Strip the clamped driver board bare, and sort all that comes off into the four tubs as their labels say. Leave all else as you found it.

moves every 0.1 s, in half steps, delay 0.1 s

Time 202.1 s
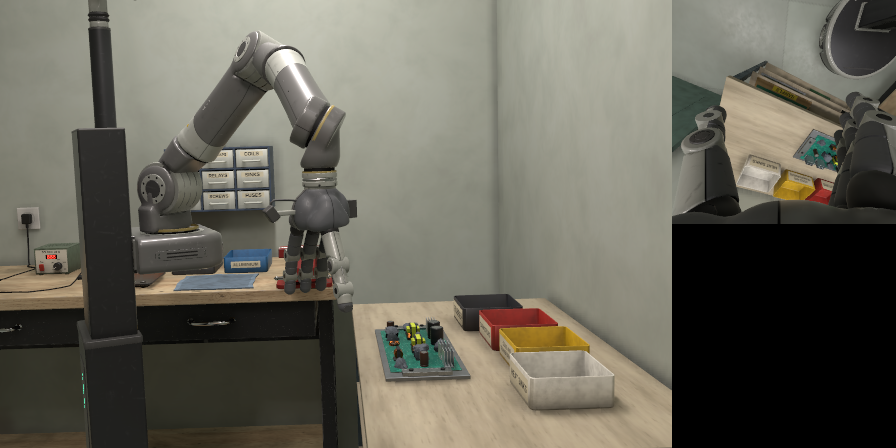C506 R490562563500600500462500592152t500408676i530590678m500590678r470590678e461455649

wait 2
R503500503 B500500499
B500500497
B500500495
R501500503500498500500 B500500494
R506500507 B500500493
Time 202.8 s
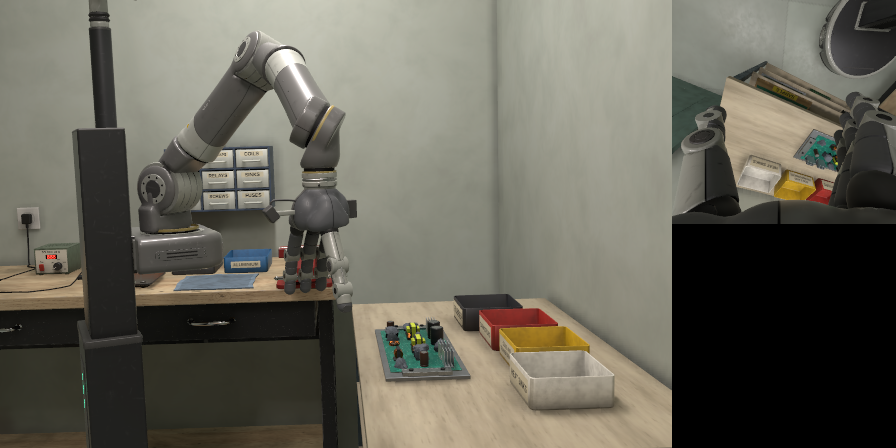C506 R490562562500600500463500593152t500408676i530590678m500590678r470590678e461455649

R510498508500498500500 B500500492
R511498511500498500500 B500500491
R513500511500496500500 B500500490
R515500512500496500500 B500500488
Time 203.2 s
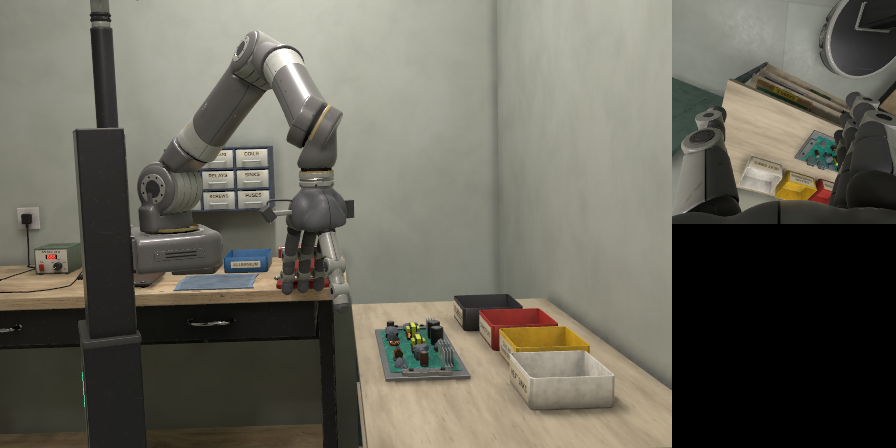C506 R489562562500600500463500593152t500408676i530590678m500590678r470590678e460454648

R516500515500496500500 B500500487
R519500518500496500500 B500500486
R521500519500494500500 B500500485
R523498519500494500500 B500500484
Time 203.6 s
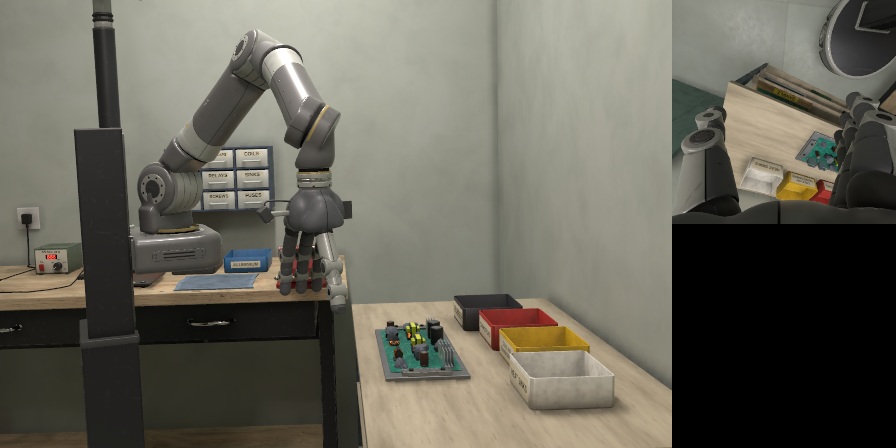C506 R488562561500600500464500593152t500408676i530590678m500590678r470590678e460454647

R524500522500494500500 B500500483
R526500523500494500500 B500500482
R527500525500494500500 B500500481
R529500526500494500500 B500500480
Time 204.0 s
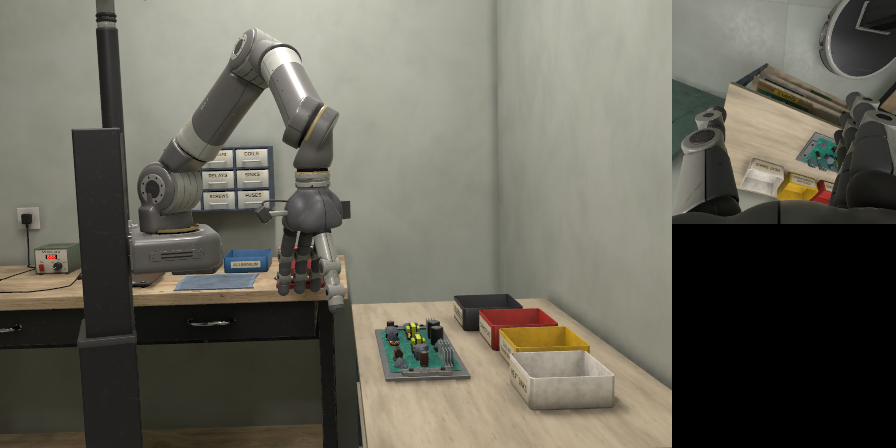C506 R487561560500600500465500593152t500408676i530590678m500590678r470590678e459453647

R531500527500492500500 B500500480
R532500527500492500500 B500500479
R534500530501492498500 B500500478
R534500530500492500500 B500500477
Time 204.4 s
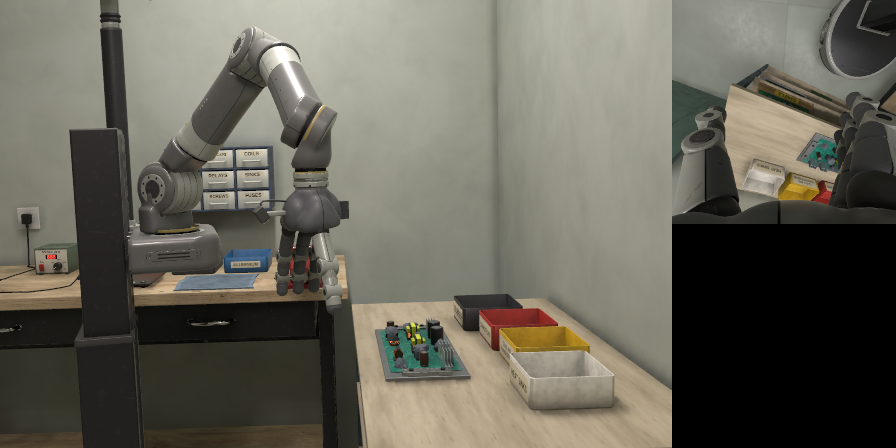C506 R487562559500600500465500594152t500408676i530590678m500590678r470590678e459452646

R535500531500492500500 B500500477
R537500533500490500500 B500500477
R538498534500490500500e501494515 B500500476
R538498534500490500500 B500500476
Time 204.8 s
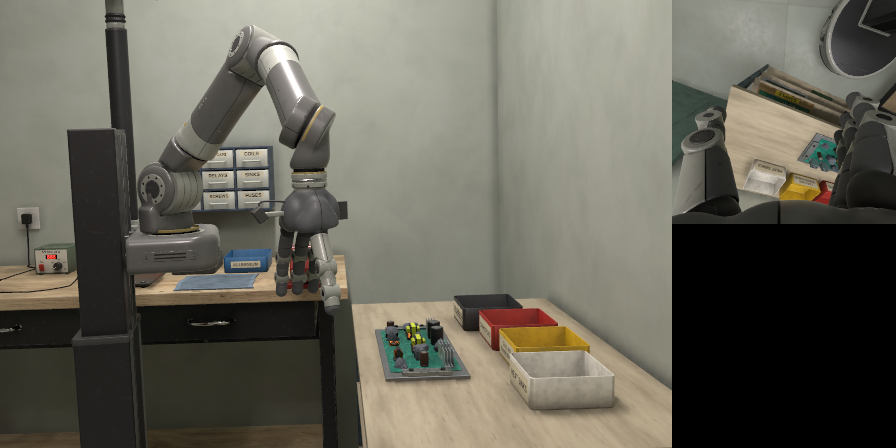C506 R486562559500600500465500594152t500408676i530590678m500590678r470590678e458451645

R537500533500490500500 B500500476
R540502535502492501500 B500500476
R540500535502492501500 B500500475
R539500532500490500500 B500500475
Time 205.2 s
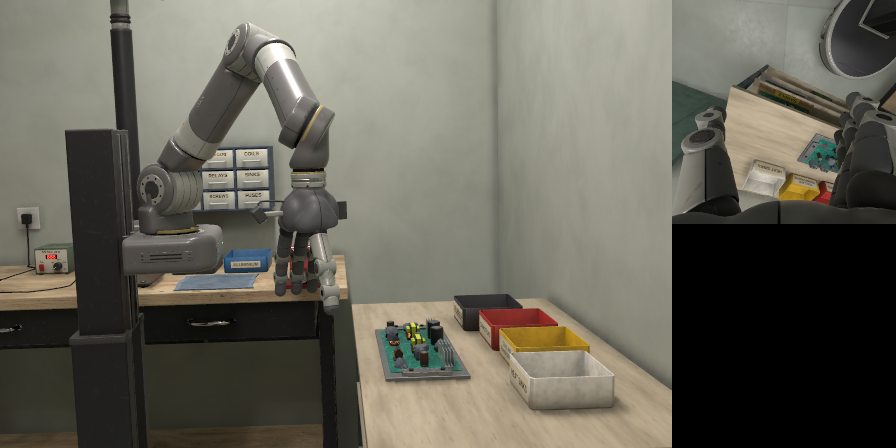C506 R486562559500600500466500594152t500408676i530590678m500590678r470590678e457451644

R538498534500490500500 B500500476
R540498537501490498500 B500500476
R542500535501490498500 B500500476
R538500534500490500500 B500500476
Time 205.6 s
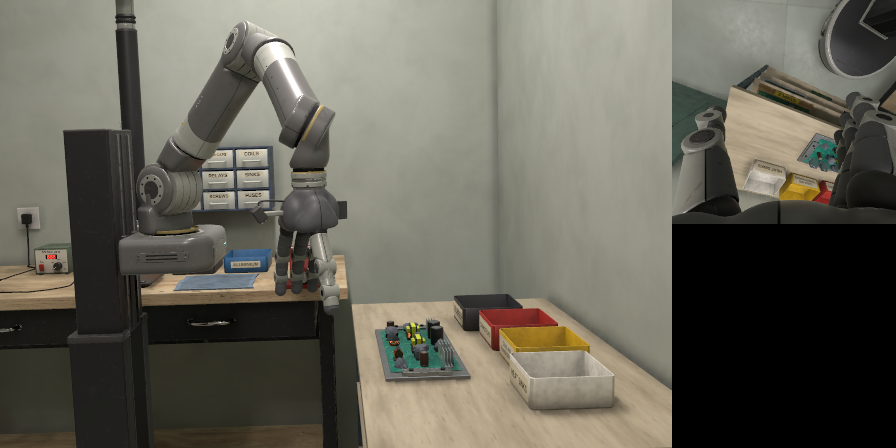C506 R486561559500600500466500594152t500408676i530590678m500590678r470590678e456450643

R538500534500490500500 B500500476
R538500534500490500500 B500500477
R538500534500492500500 B500500477
R538500534500492500500 B500500478
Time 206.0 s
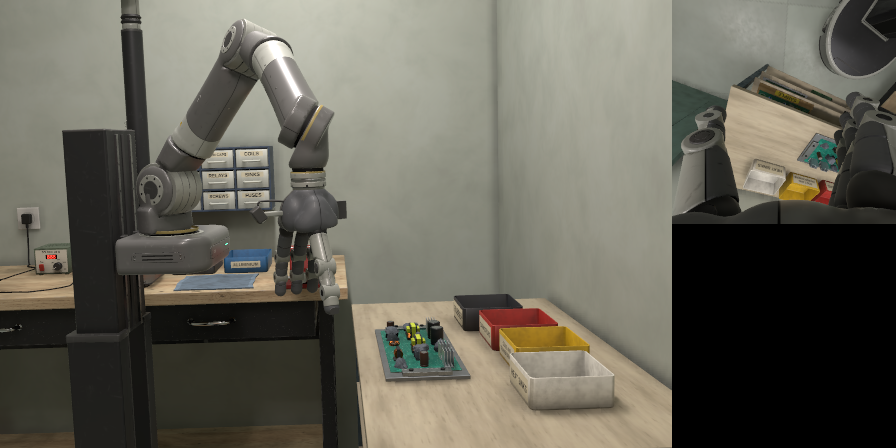C506 R486561559500600500465500594152t500408676i530590678m500590678r470590678e455449643

R537500531500490500500 B500500478
R537500531500490500500 B500500479
R535500531500492500500 B500500480
R535500531500492500500 B500500481
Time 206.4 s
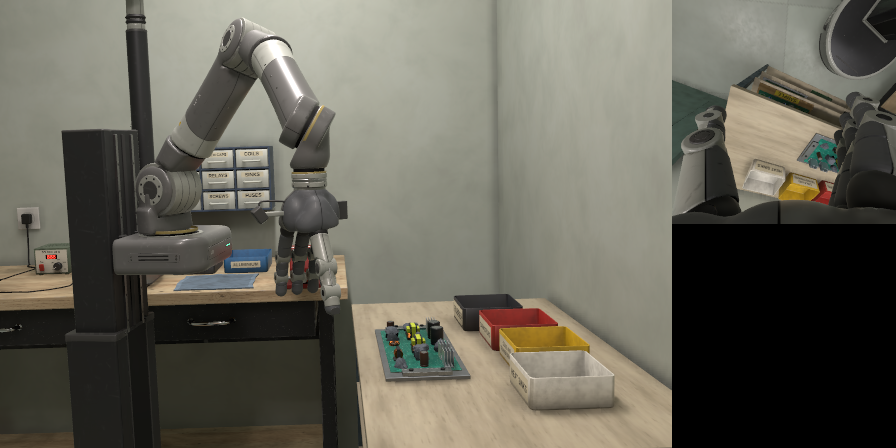C506 R486562559500600500465500594152t500408676i530590678m500590678r470590678e455448642

R534500530500492500500 B500500481
R530500529500492500500 B500500482
R531500527502492501500e499494508 B500500484
R529498526502494501500e500496506 B500500485
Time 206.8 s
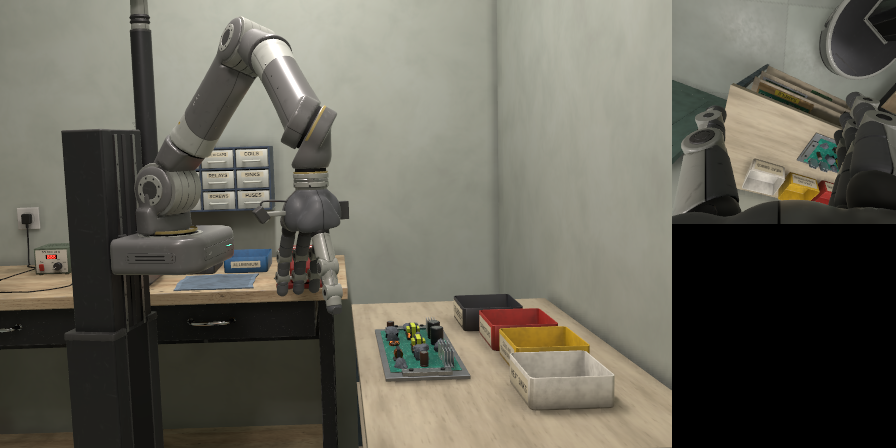C506 R487562560500600500465500594152t500408676i530590678m500590678r470590678e453448642

R527498523500494500500 B500500485
R526500523501494498500 B500500486
R524500522501494498500 B500500488
R521500519500494500500 B500500489
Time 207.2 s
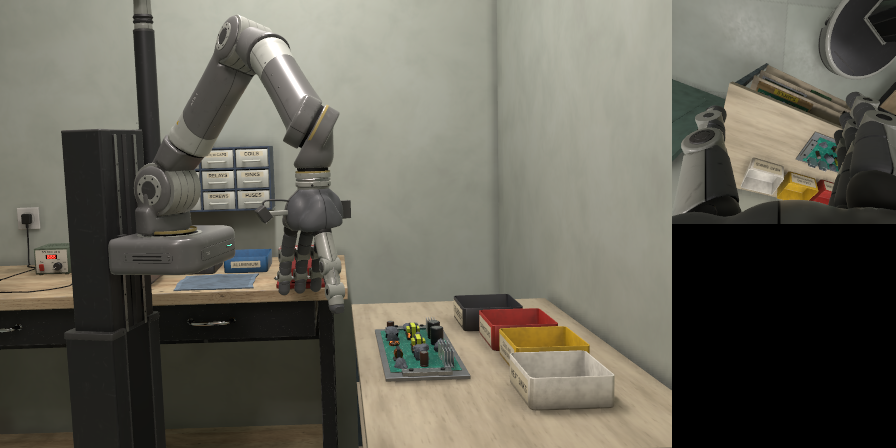C506 R488561561500600500464500593152t500408676i530590678m500590678r470590678e453447641

R521500517500494500500 B500500490
R520500516500496500500 B500500491
R516500515500496500500 B500500493
R513500511 B500500494
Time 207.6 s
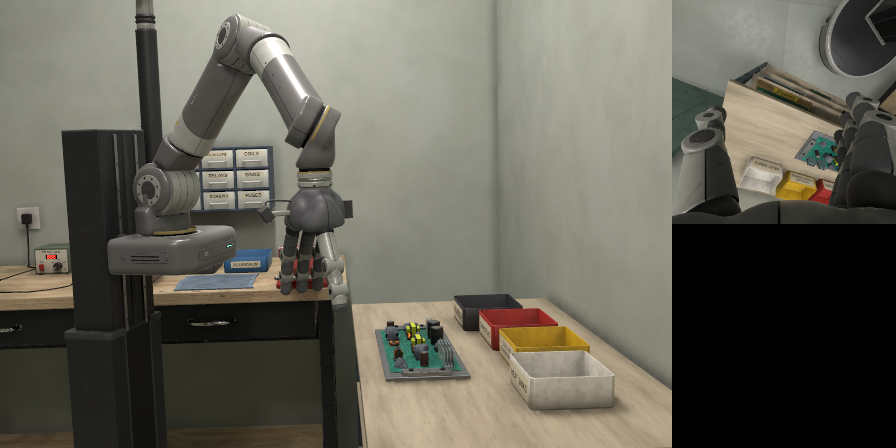C506 R489562561500600500463500593152t500408676i530590678m500590678r470590678e453447641

R513500511500498500500 B500500495
R512500509500498500500 B500500497
R508500507500496500500 B500500498
R504498506
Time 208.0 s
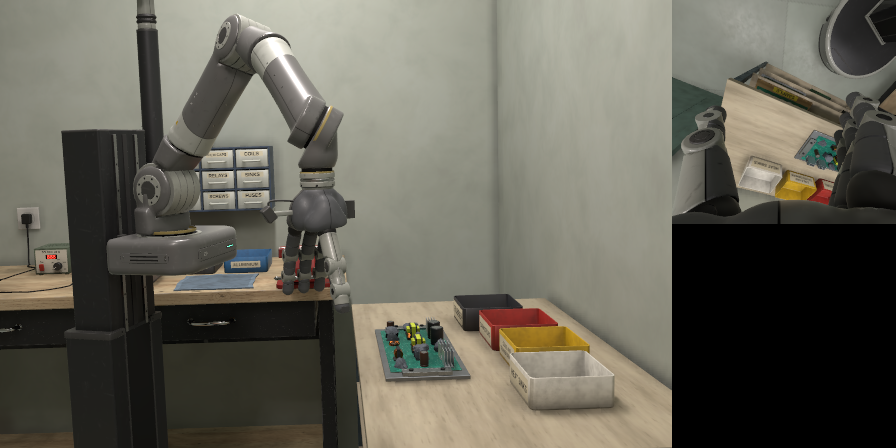C506 R490562562500600500463500593152t500408676i530590678m500590678r470590678e453447642

R502498505 B501500499
R502500507 B502500497
R499500508500498500500 B504500494
R496500509 B505500492
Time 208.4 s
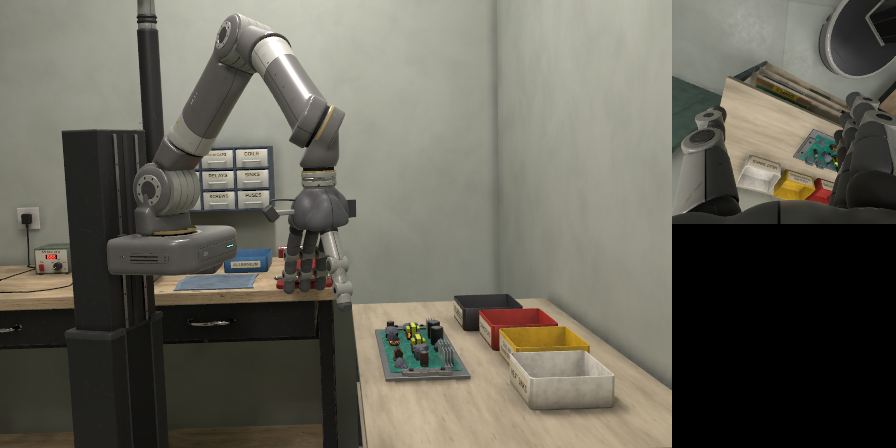C506 R490562563500600500462500593152t500408676i530590678m500590678r470590678e453446642

R496500511500498500500 B507500490
R496502516500498500500 B508500488
R499500519500496500500 B509500485
R500500523500494500500 B510500483
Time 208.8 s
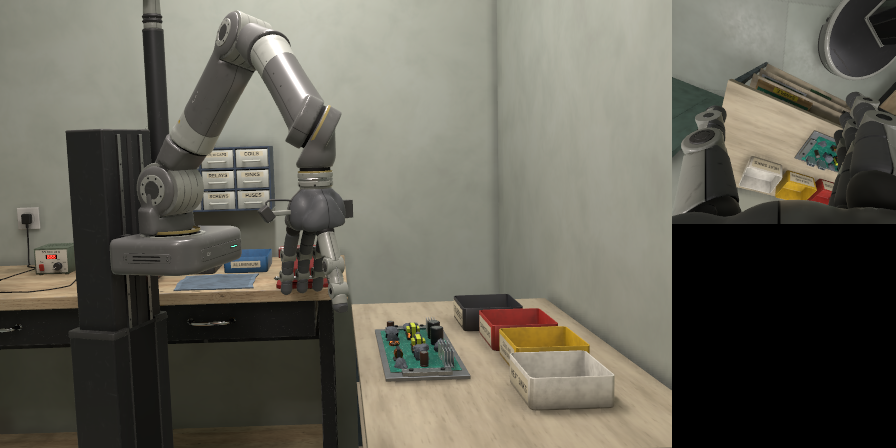C506 R488562561500600500464500593152t500408676i530590678m500590678r470590678e453444640

R498498527500494500500 B512500482
R501500530502494501500 B513500481
R505500532500494500500 B513500479
R504500536500494500500 B513500478
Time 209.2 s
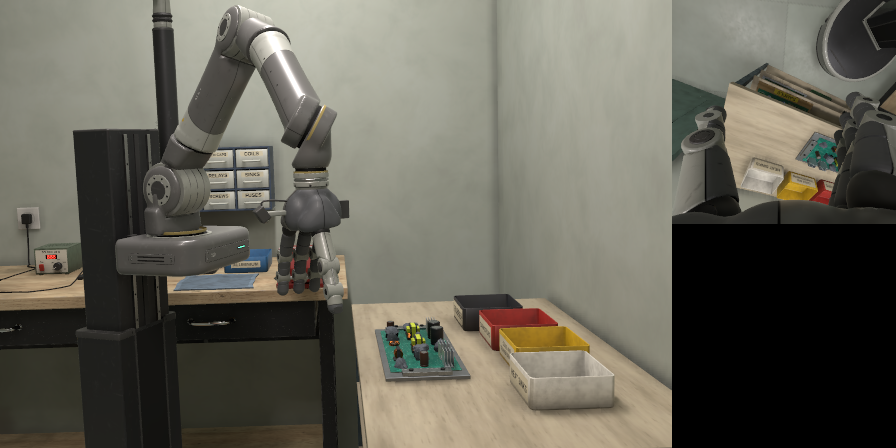C506 R487561560500600500464500593152t500408676i530590678m500590678r470590678e454442639

R503500537500492500500 B514500478
R507500539500492500500 B515500477
R508500541502492501500 B516500476
R508500541502492501500 B515500476
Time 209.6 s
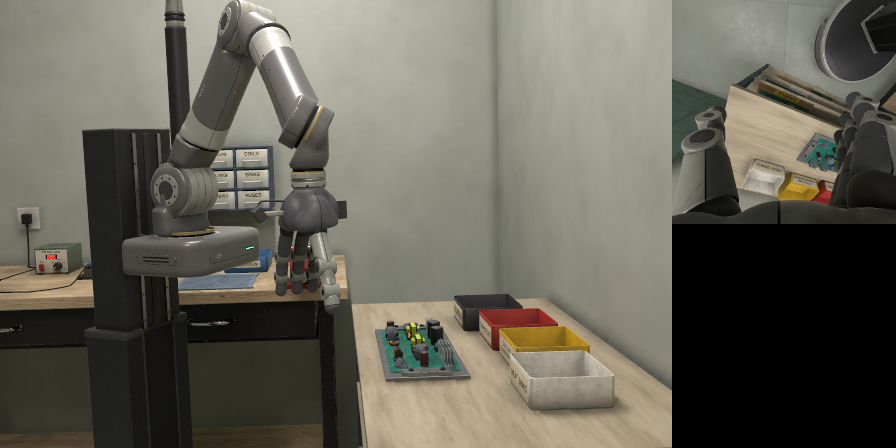C506 R486562560500600499466501594152t500408676i530590678m500590678r470590678e455439637

R508500540500492500500 B515500476
R508500541500490500500 B515500477
R510500540502490501500 B515500478
R513500539502490501500 B514500478
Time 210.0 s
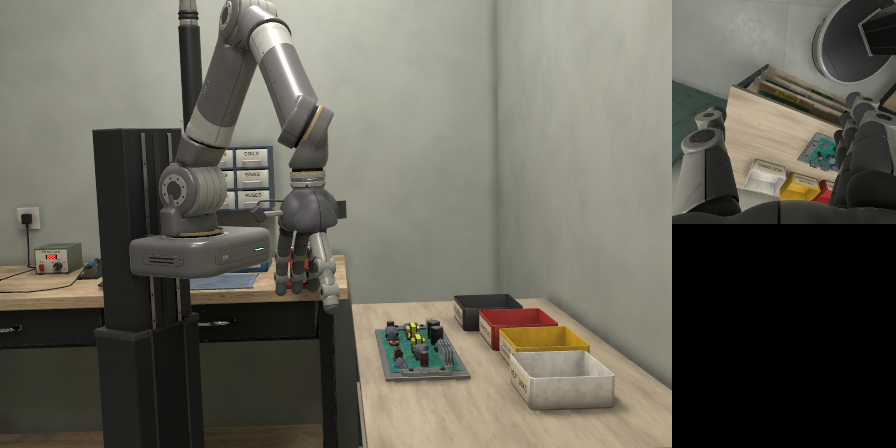C506 R486562560500600500466500594152t500408676i530590678m500590678r470590678e456436635

R511498538500492500500 B513500479
R509498538500492500500 B512500481
R510500536500492500500 B511500483
R512502530500492500500 B510500484
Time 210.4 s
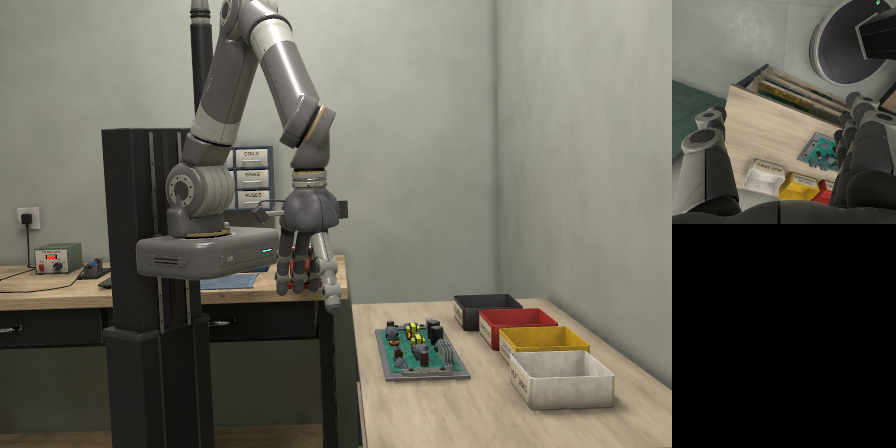C506 R486561560500600500465500594152t500408676i530590678m500590678r470590678e456434634

R511500528502494501500 B509500486
R510498525502494501500 B508500488
R509500523500494500500 B506500491
R510500519500496500500 B505500493
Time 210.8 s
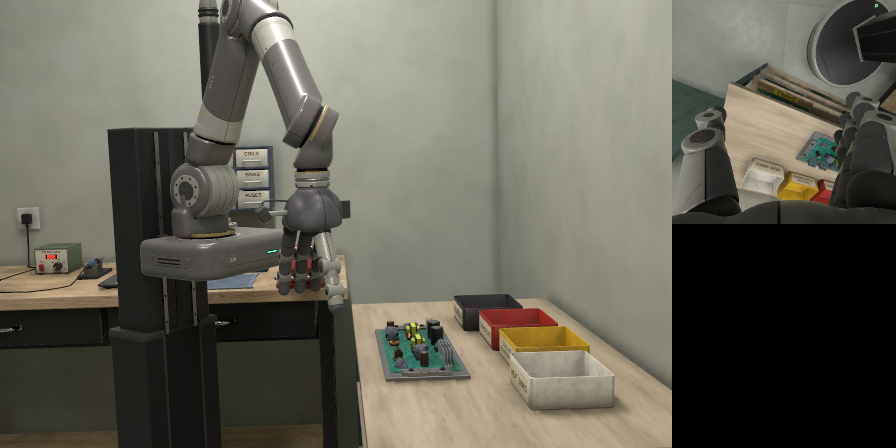C506 R488562561500600500464500593152t500408676i530590678m500590678r470590678e457432633

R510498514500496500500 B503500495
R507500509
R506500507500498500500
R506500507
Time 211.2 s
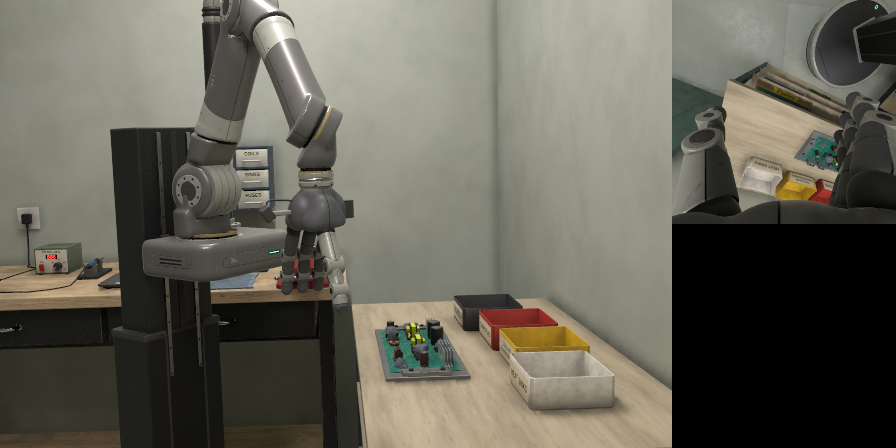C506 R489562562500600500463500593152t500408676i530590678m500590678r470590678e457432633

R507500505500498500500
hold
hold
hold
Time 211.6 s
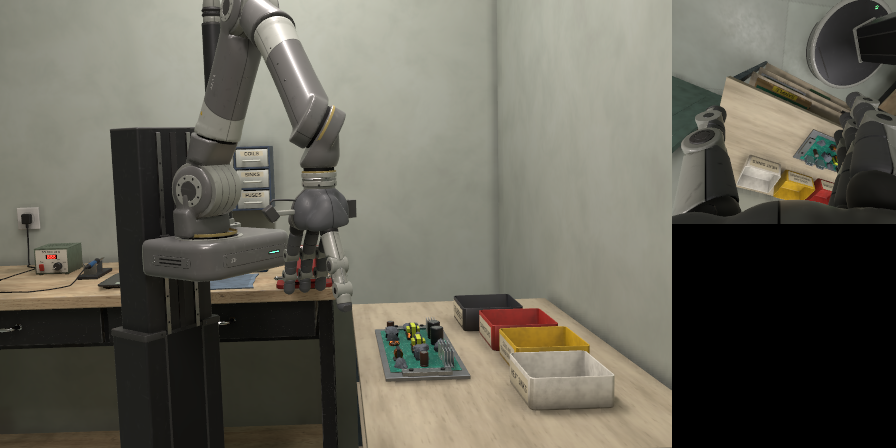C506 R490561563500600500462500592152t500408676i530590678m500590678r470590678e457432634

Ri500502499r500502499
Ri500510495r500510495
Ri500520490r500520490
Ri500523487r500523487
Ri500525484r500525484
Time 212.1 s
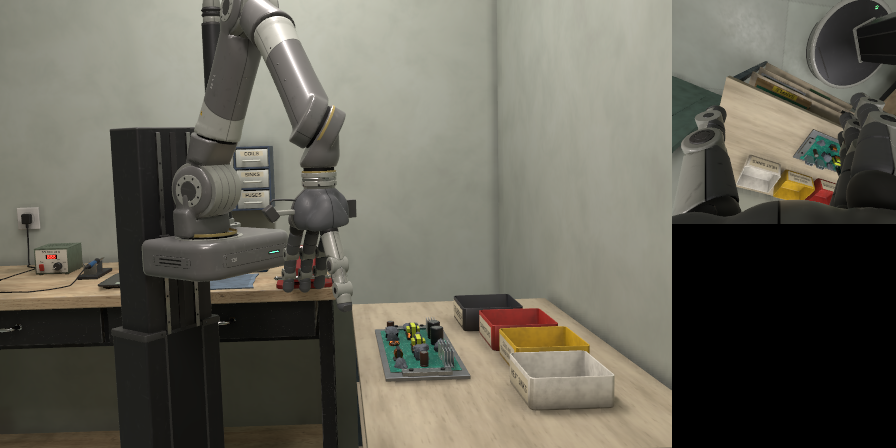C506 R490561563500600500462500592152t500408676i530604672m500590678r470604672e457432634

Ri500516489r500516489
Ri500511491r500511491
hold
hold
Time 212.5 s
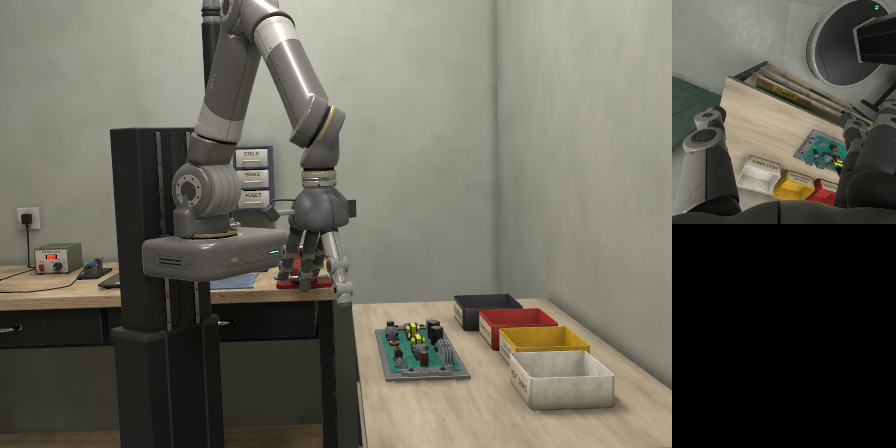C506 R490561563500600500462500592152t500407676i530623659m500590678r470623659e457432634

R501500503500494500500t500508500m500493500
R504500506500484500500t500512500i500503497m500488500r500503497
R506500507500472500500t500511500m500489500
R509500510500458500500t500509499i500503497m500490499r500503497
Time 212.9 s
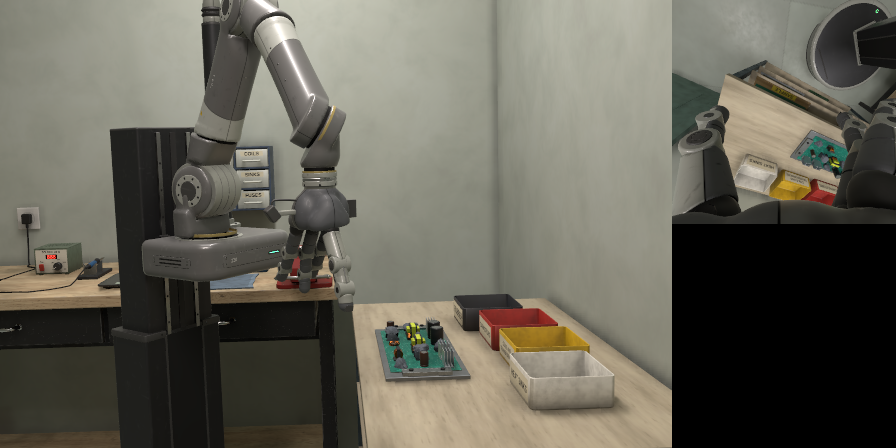C506 R491561564500600500454500589141t500416677i530622660m500581679r470622660e456432634

R510500512500442500500t500508499m500490499
R513500516500430500500t500507500m500489500
R514500518500420500500t500507500m500488500
R517500522500412500500t500507500m500488500
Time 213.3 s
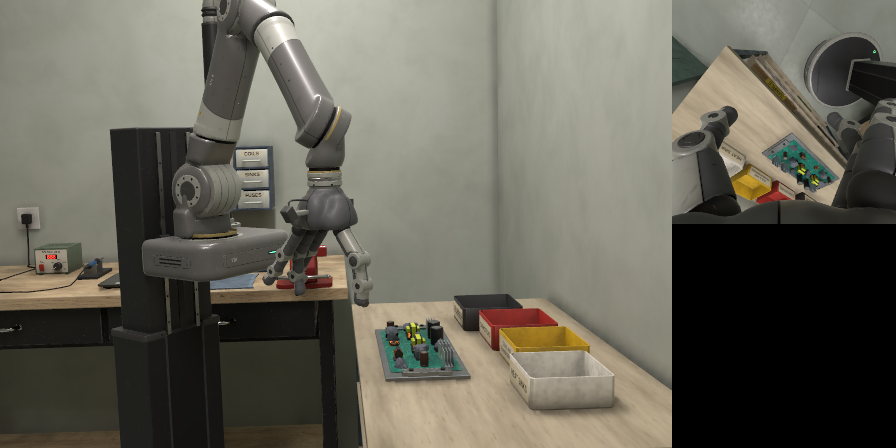C506 R493562567500600500419500558120t500425676i530621660m500569678r470621660e454431634

R520502525500410500500t500507500m500488500
R523502528500410500500t500508499m500488500
R525502531500410500500t500508499m500488500
R526504532500410500500t500509500m500488500
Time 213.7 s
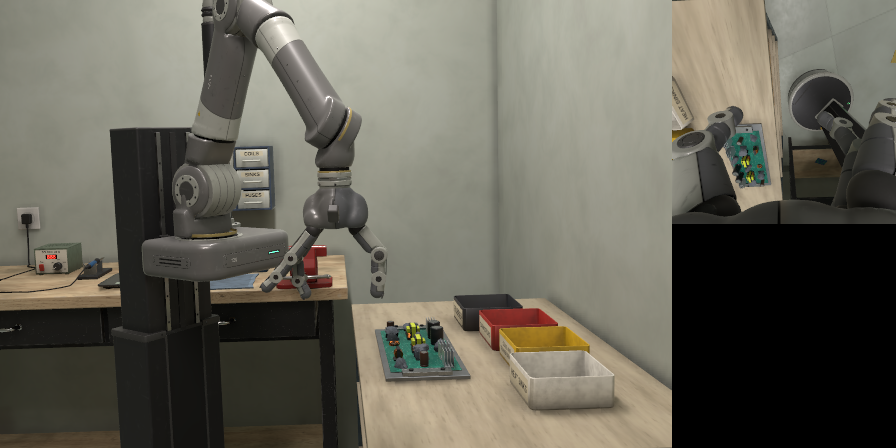C506 R498562572500600499400500492097t500433676i530621660m500554678r470621660e453430635

R530504535502410501500t500509500m500488500
R533504538502410501500t500510500m500488500
R534506541500410500500t500510500m500488500
R535508543501410498500t500509500m500488500
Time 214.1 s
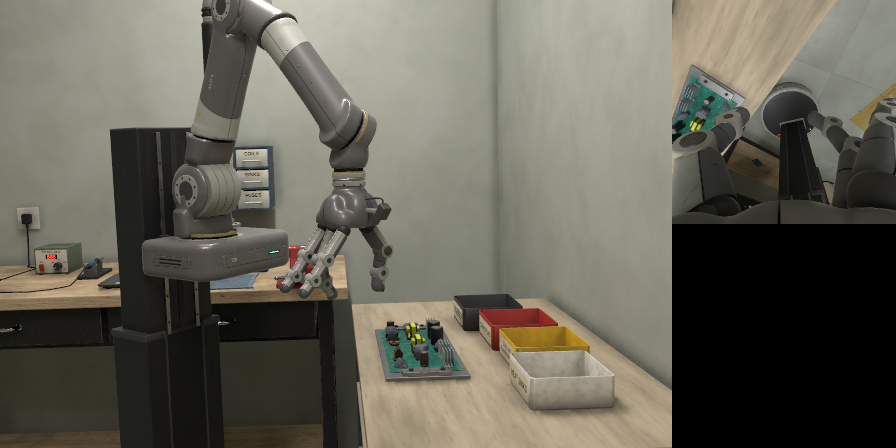C506 R505563580500600500429499430074t500443676i530621660m500540678r470621660e453430636

R535508543503410499500t500511500m500488500
R534510541500408500500t500512500m500488500
R534510541500408500500t500512500m500495500
R535510543500410500500t500512500m500495500
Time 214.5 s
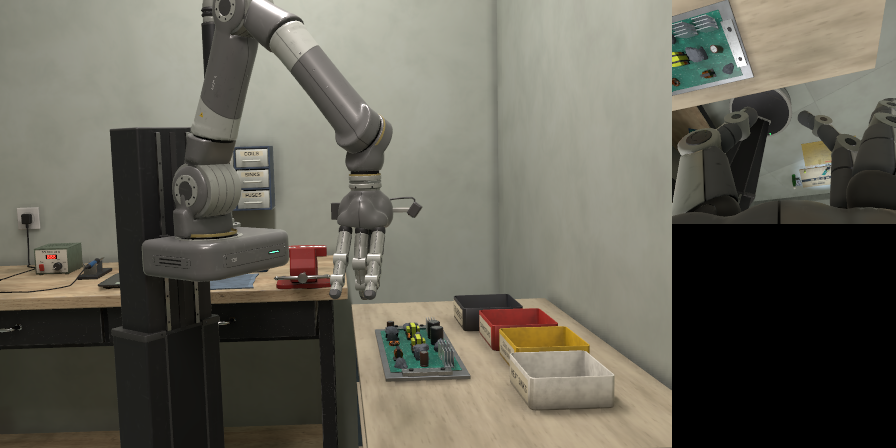C506 R514565591500600500500500400046t500456676i530621660m500525678r470621660e454431636

R535512543500410500500t500512500m500497500
R535514543502410501500t500512500
R534516541502410501500t500512500
R534516539501410498500t500509498i500502498m500485495r500502498
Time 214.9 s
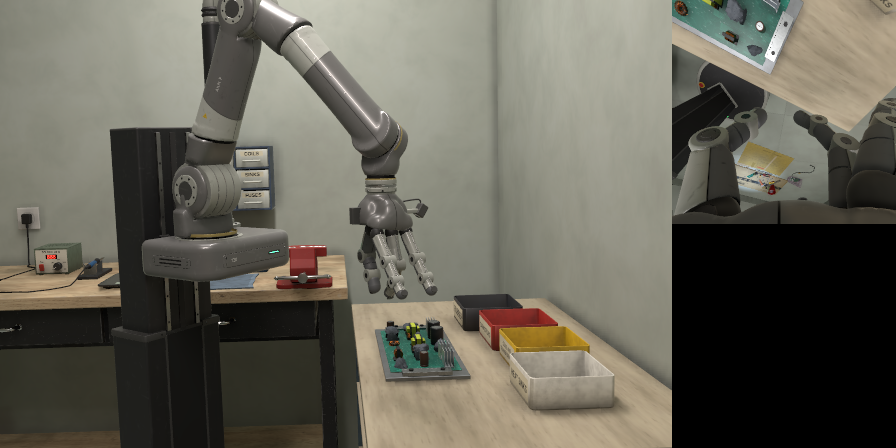C506 R520568599499600500557500418032t500468676i530621660m500523678r470621660e458432634

R534518539501410498500t500503500i500504496m500499500r500504496
R532520540500410500500t500507498i500503497m500492497r500503497
R532522540500410500500t500502500m500507502
R533524538500410500500t500501501i500503497r500503497
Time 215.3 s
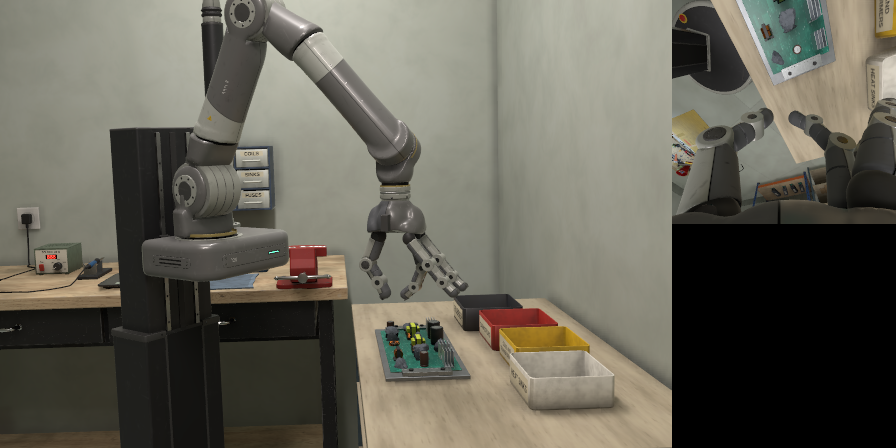C506 R528572608500600499597500474018t500475675i530620661m500516676r470620661e462434632

R531526537500410500500e523518473
R529530537502410501500i500503497r500503497
R526532532502410501500i500503497r500503497
R525534529501408498500i500506494r500506494
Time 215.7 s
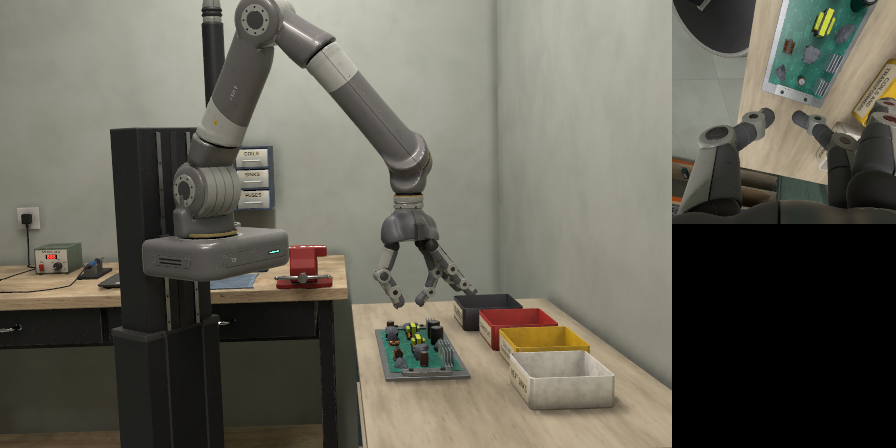C506 R535578616499600500591501542023t500475676i530618663m500522678r470618663e468439625

R520536525501410498500
R516536521500410500500
R515534516500410500500
R512532513501410498500
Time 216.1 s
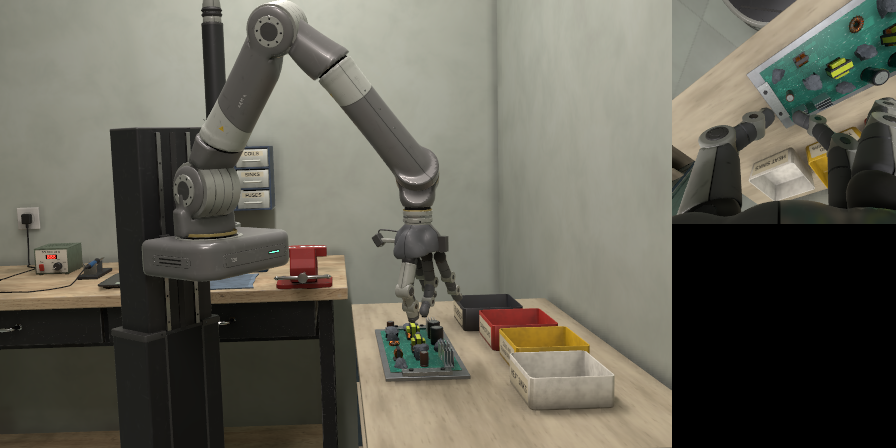C506 R539587622499600500534500594024t500475676i530619662m500522678r470619662e474445619

R507530509501410498500
R504528506500410500500
R503524503500418500500
R501522503500430500500
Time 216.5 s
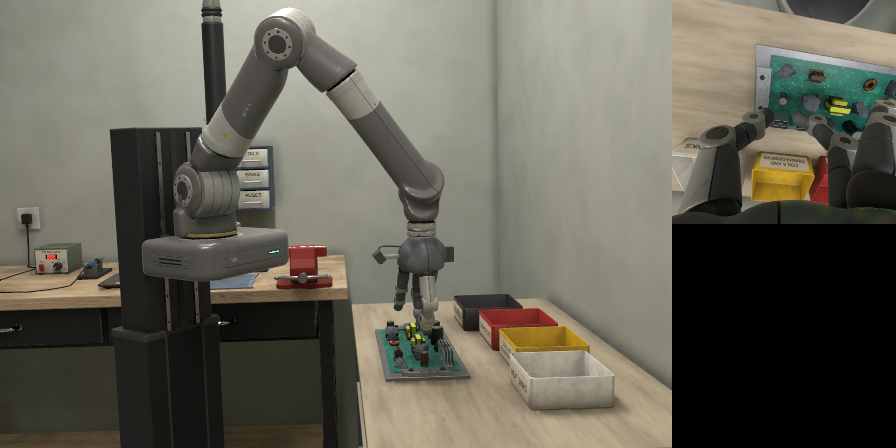C506 R541593623500600500474500597024t500475676i530619662m500522678r470619662e476450612

R499516502500444500500
R499512502500458500500
R500510500501474498500
R500506500501486498500
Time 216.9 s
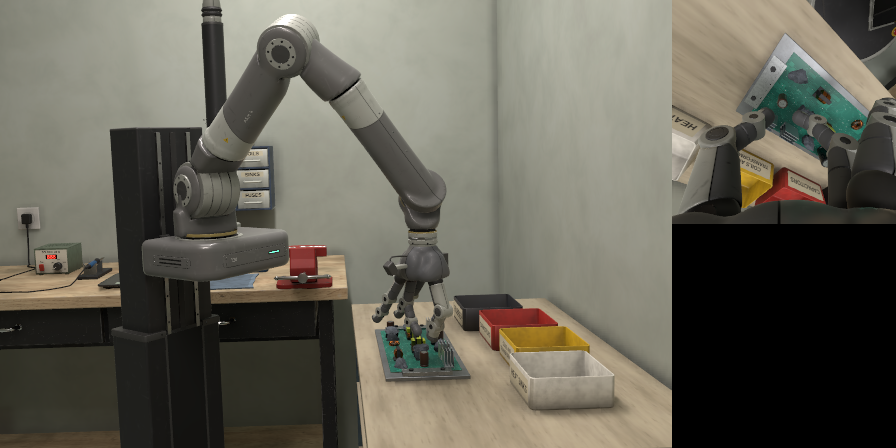C506 R541596624500600500439500579024t500475676i530619662m500522678r470619662e477453609

hold
hold
hold
R497506497505500504500
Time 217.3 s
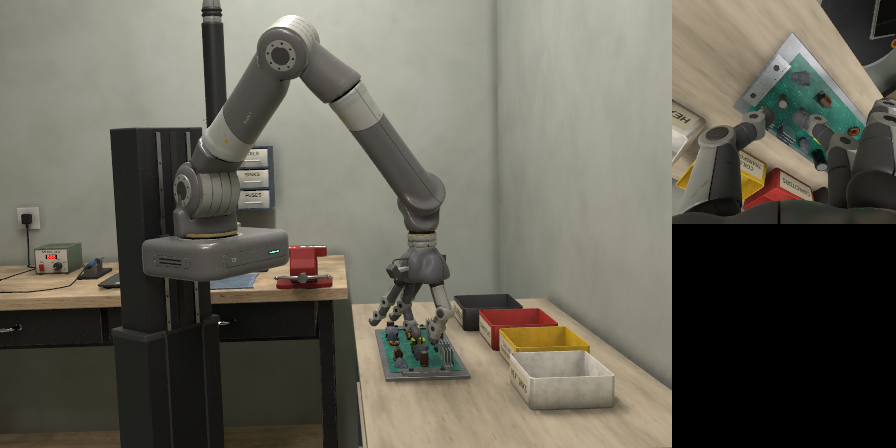C506 R541597624500600500436500577024t500475676i530619662m500522678r470619662e477453608

R496514494508498507500
R498528495
R499538497501500503500
R498538499
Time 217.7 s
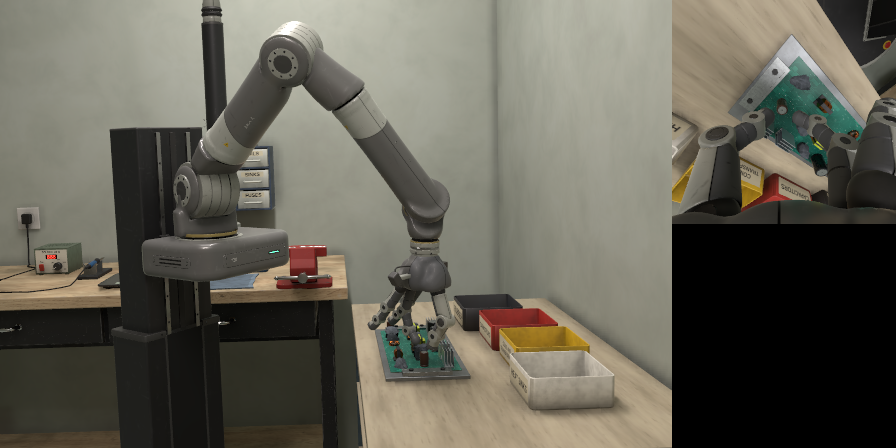C506 R540603623496600504436495576024t500475676i530619662m500522678r470619662e480459604

R500532500
R501518498
R500508500
hold
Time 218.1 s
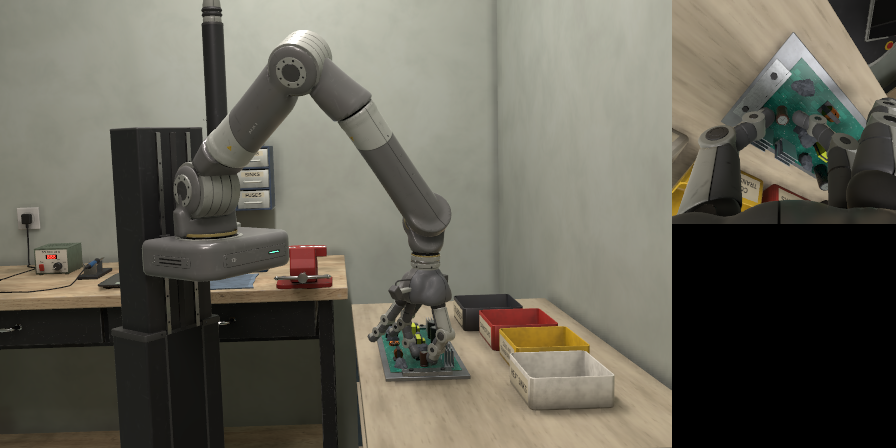C506 R540607623496600504436495576024t500475676i530619662m500522678r470619662e483461604

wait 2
Rt500506499m500496500
hold
Rt500506500
Rt500499500m500496500
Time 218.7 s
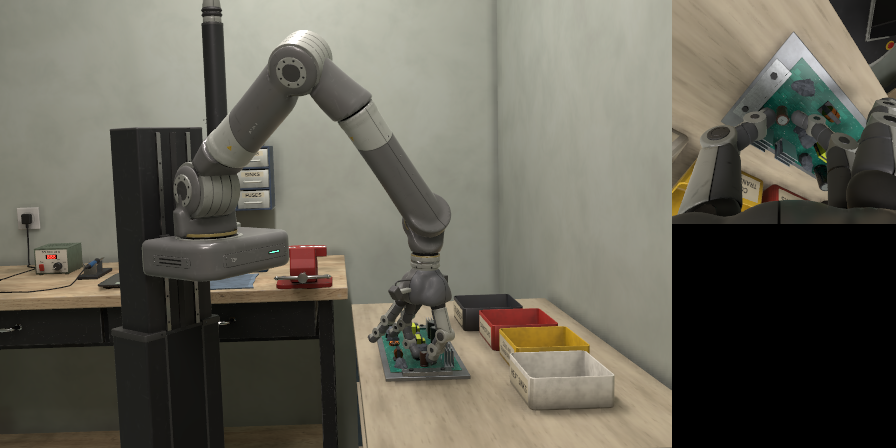C506 R540607623496600503436495576017t500478676i530619662m500519678r470619662e483461604

R499500502t500499500m500496500
Rm500496500
Rt500501500m500501500
Rt500517493i500504497m500478490r500504497
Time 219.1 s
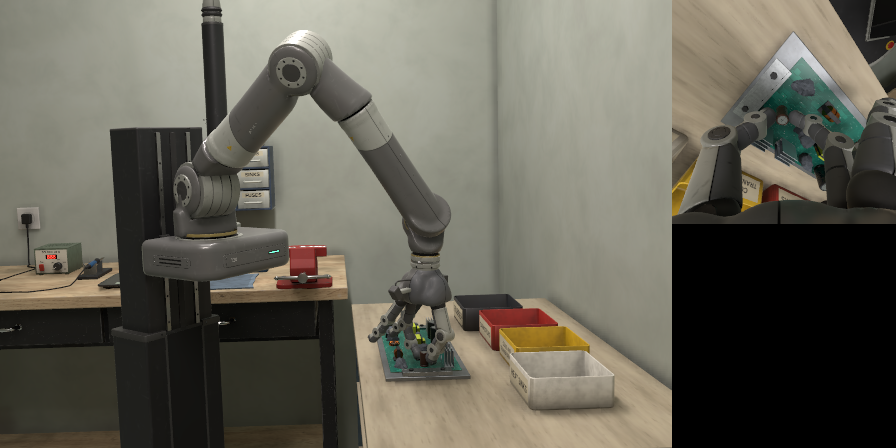C506 R540607623496600503436495576016t500477676i530619662m500516678r470619662e483461604

Rt500532484i500501499m500458474r500501499
Rt500542475i500496503m500445458r500496503
Rt500540476i500492506r500492506
R500494500i500492506r500492506
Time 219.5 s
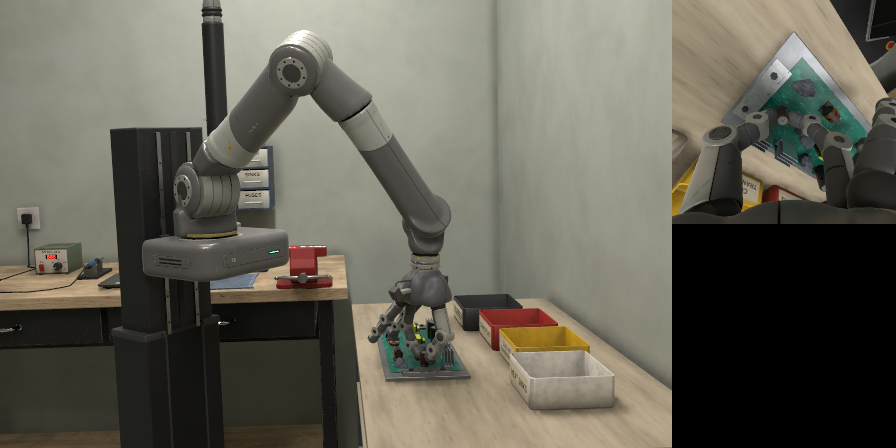C506 R540608623496600504435495576010t500480675i530616664m500514677r470617664e483462604

R499490502i500492506r500492506
R499486502i500492505r500492505
R500480500502502501500i500492505r500492505
R501470498
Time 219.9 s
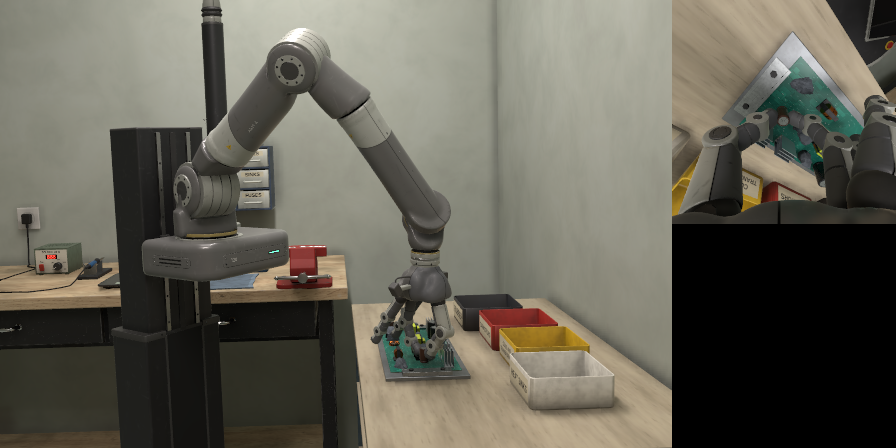C506 R540604623496600504436495577010t500481674i530607671m500514677r470607671e481460604

R507464505504506501500t500538478i500494503r500494503
R521462519506512500500
R536466529510518502500i500495502r500495502
R547472539512520502500i500495502r500495502
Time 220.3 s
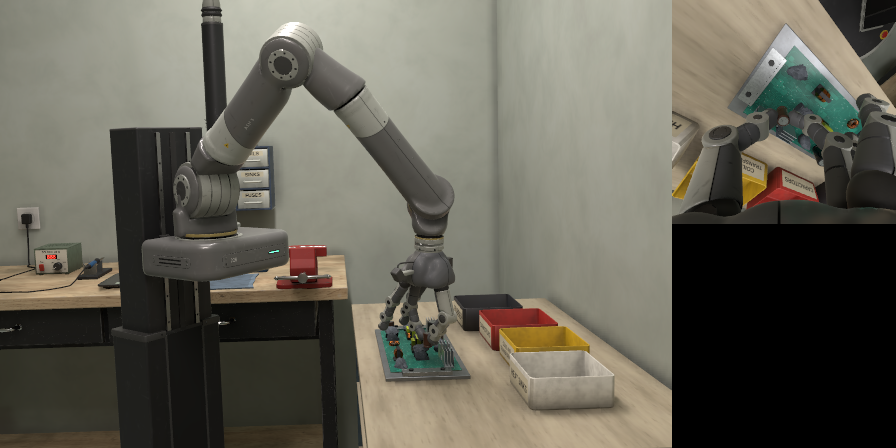C506 R546596628496599510444490582010t500481674i530600674m500514677r470600674e479458604

R559478548512520502500i500495502r500495502
R570482557512522502500
R575488563512522502500
R576492563513522501500
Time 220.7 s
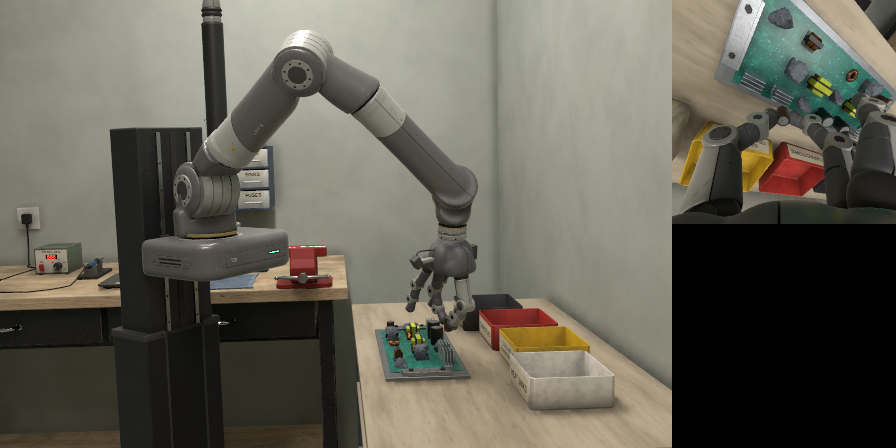C506 R559592639496598518457482589010t500481674i530596676m500514677r470596676e487463606

R576494563513522501500
R576498563513522501500
R578502564513522501500
R576504563513522501500
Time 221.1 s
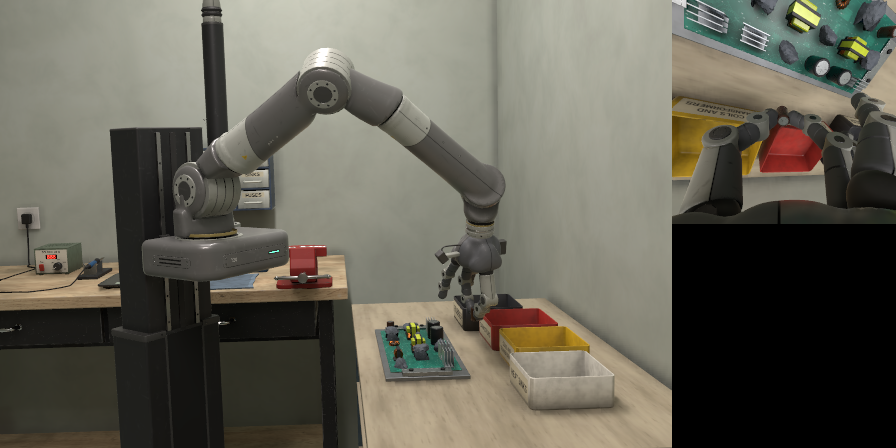C506 R577592653499596528473473592010t500481674i530596676m500514677r470596676e497472610

R576508563511522500500
R576512563511522500500
R576516563513522501500
R576520563513522501500
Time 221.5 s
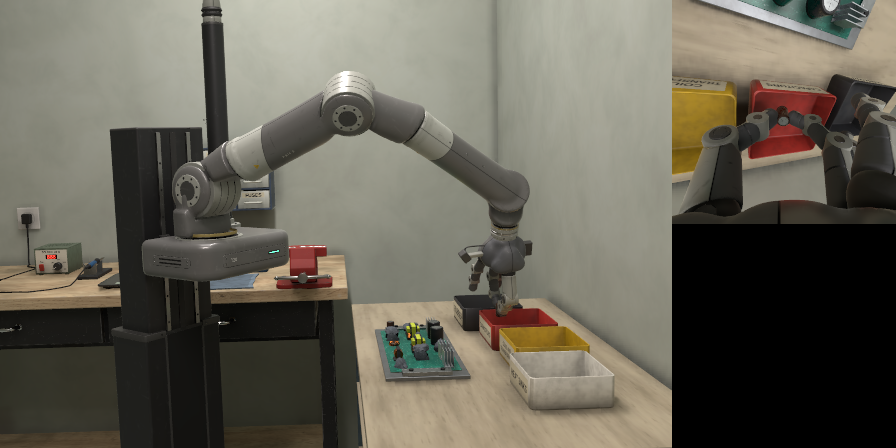C506 R594594668502593536489464593010t500481674i530596676m500514677r470596676e508484618

R570526559513524501500
R564530552513522499500
R551536541511520498500
R538540529509518499500
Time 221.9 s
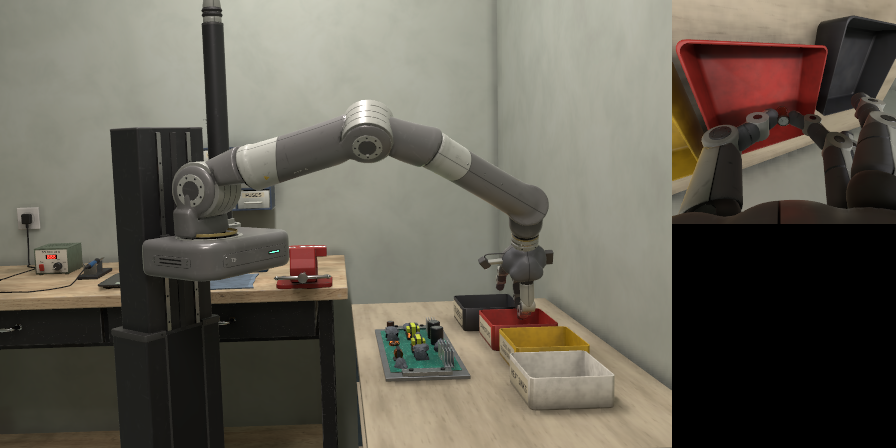C506 R607601679507590544505456590010t500481674i530596676m500514677r470596676e516497625

R525538518507514498500
R512532509505508498500
R502522501503504499500
R501512498
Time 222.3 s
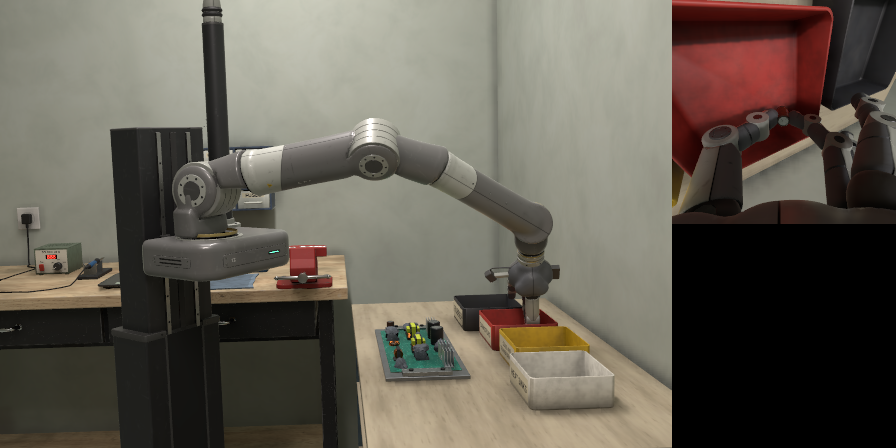C506 R611608682510588546512453587010t500481674i530596676m500514677r470596676e518504626

hold
hold
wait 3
R500502500t500521491m500468483
Rt500500499m500499500
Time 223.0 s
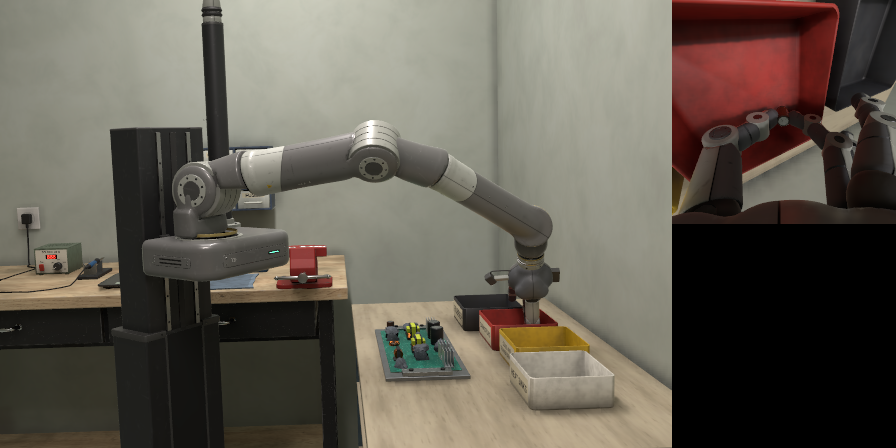C506 R611608682511588546512453587010t500481674i530596676m500514677r470596676e518504626

R498502499t500499500m500501500
Rt500497500m500502500
R500494500t500497500m500502500
R500484500t500494500i500508496m500506500r500508496
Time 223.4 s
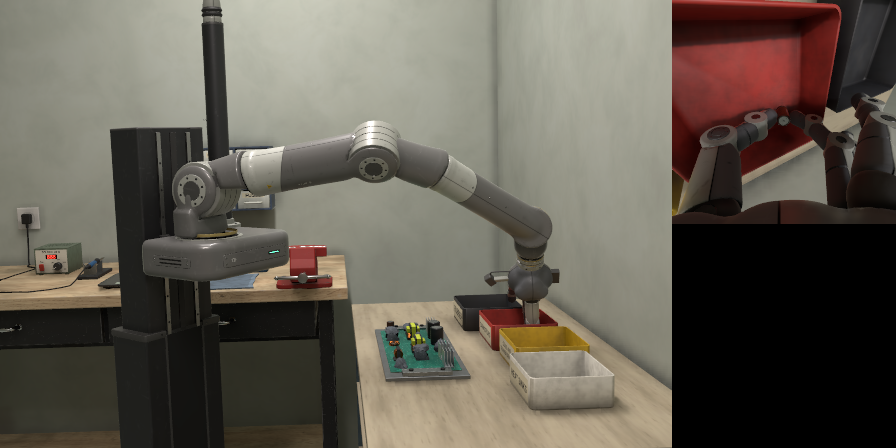C506 R611609682511588546512453587016t500478675i530596676m500517678r470596676e518504626

R497470501498498499500t500493501i500516491m500508500r500516491
R494462500496496499500t500496501i500517490m500506500r500517490
R476458501494490500500t500499501i500516490r500516490
R454460504490484498500i500513491r500513491
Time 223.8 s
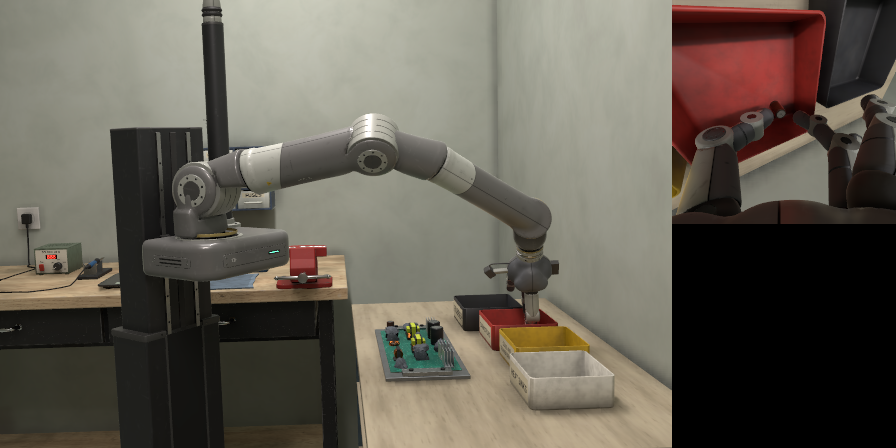C506 R610602682510589545509454588028t500472676i530611667m500524678r470611667e516497626

R433464508488480498500i500511492r500511492
R417472509487478499500i500507494r500507494
R408480510487476501500
R402486510485476501500i500501499r500501499
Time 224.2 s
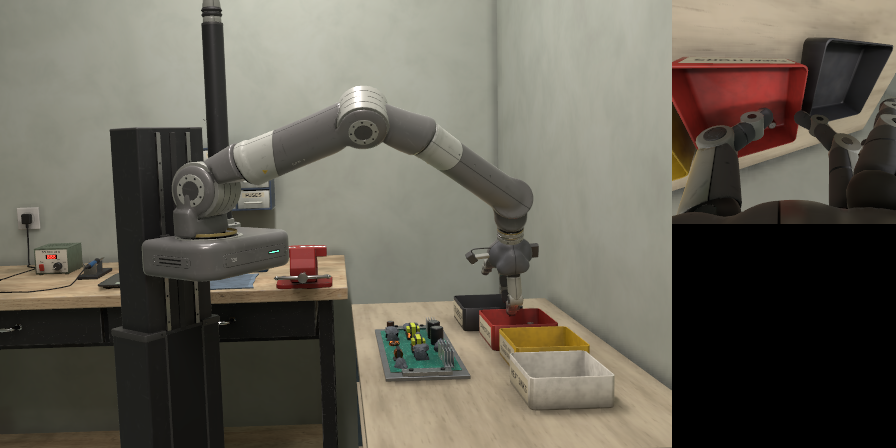C506 R594595684506592538495462593028t500473676i530623659m500524678r470623659e510481625

R400488511485478499500i500504496r500504496e464436499
R398492510487478499500e465442502
R398498510487478501500
R400500511487478501500
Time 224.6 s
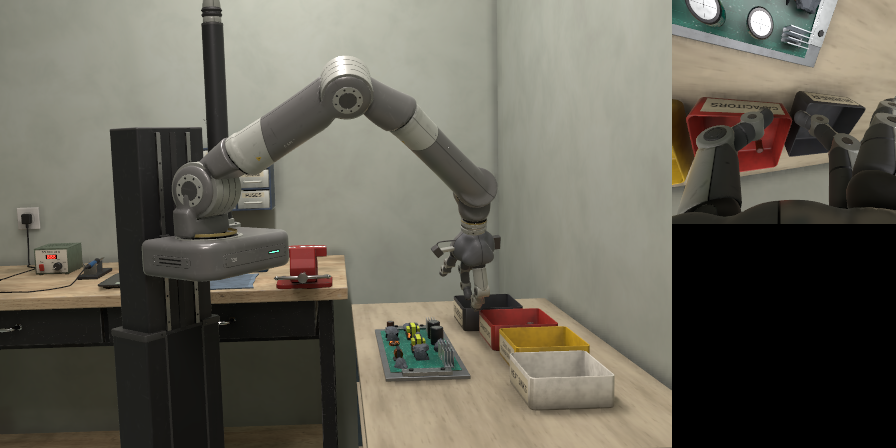C506 R572593686501596528478473594028t500473676i530622660m500524678r470622660e502467626

R401504513487478499500
R400508511487478499500
R400512509485476501500
R404516510485476501500
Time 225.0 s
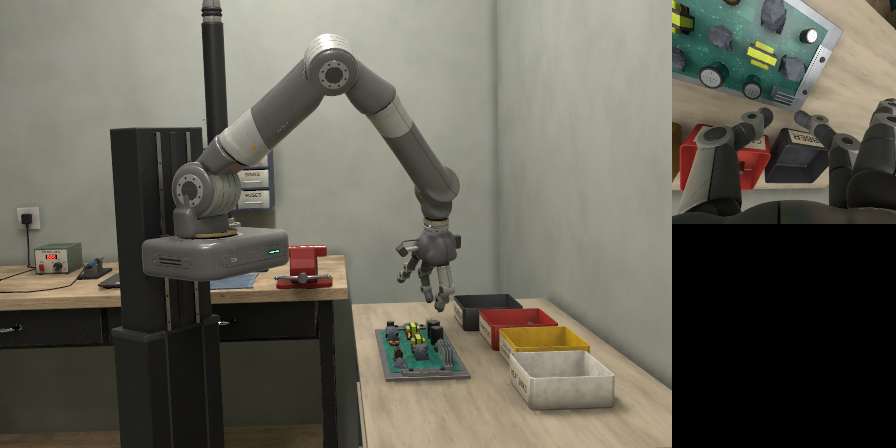C506 R550594688498598519462482591028t500473676i530622660m500524678r470622660e495456632

R412522511487478499500
R422528509487480499500
R442534506487482499500
R462538505489484500500
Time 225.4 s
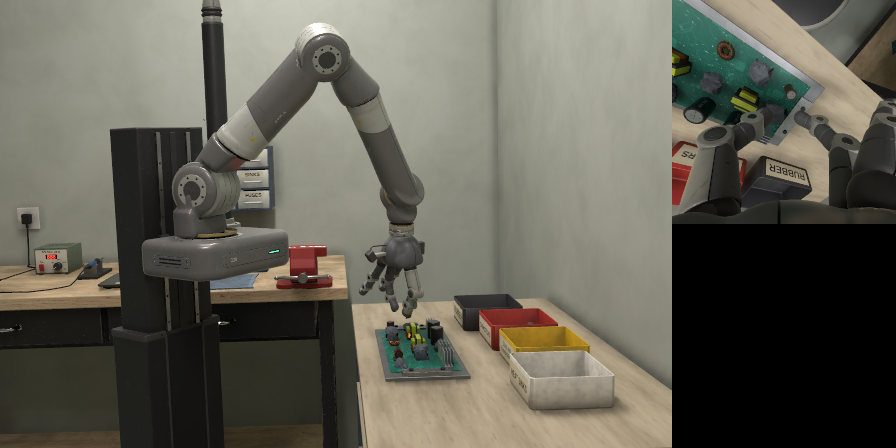C506 R531600690497600508447492585028t500473676i530622660m500524678r470622660e493452642

R481536504
R496528500
R500518500500500500500
hold
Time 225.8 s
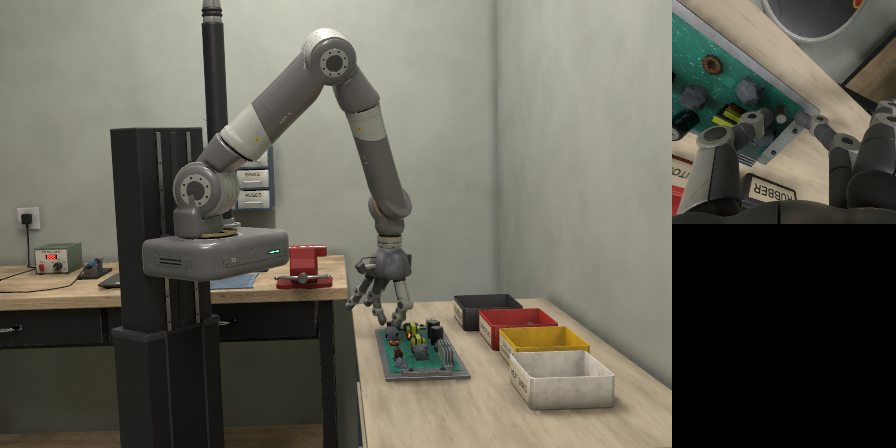C506 R528607690497600504443495582028t500473676i530622660m500524678r470622660e497455646

R500502500
hold
hold
hold
R502498501t500505500i500503497m500496500r500503497
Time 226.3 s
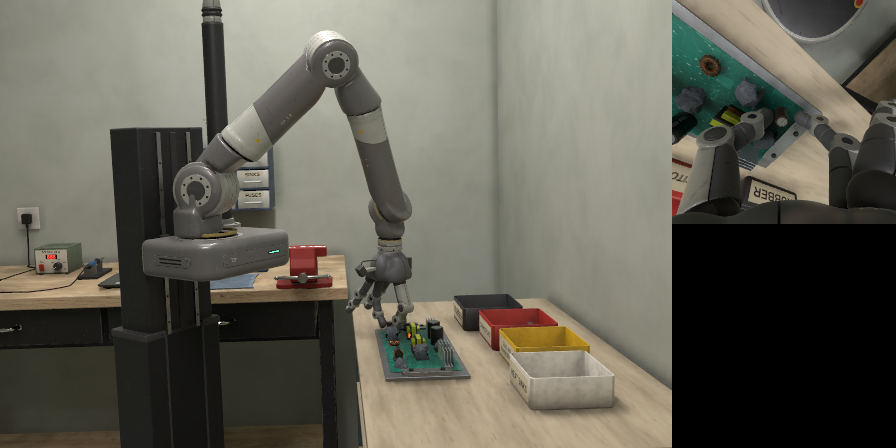C506 R528608690497600504443495582028t500473676i530622660m500524678r470622660e497455646

R504500500
Rt500505500m500496500
Rt500505500m500496500
Rt500505500m500496500
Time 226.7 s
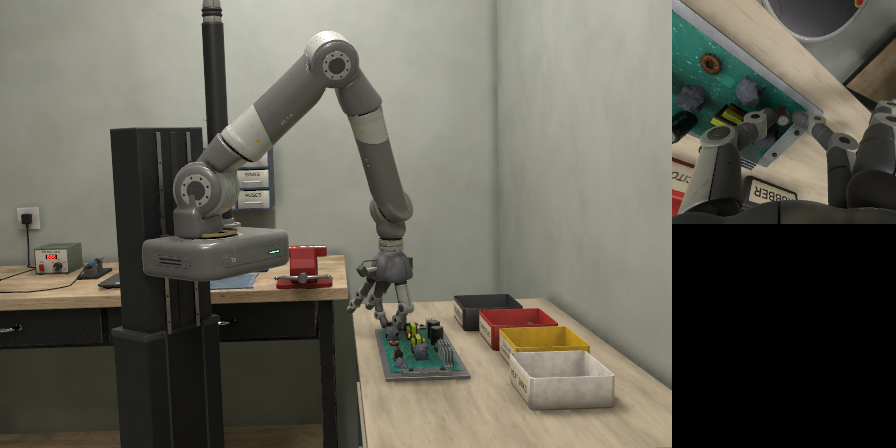C506 R529608690497600504443495582018t500478676i530621660m500520678r470621660e497455646

Rt500501500m500496500
Rt500499500m500496501
Rt500502499m500501500
Rt500518493i500502498m500478490r500502498
Rt500533484i500499501m500457474r500498501
Rt500542475i500495504m500445458r500495504
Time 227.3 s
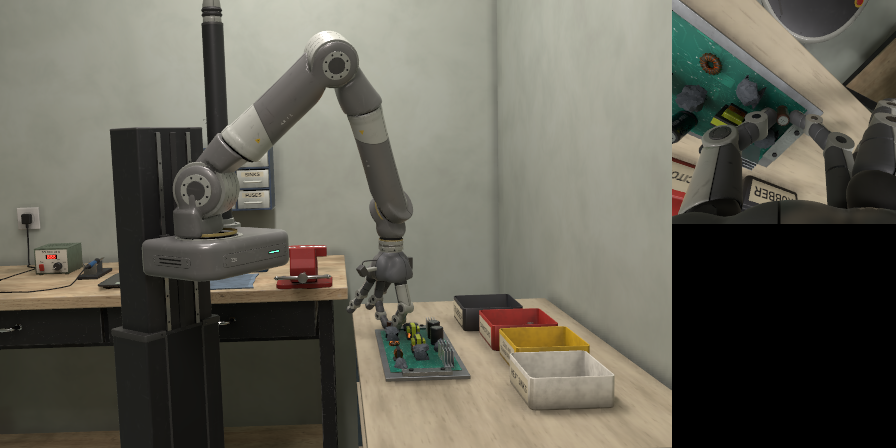C506 R529608690497600504443495582012t500480676i530620661m500516677r470620661e497455646

R499498502i500493506r500493505
R499496502i500492506m500445458r500495504
R499492502i500493505r500497502
R499486502i500495503r500499500
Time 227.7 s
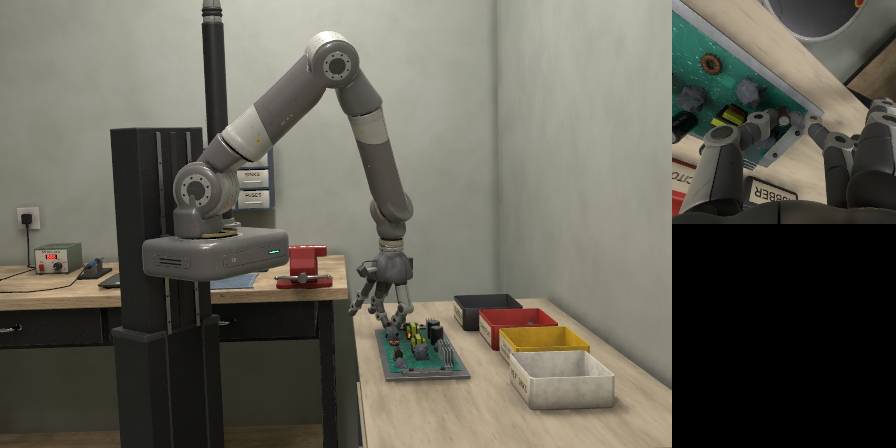C506 R529608690497600504443495582010t500482675i530611668m500515677r470609670e497455646

R500480500
R504474500
R511466498502500501500
R526462495506498502500
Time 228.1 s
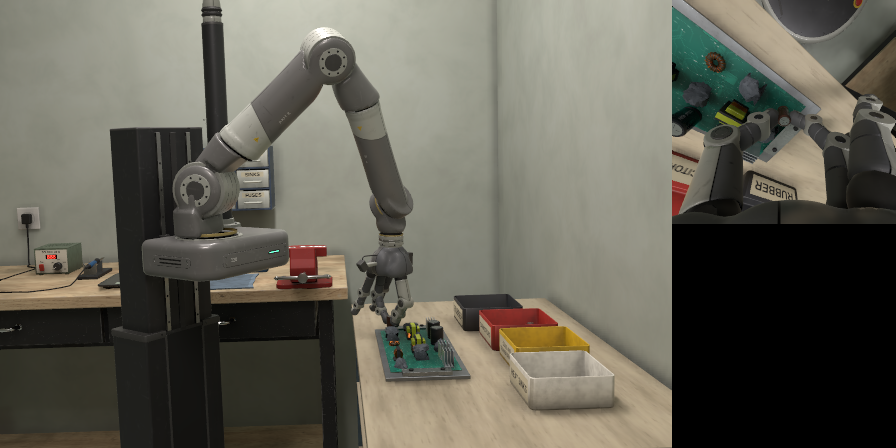C506 R529603691497600504443495582010t500482675i530603673m500516677r470603673e494452643

R544464491507496503500
R564468490510494506500
R577472489512492507500
R589478485515492506500
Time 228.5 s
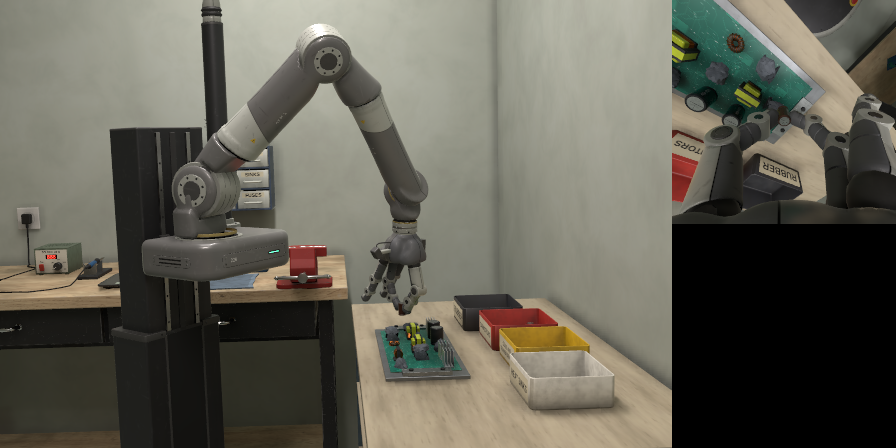C506 R540595689494599511440488579010t500482675i530603674m500516677r470602674e495456633

R600482485517492506500
R604488484519492507500
R606494485519492507500
R606496485519490505500
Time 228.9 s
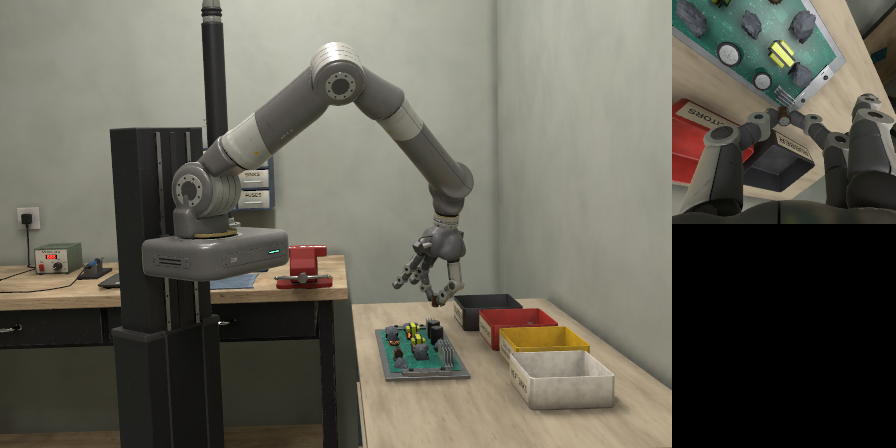C506 R562591686487596523436474573010t500482675i530603674m500516677r470602674e504472624

R604500484518490505500
R596504485516492504500
R586508488514494503500
R575516490514494503500
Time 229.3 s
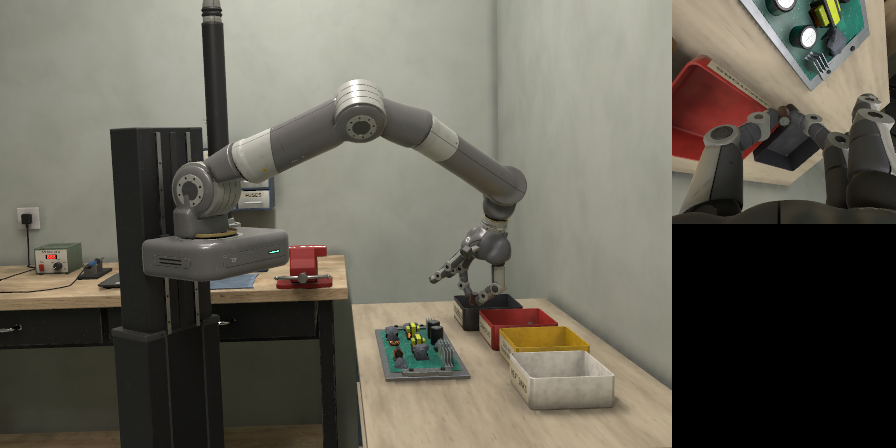C506 R584591683480592534433462564010t500482675i530603674m500516677r470602674e514491626

R563536492510494502500
R545554494506496500500
R522558498
R505552498
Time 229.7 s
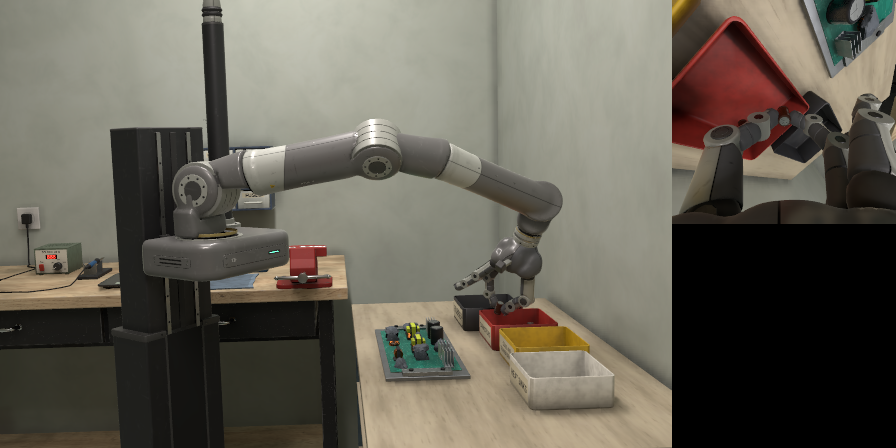C506 R595600681476589540432456558010t500482675i530603674m500516677r470602674e521508633

R501540498
R500528500
R500514500
R500506500
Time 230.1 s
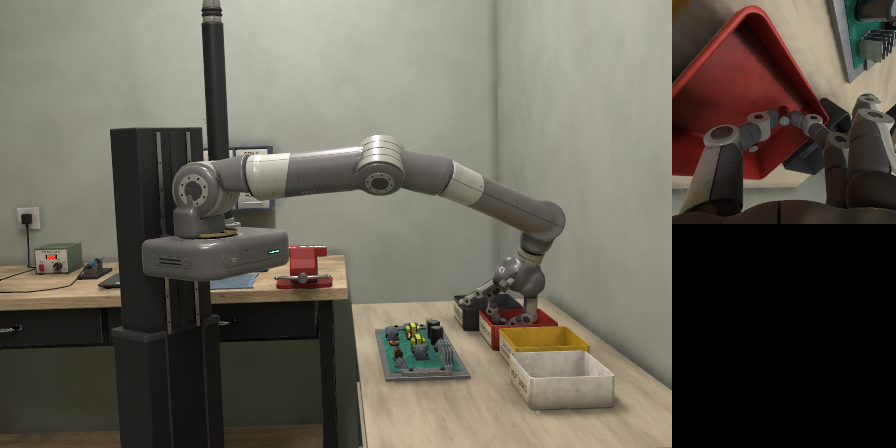C506 R596608681477589540431456558010t500482675i530603674m500516677r470602674e521512633

hold
R500500500
hold
hold
hold
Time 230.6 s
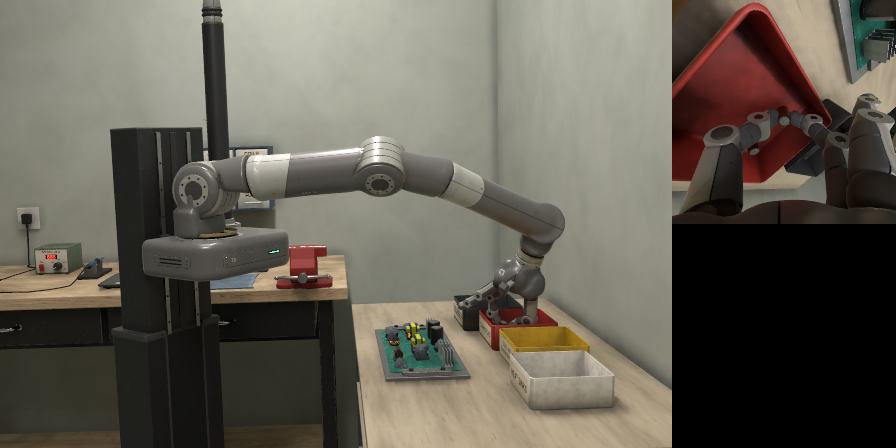C506 R596609681477589540431457558010t500482675i530603674m500516677r470602674e521512633

Rt500534481i500506496m500451467r500506497
R500502500t500515494i500502499m500476490r500502499
Rt500499500i500501500m500500501r500499500
Rt500498500m500501500r500497502
R500492500t500497500m500502499
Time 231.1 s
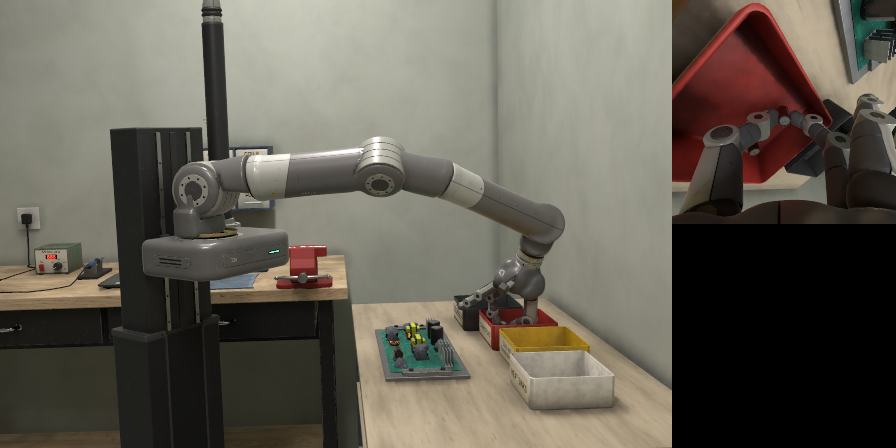C506 R596609681477589540431457558013t500480675i530603673m500517678r470603673e521512633

R498482499t500497500i500499500m500503499r500497502
R498468499t500494500i500509494m500506500r500509494
R498454499t500494500i500514491m500506500r500509494
R496442499t500496500i500518487r500515489
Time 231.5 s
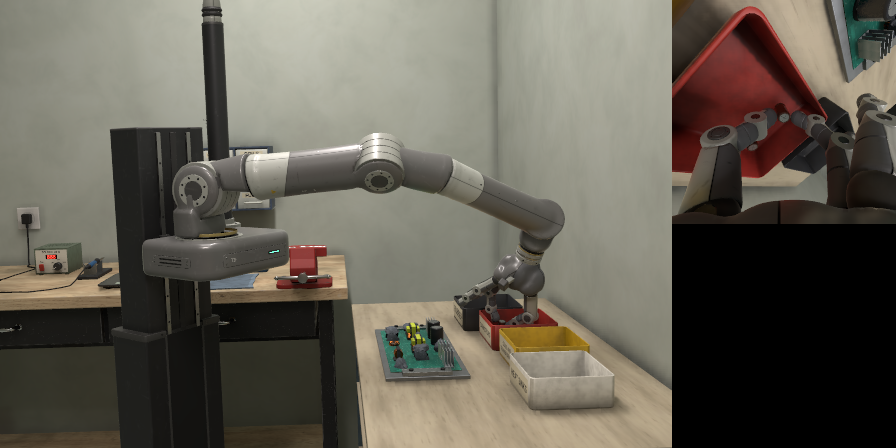C506 R596602681478589540431457559024t500475675i530610669m500523678r470607671e520508632

R488440498497502501500i500513490m500502500r500510493
R465454491494504500500i500509492r500515488
R444474485491504496500i500505496
R431484480489506496500i500505496r500509493e457422449
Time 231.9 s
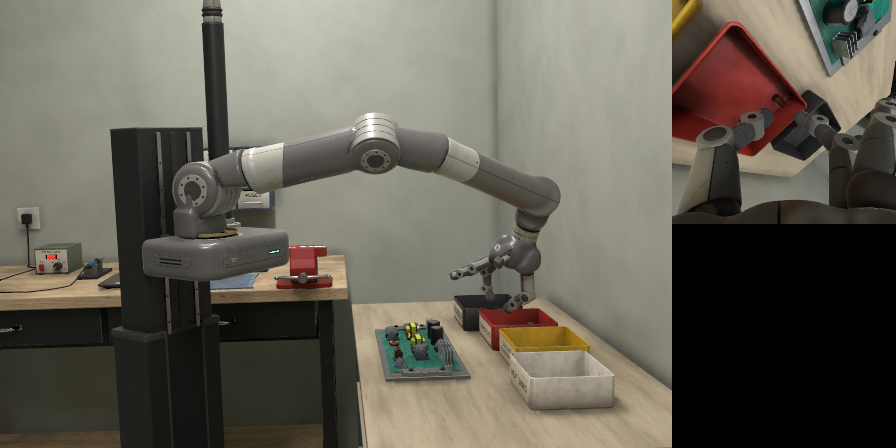C506 R590593680479591537432459561028t500473676i530620661m500525678r470618663e515493626

R418490479487508495500r500505496e449420453
R410494478485508494500r500503497
R402498476483508494500
R399500474482508495500
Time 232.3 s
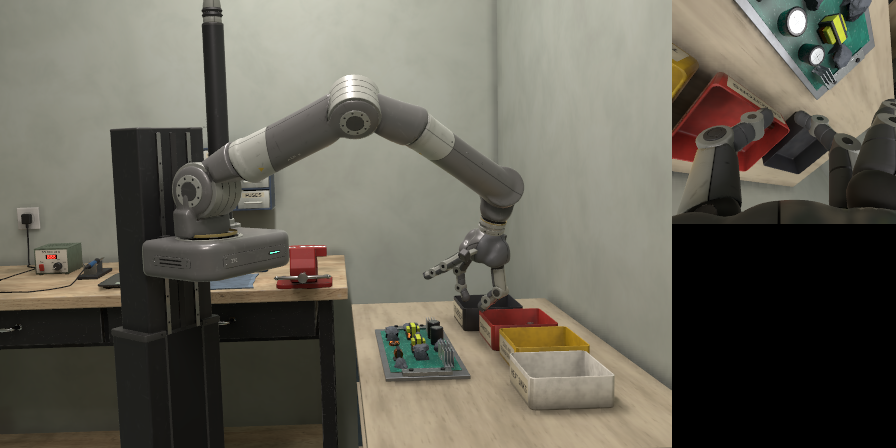C506 R572592675486595528435470569028t500473676i530623659m500525678r470623659e503474618

R396506475482508495500r500503497
R396510475482508495500r500504496
R399514474482508495500
R402518476482508495500
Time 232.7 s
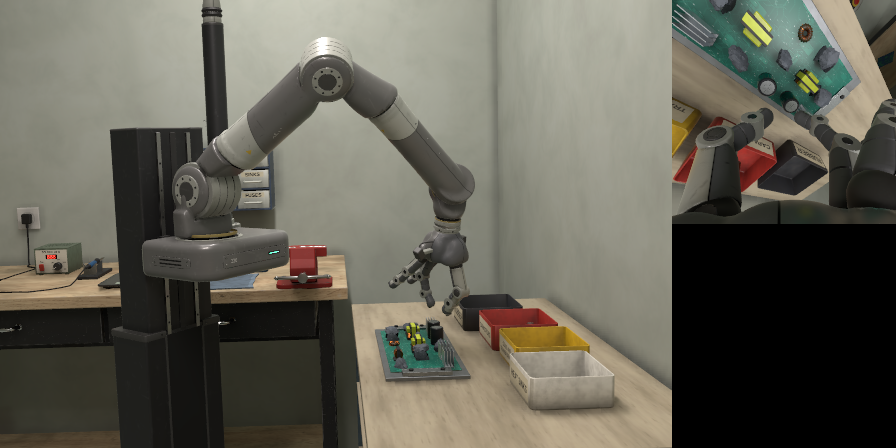C506 R550593669493598516438483577028t500473676i530623659m500525678r470622660e491458620

R410526478484508496500r500503497
R423532483487506495500
R443540487491504496500
R463542490492502499500
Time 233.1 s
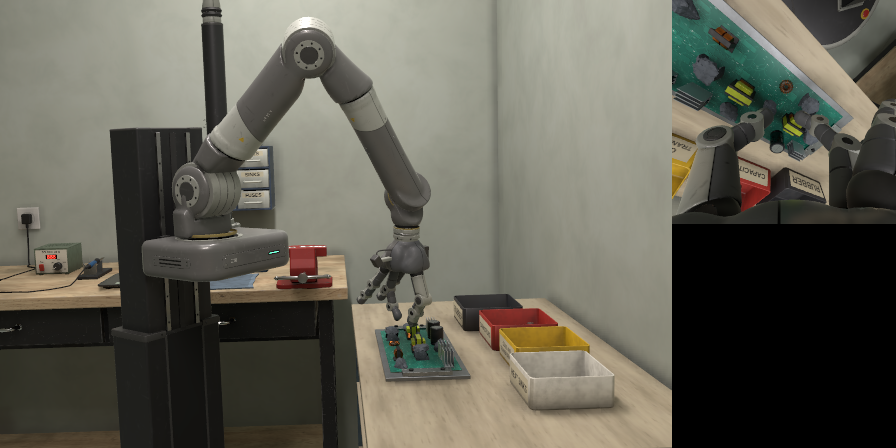C506 R532600664498600505442494582028t500473676i530623659m500525678r470621660e487451628

R483538494
R496530499r500503497
R500520500
hold
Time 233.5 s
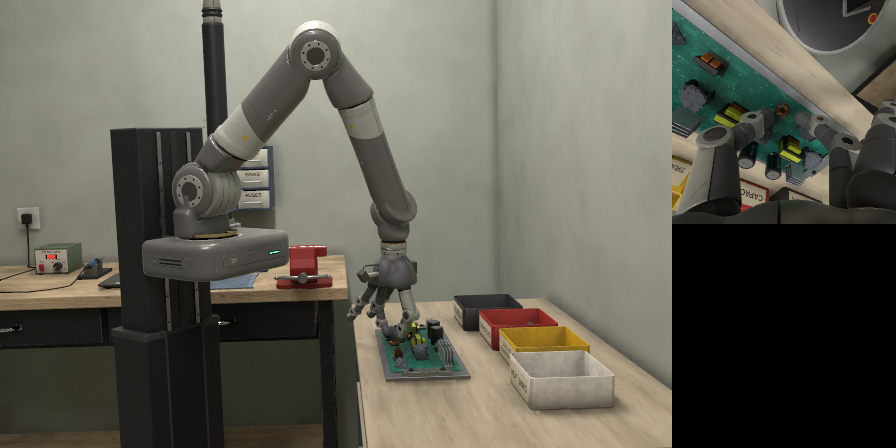C506 R528607663498600503443496582028t500473676i530623659m500525678r470621661e491453630

R500502500r500503497
hold
hold
Rr500503497
Rt500503500m500497500r500506495
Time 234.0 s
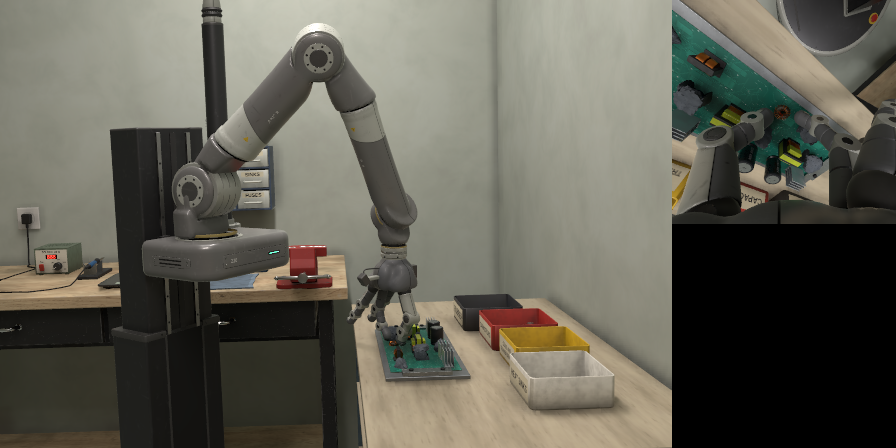C506 R528608663498600503443497582028t500473676i530623659m500525678r470619662e491453631

Rt500504500m500496500
R500498500
Rt500504500m500496500
Rt500504500m500496500
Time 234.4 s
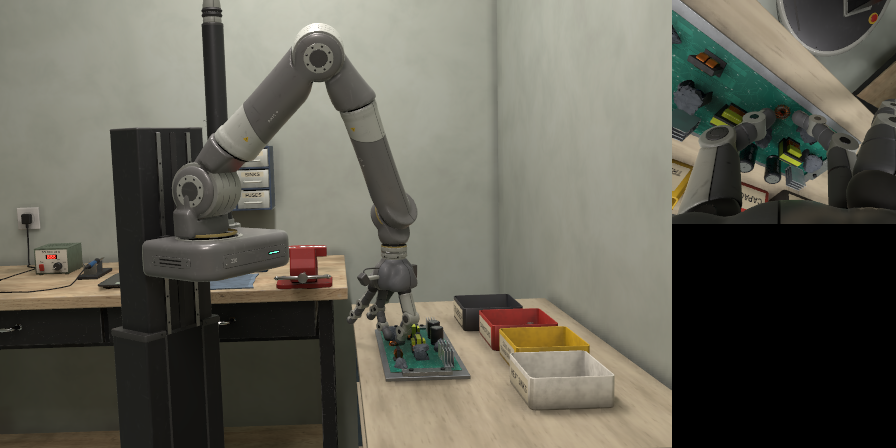C506 R528608663498600503443497582020t500477675i530623659m500521678r470624658e491453631

Rt500504500m500496500
Rt500504500m500496500
Rt500504500m500496500
Rt500504500m500496500
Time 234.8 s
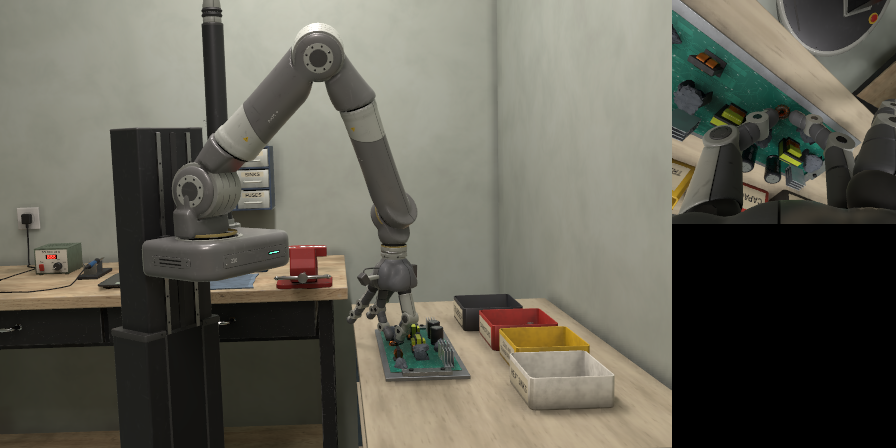C506 R528608663498600503443497582011t500481675i530623659m500516678r470624658e491453631

Rt500504500m500496500
Rt500504500m500496500
Rt500504500m500496500
Rt500504500m500501500
Rt500504500m500501500
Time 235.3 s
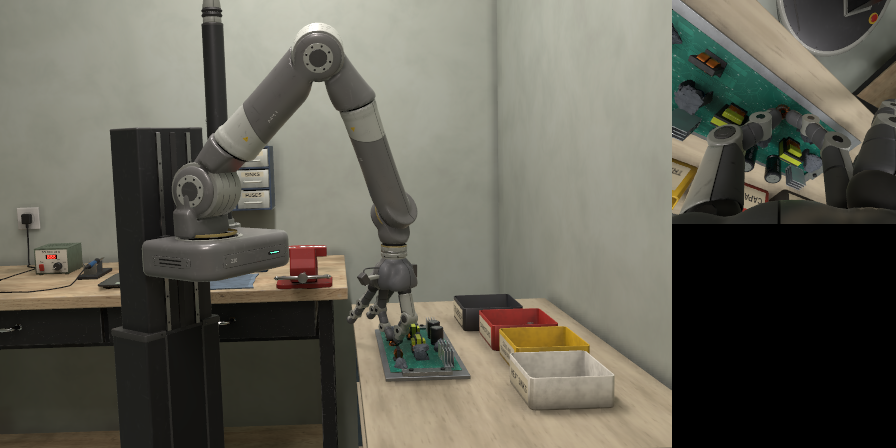C506 R528608663498600502443497582003t500487676i530623659m500513678r470624658e491453631

Rt500505500
hold
Rt500507497i500501499m500487495r500499500
Rt500522488i500498501m500465480r500497503
Rt500535477i500495504m500447461r500494505
Rt500539473i500492506m500443454r500492506
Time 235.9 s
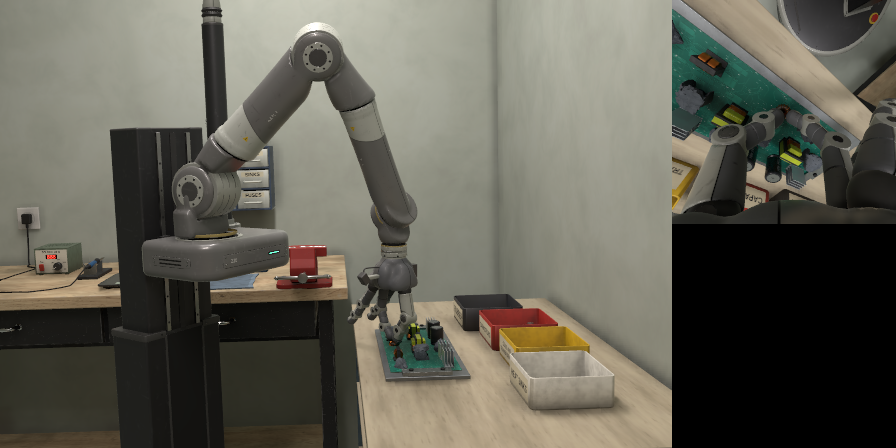C506 R528608663498600502443497582002t500488676i530618663m500513678r470620661e491453631

Ri500494505r500491507
Ri500496503r500492506
Ri500498501r500492505
Ri500498501
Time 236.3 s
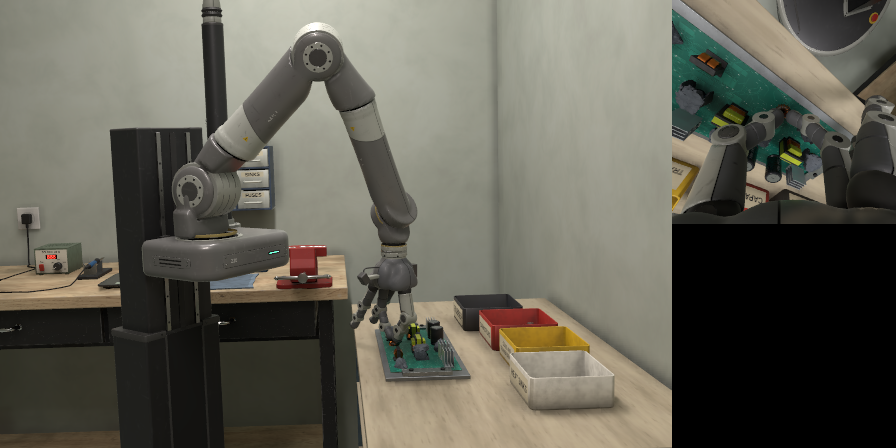C506 R528608663498600502443497582002t500488676i530610669m500513678r470610669e491453631

Ri500498501r500495503
Ri500495503r500493504
hold
R500498500i500495503
R500496500i500496502r500496502
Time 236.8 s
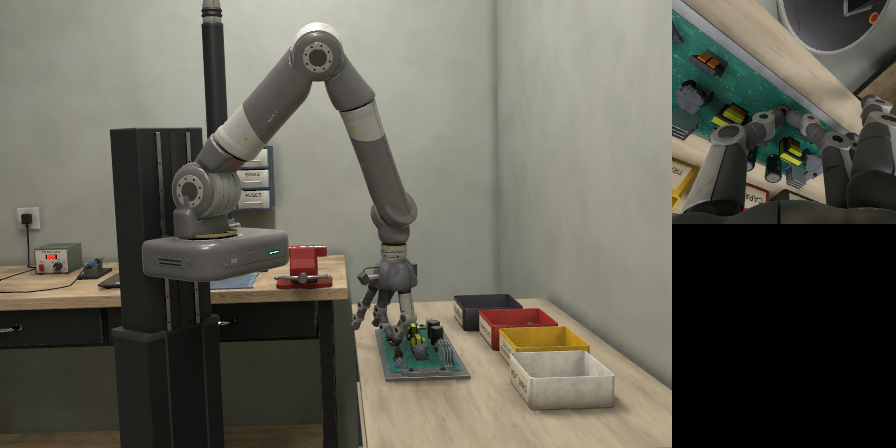C506 R528608663498600502443497582002t500488676i530605672m500513678r470601674e491453631

R499492502
R497486501
R500476500501500498500i500497501r500498501
R505472498503504499500
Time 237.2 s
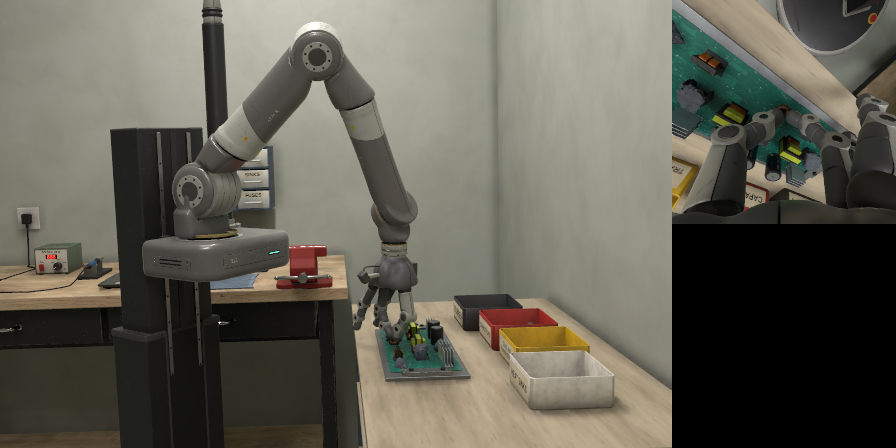C506 R528605663498600503443497582002t500488676i530601674m500513678r470599675e489451630

R510466495506508502500i500497501
R526460488508512501500i500496502r500499500
R545460483511516500500
R564464479511518500500
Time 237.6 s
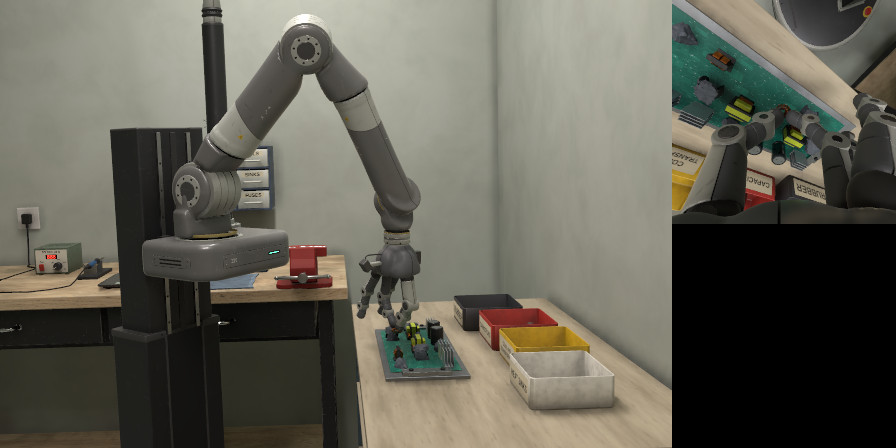C506 R534596661499600508451492587002t500488676i530596676m500513678r470597676e483450624

R578470474513520501500r500498501
R591476468515522501500
R598482467515522501500
R603488465515522499500
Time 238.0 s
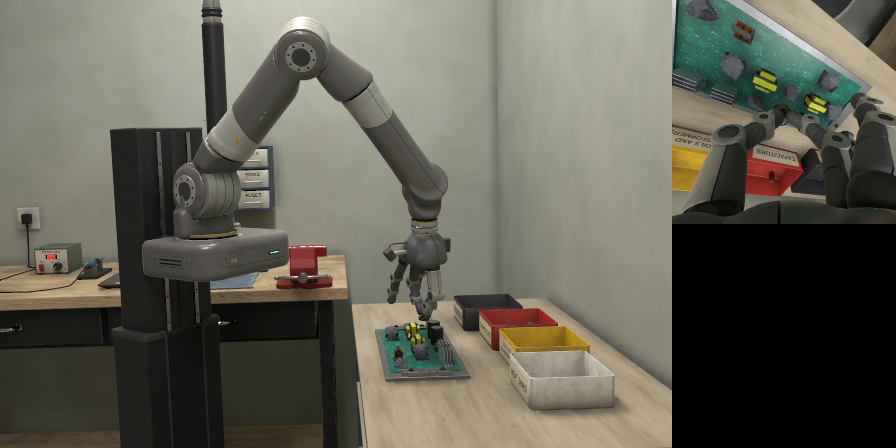C506 R553591655500598518465483592002t500488676i530595676m500513678r470595676e486457614

R603492465513524499500
R603496465513524499500
R603502465513522499500
R603508465513522499500
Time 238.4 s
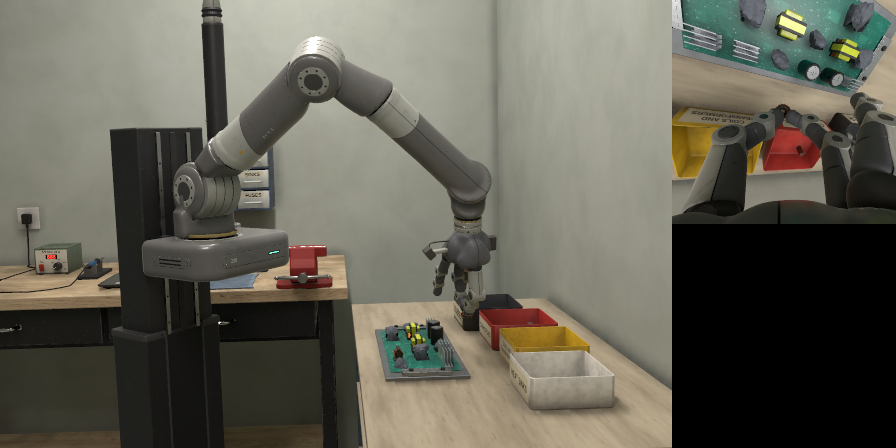C506 R574589648503596527480474594002t500488676i530595676m500513678r470595677e494470608

R603512465513524499500
R603518466513524499500
R600526468514524497500
R593534469514524497500
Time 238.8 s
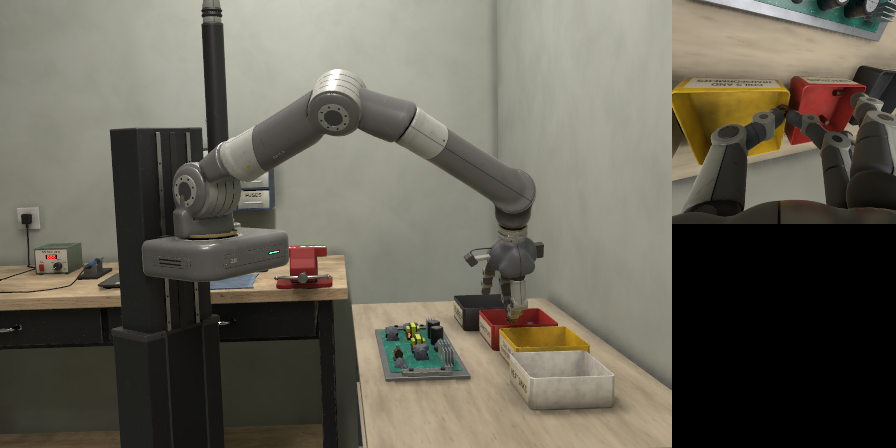C506 R599593640509592538499462593002t500488676i530595676m500513678r470595677e504488607

R582540471511522498500
R564546479511518498500
R544548487510516497500
R523542491505512498500
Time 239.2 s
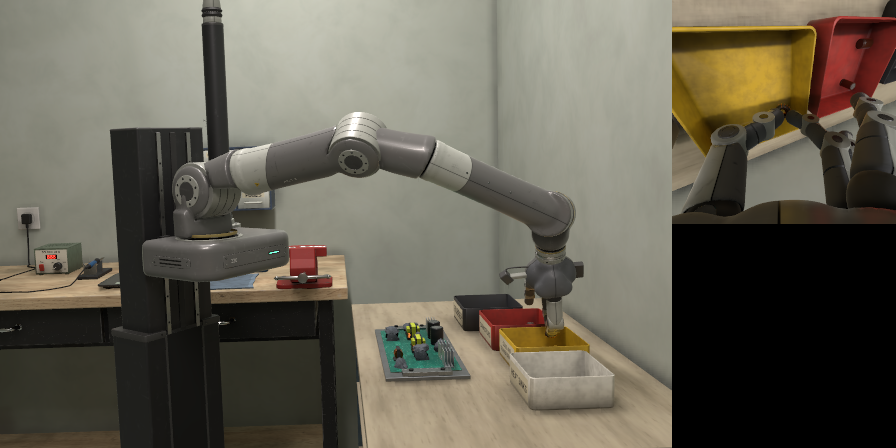C506 R613602636514589544511455588002t500488676i530595676m500513678r470595677e511507609

R510532497501508496500
R502520501
R500510500
R500502500500500500500
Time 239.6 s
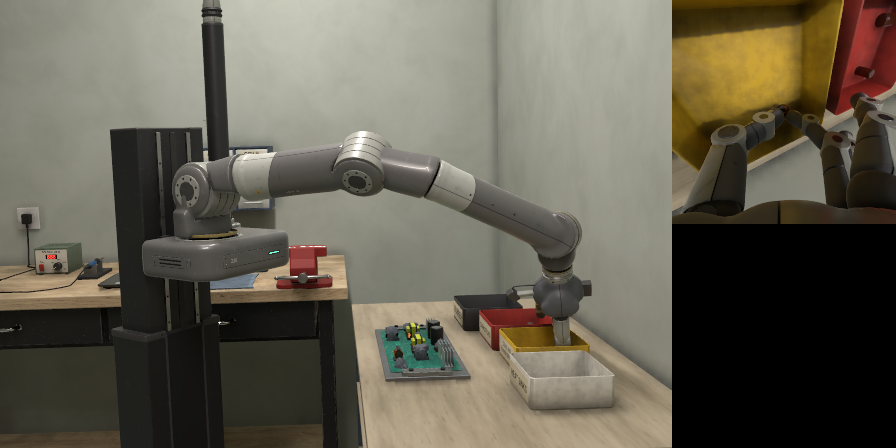C506 R615608635518588545514453587002t500488676i530595676m500513678r470595677e511510609

hold
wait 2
Rt500538474m500444455
R500502500t500527483i500507496m500457470r500508496
R500504500t500502495i500520488m500487491r500520488
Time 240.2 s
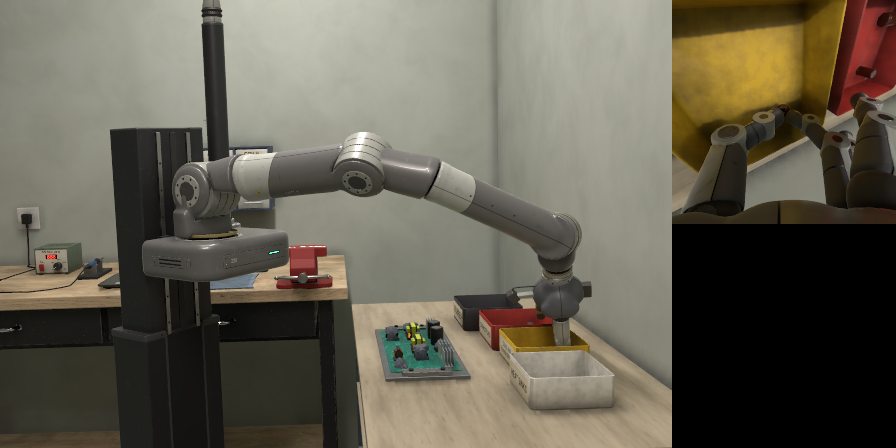C506 R615608635517588545514453587002t500488676i530595676m500513678r470595677e511510609

Rt500484499i500521487m500512499r500521487
R500494500t500481500i500516490m500518500r500516489
R498482499t500481501i500513490m500522503r500513490
R495470502498496499500t500490501i500510492m500511502r500510492
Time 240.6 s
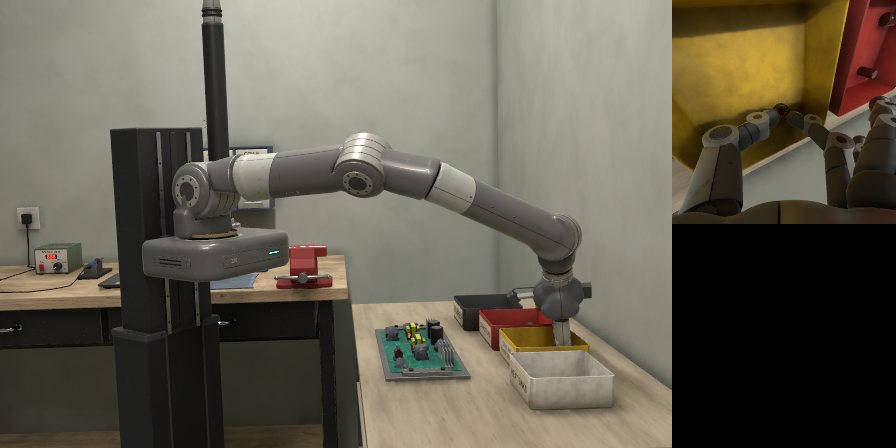C506 R615607635517588545514453587025t500475675i530617664m500523677r470616664e511509609

R489462506496490500500t500497501m500503501
R476458517491484501500i500503497m500499500
R461460528489480500500t500501500
R443464538487476499500m500499500
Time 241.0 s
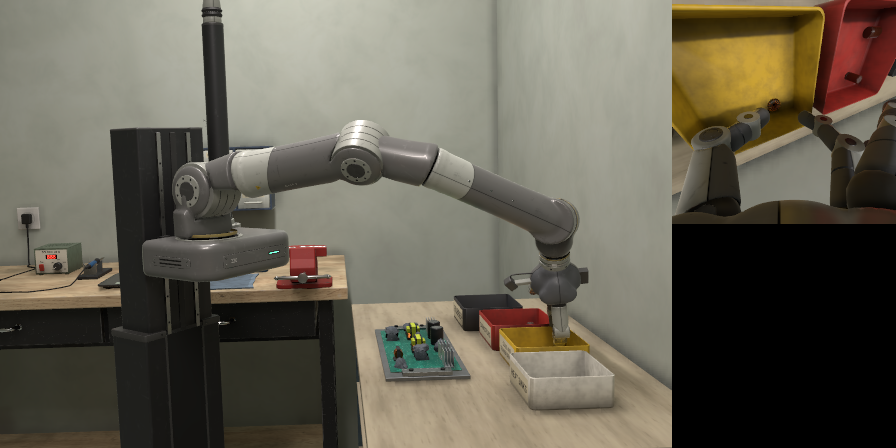C506 R611599638514590542506457590038t500468676i530624657m500530678r470624657e509499609

R429468546485472501500
R422476554485470501500
R418482558485470501500
R415488560485470501500
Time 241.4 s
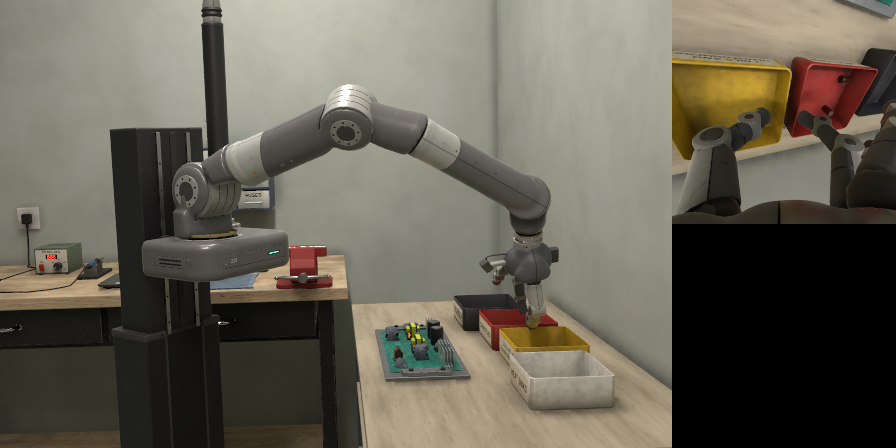C506 R593593650506594532484469594036t500469676i530624657m500529678r470624657e503481611

R415492560485472501500
R415500560485472501500e481448527
R415504560485470501500
R416508558485470501500
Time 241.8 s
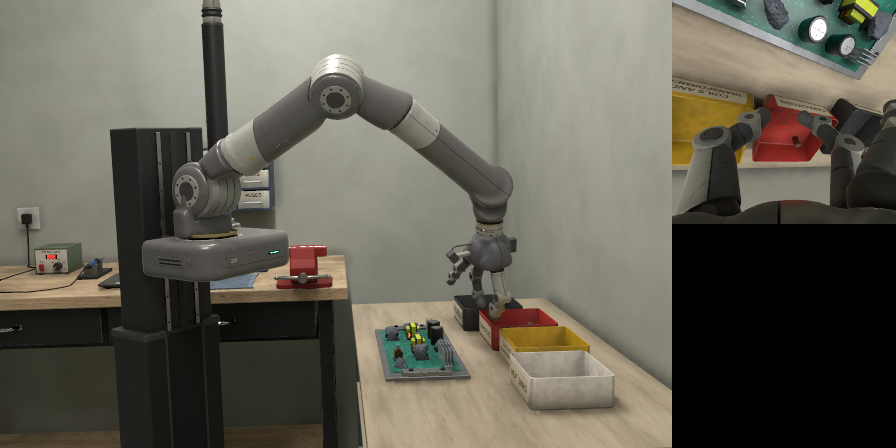C506 R576593661501597523466479592036t500469676i530624657m500529678r470624657e498468617

R416512558485470501500
R422520554485472501500
R433528545485474501500
R453536533487476501500
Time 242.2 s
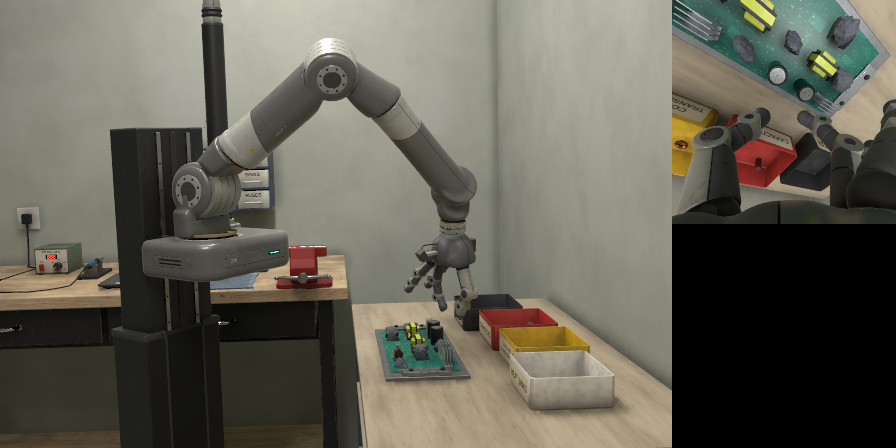C506 R559596673498599511446490584036t500469676i530624657m500529678r470624657e498461628

R470538523489480502500
R485536511493488502500
R494530504
R498520499
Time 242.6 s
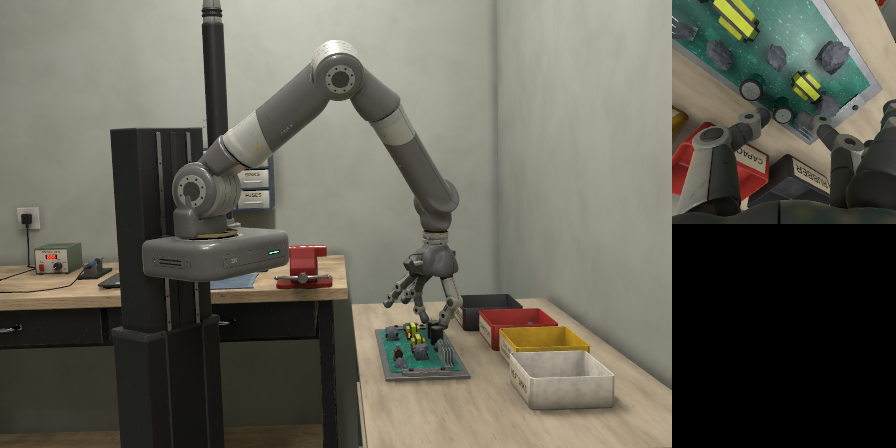C506 R553604677497600503436495577036t500469676i530624657m500529678r470624657e502464634

hold
hold
R500500500
hold
hold
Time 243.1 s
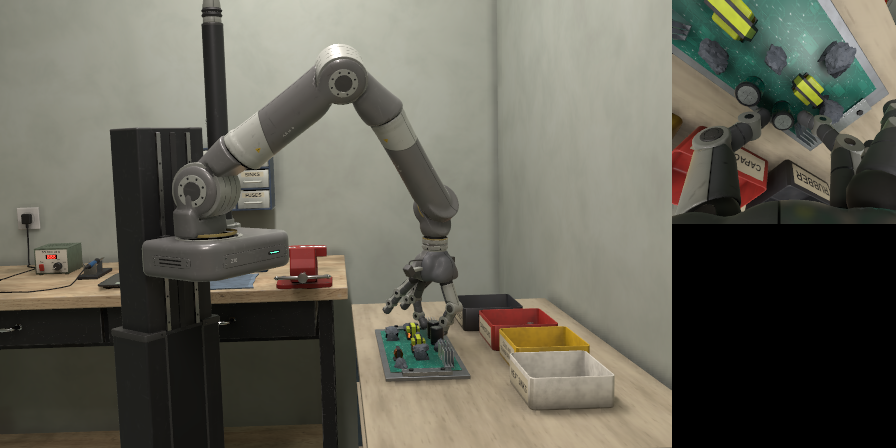C506 R553606677497600504436495577036t500469676i530624657m500529678r470624657e502464634

Rt500504500m500496500
Rt500505500m500495500
Rm500495500
Rt500501500m500495500
R500498500t500499500m500495500
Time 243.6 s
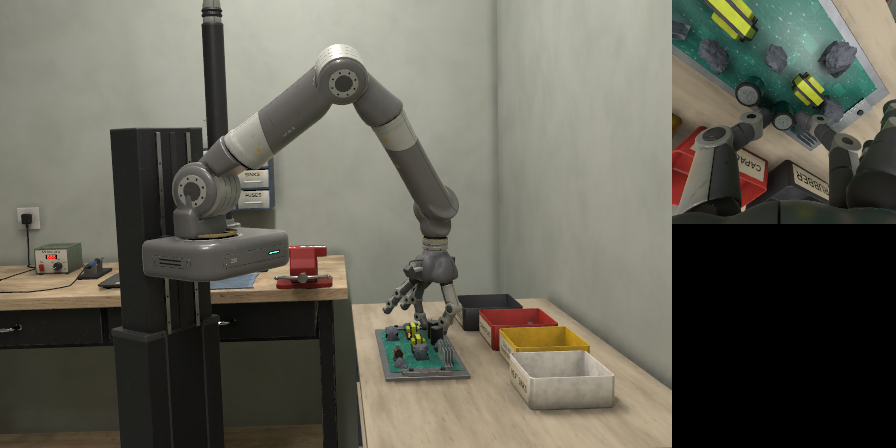C506 R553606677497600504436495577028t500472676i530624657m500524678r470624657e502464634

Rm500495500
Rt500516495i500497503m500477491r500497503
Rt500532486i500495504m500457475r500493506
Rt500543477i500493506m500443458
R500496500t500541478i500492506r500492506
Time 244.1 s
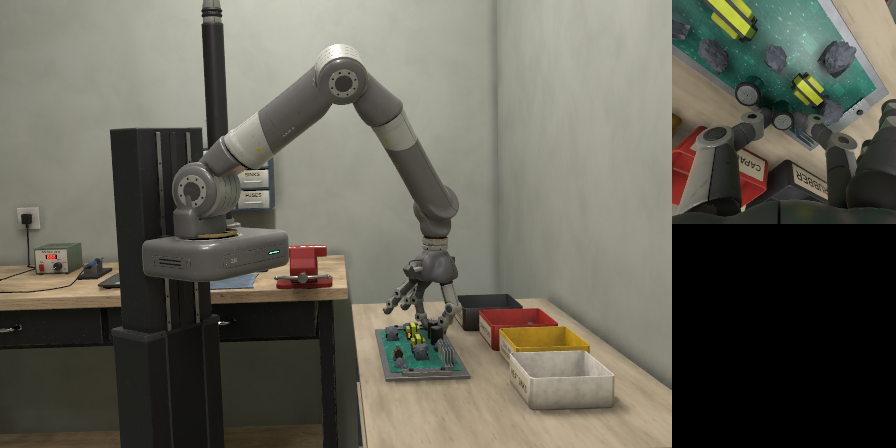C506 R553606677496600504436495577023t500474675i530621660m500520678r470621661e502464634

R498492499t500541478i500492506m500443459r500492506
R498486499i500492506r500492506
R500478500i500492505r500492505
R501470498i500492505r500492505
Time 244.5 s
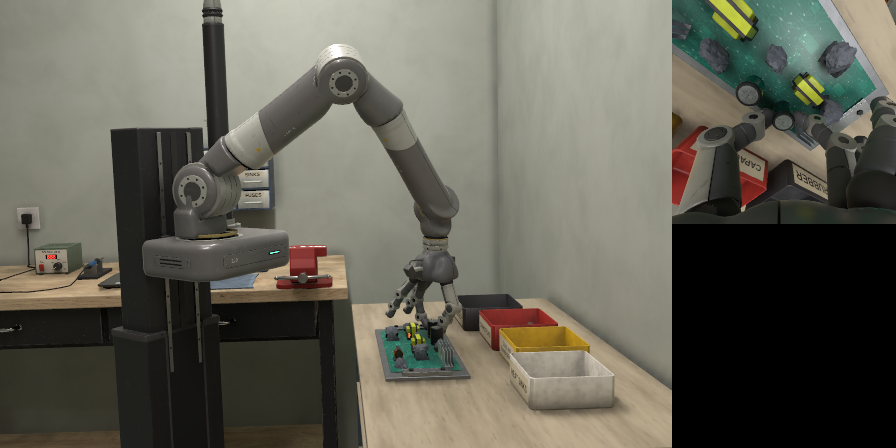C506 R553605677497600504436495577022t500475675i530612667m500520678r470612667e501463633

R506464500502500501500i500492505r500492505
R520456499504498501500i500492505r500492505
R534452494506494502500i500492504r500492504
R555454491509492504500i500491504
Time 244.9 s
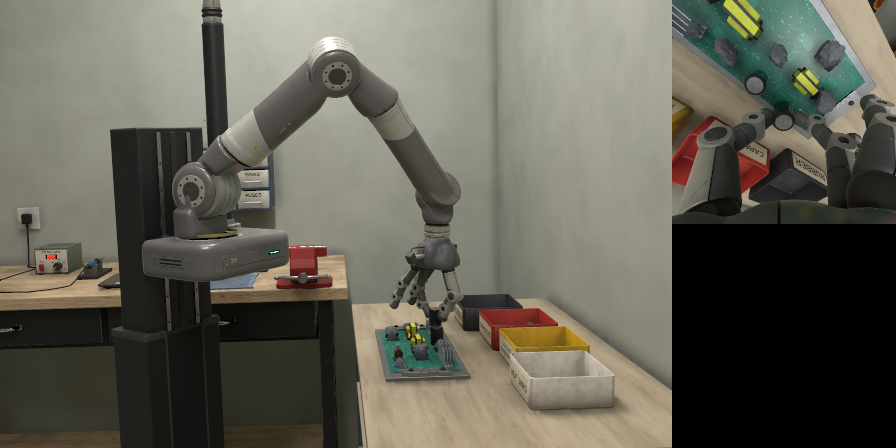C506 R556596676496600505435493576022t500475675i530603672m500520678r470602673e498461631

R574462492511492504500
R592476490513490505500i500496502r500496502
R600488489515488506500
R601504487515488506500
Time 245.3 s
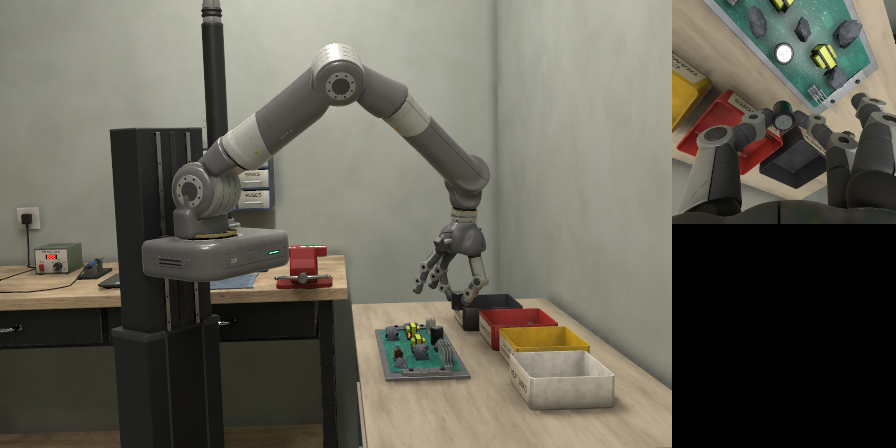C506 R573589674492599514430484570022t500475675i530595676m500520678r470596676e505472626

R599516488514488503500
R587532490512488502500
R576542491512490502500
R559552492508494501500
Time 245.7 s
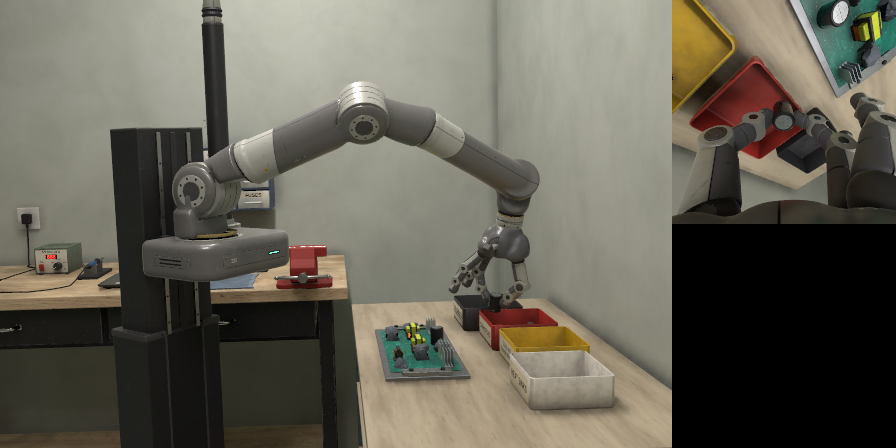C506 R595594672485596524425473560022t500475675i530595676m500520678r470594677e516493630

R541554494504496500500
R522546498503498499500
R509536499
R503522499
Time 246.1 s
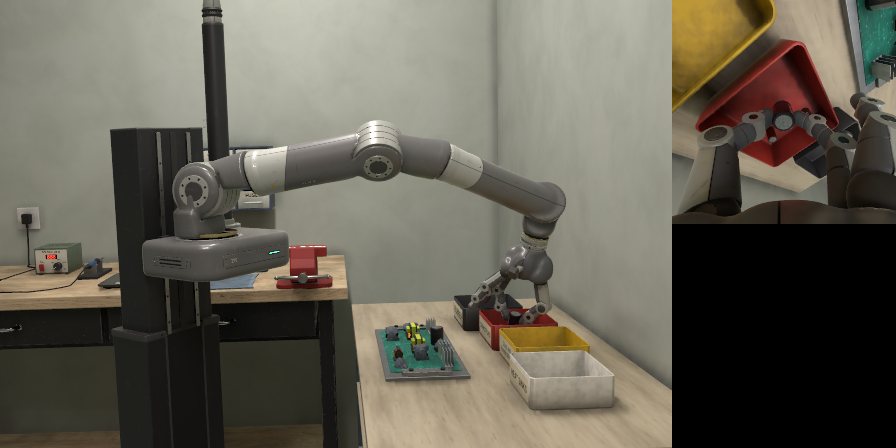C506 R601604671483595527424470558022t500475675i530595676m500520678r470594677e521506634

R500510500
hold
hold
R500500500501500498500
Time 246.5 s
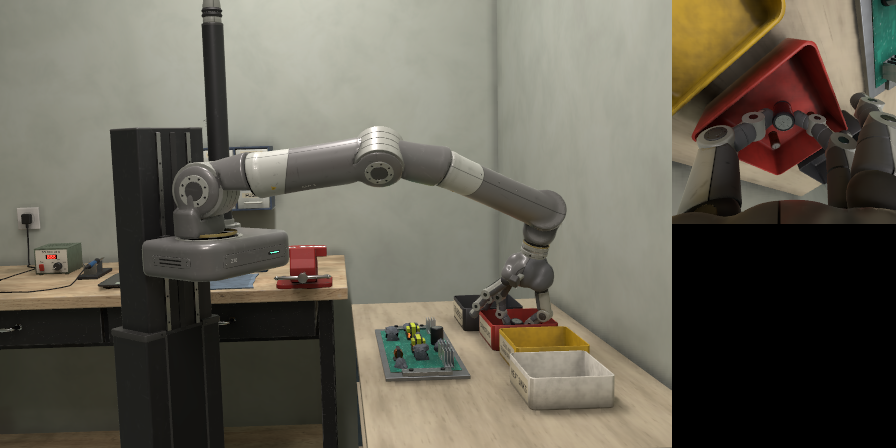C506 R601606671484595526424471558022t500475675i530595676m500520678r470594677e521507634

hold
hold
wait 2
R499498497
hold
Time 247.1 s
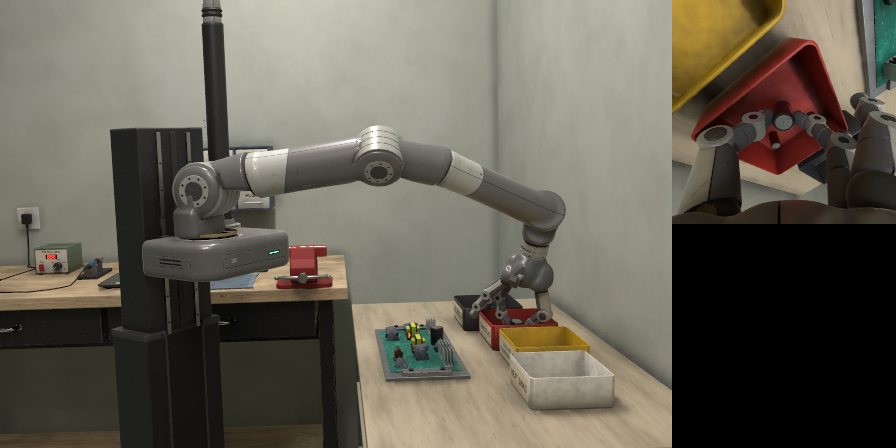C506 R601606672485595527423472558022t500475675i530595676m500520678r470594677e520506634

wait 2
Rt500528488m500458477
R500502500t500507498m500489497
Rt500499500m500501500
Rt500498500m500502500
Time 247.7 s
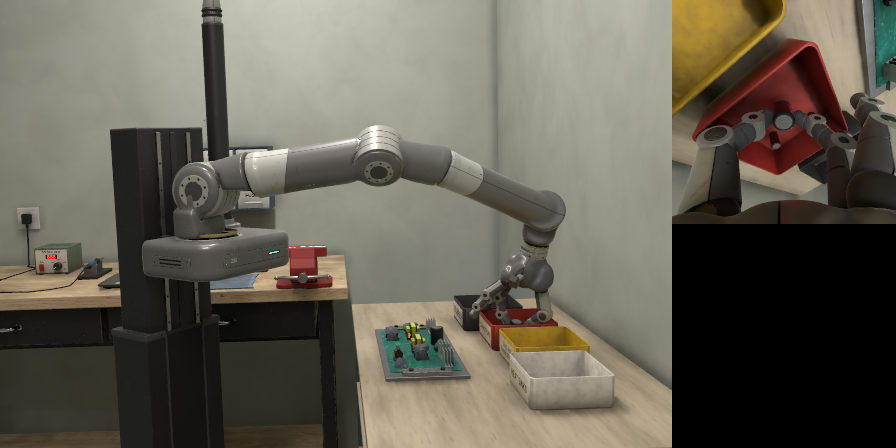C506 R601607671485595527423472558025t500474675i530595676m500522679r470594677e520507634

R498494499t500497500m500502500
R498482499t500495500i500504498m500505499r500504498
R501468498t500492500i500515492m500508499r500517491
R497458501500502500500t500494500i500517491r500523486
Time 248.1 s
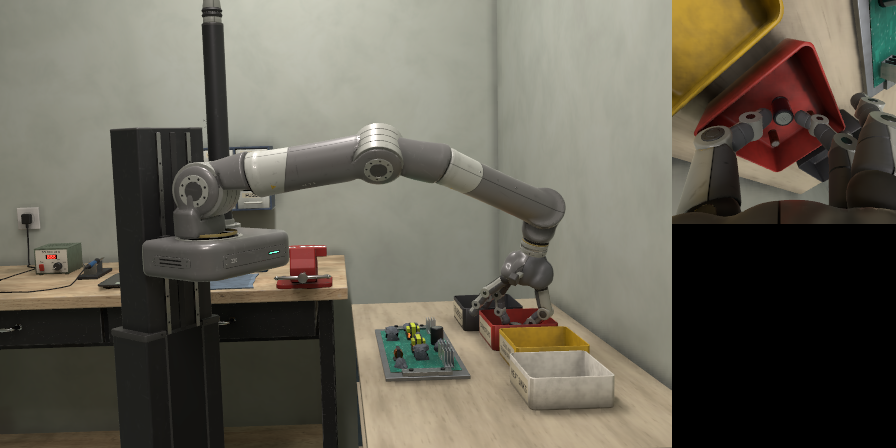C506 R601603671485595527424472558034t500469675i530599674m500527678r470599674e520504633

R482454508496512500500t500498500i500516490m500504500r500522486
R463456514491524501500i500514490r500514490
R443464521489532500500i500513491r500509493
R430476527489534500500e461412479
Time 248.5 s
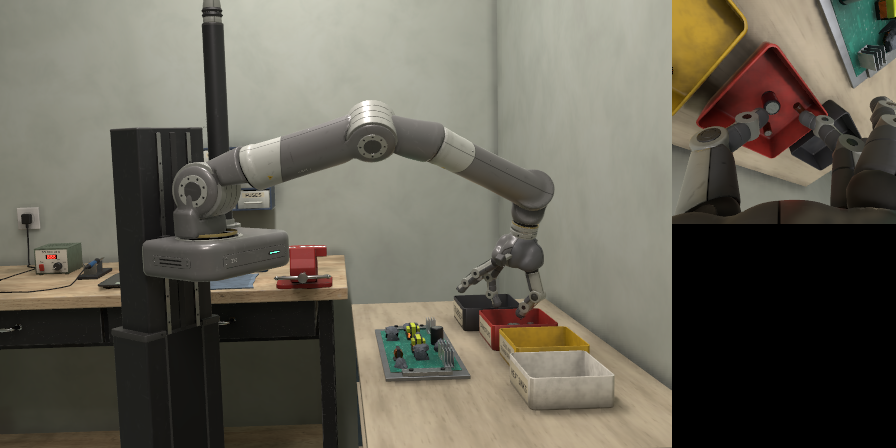C506 R593594674489597524434475571041t500467675i530619662m500531678r470622660e514489630

R422484530489532500500i500506495r500502498e459418489
R417490533489532500500r500502498
R415496532489534500500
R417500533489534500500r500503497
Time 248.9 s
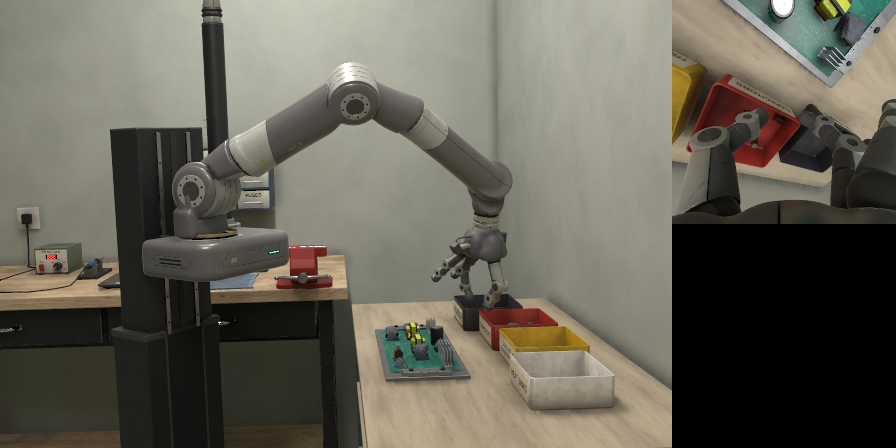C506 R576592681496598517454483587041t500467675i530624657m500531678r470622659e505471630

R420506531489534502500
R421512532489534502500
R427520530489534500500
R435526524489532500500
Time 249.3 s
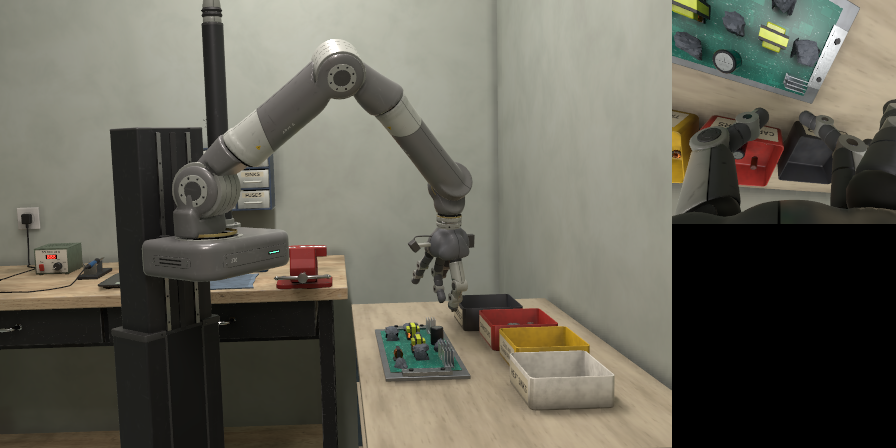C506 R559595688499600509479491597041t500467675i530625657m500531678r470622659e500459640

R459538517493524502500
R479548509495516502500
R493544502
R498530499
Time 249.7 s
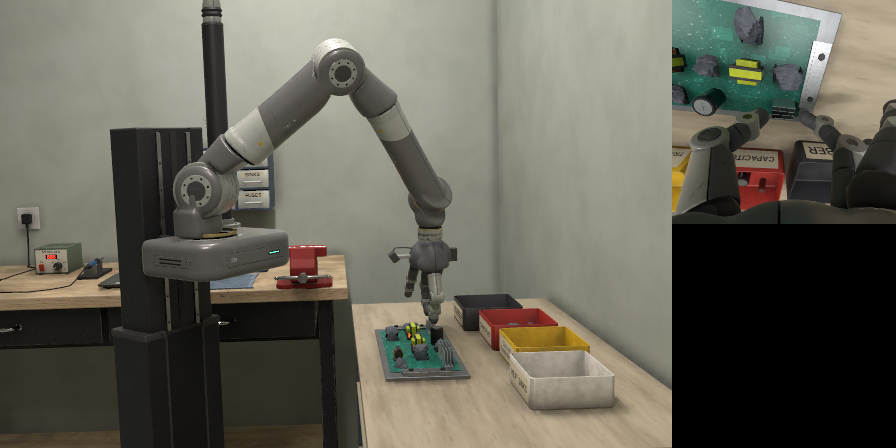C506 R553604690499600505492495600041t500467675i530625657m500531678r470622659e502461646

R500516500
R500508500
hold
hold
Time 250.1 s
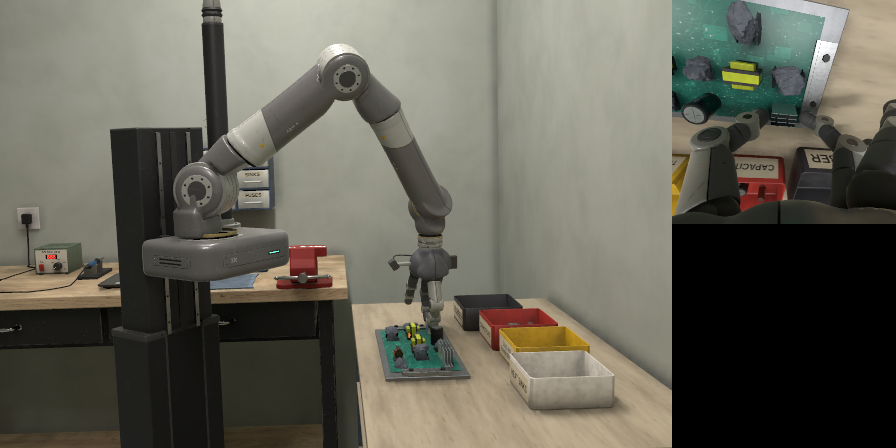C506 R553606690499600505492495600041t500467675i530625657m500531678r470622659e503462647

hold
Rt500504500m500496500r500503498
hold
Rm500496500
Rt500504500m500496500
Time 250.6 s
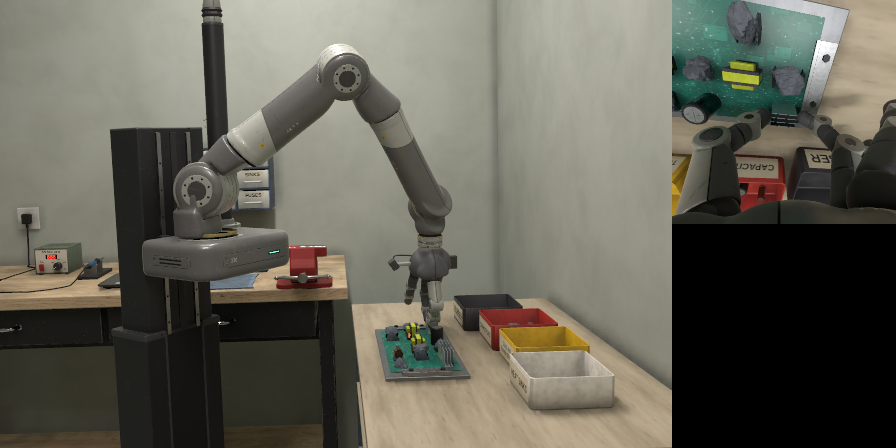C506 R553606690499600505492495600034t500470675i530625657m500528678r470624657e503462647

Rm500496500
Rt500499500m500496500
Rt500506498i500499501m500489496r500499501
Rt500523491i500495505m500465484r500494505
Rt500537482i500493506m500448468r500493506
Rt500540479i500493506m500444463r500492506
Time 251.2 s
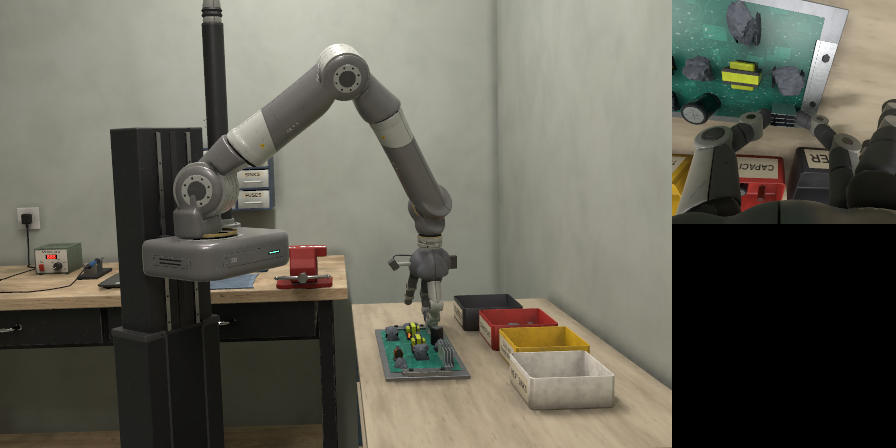C506 R553606690499600505492495600027t500474674i530620661m500524677r470619661e503462647

Rt500540479i500492506m500444462r500492506
R502494501i500492506r500492506
R502490501t500539480i500492506r500492505
R502484501i500492505r500492505
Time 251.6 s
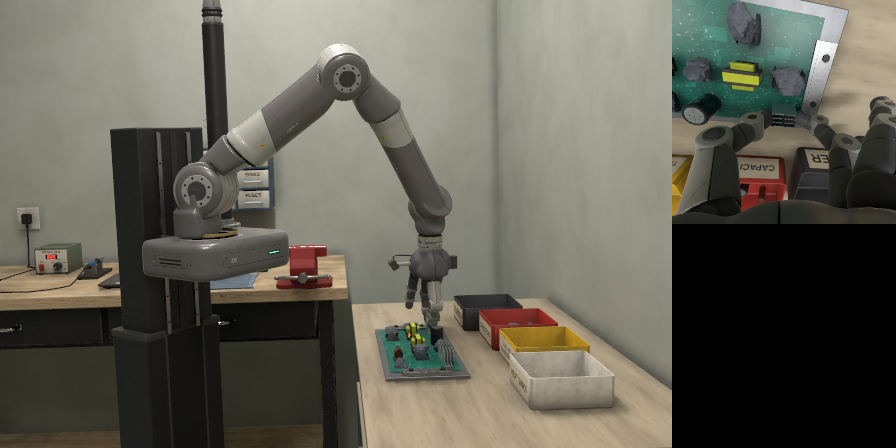C506 R553606690499600505492495600026t500474674i530612667m500524677r470611667e503462647

R503474499501500498500i500492505r500492505
R500466494503504499500i500493504r500492505
R504466484504506500500i500493504m500443462r500492505
R511462470504510500500i500494503r500492504
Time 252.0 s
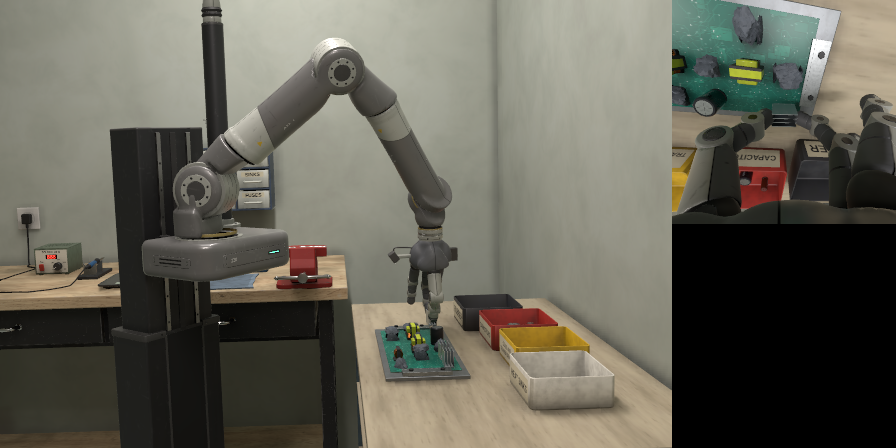C506 R554598688501600507495493600026t500475674i530602673m500524677r470601674e499458644

R517464455504512500500
R527464442506514500500i500496502r500496502
R533470429509516499500i500496502r500497501
R538474416509518499500
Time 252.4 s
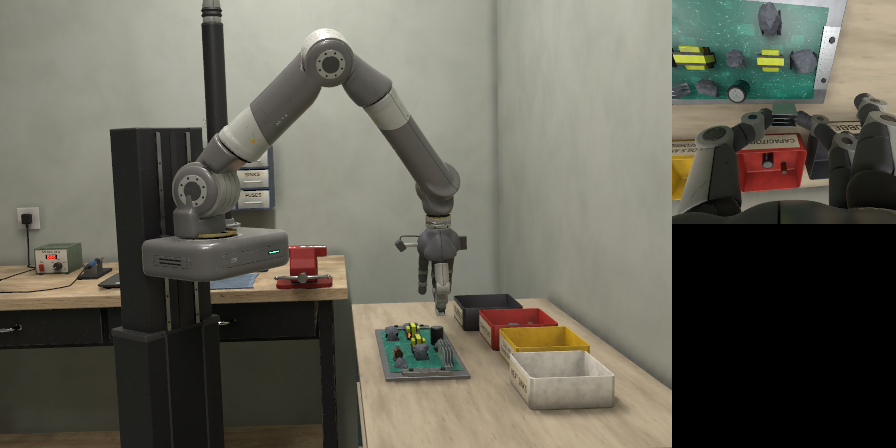C506 R559592676502599511505488599026t500475674i530598675m500524677r470596676e494455634

R541478411509518499500
R540482406509518499500
R543486405507518498500
R543490405507516498500
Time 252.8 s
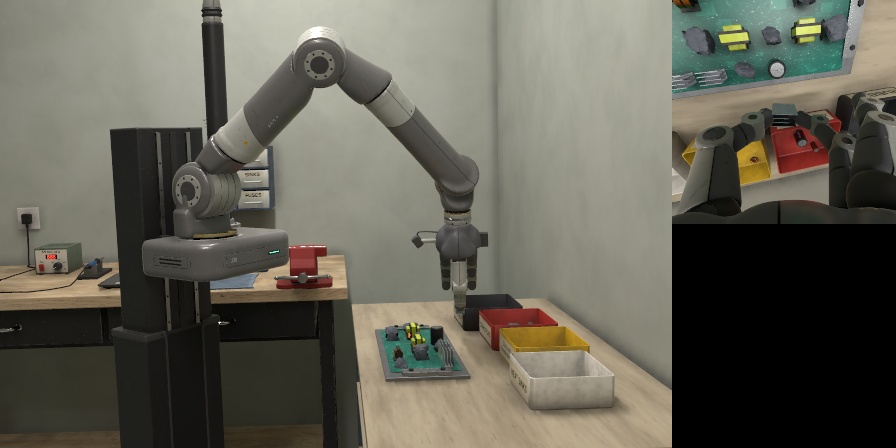C506 R568587656505598517519482597026t500475674i530596676m500524677r470594676e491457622

R545492406509516499500
R543494405509518499500
R543496405507518498500
R543500405507516498500
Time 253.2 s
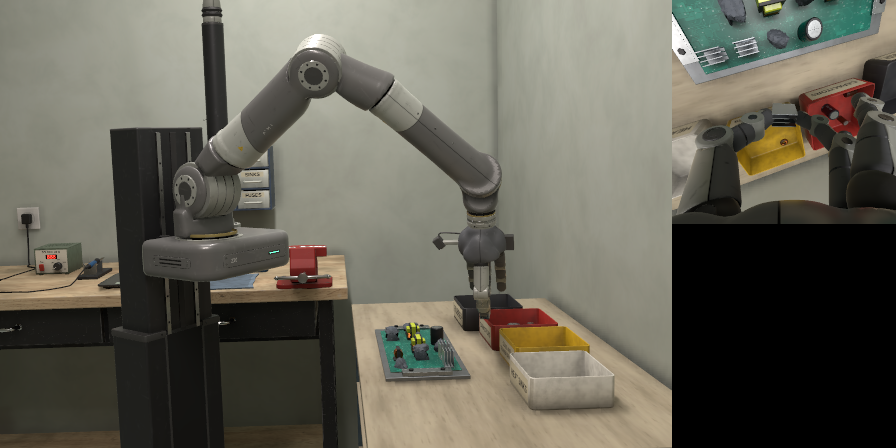C506 R578586635508597523531476592026t500475674i530596676m500524677r470594676e491464611

R543504405507516498500
R543506405508518497500
R543506405508518497500
R543508405507518498500
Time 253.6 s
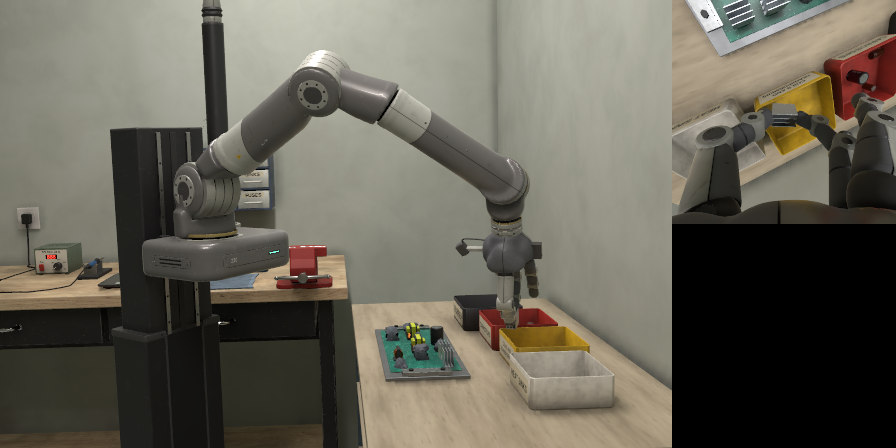C506 R588587614513595527542470586026t500475674i530596676m500524677r470594676e492474602

R544516408507518498500
R543522409508520497500
R536530417510522497500
R529540430510522497500
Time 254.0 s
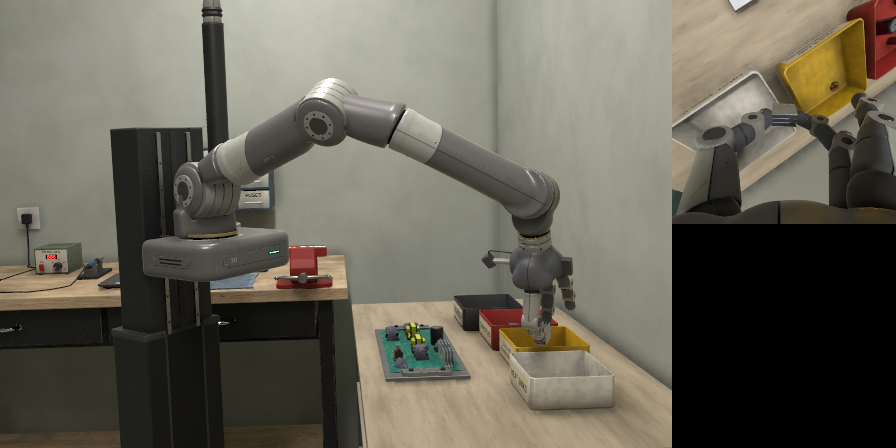C506 R597591595518593532554464576026t500475674i530596676m500524677r470594676e496489596

R520552454505516498500
R509556482
R503548499
R501536503
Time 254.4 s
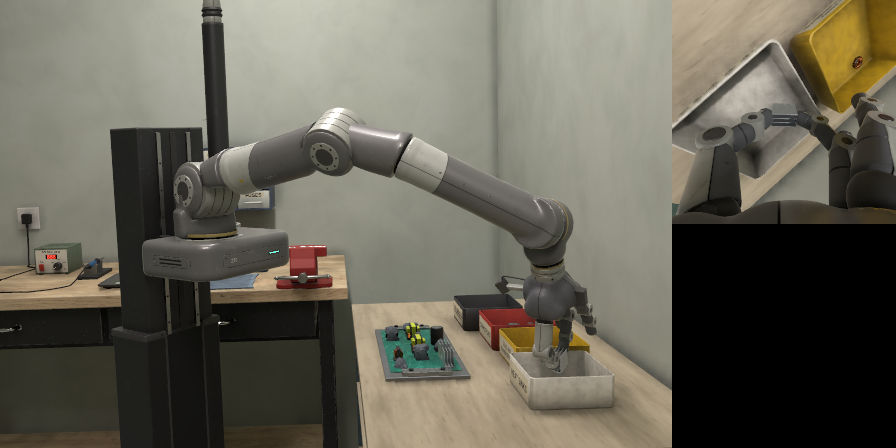C506 R599603589520592533559461571026t500475674i530596676m500524677r470594676e499500594

R500524500
R500512500
R500504500
hold
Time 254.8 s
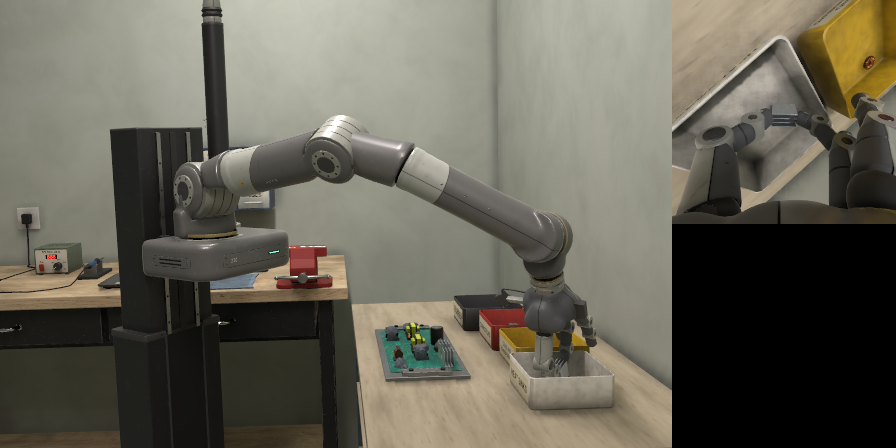C506 R599606588521592533559462571026t500475674i530596676m500524677r470594676e499502594

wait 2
R500500500t500520492i500499500m500467486
R500502500t500501500i500499500m500499500
R499504502t500499500i500501500m500501500
Rt500497500i500501500m500502500
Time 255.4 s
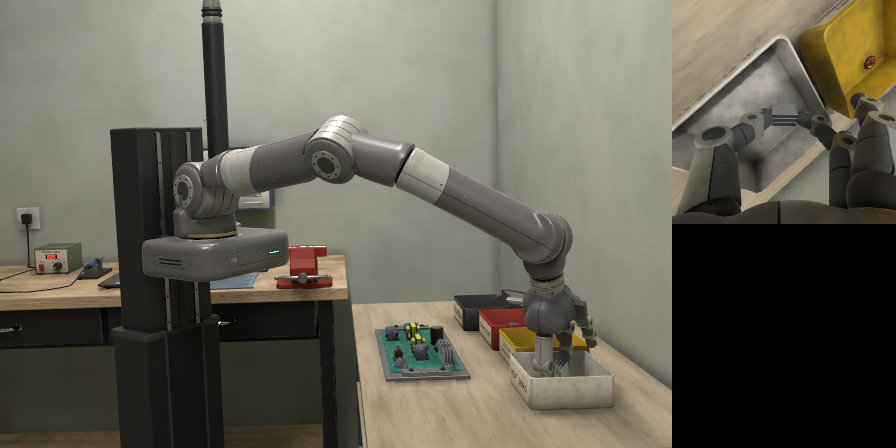C506 R599607589521592533559462571031t500473675i530596676m500527678r470594676e499502594

R498492499t500497499m500502499
R498480499t500494500i500508496m500504499r500509496
R500466500t500493501i500516491m500506500r500519490
R499458504t500495502i500521487m500504501r500520489
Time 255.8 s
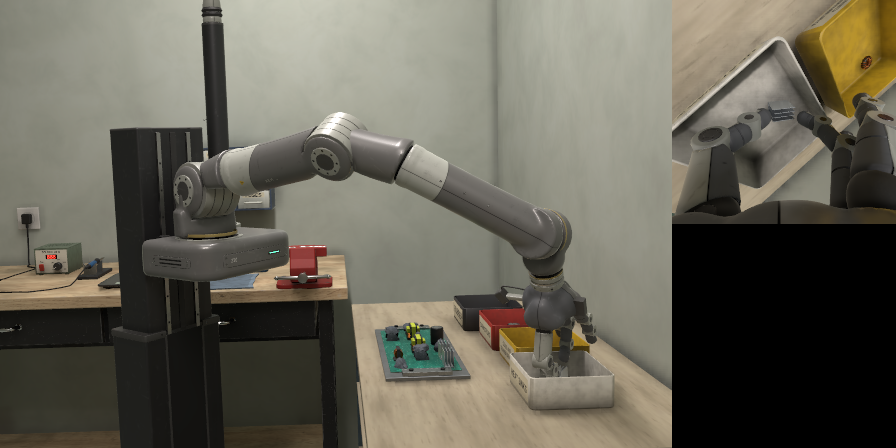C506 R599603589521592533559462571039t500468674i530603673m500530677r470602673e498500594

R491452514t500497501i500518487r500517488
R480454531497498501500i500510492r500513490
R466466556492494503500i500505496r500510492
R454482577492492505500i500503497
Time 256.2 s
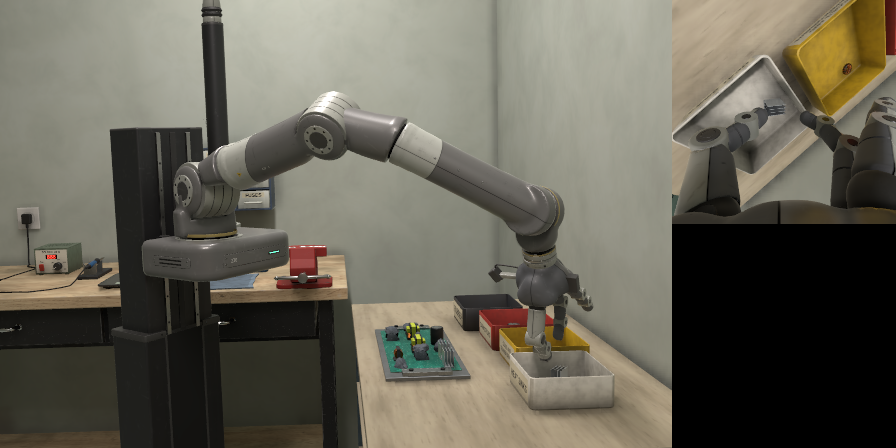C506 R595594595520593530558464573044t500465676i530617664m500532678r470622660e495487595

R447490589489492506500i500505496m500501500
R444492590489492506500i500505496r500501499
R443496592489492506500i500508493
R444500590489492506500i500505496
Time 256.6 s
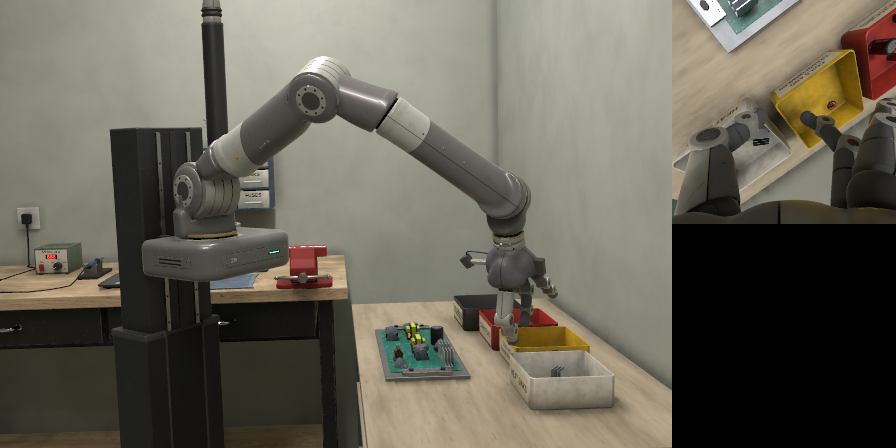C506 R583592615514596523555473579044t500465676i530622660m500533678r470624658e491471604

R444500590489490506500i500503497
R443502587489490506500
R444506590492492505500r500502498
R444508590492492505500
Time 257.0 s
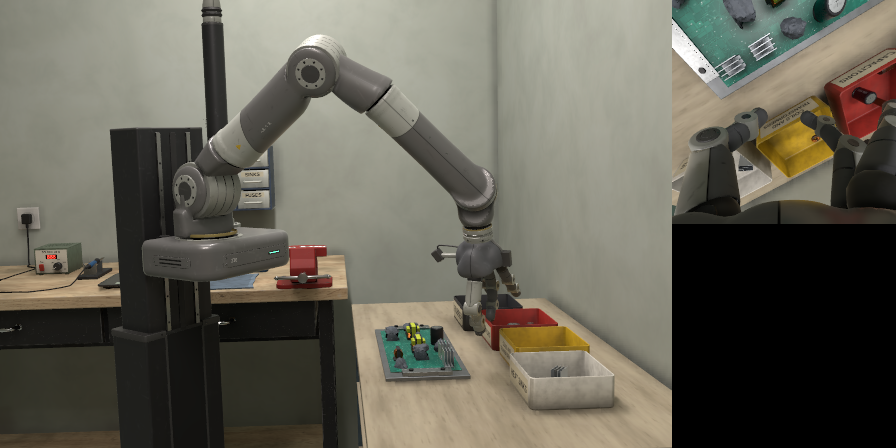C506 R569593637509598516550482585045t500465676i530624657m500533678r470623659e490460616

R444510590489492506500e503470559
R447512589489492506500
R449518583490492505500
R455522573492492505500
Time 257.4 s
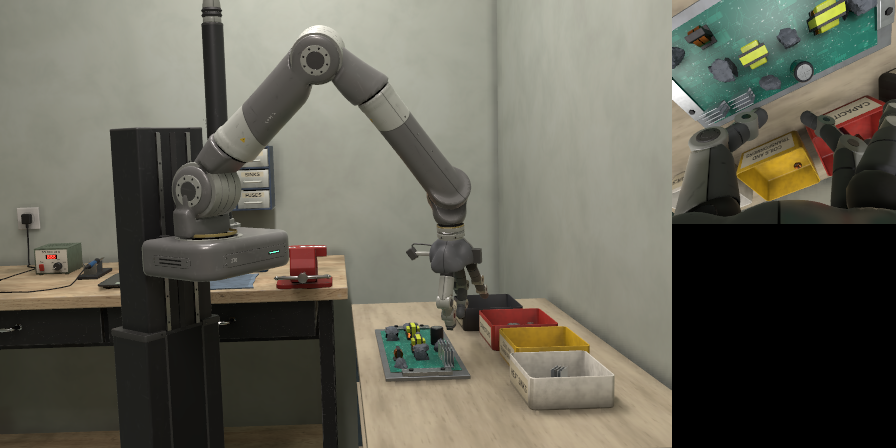C506 R559596654505600509545490589045t500465676i530625657m500533678r470623659e491454629

R465528557494494504500
R474534539495496502500
R486534520
R495530507499500502500
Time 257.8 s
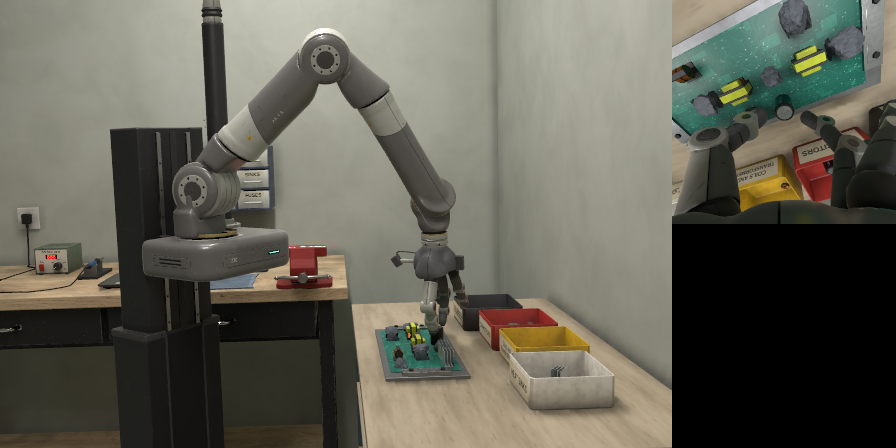C506 R553603663503600505543495590045t500465676i530625657m500533678r470623659e495455637

R501518498
R501508498
R500502500
hold
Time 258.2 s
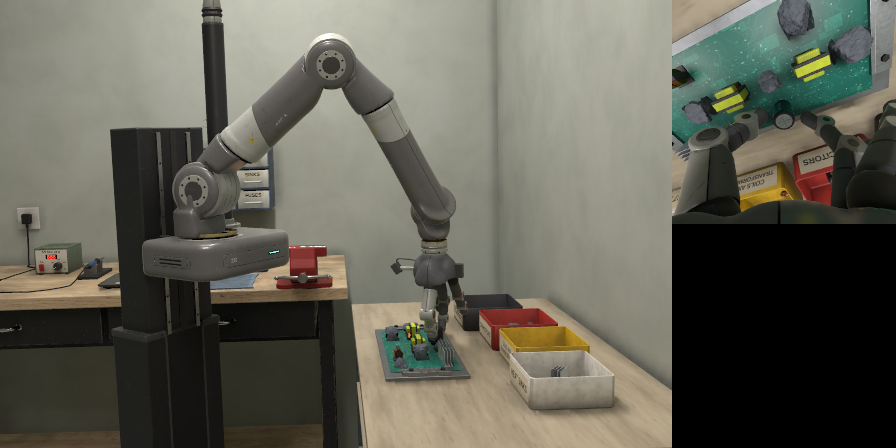C506 R553606663502600505543495590045t500465676i530625657m500533678r470623659e497457637

hold
Rt500503500m500496500r500502498
Rt500504500m500495500
Rm500495500
R499500502t500504500m500495500
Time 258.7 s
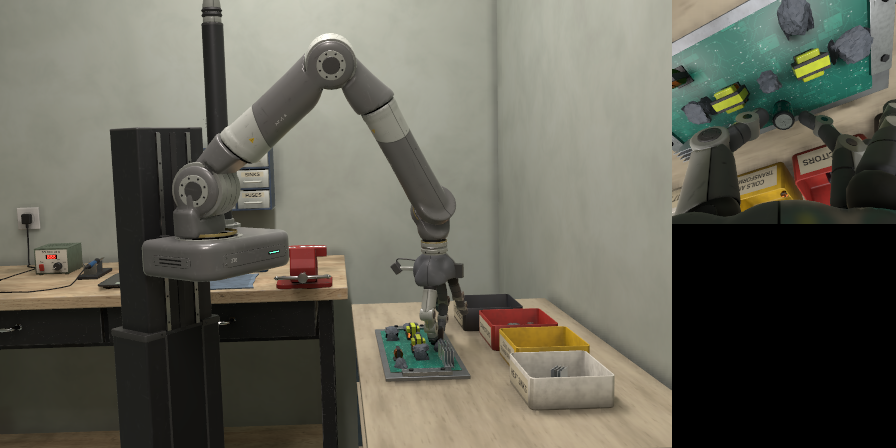C506 R553606663502600505543495590038t500468675i530625657m500529678r470622660e497457637

Rt500504500m500495500
R500500500t500504500m500495500
Rt500504500m500495500
Rt500504500m500495500
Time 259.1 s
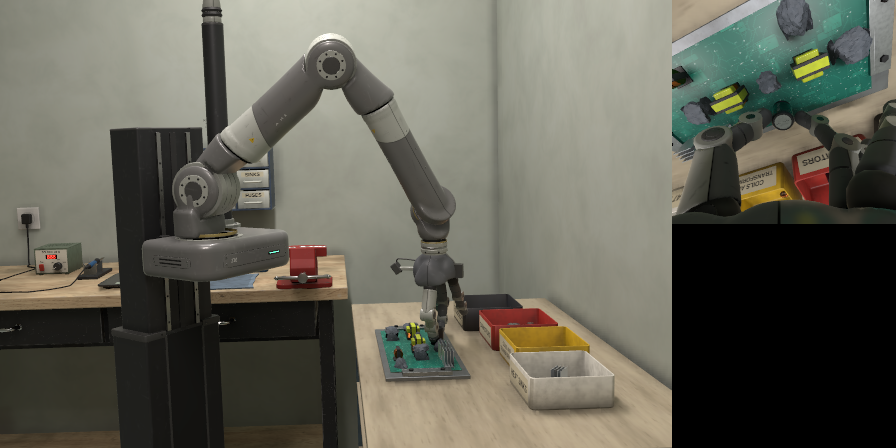C506 R553606663502600505543495590028t500472675i530625657m500524678r470622660e497457637

Rt500499500m500495500
Rt500506498i500499501m500489496r500502498
Rt500522491i500494505m500466483r500499500
Rt500537481i500493506m500449466r500496503
Rt500540478i500492506m500444460r500493505
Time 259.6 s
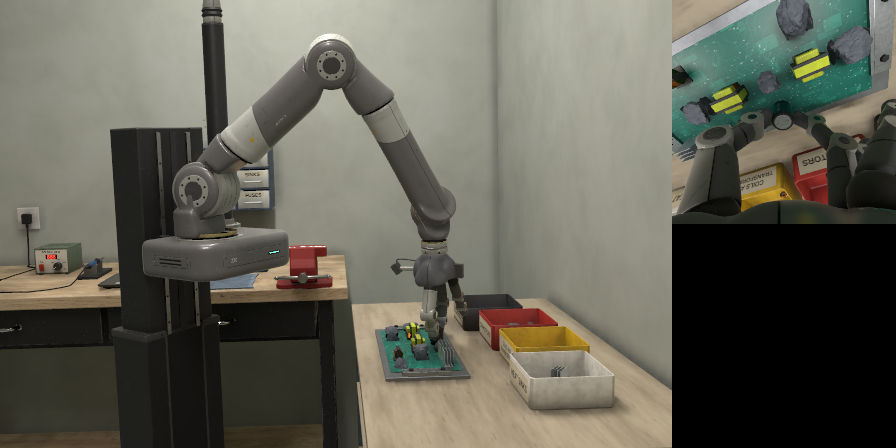C506 R553606663502600505543495590022t500475675i530620661m500520677r470617663e497457637

R500496500t500540479i500492506r500494504
R500492500i500492506r500496503
R500484500i500492505r500499500
R500476500i500492505r500501499
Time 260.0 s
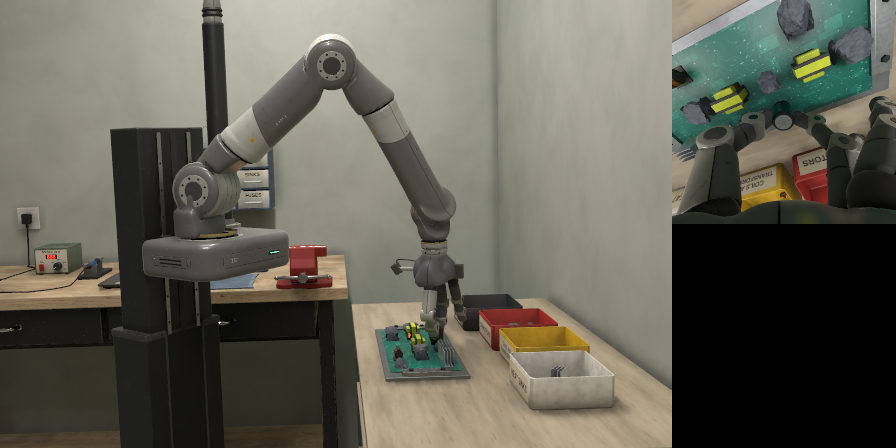C506 R553605663502600505543495590021t500476674i530611667m500520677r470607671e497457637

R500470500501504498500i500492505
R506464500501510498500i500492505r500503498
R522454500501518496500i500492505
R537452499501524496500i500492504
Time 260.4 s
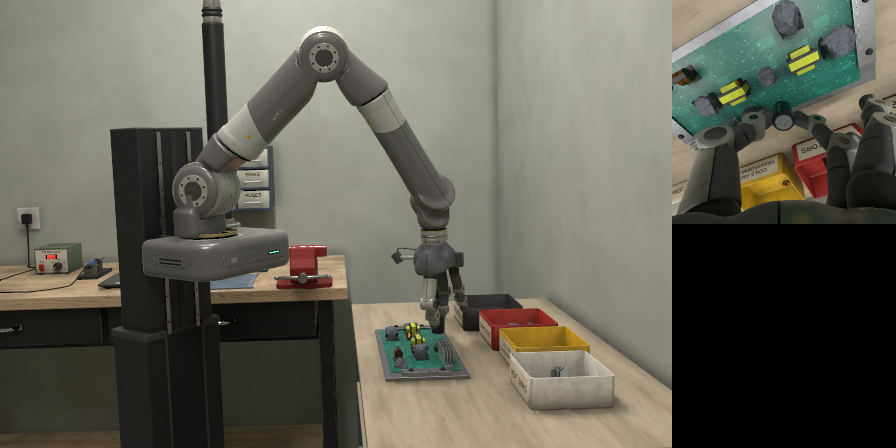C506 R555597663505600505549493587021t500476674i530602673m500520677r470604673e492452638

R554458499502530494500
R568466500503534493500
R577474501503536493500i500497501
R580484503503538493500
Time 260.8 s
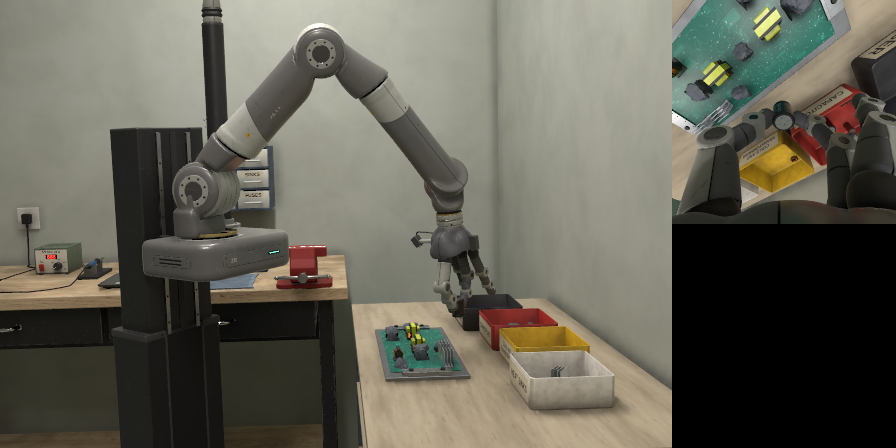C506 R569589663511599505569489572021t500476674i530596676m500520677r470605672e493452640

R583494502503538493500
R584502500504536491500
R581512501502536490500
R579522500502536490500
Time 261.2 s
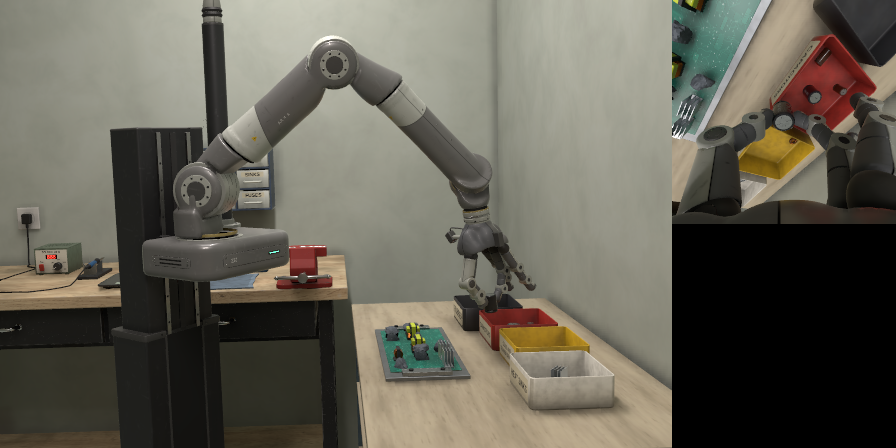C506 R588589663517598503586483549021t500476674i530594676m500520677r470605672e501459645

R574534503504536491500
R566544500503534493500
R549552500501528492500
R533554502501522492500
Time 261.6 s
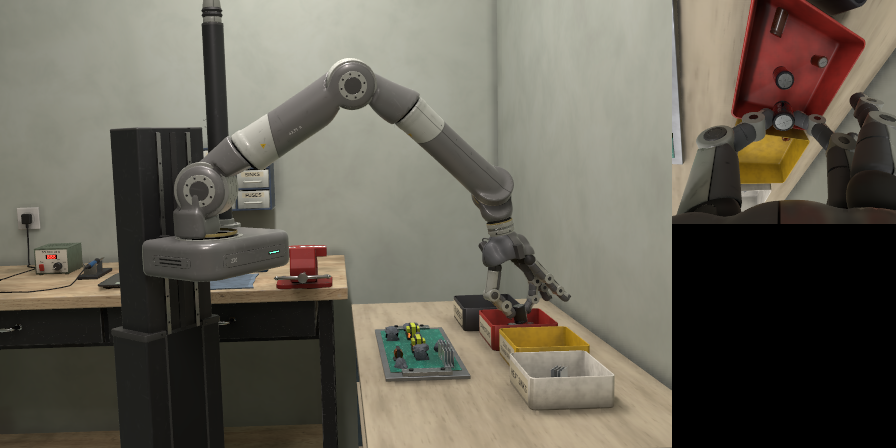C506 R602598663522597500594478525021t500476674i530594676m500520677r470605672e509471651

R516546502500514494500
R504534500499508497500
R500520500
R499508497501500498500
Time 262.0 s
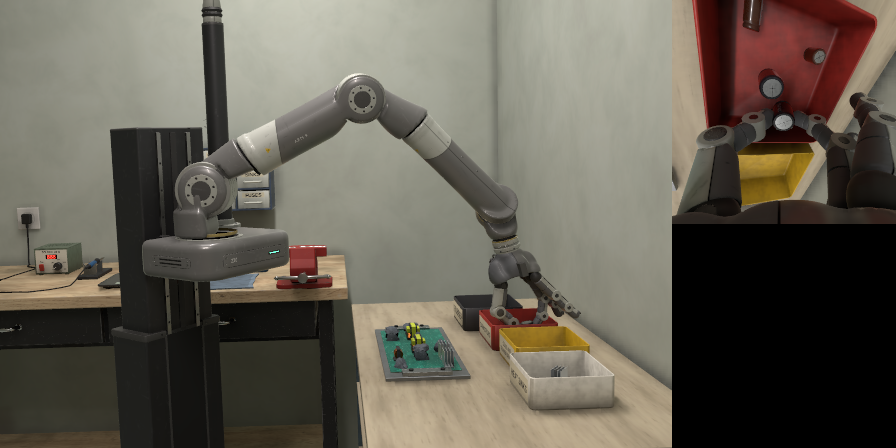C506 R605606664524597498596477518021t500476674i530594676m500520677r470605672e513476654

R498502499
R498500499
hold
hold
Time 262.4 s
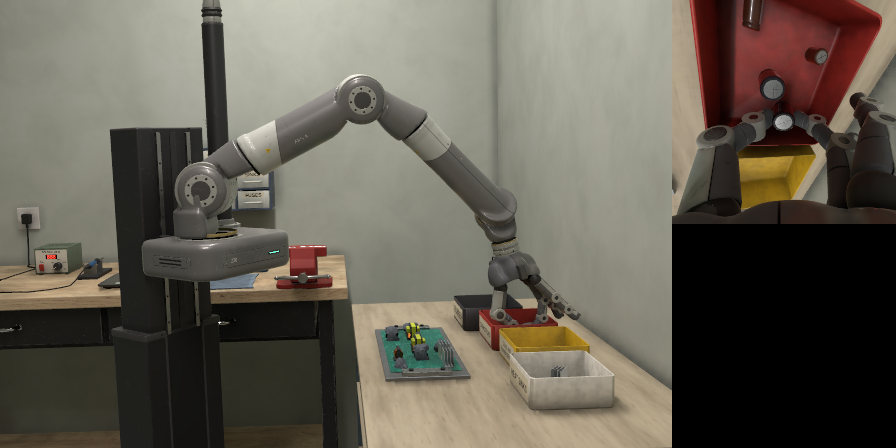C506 R605607664525597499595476518021t500476674i530594676m500520677r470605672e513476654

Rt500530486m500455473r500502498
R500502500t500511497m500483494r500501499
Rt500499500m500500501r500501500
Rt500498500m500502500
R499492497t500497500m500502500
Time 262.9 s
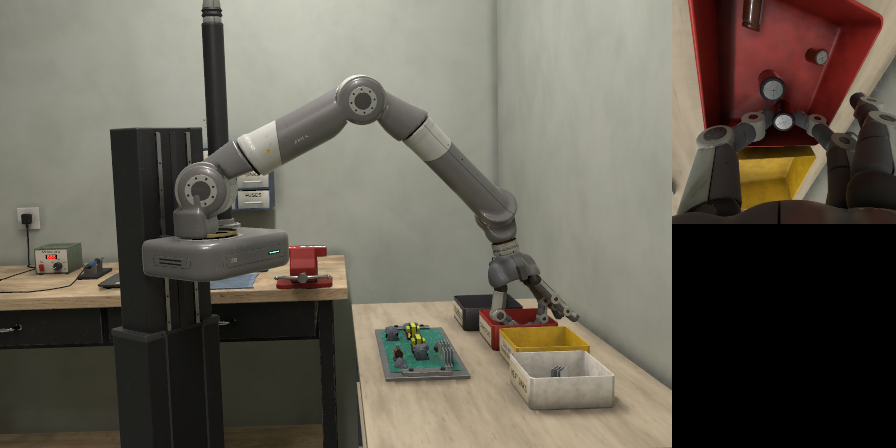C506 R605607664525597499595476518025t500474675i530594676m500522678r470603674e513476654

R499480497t500496500m500503499
R500464500t500493500i500514493m500508499r500510493
R496454500500498500500t500493501i500520489m500507500r500513491
R481452495499490504500t500497501i500522486r500513491
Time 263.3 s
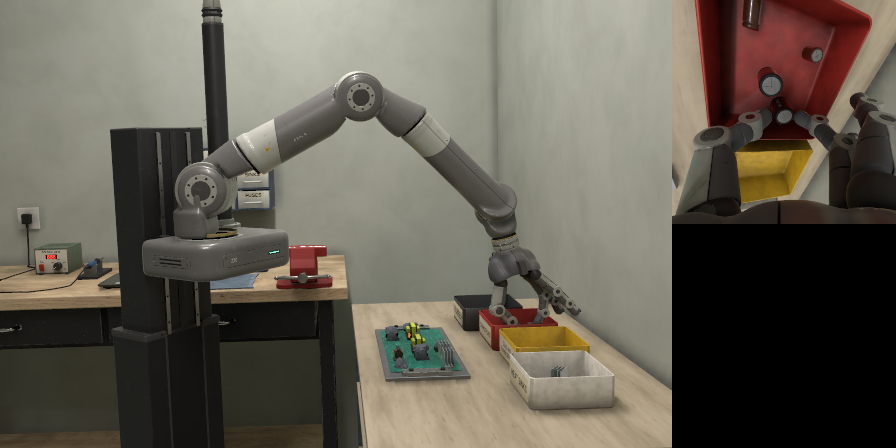C506 R605601664525597499595475518035t500469675i530601674m500527677r470609670e510472653

R463456490498480506500i500516489r500511491
R435468486499474508500i500512491r500507494
R412482479498470510500i500508494
R400492477498468510500r500505496
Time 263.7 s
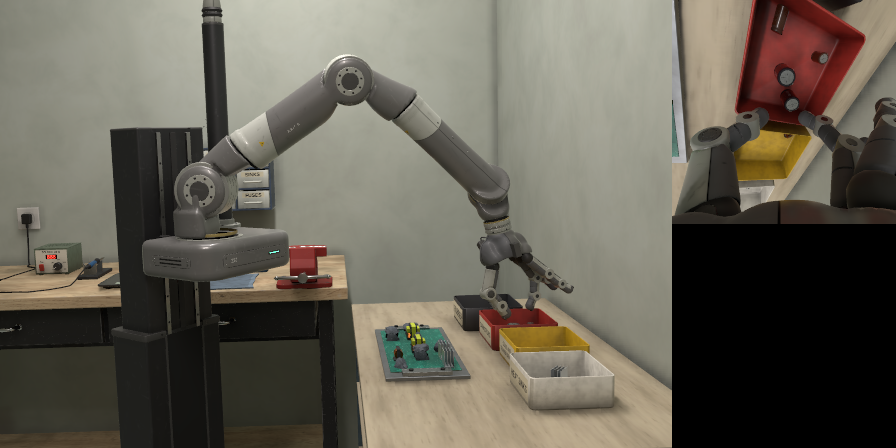C506 R591593660520598501591481536040t500467676i530623658m500530678r470620661e503461647

R395498477499468508500r500505496
R393504476498468510500
R393506476498468510500
R395512477498470510500r500502498
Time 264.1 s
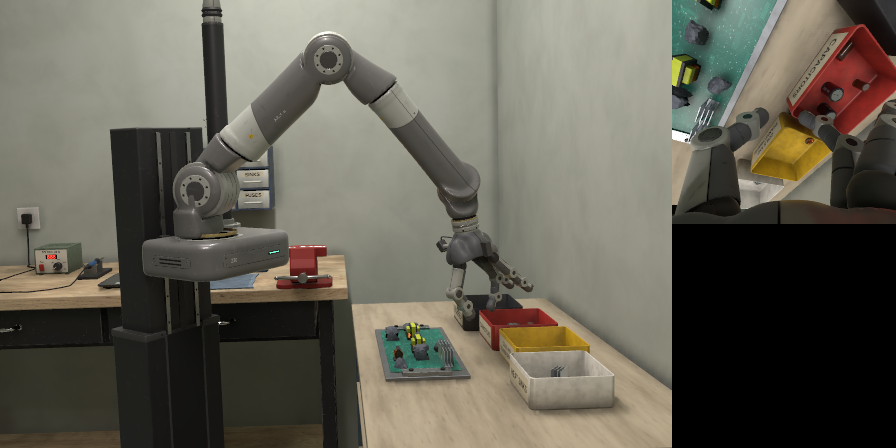C506 R571593656515599504582486555040t500467676i530624657m500530678r470623659e492452639

R395516477498470510500
R403522478496470509500
R415528481496472509500
R437536487498474510500
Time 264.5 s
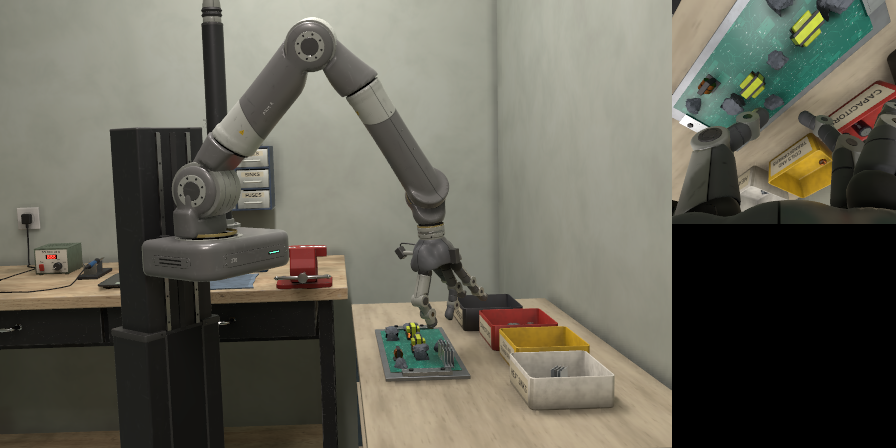C506 R549597651508600504568491573040t500467676i530624657m500530678r470623659e486448635

R456542492499480508500
R476540495500488504500
R494532500499496502500
R500520500
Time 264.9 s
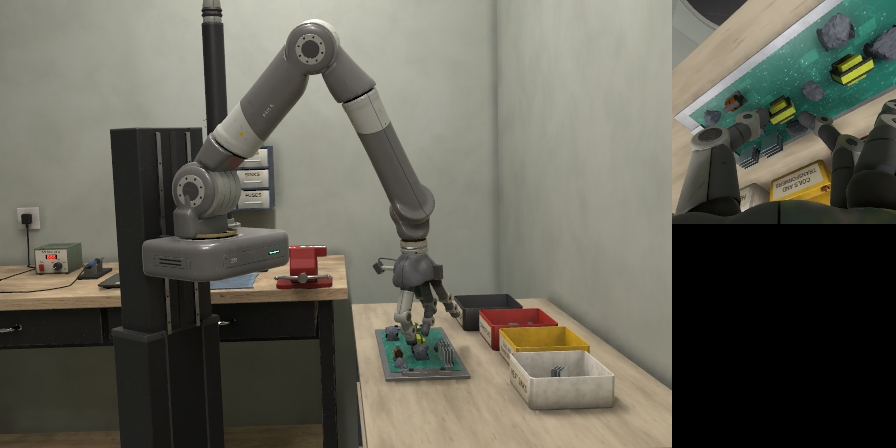C506 R541606650503600504558495581040t500467676i530624657m500530678r470623659e490452633

R500508500
R500502500
hold
hold
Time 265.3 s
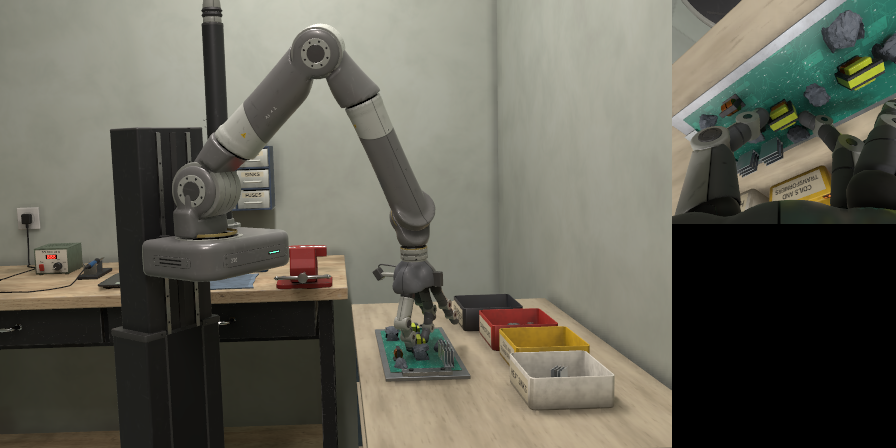C506 R541607650503600504558495581040t500467676i530624657m500530678r470623659e491453633

hold
Rm500497500r500502498
Rm500496500
Rm500496500
Rm500496500
Rm500499500
Rt500516495i500498501m500477491r500501499
Rt500529489i500494505m500459480r500497503
Rt500525491i500492506m500465484r500492506
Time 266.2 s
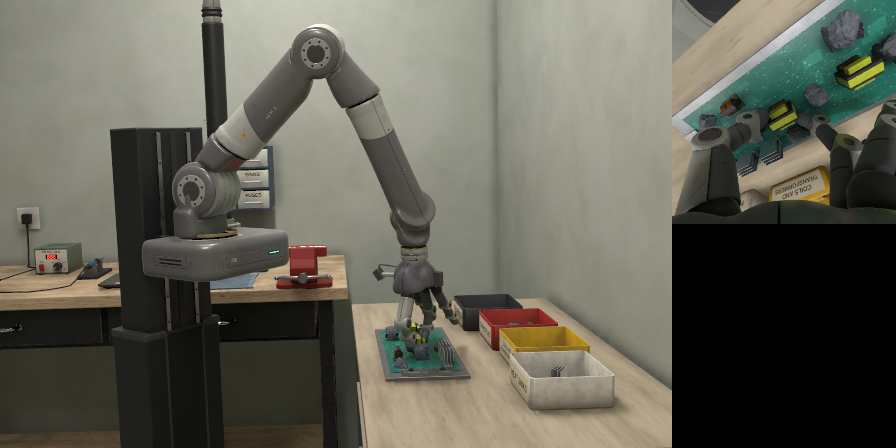C506 R541607650503600504558495581033t500469675i530623659m500525677r470621660e491453633

Rt500527490i500492506m500461481r500491507
R500496500500498500500t500531487i500492506m500456476r500492506
R500492500t500535484i500492505m500451471r500492505
R500486500t500538482i500492505m500446466r500493505
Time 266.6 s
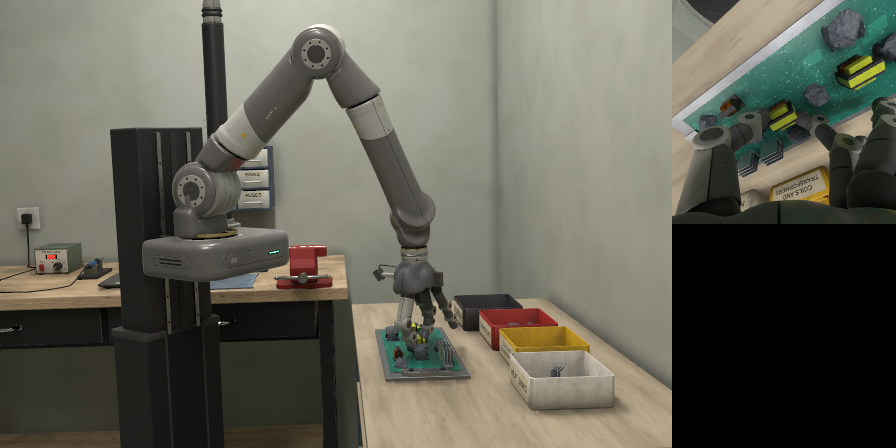C506 R541607650503600504558495581031t500470675i530614666m500525677r470612667e491452633

R500482500i500492505r500493504
R503476499500502500500t500532486i500492505m500452473r500492505
R508468497503504499500t500527489i500492505m500459479r500493504
R520462497503508499500t500522492i500492504m500466485r500492504
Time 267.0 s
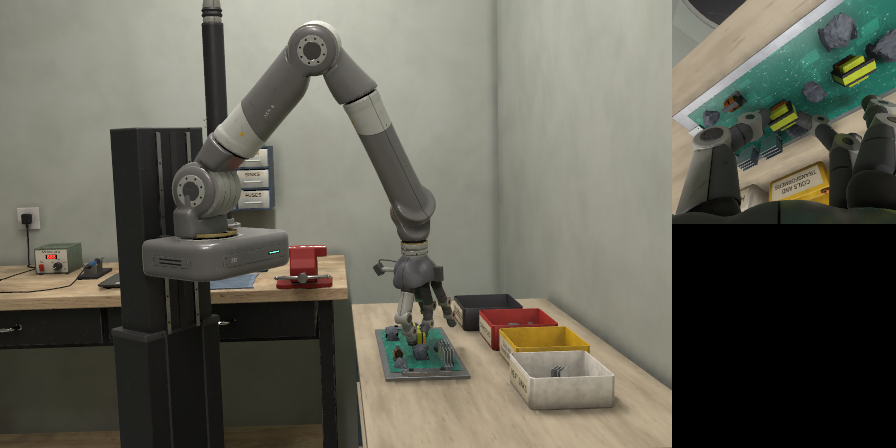C506 R541603650503600504559495581030t500471675i530604672m500525677r470603673e487449632

R534460494504514500500t500524491i500491504m500464483r500497501
R554462493504516500500t500528489i500492504m500458479
R570468490504518500500t500532486m500453474r500499500
R582474486504520500500t500536484i500498501m500448469
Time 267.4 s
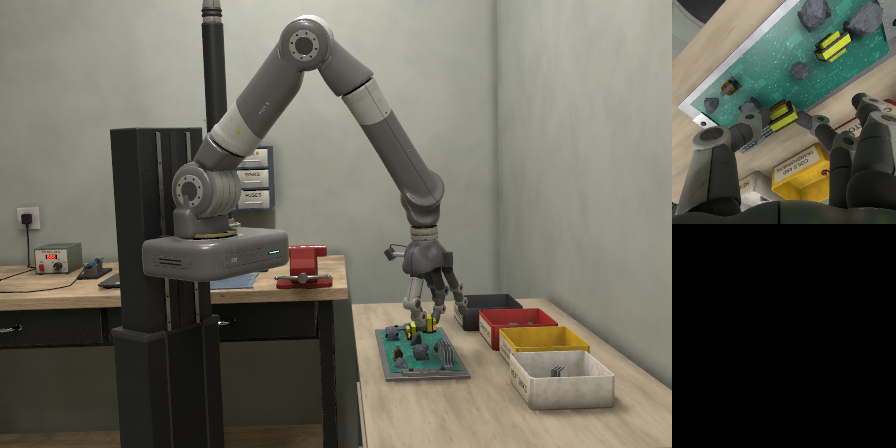C506 R551594648505600507567492574031t500471675i530594676m500525677r470598675e487449630

R593480486505520498500t500539480m500444463r500498501
R597486486505520498500i500501499r500498501
R600492485505522498500m500444464
R602498485505522498500t500538481
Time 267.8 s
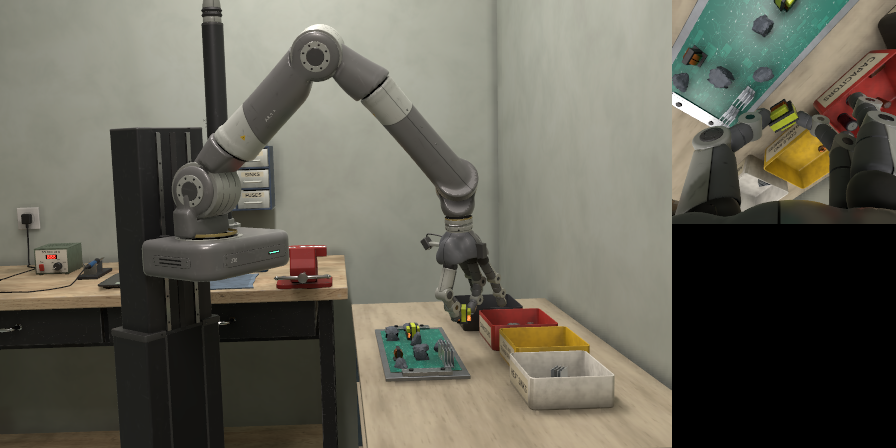C506 R571590645506599510577489562030t500471674i530593677m500525677r470596676e495458629

R601504487506522496500
R599512487506522496500
R596520485506524496500
R586532488506524496500
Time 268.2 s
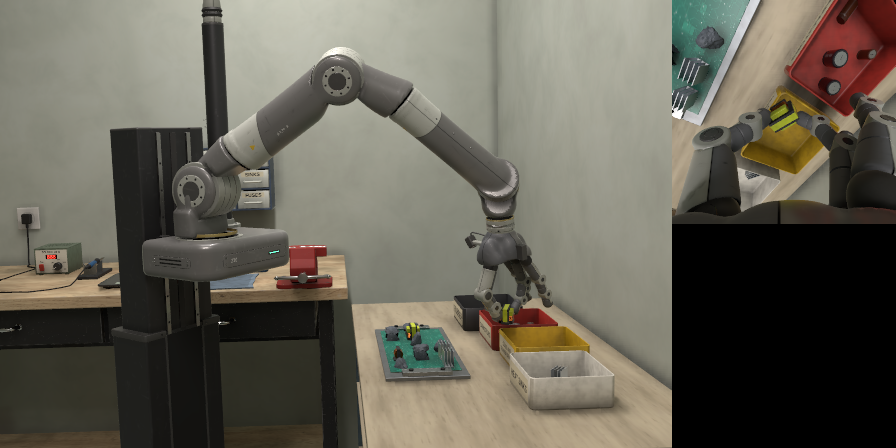C506 R593592642509599513587486548030t500471674i530594676m500525677r470595676e506472628

R570540490505520498500
R541548492503514497500
R517550496501508496500
R502542501
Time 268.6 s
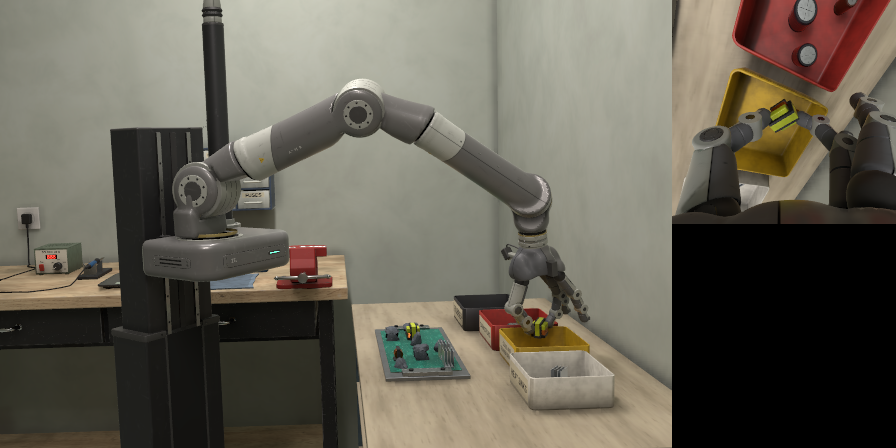C506 R606602640512598515592484535030t500471674i530594676m500525677r470595676e513485629

R499530502
R500518500
R498508499
hold
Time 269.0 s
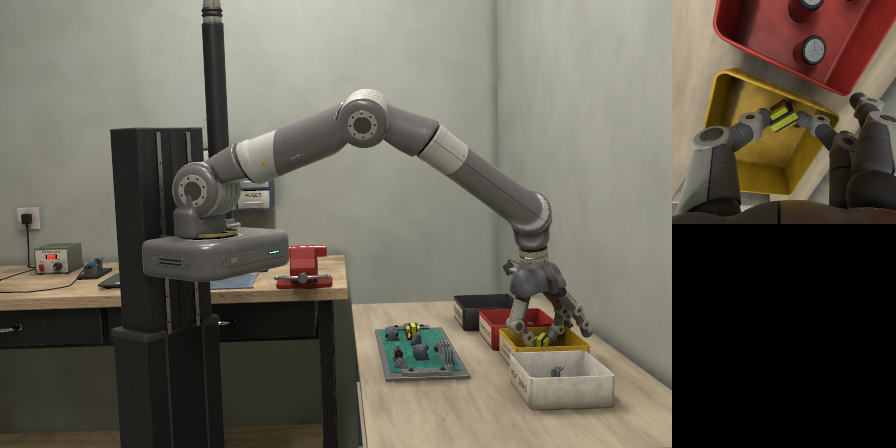C506 R607608640513598515592483534030t500471674i530594676m500525677r470595676e514487629

hold
hold
R500500500t500520493m500468486
R500502500t500499500m500499500
Rt500499500m500501500
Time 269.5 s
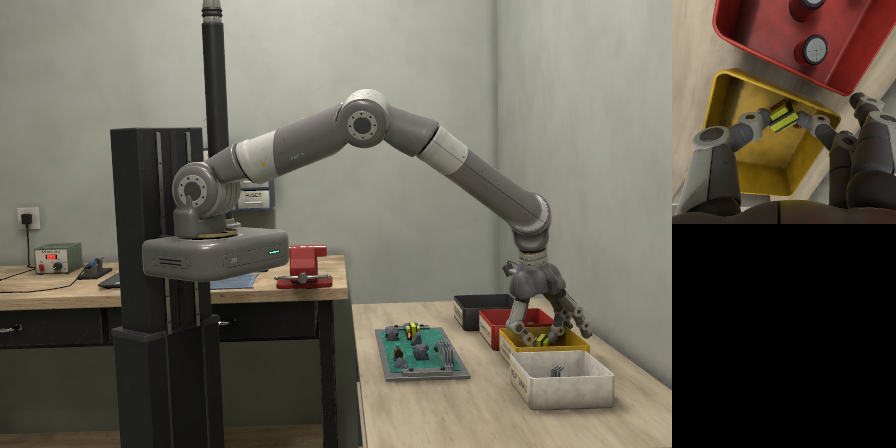C506 R606608640513598515592483534031t500471674i530594676m500525677r470595676e514487628

Rt500498500m500502500
R500492500t500498500m500502500
R500480500
R500466500
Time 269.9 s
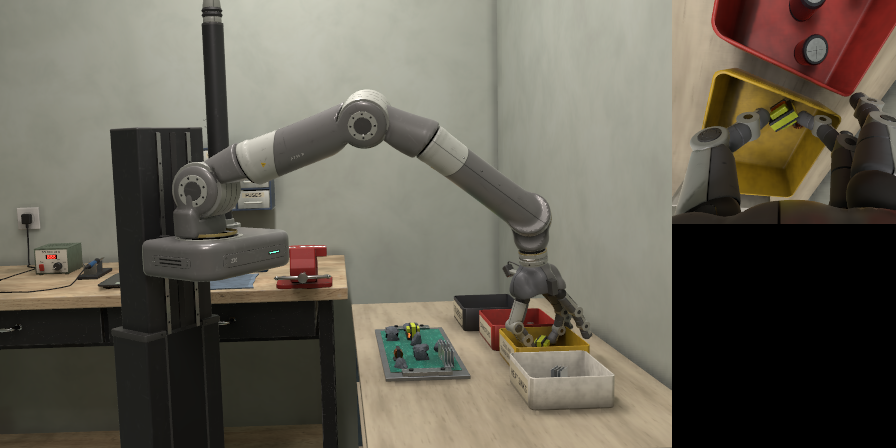C506 R606607640513598515592483534037t500468675i530594676m500528677r470595676e513486629

R497454501i500514493m500503500r500513493
R485446507500494500500t500498501i500520489m500504501r500520488
R470446516497488501500r500522486
R446458531495482502500t500498501i500516489r500515489
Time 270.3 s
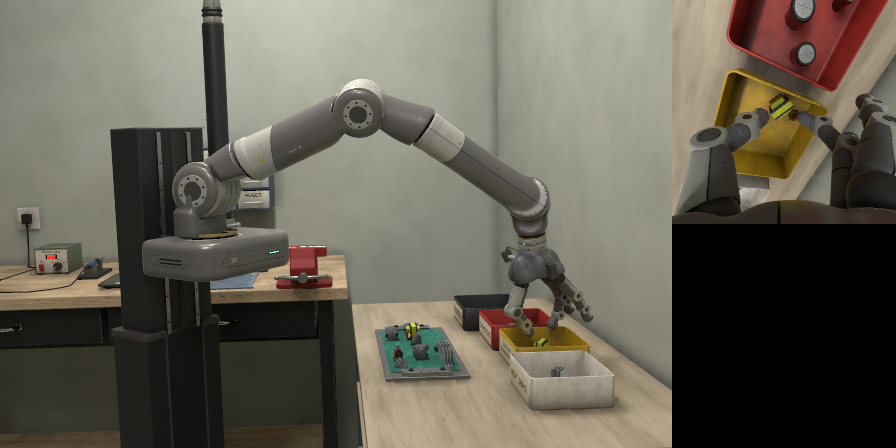C506 R604597641513598515591482537041t500467675i530608669m500531678r470609669e509477629

R423474544495478502500i500512491r500511491
R411484549495478502500i500510492m500501500r500507494
R406490550495480502500t500499500r500505496
R405496552494480504500
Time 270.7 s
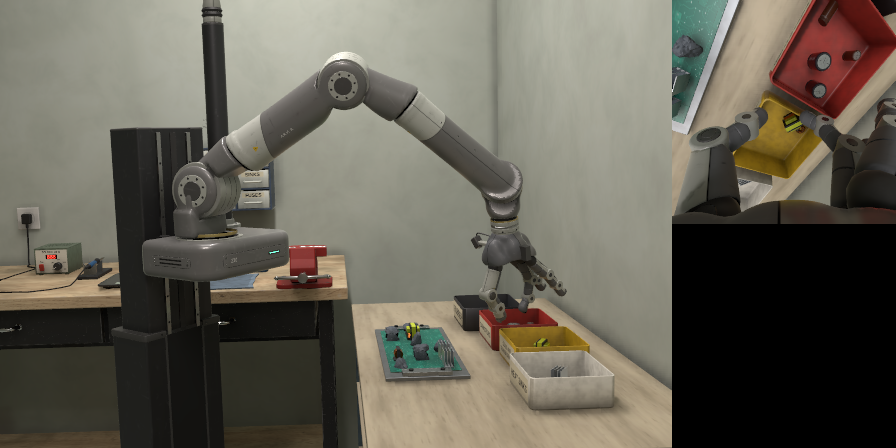C506 R587591651510599512584485552043t500466676i530622659m500532678r470623658e500462632

R407500552494478504500
R407504552495478502500i500501499
R405508552495480502500
R408514550494480504500
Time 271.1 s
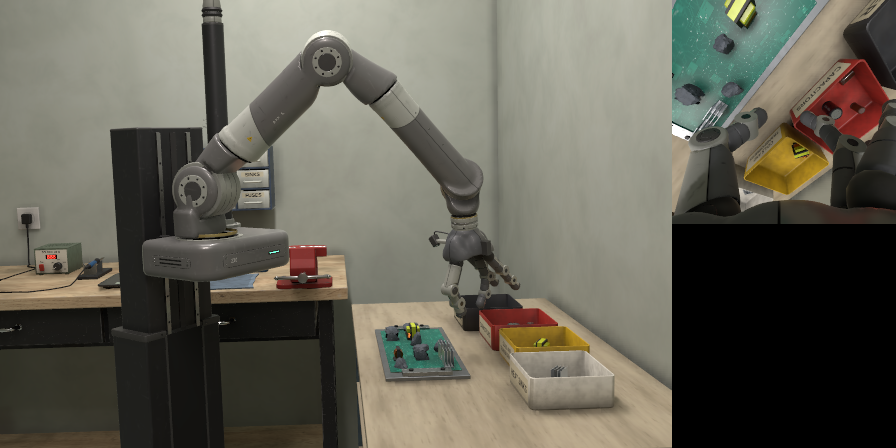C506 R567592662508599509575488565044t500465676i530624657m500533678r470625657e493452638

R411520549494480504500
R418526546495480502500
R427532541497482503500
R446538531497484503500
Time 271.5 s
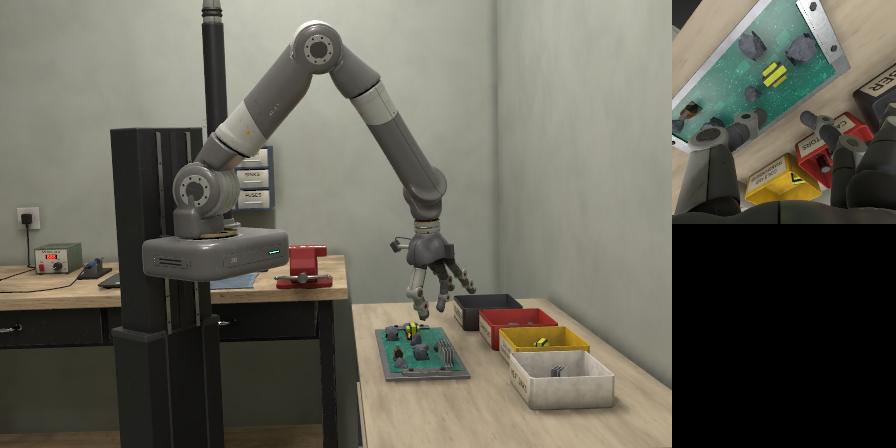C506 R546598674505600506563493577045t500465676i530624657m500533678r470625657e490449646

R465544519497486503500
R483540511497492501500
R495532502
R500518500
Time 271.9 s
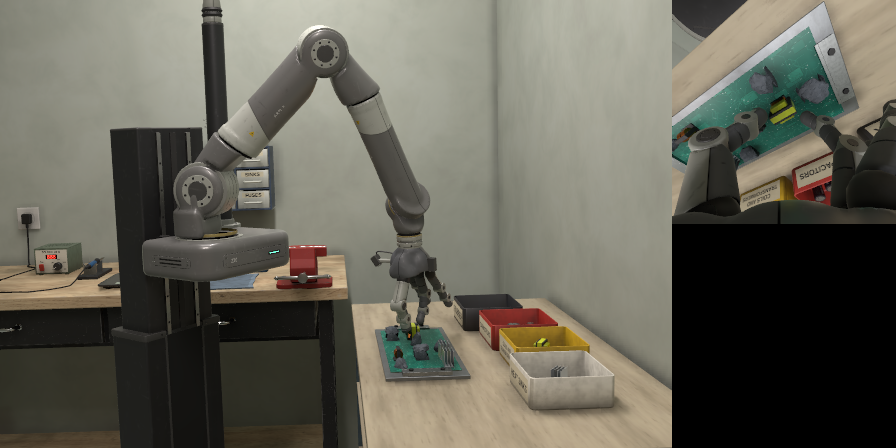C506 R541605677503600504558495581045t500465676i530624657m500533678r470625657e494452650

R501508498
hold
hold
hold
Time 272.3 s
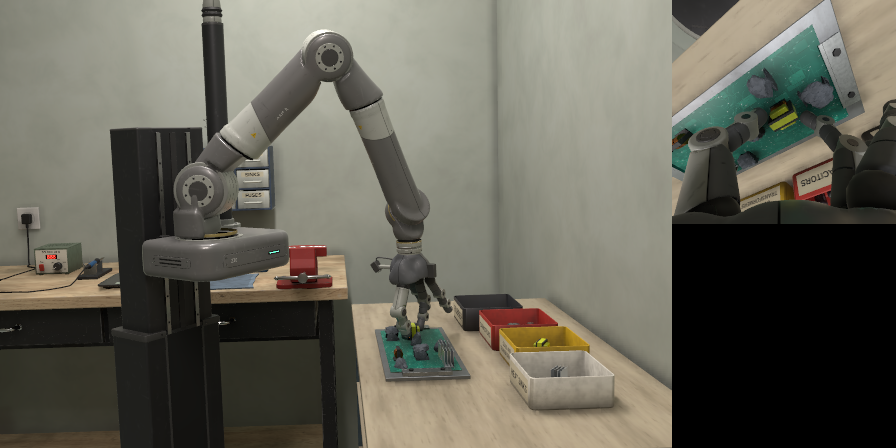C506 R541607677503600504558495581045t500465676i530624657m500533678r470625657e495453650

Rt500505500m500494500
hold
hold
Rt500499500m500494500
Rt500499500m500494500
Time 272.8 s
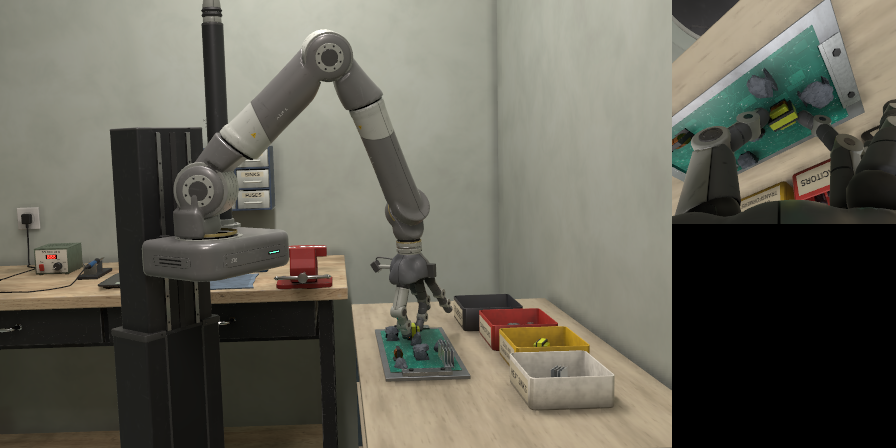C506 R541607677503600504558495581036t500467676i530624657m500527679r470625657e495453650

Rt500508498i500499501m500488496r500499501
Rt500526491i500494505m500465484r500495504
Rt500540482i500493506m500447467r500493506
R498498499500498500500t500543478i500492506m500443461r500493506
R500494500t500542479i500492506m500442461r500492506
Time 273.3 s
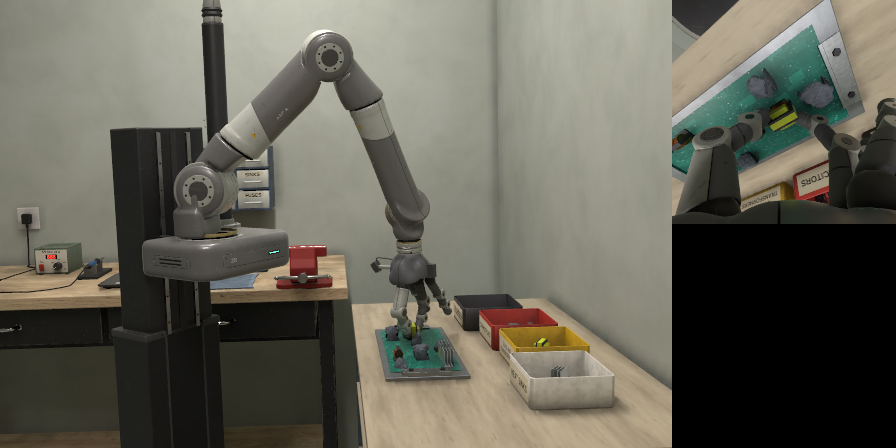C506 R541607677503600504558495581030t500471675i530618662m500525678r470619662e495453650

R500490500i500492506r500492506
R500488500i500492505r500492506
R501480498i500492505r500492505
R504468495503502499500i500492505r500492505
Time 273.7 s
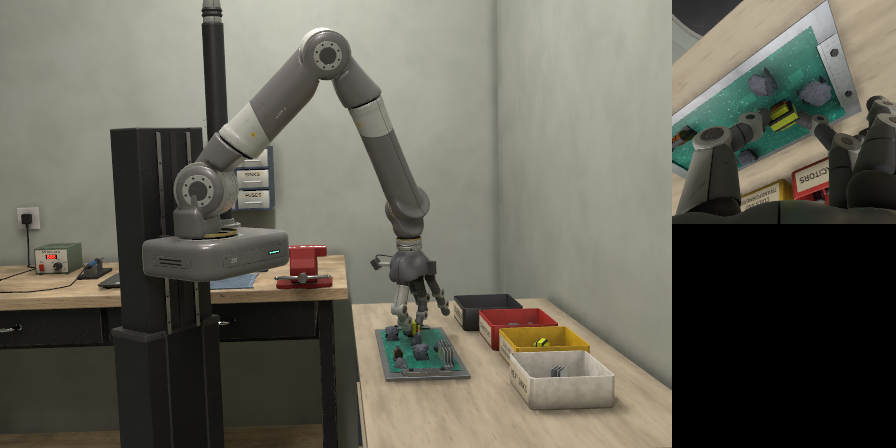C506 R541604677503600504558495582030t500471675i530608669m500525677r470610669e493451649

R512460490505506498500i500492505
R525460480507508498500i500492505r500494504
R542462469510508497500i500492504r500494503
R557468458510508497500
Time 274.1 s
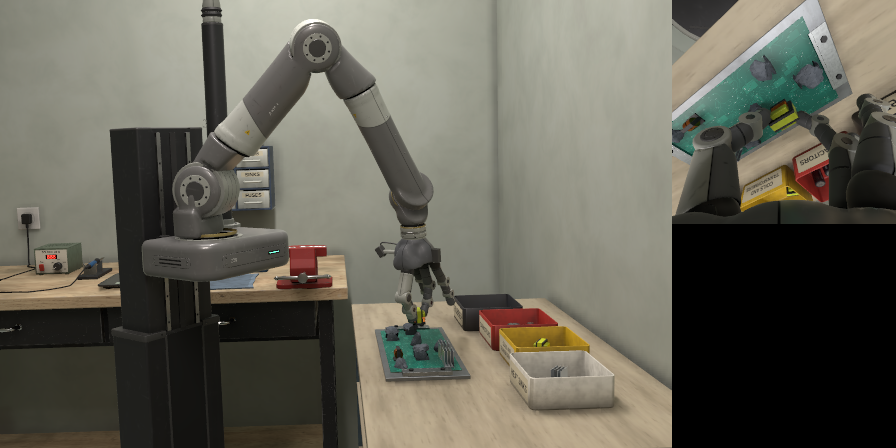C506 R547596673506599509561489578030t500471675i530599674m500525677r470602674e489448642

R567472448510510497500i500496502r500499500
R577476444510512495500i500497501r500498501
R583482440513512494500r500497501
R584488436513512494500
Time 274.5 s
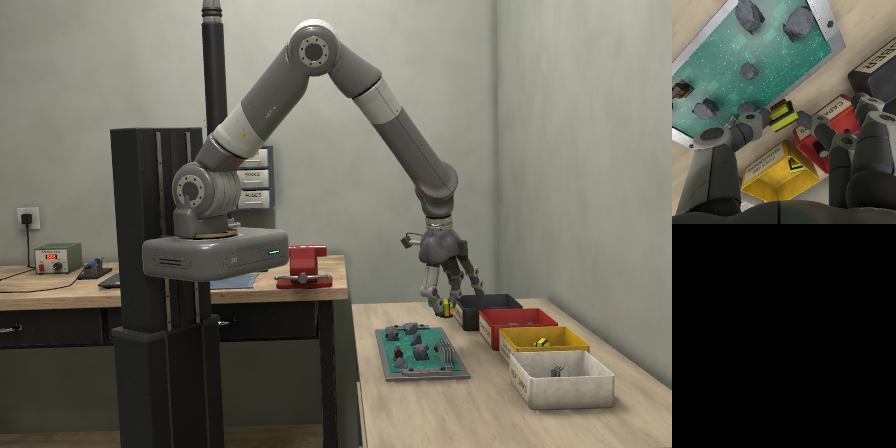C506 R563591661510598516567482572030t500471675i530594676m500525677r470598675e490452630

R586492437511512494500
R586496437510512495500r500498501
R584500438510512495500
R584506436511512494500
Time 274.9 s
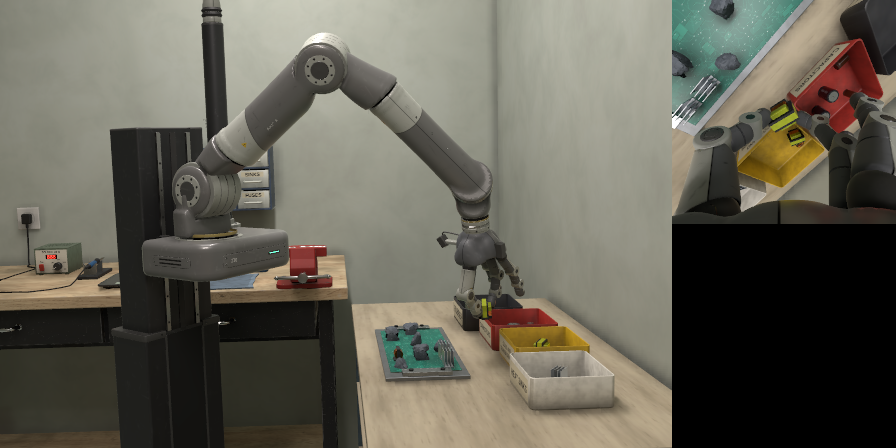C506 R582590647514596523573474563030t500471675i530594676m500525677r470595676e495463619

R584510436512512492500
R584514438514512492500
R580524443513512494500
R571534448511512494500
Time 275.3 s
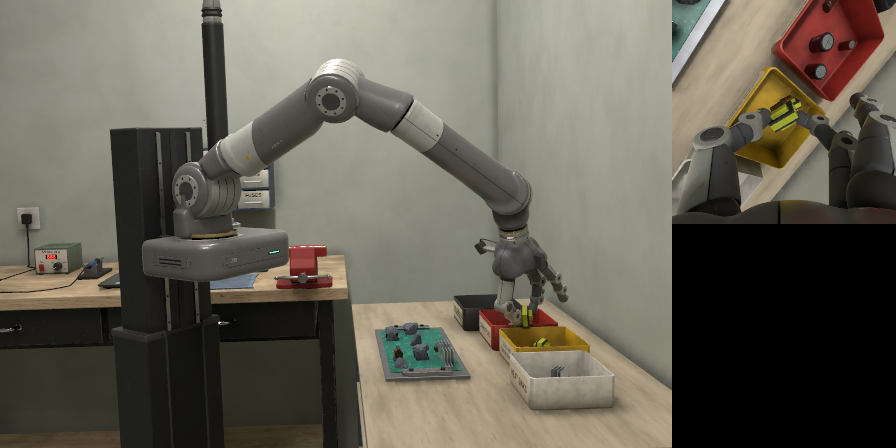C506 R601593633520593531577465554030t500471675i530594676m500525677r470595676e501479610

R553542462509512493500
R527550480506508496500
R509548493503504497500
R502538501
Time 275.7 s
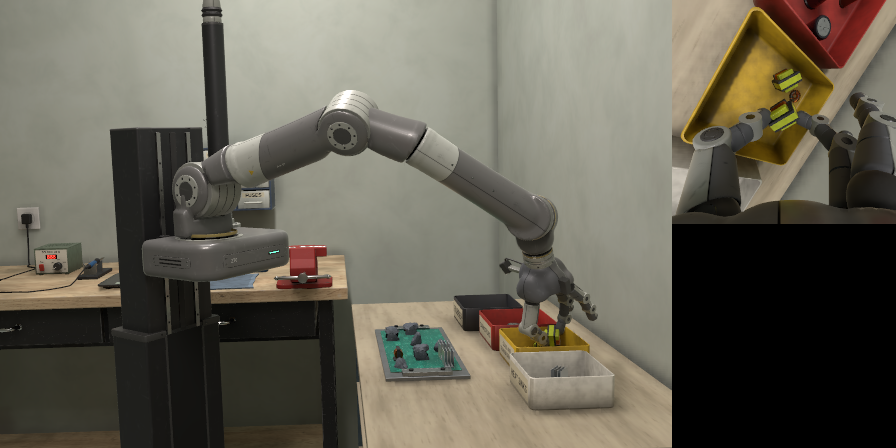C506 R608603627524591535579461547030t500471675i530594676m500525677r470595676e505492607

R500524500
R497512501
R500504500
hold
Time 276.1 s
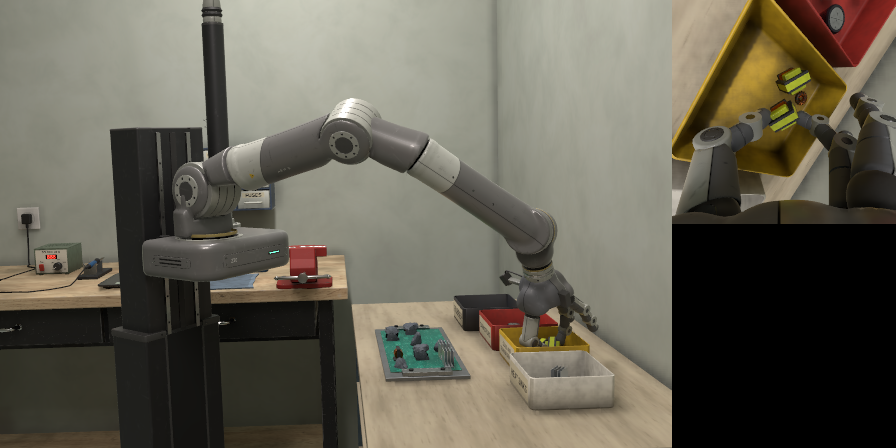C506 R608607627525590535579460547030t500471675i530594676m500525677r470595676e506494606

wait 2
R499500502t500522492m500466485
Rt500499500m500499500
R500502500t500499500m500501500
Rt500497500m500502500
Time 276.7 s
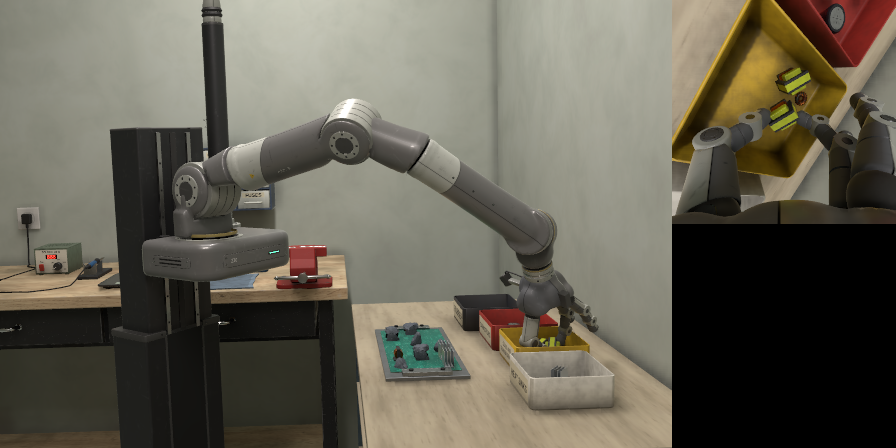C506 R609607628525590534579460547034t500469675i530594676m500527678r470595676e506494606

R498492499t500497500m500502500
R497482501t500493500i500509496m500508500r500509496
R494468504498496499500t500493500i500519490m500509499r500517491
R490458509496488500500t500496501i500520489m500506500r500521487
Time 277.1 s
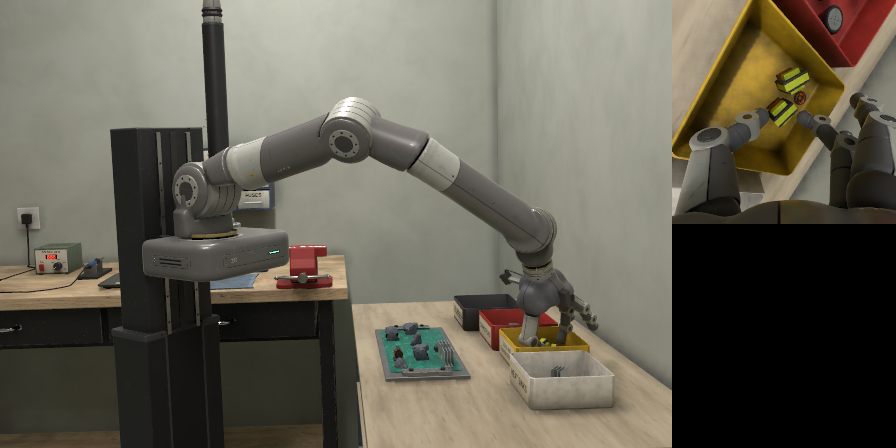C506 R608605628525590534578460547043t500465675i530598675m500531678r470599675e505491606

R476454525493482502500i500518488r500519487
R459456540491476501500i500513490
R441460553489472500500i500509492r500509493
R429468563489468502500i500506495
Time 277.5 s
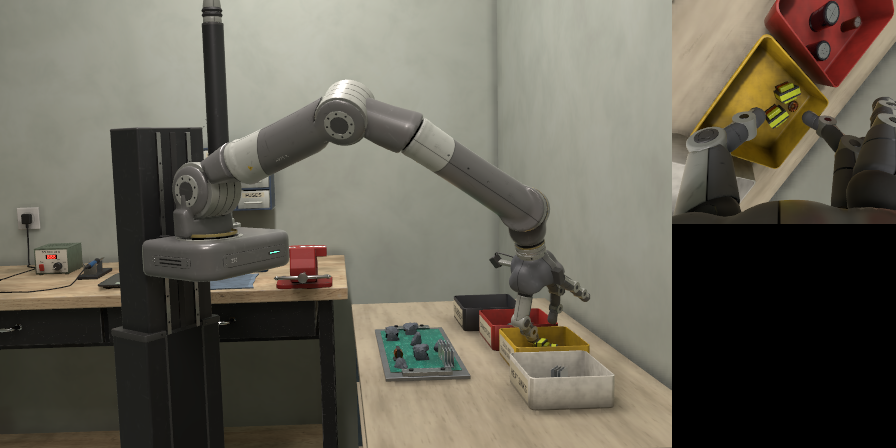C506 R601595634521592532570463561050t500462676i530620661m500536678r470621661e501479609

R423476571489468502500r500503497
R422482575489468502500
R420488574489468502500
R418492574489470502500r500504496
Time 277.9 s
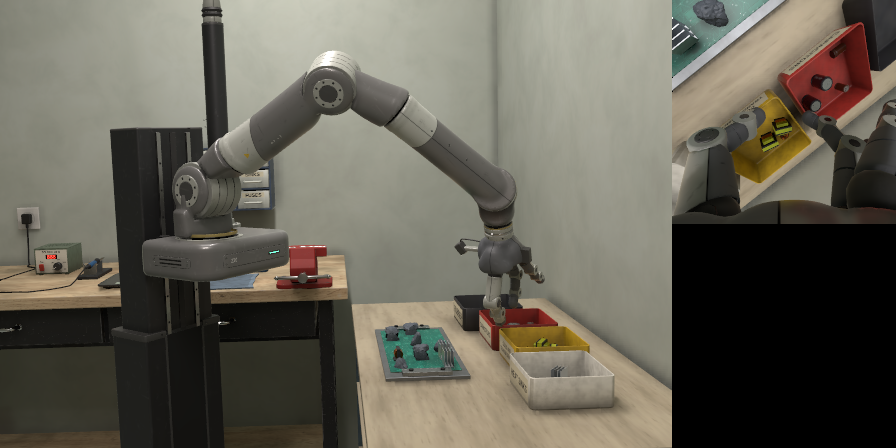C506 R584590650513595528553470579050t500462676i530625657m500535678r470622660e496466616

R418498576489470502500
R420502574489470502500e488464536
R420506574489470502500
R420512574489468502500
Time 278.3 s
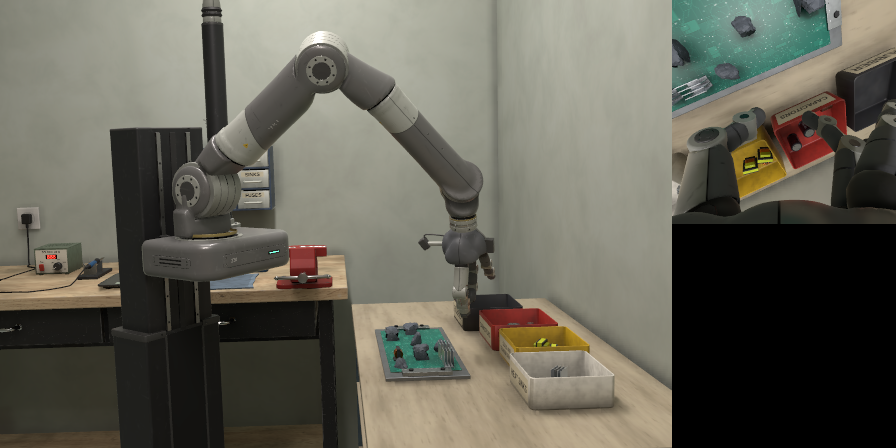C506 R566590666507597521533477592050t500462676i530624657m500535678r470622660e492457625

R419518576489468502500
R423524573489468502500
R430532565489470502500
R438542556489472500500
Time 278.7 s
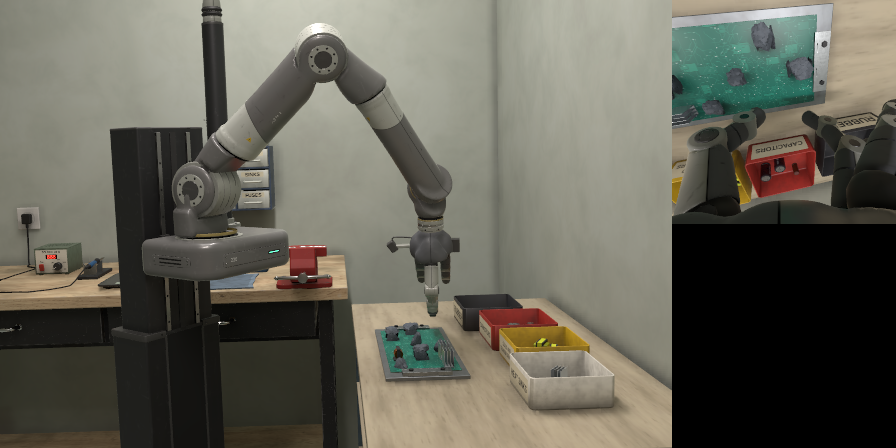C506 R549595682502599514510486599050t500462676i530624657m500535678r470622660e493453638

R456548543491474501500
R472548528493478502500
R487544512496488500500
R495534502
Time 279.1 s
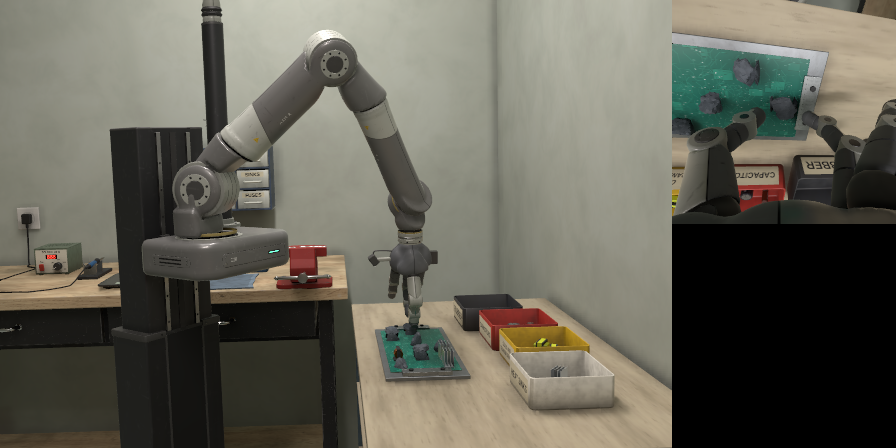C506 R541605690500600507492493599050t500462676i530624657m500535678r470622660e499457647

R498518499500500500500
R501508498
hold
hold
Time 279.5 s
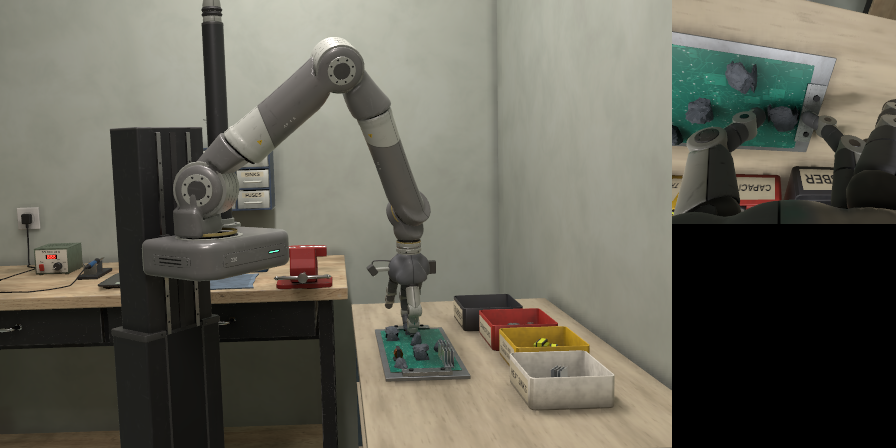C506 R540609690500600507492493599050t500462676i530624657m500536678r470622660e500458647

Rt500505500m500495500r500503497
R500500500
Rt500505500m500495500
Rt500505500m500495500
Rt500501500m500495500
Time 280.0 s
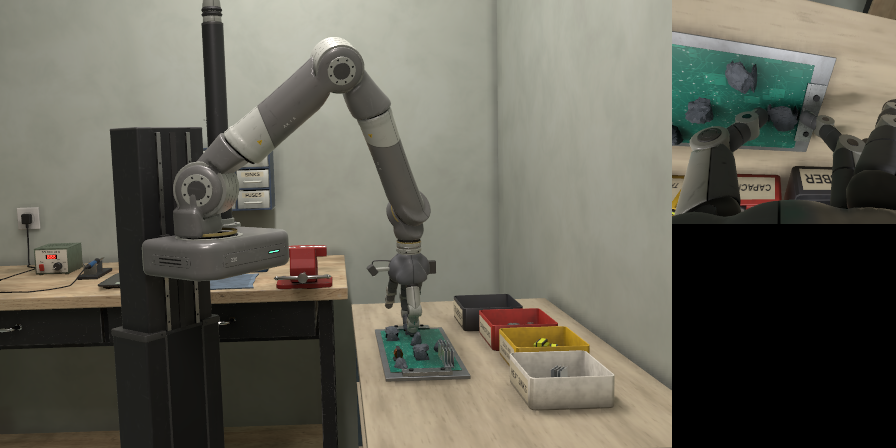C506 R540609690500600507492493599042t500466676i530624657m500532678r470621660e500458647

Rt500507498m500489497r500503497
Rt500524492i500497503m500466486r500500499
Rt500538482i500493506m500448470r500497503
Rt500542479i500491507m500444464r500494505
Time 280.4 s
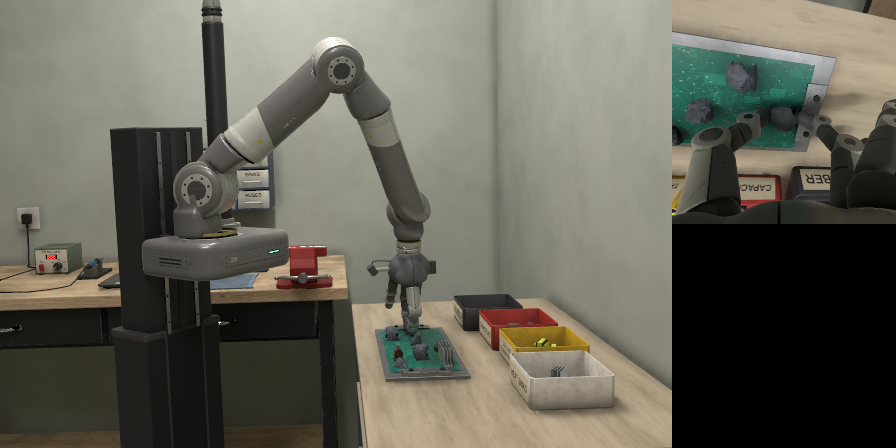C506 R540609690500600507492493599034t500469676i530623658m500527677r470619662e500458647

Rt500543479i500490508m500443464r500494505
Rt500542479i500493505r500493505
Ri500496502r500494504
Ri500498501r500496503
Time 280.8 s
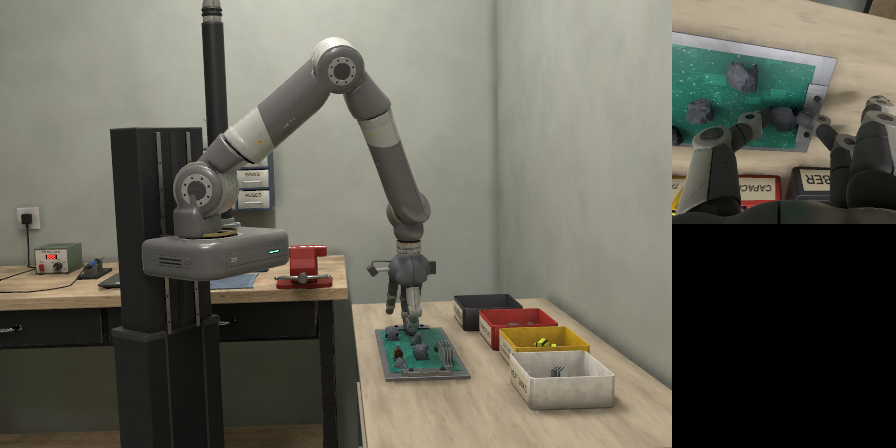C506 R540609690500600507492493599032t500471675i530609669m500526677r470611668e500458647

Rr500495503
R499494502
R499492502i500504497r500498501
R501488503r500497501
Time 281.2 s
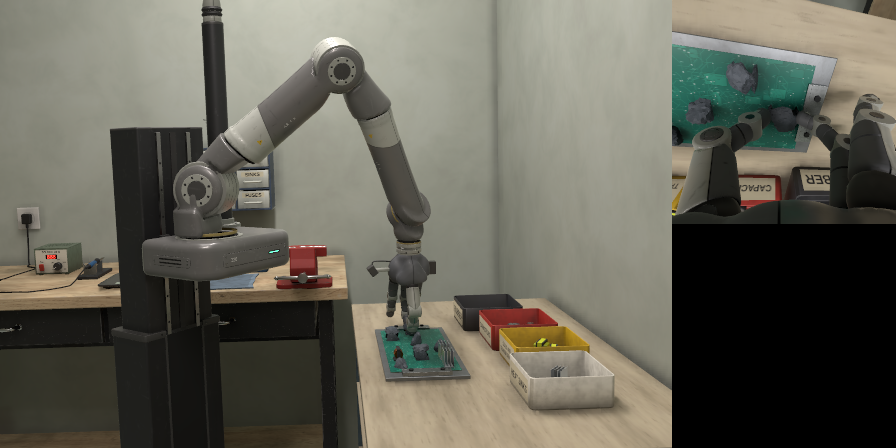C506 R540609690499600507492493599032t500470675i530604673m500526677r470605672e500458647

R499484502i500504497r500497502
R500480500r500496502
R501478498500500500500r500495502
R503466499500496500500r500498501
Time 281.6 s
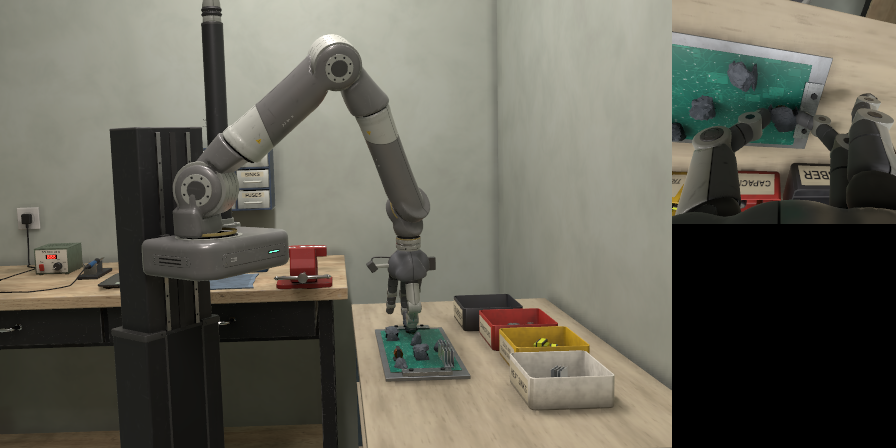C506 R540606690500600507492493599032t500471675i530602674m500526677r470602673e498456646

R510458506502490501500r500497501
R525456518504482500500r500496502
R544462532506474500500r500497501
R558470544507470498500r500497501
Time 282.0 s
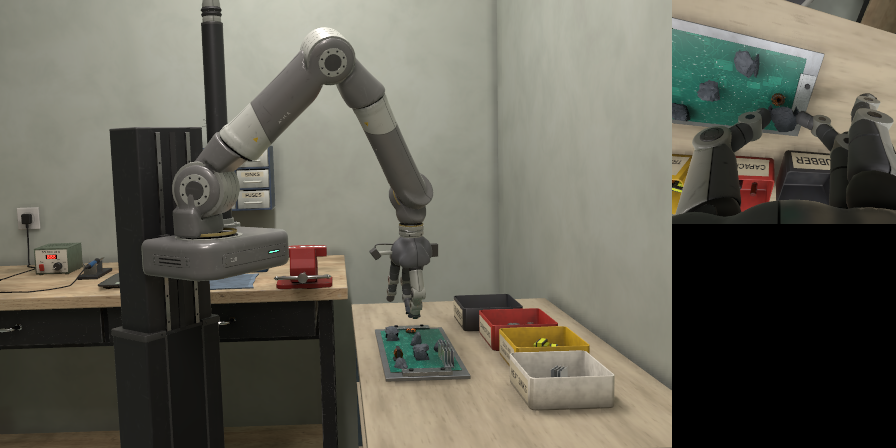C506 R544597693499600509481491598032t500471675i530601674m500526677r470598675e496455642

R572476553507468498500
R582484561507466498500
R587492563509464499500
R589500564510464497500
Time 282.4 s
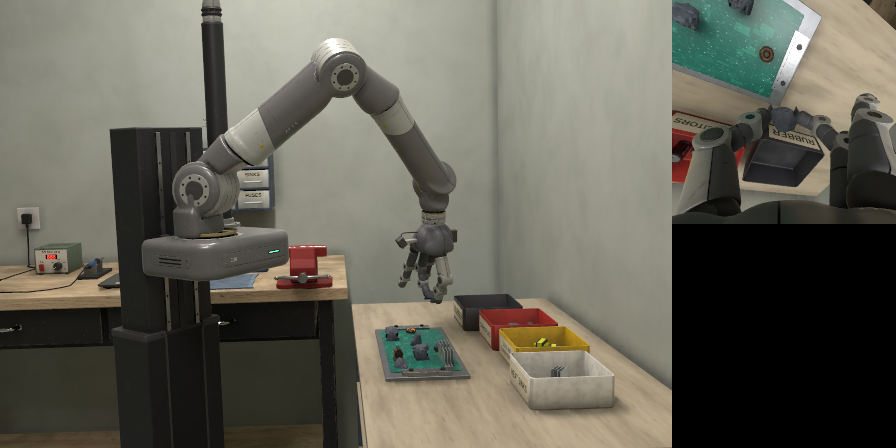C506 R561592705497599514457486589032t500471675i530601674m500526677r470595676e506466643

R589506564510464497500
R586512565508464497500
R583522562508464495500
R575532556508466495500
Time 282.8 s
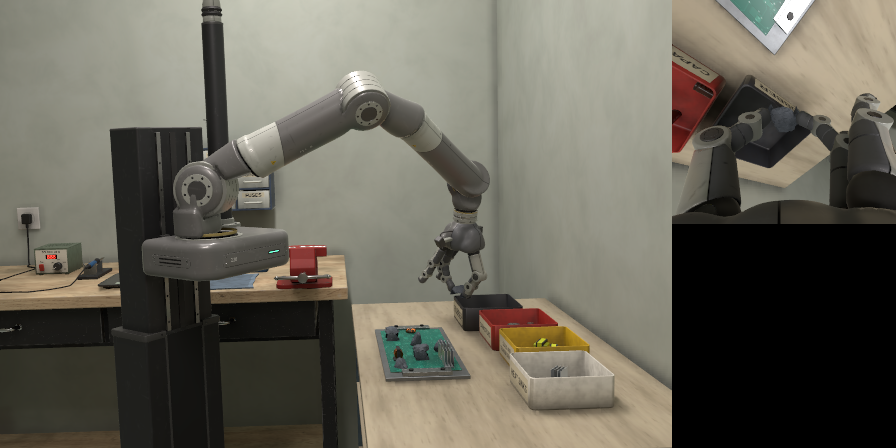C506 R580594719493598519434481573032t500471675i530601674m500526677r470595676e517485652

R561542543508470497500
R541550528508474497500
R522548515506484496500
R509538505501494496500
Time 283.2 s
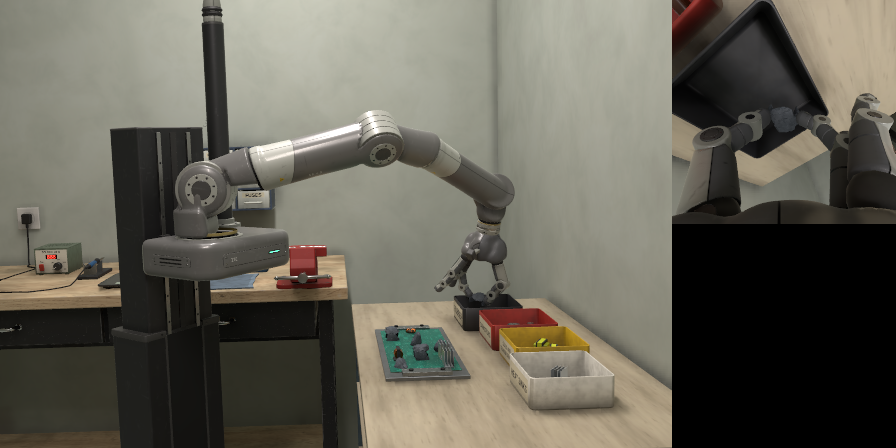C506 R591604728489597522420478555032t500471675i530601674m500526677r470595676e522502661

R503524499
R498514499
hold
hold
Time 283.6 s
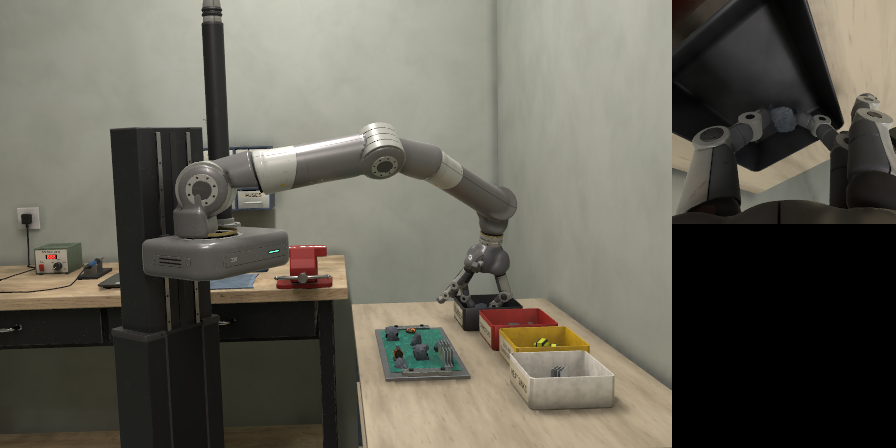C506 R592609728490597522419479554032t500471675i530601674m500526677r470595676e523504661

hold
R500500500
hold
Rt500522492i500503498m500467487
R500502500t500501500i500501500m500499500
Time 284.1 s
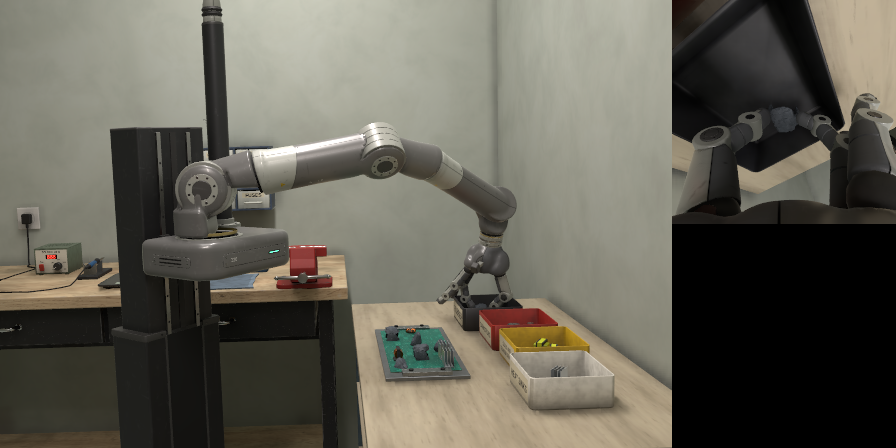C506 R592609728490597522419479555033t500471675i530601674m500527677r470595676e523504661

Rt500498500m500501500
R500502500t500497500m500502499
R500496500t500496500m500502500
R498490499t500493500i500507496m500507500r500508496
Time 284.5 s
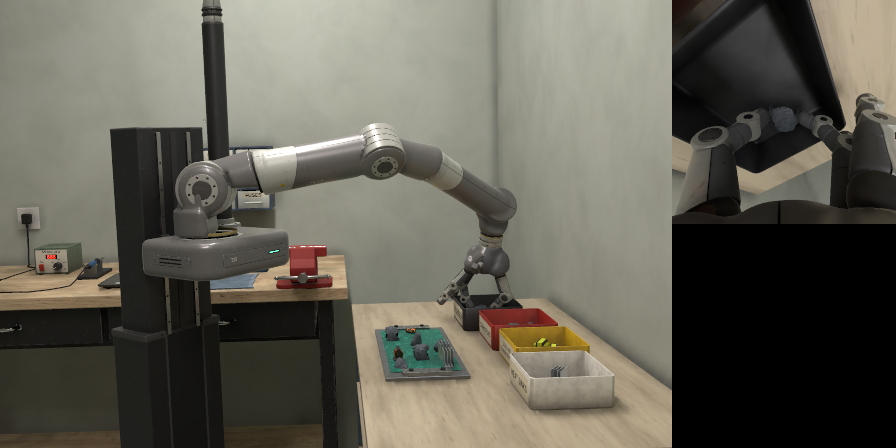C506 R592609728490597522419479555038t500468675i530602674m500529677r470595676e523504661

R497478497500502500500i500513491r500519490
R495466496500504500500i500511492m500506500r500520488
R487458489497510501500t500497500i500510493r500516489
R474454479497516501500t500498501i500512491r500511491
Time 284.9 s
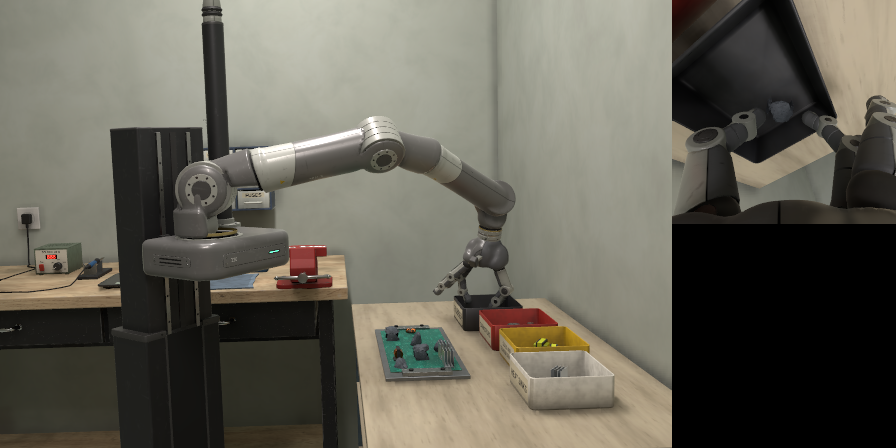C506 R590602727491597522421480558051t500462675i530614666m500536678r470613666e521498659

R459454467496520500500i500510491r500512490
R443458453495522502500i500507494
R432466444494524504500i500505496r500505496
R427474438495526502500m500501501r500502498e459424444
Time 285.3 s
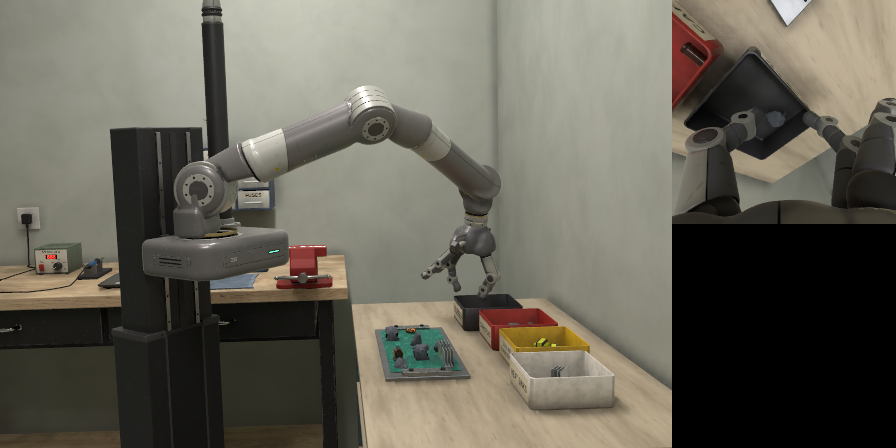C506 R579594718494598520432482571053t500460676i530622659m500537678r470624658e515480649

R424482437495528502500
R420488435494526504500
R420494435494526504500
R422498436494526504500
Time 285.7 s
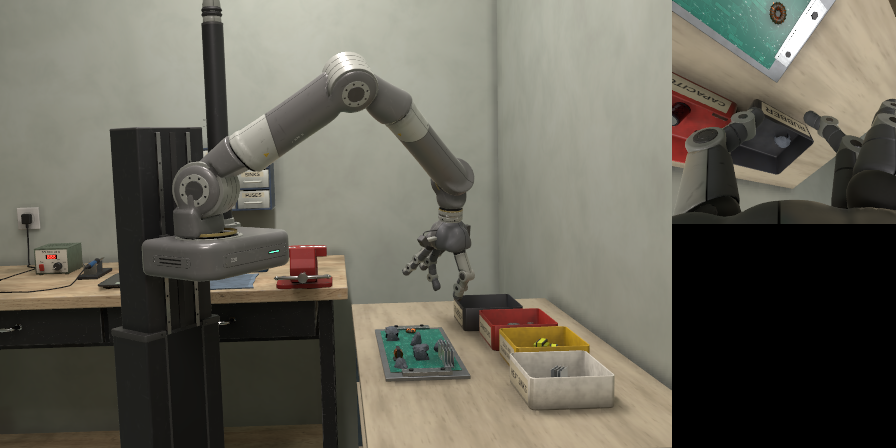C506 R562591704497599517449484585054t500460676i530623659m500538678r470624657e504464639

R420502435494526504500
R420508435495526502500
R422516436493526502500
R424522437492526503500
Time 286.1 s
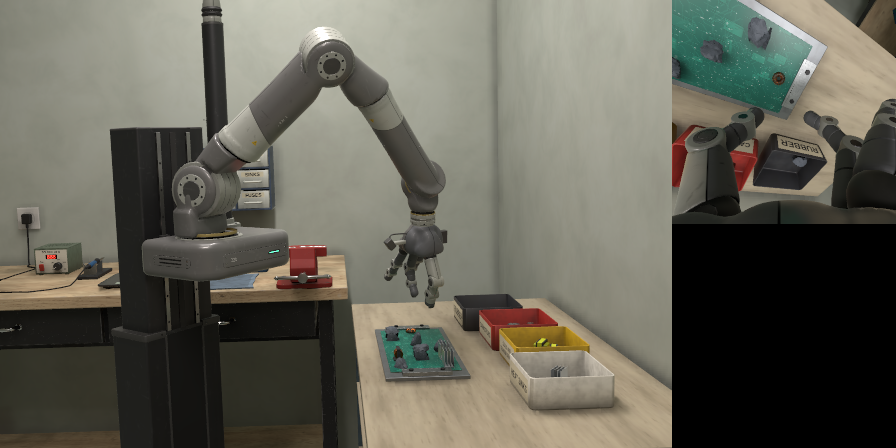C506 R544593689499599513468487594054t500460676i530623659m500538678r470625657e493453635

R430528443494526504500
R440536449495524502500
R455542461495522502500
R469548475495518502500
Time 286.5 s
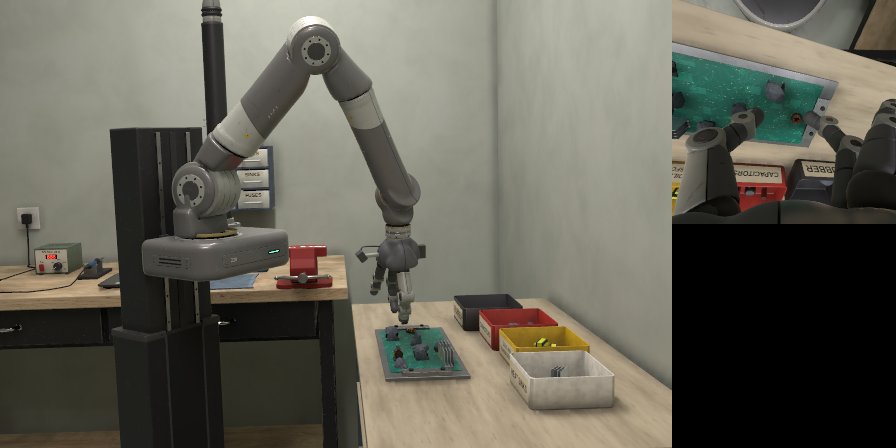C506 R531600678500600510486491599054t500460676i530623659m500538678r470625657e489449637

R483544487497512503500
R495536496
R500524500498500499500
R500512500
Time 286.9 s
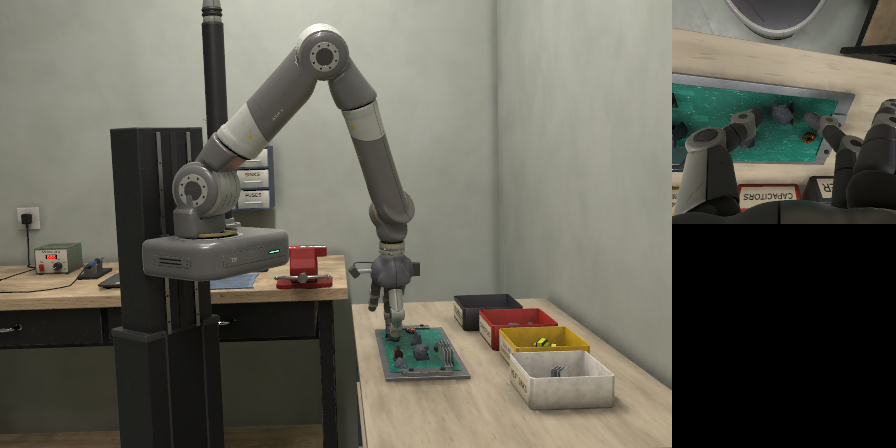C506 R529609677499600508492492599054t500460676i530623659m500538678r470625657e494453640

hold
hold
Rt500505500m500494500
R500500500
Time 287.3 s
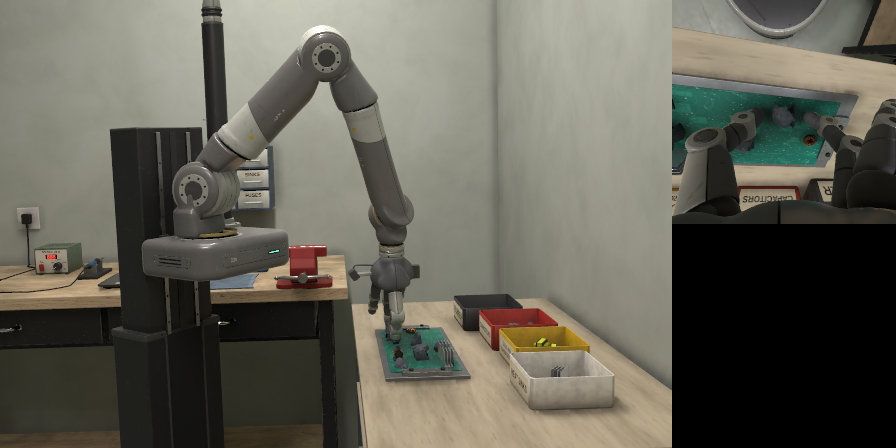C506 R529609676499600508491492599053t500461676i530623659m500537678r470625657e494453640

Rt500506500m500494500
Rt500506500m500494500
Rt500506500m500494500
Rt500506500m500494500
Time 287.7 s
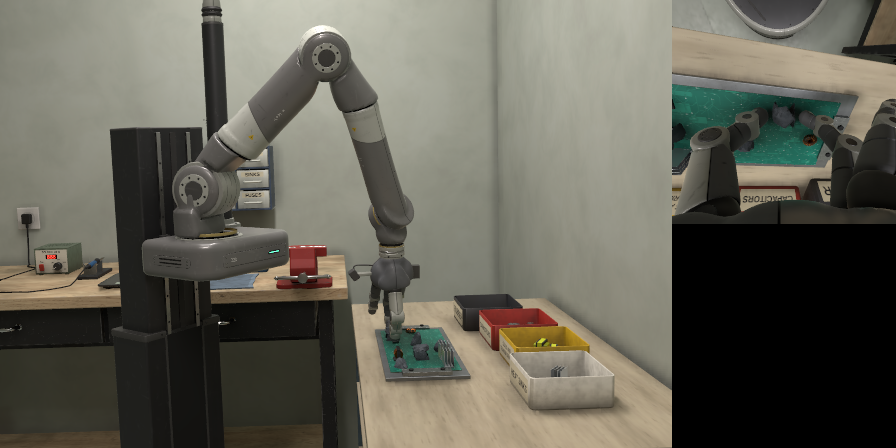C506 R529609676499600508491492599038t500468676i530623659m500529678r470625657e494453640

Rt500506500m500494500
Rt500506500m500494500
Rt500506500m500494500
Rt500501499m500498499
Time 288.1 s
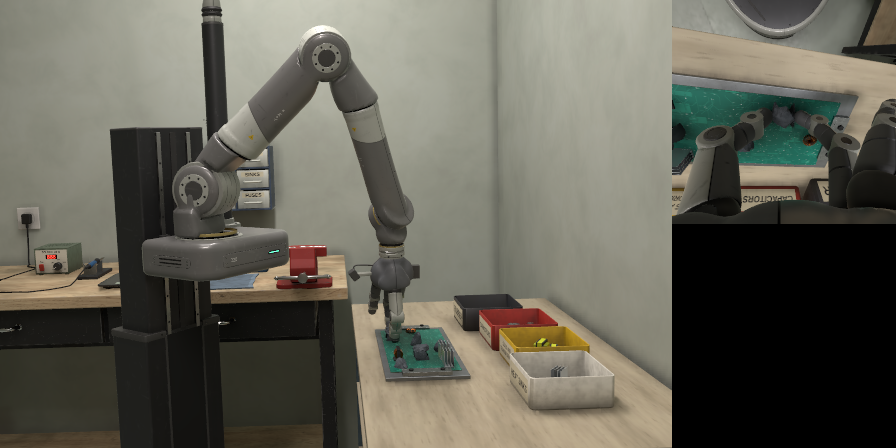C506 R529609676499600508491492599027t500473677i530623659m500524679r470625657e494453640

Rt500516494i500499500m500475490r500496503
Rt500531485i500496503m500454473r500493506
Rt500542477i500493506m500442459r500493506
Ri500494505r500492506
Ri500495504m500443460r500492506
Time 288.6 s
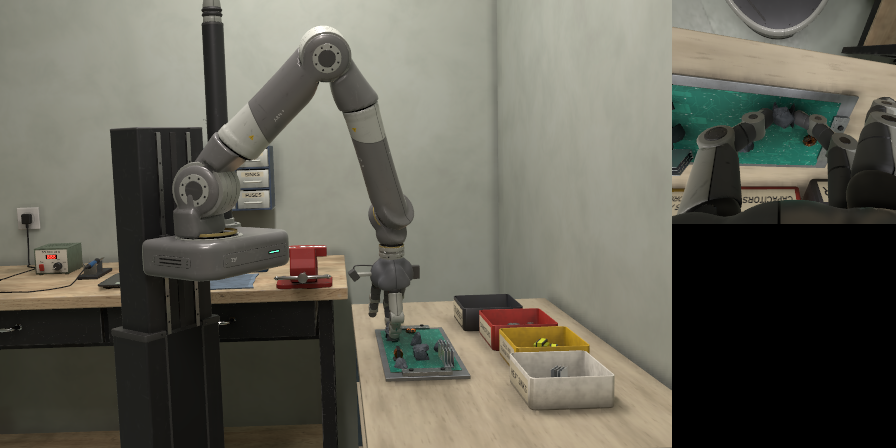C506 R529609676499600508492492599023t500475675i530615665m500522677r470618662e494453640

Ri500495503r500492506
Ri500496503r500492505
Ri500497502r500492505
Ri500495503r500492505
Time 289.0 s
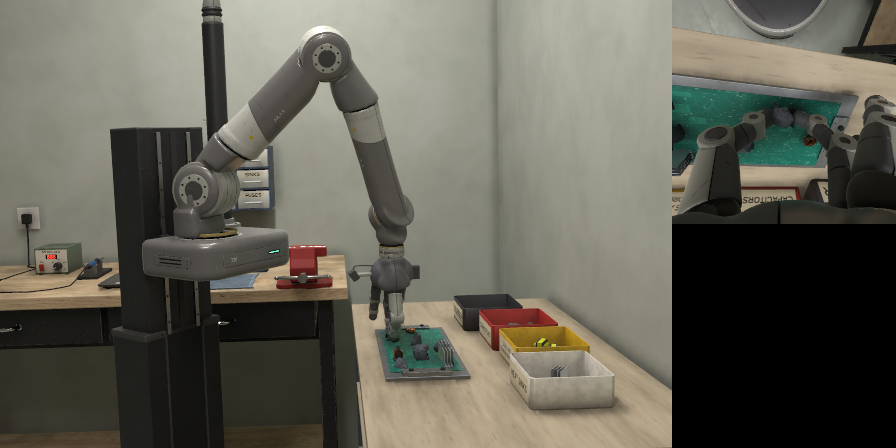C506 R529609676499600508492492599023t500475675i530610669m500522677r470608669e494453640

Ri500498501r500492505
Ri500498501r500493504
R502496501i500497502r500496502
hold
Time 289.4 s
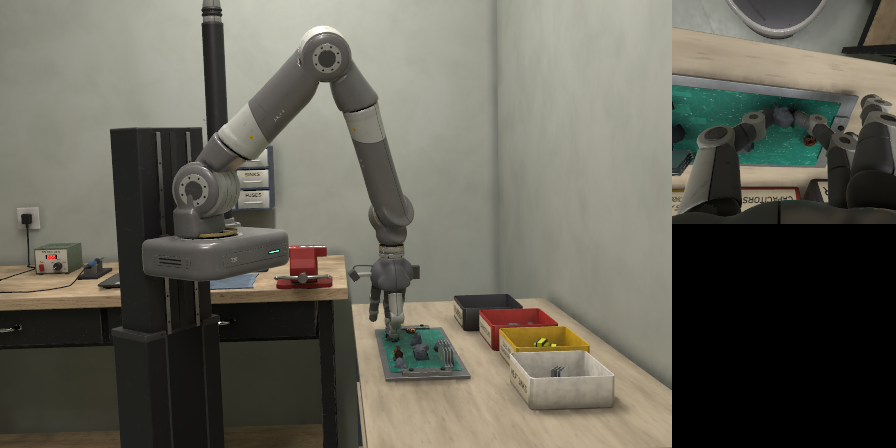C506 R529609676499600508492492599023t500475675i530606671m500522677r470600675e494453640

hold
R501494503i500499500r500498500
R501490503
R502484501r500498501
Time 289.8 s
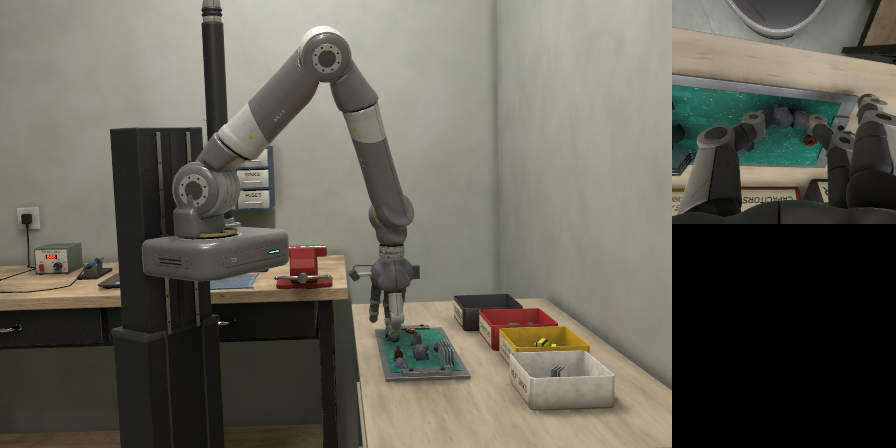C506 R529609676499600508492492599023t500475675i530603673m500522677r470597675e494453640

R500480500i500497501r500498501
R498476499
R503468503i500495502
R515464512i500495502
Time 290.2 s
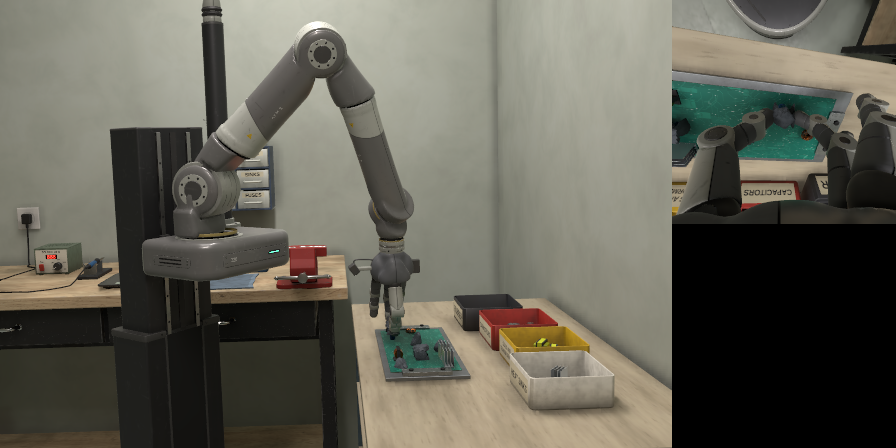C506 R529604677500600508491492599023t500476675i530600674m500522677r470595676e490449639

R529466526502500501500
R545472539502498501500
R557476547502498501500
R563480558502498501500
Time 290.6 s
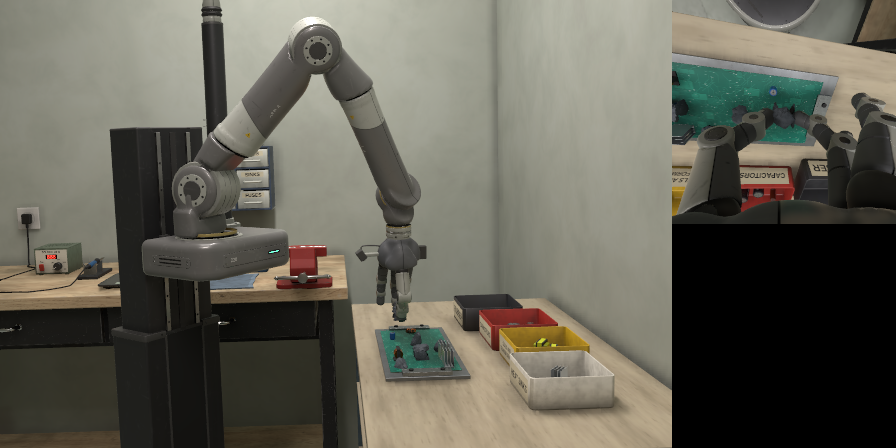C506 R537597683499600508491492599023t500476675i530596676m500522677r470595676e491450640

R570484563502498501500
R576488565503496499500
R578490566503496499500
R577492568503498499500
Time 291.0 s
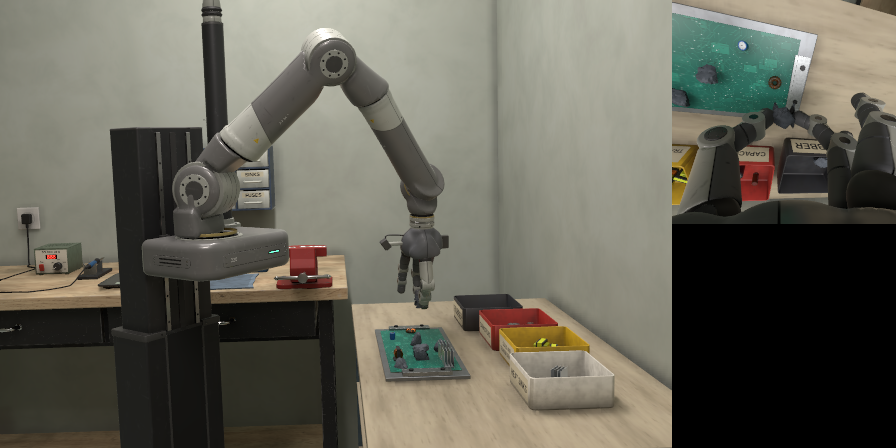C506 R553594697499600510488490599023t500476675i530596676m500522677r470595676e500458645

R577492568503498499500
R578494566503498499500
R578496566503498499500
R576496565503496499500
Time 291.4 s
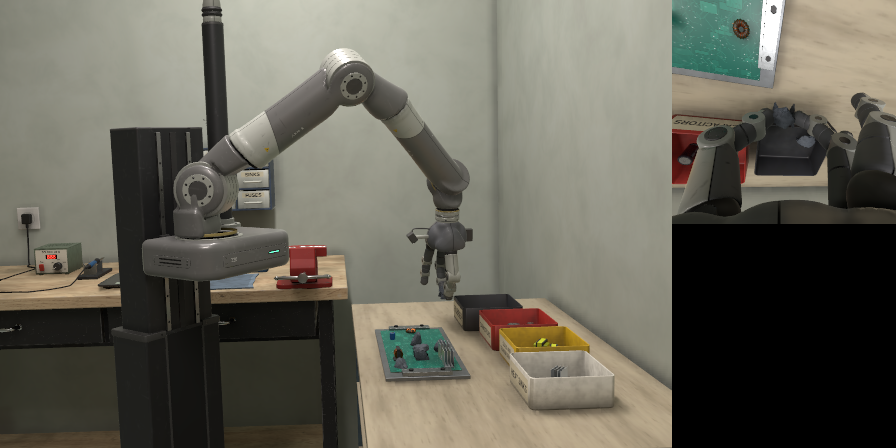C506 R570592712498599511487489598023t500476675i530596676m500522677r470595676e509469654

R571502561
R548530542
R521556519503500499500
R506562502
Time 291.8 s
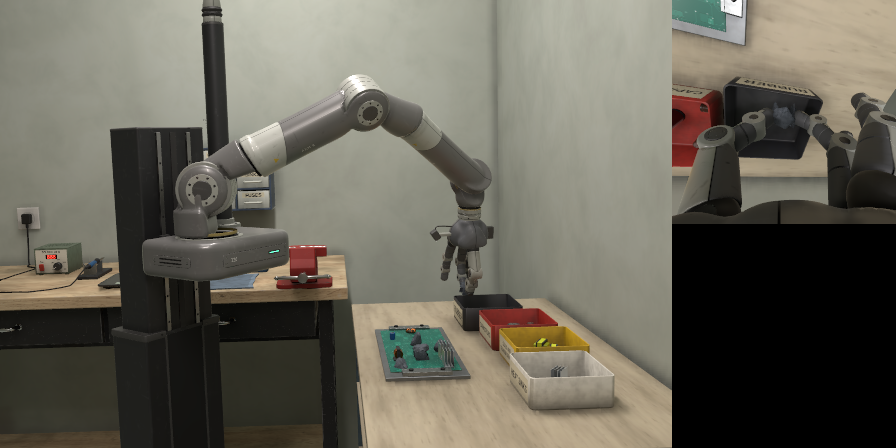C506 R582596723497599512485488598023t500476675i530596676m500522677r470595676e516482662

R501556498
R500544500
R500530500
R499516497
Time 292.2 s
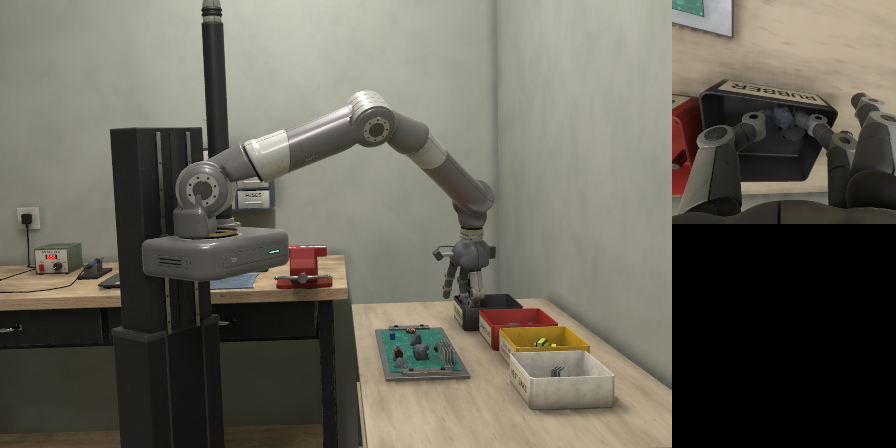C506 R583608723498599513485487598023t500476675i530596676m500522677r470595676e518488663

R499506497
hold
R500500500
hold
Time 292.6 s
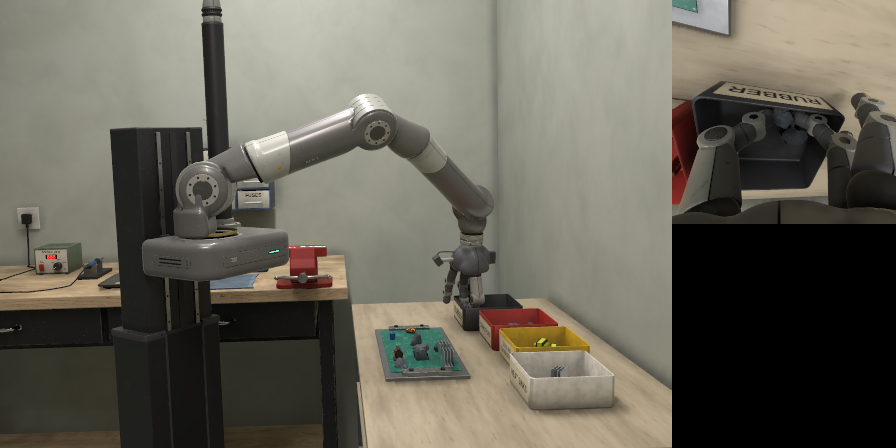C506 R583609723498599513485487598023t500476675i530596676m500522677r470595676e518488663

hold
hold
hold
R498500499
R498502499
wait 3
Rt500522491m500467484
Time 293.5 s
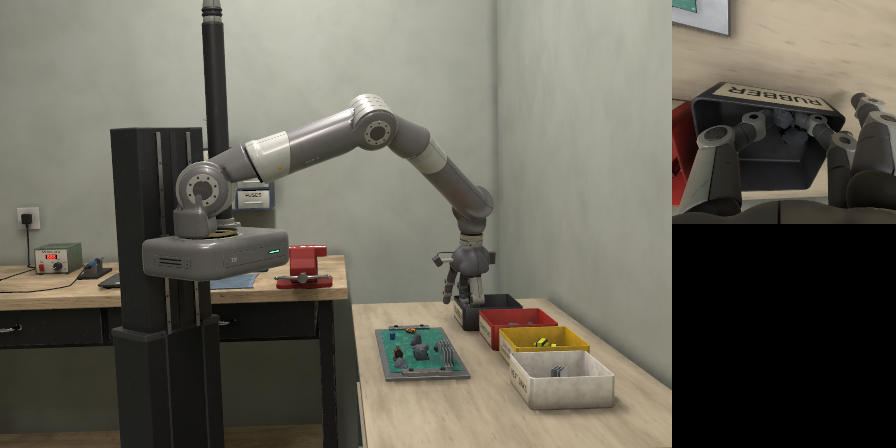C506 R583609723498599513485487598023t500475675i530596676m500522677r470595676e518488663

R501502498t500499500m500499500
Rt500498500m500501500
Rt500497500m500502500
R500492500t500497500m500502500
R497480501t500493500i500508496m500507500r500508496
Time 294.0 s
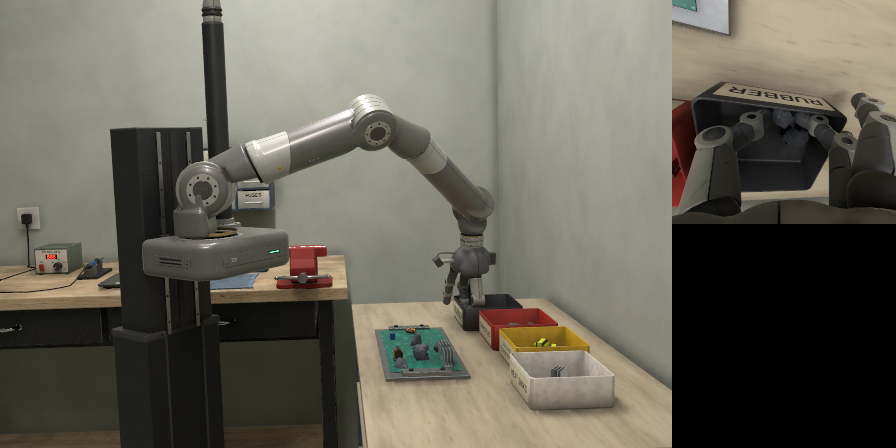C506 R583609723498599513485487598031t500471675i530596676m500525678r470595676e518488663

R498466499t500493500i500518490m500507500r500517491
R498454499t500496501i500520488r500517490
R495444496i500518488r500516489
R487438489498498499500i500513490r500514489
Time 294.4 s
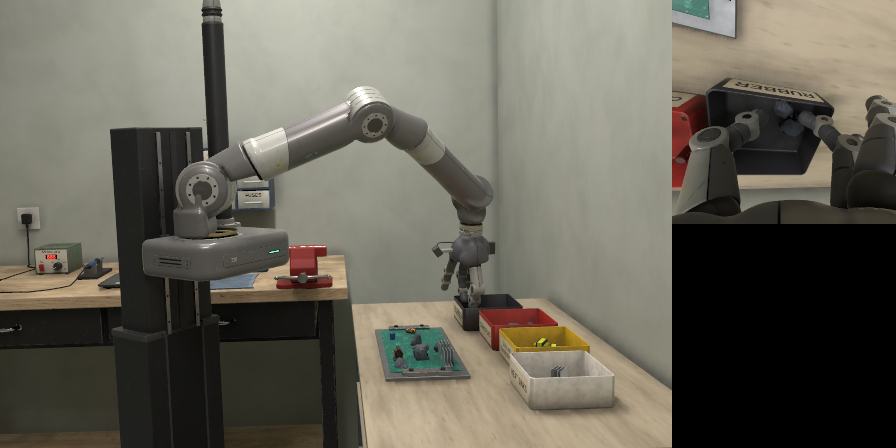C506 R582600723498599513485487598042t500466676i530615664m500532678r470612667e515482661

R462452466498492499500r500512491
R435472445498486499500i500505496
R423488432498484499500
R421496431496484500500i500501499r500501499
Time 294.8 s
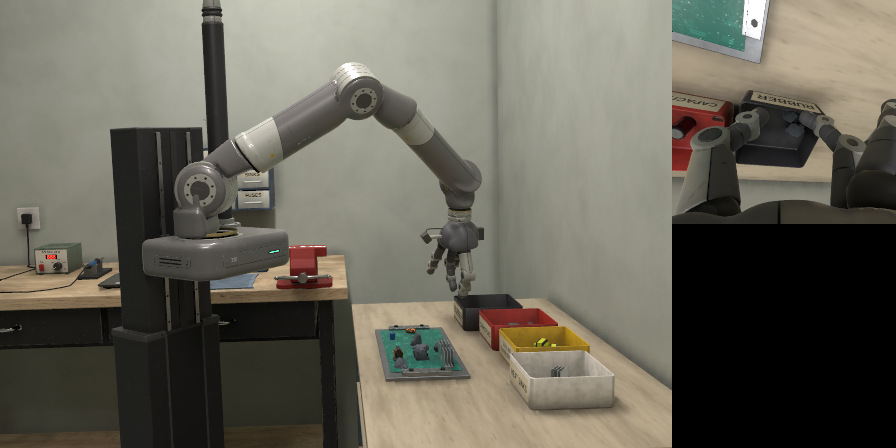C506 R570593712499599512476488596042t500466676i530625657m500532678r470624657e508468653

R419500433496484500500
R419502433496484500500e460458453
R419506431496486500500i500501499e461464455
R421512431497486501500e462464464
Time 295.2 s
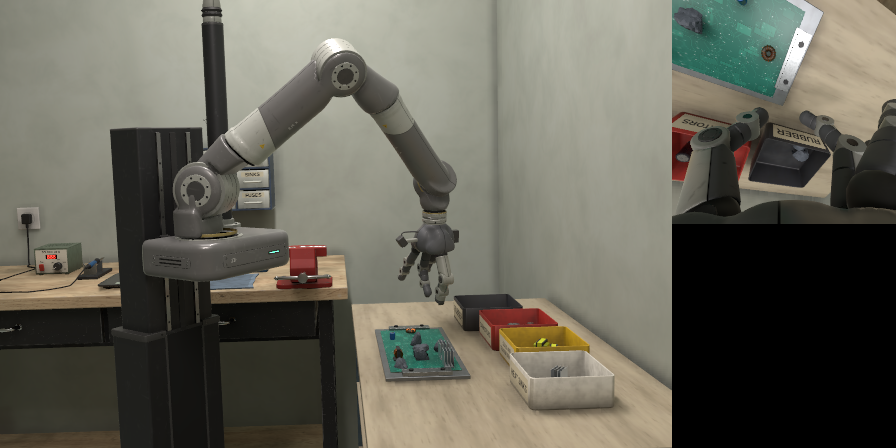C506 R552593697499600508465492593042t500466676i530624657m500532678r470625657e499458643

R421516431497484501500e464468471
R423520432496484500500e468474473
R429526439496486500500e476482480
R438534449497488501500
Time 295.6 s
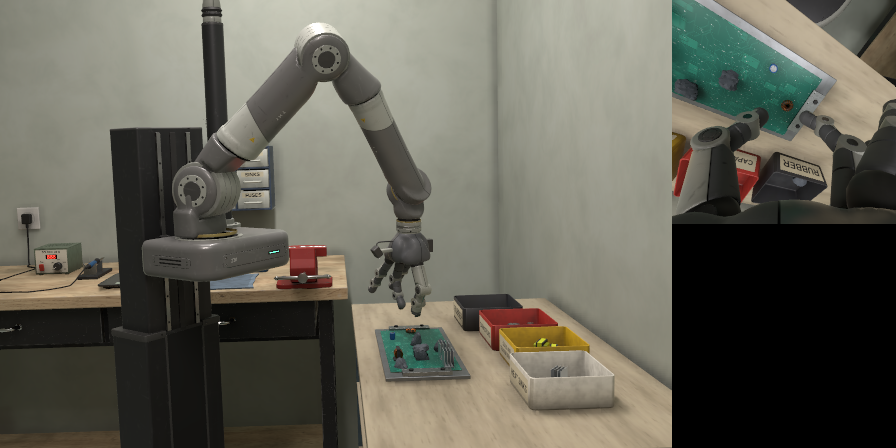C506 R536598683498600506454494589042t500466676i530624657m500532678r470625657e491452637

R455542461497492501500
R471544476497496501500
R485540488
R497530497500498500500
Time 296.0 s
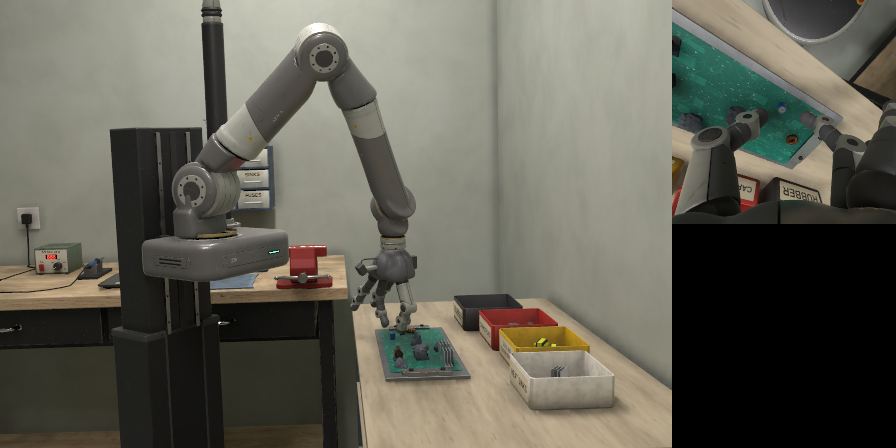C506 R528607677498600505451495587042t500466676i530624657m500532678r470625657e494454637

R500518500
R500508500
hold
Rt500499500
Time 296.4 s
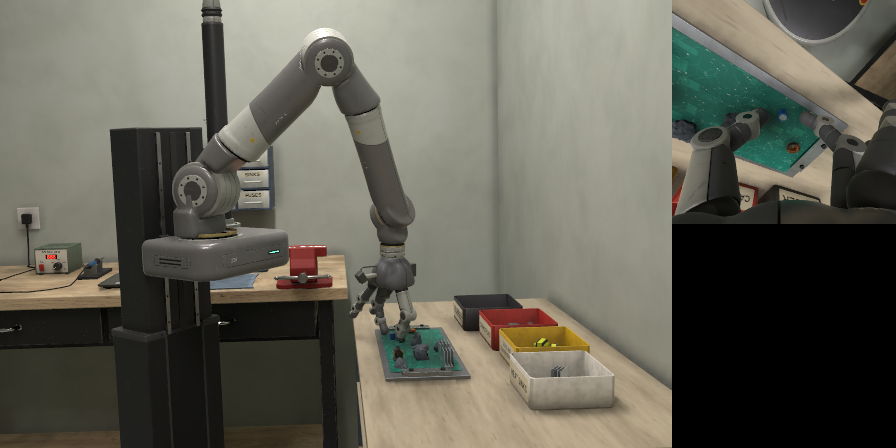C506 R528609677498600505450495587042t500467676i530624657m500532678r470625657e495455637

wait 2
Rt500505500m500495500
hold
Rm500495500
Rt500505500m500495500
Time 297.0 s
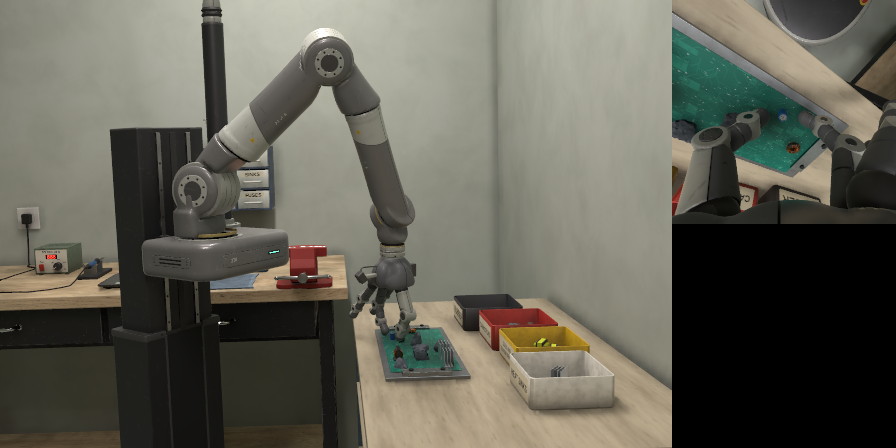C506 R529609677498600504450495587035t500469676i530624657m500528678r470625657e495455638

Rt500505500m500495500
Rt500505500m500495500
Rt500505500m500495500
Rt500505500m500495500
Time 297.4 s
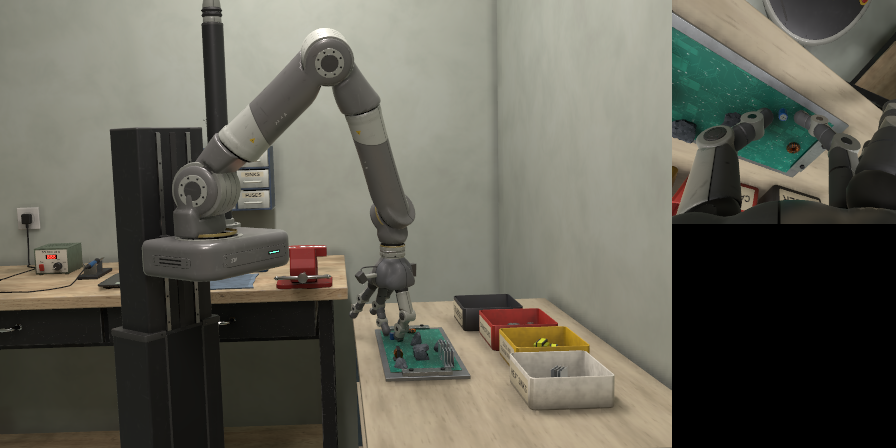C506 R529609677498600505450495587025t500474676i530624657m500523678r470625657e495455637

Rt500505500m500495500
Rt500505500m500495500
Rt500505500m500495500
Rt500505500m500495500
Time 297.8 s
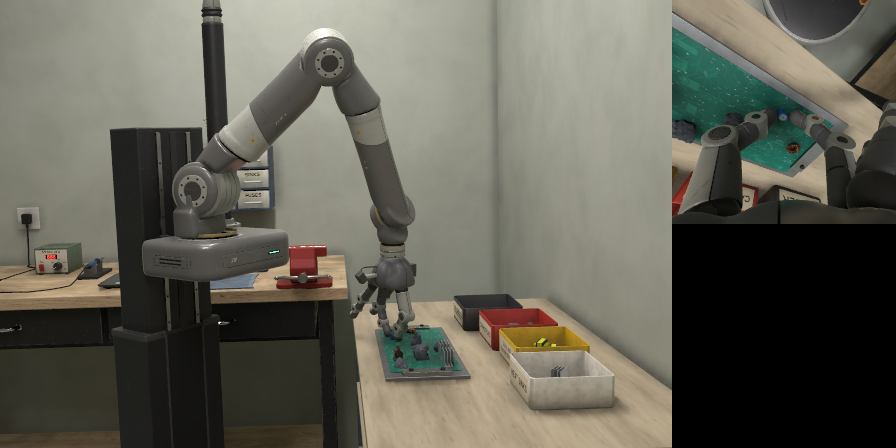C506 R529609677498600505450495587014t500479676i530624657m500517678r470625657e495455637

Rt500505500m500495500
Rt500501500m500499500
Rt500515493i500497503m500477488r500496503
Rt500530484i500493506m500456472r500493506
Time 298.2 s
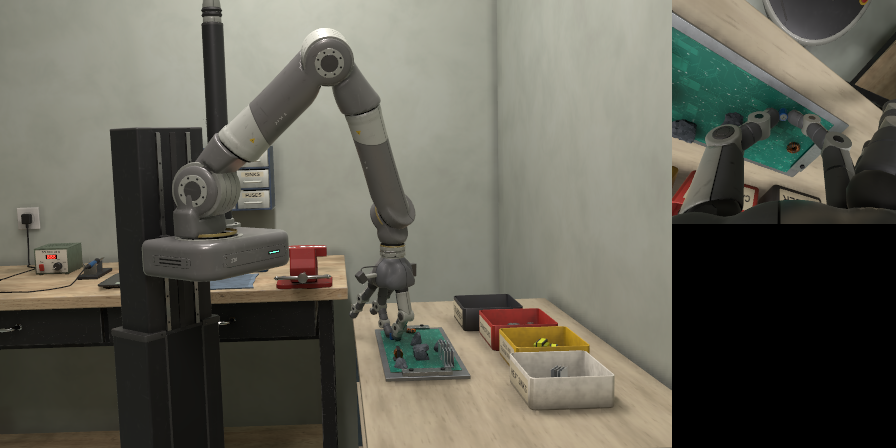C506 R529609677498600505450495587008t500482676i530624657m500514678r470624657e495455637

Rt500540474m500444455r500493506
Rt500539475i500492506m500446457r500492506
Ri500492506m500446457r500492506
Rt500538476i500492506r500492506
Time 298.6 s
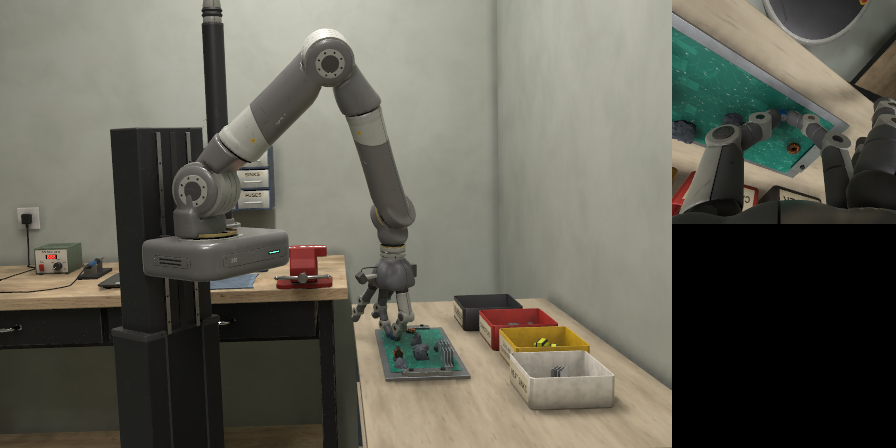C506 R529610677498600505450495587005t500484675i530615665m500512677r470615665e495455637

Ri500492505r500492505
Ri500492505m500445457r500492505
Rt500537477i500492505r500492505
Ri500492505r500492505
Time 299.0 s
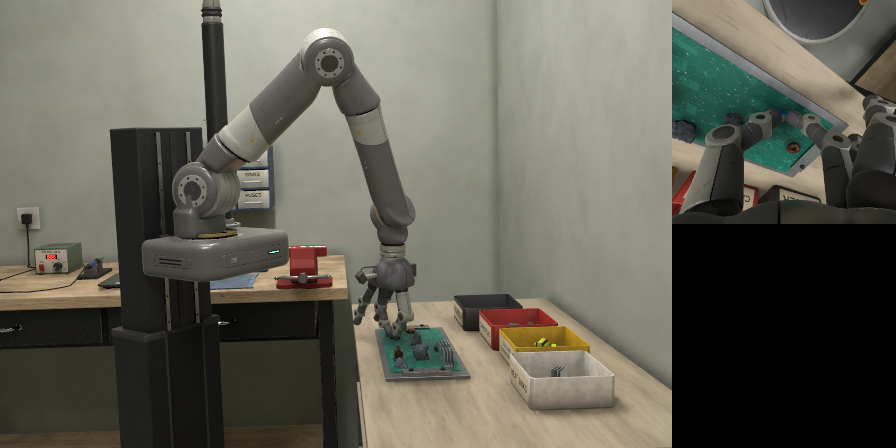C506 R529609677498600505450495587005t500485674i530605672m500513677r470604672e495455637

Ri500493504r500492504
R500496500
R500494500
R498490499i500498501r500497501
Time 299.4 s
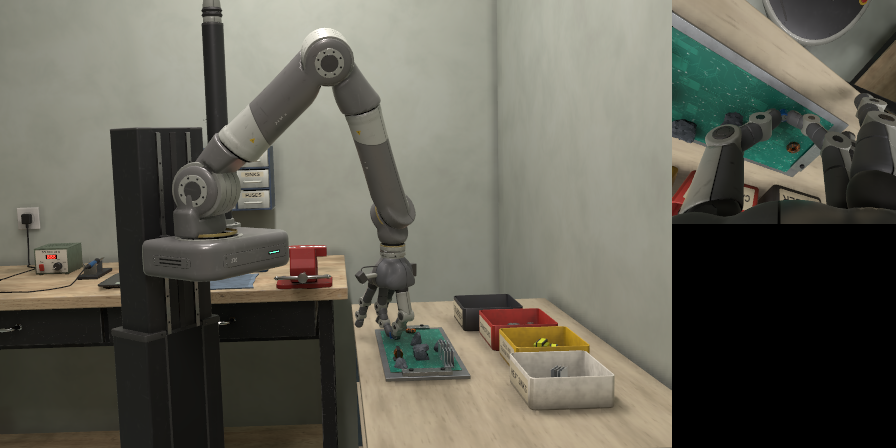C506 R529609677498600505450495587005t500485674i530599675m500513677r470597675e495455637

R500484500
R504472501502498501500
R508464501504498501500
R523460500506496500500
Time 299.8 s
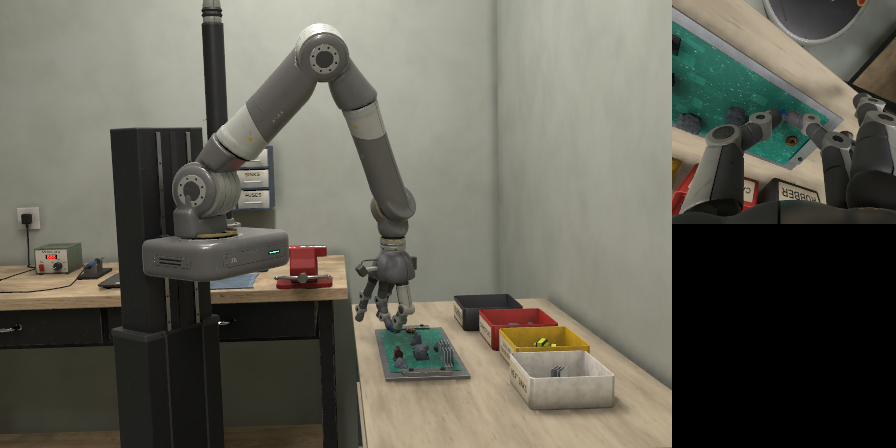C506 R530602677497600507449493586005t500485674i530598675m500513677r470595676e491452634

R542460503511492500500
R562462506513490501500
R576468508513490501500
R590474511515490501500
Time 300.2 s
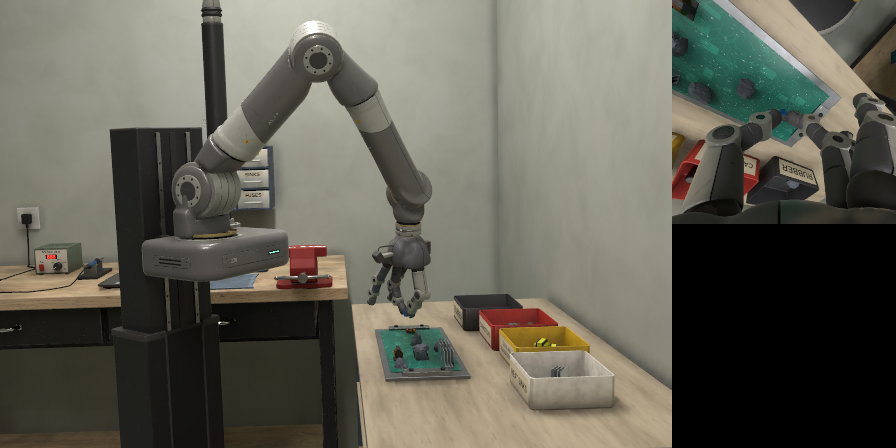C506 R542595678497599514444487581005t500485674i530598675m500513677r470595676e491455625

R600480513516488502500
R605488512517488500500
R605494512517488500500
R606498515515488499500
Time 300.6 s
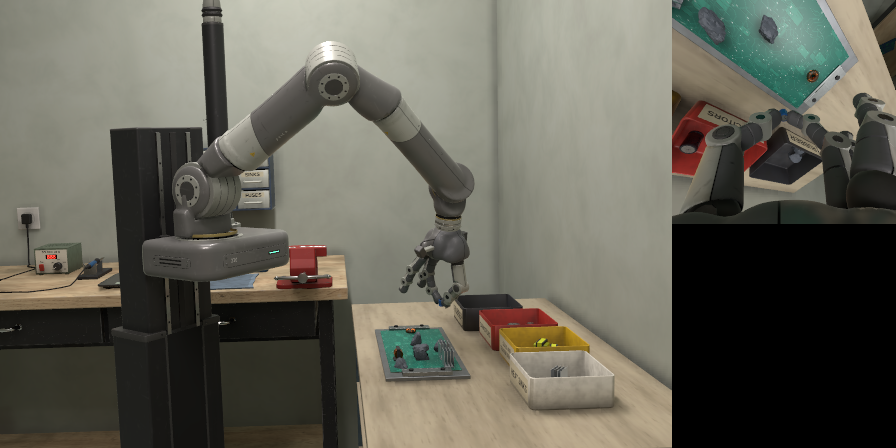C506 R564591681493596526437476573005t500485674i530598675m500513677r470595676e500469619

R606504513515490499500
R605512512515490499500
R600518513518488498500
R592526512516488498500
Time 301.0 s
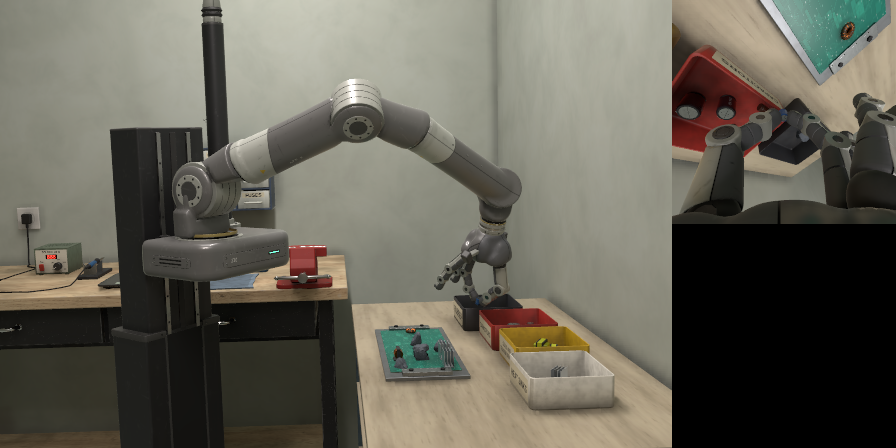C506 R587593684489592537431467564005t500485674i530598675m500513677r470595676e512489622

R580536509514490497500
R554548505511492498500
R527554502507496498500
R511546500503498497500
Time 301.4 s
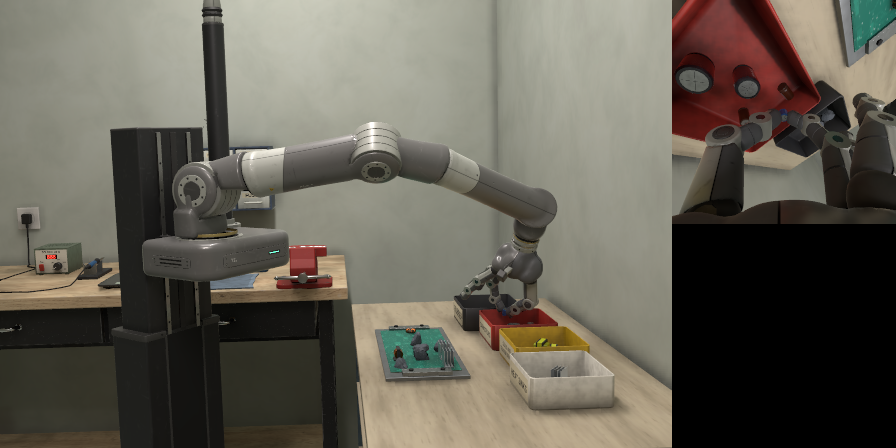C506 R599603686486589544427461556005t500485674i530598675m500513677r470595676e519508629

R504534500
R500522500
R500510500
hold
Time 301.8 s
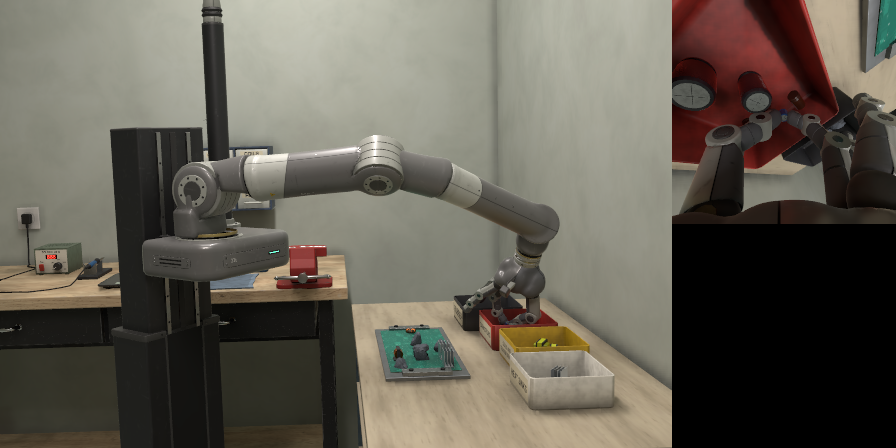C506 R600609686487589544426462555005t500485674i530598675m500513677r470595676e520512629

hold
R501500498t500532482i500499500m500450465
R500502500t500514494m500476489
Rt500499500i500501500m500500501
Rt500498500i500501500m500501500
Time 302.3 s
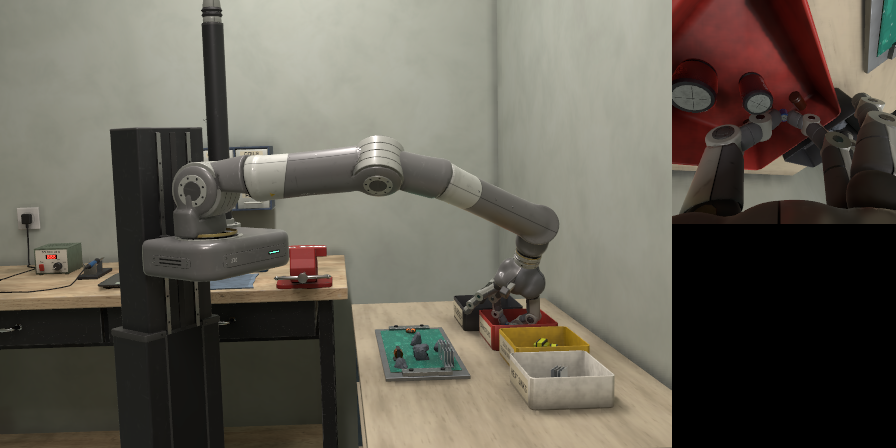C506 R600609686488589544426462556007t500483675i530597675m500514678r470595676e520512629

R498494499t500497499m500502499
R499484497t500497500m500503499
R498470499t500494500i500511494m500507499r500512494
R496460500t500493501i500515491m500507500r500517491
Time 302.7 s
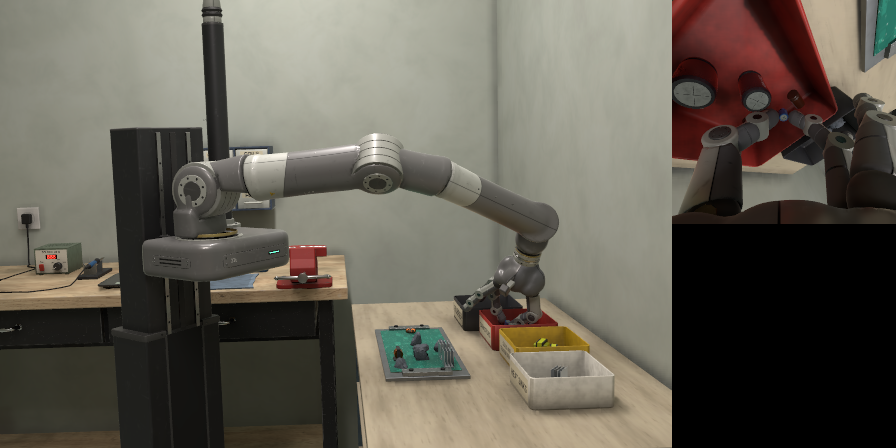C506 R599606686488589544426462556014t500480675i530600675m500518677r470597675e520509628

R480454501496502500500t500496501i500514491r500517490
R458454503492504499500i500511492m500502501r500516489
R435456507486504497500i500511492r500514490
R419464505482506497500i500511491
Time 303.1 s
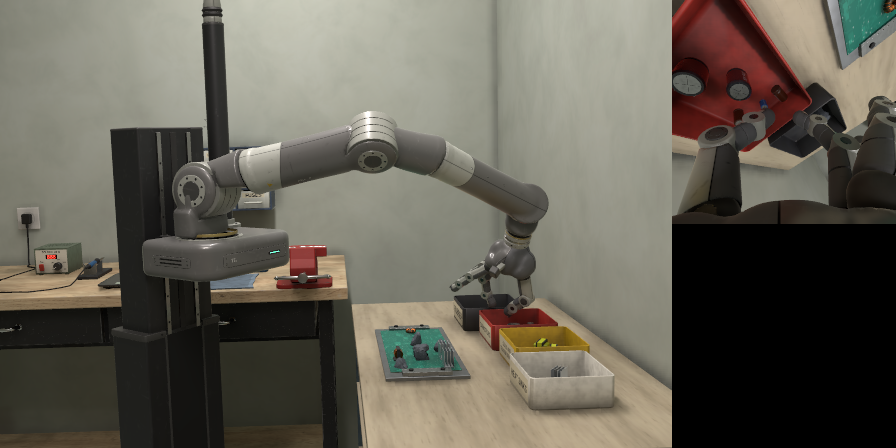C506 R591596687490592539427467560024t500476675i530616664m500523678r470619662e515494624

R405476507479508498500r500505495
R398484508479508498500r500502498e457408501
R396492508479508498500i500502498r500504496
R396500509477508500500r500505496
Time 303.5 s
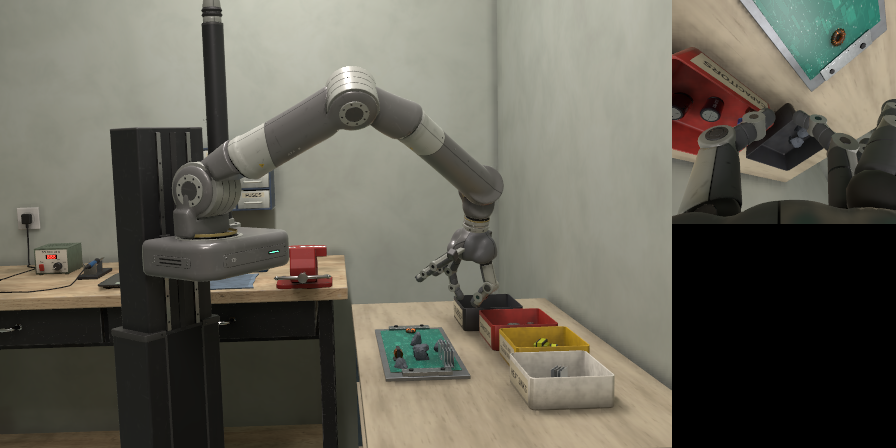C506 R570592688495597525431479569024t500476675i530624658m500523678r470621660e505473624

R398508510477506500500
R401516512479506498500
R410524506481508499500r500501499
R423532505483506500500
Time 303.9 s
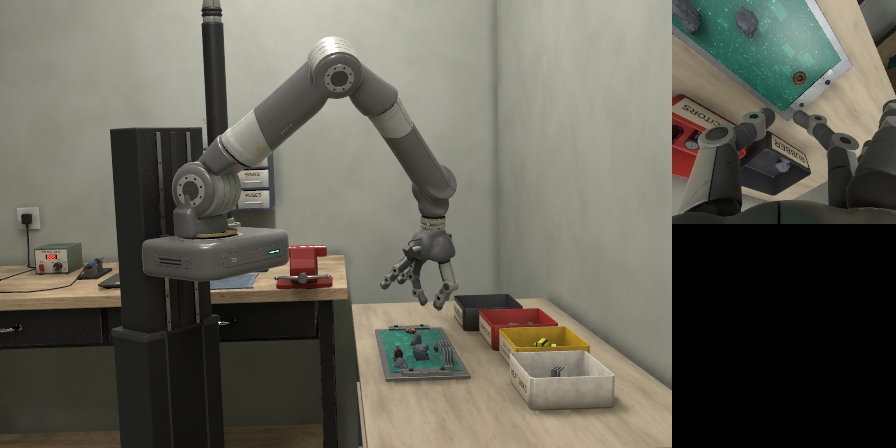C506 R548596690498600509435492575023t500476675i530624657m500523678r470625657e498459635

R448540506487504499500
R471546504494502500500
R487540499497500501500
R496530499
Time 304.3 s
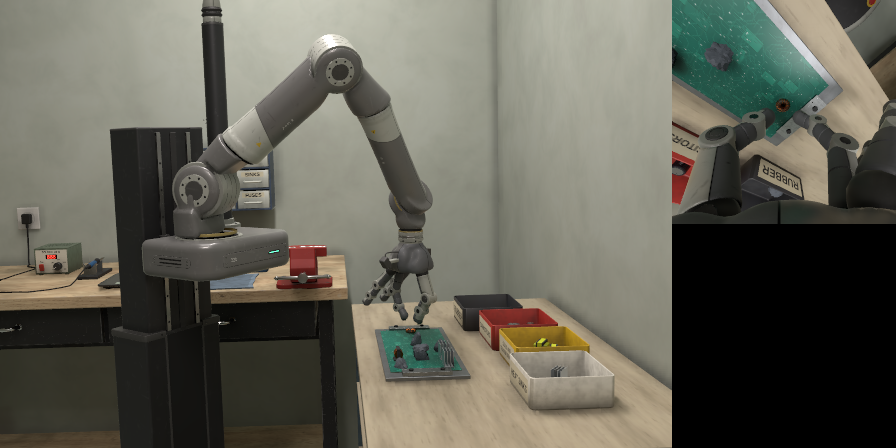C506 R541605690498600503436496577023t500476675i530624657m500523678r470625657e500459642

R502518501
hold
R500502500
hold
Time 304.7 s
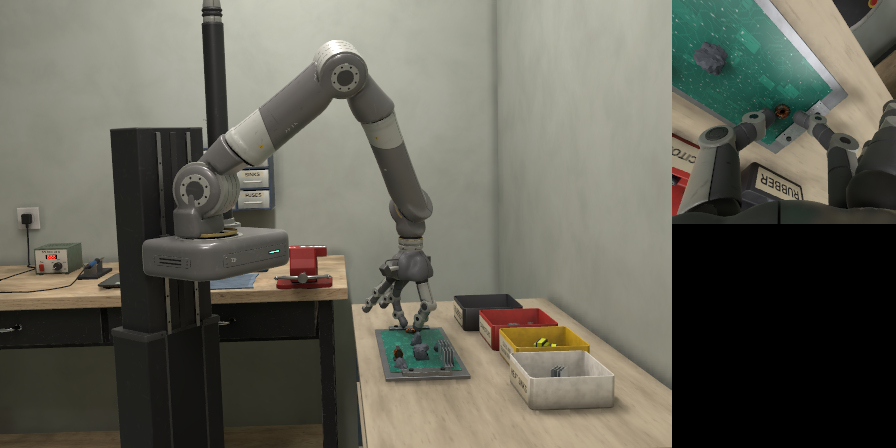C506 R541608690498600503436496577023t500476675i530624657m500523678r470625657e502461642

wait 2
Rt500504500m500495500
hold
Rm500495500
Rt500504501m500494500
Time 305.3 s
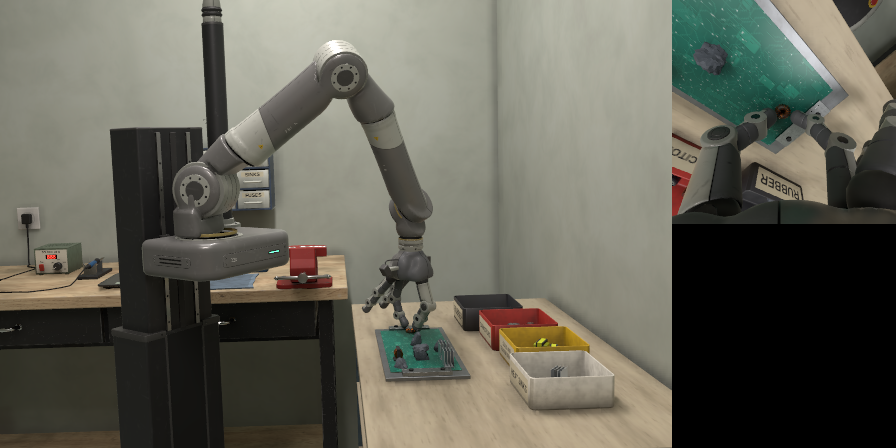C506 R541608690498600503436496577016t500479675i530624657m500518678r470625657e502461642

Rt500504501m500495500
Rt500504500m500494500
Rt500506500m500494500
Rt500506500m500494500
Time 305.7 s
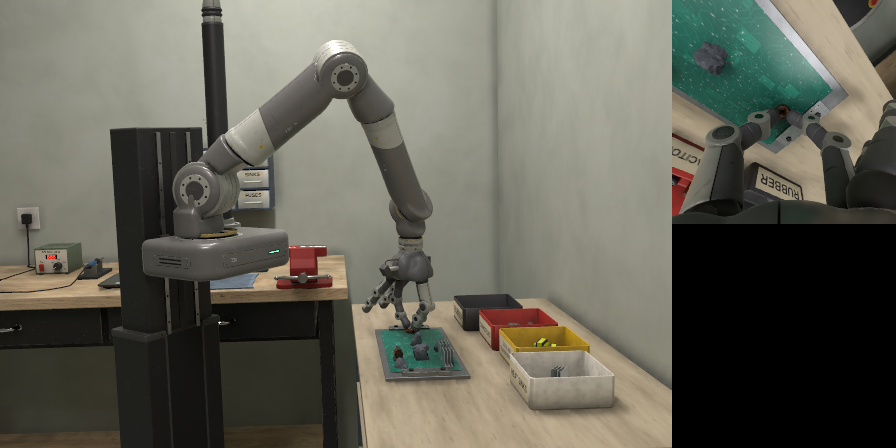C506 R541608690498600503436496577007t500483676i530624657m500513679r470625657e502461642

Rm500499499
Rt500506500m500500499
Rt500507497i500499501m500486494r500499501
Rt500522488i500494505m500462479r500496504
Rt500534477i500493506m500445459r500493506
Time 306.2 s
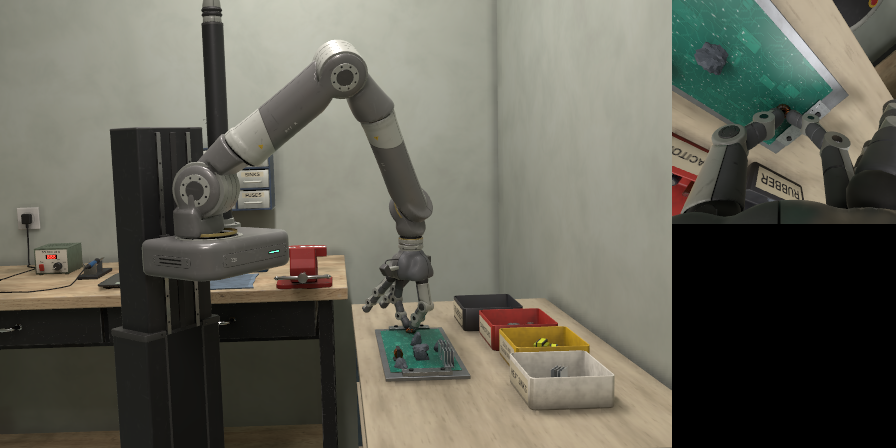C506 R541607690498600503436496577002t500487676i530623658m500513679r470624658e502461642

Rt500539473i500492506m500440451r500492507
Ri500492506r500490508
Ri500492506r500492506
Ri500492505
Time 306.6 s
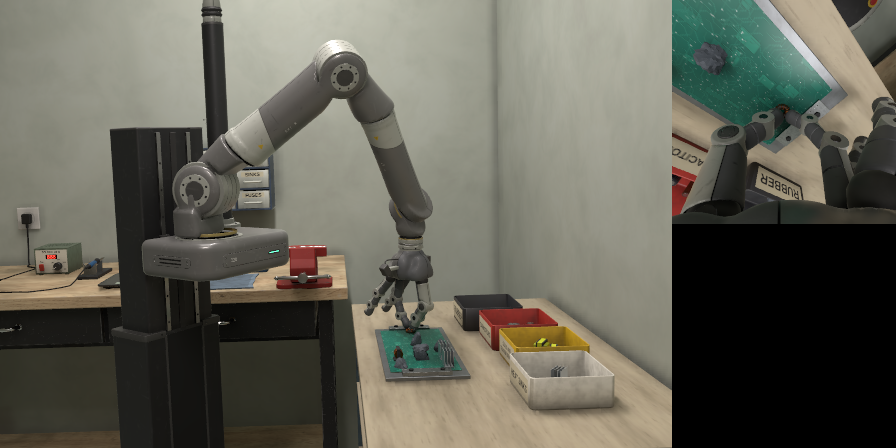C506 R541607690498600503436496577002t500487676i530613666m500512679r470613667e502461642

Ri500492505r500496503
Ri500492505m500441450r500497502
R498500499i500492505
R498498499i500492505
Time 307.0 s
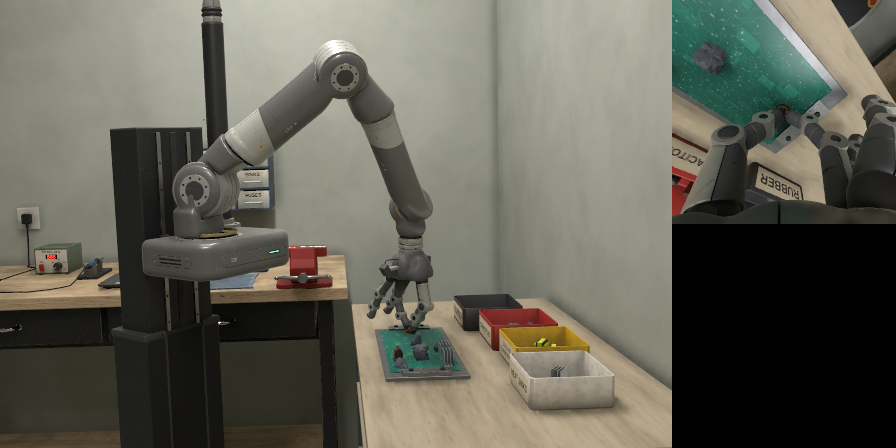C506 R541607690498600503436496577002t500487676i530604672m500512679r470608670e502461642

R498496499i500492504
R498494499
R498488499
R499482497i500497501r500499500
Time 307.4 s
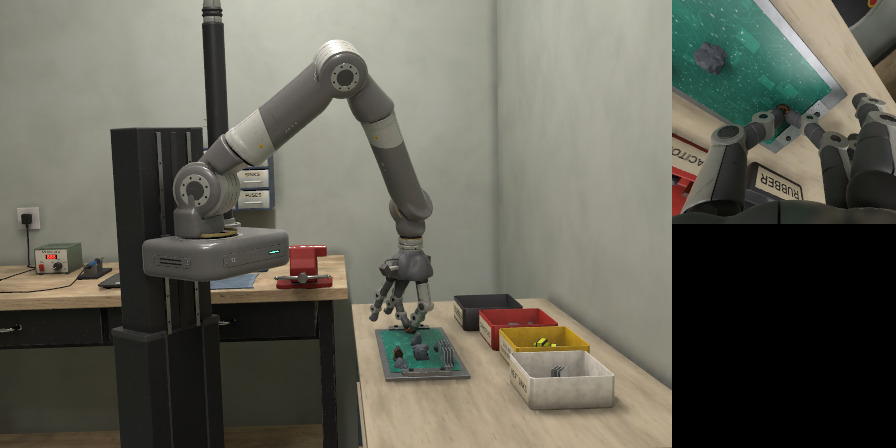C506 R541606690498600503436496577001t500487676i530596676m500512679r470608670e501460642

R501476496
R508472495r500498501
R516468485501504503500r500495503
R528468472505506504500
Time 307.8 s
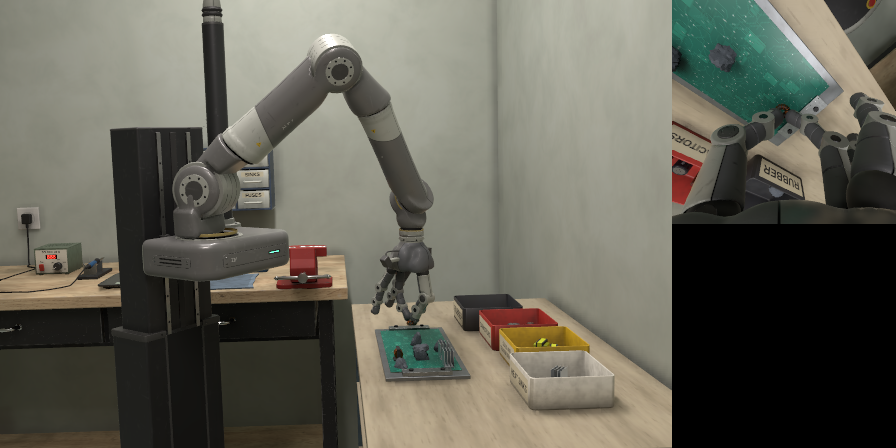C506 R542600689497600503437496578001t500487676i530594676m500512679r470605672e498457639

R540472457509506505500
R550476448510508508500
R560480439510510508500
R568482434512512509500
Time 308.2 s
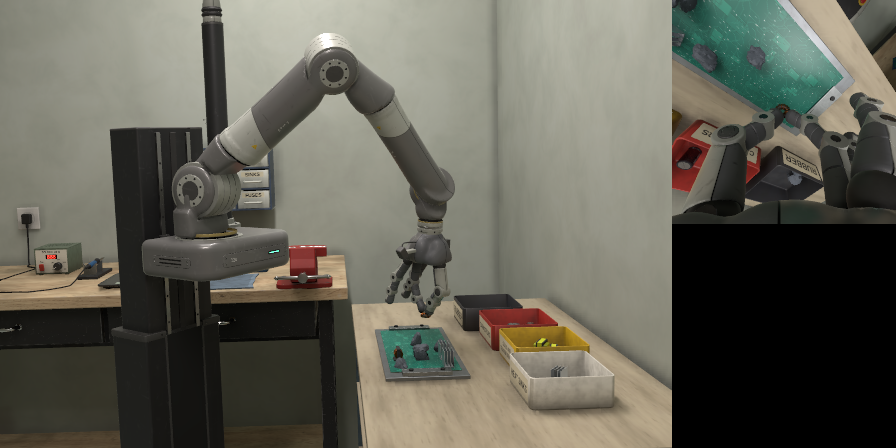C506 R553595678493599510442488581001t500487676i530594676m500512679r470602674e497461628

R573486427512512509500
R574488423512512509500
R573490425512514509500
R573492425514514509500
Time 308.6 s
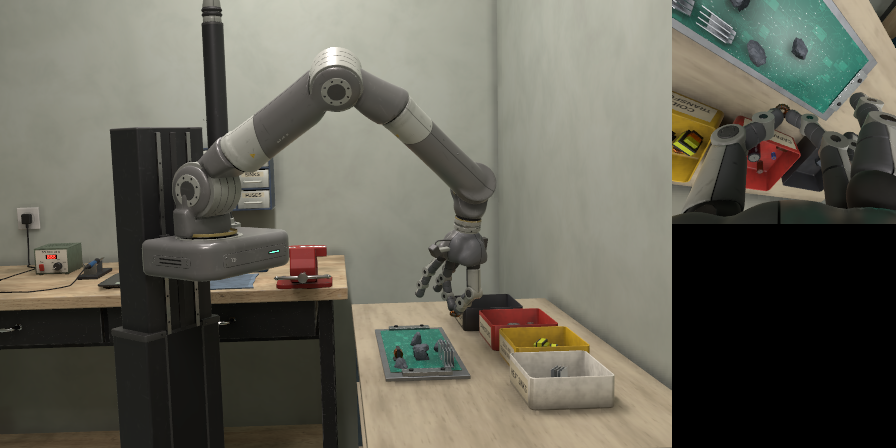C506 R569592662487597520451476584001t500487676i530594676m500512679r470602674e500471617

R574494423514512509500
R575496422512512509500
R570498428510512508500
R563500436510512506500
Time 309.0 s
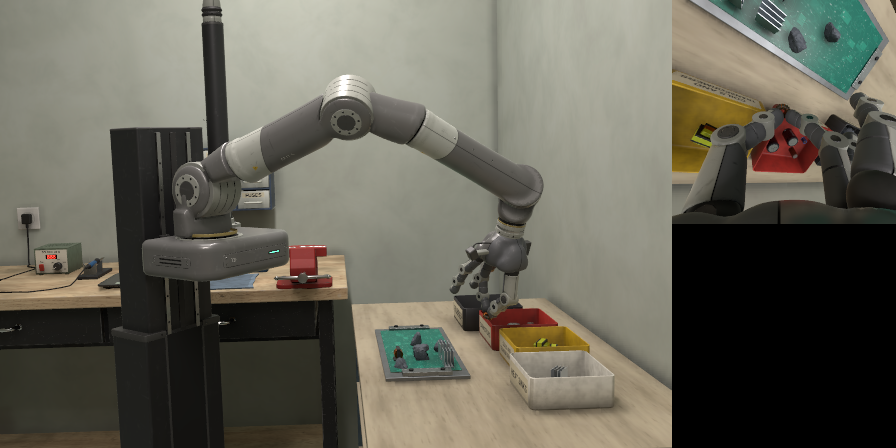C506 R585590645482593531461464585001t500487676i530594676m500512679r470602674e507486613

R556504444509510505500
R539526459505508504500
R523552479
R509564493500502500500
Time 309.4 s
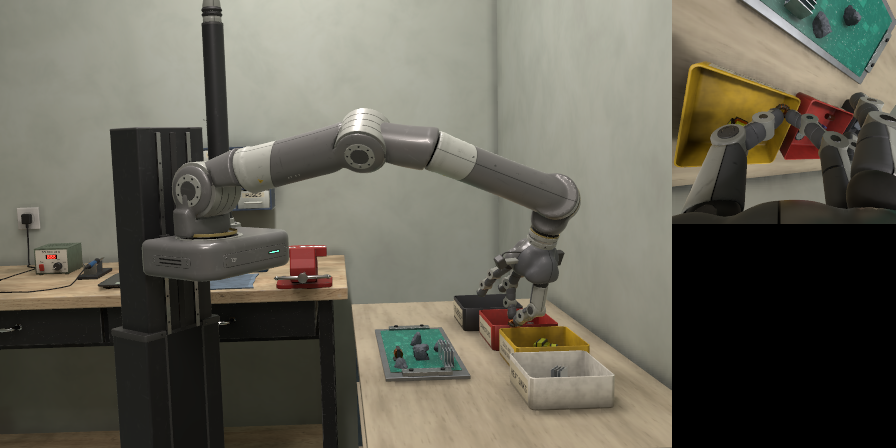C506 R593596636481591537468458585001t500487676i530594676m500512679r470602674e513502615

R503558499
R500546500
R500532500
R500520500
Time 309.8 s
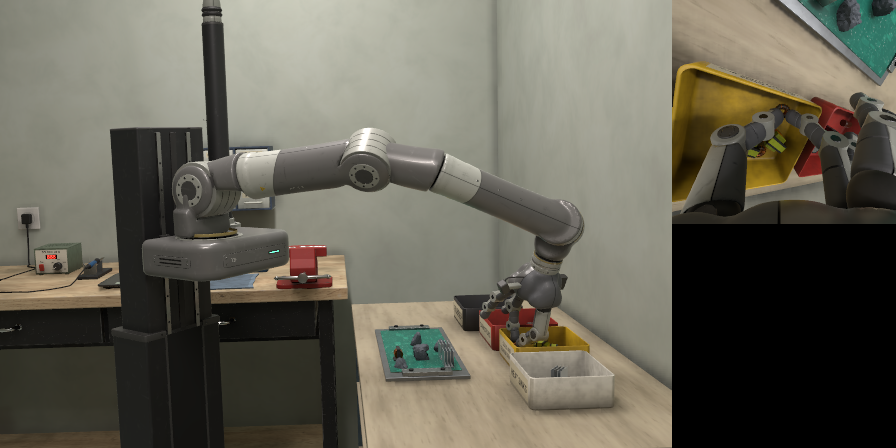C506 R594607636481591537468458585001t500487676i530594676m500512679r470602674e515509615

R501508498
hold
hold
R500500500
hold
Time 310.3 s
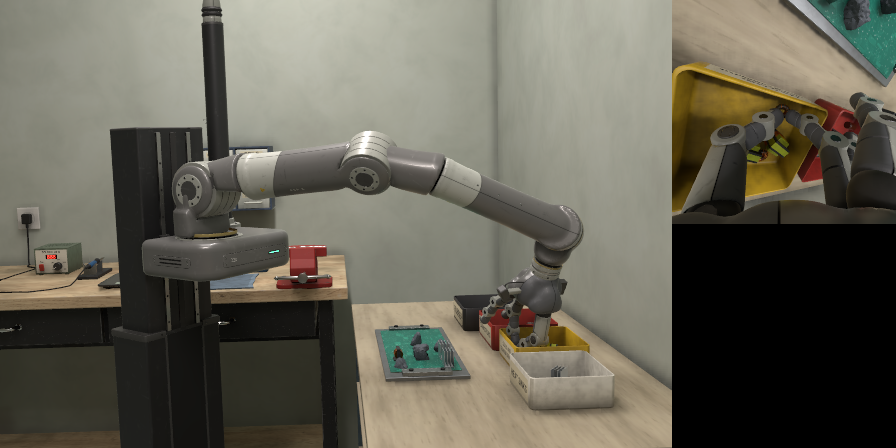C506 R594608636481591537468459585001t500487676i530594676m500512679r470602674e515510615

Rm500441451r500499500
Rt500529481i500507497m500452465r500504497
R500502500t500506494i500520489m500482488r500513492
Rt500487499i500522487m500510498r500520486
R498502499t500484500i500523484m500516499r500519486
R498494499t500484501m500520502
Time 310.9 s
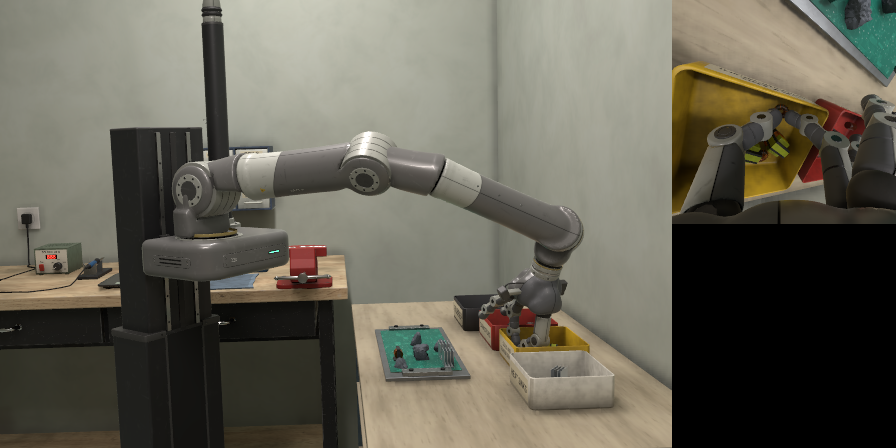C506 R594608636481591537468459585006t500482675i530613666m500512676r470616664e515510615

R500482500t500491501m500511502r500509492
R500466500r500504497
R499454502m500499500
R495442502t500501500i500501499
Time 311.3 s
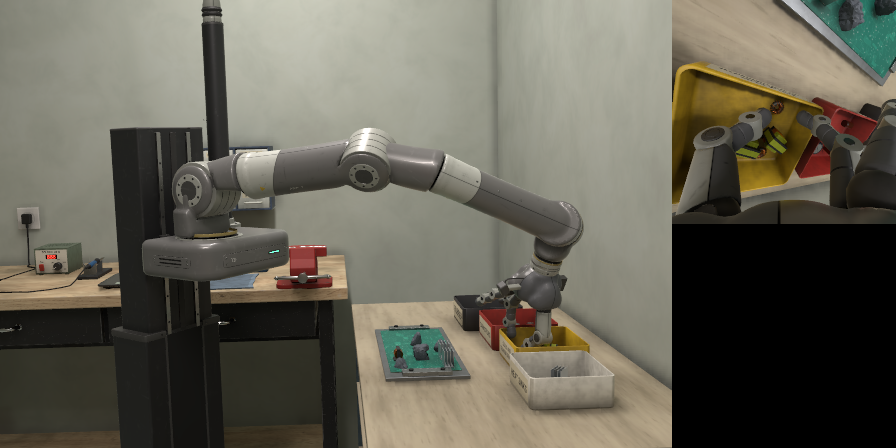C506 R594603636481591537468459585034t500471676i530624658m500528678r470624657e514505615

R487438506498500499500
R468454516494502498500e471430480
R450474526491502496500e459424472
R438484532489504496500e455418478
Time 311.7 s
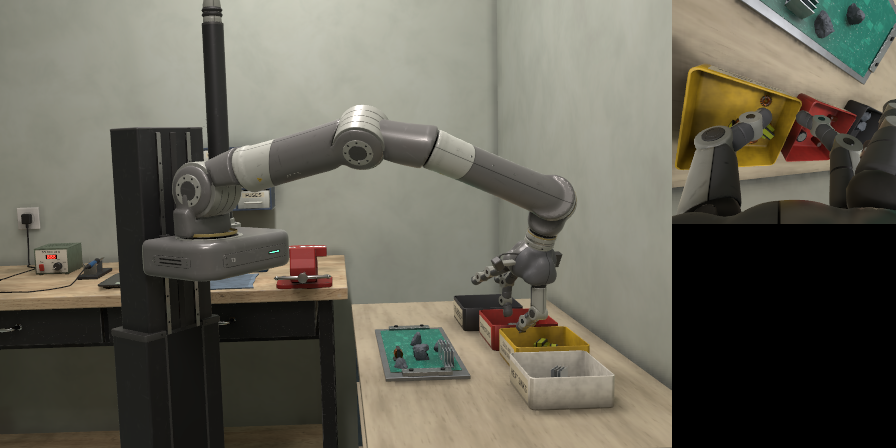C506 R589593639483592534468462587032t500471676i530625657m500527678r470624657e507490611

R431490536488504493500
R420496540488504493500
R412502546485504494500
R407506548483506494500
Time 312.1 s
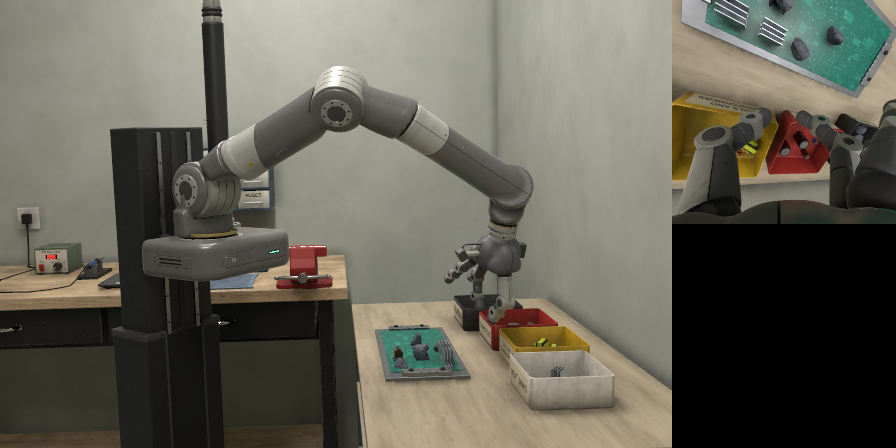C506 R573591647489596525470473591032t500471676i530625657m500527678r470625657e497471611

R404512549483506494500
R404518549483506494500
R412528546485504494500
R422536541487504495500
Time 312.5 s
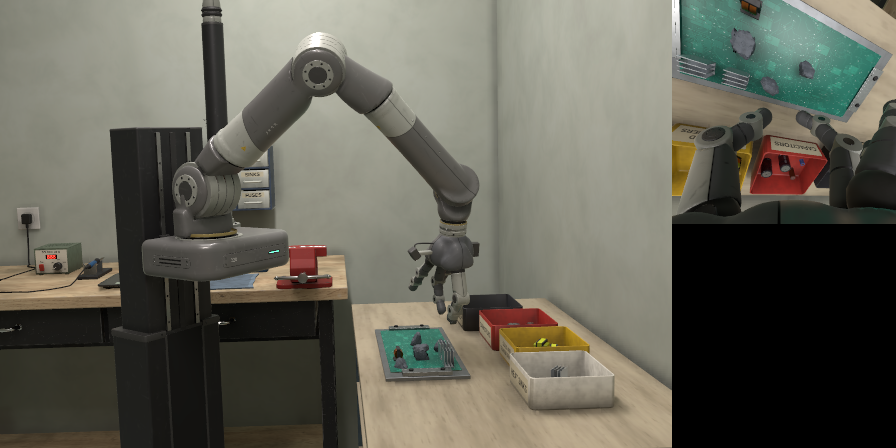C506 R553595657496599512473487595032t500471676i530625657m500527678r470625657e490457621

R442544529489504496500
R461548519493502497500
R479544511
R492536503
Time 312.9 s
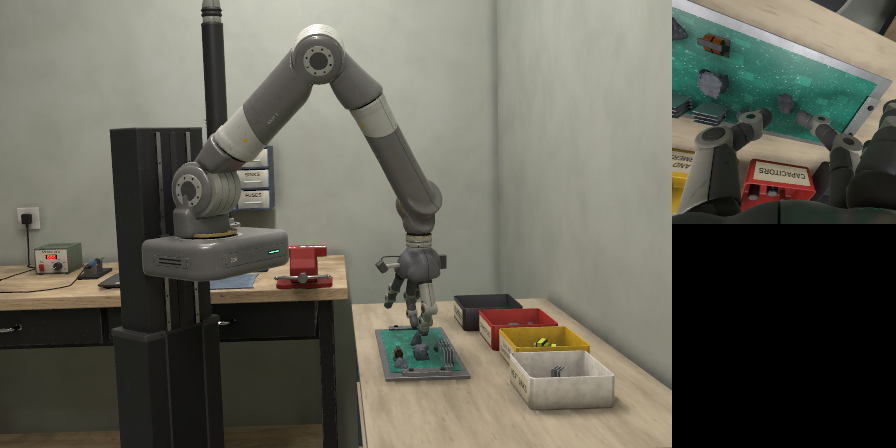C506 R541604663499600505475495597032t500471676i530625657m500527678r470625657e493456629

R498526499
R501512498
hold
hold
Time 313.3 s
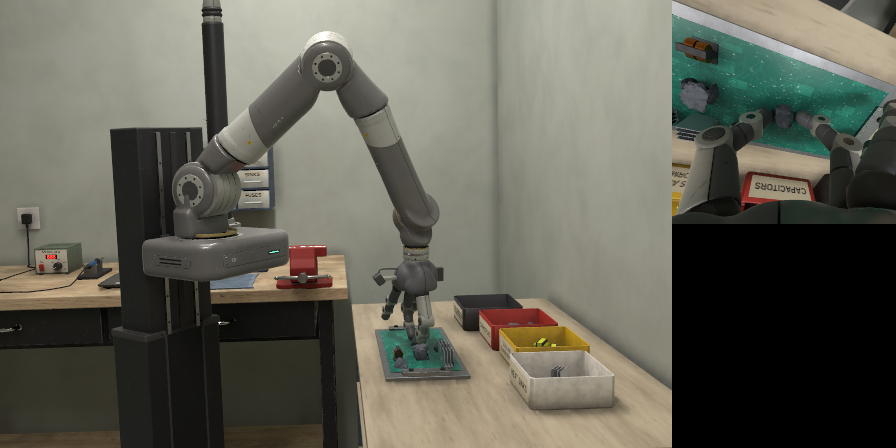C506 R541609663499600505475494597032t500471676i530625657m500527678r470625657e495458629

Rm500499500
Rt500505500m500495500
hold
Rm500495500
Rt500505500m500495500
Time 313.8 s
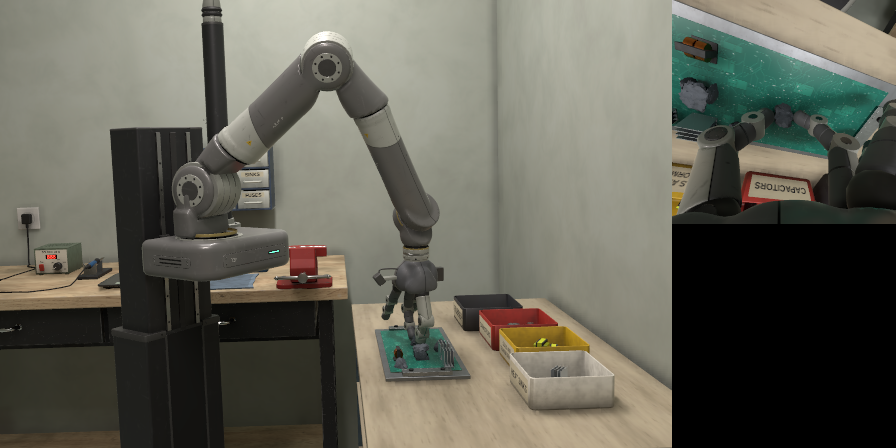C506 R541609663499600505475494597022t500477676i530625657m500522679r470625657e495458629

Rt500505500m500499500
Rt500509497i500498502m500485495r500498502
Rt500524489i500493506m500462480r500493506
Rt500537479m500445462
Rt500539477i500492506m500443459r500492506
R500500500t500540477i500492506m500443459r500492506
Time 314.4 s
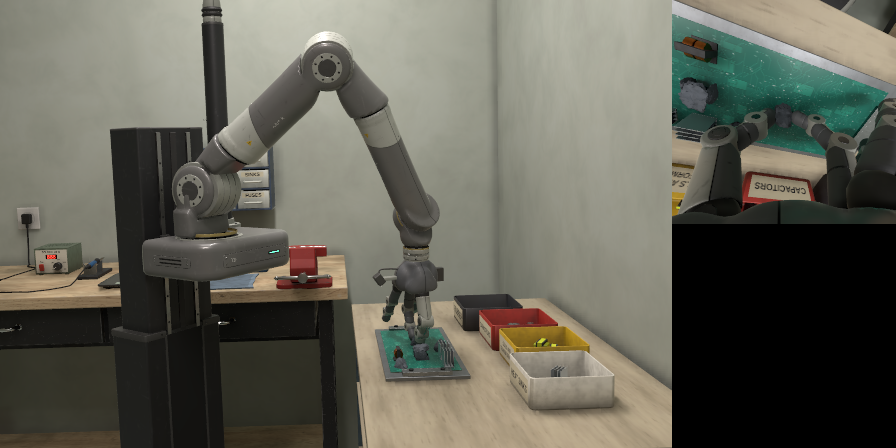C506 R541609663499600506475494597017t500479675i530619662m500520677r470619662e496458629

Ri500492506r500492506
Ri500492505r500492505
Ri500492505r500492505
R499498502498500499500i500492505r500492505
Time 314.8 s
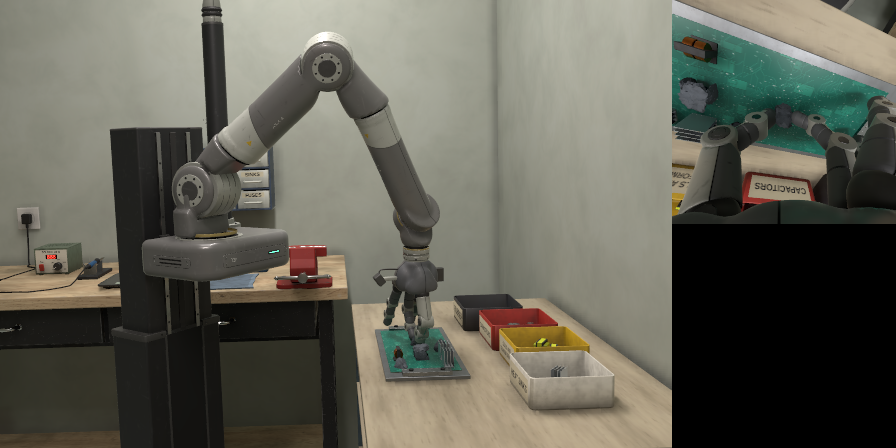C506 R541609663499600506474494597017t500479675i530609669m500520677r470609669e496458629

R499496502i500492505r500492505
R500490500i500492505r500492505
R500482500
R503470503498502499500
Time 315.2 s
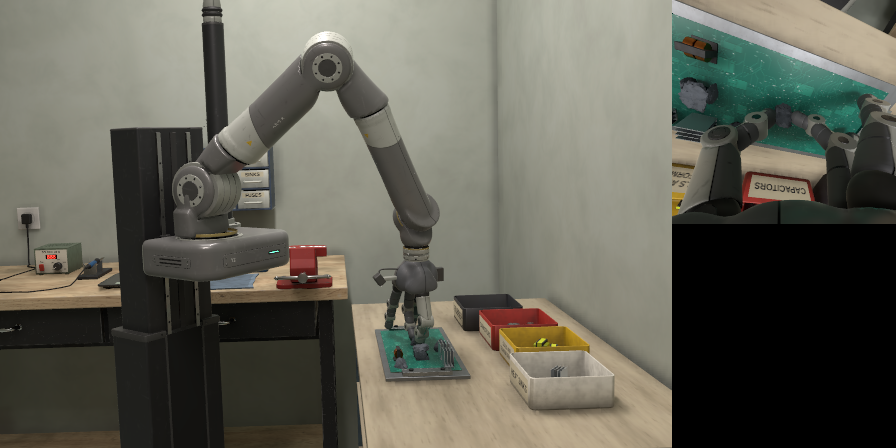C506 R541609663499600506474494597017t500479675i530600674m500520677r470600674e495457629

R504466506498506499500
R515466516500512500500
R530466529502516501500
R544468542501518498500
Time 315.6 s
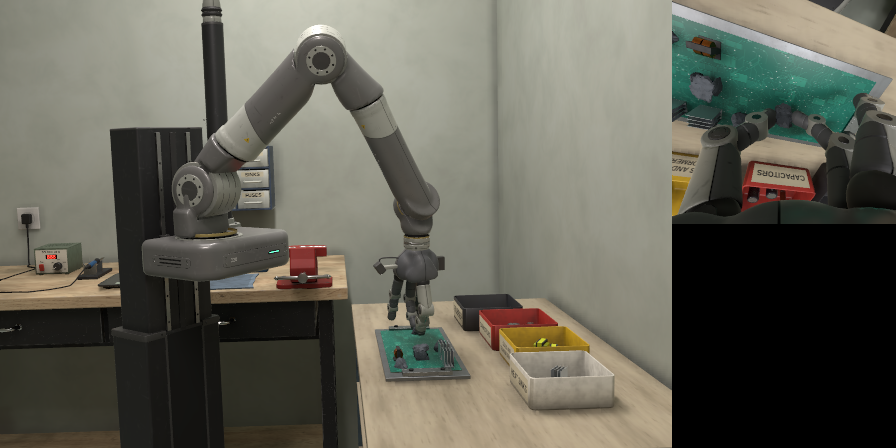C506 R545600667500600506482494598017t500479675i530598675m500520677r470598676e492454631

R552474554501520498500
R563478565501522498500
R570482569501522498500
R575486573501522498500
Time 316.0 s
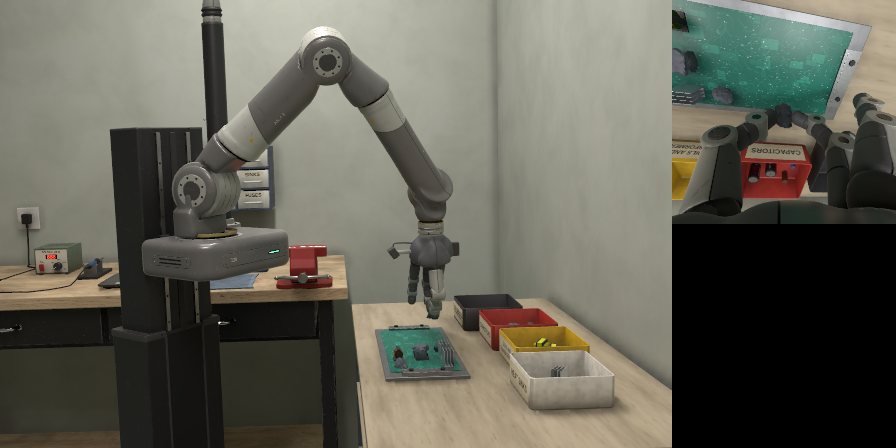C506 R556595678502600506496494600017t500479675i530598675m500520677r470598676e497456640

R574490575503522499500
R576492576503522497500
R576496576501524496500
R575500578501524496500
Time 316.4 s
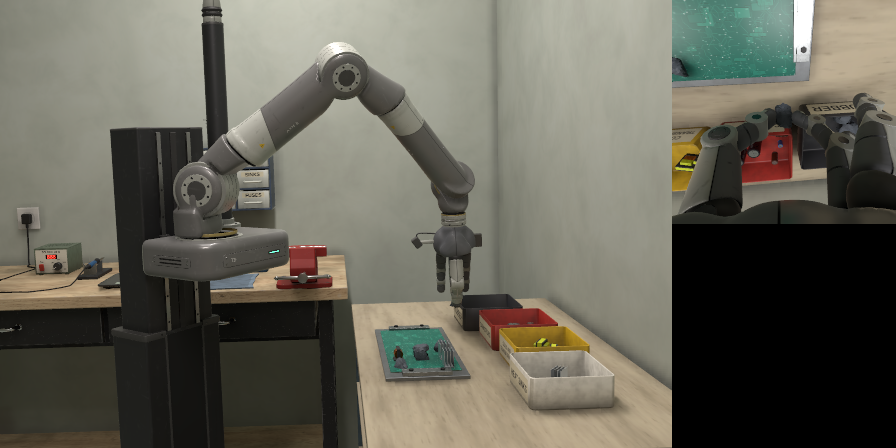C506 R573593695503600507514493599017t500479675i530598675m500520677r470598676e506465651

R575502578501522496500
R577506574501524496500
R577512574501524496500
R570522569501526496500
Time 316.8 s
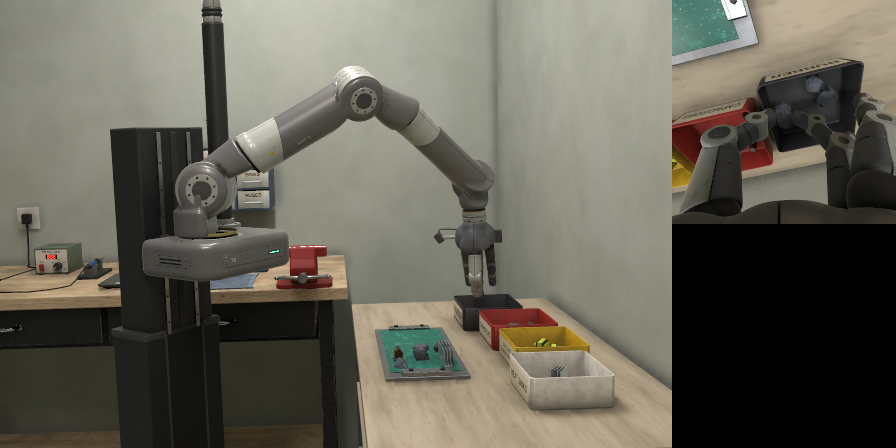C506 R590594712506600506532492594017t500479675i530598675m500520677r470598676e514479665

R562532562501528496500
R542542542501520496500
R520554516
R504552501501502496500
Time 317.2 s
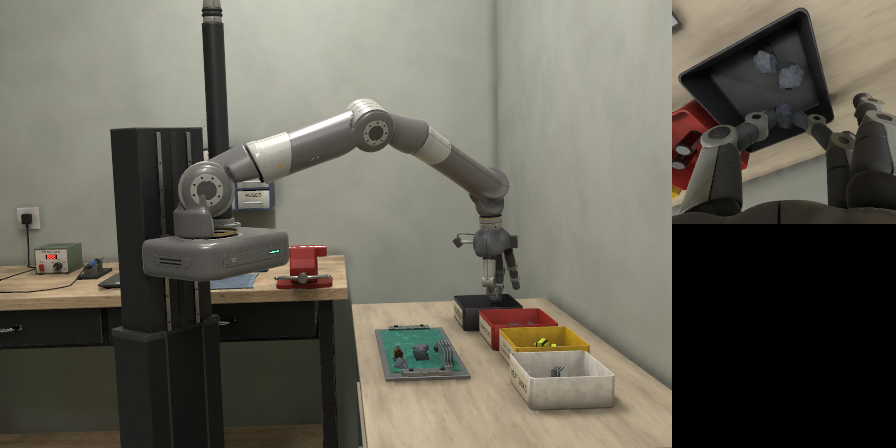C506 R601602724507600506547491588017t500479675i530598675m500520677r470598676e518494675

R500540496
R499522497
R501512498
hold
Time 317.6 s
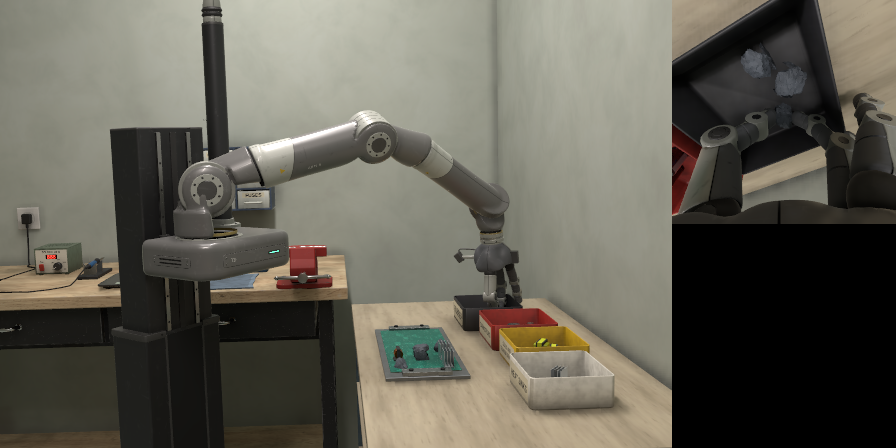C506 R602610724509599506547490588017t500479675i530598675m500520677r470598676e519497675

hold
Rt500537479m500445462r500500499
R500500500t500519492m500470486
R500502500t500499500m500499500r500501500
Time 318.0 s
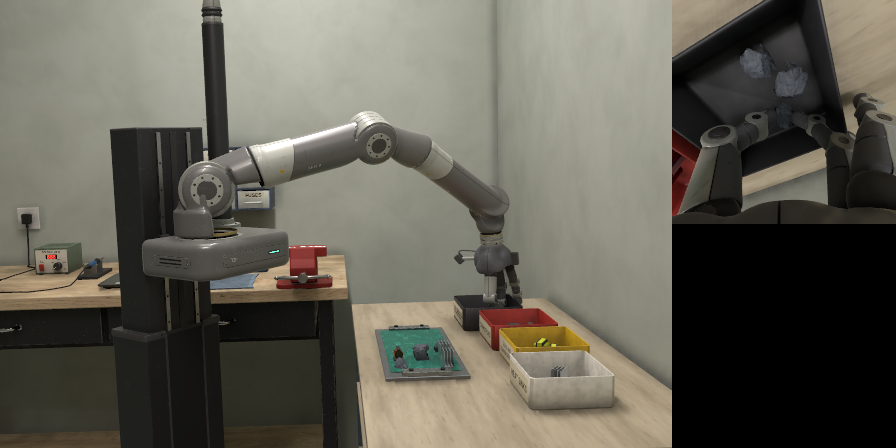C506 R602610723509599506547490588017t500479675i530598675m500520677r470597675e519497675

Rt500498500m500501500r500501500
Rt500497500m500502499
R498492499t500497500m500502499
R498480499t500494500i500509495m500505499r500508495
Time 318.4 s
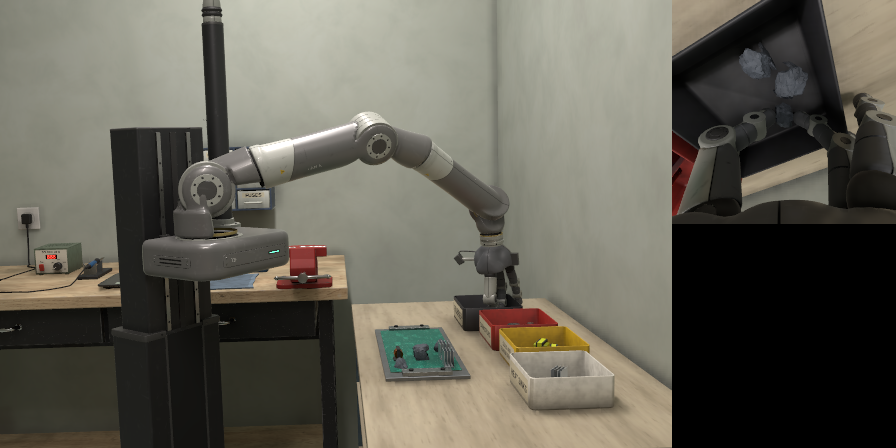C506 R601610723509599506547490588023t500476675i530598675m500523677r470598675e519497675

R500462500i500515491m500505500r500515491
R499452497t500496501i500519487r500520487
R493442491499496502500t500497501i500517488r500516489
R482442480499490502500i500512491m500501501r500512491
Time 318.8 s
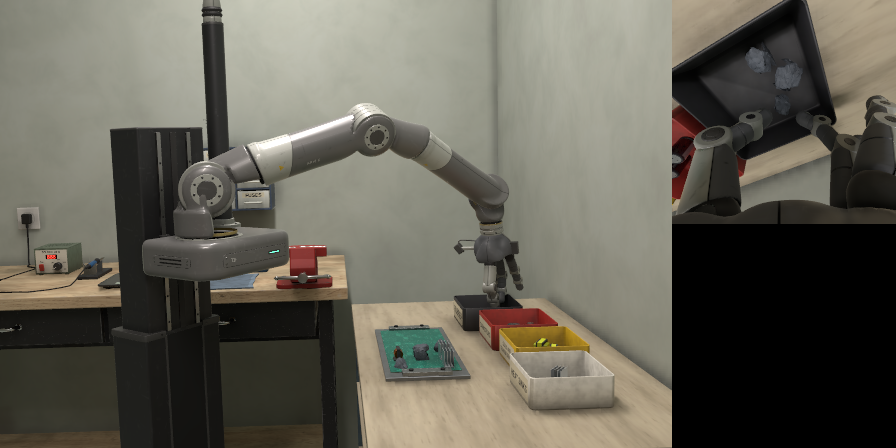C506 R601600723509599506546490588033t500471676i530616664m500527677r470617664e517490674

R463456456499486502500i500508494r500507494
R443476431499482502500r500504496
R433488417499482502500i500502498r500503497e472430427
R430492415499482504500e470438428
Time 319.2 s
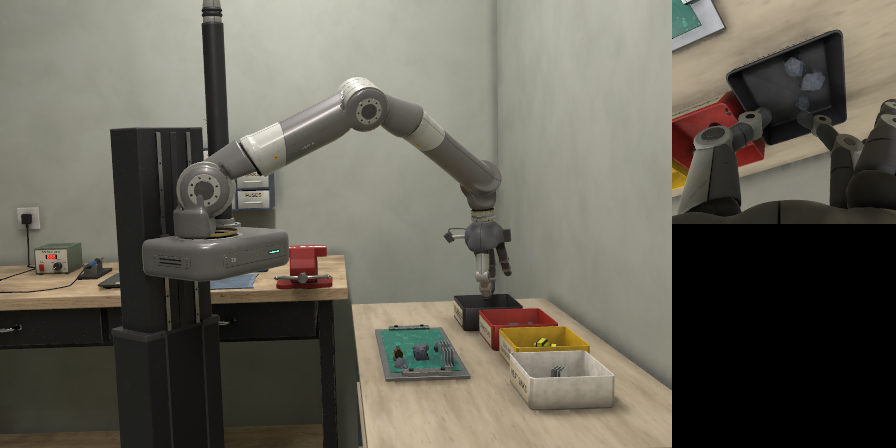C506 R588593707507600507533491594035t500470676i530624658m500528678r470621660e512474661

R428496415499484504500r500503497e467446434
R429498417499484504500r500505496e465450440
R430500415499484504500e465456441
R431500416499484502500r500504496e464460443
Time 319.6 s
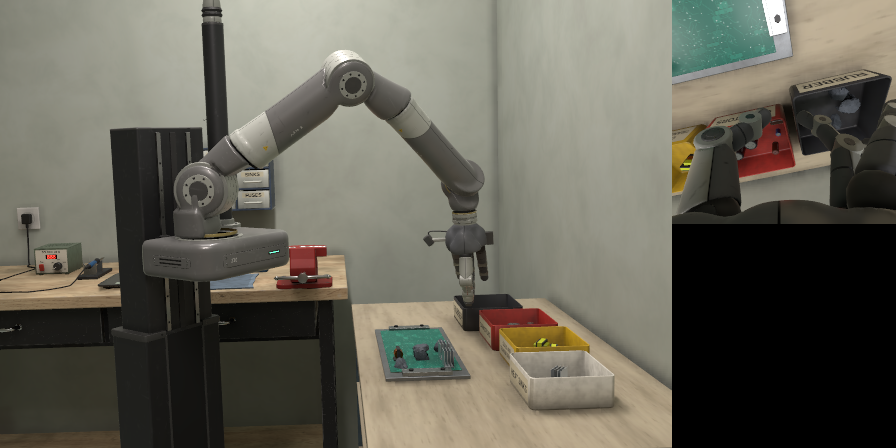C506 R574593691505600507523492597035t500470676i530624657m500528678r470624658e504462647

R430504415499486502500r500501499
R430504415499486504500
R430504415499484504500
R431506416499484504500
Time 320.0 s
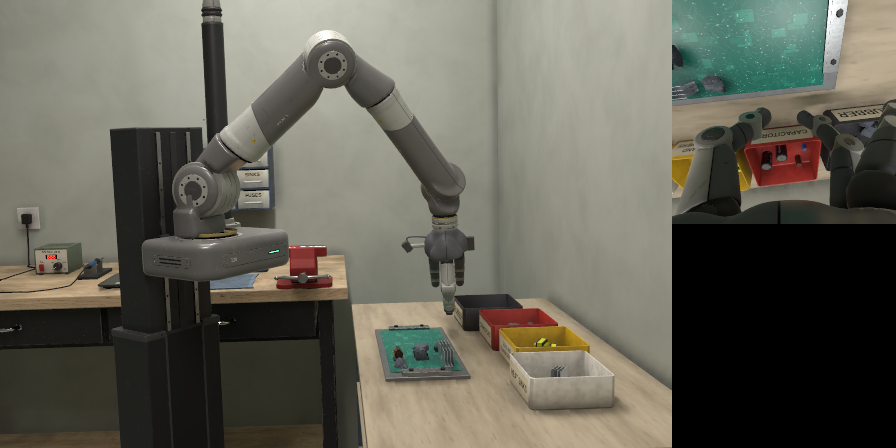C506 R558594672504600507511493599035t500470676i530625657m500528678r470625657e494454636

R431508416497486503500
R431510416497486501500
R431514416499484502500
R431516416499484504500
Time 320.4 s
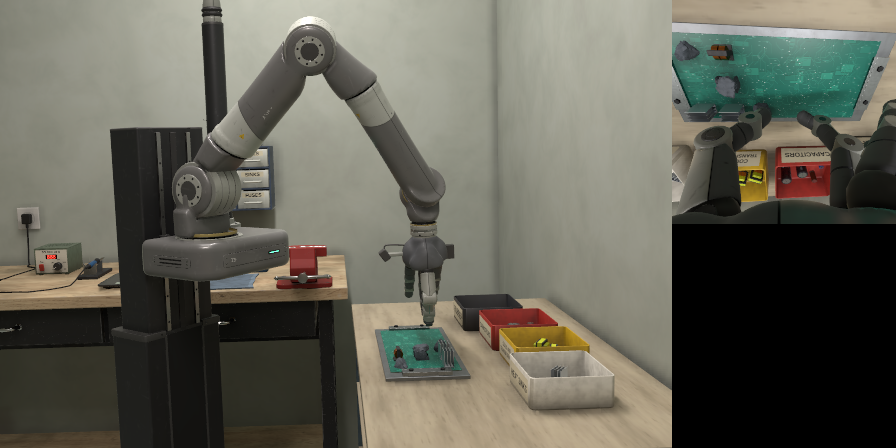C506 R543596654502600506499494600035t500470676i530625657m500528678r470625657e485450626

R436520422499484504500
R442524433499484502500
R454530446499484502500
R468536460499486502500
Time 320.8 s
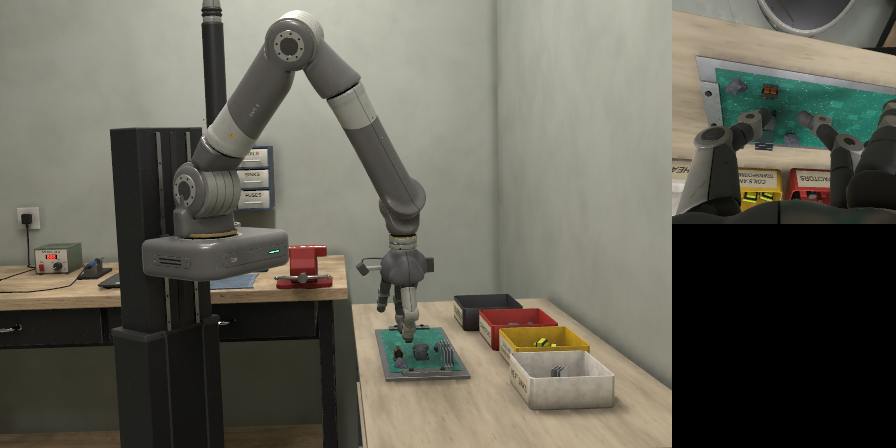C506 R530601639500600506487494599035t500470676i530625657m500528678r470625657e479449617

R484536479497492501500
R496532494497498501500
R499520502
R500508500
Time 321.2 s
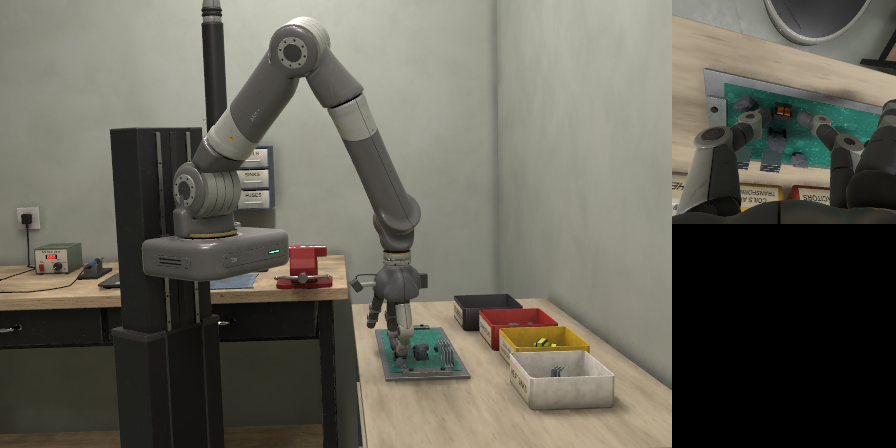C506 R528608636499600505483495598035t500470676i530625657m500528678r470625657e483453616

hold
hold
Rt500505500m500495500
hold
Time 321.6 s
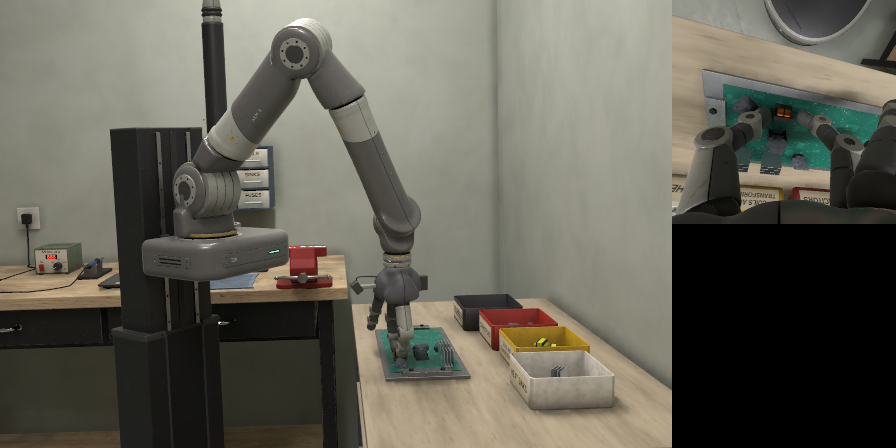C506 R528608636499600505483495598033t500471676i530625657m500528678r470625657e483453616

Rt500505500m500495500
Rt500505500m500495500
Rt500500499m500495500
Rt500499500m500495500
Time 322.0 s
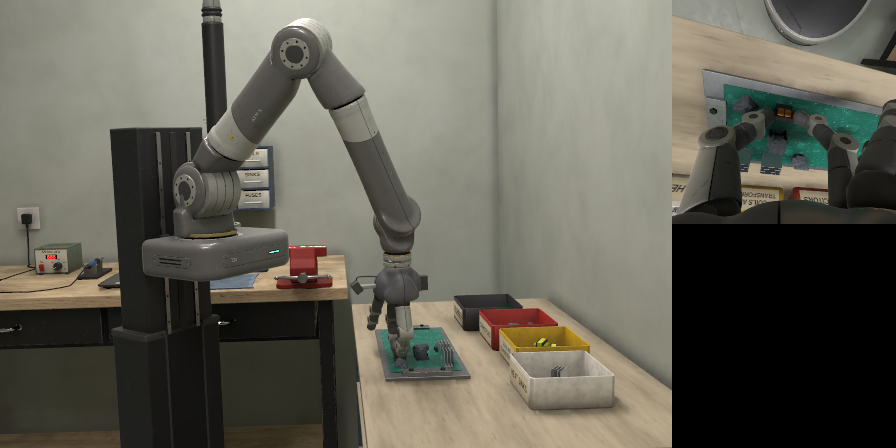C506 R528608636499600505483495598024t500474676i530625657m500521679r470625657e483453616

Rt500509497i500499501m500488496r500499501
Rt500526490i500495505m500466483r500495504
Rt500539480i500493506m500449466r500493506
Rt500537481i500493506m500450467r500493506
Rt500539478i500491507m500446462r500492506
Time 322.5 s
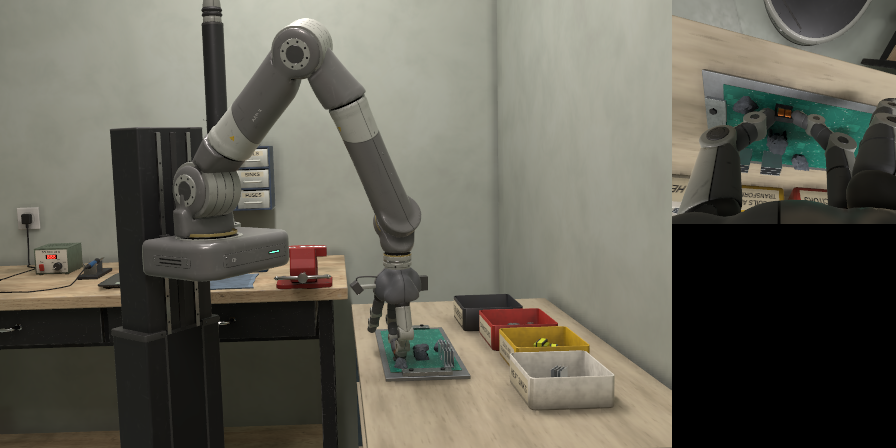C506 R528608636499600505484495599019t500477675i530617664m500520678r470619662e483453616

R499496502t500540477i500493505m500444459r500492506
R499490502i500494504r500492506
R497486501t500539478r500492505
R500478500r500492505
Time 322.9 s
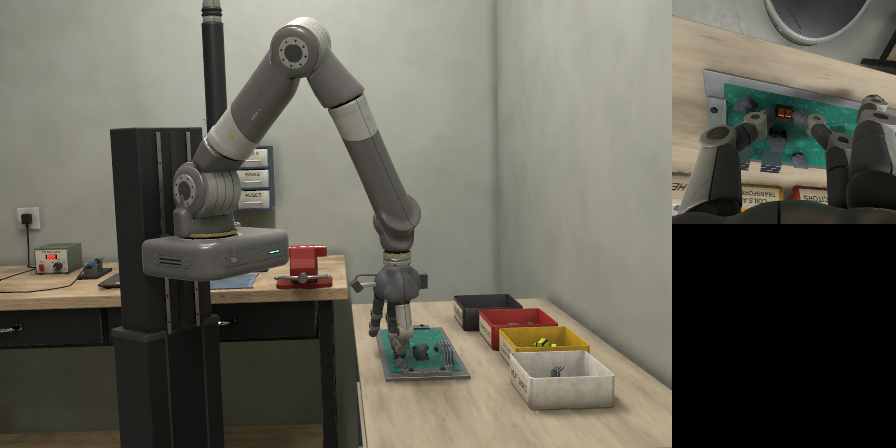C506 R528607636499600505483495598018t500478675i530605672m500520678r470610669e482452616

R504470500i500503498r500493504
R518462498504498500500r500493504
R533458498506494500500
R551460496509492499500i500503498r500495503
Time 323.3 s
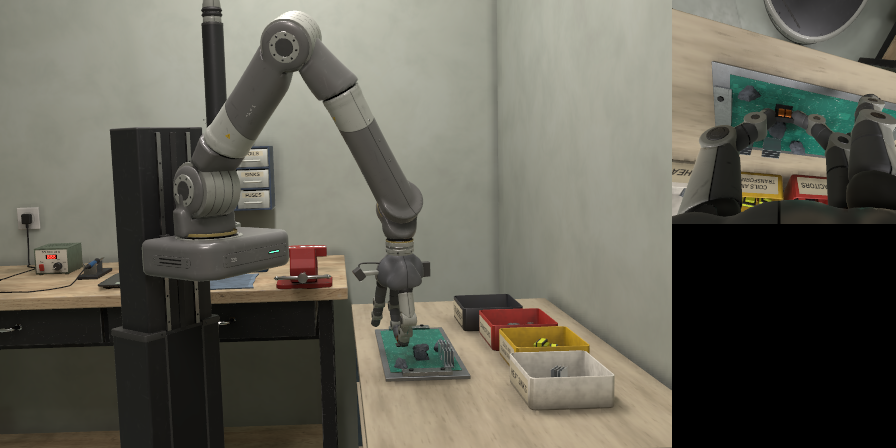C506 R532599636499600507481493598018t500478675i530605672m500520678r470601674e477450614

R568466496511492498500
R581470495513490499500
R595476493516488498500
R604482492516488498500
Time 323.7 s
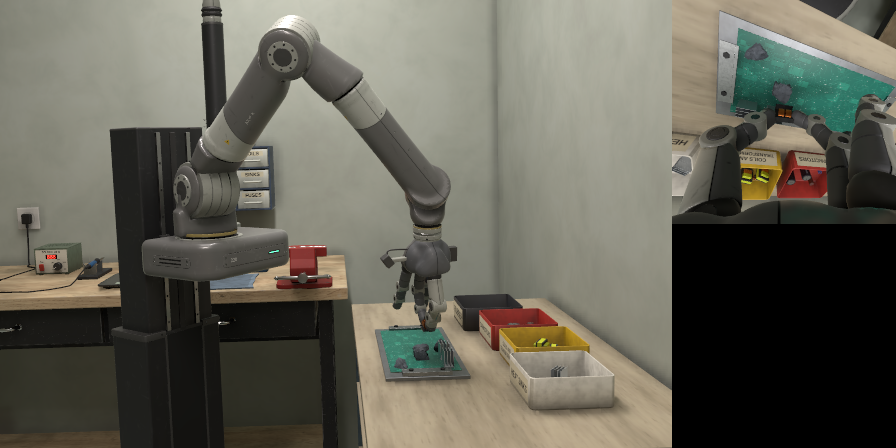C506 R550592635500599517473484595018t500478675i530605672m500520678r470599675e479457606

R605486493517486496500
R607490496519486496500
R607496496519486496500
R605502493517488496500
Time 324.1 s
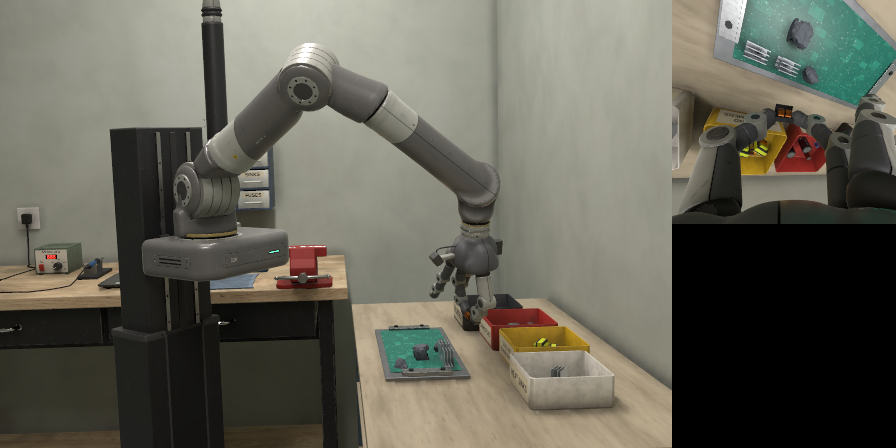C506 R573589634499595530463472588018t500478675i530605672m500520678r470598675e490473600

R601506494515488495500
R590516494513488494500
R570536495510492495500
R546552496507496498500
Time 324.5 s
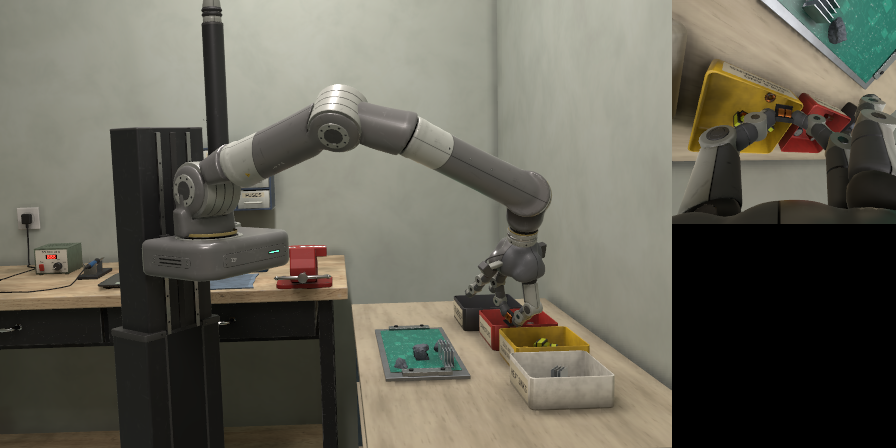C506 R592594633497592540455463581018t500478675i530605672m500520678r470598675e503493602

R522558498503498497500
R507554498
R501540498
R500528500
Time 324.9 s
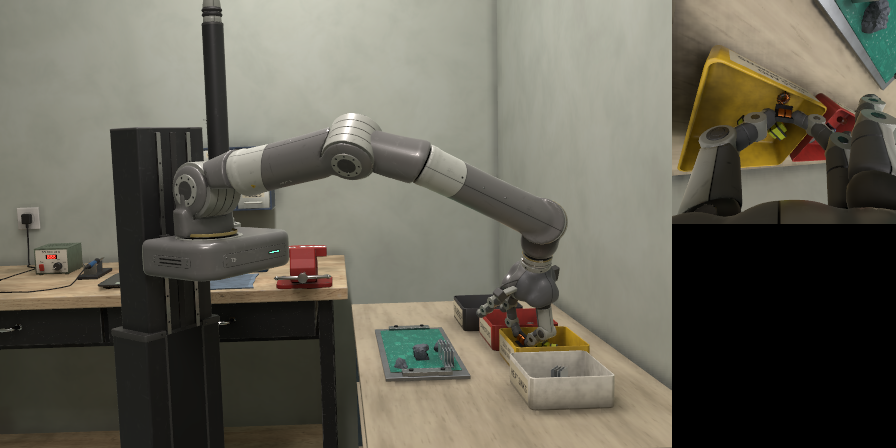C506 R595605633498591542453462580018t500478675i530605672m500520678r470598675e506502603

R500514500
R498506499
hold
hold
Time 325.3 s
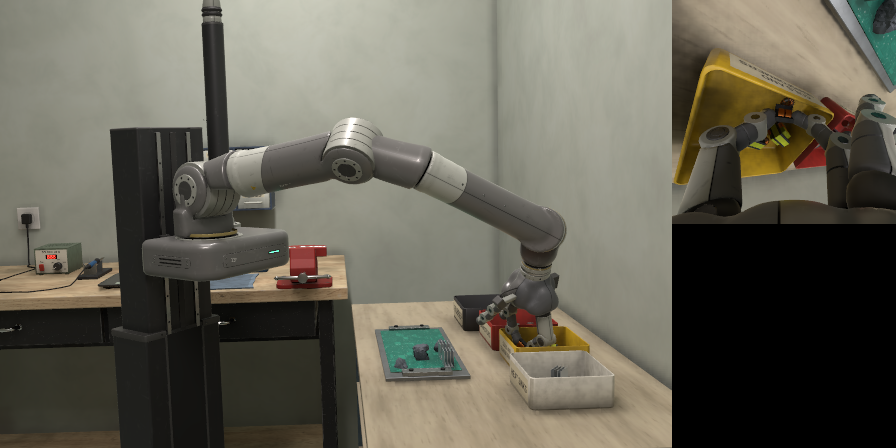C506 R595607633498591541454463580018t500478675i530605672m500520678r470598675e506503603

hold
R500500500t500525489i500502499m500461479
R500502500t500504499i500501500m500492498
Rt500499500m500501500
Rt500498500m500502500
R500492500t500497499m500502499
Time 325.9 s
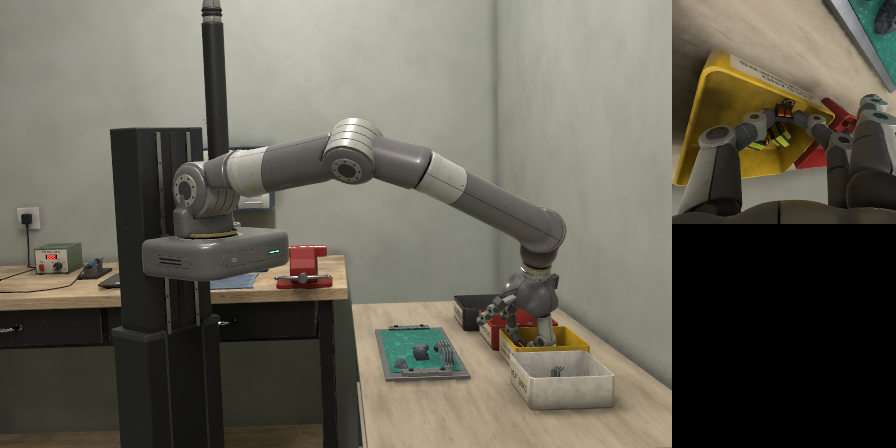C506 R595607633498591541454463580023t500476675i530605672m500522678r470598675e506503603

R500482500t500494500i500504498m500506500r500505497
R500468500t500491500i500512492m500508499r500514491
R498458499t500493501i500510493m500506500r500515490
R496446500t500496501i500510492r500516489
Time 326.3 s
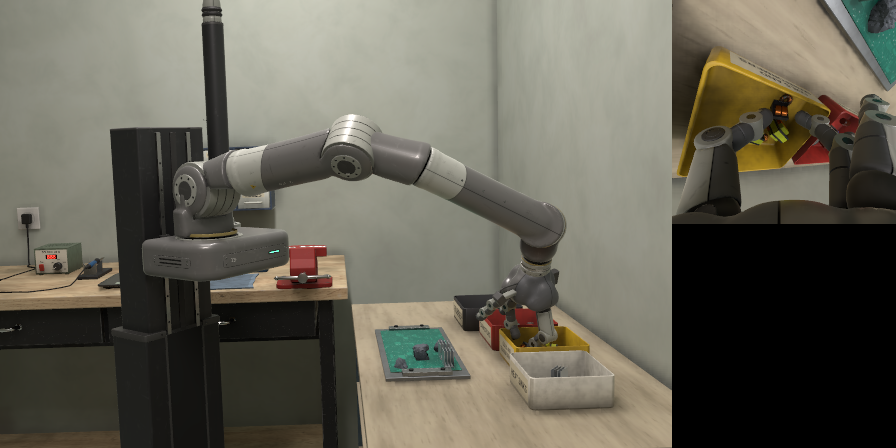C506 R595603633498591541454463580035t500470675i530611668m500528678r470606671e505499603

R487442501497502501500t500500501i500509493r500514490
R459458501490508503500i500508493r500511492
R428480504486512503500t500501500i500507494
R408494506484514502500r500502498
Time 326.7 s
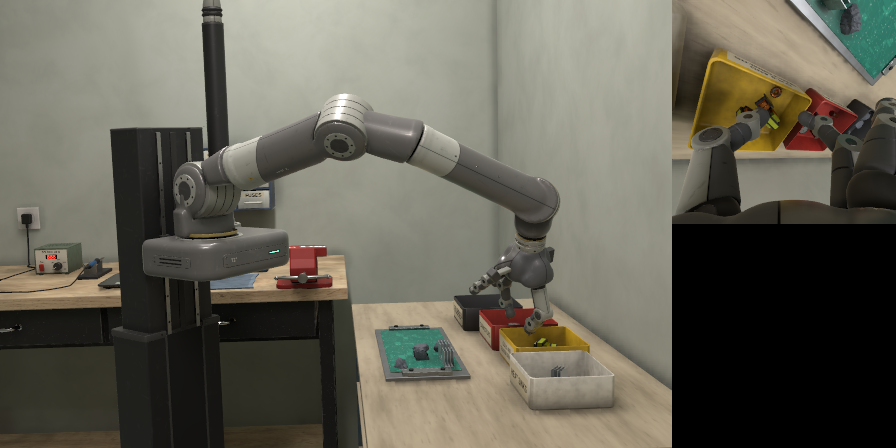C506 R589593633499593537457466584038t500468676i530621660m500530678r470623659e498485601

R402500505481514504500i500505496e446418496
R396504508481516506500r500502498
R396508508481516506500r500504497
R399514506481514506500i500501499
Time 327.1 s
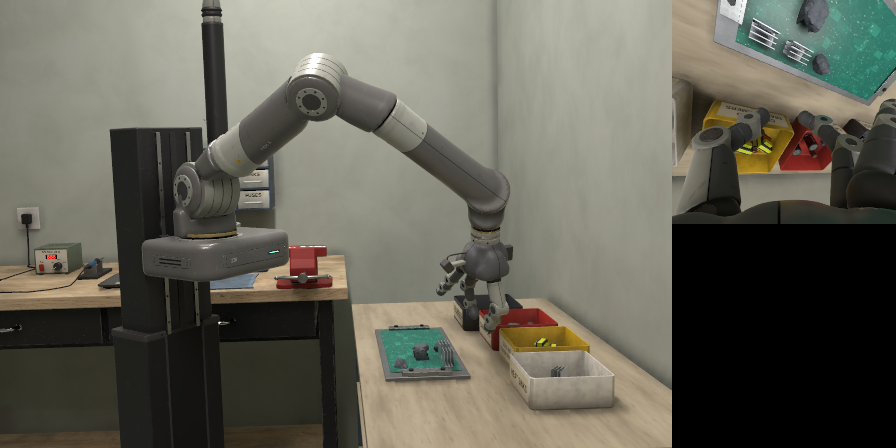C506 R567593635501597523469478592038t500468676i530624657m500530678r470622660e487466603

R401518507481514506500r500502498
R410526506483514504500r500501499
R422532507486512503500
R442540506488508504500
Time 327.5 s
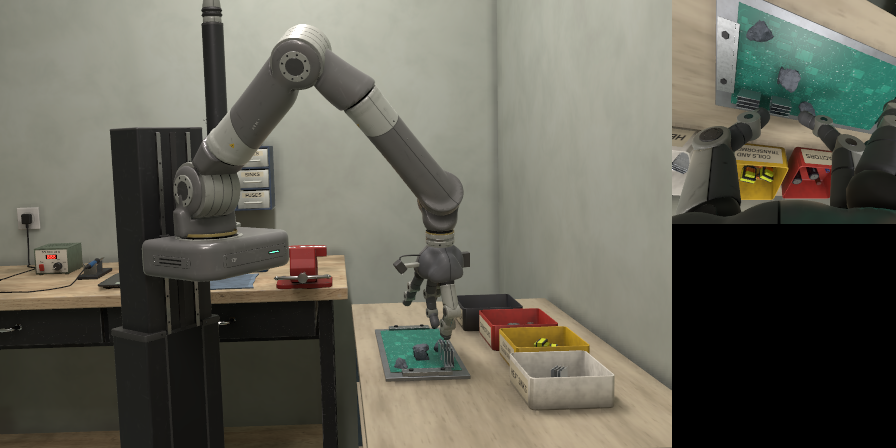C506 R546598636500600510480490597038t500468676i530625657m500530678r470625657e483456611

R463544503492506503500
R483540500
R494532498
R498520499
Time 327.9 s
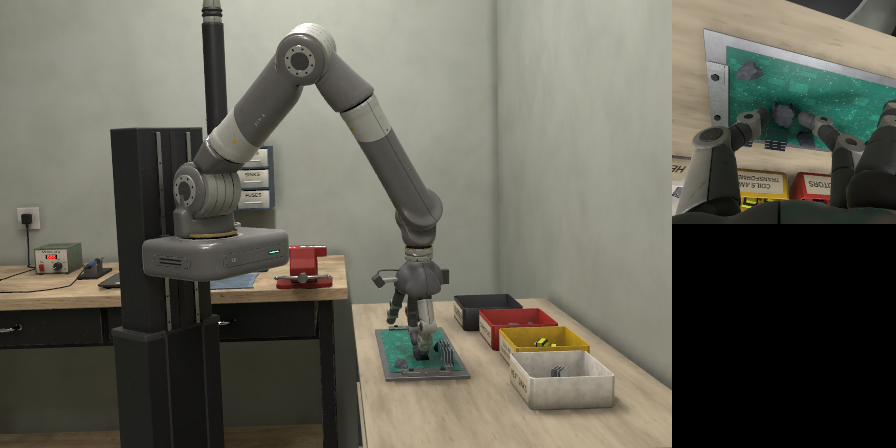C506 R540607636499600505483494598038t500468676i530625657m500530678r470625657e487458614

R500508500
hold
R500500500
hold
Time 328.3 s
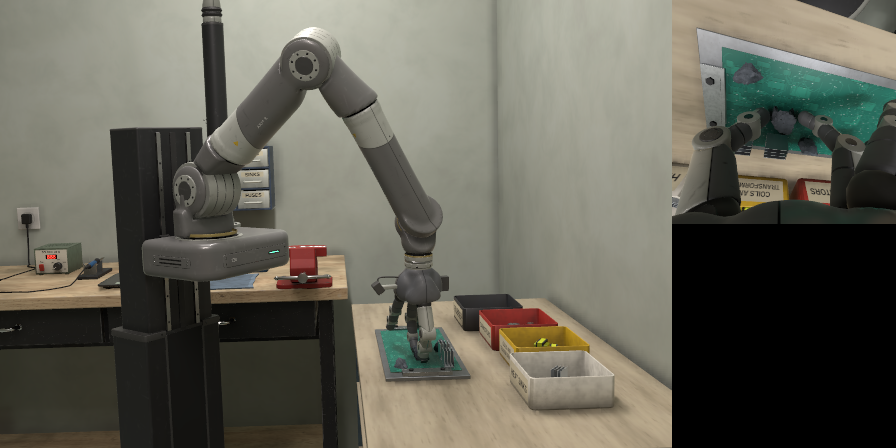C506 R539609636499600505483495598038t500468676i530625657m500530678r470625657e487458614

hold
Rt500505500m500496500
hold
Rt500505500m500496500
Rt500505500m500496500
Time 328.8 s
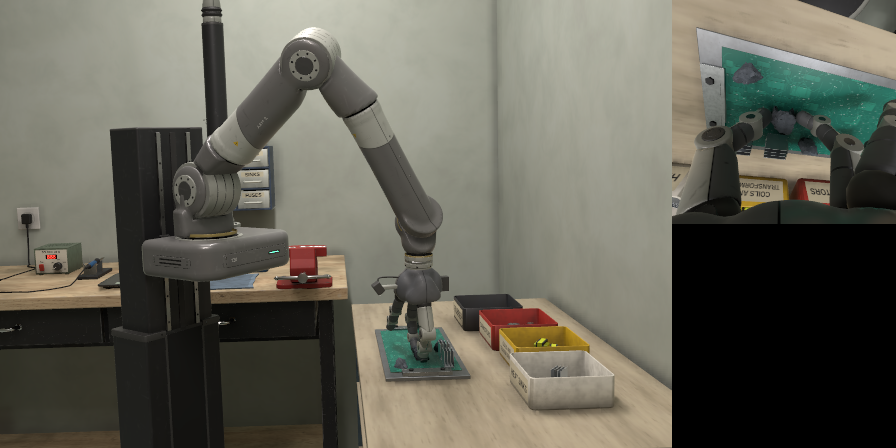C506 R539609636499600505483495598031t500472676i530625657m500526678r470625657e488458614

Rt500499500m500496500
Rt500499500m500496500
Rt500506498m500494498r500499501
Rt500523491i500496504m500470487r500495505
Rt500538482i500493506m500451471r500493506
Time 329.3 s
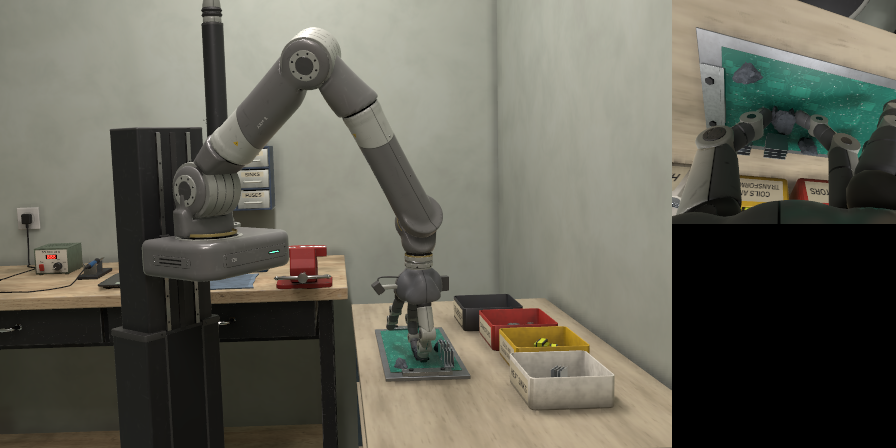C506 R539609636499600505483495598026t500474676i530624657m500523677r470624658e488458614

Rt500542477i500493506m500444462r500493506
Ri500492506r500492506
Rt500541477i500492506m500444461r500492506
Ri500492506r500492506
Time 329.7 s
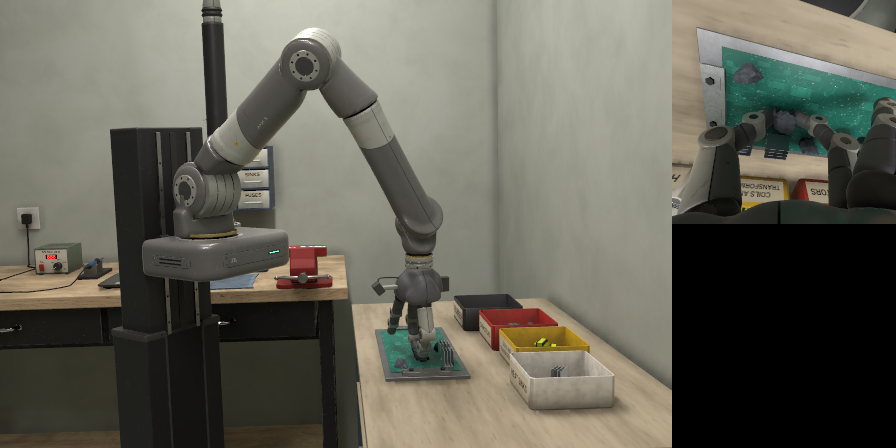C506 R540609636499600506483494598023t500475675i530615665m500522677r470614665e488458614

Rt500541478i500492505r500492505
R499498502498500499500i500492505r500492505
Ri500493505r500494504
Ri500492504r500493504
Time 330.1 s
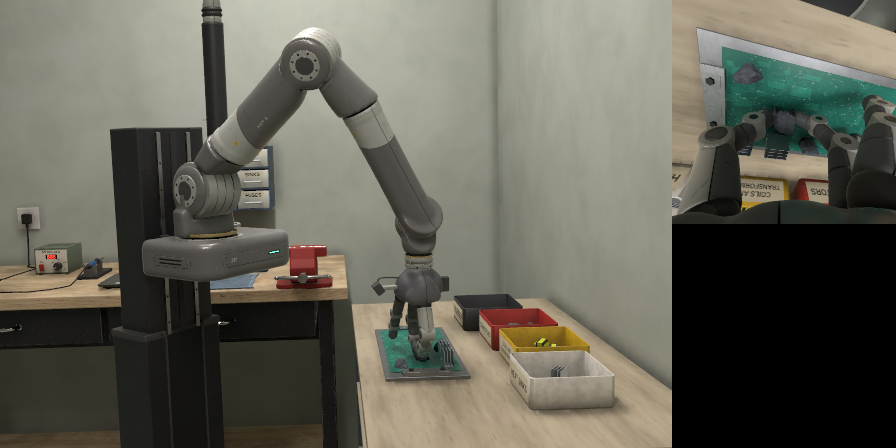C506 R540609636499600505483495598023t500475675i530606671m500522677r470605671e488458614

Ri500495503
R499496502i500500499r500498501
R499490502i500498501r500498501
R499484502
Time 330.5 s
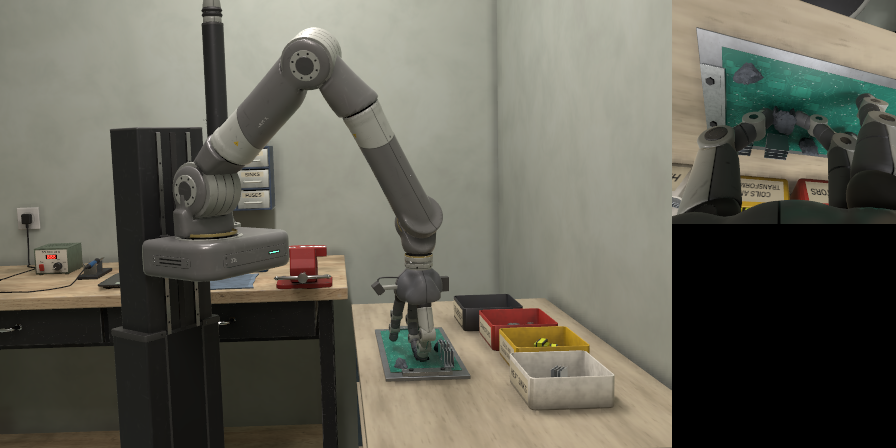C506 R540608636499600505483495598023t500476675i530602673m500523677r470601674e487458614

R500478500i500495502r500498501
R502468501
R505460508
R514456525502500501500t500540478i500497501r500498500
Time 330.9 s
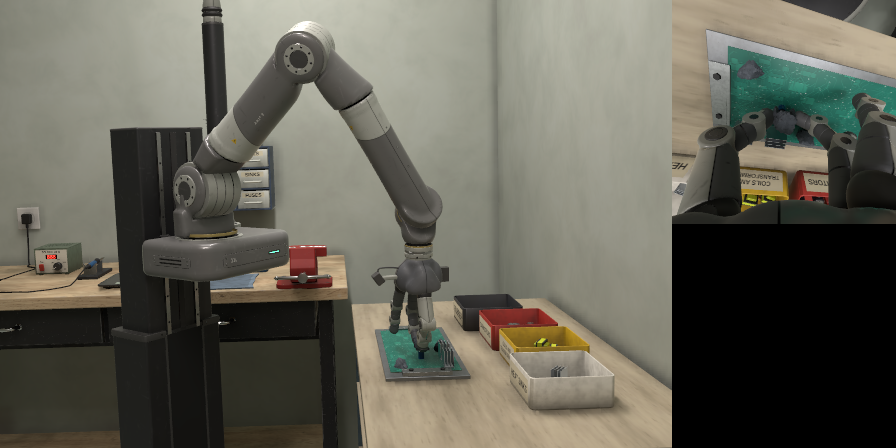C506 R540602637499600505483495598023t500476675i530597675m500523677r470599675e484454615

R525460542506498502500
R537466559507498503500r500498501
R545472573507498503500r500497501
R551476586508498501500
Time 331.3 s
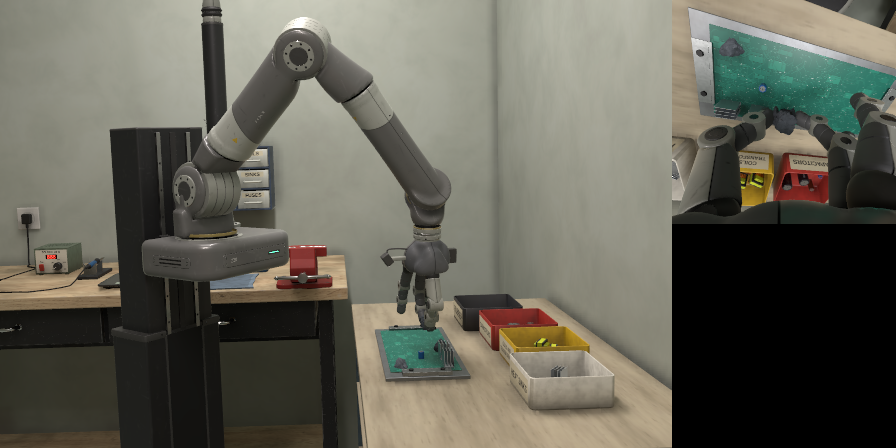C506 R547594649498600509482490598023t500476675i530594676m500523677r470597675e485454618

R553482591508498501500
R555486592508498501500
R556490594510498502500
R556494594510498502500
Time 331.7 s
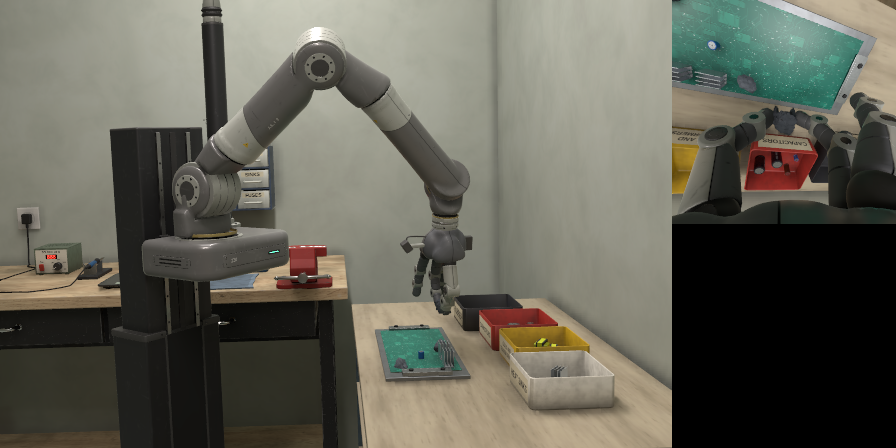C506 R560590670496599516481484597023t500476675i530594676m500523677r470594676e494459624

R557498592510498502500
R557500592511498500500
R556502594509498499500
R554504593508498501500
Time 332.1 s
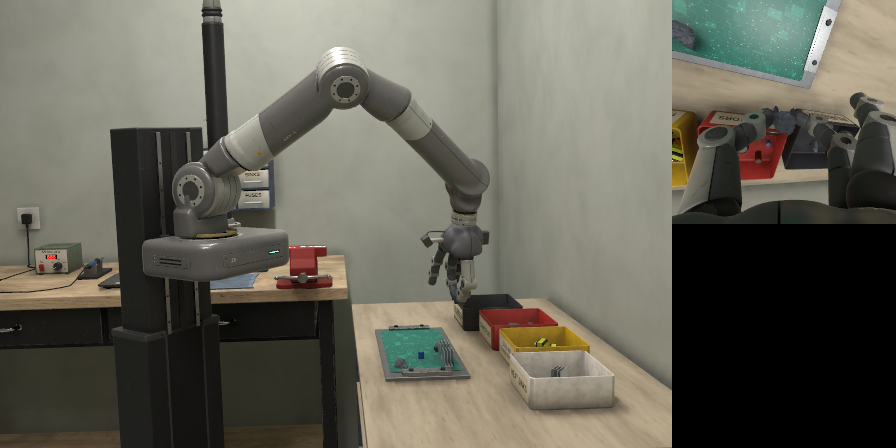C506 R572590691494597522480477595023t500476675i530594676m500523677r470594676e505469632

R556508594510498502500
R557512592511498500500
R554516589509498499500
R548522581509498499500
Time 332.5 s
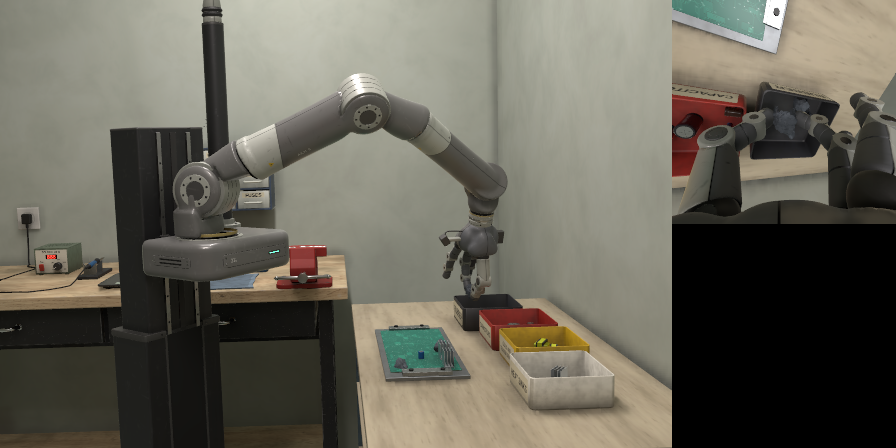C506 R584593711492596529478470593023t500476675i530594676m500523677r470594676e515483644

R542532570509498499500
R532540551
R520542531503500499500
R508536514
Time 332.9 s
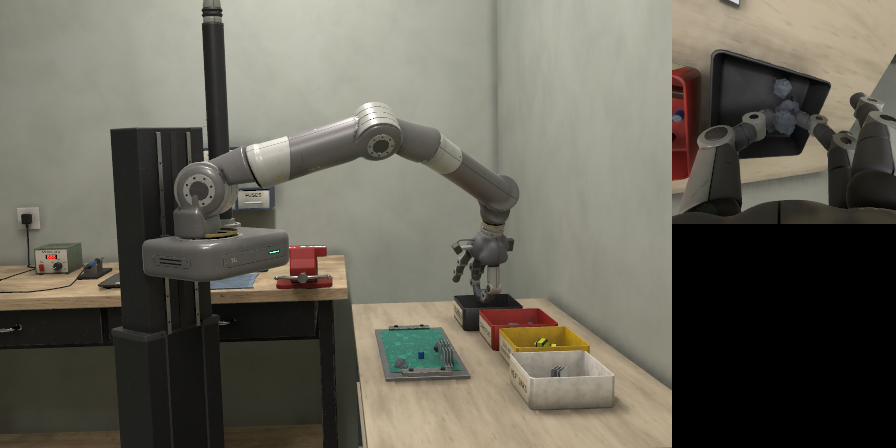C506 R592601723491594532478467592023t500476675i530594676m500523677r470594676e521496653

R502528501
R500516496
R499506497
hold
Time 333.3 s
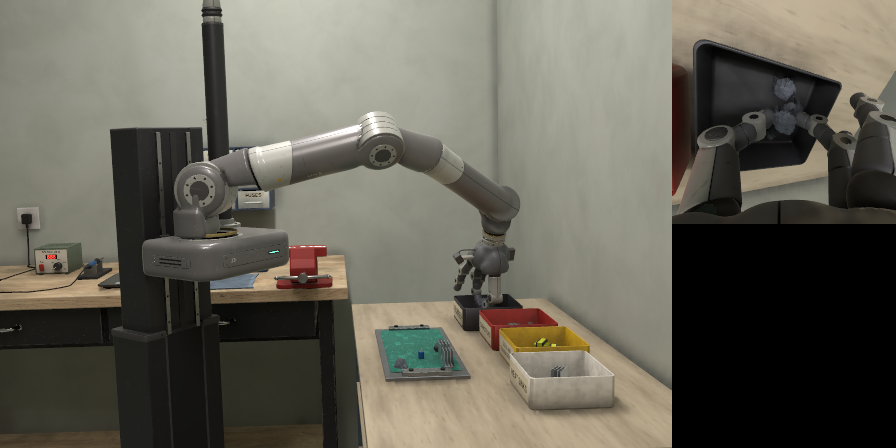C506 R592605724491594532478466591023t500476675i530594676m500523677r470594676e521499654

R500500500
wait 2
Rt500526489m500461481
R500500500t500505499m500492498
R500502500t500499500m500501500
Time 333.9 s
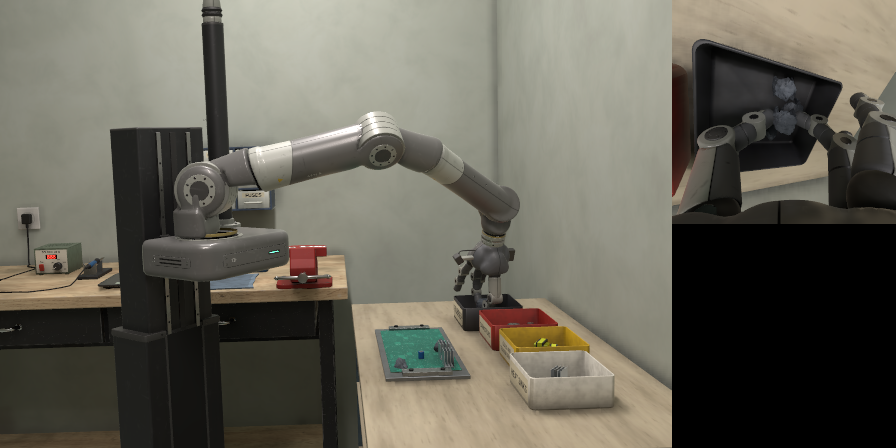C506 R592605724492594532478467592024t500476675i530594676m500523677r470594676e521499654

Rt500497500m500502500
R498494499t500496499m500502499
R498482499t500494500i500506497m500505500r500506497
R499468497t500492500i500516492m500506500r500518491
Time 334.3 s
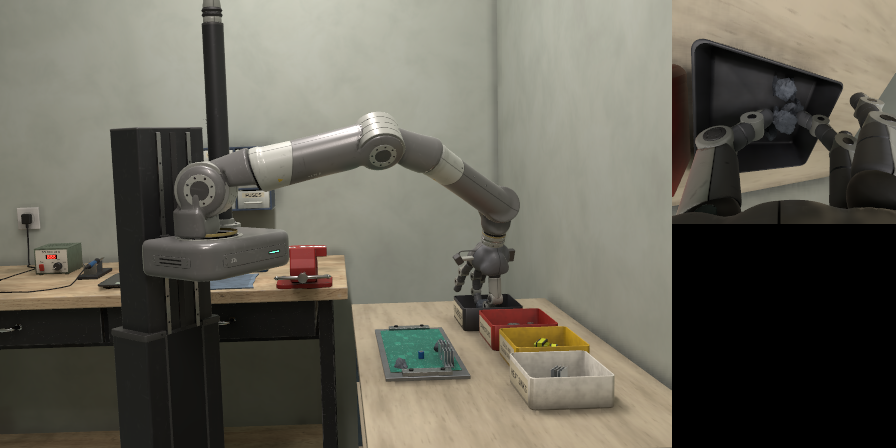C506 R592605724492594532477467592031t500472675i530594676m500526678r470594676e521498653

R495458490t500495501i500517491r500520489
R483458472498498499500i500516490r500516490
R471462453496496499500i500515489r500513490
R462468432494494498500i500513490r500511492
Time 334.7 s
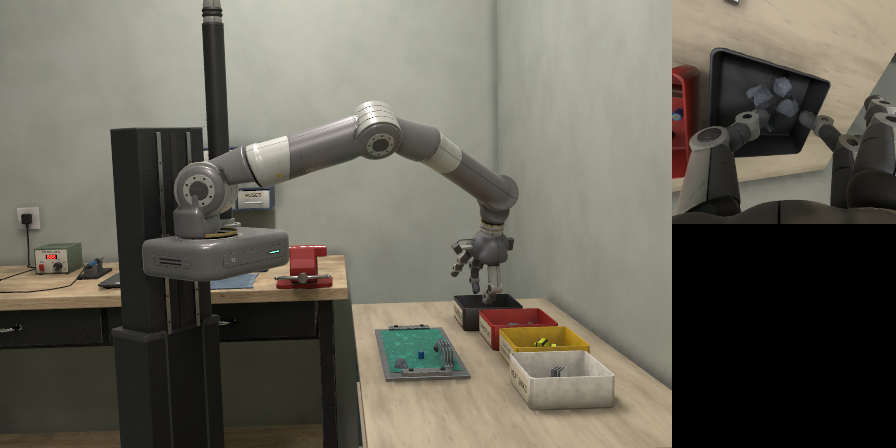C506 R589596719492595531476468592042t500466676i530613666m500532678r470614665e518488648

R454476418492492499500
R448482412492492499500r500504497
R446486411492492499500i500502498r500501499
R445490408491490496500e459452444
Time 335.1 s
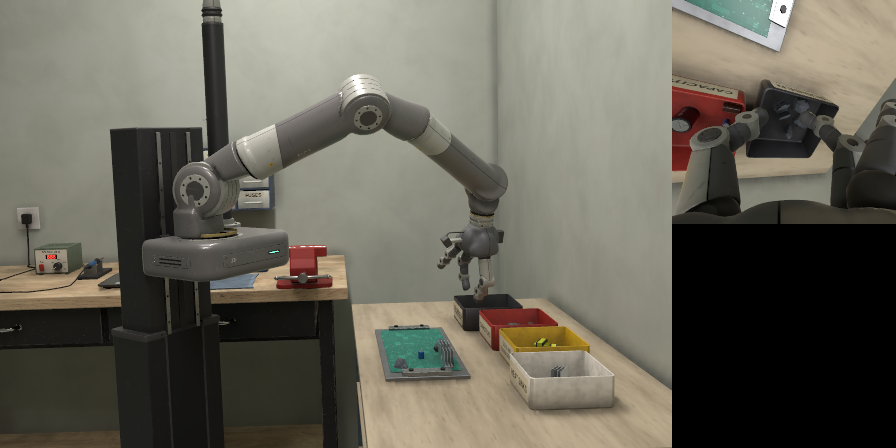C506 R579591701493596526471473592042t500466676i530624658m500532678r470624658e510475636

R445494408491490496500e458456448
R445498408492492499500
R447500409492492499500
R447504409490492498500
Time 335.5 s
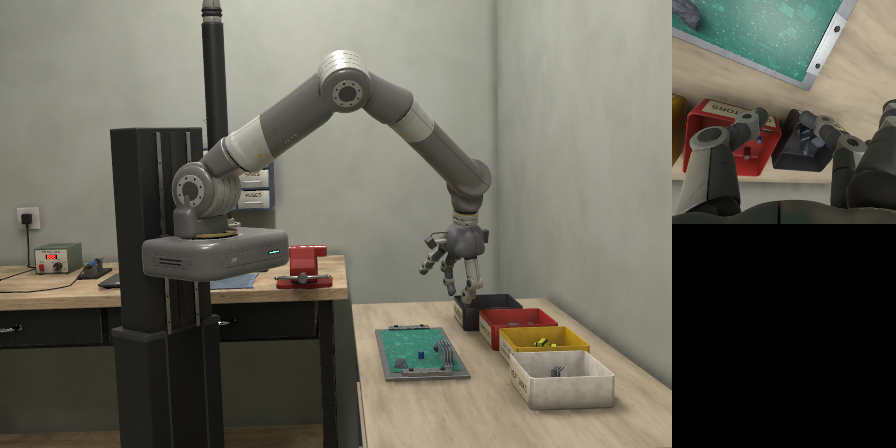C506 R567590681494598520464480591042t500466676i530624657m500532678r470624657e500465625

R445506408490492498500
R447510409492492499500
R447514409492492499500
R447520409490492498500
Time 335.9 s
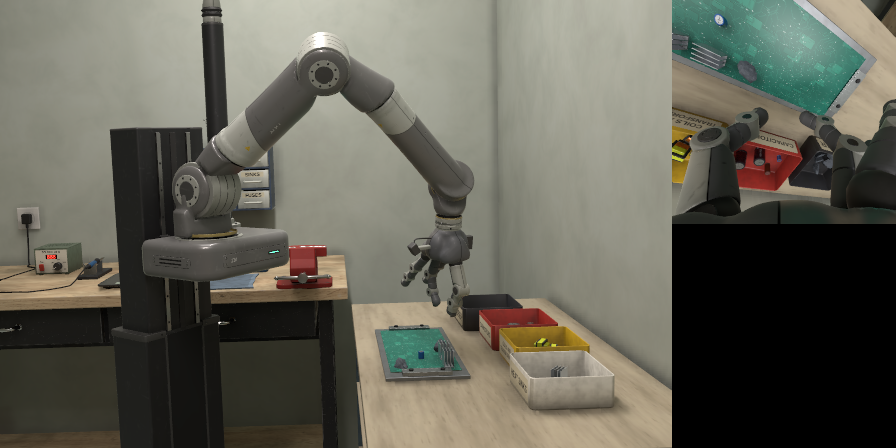C506 R555592661495599513458486590042t500466676i530625657m500532678r470624657e490458618

R448524412491492496500
R453530420493492497500
R459536429494494500500
R470542450494496500500
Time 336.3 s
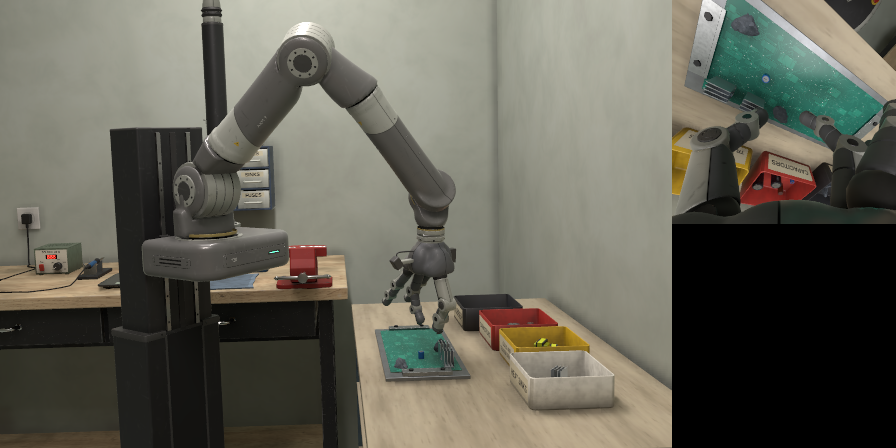C506 R544598642497600507452493588042t500466676i530625657m500532678r470624657e484456613

R482546469
R492540486498498499500
R498532495
R498518499
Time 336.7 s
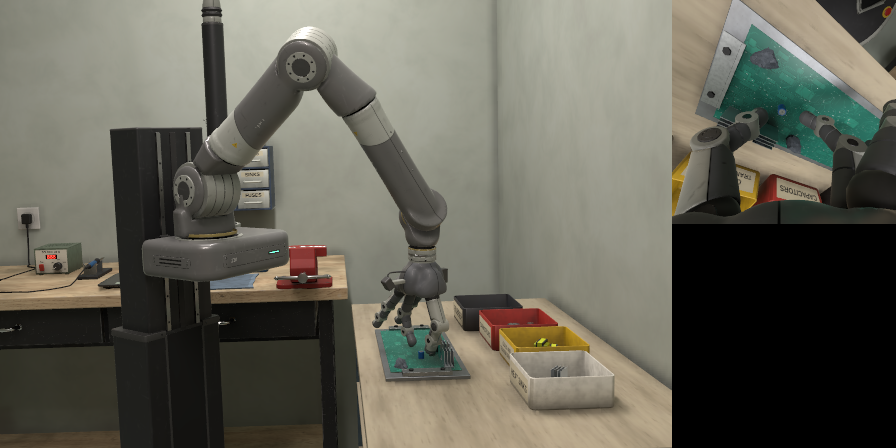C506 R540608636497600505450494587042t500466676i530625657m500532678r470624657e487460611

R500508500
R500502500
hold
Rt500499500
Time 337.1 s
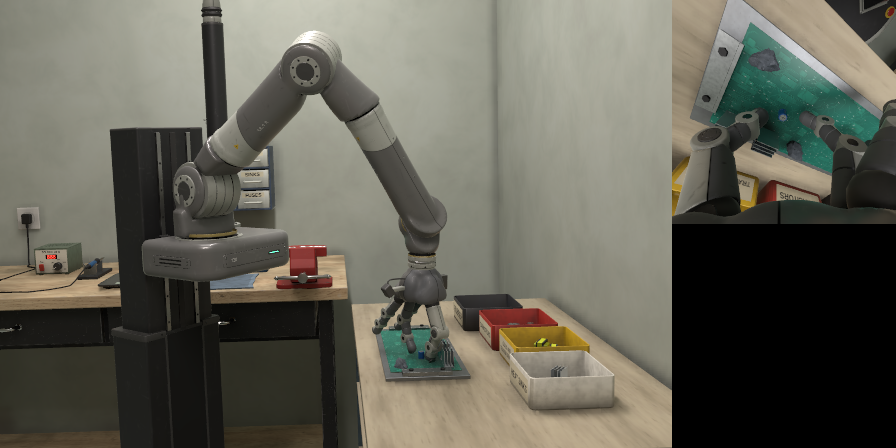C506 R540609636497600504450495587042t500466676i530625657m500532678r470624657e488461611

hold
Rt500504500m500496500
Rt500505500
Rm500496500
Rt500505500m500496500
Rt500505500m500496500
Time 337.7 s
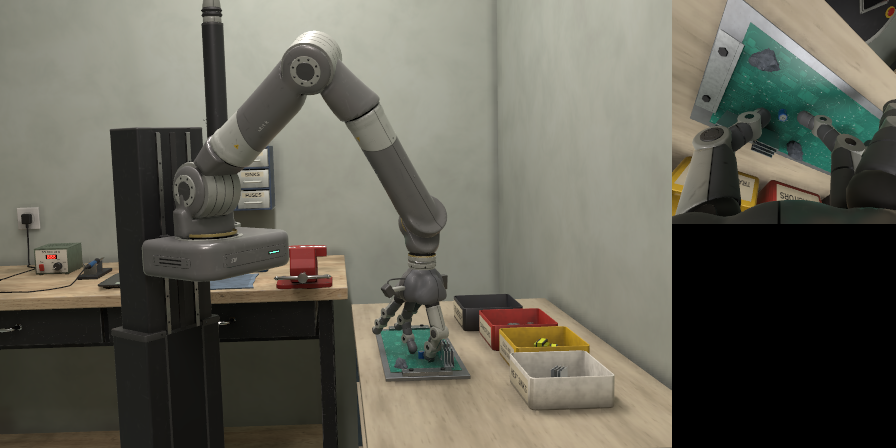C506 R540609636497600504450495587034t500470676i530625657m500528678r470624657e488461611

Rt500505500m500496500
Rt500505500m500496500
Rt500505500m500496500
Rt500505500m500496500
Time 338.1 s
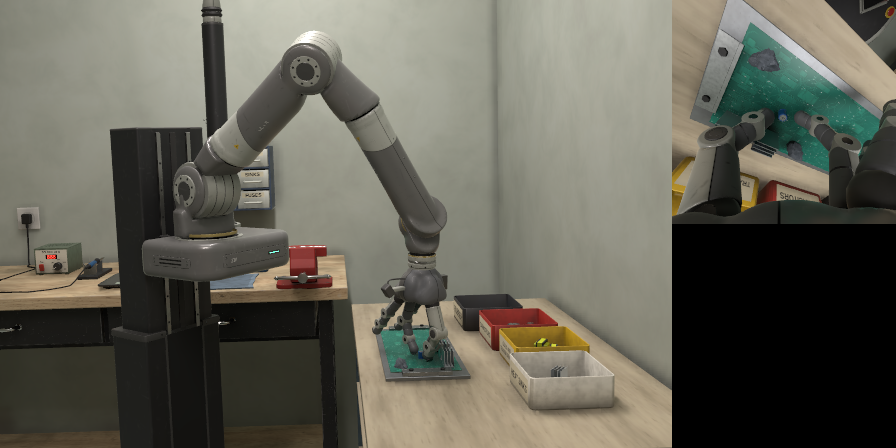C506 R540609636497600504450495587024t500476676i530625657m500523678r470624657e488461611

Rt500505500m500496500
Rt500505500m500496500
Rt500505500m500496500
Rt500499500m500496500
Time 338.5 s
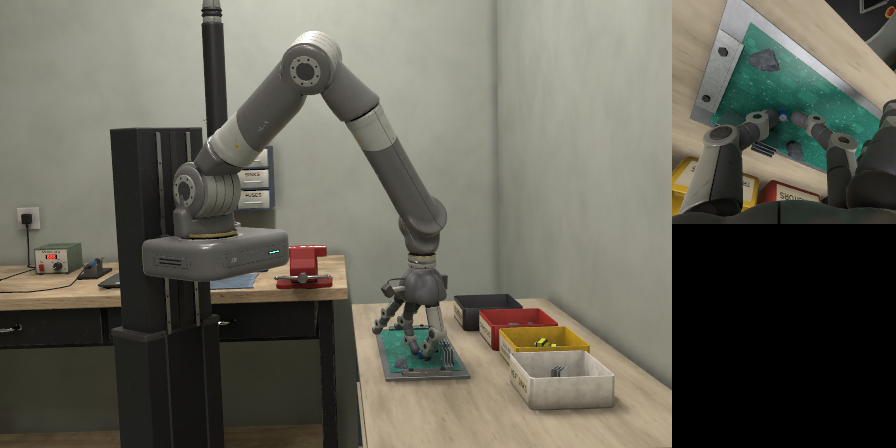C506 R540609636497600504450495587015t500481676i530625657m500519678r470624657e488461611

Rt500499500m500496500
Rm500496500
Rm500496500
Rm500495500
Rt500508497i500499501m500489496r500499501
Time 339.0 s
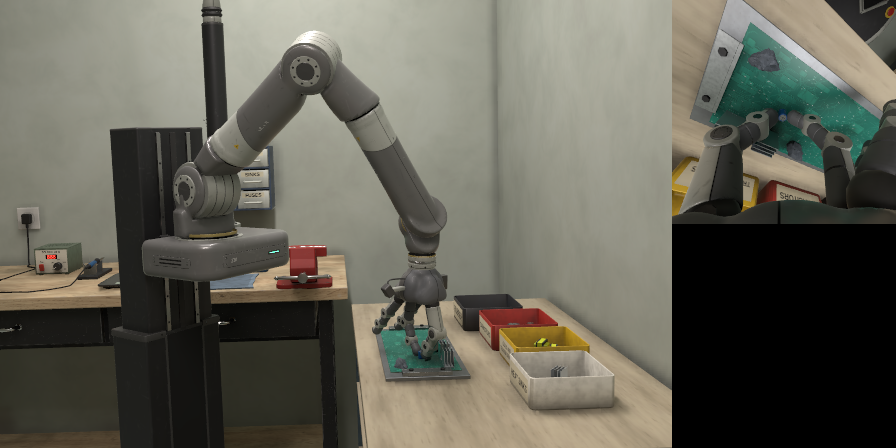C506 R540609636497600505450495587009t500480676i530624657m500513678r470624657e488461611

Rt500524489i500494505m500467481r500496503
Rt500537479i500493506m500450463r500493506
Rt500540475i500492506m500446456r500493506
Ri500492506r500492506
Ri500492506r500492506
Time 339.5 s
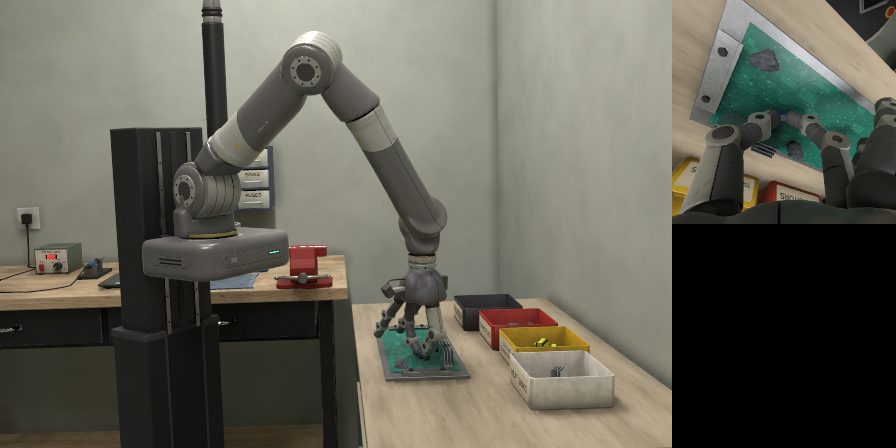C506 R540610636497600505451495587005t500484674i530616664m500512677r470617664e488461611

Rt500538477i500492505r500492506
Ri500492505r500492505
Ri500492505r500492505
Ri500492505r500495503
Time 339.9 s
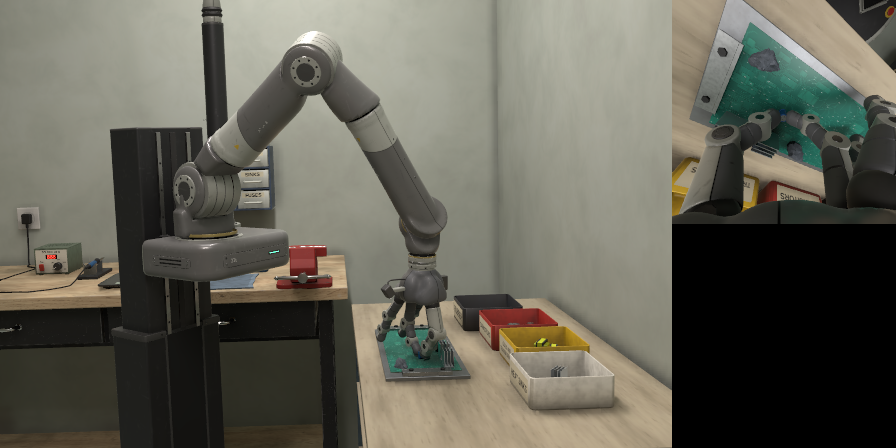C506 R540610636497600505451495587005t500484674i530606670m500512677r470606671e488461611

Ri500492505r500494503
R499496502i500492504
hold
Rr500495502
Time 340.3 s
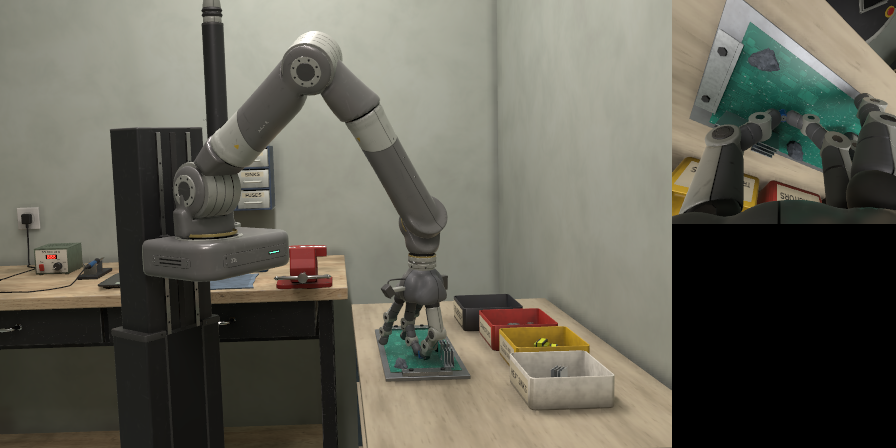C506 R540609636497600505451495587005t500484674i530597675m500512677r470601674e488460611

Ri500497501m500445456r500495502
hold
R498498499r500497501
R498496499
R500492500
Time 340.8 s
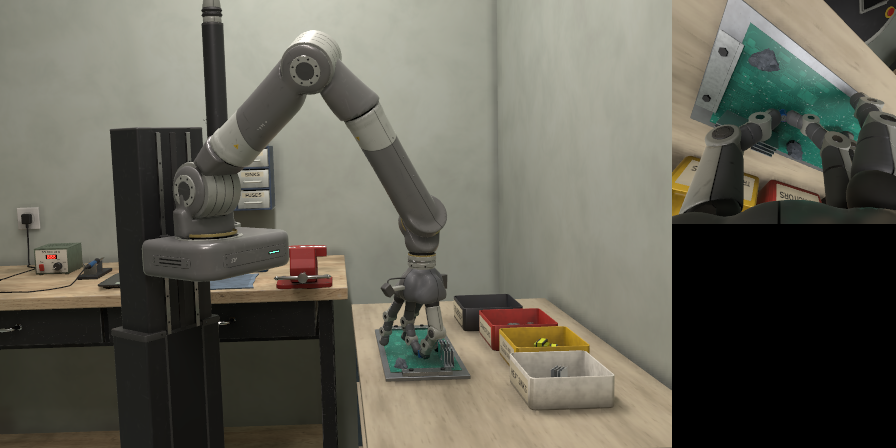C506 R540609636497600504450495587005t500484674i530594676m500512677r470595676e488460611

R500486500
R500478500
R502468501
R510460508502498501500
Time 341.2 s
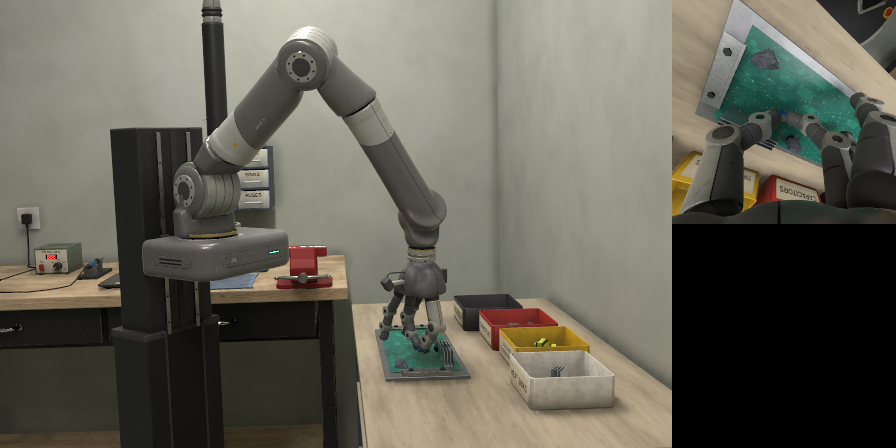C506 R540604636497600504450495587005t500484674i530594676m500512677r470595676e485457612

R524458520504496501500
R542462531504494501500
R558470544506490500500
R569478554510488502500
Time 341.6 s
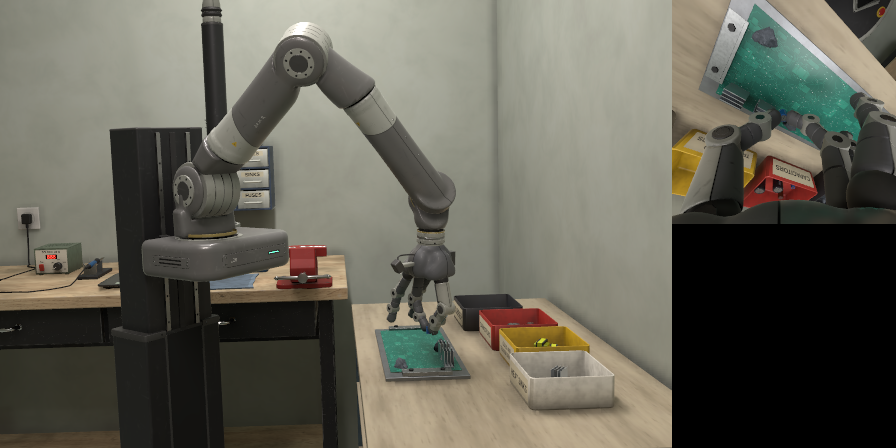C506 R549596643497600508446492584005t500484674i530594676m500512677r470595676e486457612

R578484560510486502500
R583488564510486502500
R584492566511486500500
R584498566513486501500
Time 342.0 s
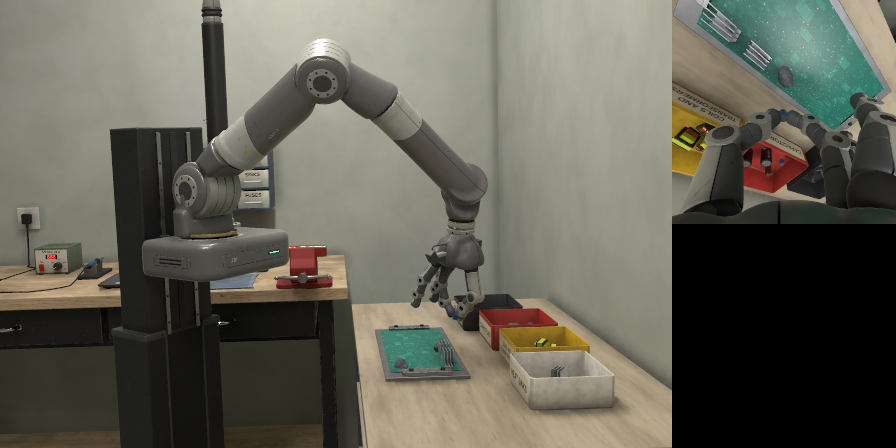C506 R567593657494599515438484577005t500484674i530594676m500512677r470595676e497468615

R584502566513484501500
R585508564511484500500
R585512564511486500500
R581518563511488500500
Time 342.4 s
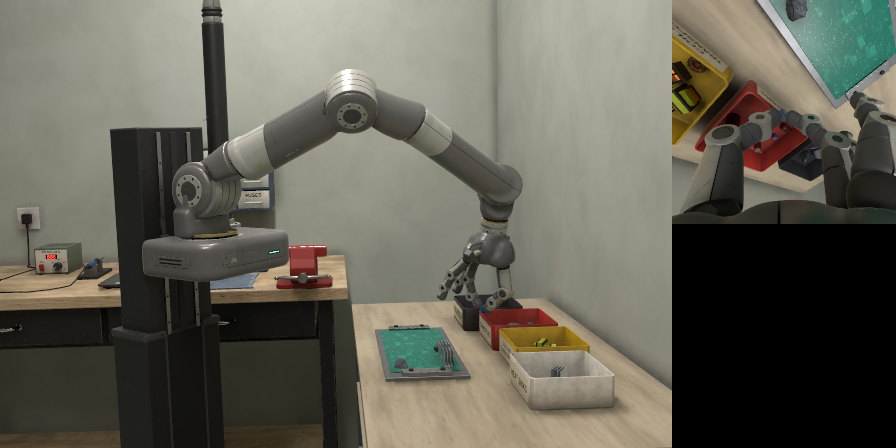C506 R588594673489597524429476566005t500484674i530594676m500512677r470595676e510484623

R575522556509488499500
R563528548507490498500
R548534538505492498500
R532534523505494498500
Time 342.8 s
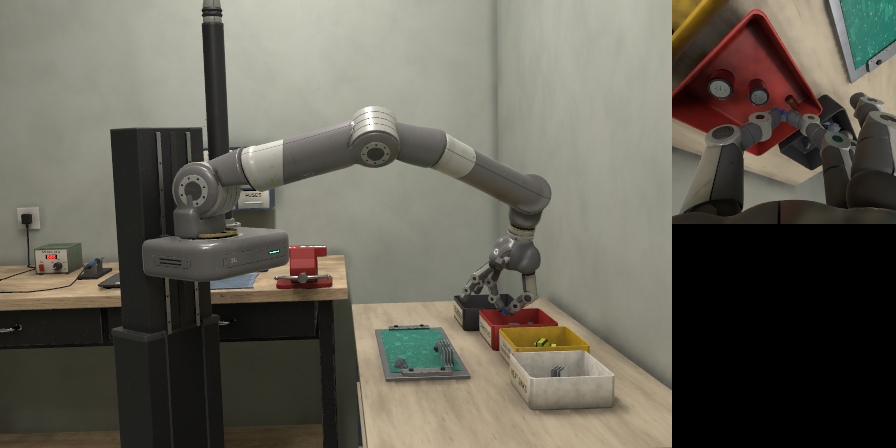C506 R599600683487595527424472559005t500484674i530594676m500512677r470595676e520501635

R517532511
R507524503
R502512501
hold
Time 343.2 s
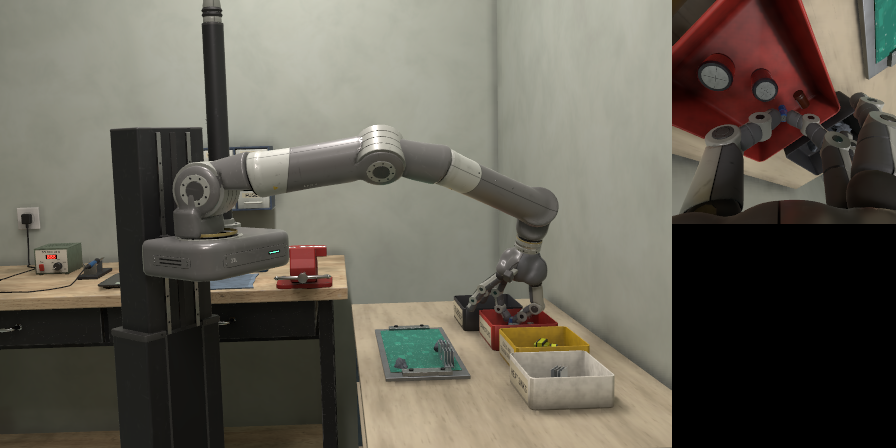C506 R602605684487595529423472558005t500484674i530594676m500512677r470595676e521506638

hold
R501500498
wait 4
Rt500537478m500445454
hold
hold
R500502500t500520491m500467482
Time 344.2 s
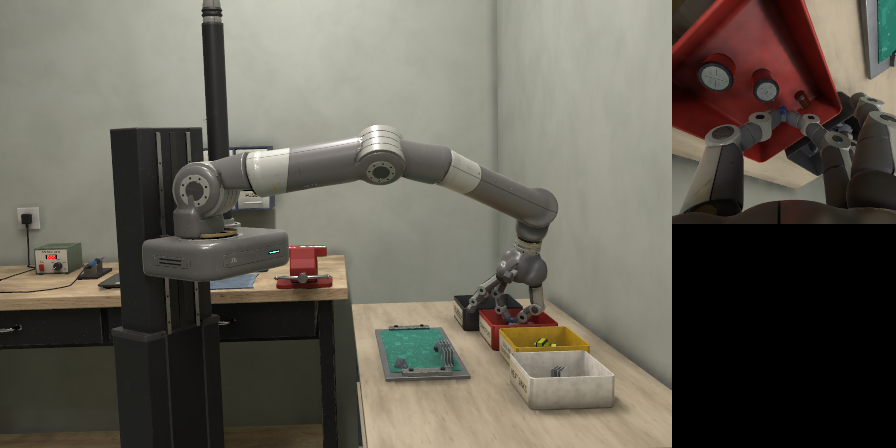C506 R602606684487595529423472558005t500484674i530594676m500512677r470595676e521506638

R500504500t500501500m500499500
Rt500499500m500501500
Rt500497500m500502500
R498492499t500497499m500502499
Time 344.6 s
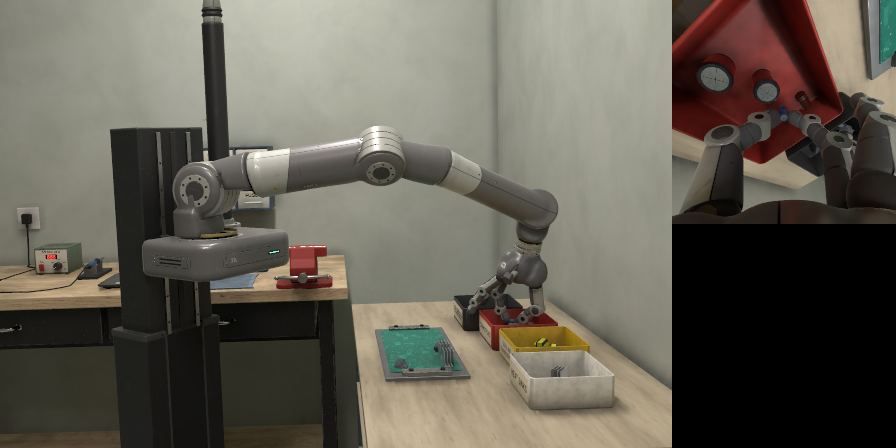C506 R602606684487595529423472558010t500482675i530594676m500515678r470595676e521507638

R498482499t500492500i500509496m500508499r500509496
R497470497498498499500t500490501i500519490m500509500r500519490
R492462493496494499500t500493501i500520489r500520489
R475462476494488498500t500498501i500516489m500503501r500517488
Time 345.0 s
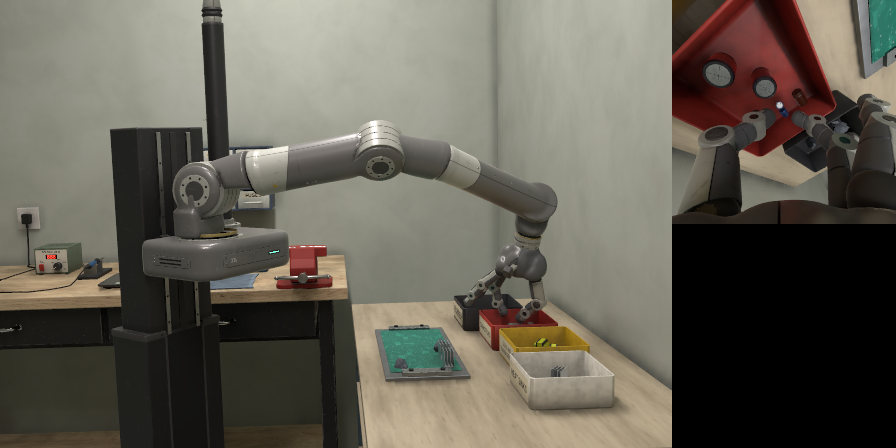C506 R601600683488595527422474557026t500474675i530610668m500523678r470611668e520502637

R458468458493484495500i500512491r500512490
R442476444493482495500i500509492r500509492e465436441
R433482434493480495500i500507494e458438437
R426488429491480496500r500504497e454440440
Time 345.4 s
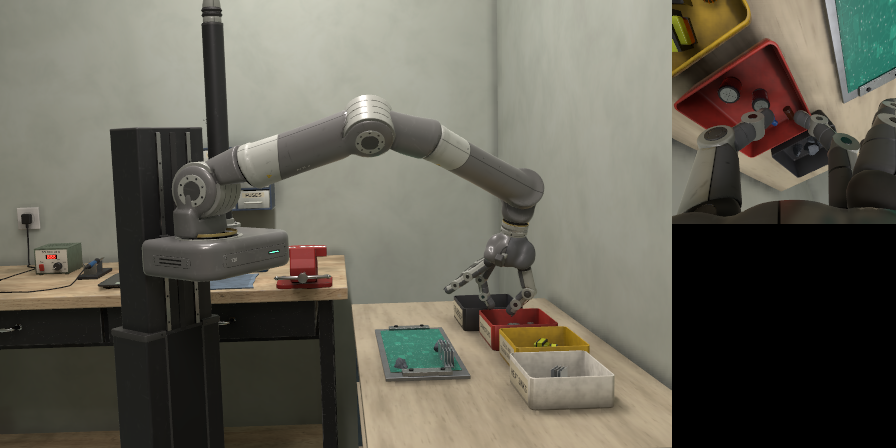C506 R589595672489597520414480547026t500474676i530621660m500524678r470623658e513488625

R425492427491480496500i500505496e452440447
R423496426491480496500
R423502426491482496500
R423506426491480495500i500501499
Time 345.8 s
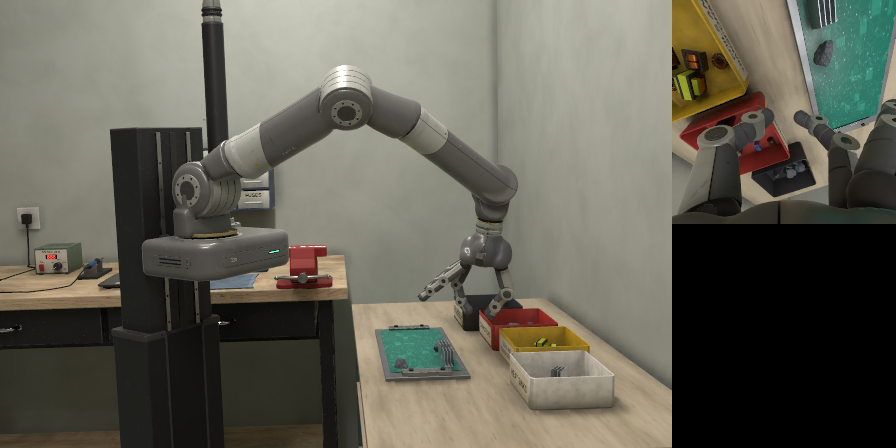C506 R572594655490599512407487535026t500474676i530625657m500524678r470625657e501475614

R425510427493480495500
R429516432493482497500
R439522440491482496500
R453530454491482496500
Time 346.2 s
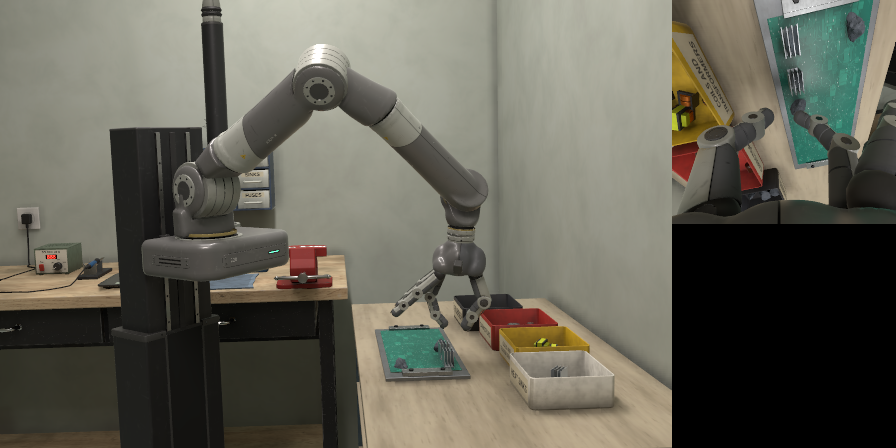C506 R557598640494600504403493521026t500474676i530625657m500524678r470625657e491467607

R467536468493486497500
R483536483496492499500
R493530495
R500518500
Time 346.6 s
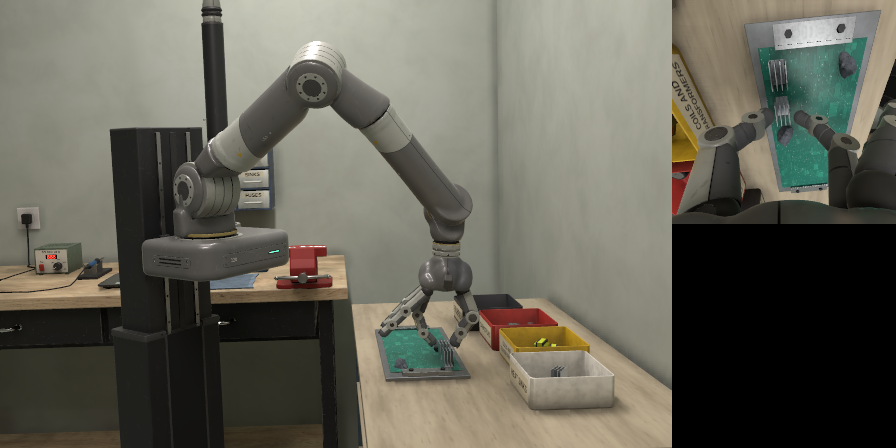C506 R552605636495600501401495514026t500474676i530625657m500524678r470625657e491468606

R500508500
hold
R500500500
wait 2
Rt500504500m500495500
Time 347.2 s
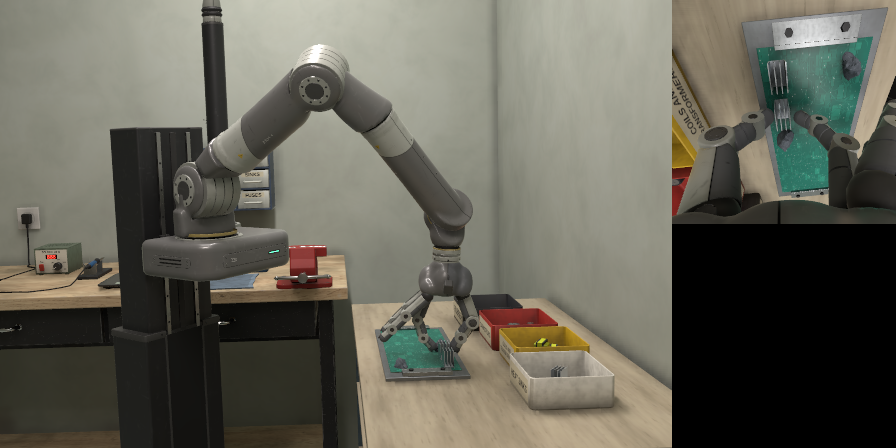C506 R553606636495600501401495515026t500474676i530625657m500524678r470625657e491468606

Rt500505500
Rt500505500m500494500
Rt500501500m500494500
Rt500499500m500494500
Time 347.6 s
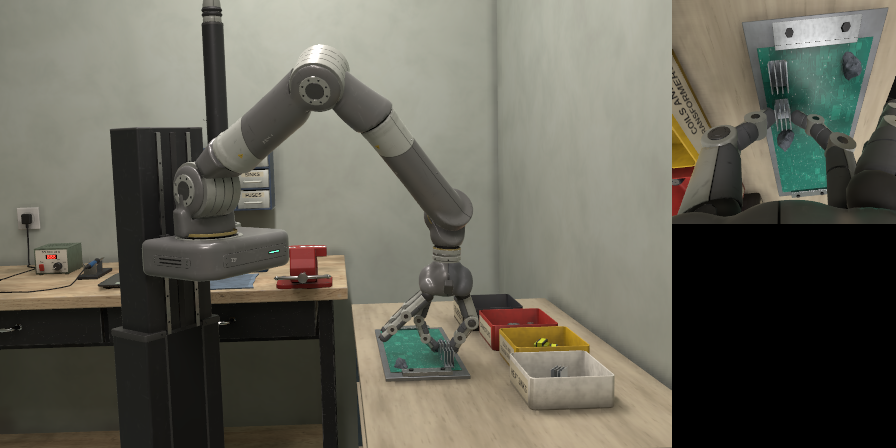C506 R553606636495600501401495515018t500477676i530625657m500519679r470625657e491468606

Rt500508497i500499501m500488495r500499501
Rt500525489i500495504m500466481r500494505
Rt500539479i500493506m500449464r500493506
Rt500542475i500493506m500445457r500493506
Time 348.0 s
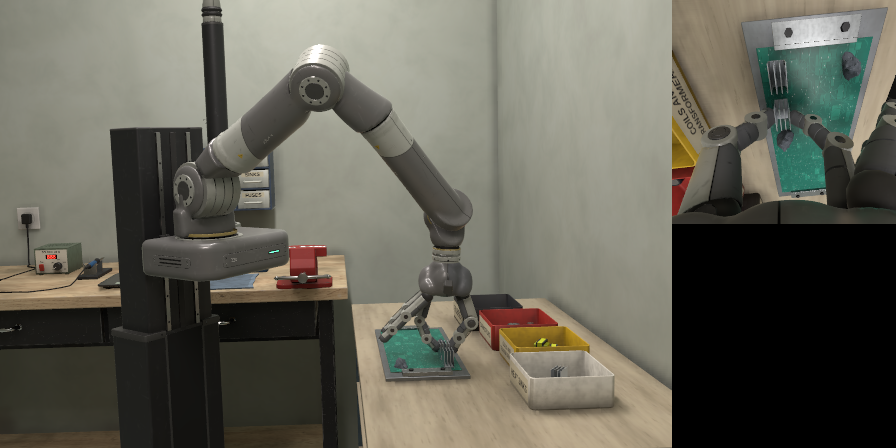C506 R553607636495600501401495515013t500479675i530621660m500516678r470621660e491468606

R500496500i500492506r500492506
R500492500i500492506r500492506
R499486502i500492506r500492506
R500478500t500540477i500492505r500492505
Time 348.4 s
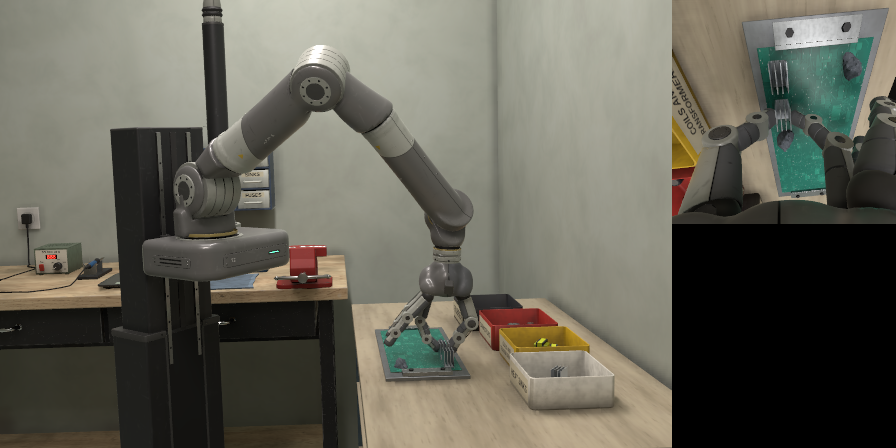C506 R553605636495600501401495514012t500480675i530612667m500516677r470612667e491468606

R499472497500504500500i500492505r500492505
R503464493501510503500i500493504r500492505
R513456483505516504500i500493504r500492504
R521454474509522504500
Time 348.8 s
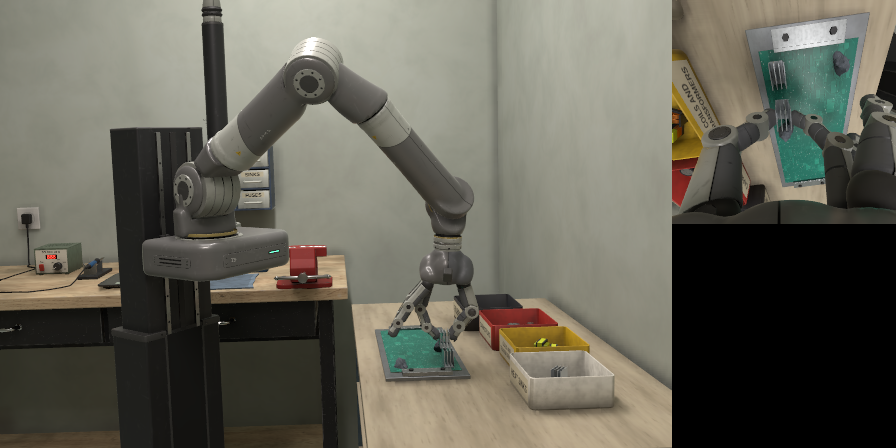C506 R554597634494600503403493521012t500480675i530603672m500516677r470603673e488464606

R529458458509528504500i500495502r500496502
R538462446511532504500r500495502
R543468439510534506500i500497501
R546476436510534506500i500496502
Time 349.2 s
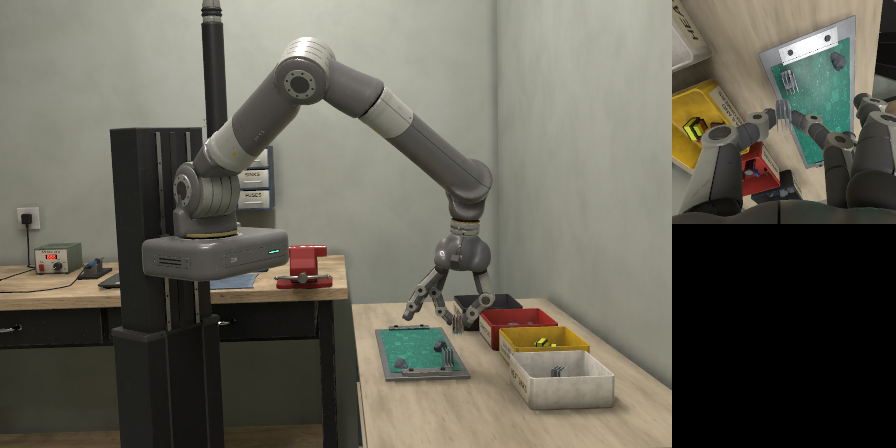C506 R561589623492599512411488543012t500480675i530598675m500516677r470596676e485467601

R547484434511536504500e507540471
R547490432511536504500
R547496432511534504500
R547500432509534504500
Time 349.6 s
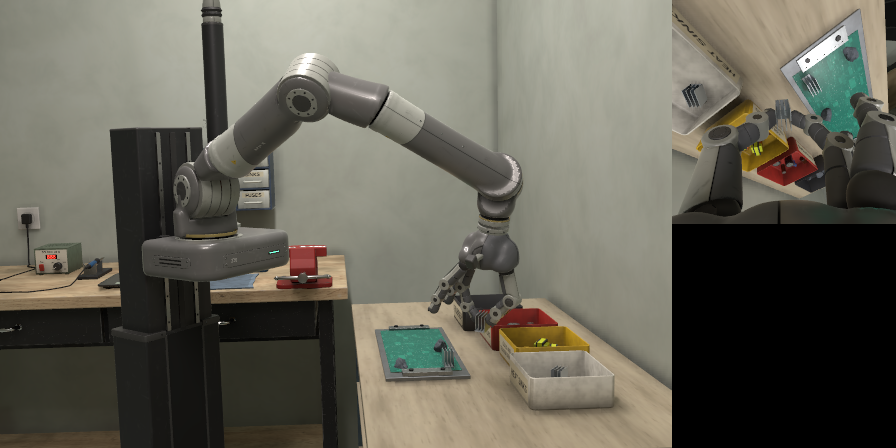C506 R572586609493597523426479564012t500480675i530595676m500516677r470595676e488476595

R547506434509534504500
R546512436511534504500
R543520437509534504500
R541524443509534504500
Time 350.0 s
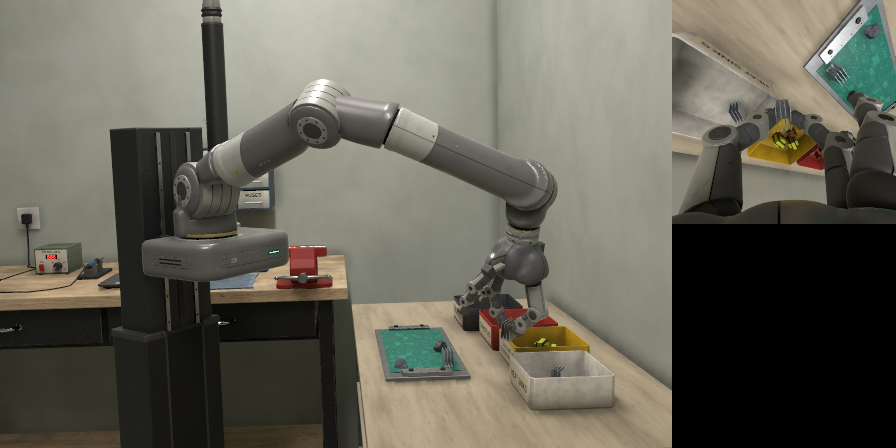C506 R582589595496595532446471579012t500480675i530595677m500516677r470595676e494490593

R533536453509536504500
R525550462509532504500
R515558478506520502500
R505556493
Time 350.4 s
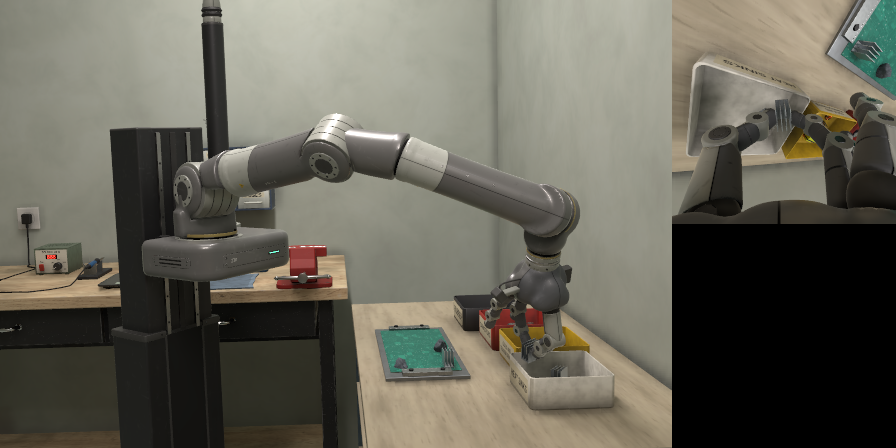C506 R588600587501592539466463587012t500480675i530595677m500516677r470595676e498505592

R500544500
R500532500
R500520500
hold
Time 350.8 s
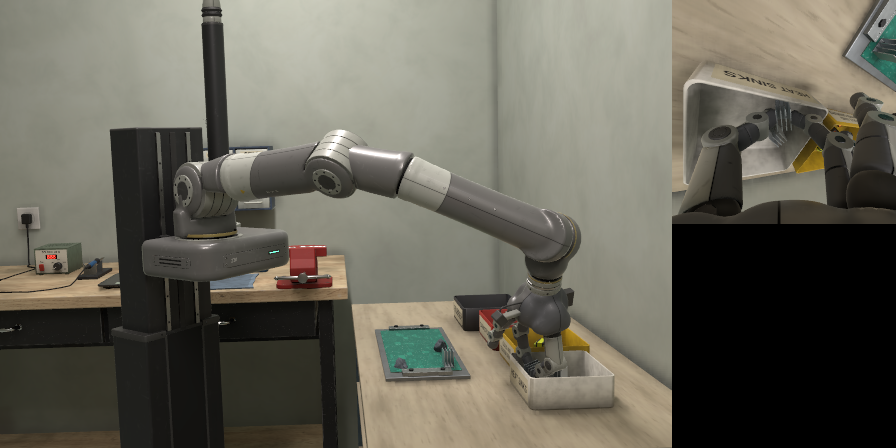C506 R588606587501592539465464587012t500480675i530595677m500516677r470595676e499509592

R500500500
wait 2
R500502500t500521491m500467483
Rt500501500m500499500
R500502500t500499500m500501500
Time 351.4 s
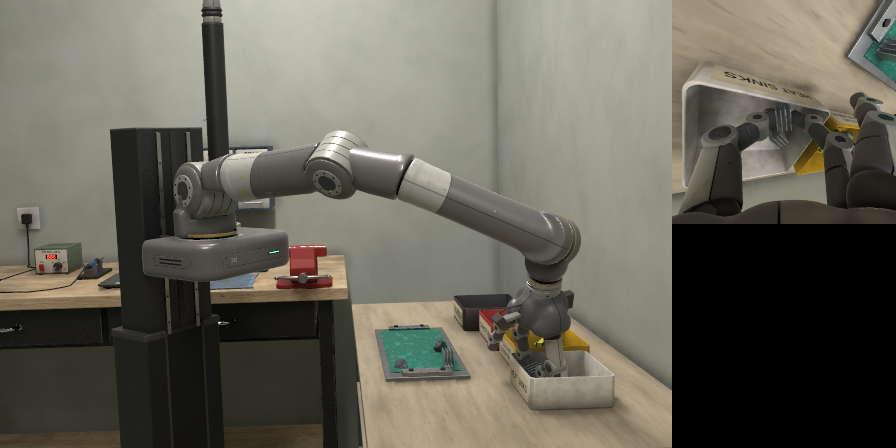C506 R588607587502592539465464587013t500480675i530595677m500516678r470595676e499510592

Rt500497500m500502500
R499494502t500496499m500502499
R499484502t500492500i500509496m500509499r500508496
R497470501t500487500i500517491m500513499r500517491
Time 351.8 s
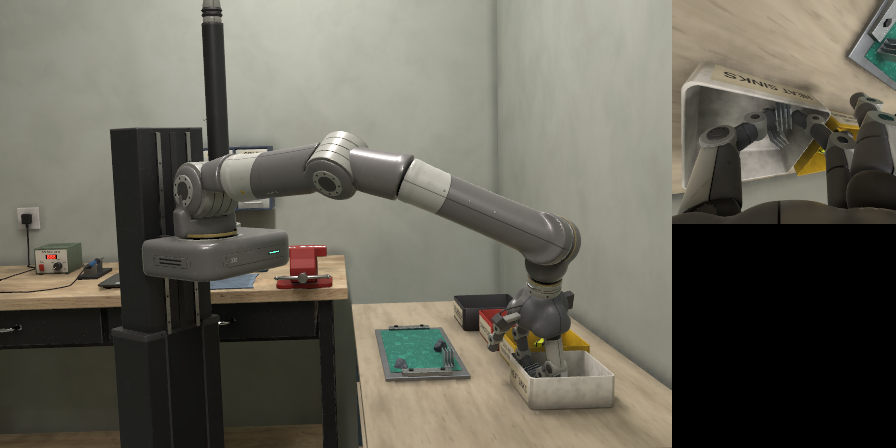C506 R588605587502592539465464587022t500475675i530596676m500521678r470596676e499508592

R495458502498502499500t500491501i500521487m500510500r500517491
R484452515496504500500t500495501i500519487r500516490
R469452531493506502500r500514489
R457462546488508504500i500509493r500511491
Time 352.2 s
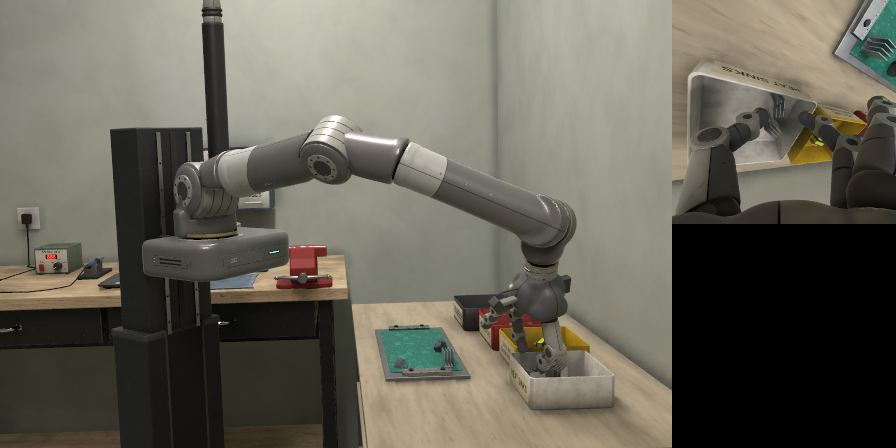C506 R585597589502593536467466588040t500467676i530618663m500530678r470614665e494495590

R447472555485512505500i500505496r500508493e455404504
R436482566483514504500
R428488571481514506500
R426498577481514506500
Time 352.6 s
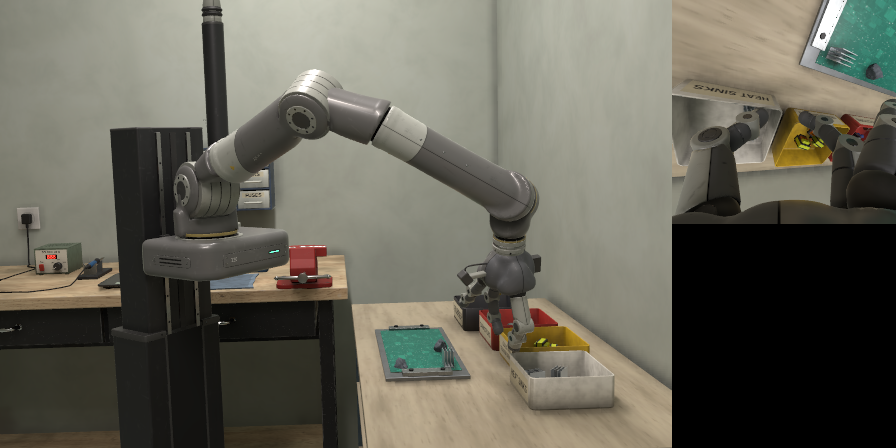C506 R573592602503597524477477595041t500467676i530624658m500531678r470624657e485473594

R428510577483514506500
R433522569483514506500
R440532561485512507500
R456540547490508505500
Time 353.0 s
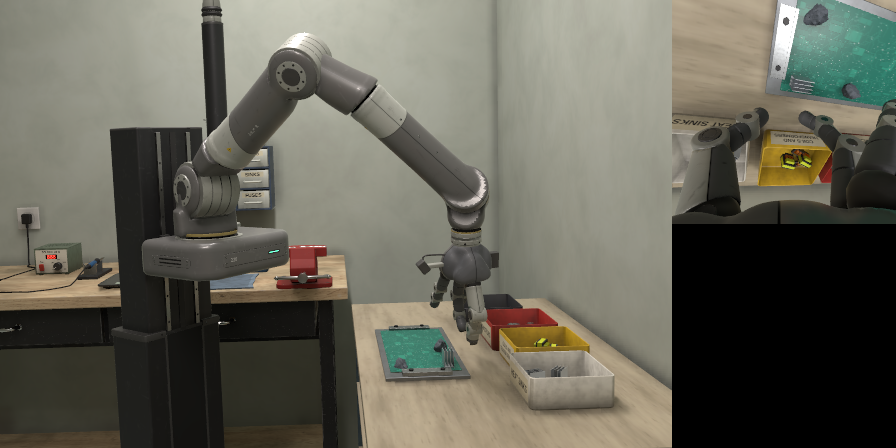C506 R558595617501600510488490599041t500467676i530624657m500531678r470624657e484460606

R472546528492506503500
R485542511
R496534505
R499522502
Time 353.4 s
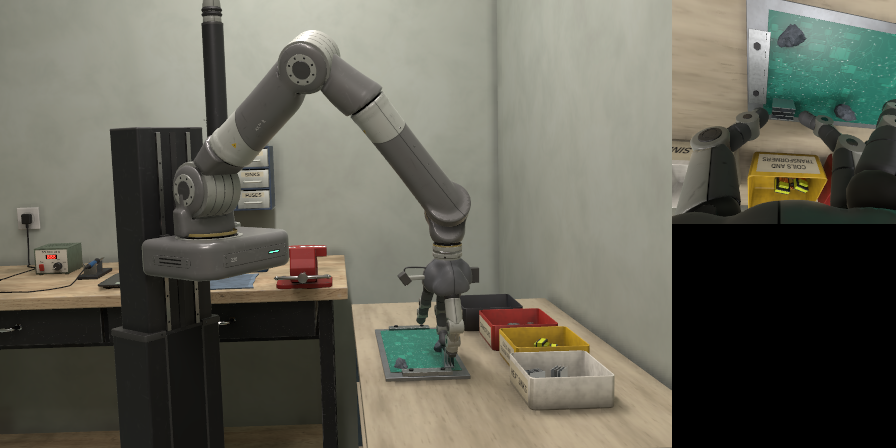C506 R553604623500600505492495600041t500467676i530624657m500531678r470624657e488462609

R500510500
hold
hold
Rt500502500m500499501
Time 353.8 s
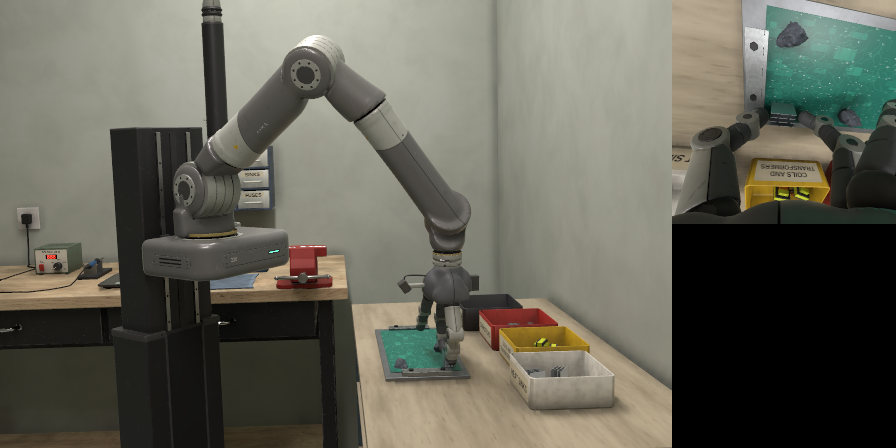C506 R553606623499600505492495600040t500467676i530624657m500531678r470624657e489463609

R500500500t500505500m500496501
Rt500505500m500496500
Rt500505500m500494500
Rt500500499m500494500
Rt500499500m500495500
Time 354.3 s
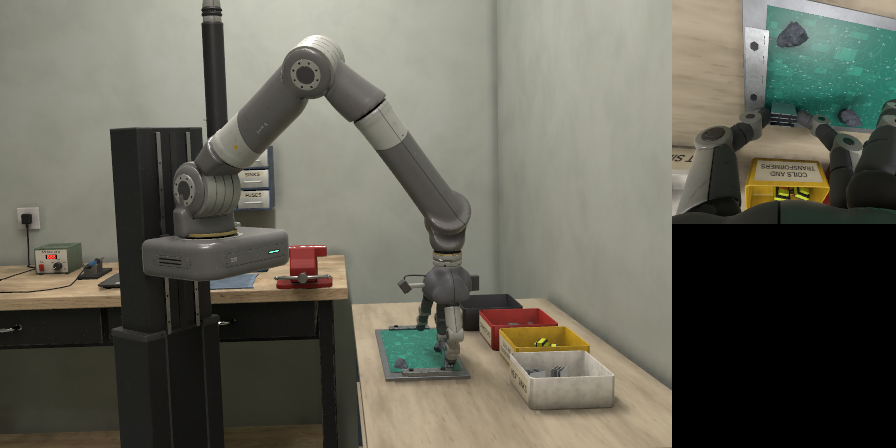C506 R553606623499600505492495600032t500470676i530624657m500526678r470624657e489463609

Rt500503499m500496499
Rt500521493i500497502m500472488r500496504
Rt500536484i500494505m500452472r500493506
Rt500543477i500493506m500443460r500493506
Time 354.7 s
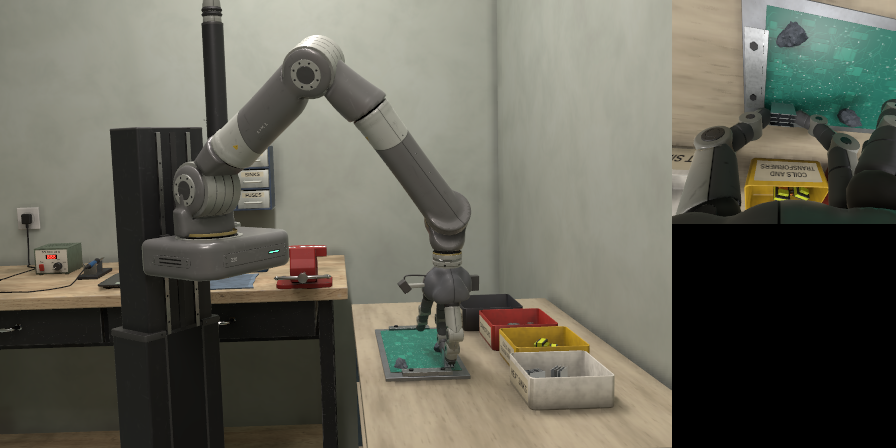C506 R553606623499600505492495600027t500473675i530621660m500523677r470620661e489463609

R500500500t500542478i500492506r500492506
R500498500i500492506m500443461r500492506
R500494500i500492506r500492506
R502490501i500492505r500492505
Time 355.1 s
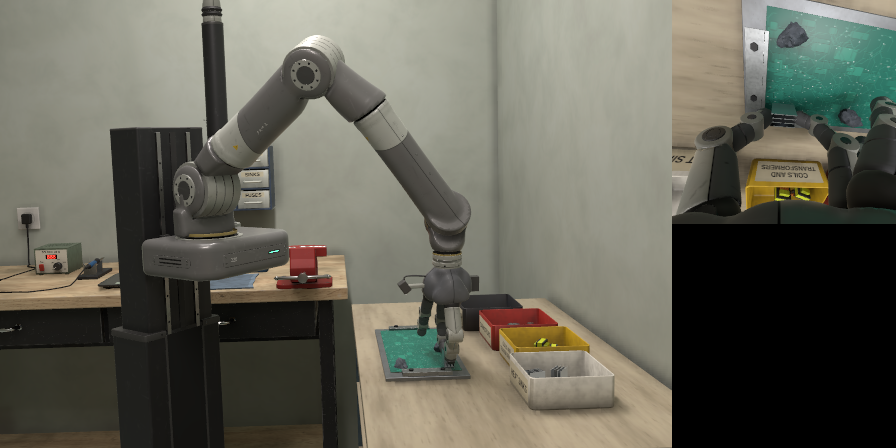C506 R553606622499600505492495600026t500473675i530613667m500523677r470612667e489463609

R501484503i500492505r500492505
R502472501501500498500i500492505r500492505
R501468496501504498500i500492505r500492505
R511462487503510497500
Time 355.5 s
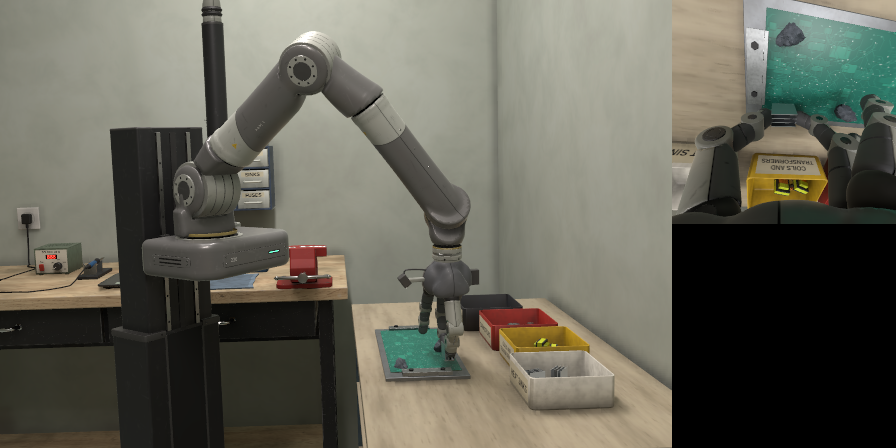C506 R553601622501600506493494600026t500474674i530603673m500523677r470603673e486460610

R522460481505514498500
R537462469508518497500
R549466461510520495500
R562472451511524494500
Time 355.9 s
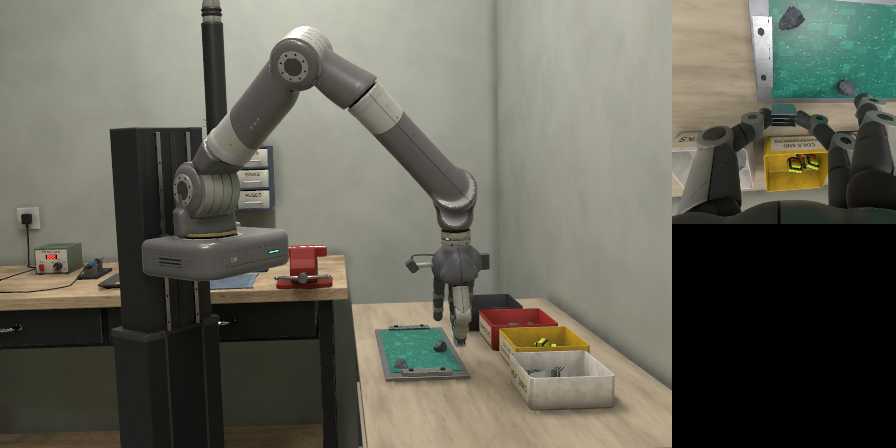C506 R561593616504599511506489599026t500474674i530599675m500523677r470600675e483460606

R571478444511526494500
R576484441511526494500
R579490438512526492500
R580498436510528491500
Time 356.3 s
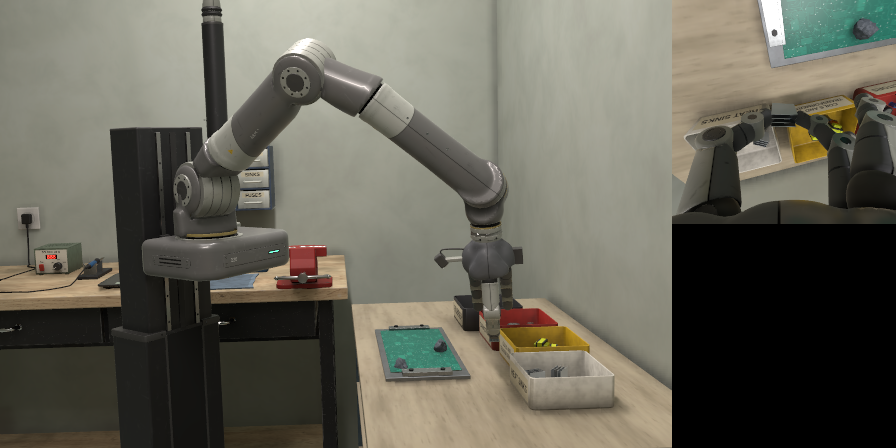C506 R578589604512598518525480595026t500474674i530599675m500523677r470600675e486469599

R580504436510528491500
R579510438510528491500
R579518440510528491500
R570530445510528491500
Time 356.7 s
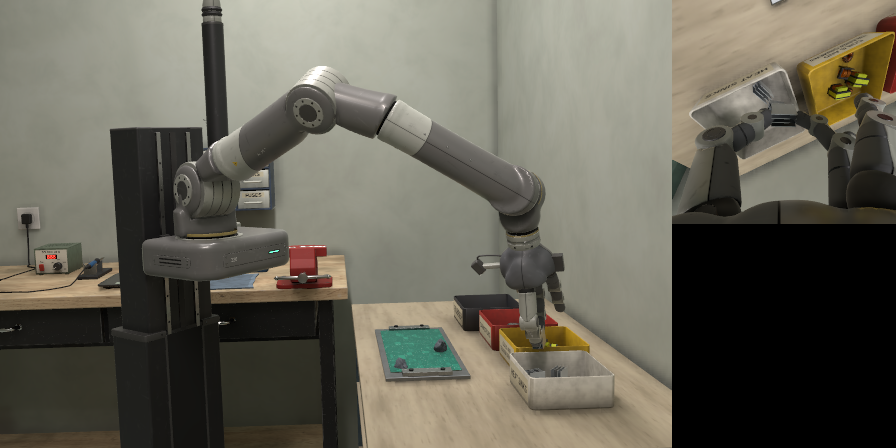C506 R595591590522595522543470585026t500474674i530599675m500523677r470600675e493484595

R558540454510526491500
R537548469507520492500
R518552486505514493500
R508548497
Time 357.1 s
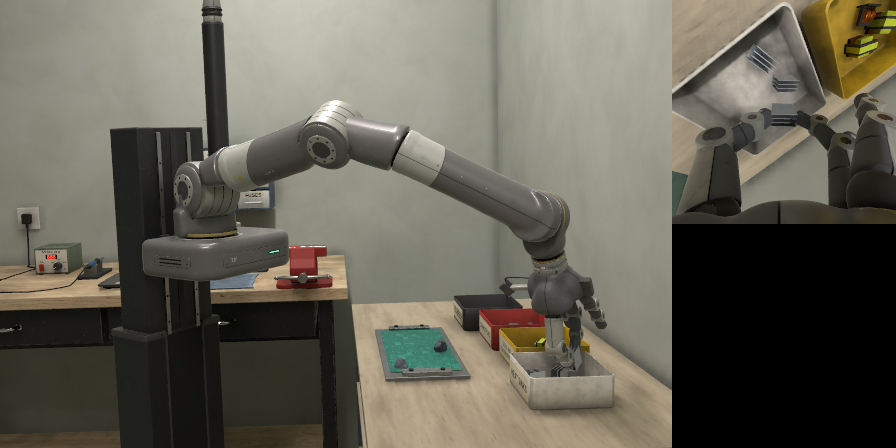C506 R604601583529592524554463575026t500474674i530599675m500523677r470600675e497498593

R502536501
R499522502
R497510501t500539480m500442460r500499500
hold
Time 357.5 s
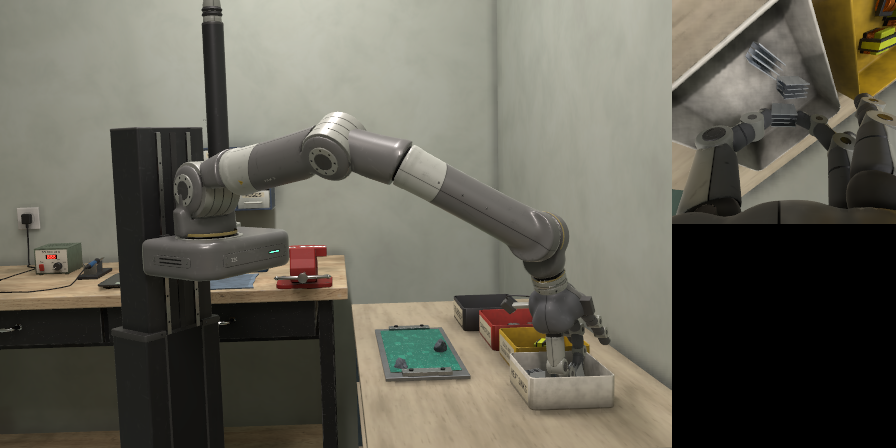C506 R604606583530592524554463575026t500474674i530599675m500523677r470599675e498501592

R500502500
Rr500498501
hold
Rt500536482m500446465r500497501
Rt500517494m500472489r500499500
R500502500t500499500m500500501r500502499
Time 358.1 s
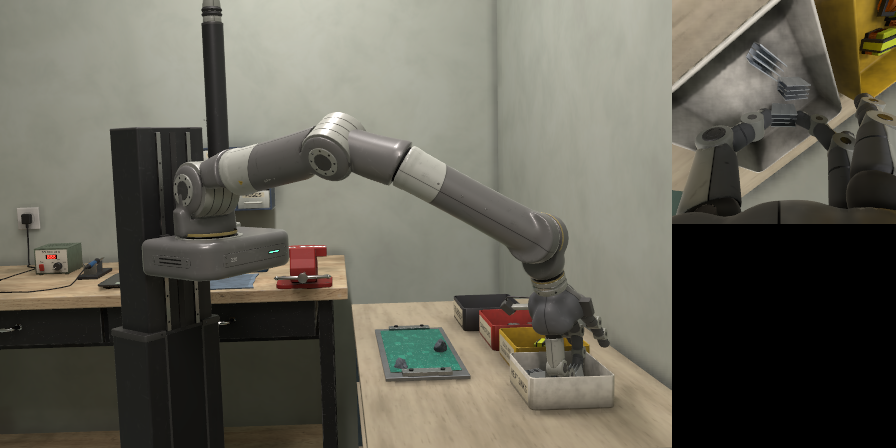C506 R604607583530592524554463575026t500474674i530599675m500523677r470596676e498501592

Rt500498500m500501500
R500502500t500497500m500502499
R500496500t500497500m500502499
R500486500t500493500i500509494m500507499r500510494
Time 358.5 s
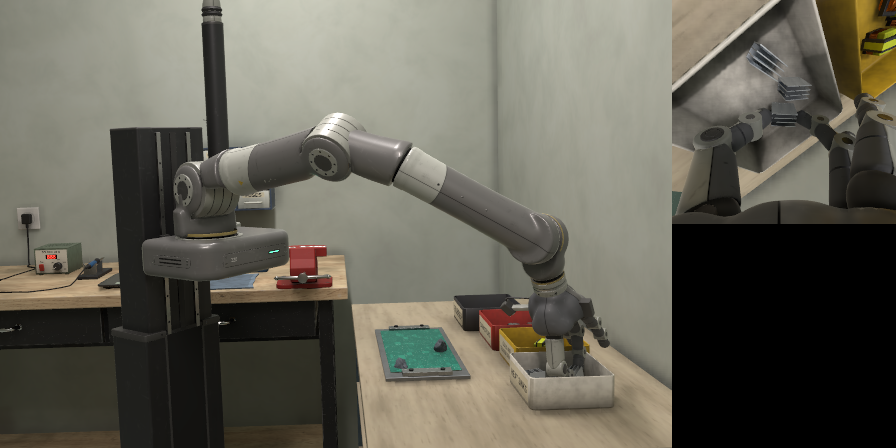C506 R605607583530592524554463575032t500471675i530599675m500526678r470598675e498501592

R500472500t500492501i500515491m500508500r500516490
R499462502t500496501i500519487m500505500r500516490
R495450507500496500500i500515489r500515490
R488444515497492501500i500510492r500511491
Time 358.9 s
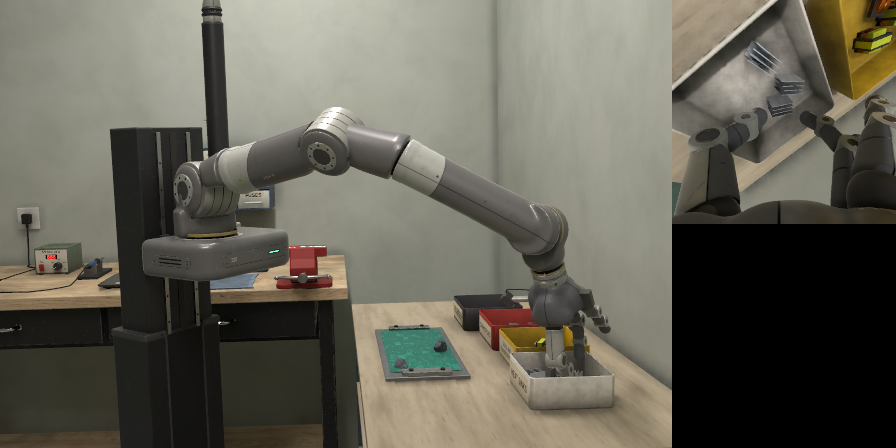C506 R604600583531592524554463575045t500464676i530616665m500533678r470613666e496496593

R477446527496482500500i500510492r500509493
R467456543493474502500
R462470550493470502500i500504496
R461480551493468502500
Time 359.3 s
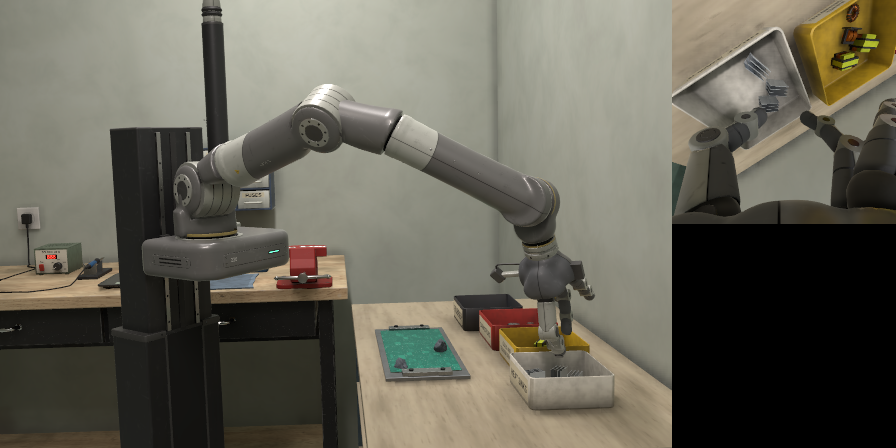C506 R599590590527593524542466584045t500465676i530624658m500533678r470624657e492483594

R462488548493468502500
R466490545495470502500
R472494534495478502500
R481498523497486501500r500500499
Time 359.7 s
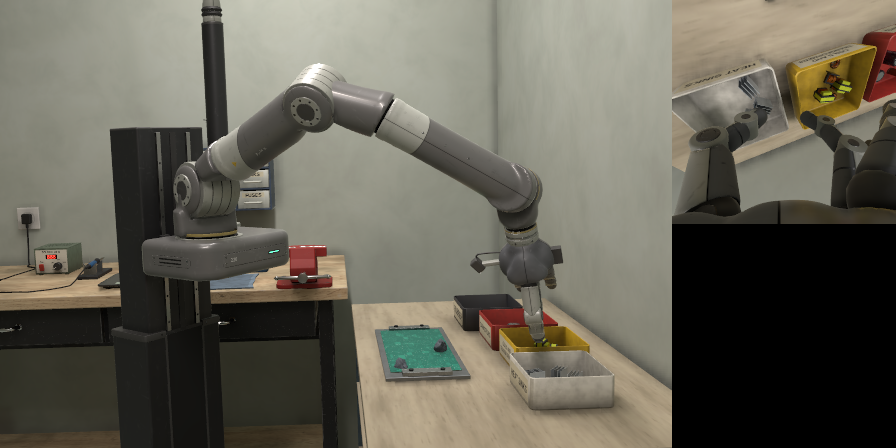C506 R590587601520595524520472594045t500465676i530624657m500533678r470624657e489476596

R491500514499492502500
Rr500501499
Rr500505496
Rr500505496
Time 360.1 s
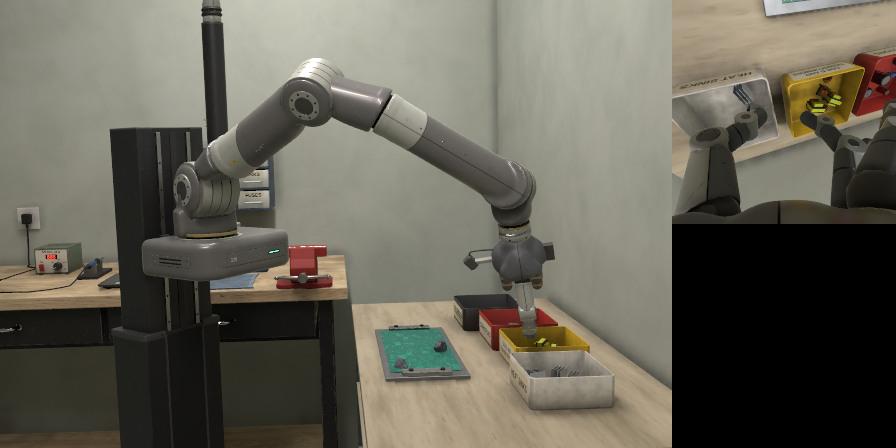C506 R589587603519595524517472595045t500465676i530624657m500533678r470621660e489476596

hold
Rt500495502m500505502
Rt500479506m500521505
Rt500463505m500541504
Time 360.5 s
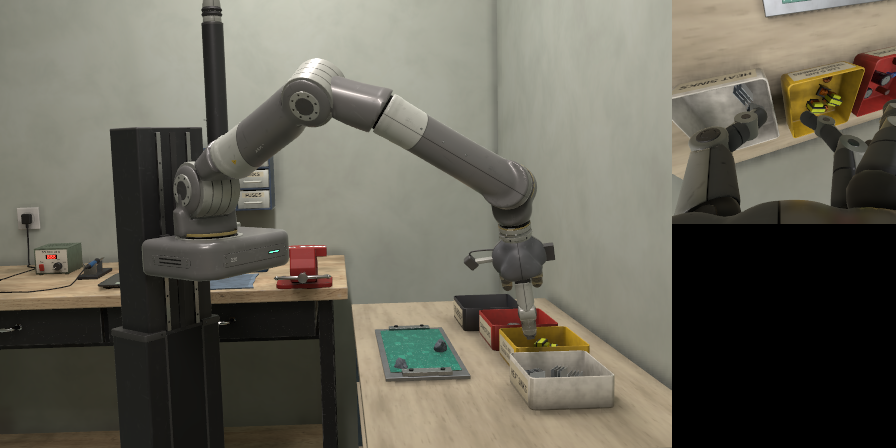C506 R589587603519595525517472594049t500463677i530624657m500535679r470624658e489476596

Rt500452500m500549499
Rt500463496m500538495
Rm500521495
Rt500486495
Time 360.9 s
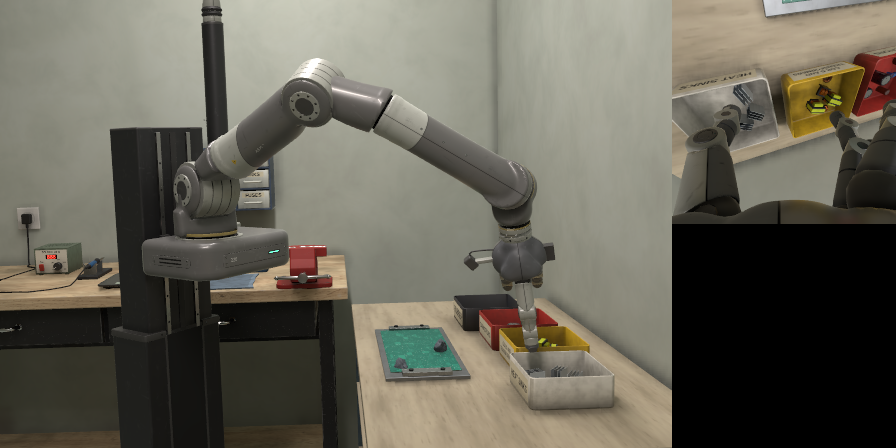C506 R589587603519595525517472594144t500418679i530624657m500586680r470624658e489476596

hold
Rt500494498
Rt500499499m500498500r500501499
R497500501498494499500t500509500m500490500
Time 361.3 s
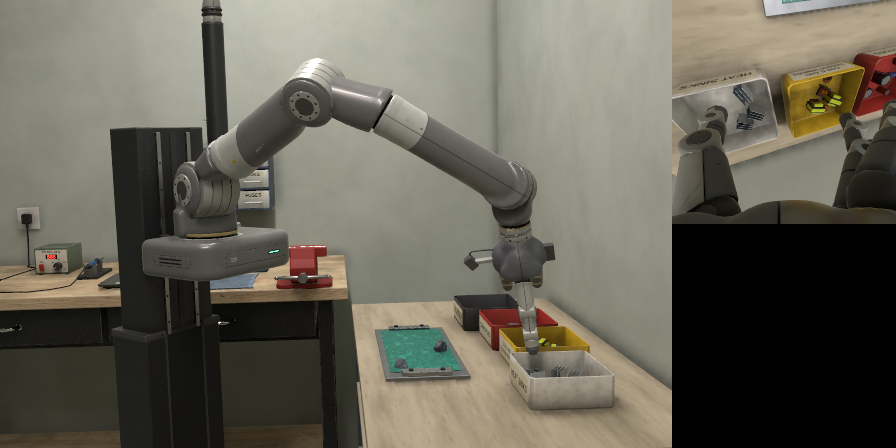C506 R589587603519595525517472594152t500408676i530624657m500590678r470624658e489476596

R496500505498488499500t500512500m500488500
R492500510497486501500t500511500m500489500
R490500515496484500500t500509499m500489499
R485500522496482500500t500507500m500489500
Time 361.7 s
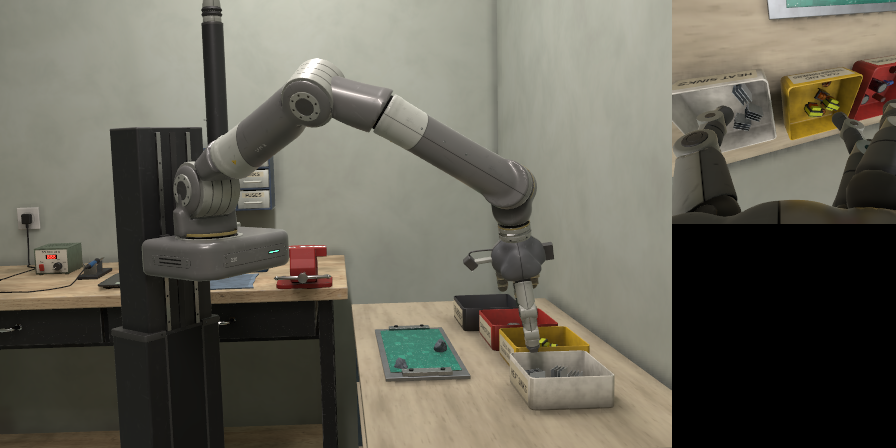C506 R588587604516596524509474596133t500420676i530624657m500577678r470623659e489475597

R482500525496480500500t500506500m500489500
R479500526496478500500t500506500m500488500
R475502531493478502500t500507500m500489500
R473502532493476502500t500508500m500489500e493486506
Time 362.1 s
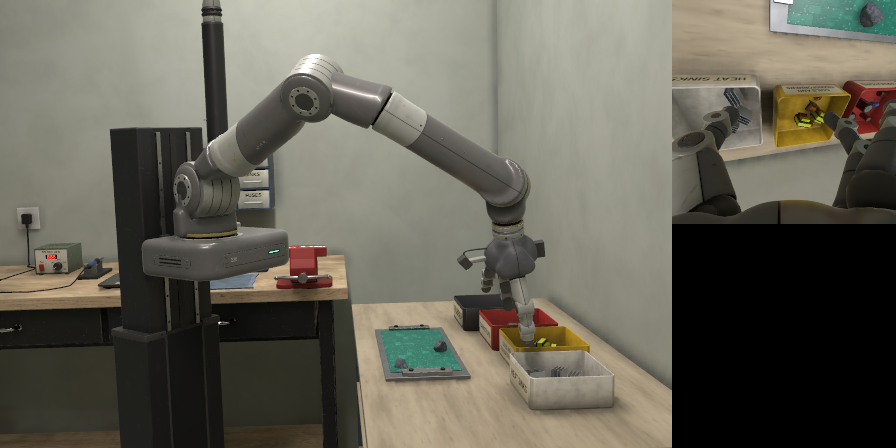C506 R583587610513597523493478597112t500427676i530624657m500562678r470623659e488472599

R474502535496476500500t500508500m500488500
R474502535496476500500t500509499m500488499
R471504536493478502500t500509499m500488494
R471504538493478502500t500509500m500488488
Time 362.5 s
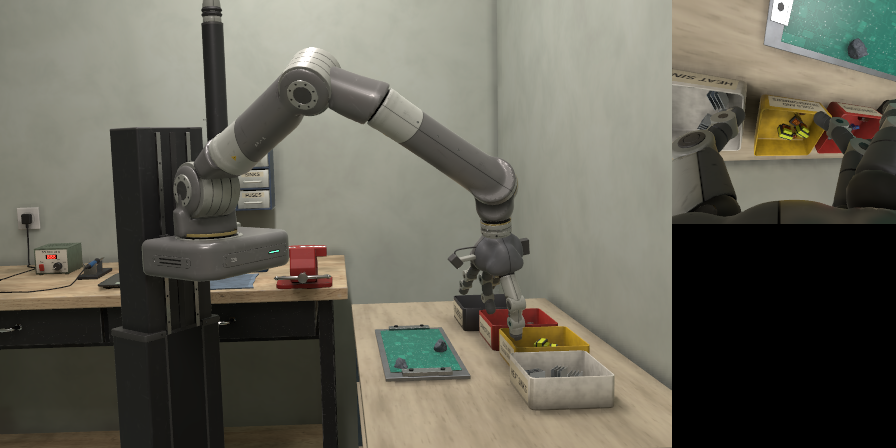C506 R577588617508598520476482595089t500436676i530624657m500549678r470623659e487469600

R471506538496476500500t500510500m500487483
R473506537496476500500t500510500m500491487
R471506538495476502500t500510499m500497493
R472506541495476502500t500512492m500499498
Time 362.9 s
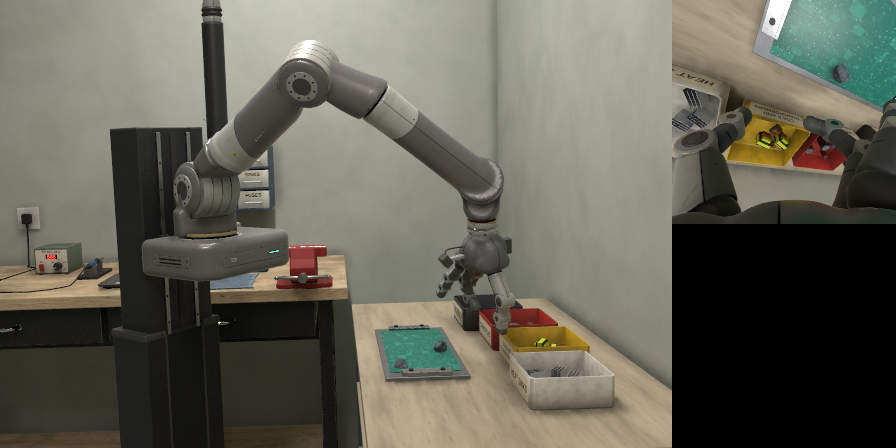C506 R571589626505598517459486590063t500447676i530624657m500533661r470623659e487466603

R471508538494478500500t500512487
R471510536494478500500t500512483m500499500
R471510538495476502500t500509491m500497499
R473510537495476502500t500510500i500496504m500485495r500499500
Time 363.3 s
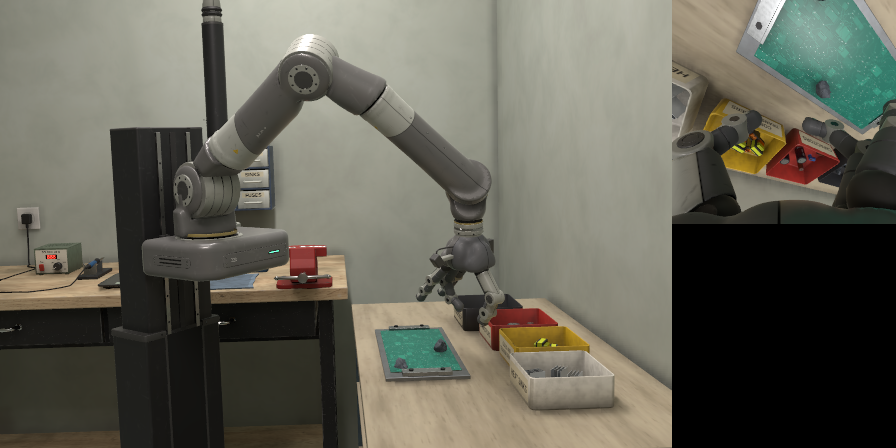C506 R564591634502599513443490582048t500462662i530624657m500533660r470623659e487463607

R472514534493476502500t500496505i500501500m500500501r500502498
R472516534494476500500t500498499
R474518535496478500500t500499495m500508502
R475520533495478502500r500505496
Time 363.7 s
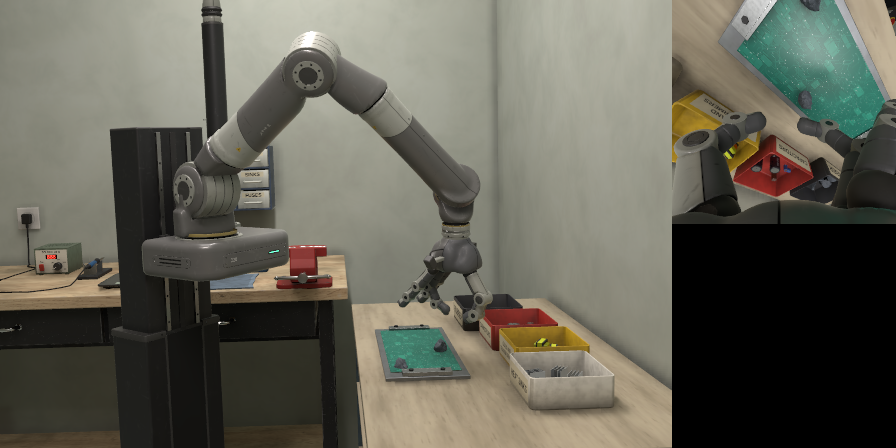C506 R558595642499600508429494571043t500464662i530624658m500531660r470621660e489461611

R477524532495476502500m500501500
R479536528494474500500
R480552524494472500500r500501499
R487558517496480500500
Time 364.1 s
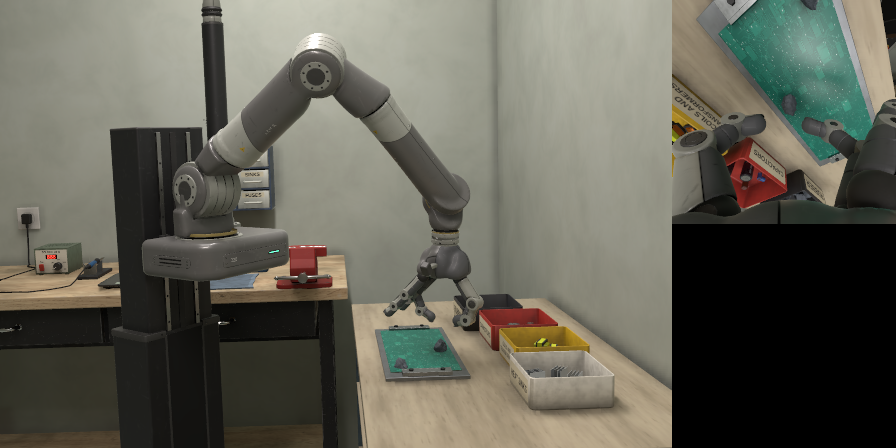C506 R553602648498600503417496556044t500465658i530624658m500533660r470625657e494464615

R498556506497492501500
R498546499
R500534500
R500520500
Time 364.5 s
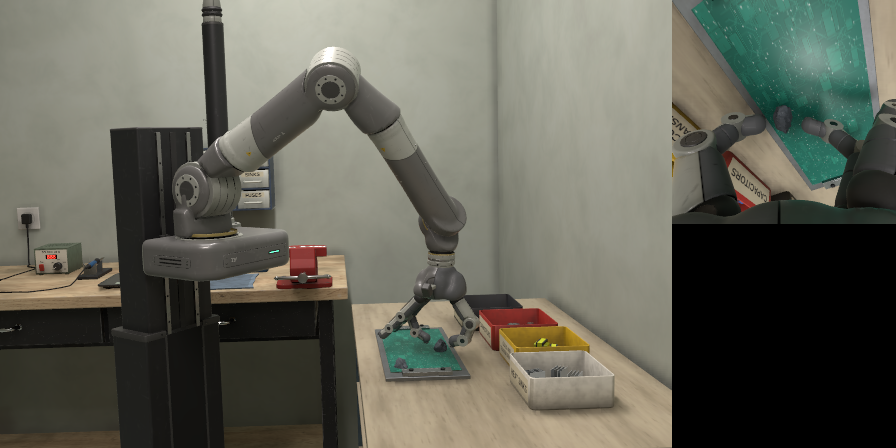C506 R552613650496600502414496551044t500465658i530624658m500533660r470625657e499470616

R500510500
hold
hold
Rt500505501m500495500
hold
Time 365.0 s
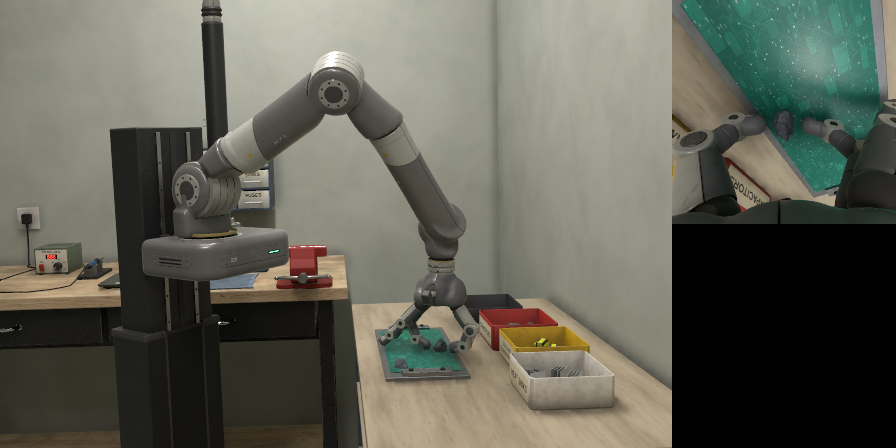C506 R553615650497600501414497551043t500466657i530624658m500532660r470625657e500470616

Rt500505501m500495500
Rt500504501i500501499m500495500
Rm500495500
Rt500503500m500495500
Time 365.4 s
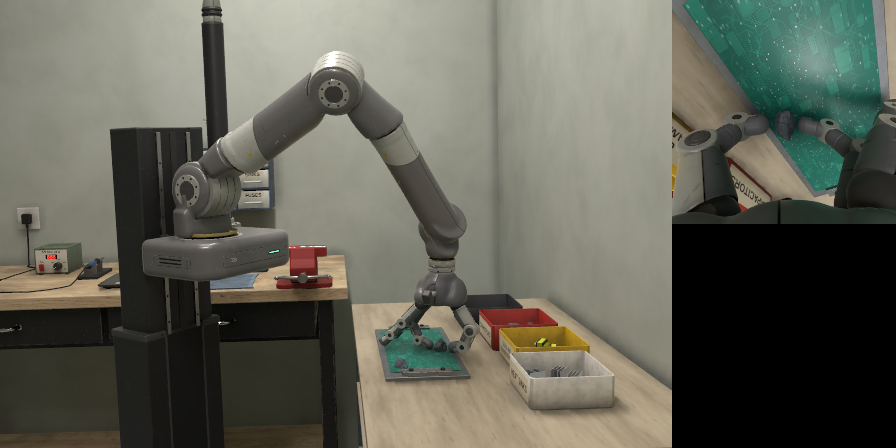C506 R553615650497600501414497551033t500470658i530623658m500526660r470625657e500470617

Rt500498500m500495500
Rm500495500
Rt500501500m500498499
Rt500512496i500499500m500483491r500496503
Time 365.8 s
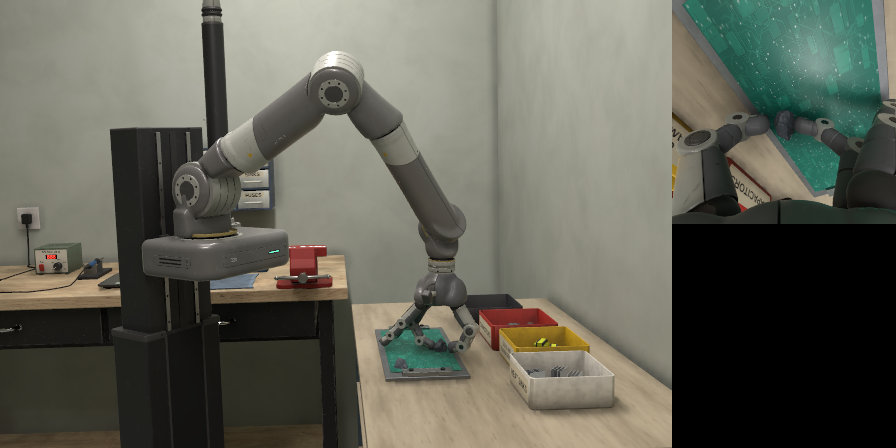C506 R553615650497600501414497551028t500469657i530623659m500521660r470625657e500470617

Rt500522490i500496503m500470480r500493506
Rt500526486i500493506m500464472r500493506
Rt500521488i500493505m500467475r500492506
Rt500524488i500494505m500465475r500492506
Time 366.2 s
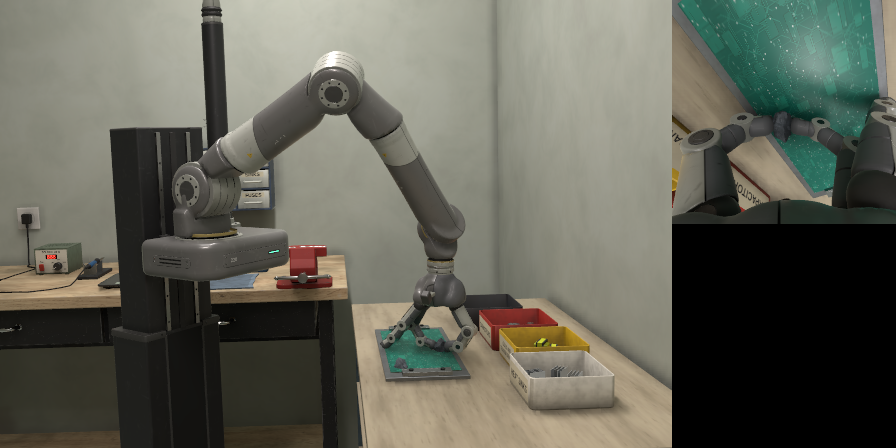C506 R552615650497600501414497551017t500476655i530616664m500517657r470619662e500470617

Ri500493505r500492506
Rt500523487i500492505m500464474r500492505
Ri500493505m500464473r500492505
Ri500492505m500463472r500492505
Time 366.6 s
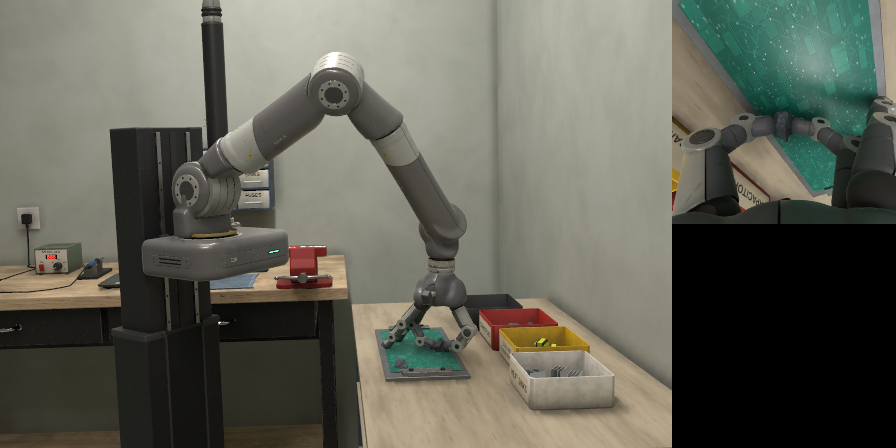C506 R552615650496600502414495551016t500477656i530613667m500517659r470613666e500471616

Ri500492505r500492505
hold
R501500498i500492505r500492505
R501498498
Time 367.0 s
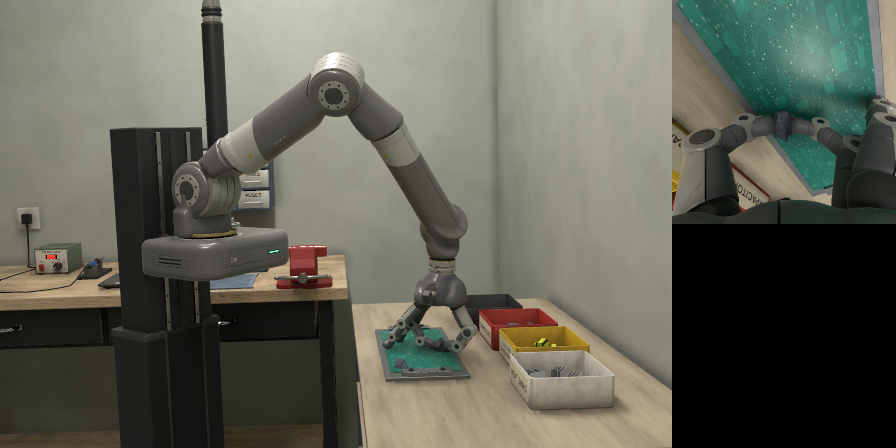C506 R552615650495600503414494551016t500477656i530611668m500517659r470611668e500471616

R501496498i500492505r500492505
R501492498r500492505
R503488499i500494504r500492505
R500480500i500495503r500492504
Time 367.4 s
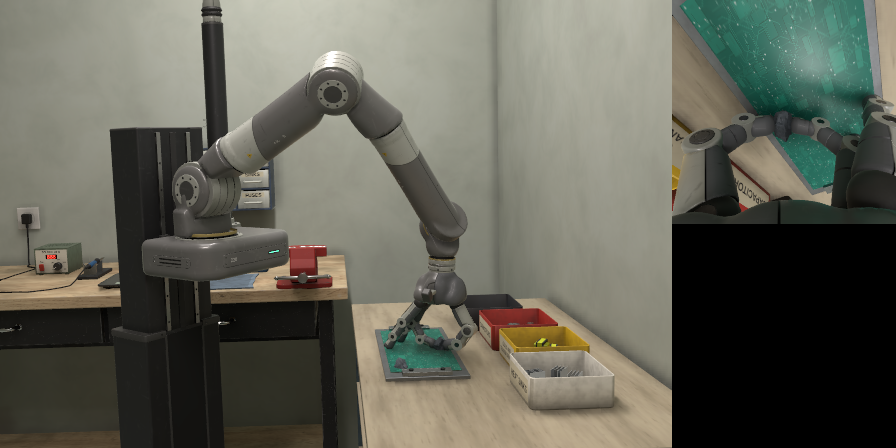C506 R552613650496600502414495551016t500477656i530605672m500517659r470604672e499469616

R500468500
R503458503i500499500
R509456516503498499500r500496501
R519458535504498500500i500499500
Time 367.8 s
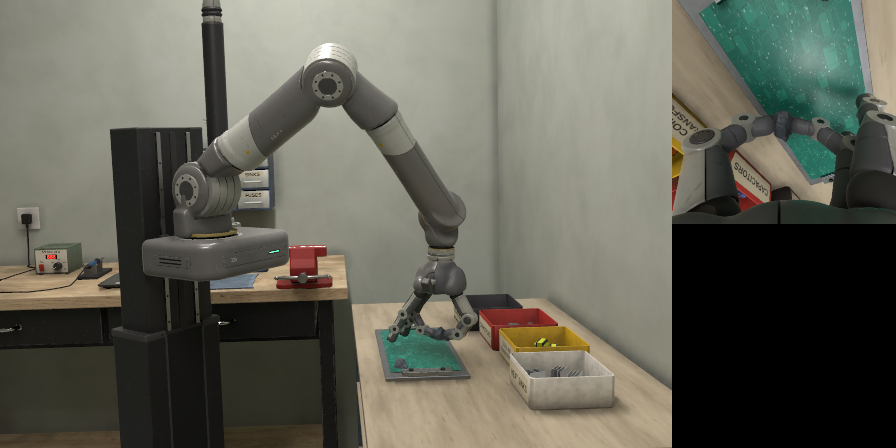C506 R553606651497600502414496551016t500477656i530601674m500517659r470598675e495464617

R530466556508496501500i500497501
R538474574510496502500
R545482584513496501500i500496502
R549488589513494501500i500496502
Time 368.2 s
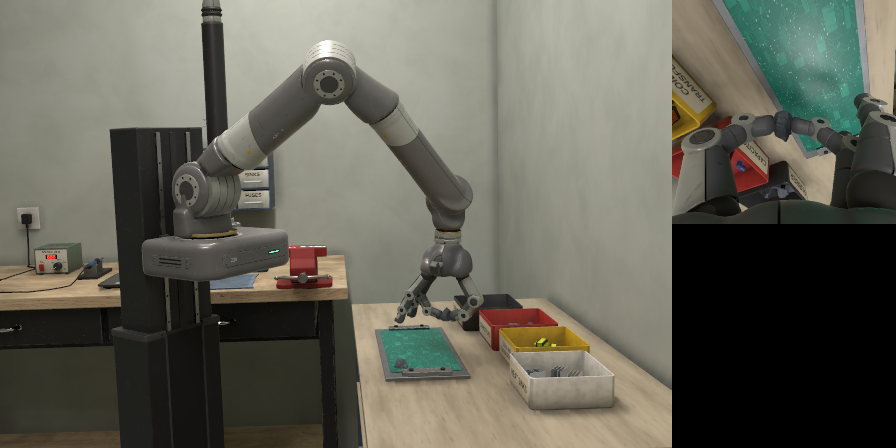C506 R560599664496600508412493548016t500477656i530598675m500517659r470594676e499467620

R550492594515494501500
R549496596515494501500
R550498594515494499500
R550500594513494499500
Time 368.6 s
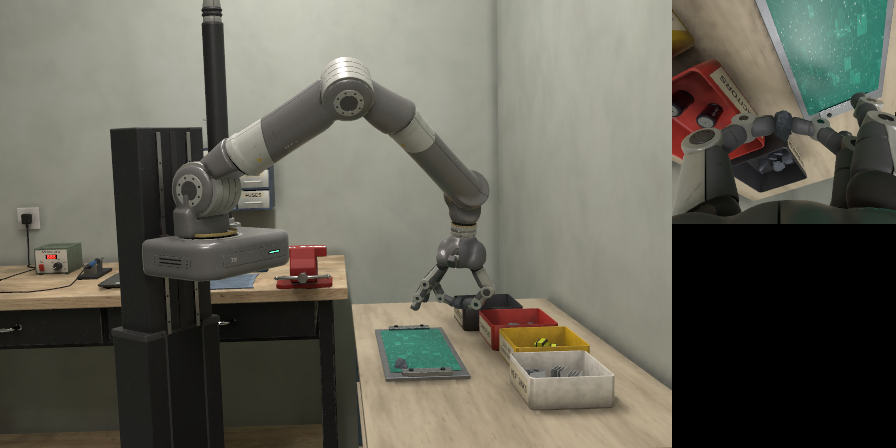C506 R571597685494598518410487542016t500477656i530595676m500517659r470594676e508477626

R550504594513494499500
R550510592515494499500
R547514584513496499500
R542516576511496498500
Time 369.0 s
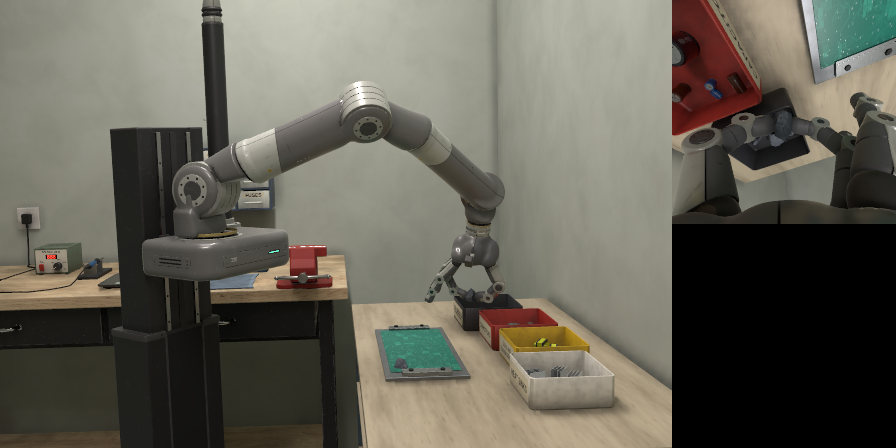C506 R583599708493596529409482536016t500477656i530595676m500517659r470594676e517489636

R531518563511496500500
R525522548509498499500
R515526527
R508524514
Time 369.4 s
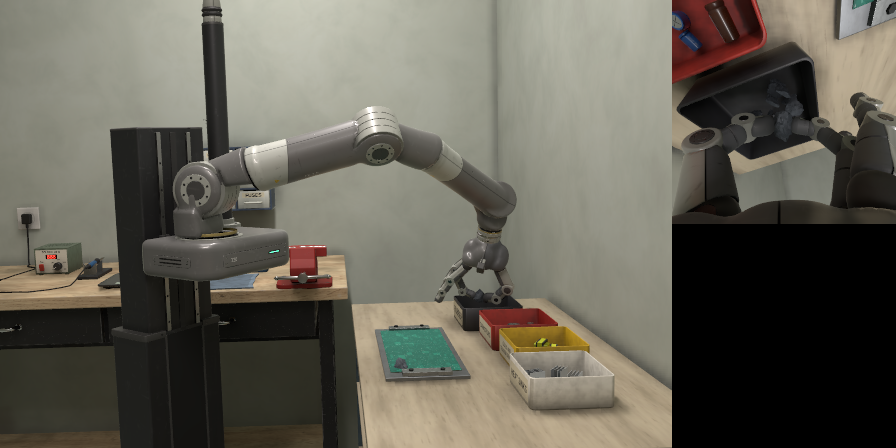C506 R589603719492594534408480533016t500477656i530595676m500517659r470594676e521499644

R503514503501500498500
R500506500
hold
hold
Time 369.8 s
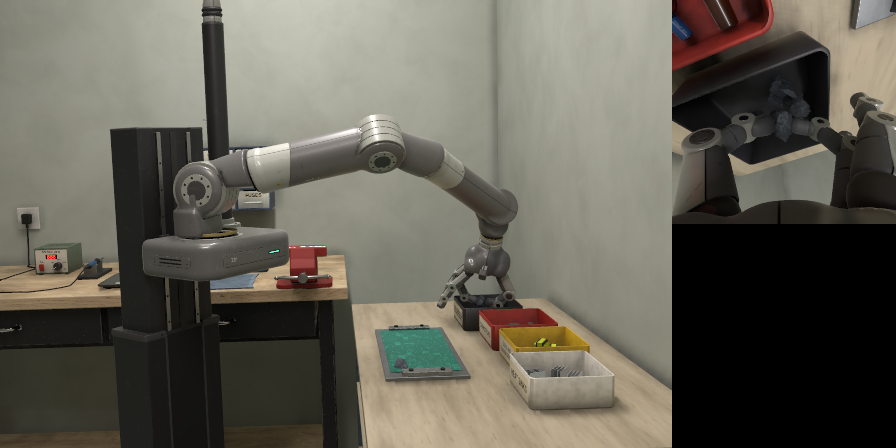C506 R589606720492594534408480533016t500477656i530595676m500517659r470594676e521500644

hold
R501500498t500515492m500474484
R501502498t500504498m500493497
R498504499t500499500m500500501
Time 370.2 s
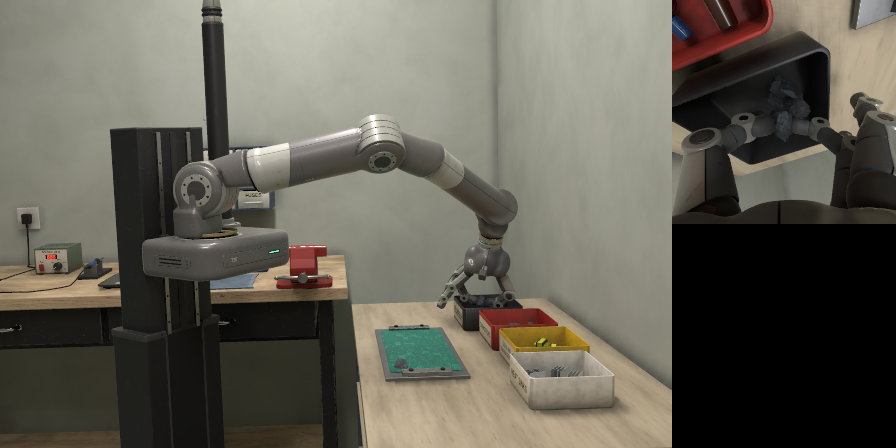C506 R589606719492594534408480533017t500477657i530595676m500517659r470594676e521501644

Rt500498500m500502500
R500492500t500497499m500503499
R499482497500498500500t500495500i500504498m500506499r500504498
R494474489498496499500t500487502i500516491m500514500r500517491
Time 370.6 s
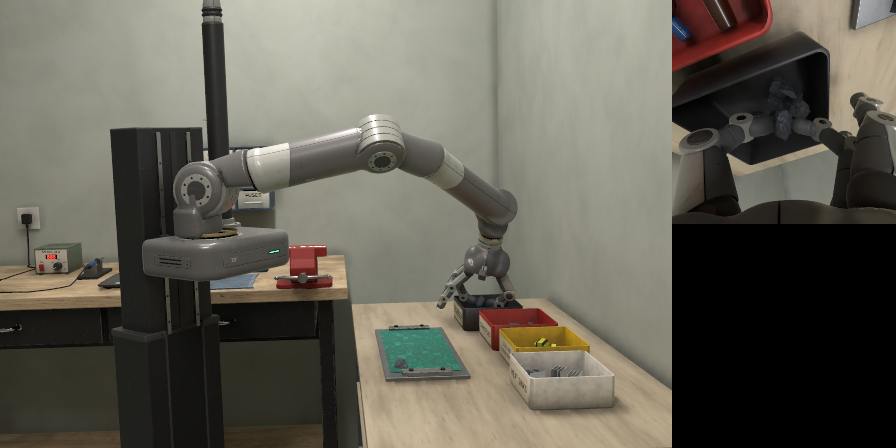C506 R589605719492594534408480533024t500473656i530595676m500521659r470595676e521500644

R486472480496494499500t500491501i500522486m500512501r500520489e492476482
R478474464494492498500t500494501i500522486r500517490
R467480447494490498500i500514490r500515489
R455484432493488497500i500509493r500511492
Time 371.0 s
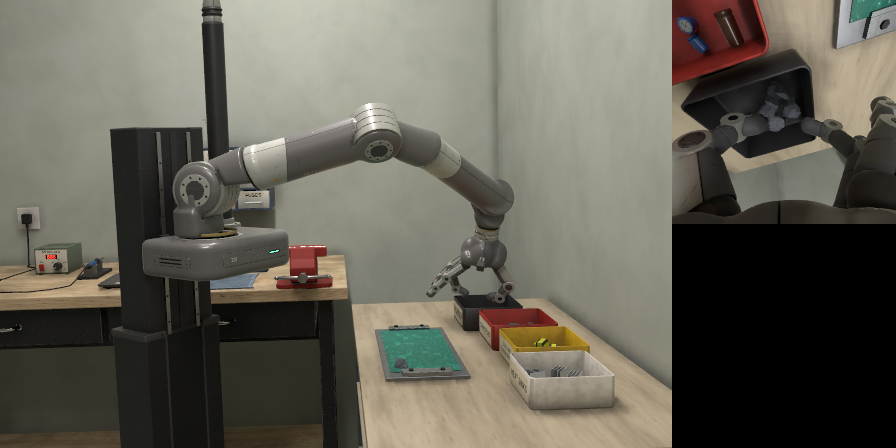C506 R585600712492595530405483528044t500465658i530620661m500532660r470616664e518492637

R448486422492488499500r500508493
R447490415492488499500i500505496
R446492411492488499500i500505496r500501499
R444494410493488497500i500503497r500505496
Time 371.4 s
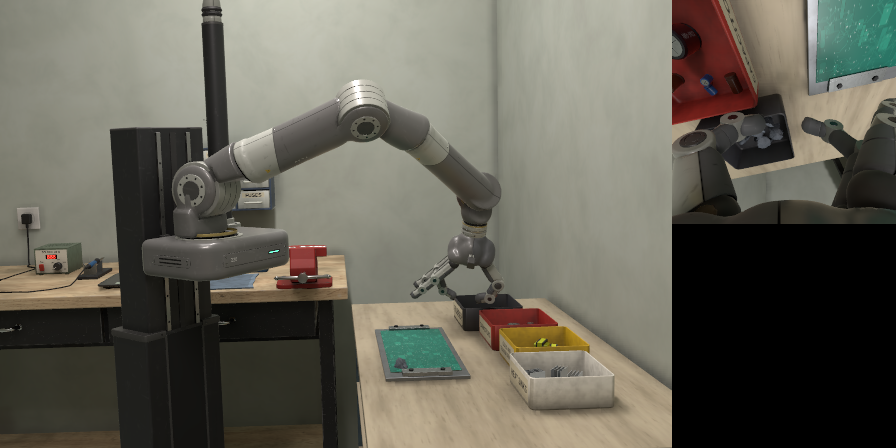C506 R573597693492597524403487520044t500465658i530624658m500532660r470620661e510481625

R442496411492488499500r500505496
R442500411492488499500i500501499
R446502413494488500500i500504497
R444502410494488500500
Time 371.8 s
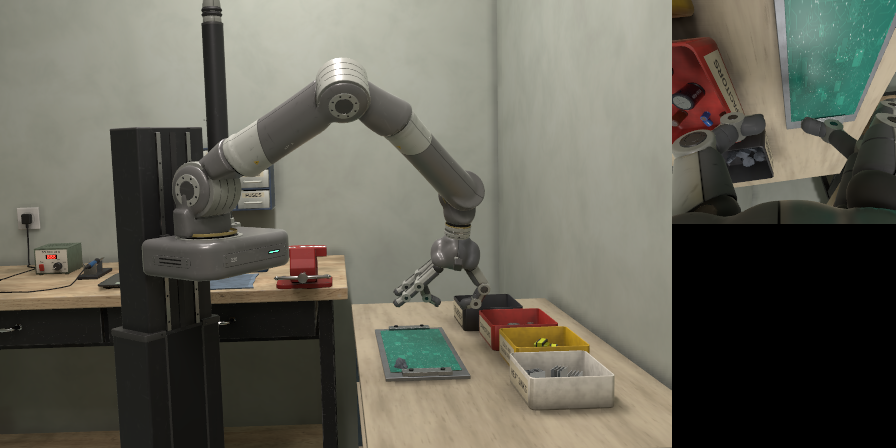C506 R560597674492598518401490512044t500465658i530623659m500533660r470624658e500472615

R444504410492490499500i500502498e452472458
R443506414492490499500
R445508415492488499500
R446510413493488497500
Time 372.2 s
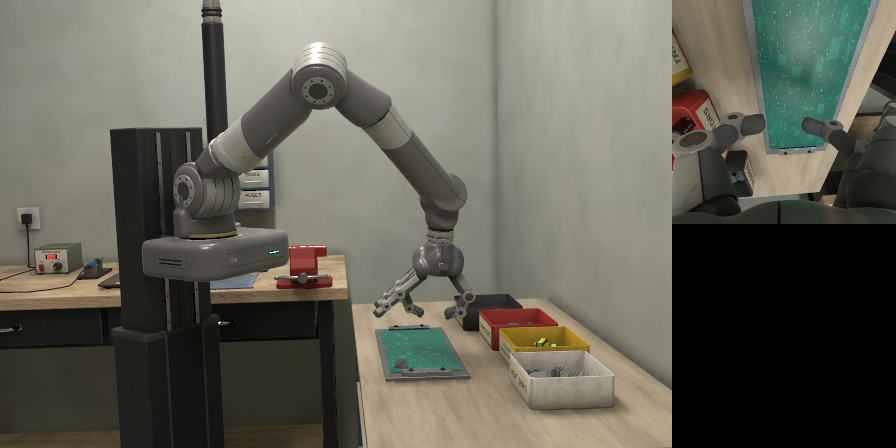C506 R548598654493599512400492504044t500465658i530625657m500533660r470623658e489466606

R444514412493490497500
R444518412492490499500
R447522415490488498500
R450526423490488498500
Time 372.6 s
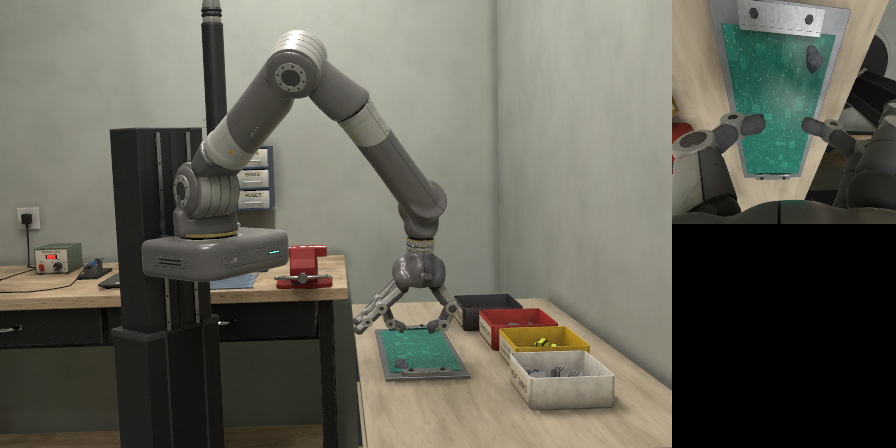C506 R536602635495600506400495495044t500465658i530625657m500533660r470623658e479461600

R455530432492488499500
R468538449493490497500
R479542466494492498500
R489538485496494500500
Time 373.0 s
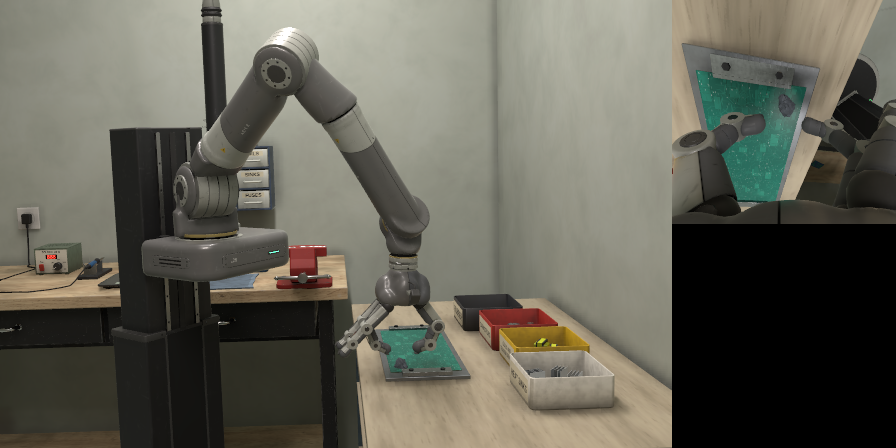C506 R528610623496600501401496487044t500465658i530625657m500533660r470623658e477462598

R497530497
R500518500
R500508500
hold
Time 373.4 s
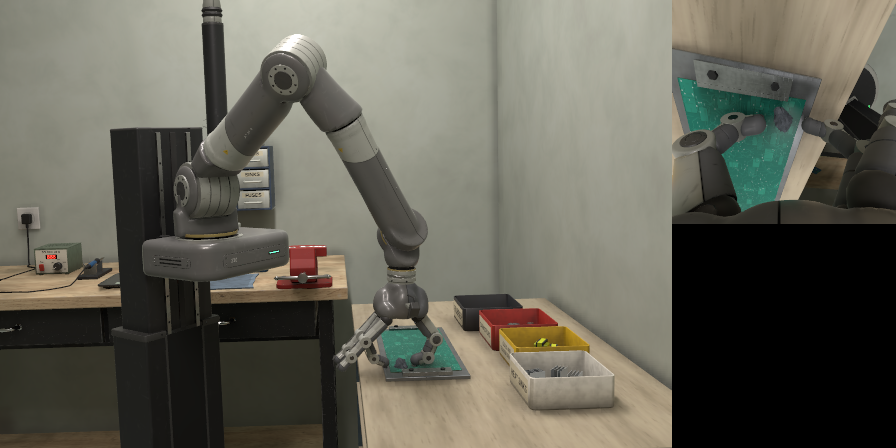C506 R528615623496600499401496486044t500465657i530625657m500533660r470623658e480464598

Rt500500501
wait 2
Rt500506501m500495500
hold
Rm500495500
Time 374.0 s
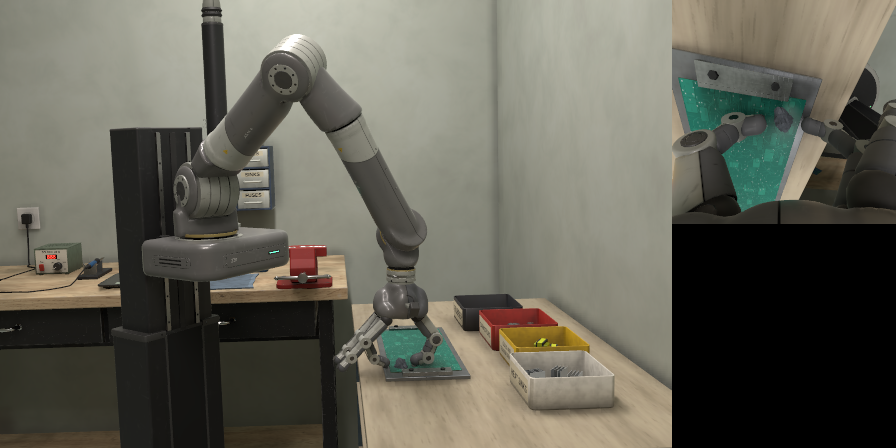C506 R528615623497600499401497486038t500468657i530625657m500529660r470623658e480464598

Rt500504500m500495500
Rm500495500
Rm500495500
Rt500502501m500495500
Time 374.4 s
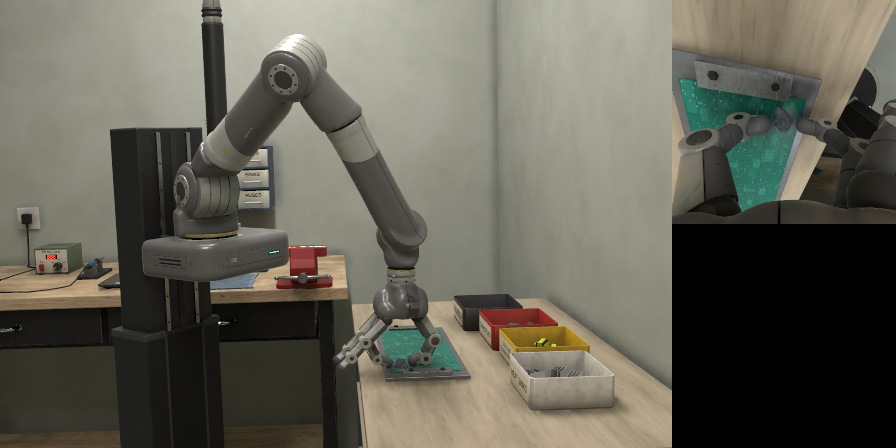C506 R528615623496600499401496486029t500472657i530625657m500524660r470623658e480464598

Rt500503501m500495500
Rt500503501m500495500
Rt500504500m500495500
Rt500504500m500499500
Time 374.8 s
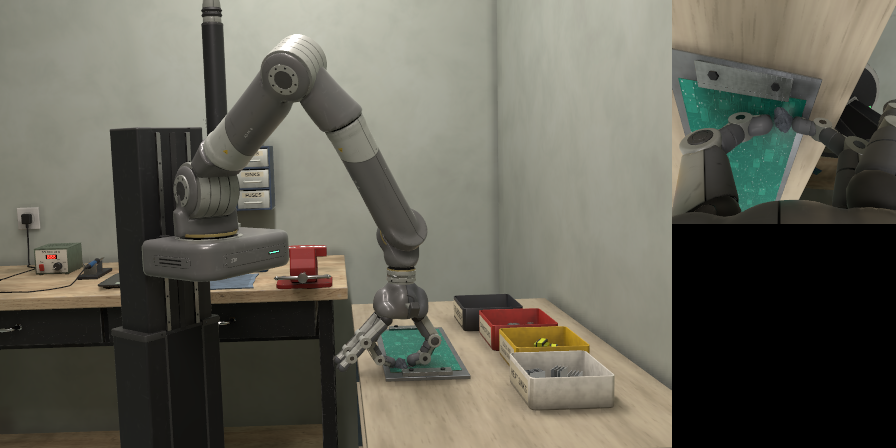C506 R528615623496600499401496486022t500474657i530625657m500519660r470623658e480464598

Rt500504501m500501500
Rt500504501m500501500
Rt500504501
Rt500504501
Rt500503498i500498501m500492496r500500499
Rt500512493i500494505m500476486r500498502
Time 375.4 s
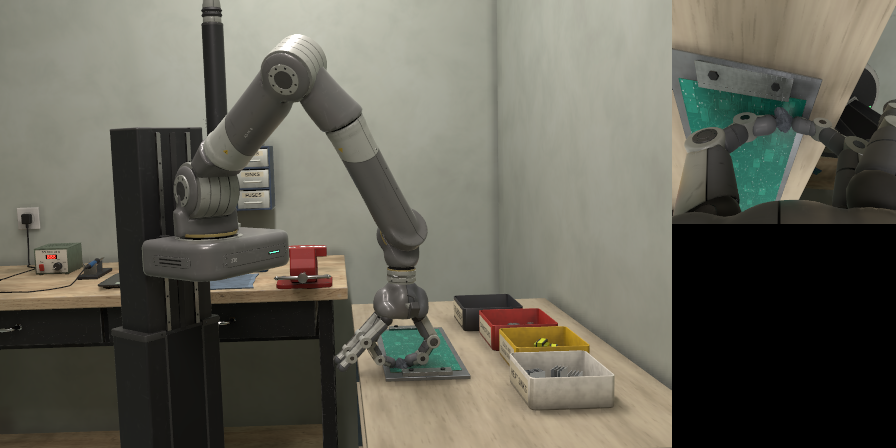C506 R528615623496600499401496486017t500479658i530625657m500520660r470623658e480464598

Rt500521486i500493506m500464473r500494505
Rt500523485i500492506m500462470r500493506
Rt500524486i500492506m500462471r500492506
Rt500523486i500492506r500493505
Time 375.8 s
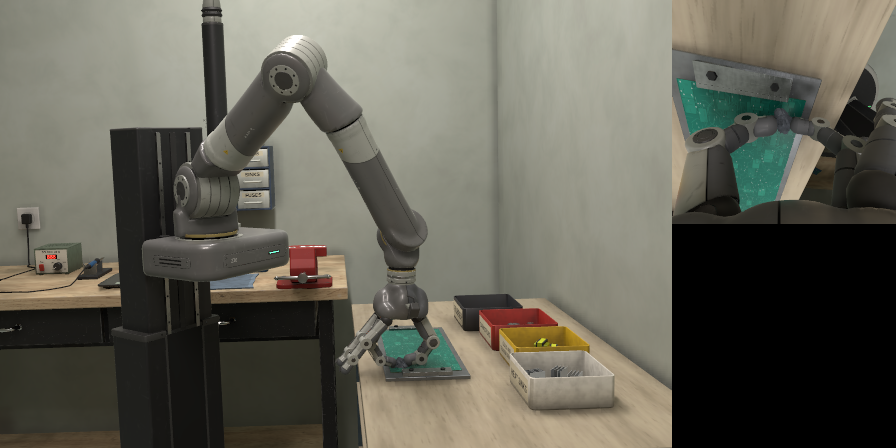C506 R528615623496600499401496486013t500481656i530616663m500517659r470615665e480465598

Ri500492505
Ri500492505r500495504
Ri500492505r500495503
R500498500i500492505r500497502
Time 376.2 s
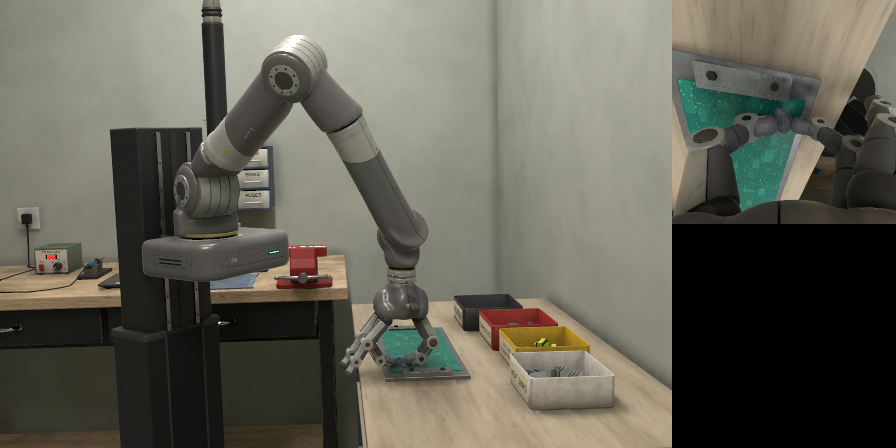C506 R528615623496600499401496486013t500481656i530607670m500517660r470609669e480465598

Ri500492505r500500499
R500496500i500492504m500462470
R500494500
R500494500
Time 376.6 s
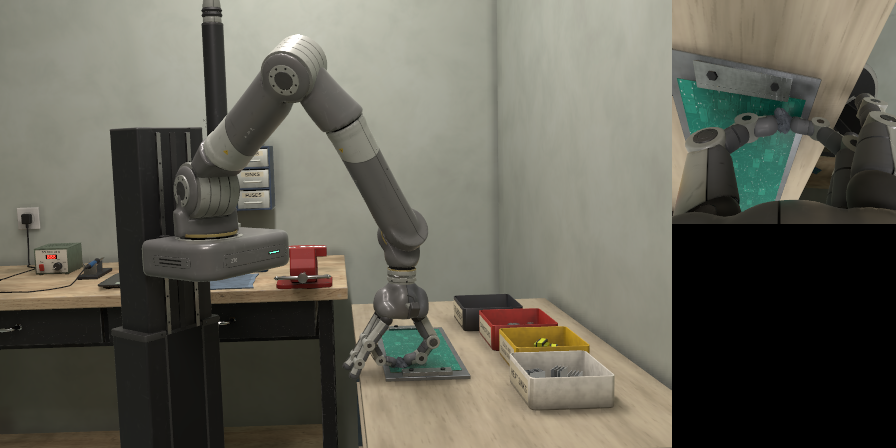C506 R528614623496600499401496487013t500481656i530598675m500517660r470602674e480464598

R500492500i500498501
R500488500
R501480503501502498500
R504470506503504499500
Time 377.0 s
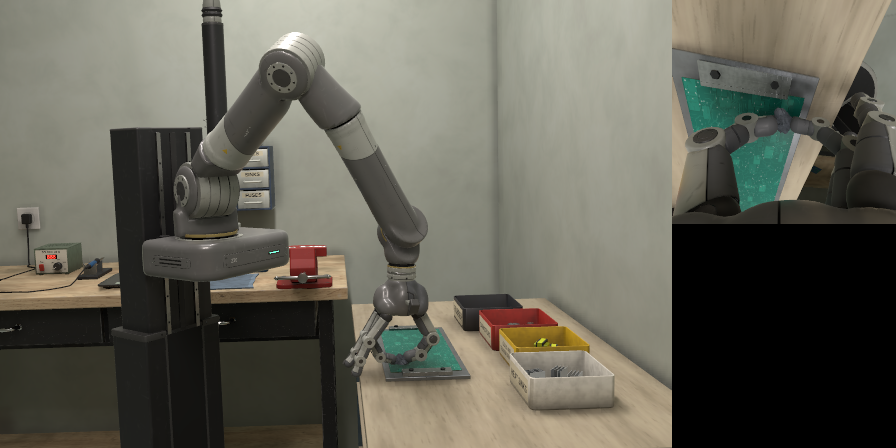C506 R528612623496600499401496487013t500481656i530595676m500517660r470602674e478462598

R509466516506506502500
R519466529507508503500
R530470544509510504500
R539474555509510504500
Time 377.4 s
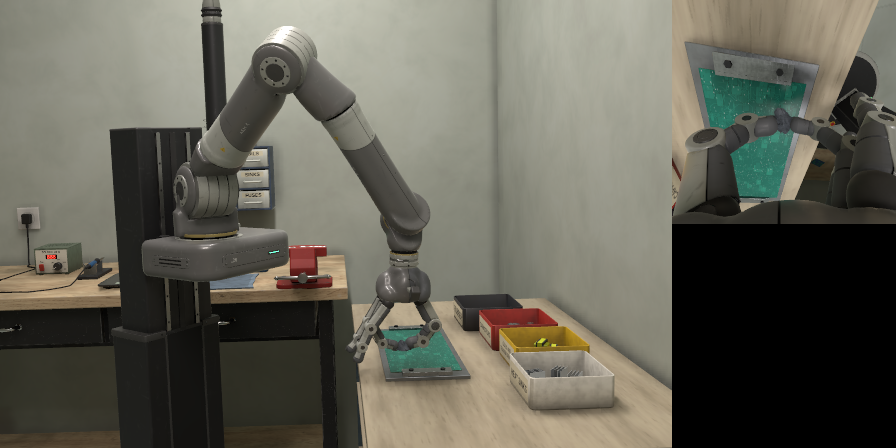C506 R531605628495600504400496492013t500481656i530595676m500517660r470602674e476461599

R543476566509510504500
R549480574510512502500
R554482583512514502500
R555486585512514502500
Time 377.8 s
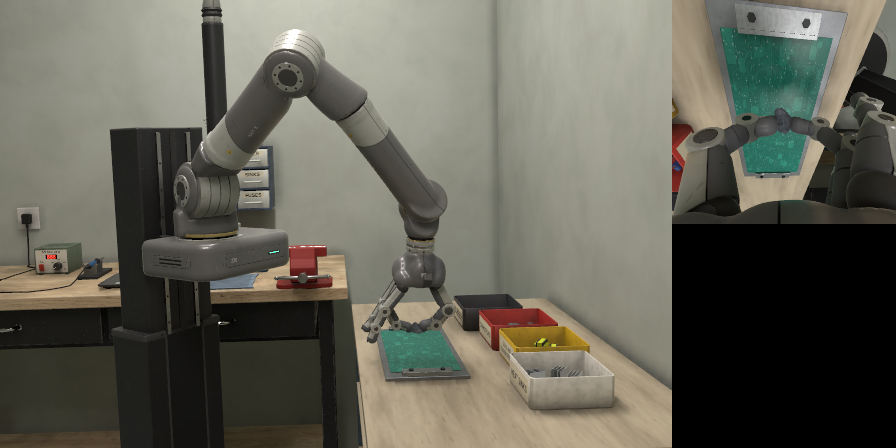C506 R541600643494599512400493500013t500481656i530595676m500517660r470602674e483464602

R555488585512512502500
R555490585512512502500e545534517
R555492585510512502500e546536520
R555494585510512502500e546534526
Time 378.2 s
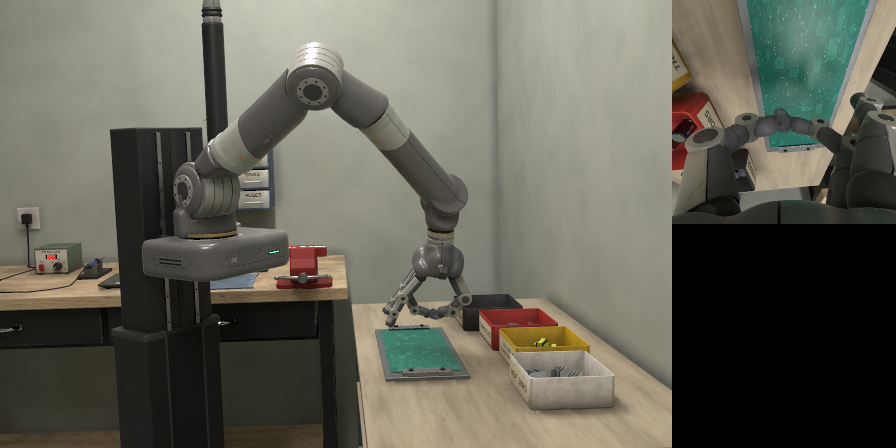C506 R553597662492598521401490510013t500481656i530595676m500517660r470602674e493471606

R557496586512514502500
R555498585512514502500
R555498585510512502500
R554500587510512502500
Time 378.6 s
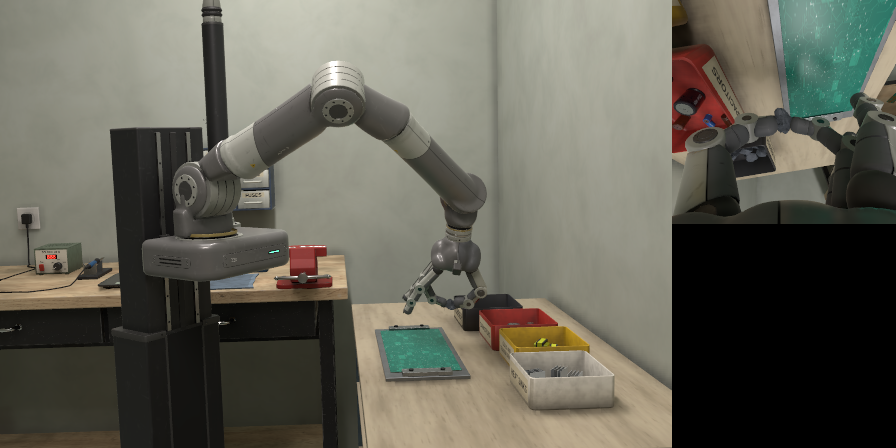C506 R566596681492595529403487519013t500481656i530595676m500517660r470602674e504479614

R556502588513514501500
R557504586513514501500
R553506580513514501500
R549508574512514502500t500522487m500462469r500506496
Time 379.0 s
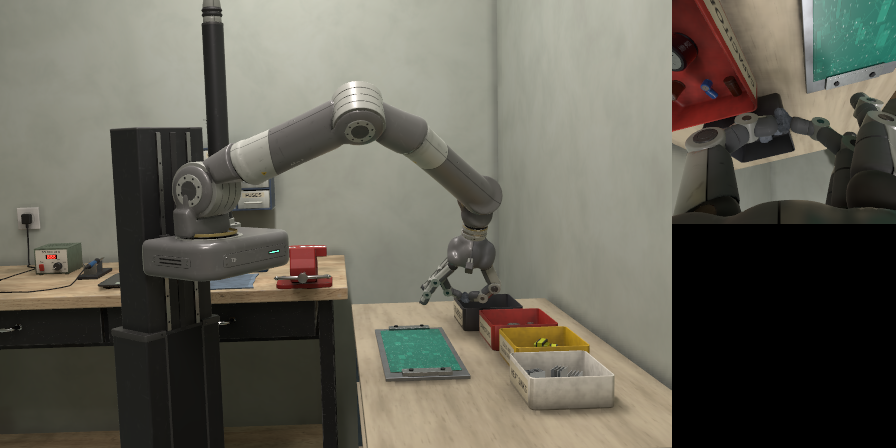C506 R578597701493593537405482527013t500481656i530595676m500517660r470602674e513489624

R541514561510514502500
R532522546511512500500
R519526529509510499500
R507528509
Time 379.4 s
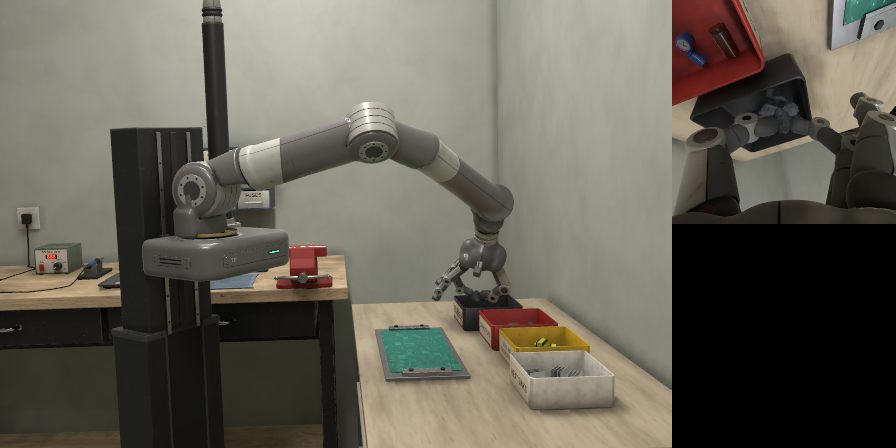C506 R586601714495589545409478534013t500481656i530595676m500517660r470603674e518497630

R501522498
R499512497
hold
R498502499
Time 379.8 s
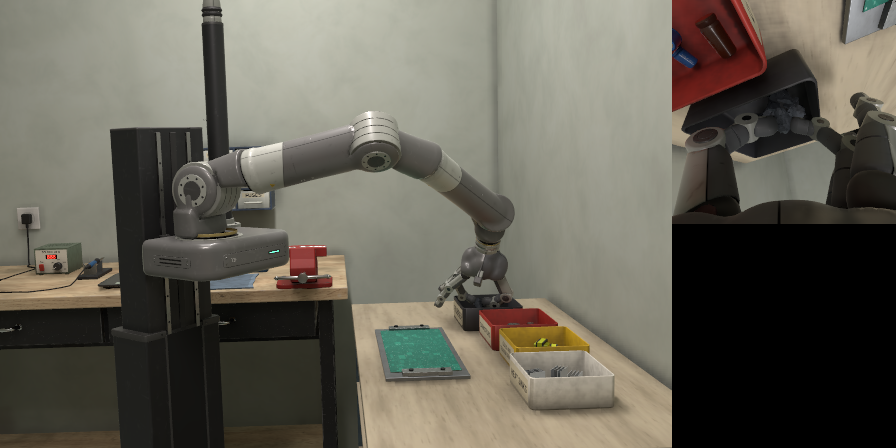C506 R587605714496589546409478535013t500481656i530595676m500517660r470603674e518499630

R500500500
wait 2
R500500500t500512494m500477486r500503498
R500502500t500501500m500499500r500501500
Rt500498500m500501500
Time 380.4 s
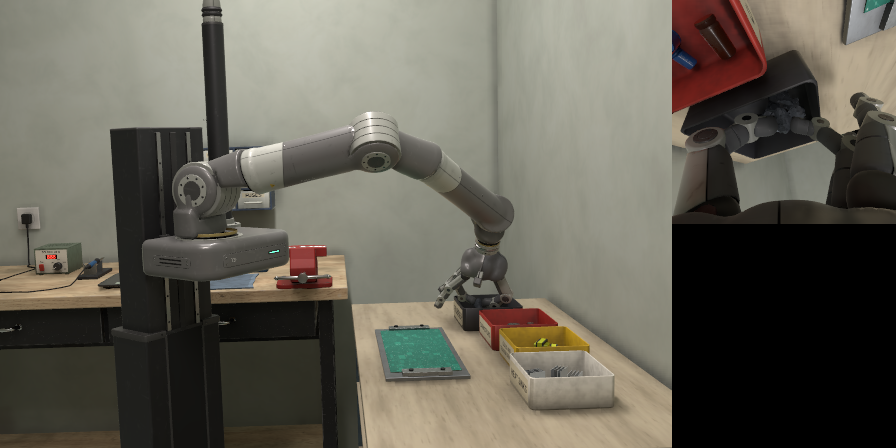C506 R587605714497589546409478535013t500480656i530595676m500517660r470602674e518500630

Rt500497500m500502500
R498494499t500496500m500502499
R498484499t500491501i500508496m500508499r500506496
R501470498t500487501i500517491m500514499r500513491
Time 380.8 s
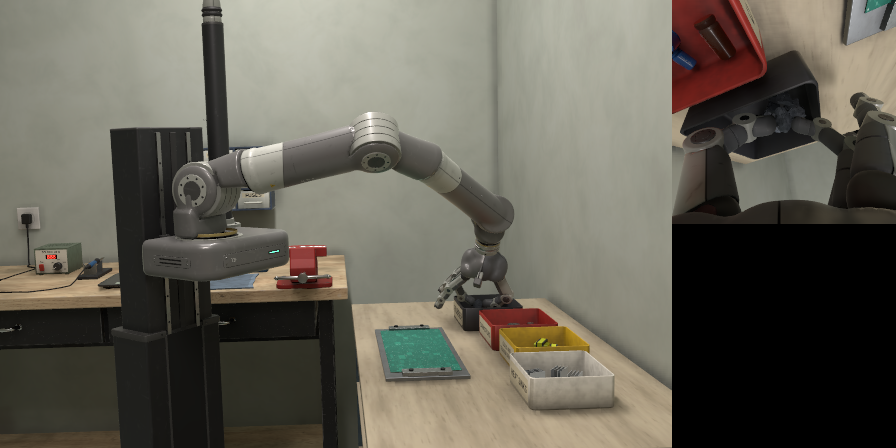C506 R587604714497589546409478535020t500477656i530595676m500520660r470603673e518499629

R501458498t500490502i500523486m500511500r500516488
R498446495t500494501i500519487m500506500r500514489
R496434494r500510492
R490422486i500508493r500506495
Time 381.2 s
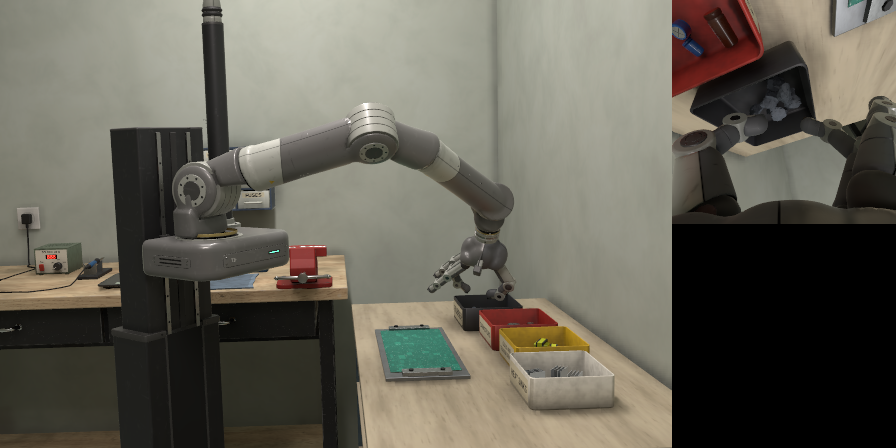C506 R587594713497589546409479536041t500467658i530618663m500532660r470619661e515491628

R486416475r500504497
R480422462
R476432457i500502498
R475452454
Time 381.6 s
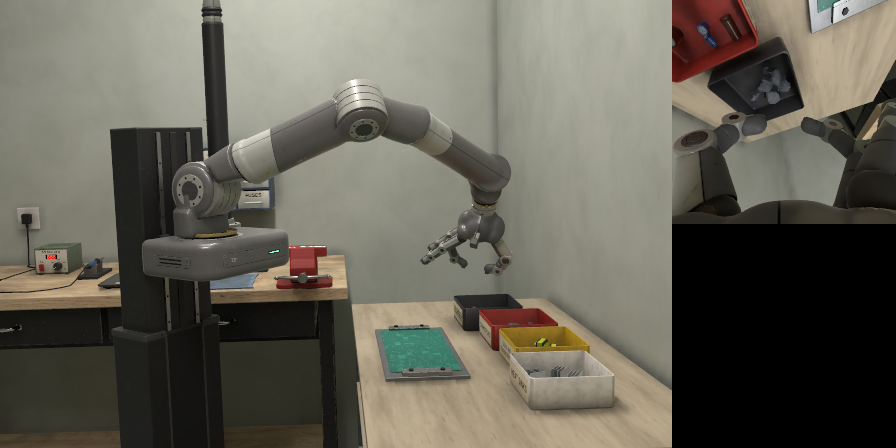C506 R583577707497589546409479536042t500466658i530624658m500532660r470624658e508479622

R476470457
R481486465
R489494479
R495498492
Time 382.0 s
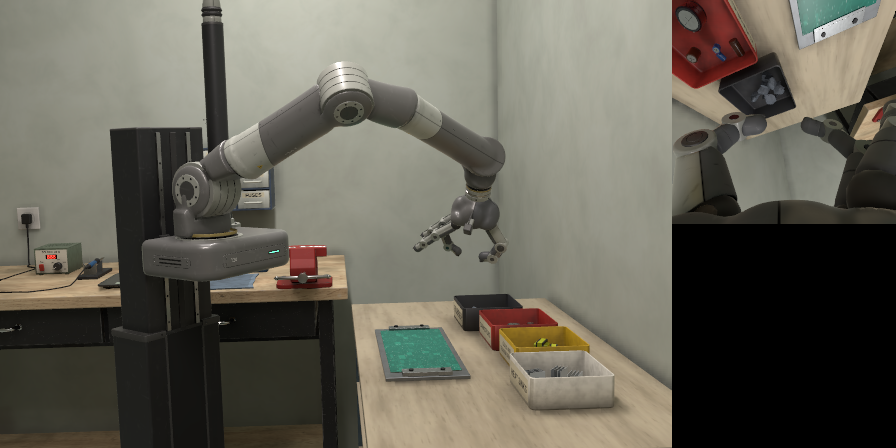C506 R579571698497589546409479536042t500466658i530625657m500532660r470625657e503475616

hold
hold
hold
hold
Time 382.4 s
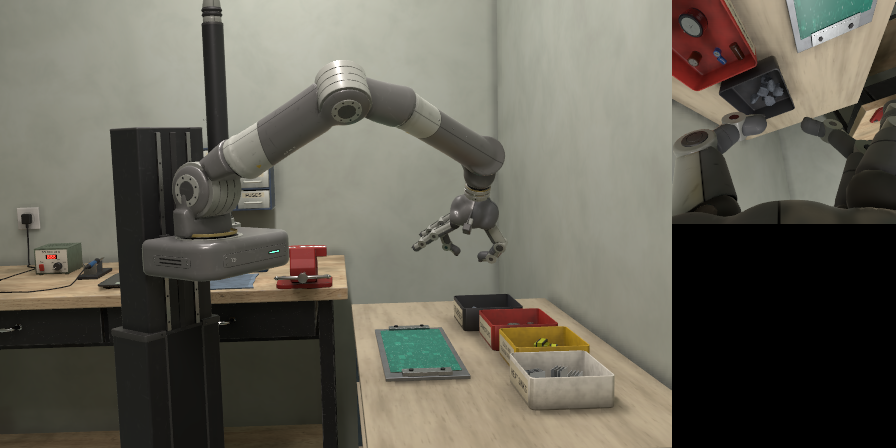C506 R578571698497589546409478535042t500466658i530625657m500532660r470625657e503475616

hold
hold
hold
hold
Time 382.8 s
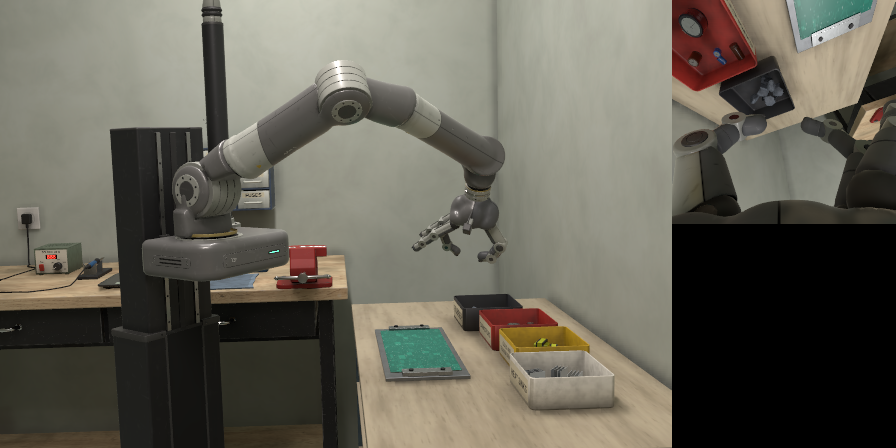C506 R578571698497589546409478535042t500466658i530625657m500532660r470625657e503475616

hold
hold
hold
hold
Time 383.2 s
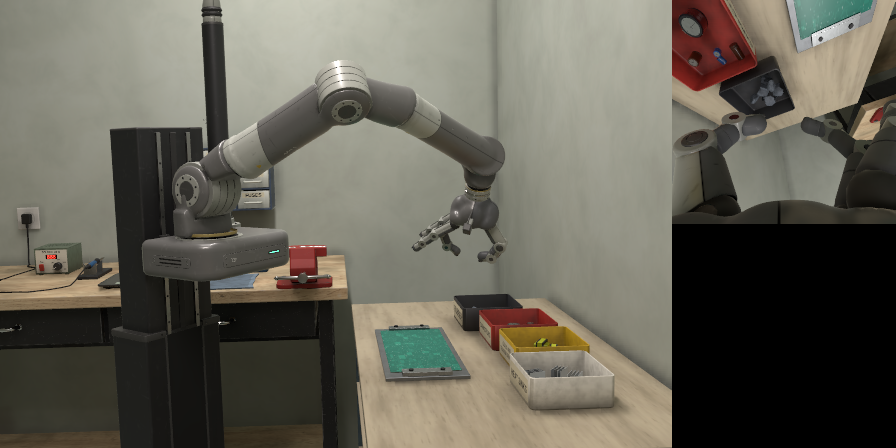C506 R578571698497589546409478535042t500466658i530625657m500532660r470625657e503475616

done
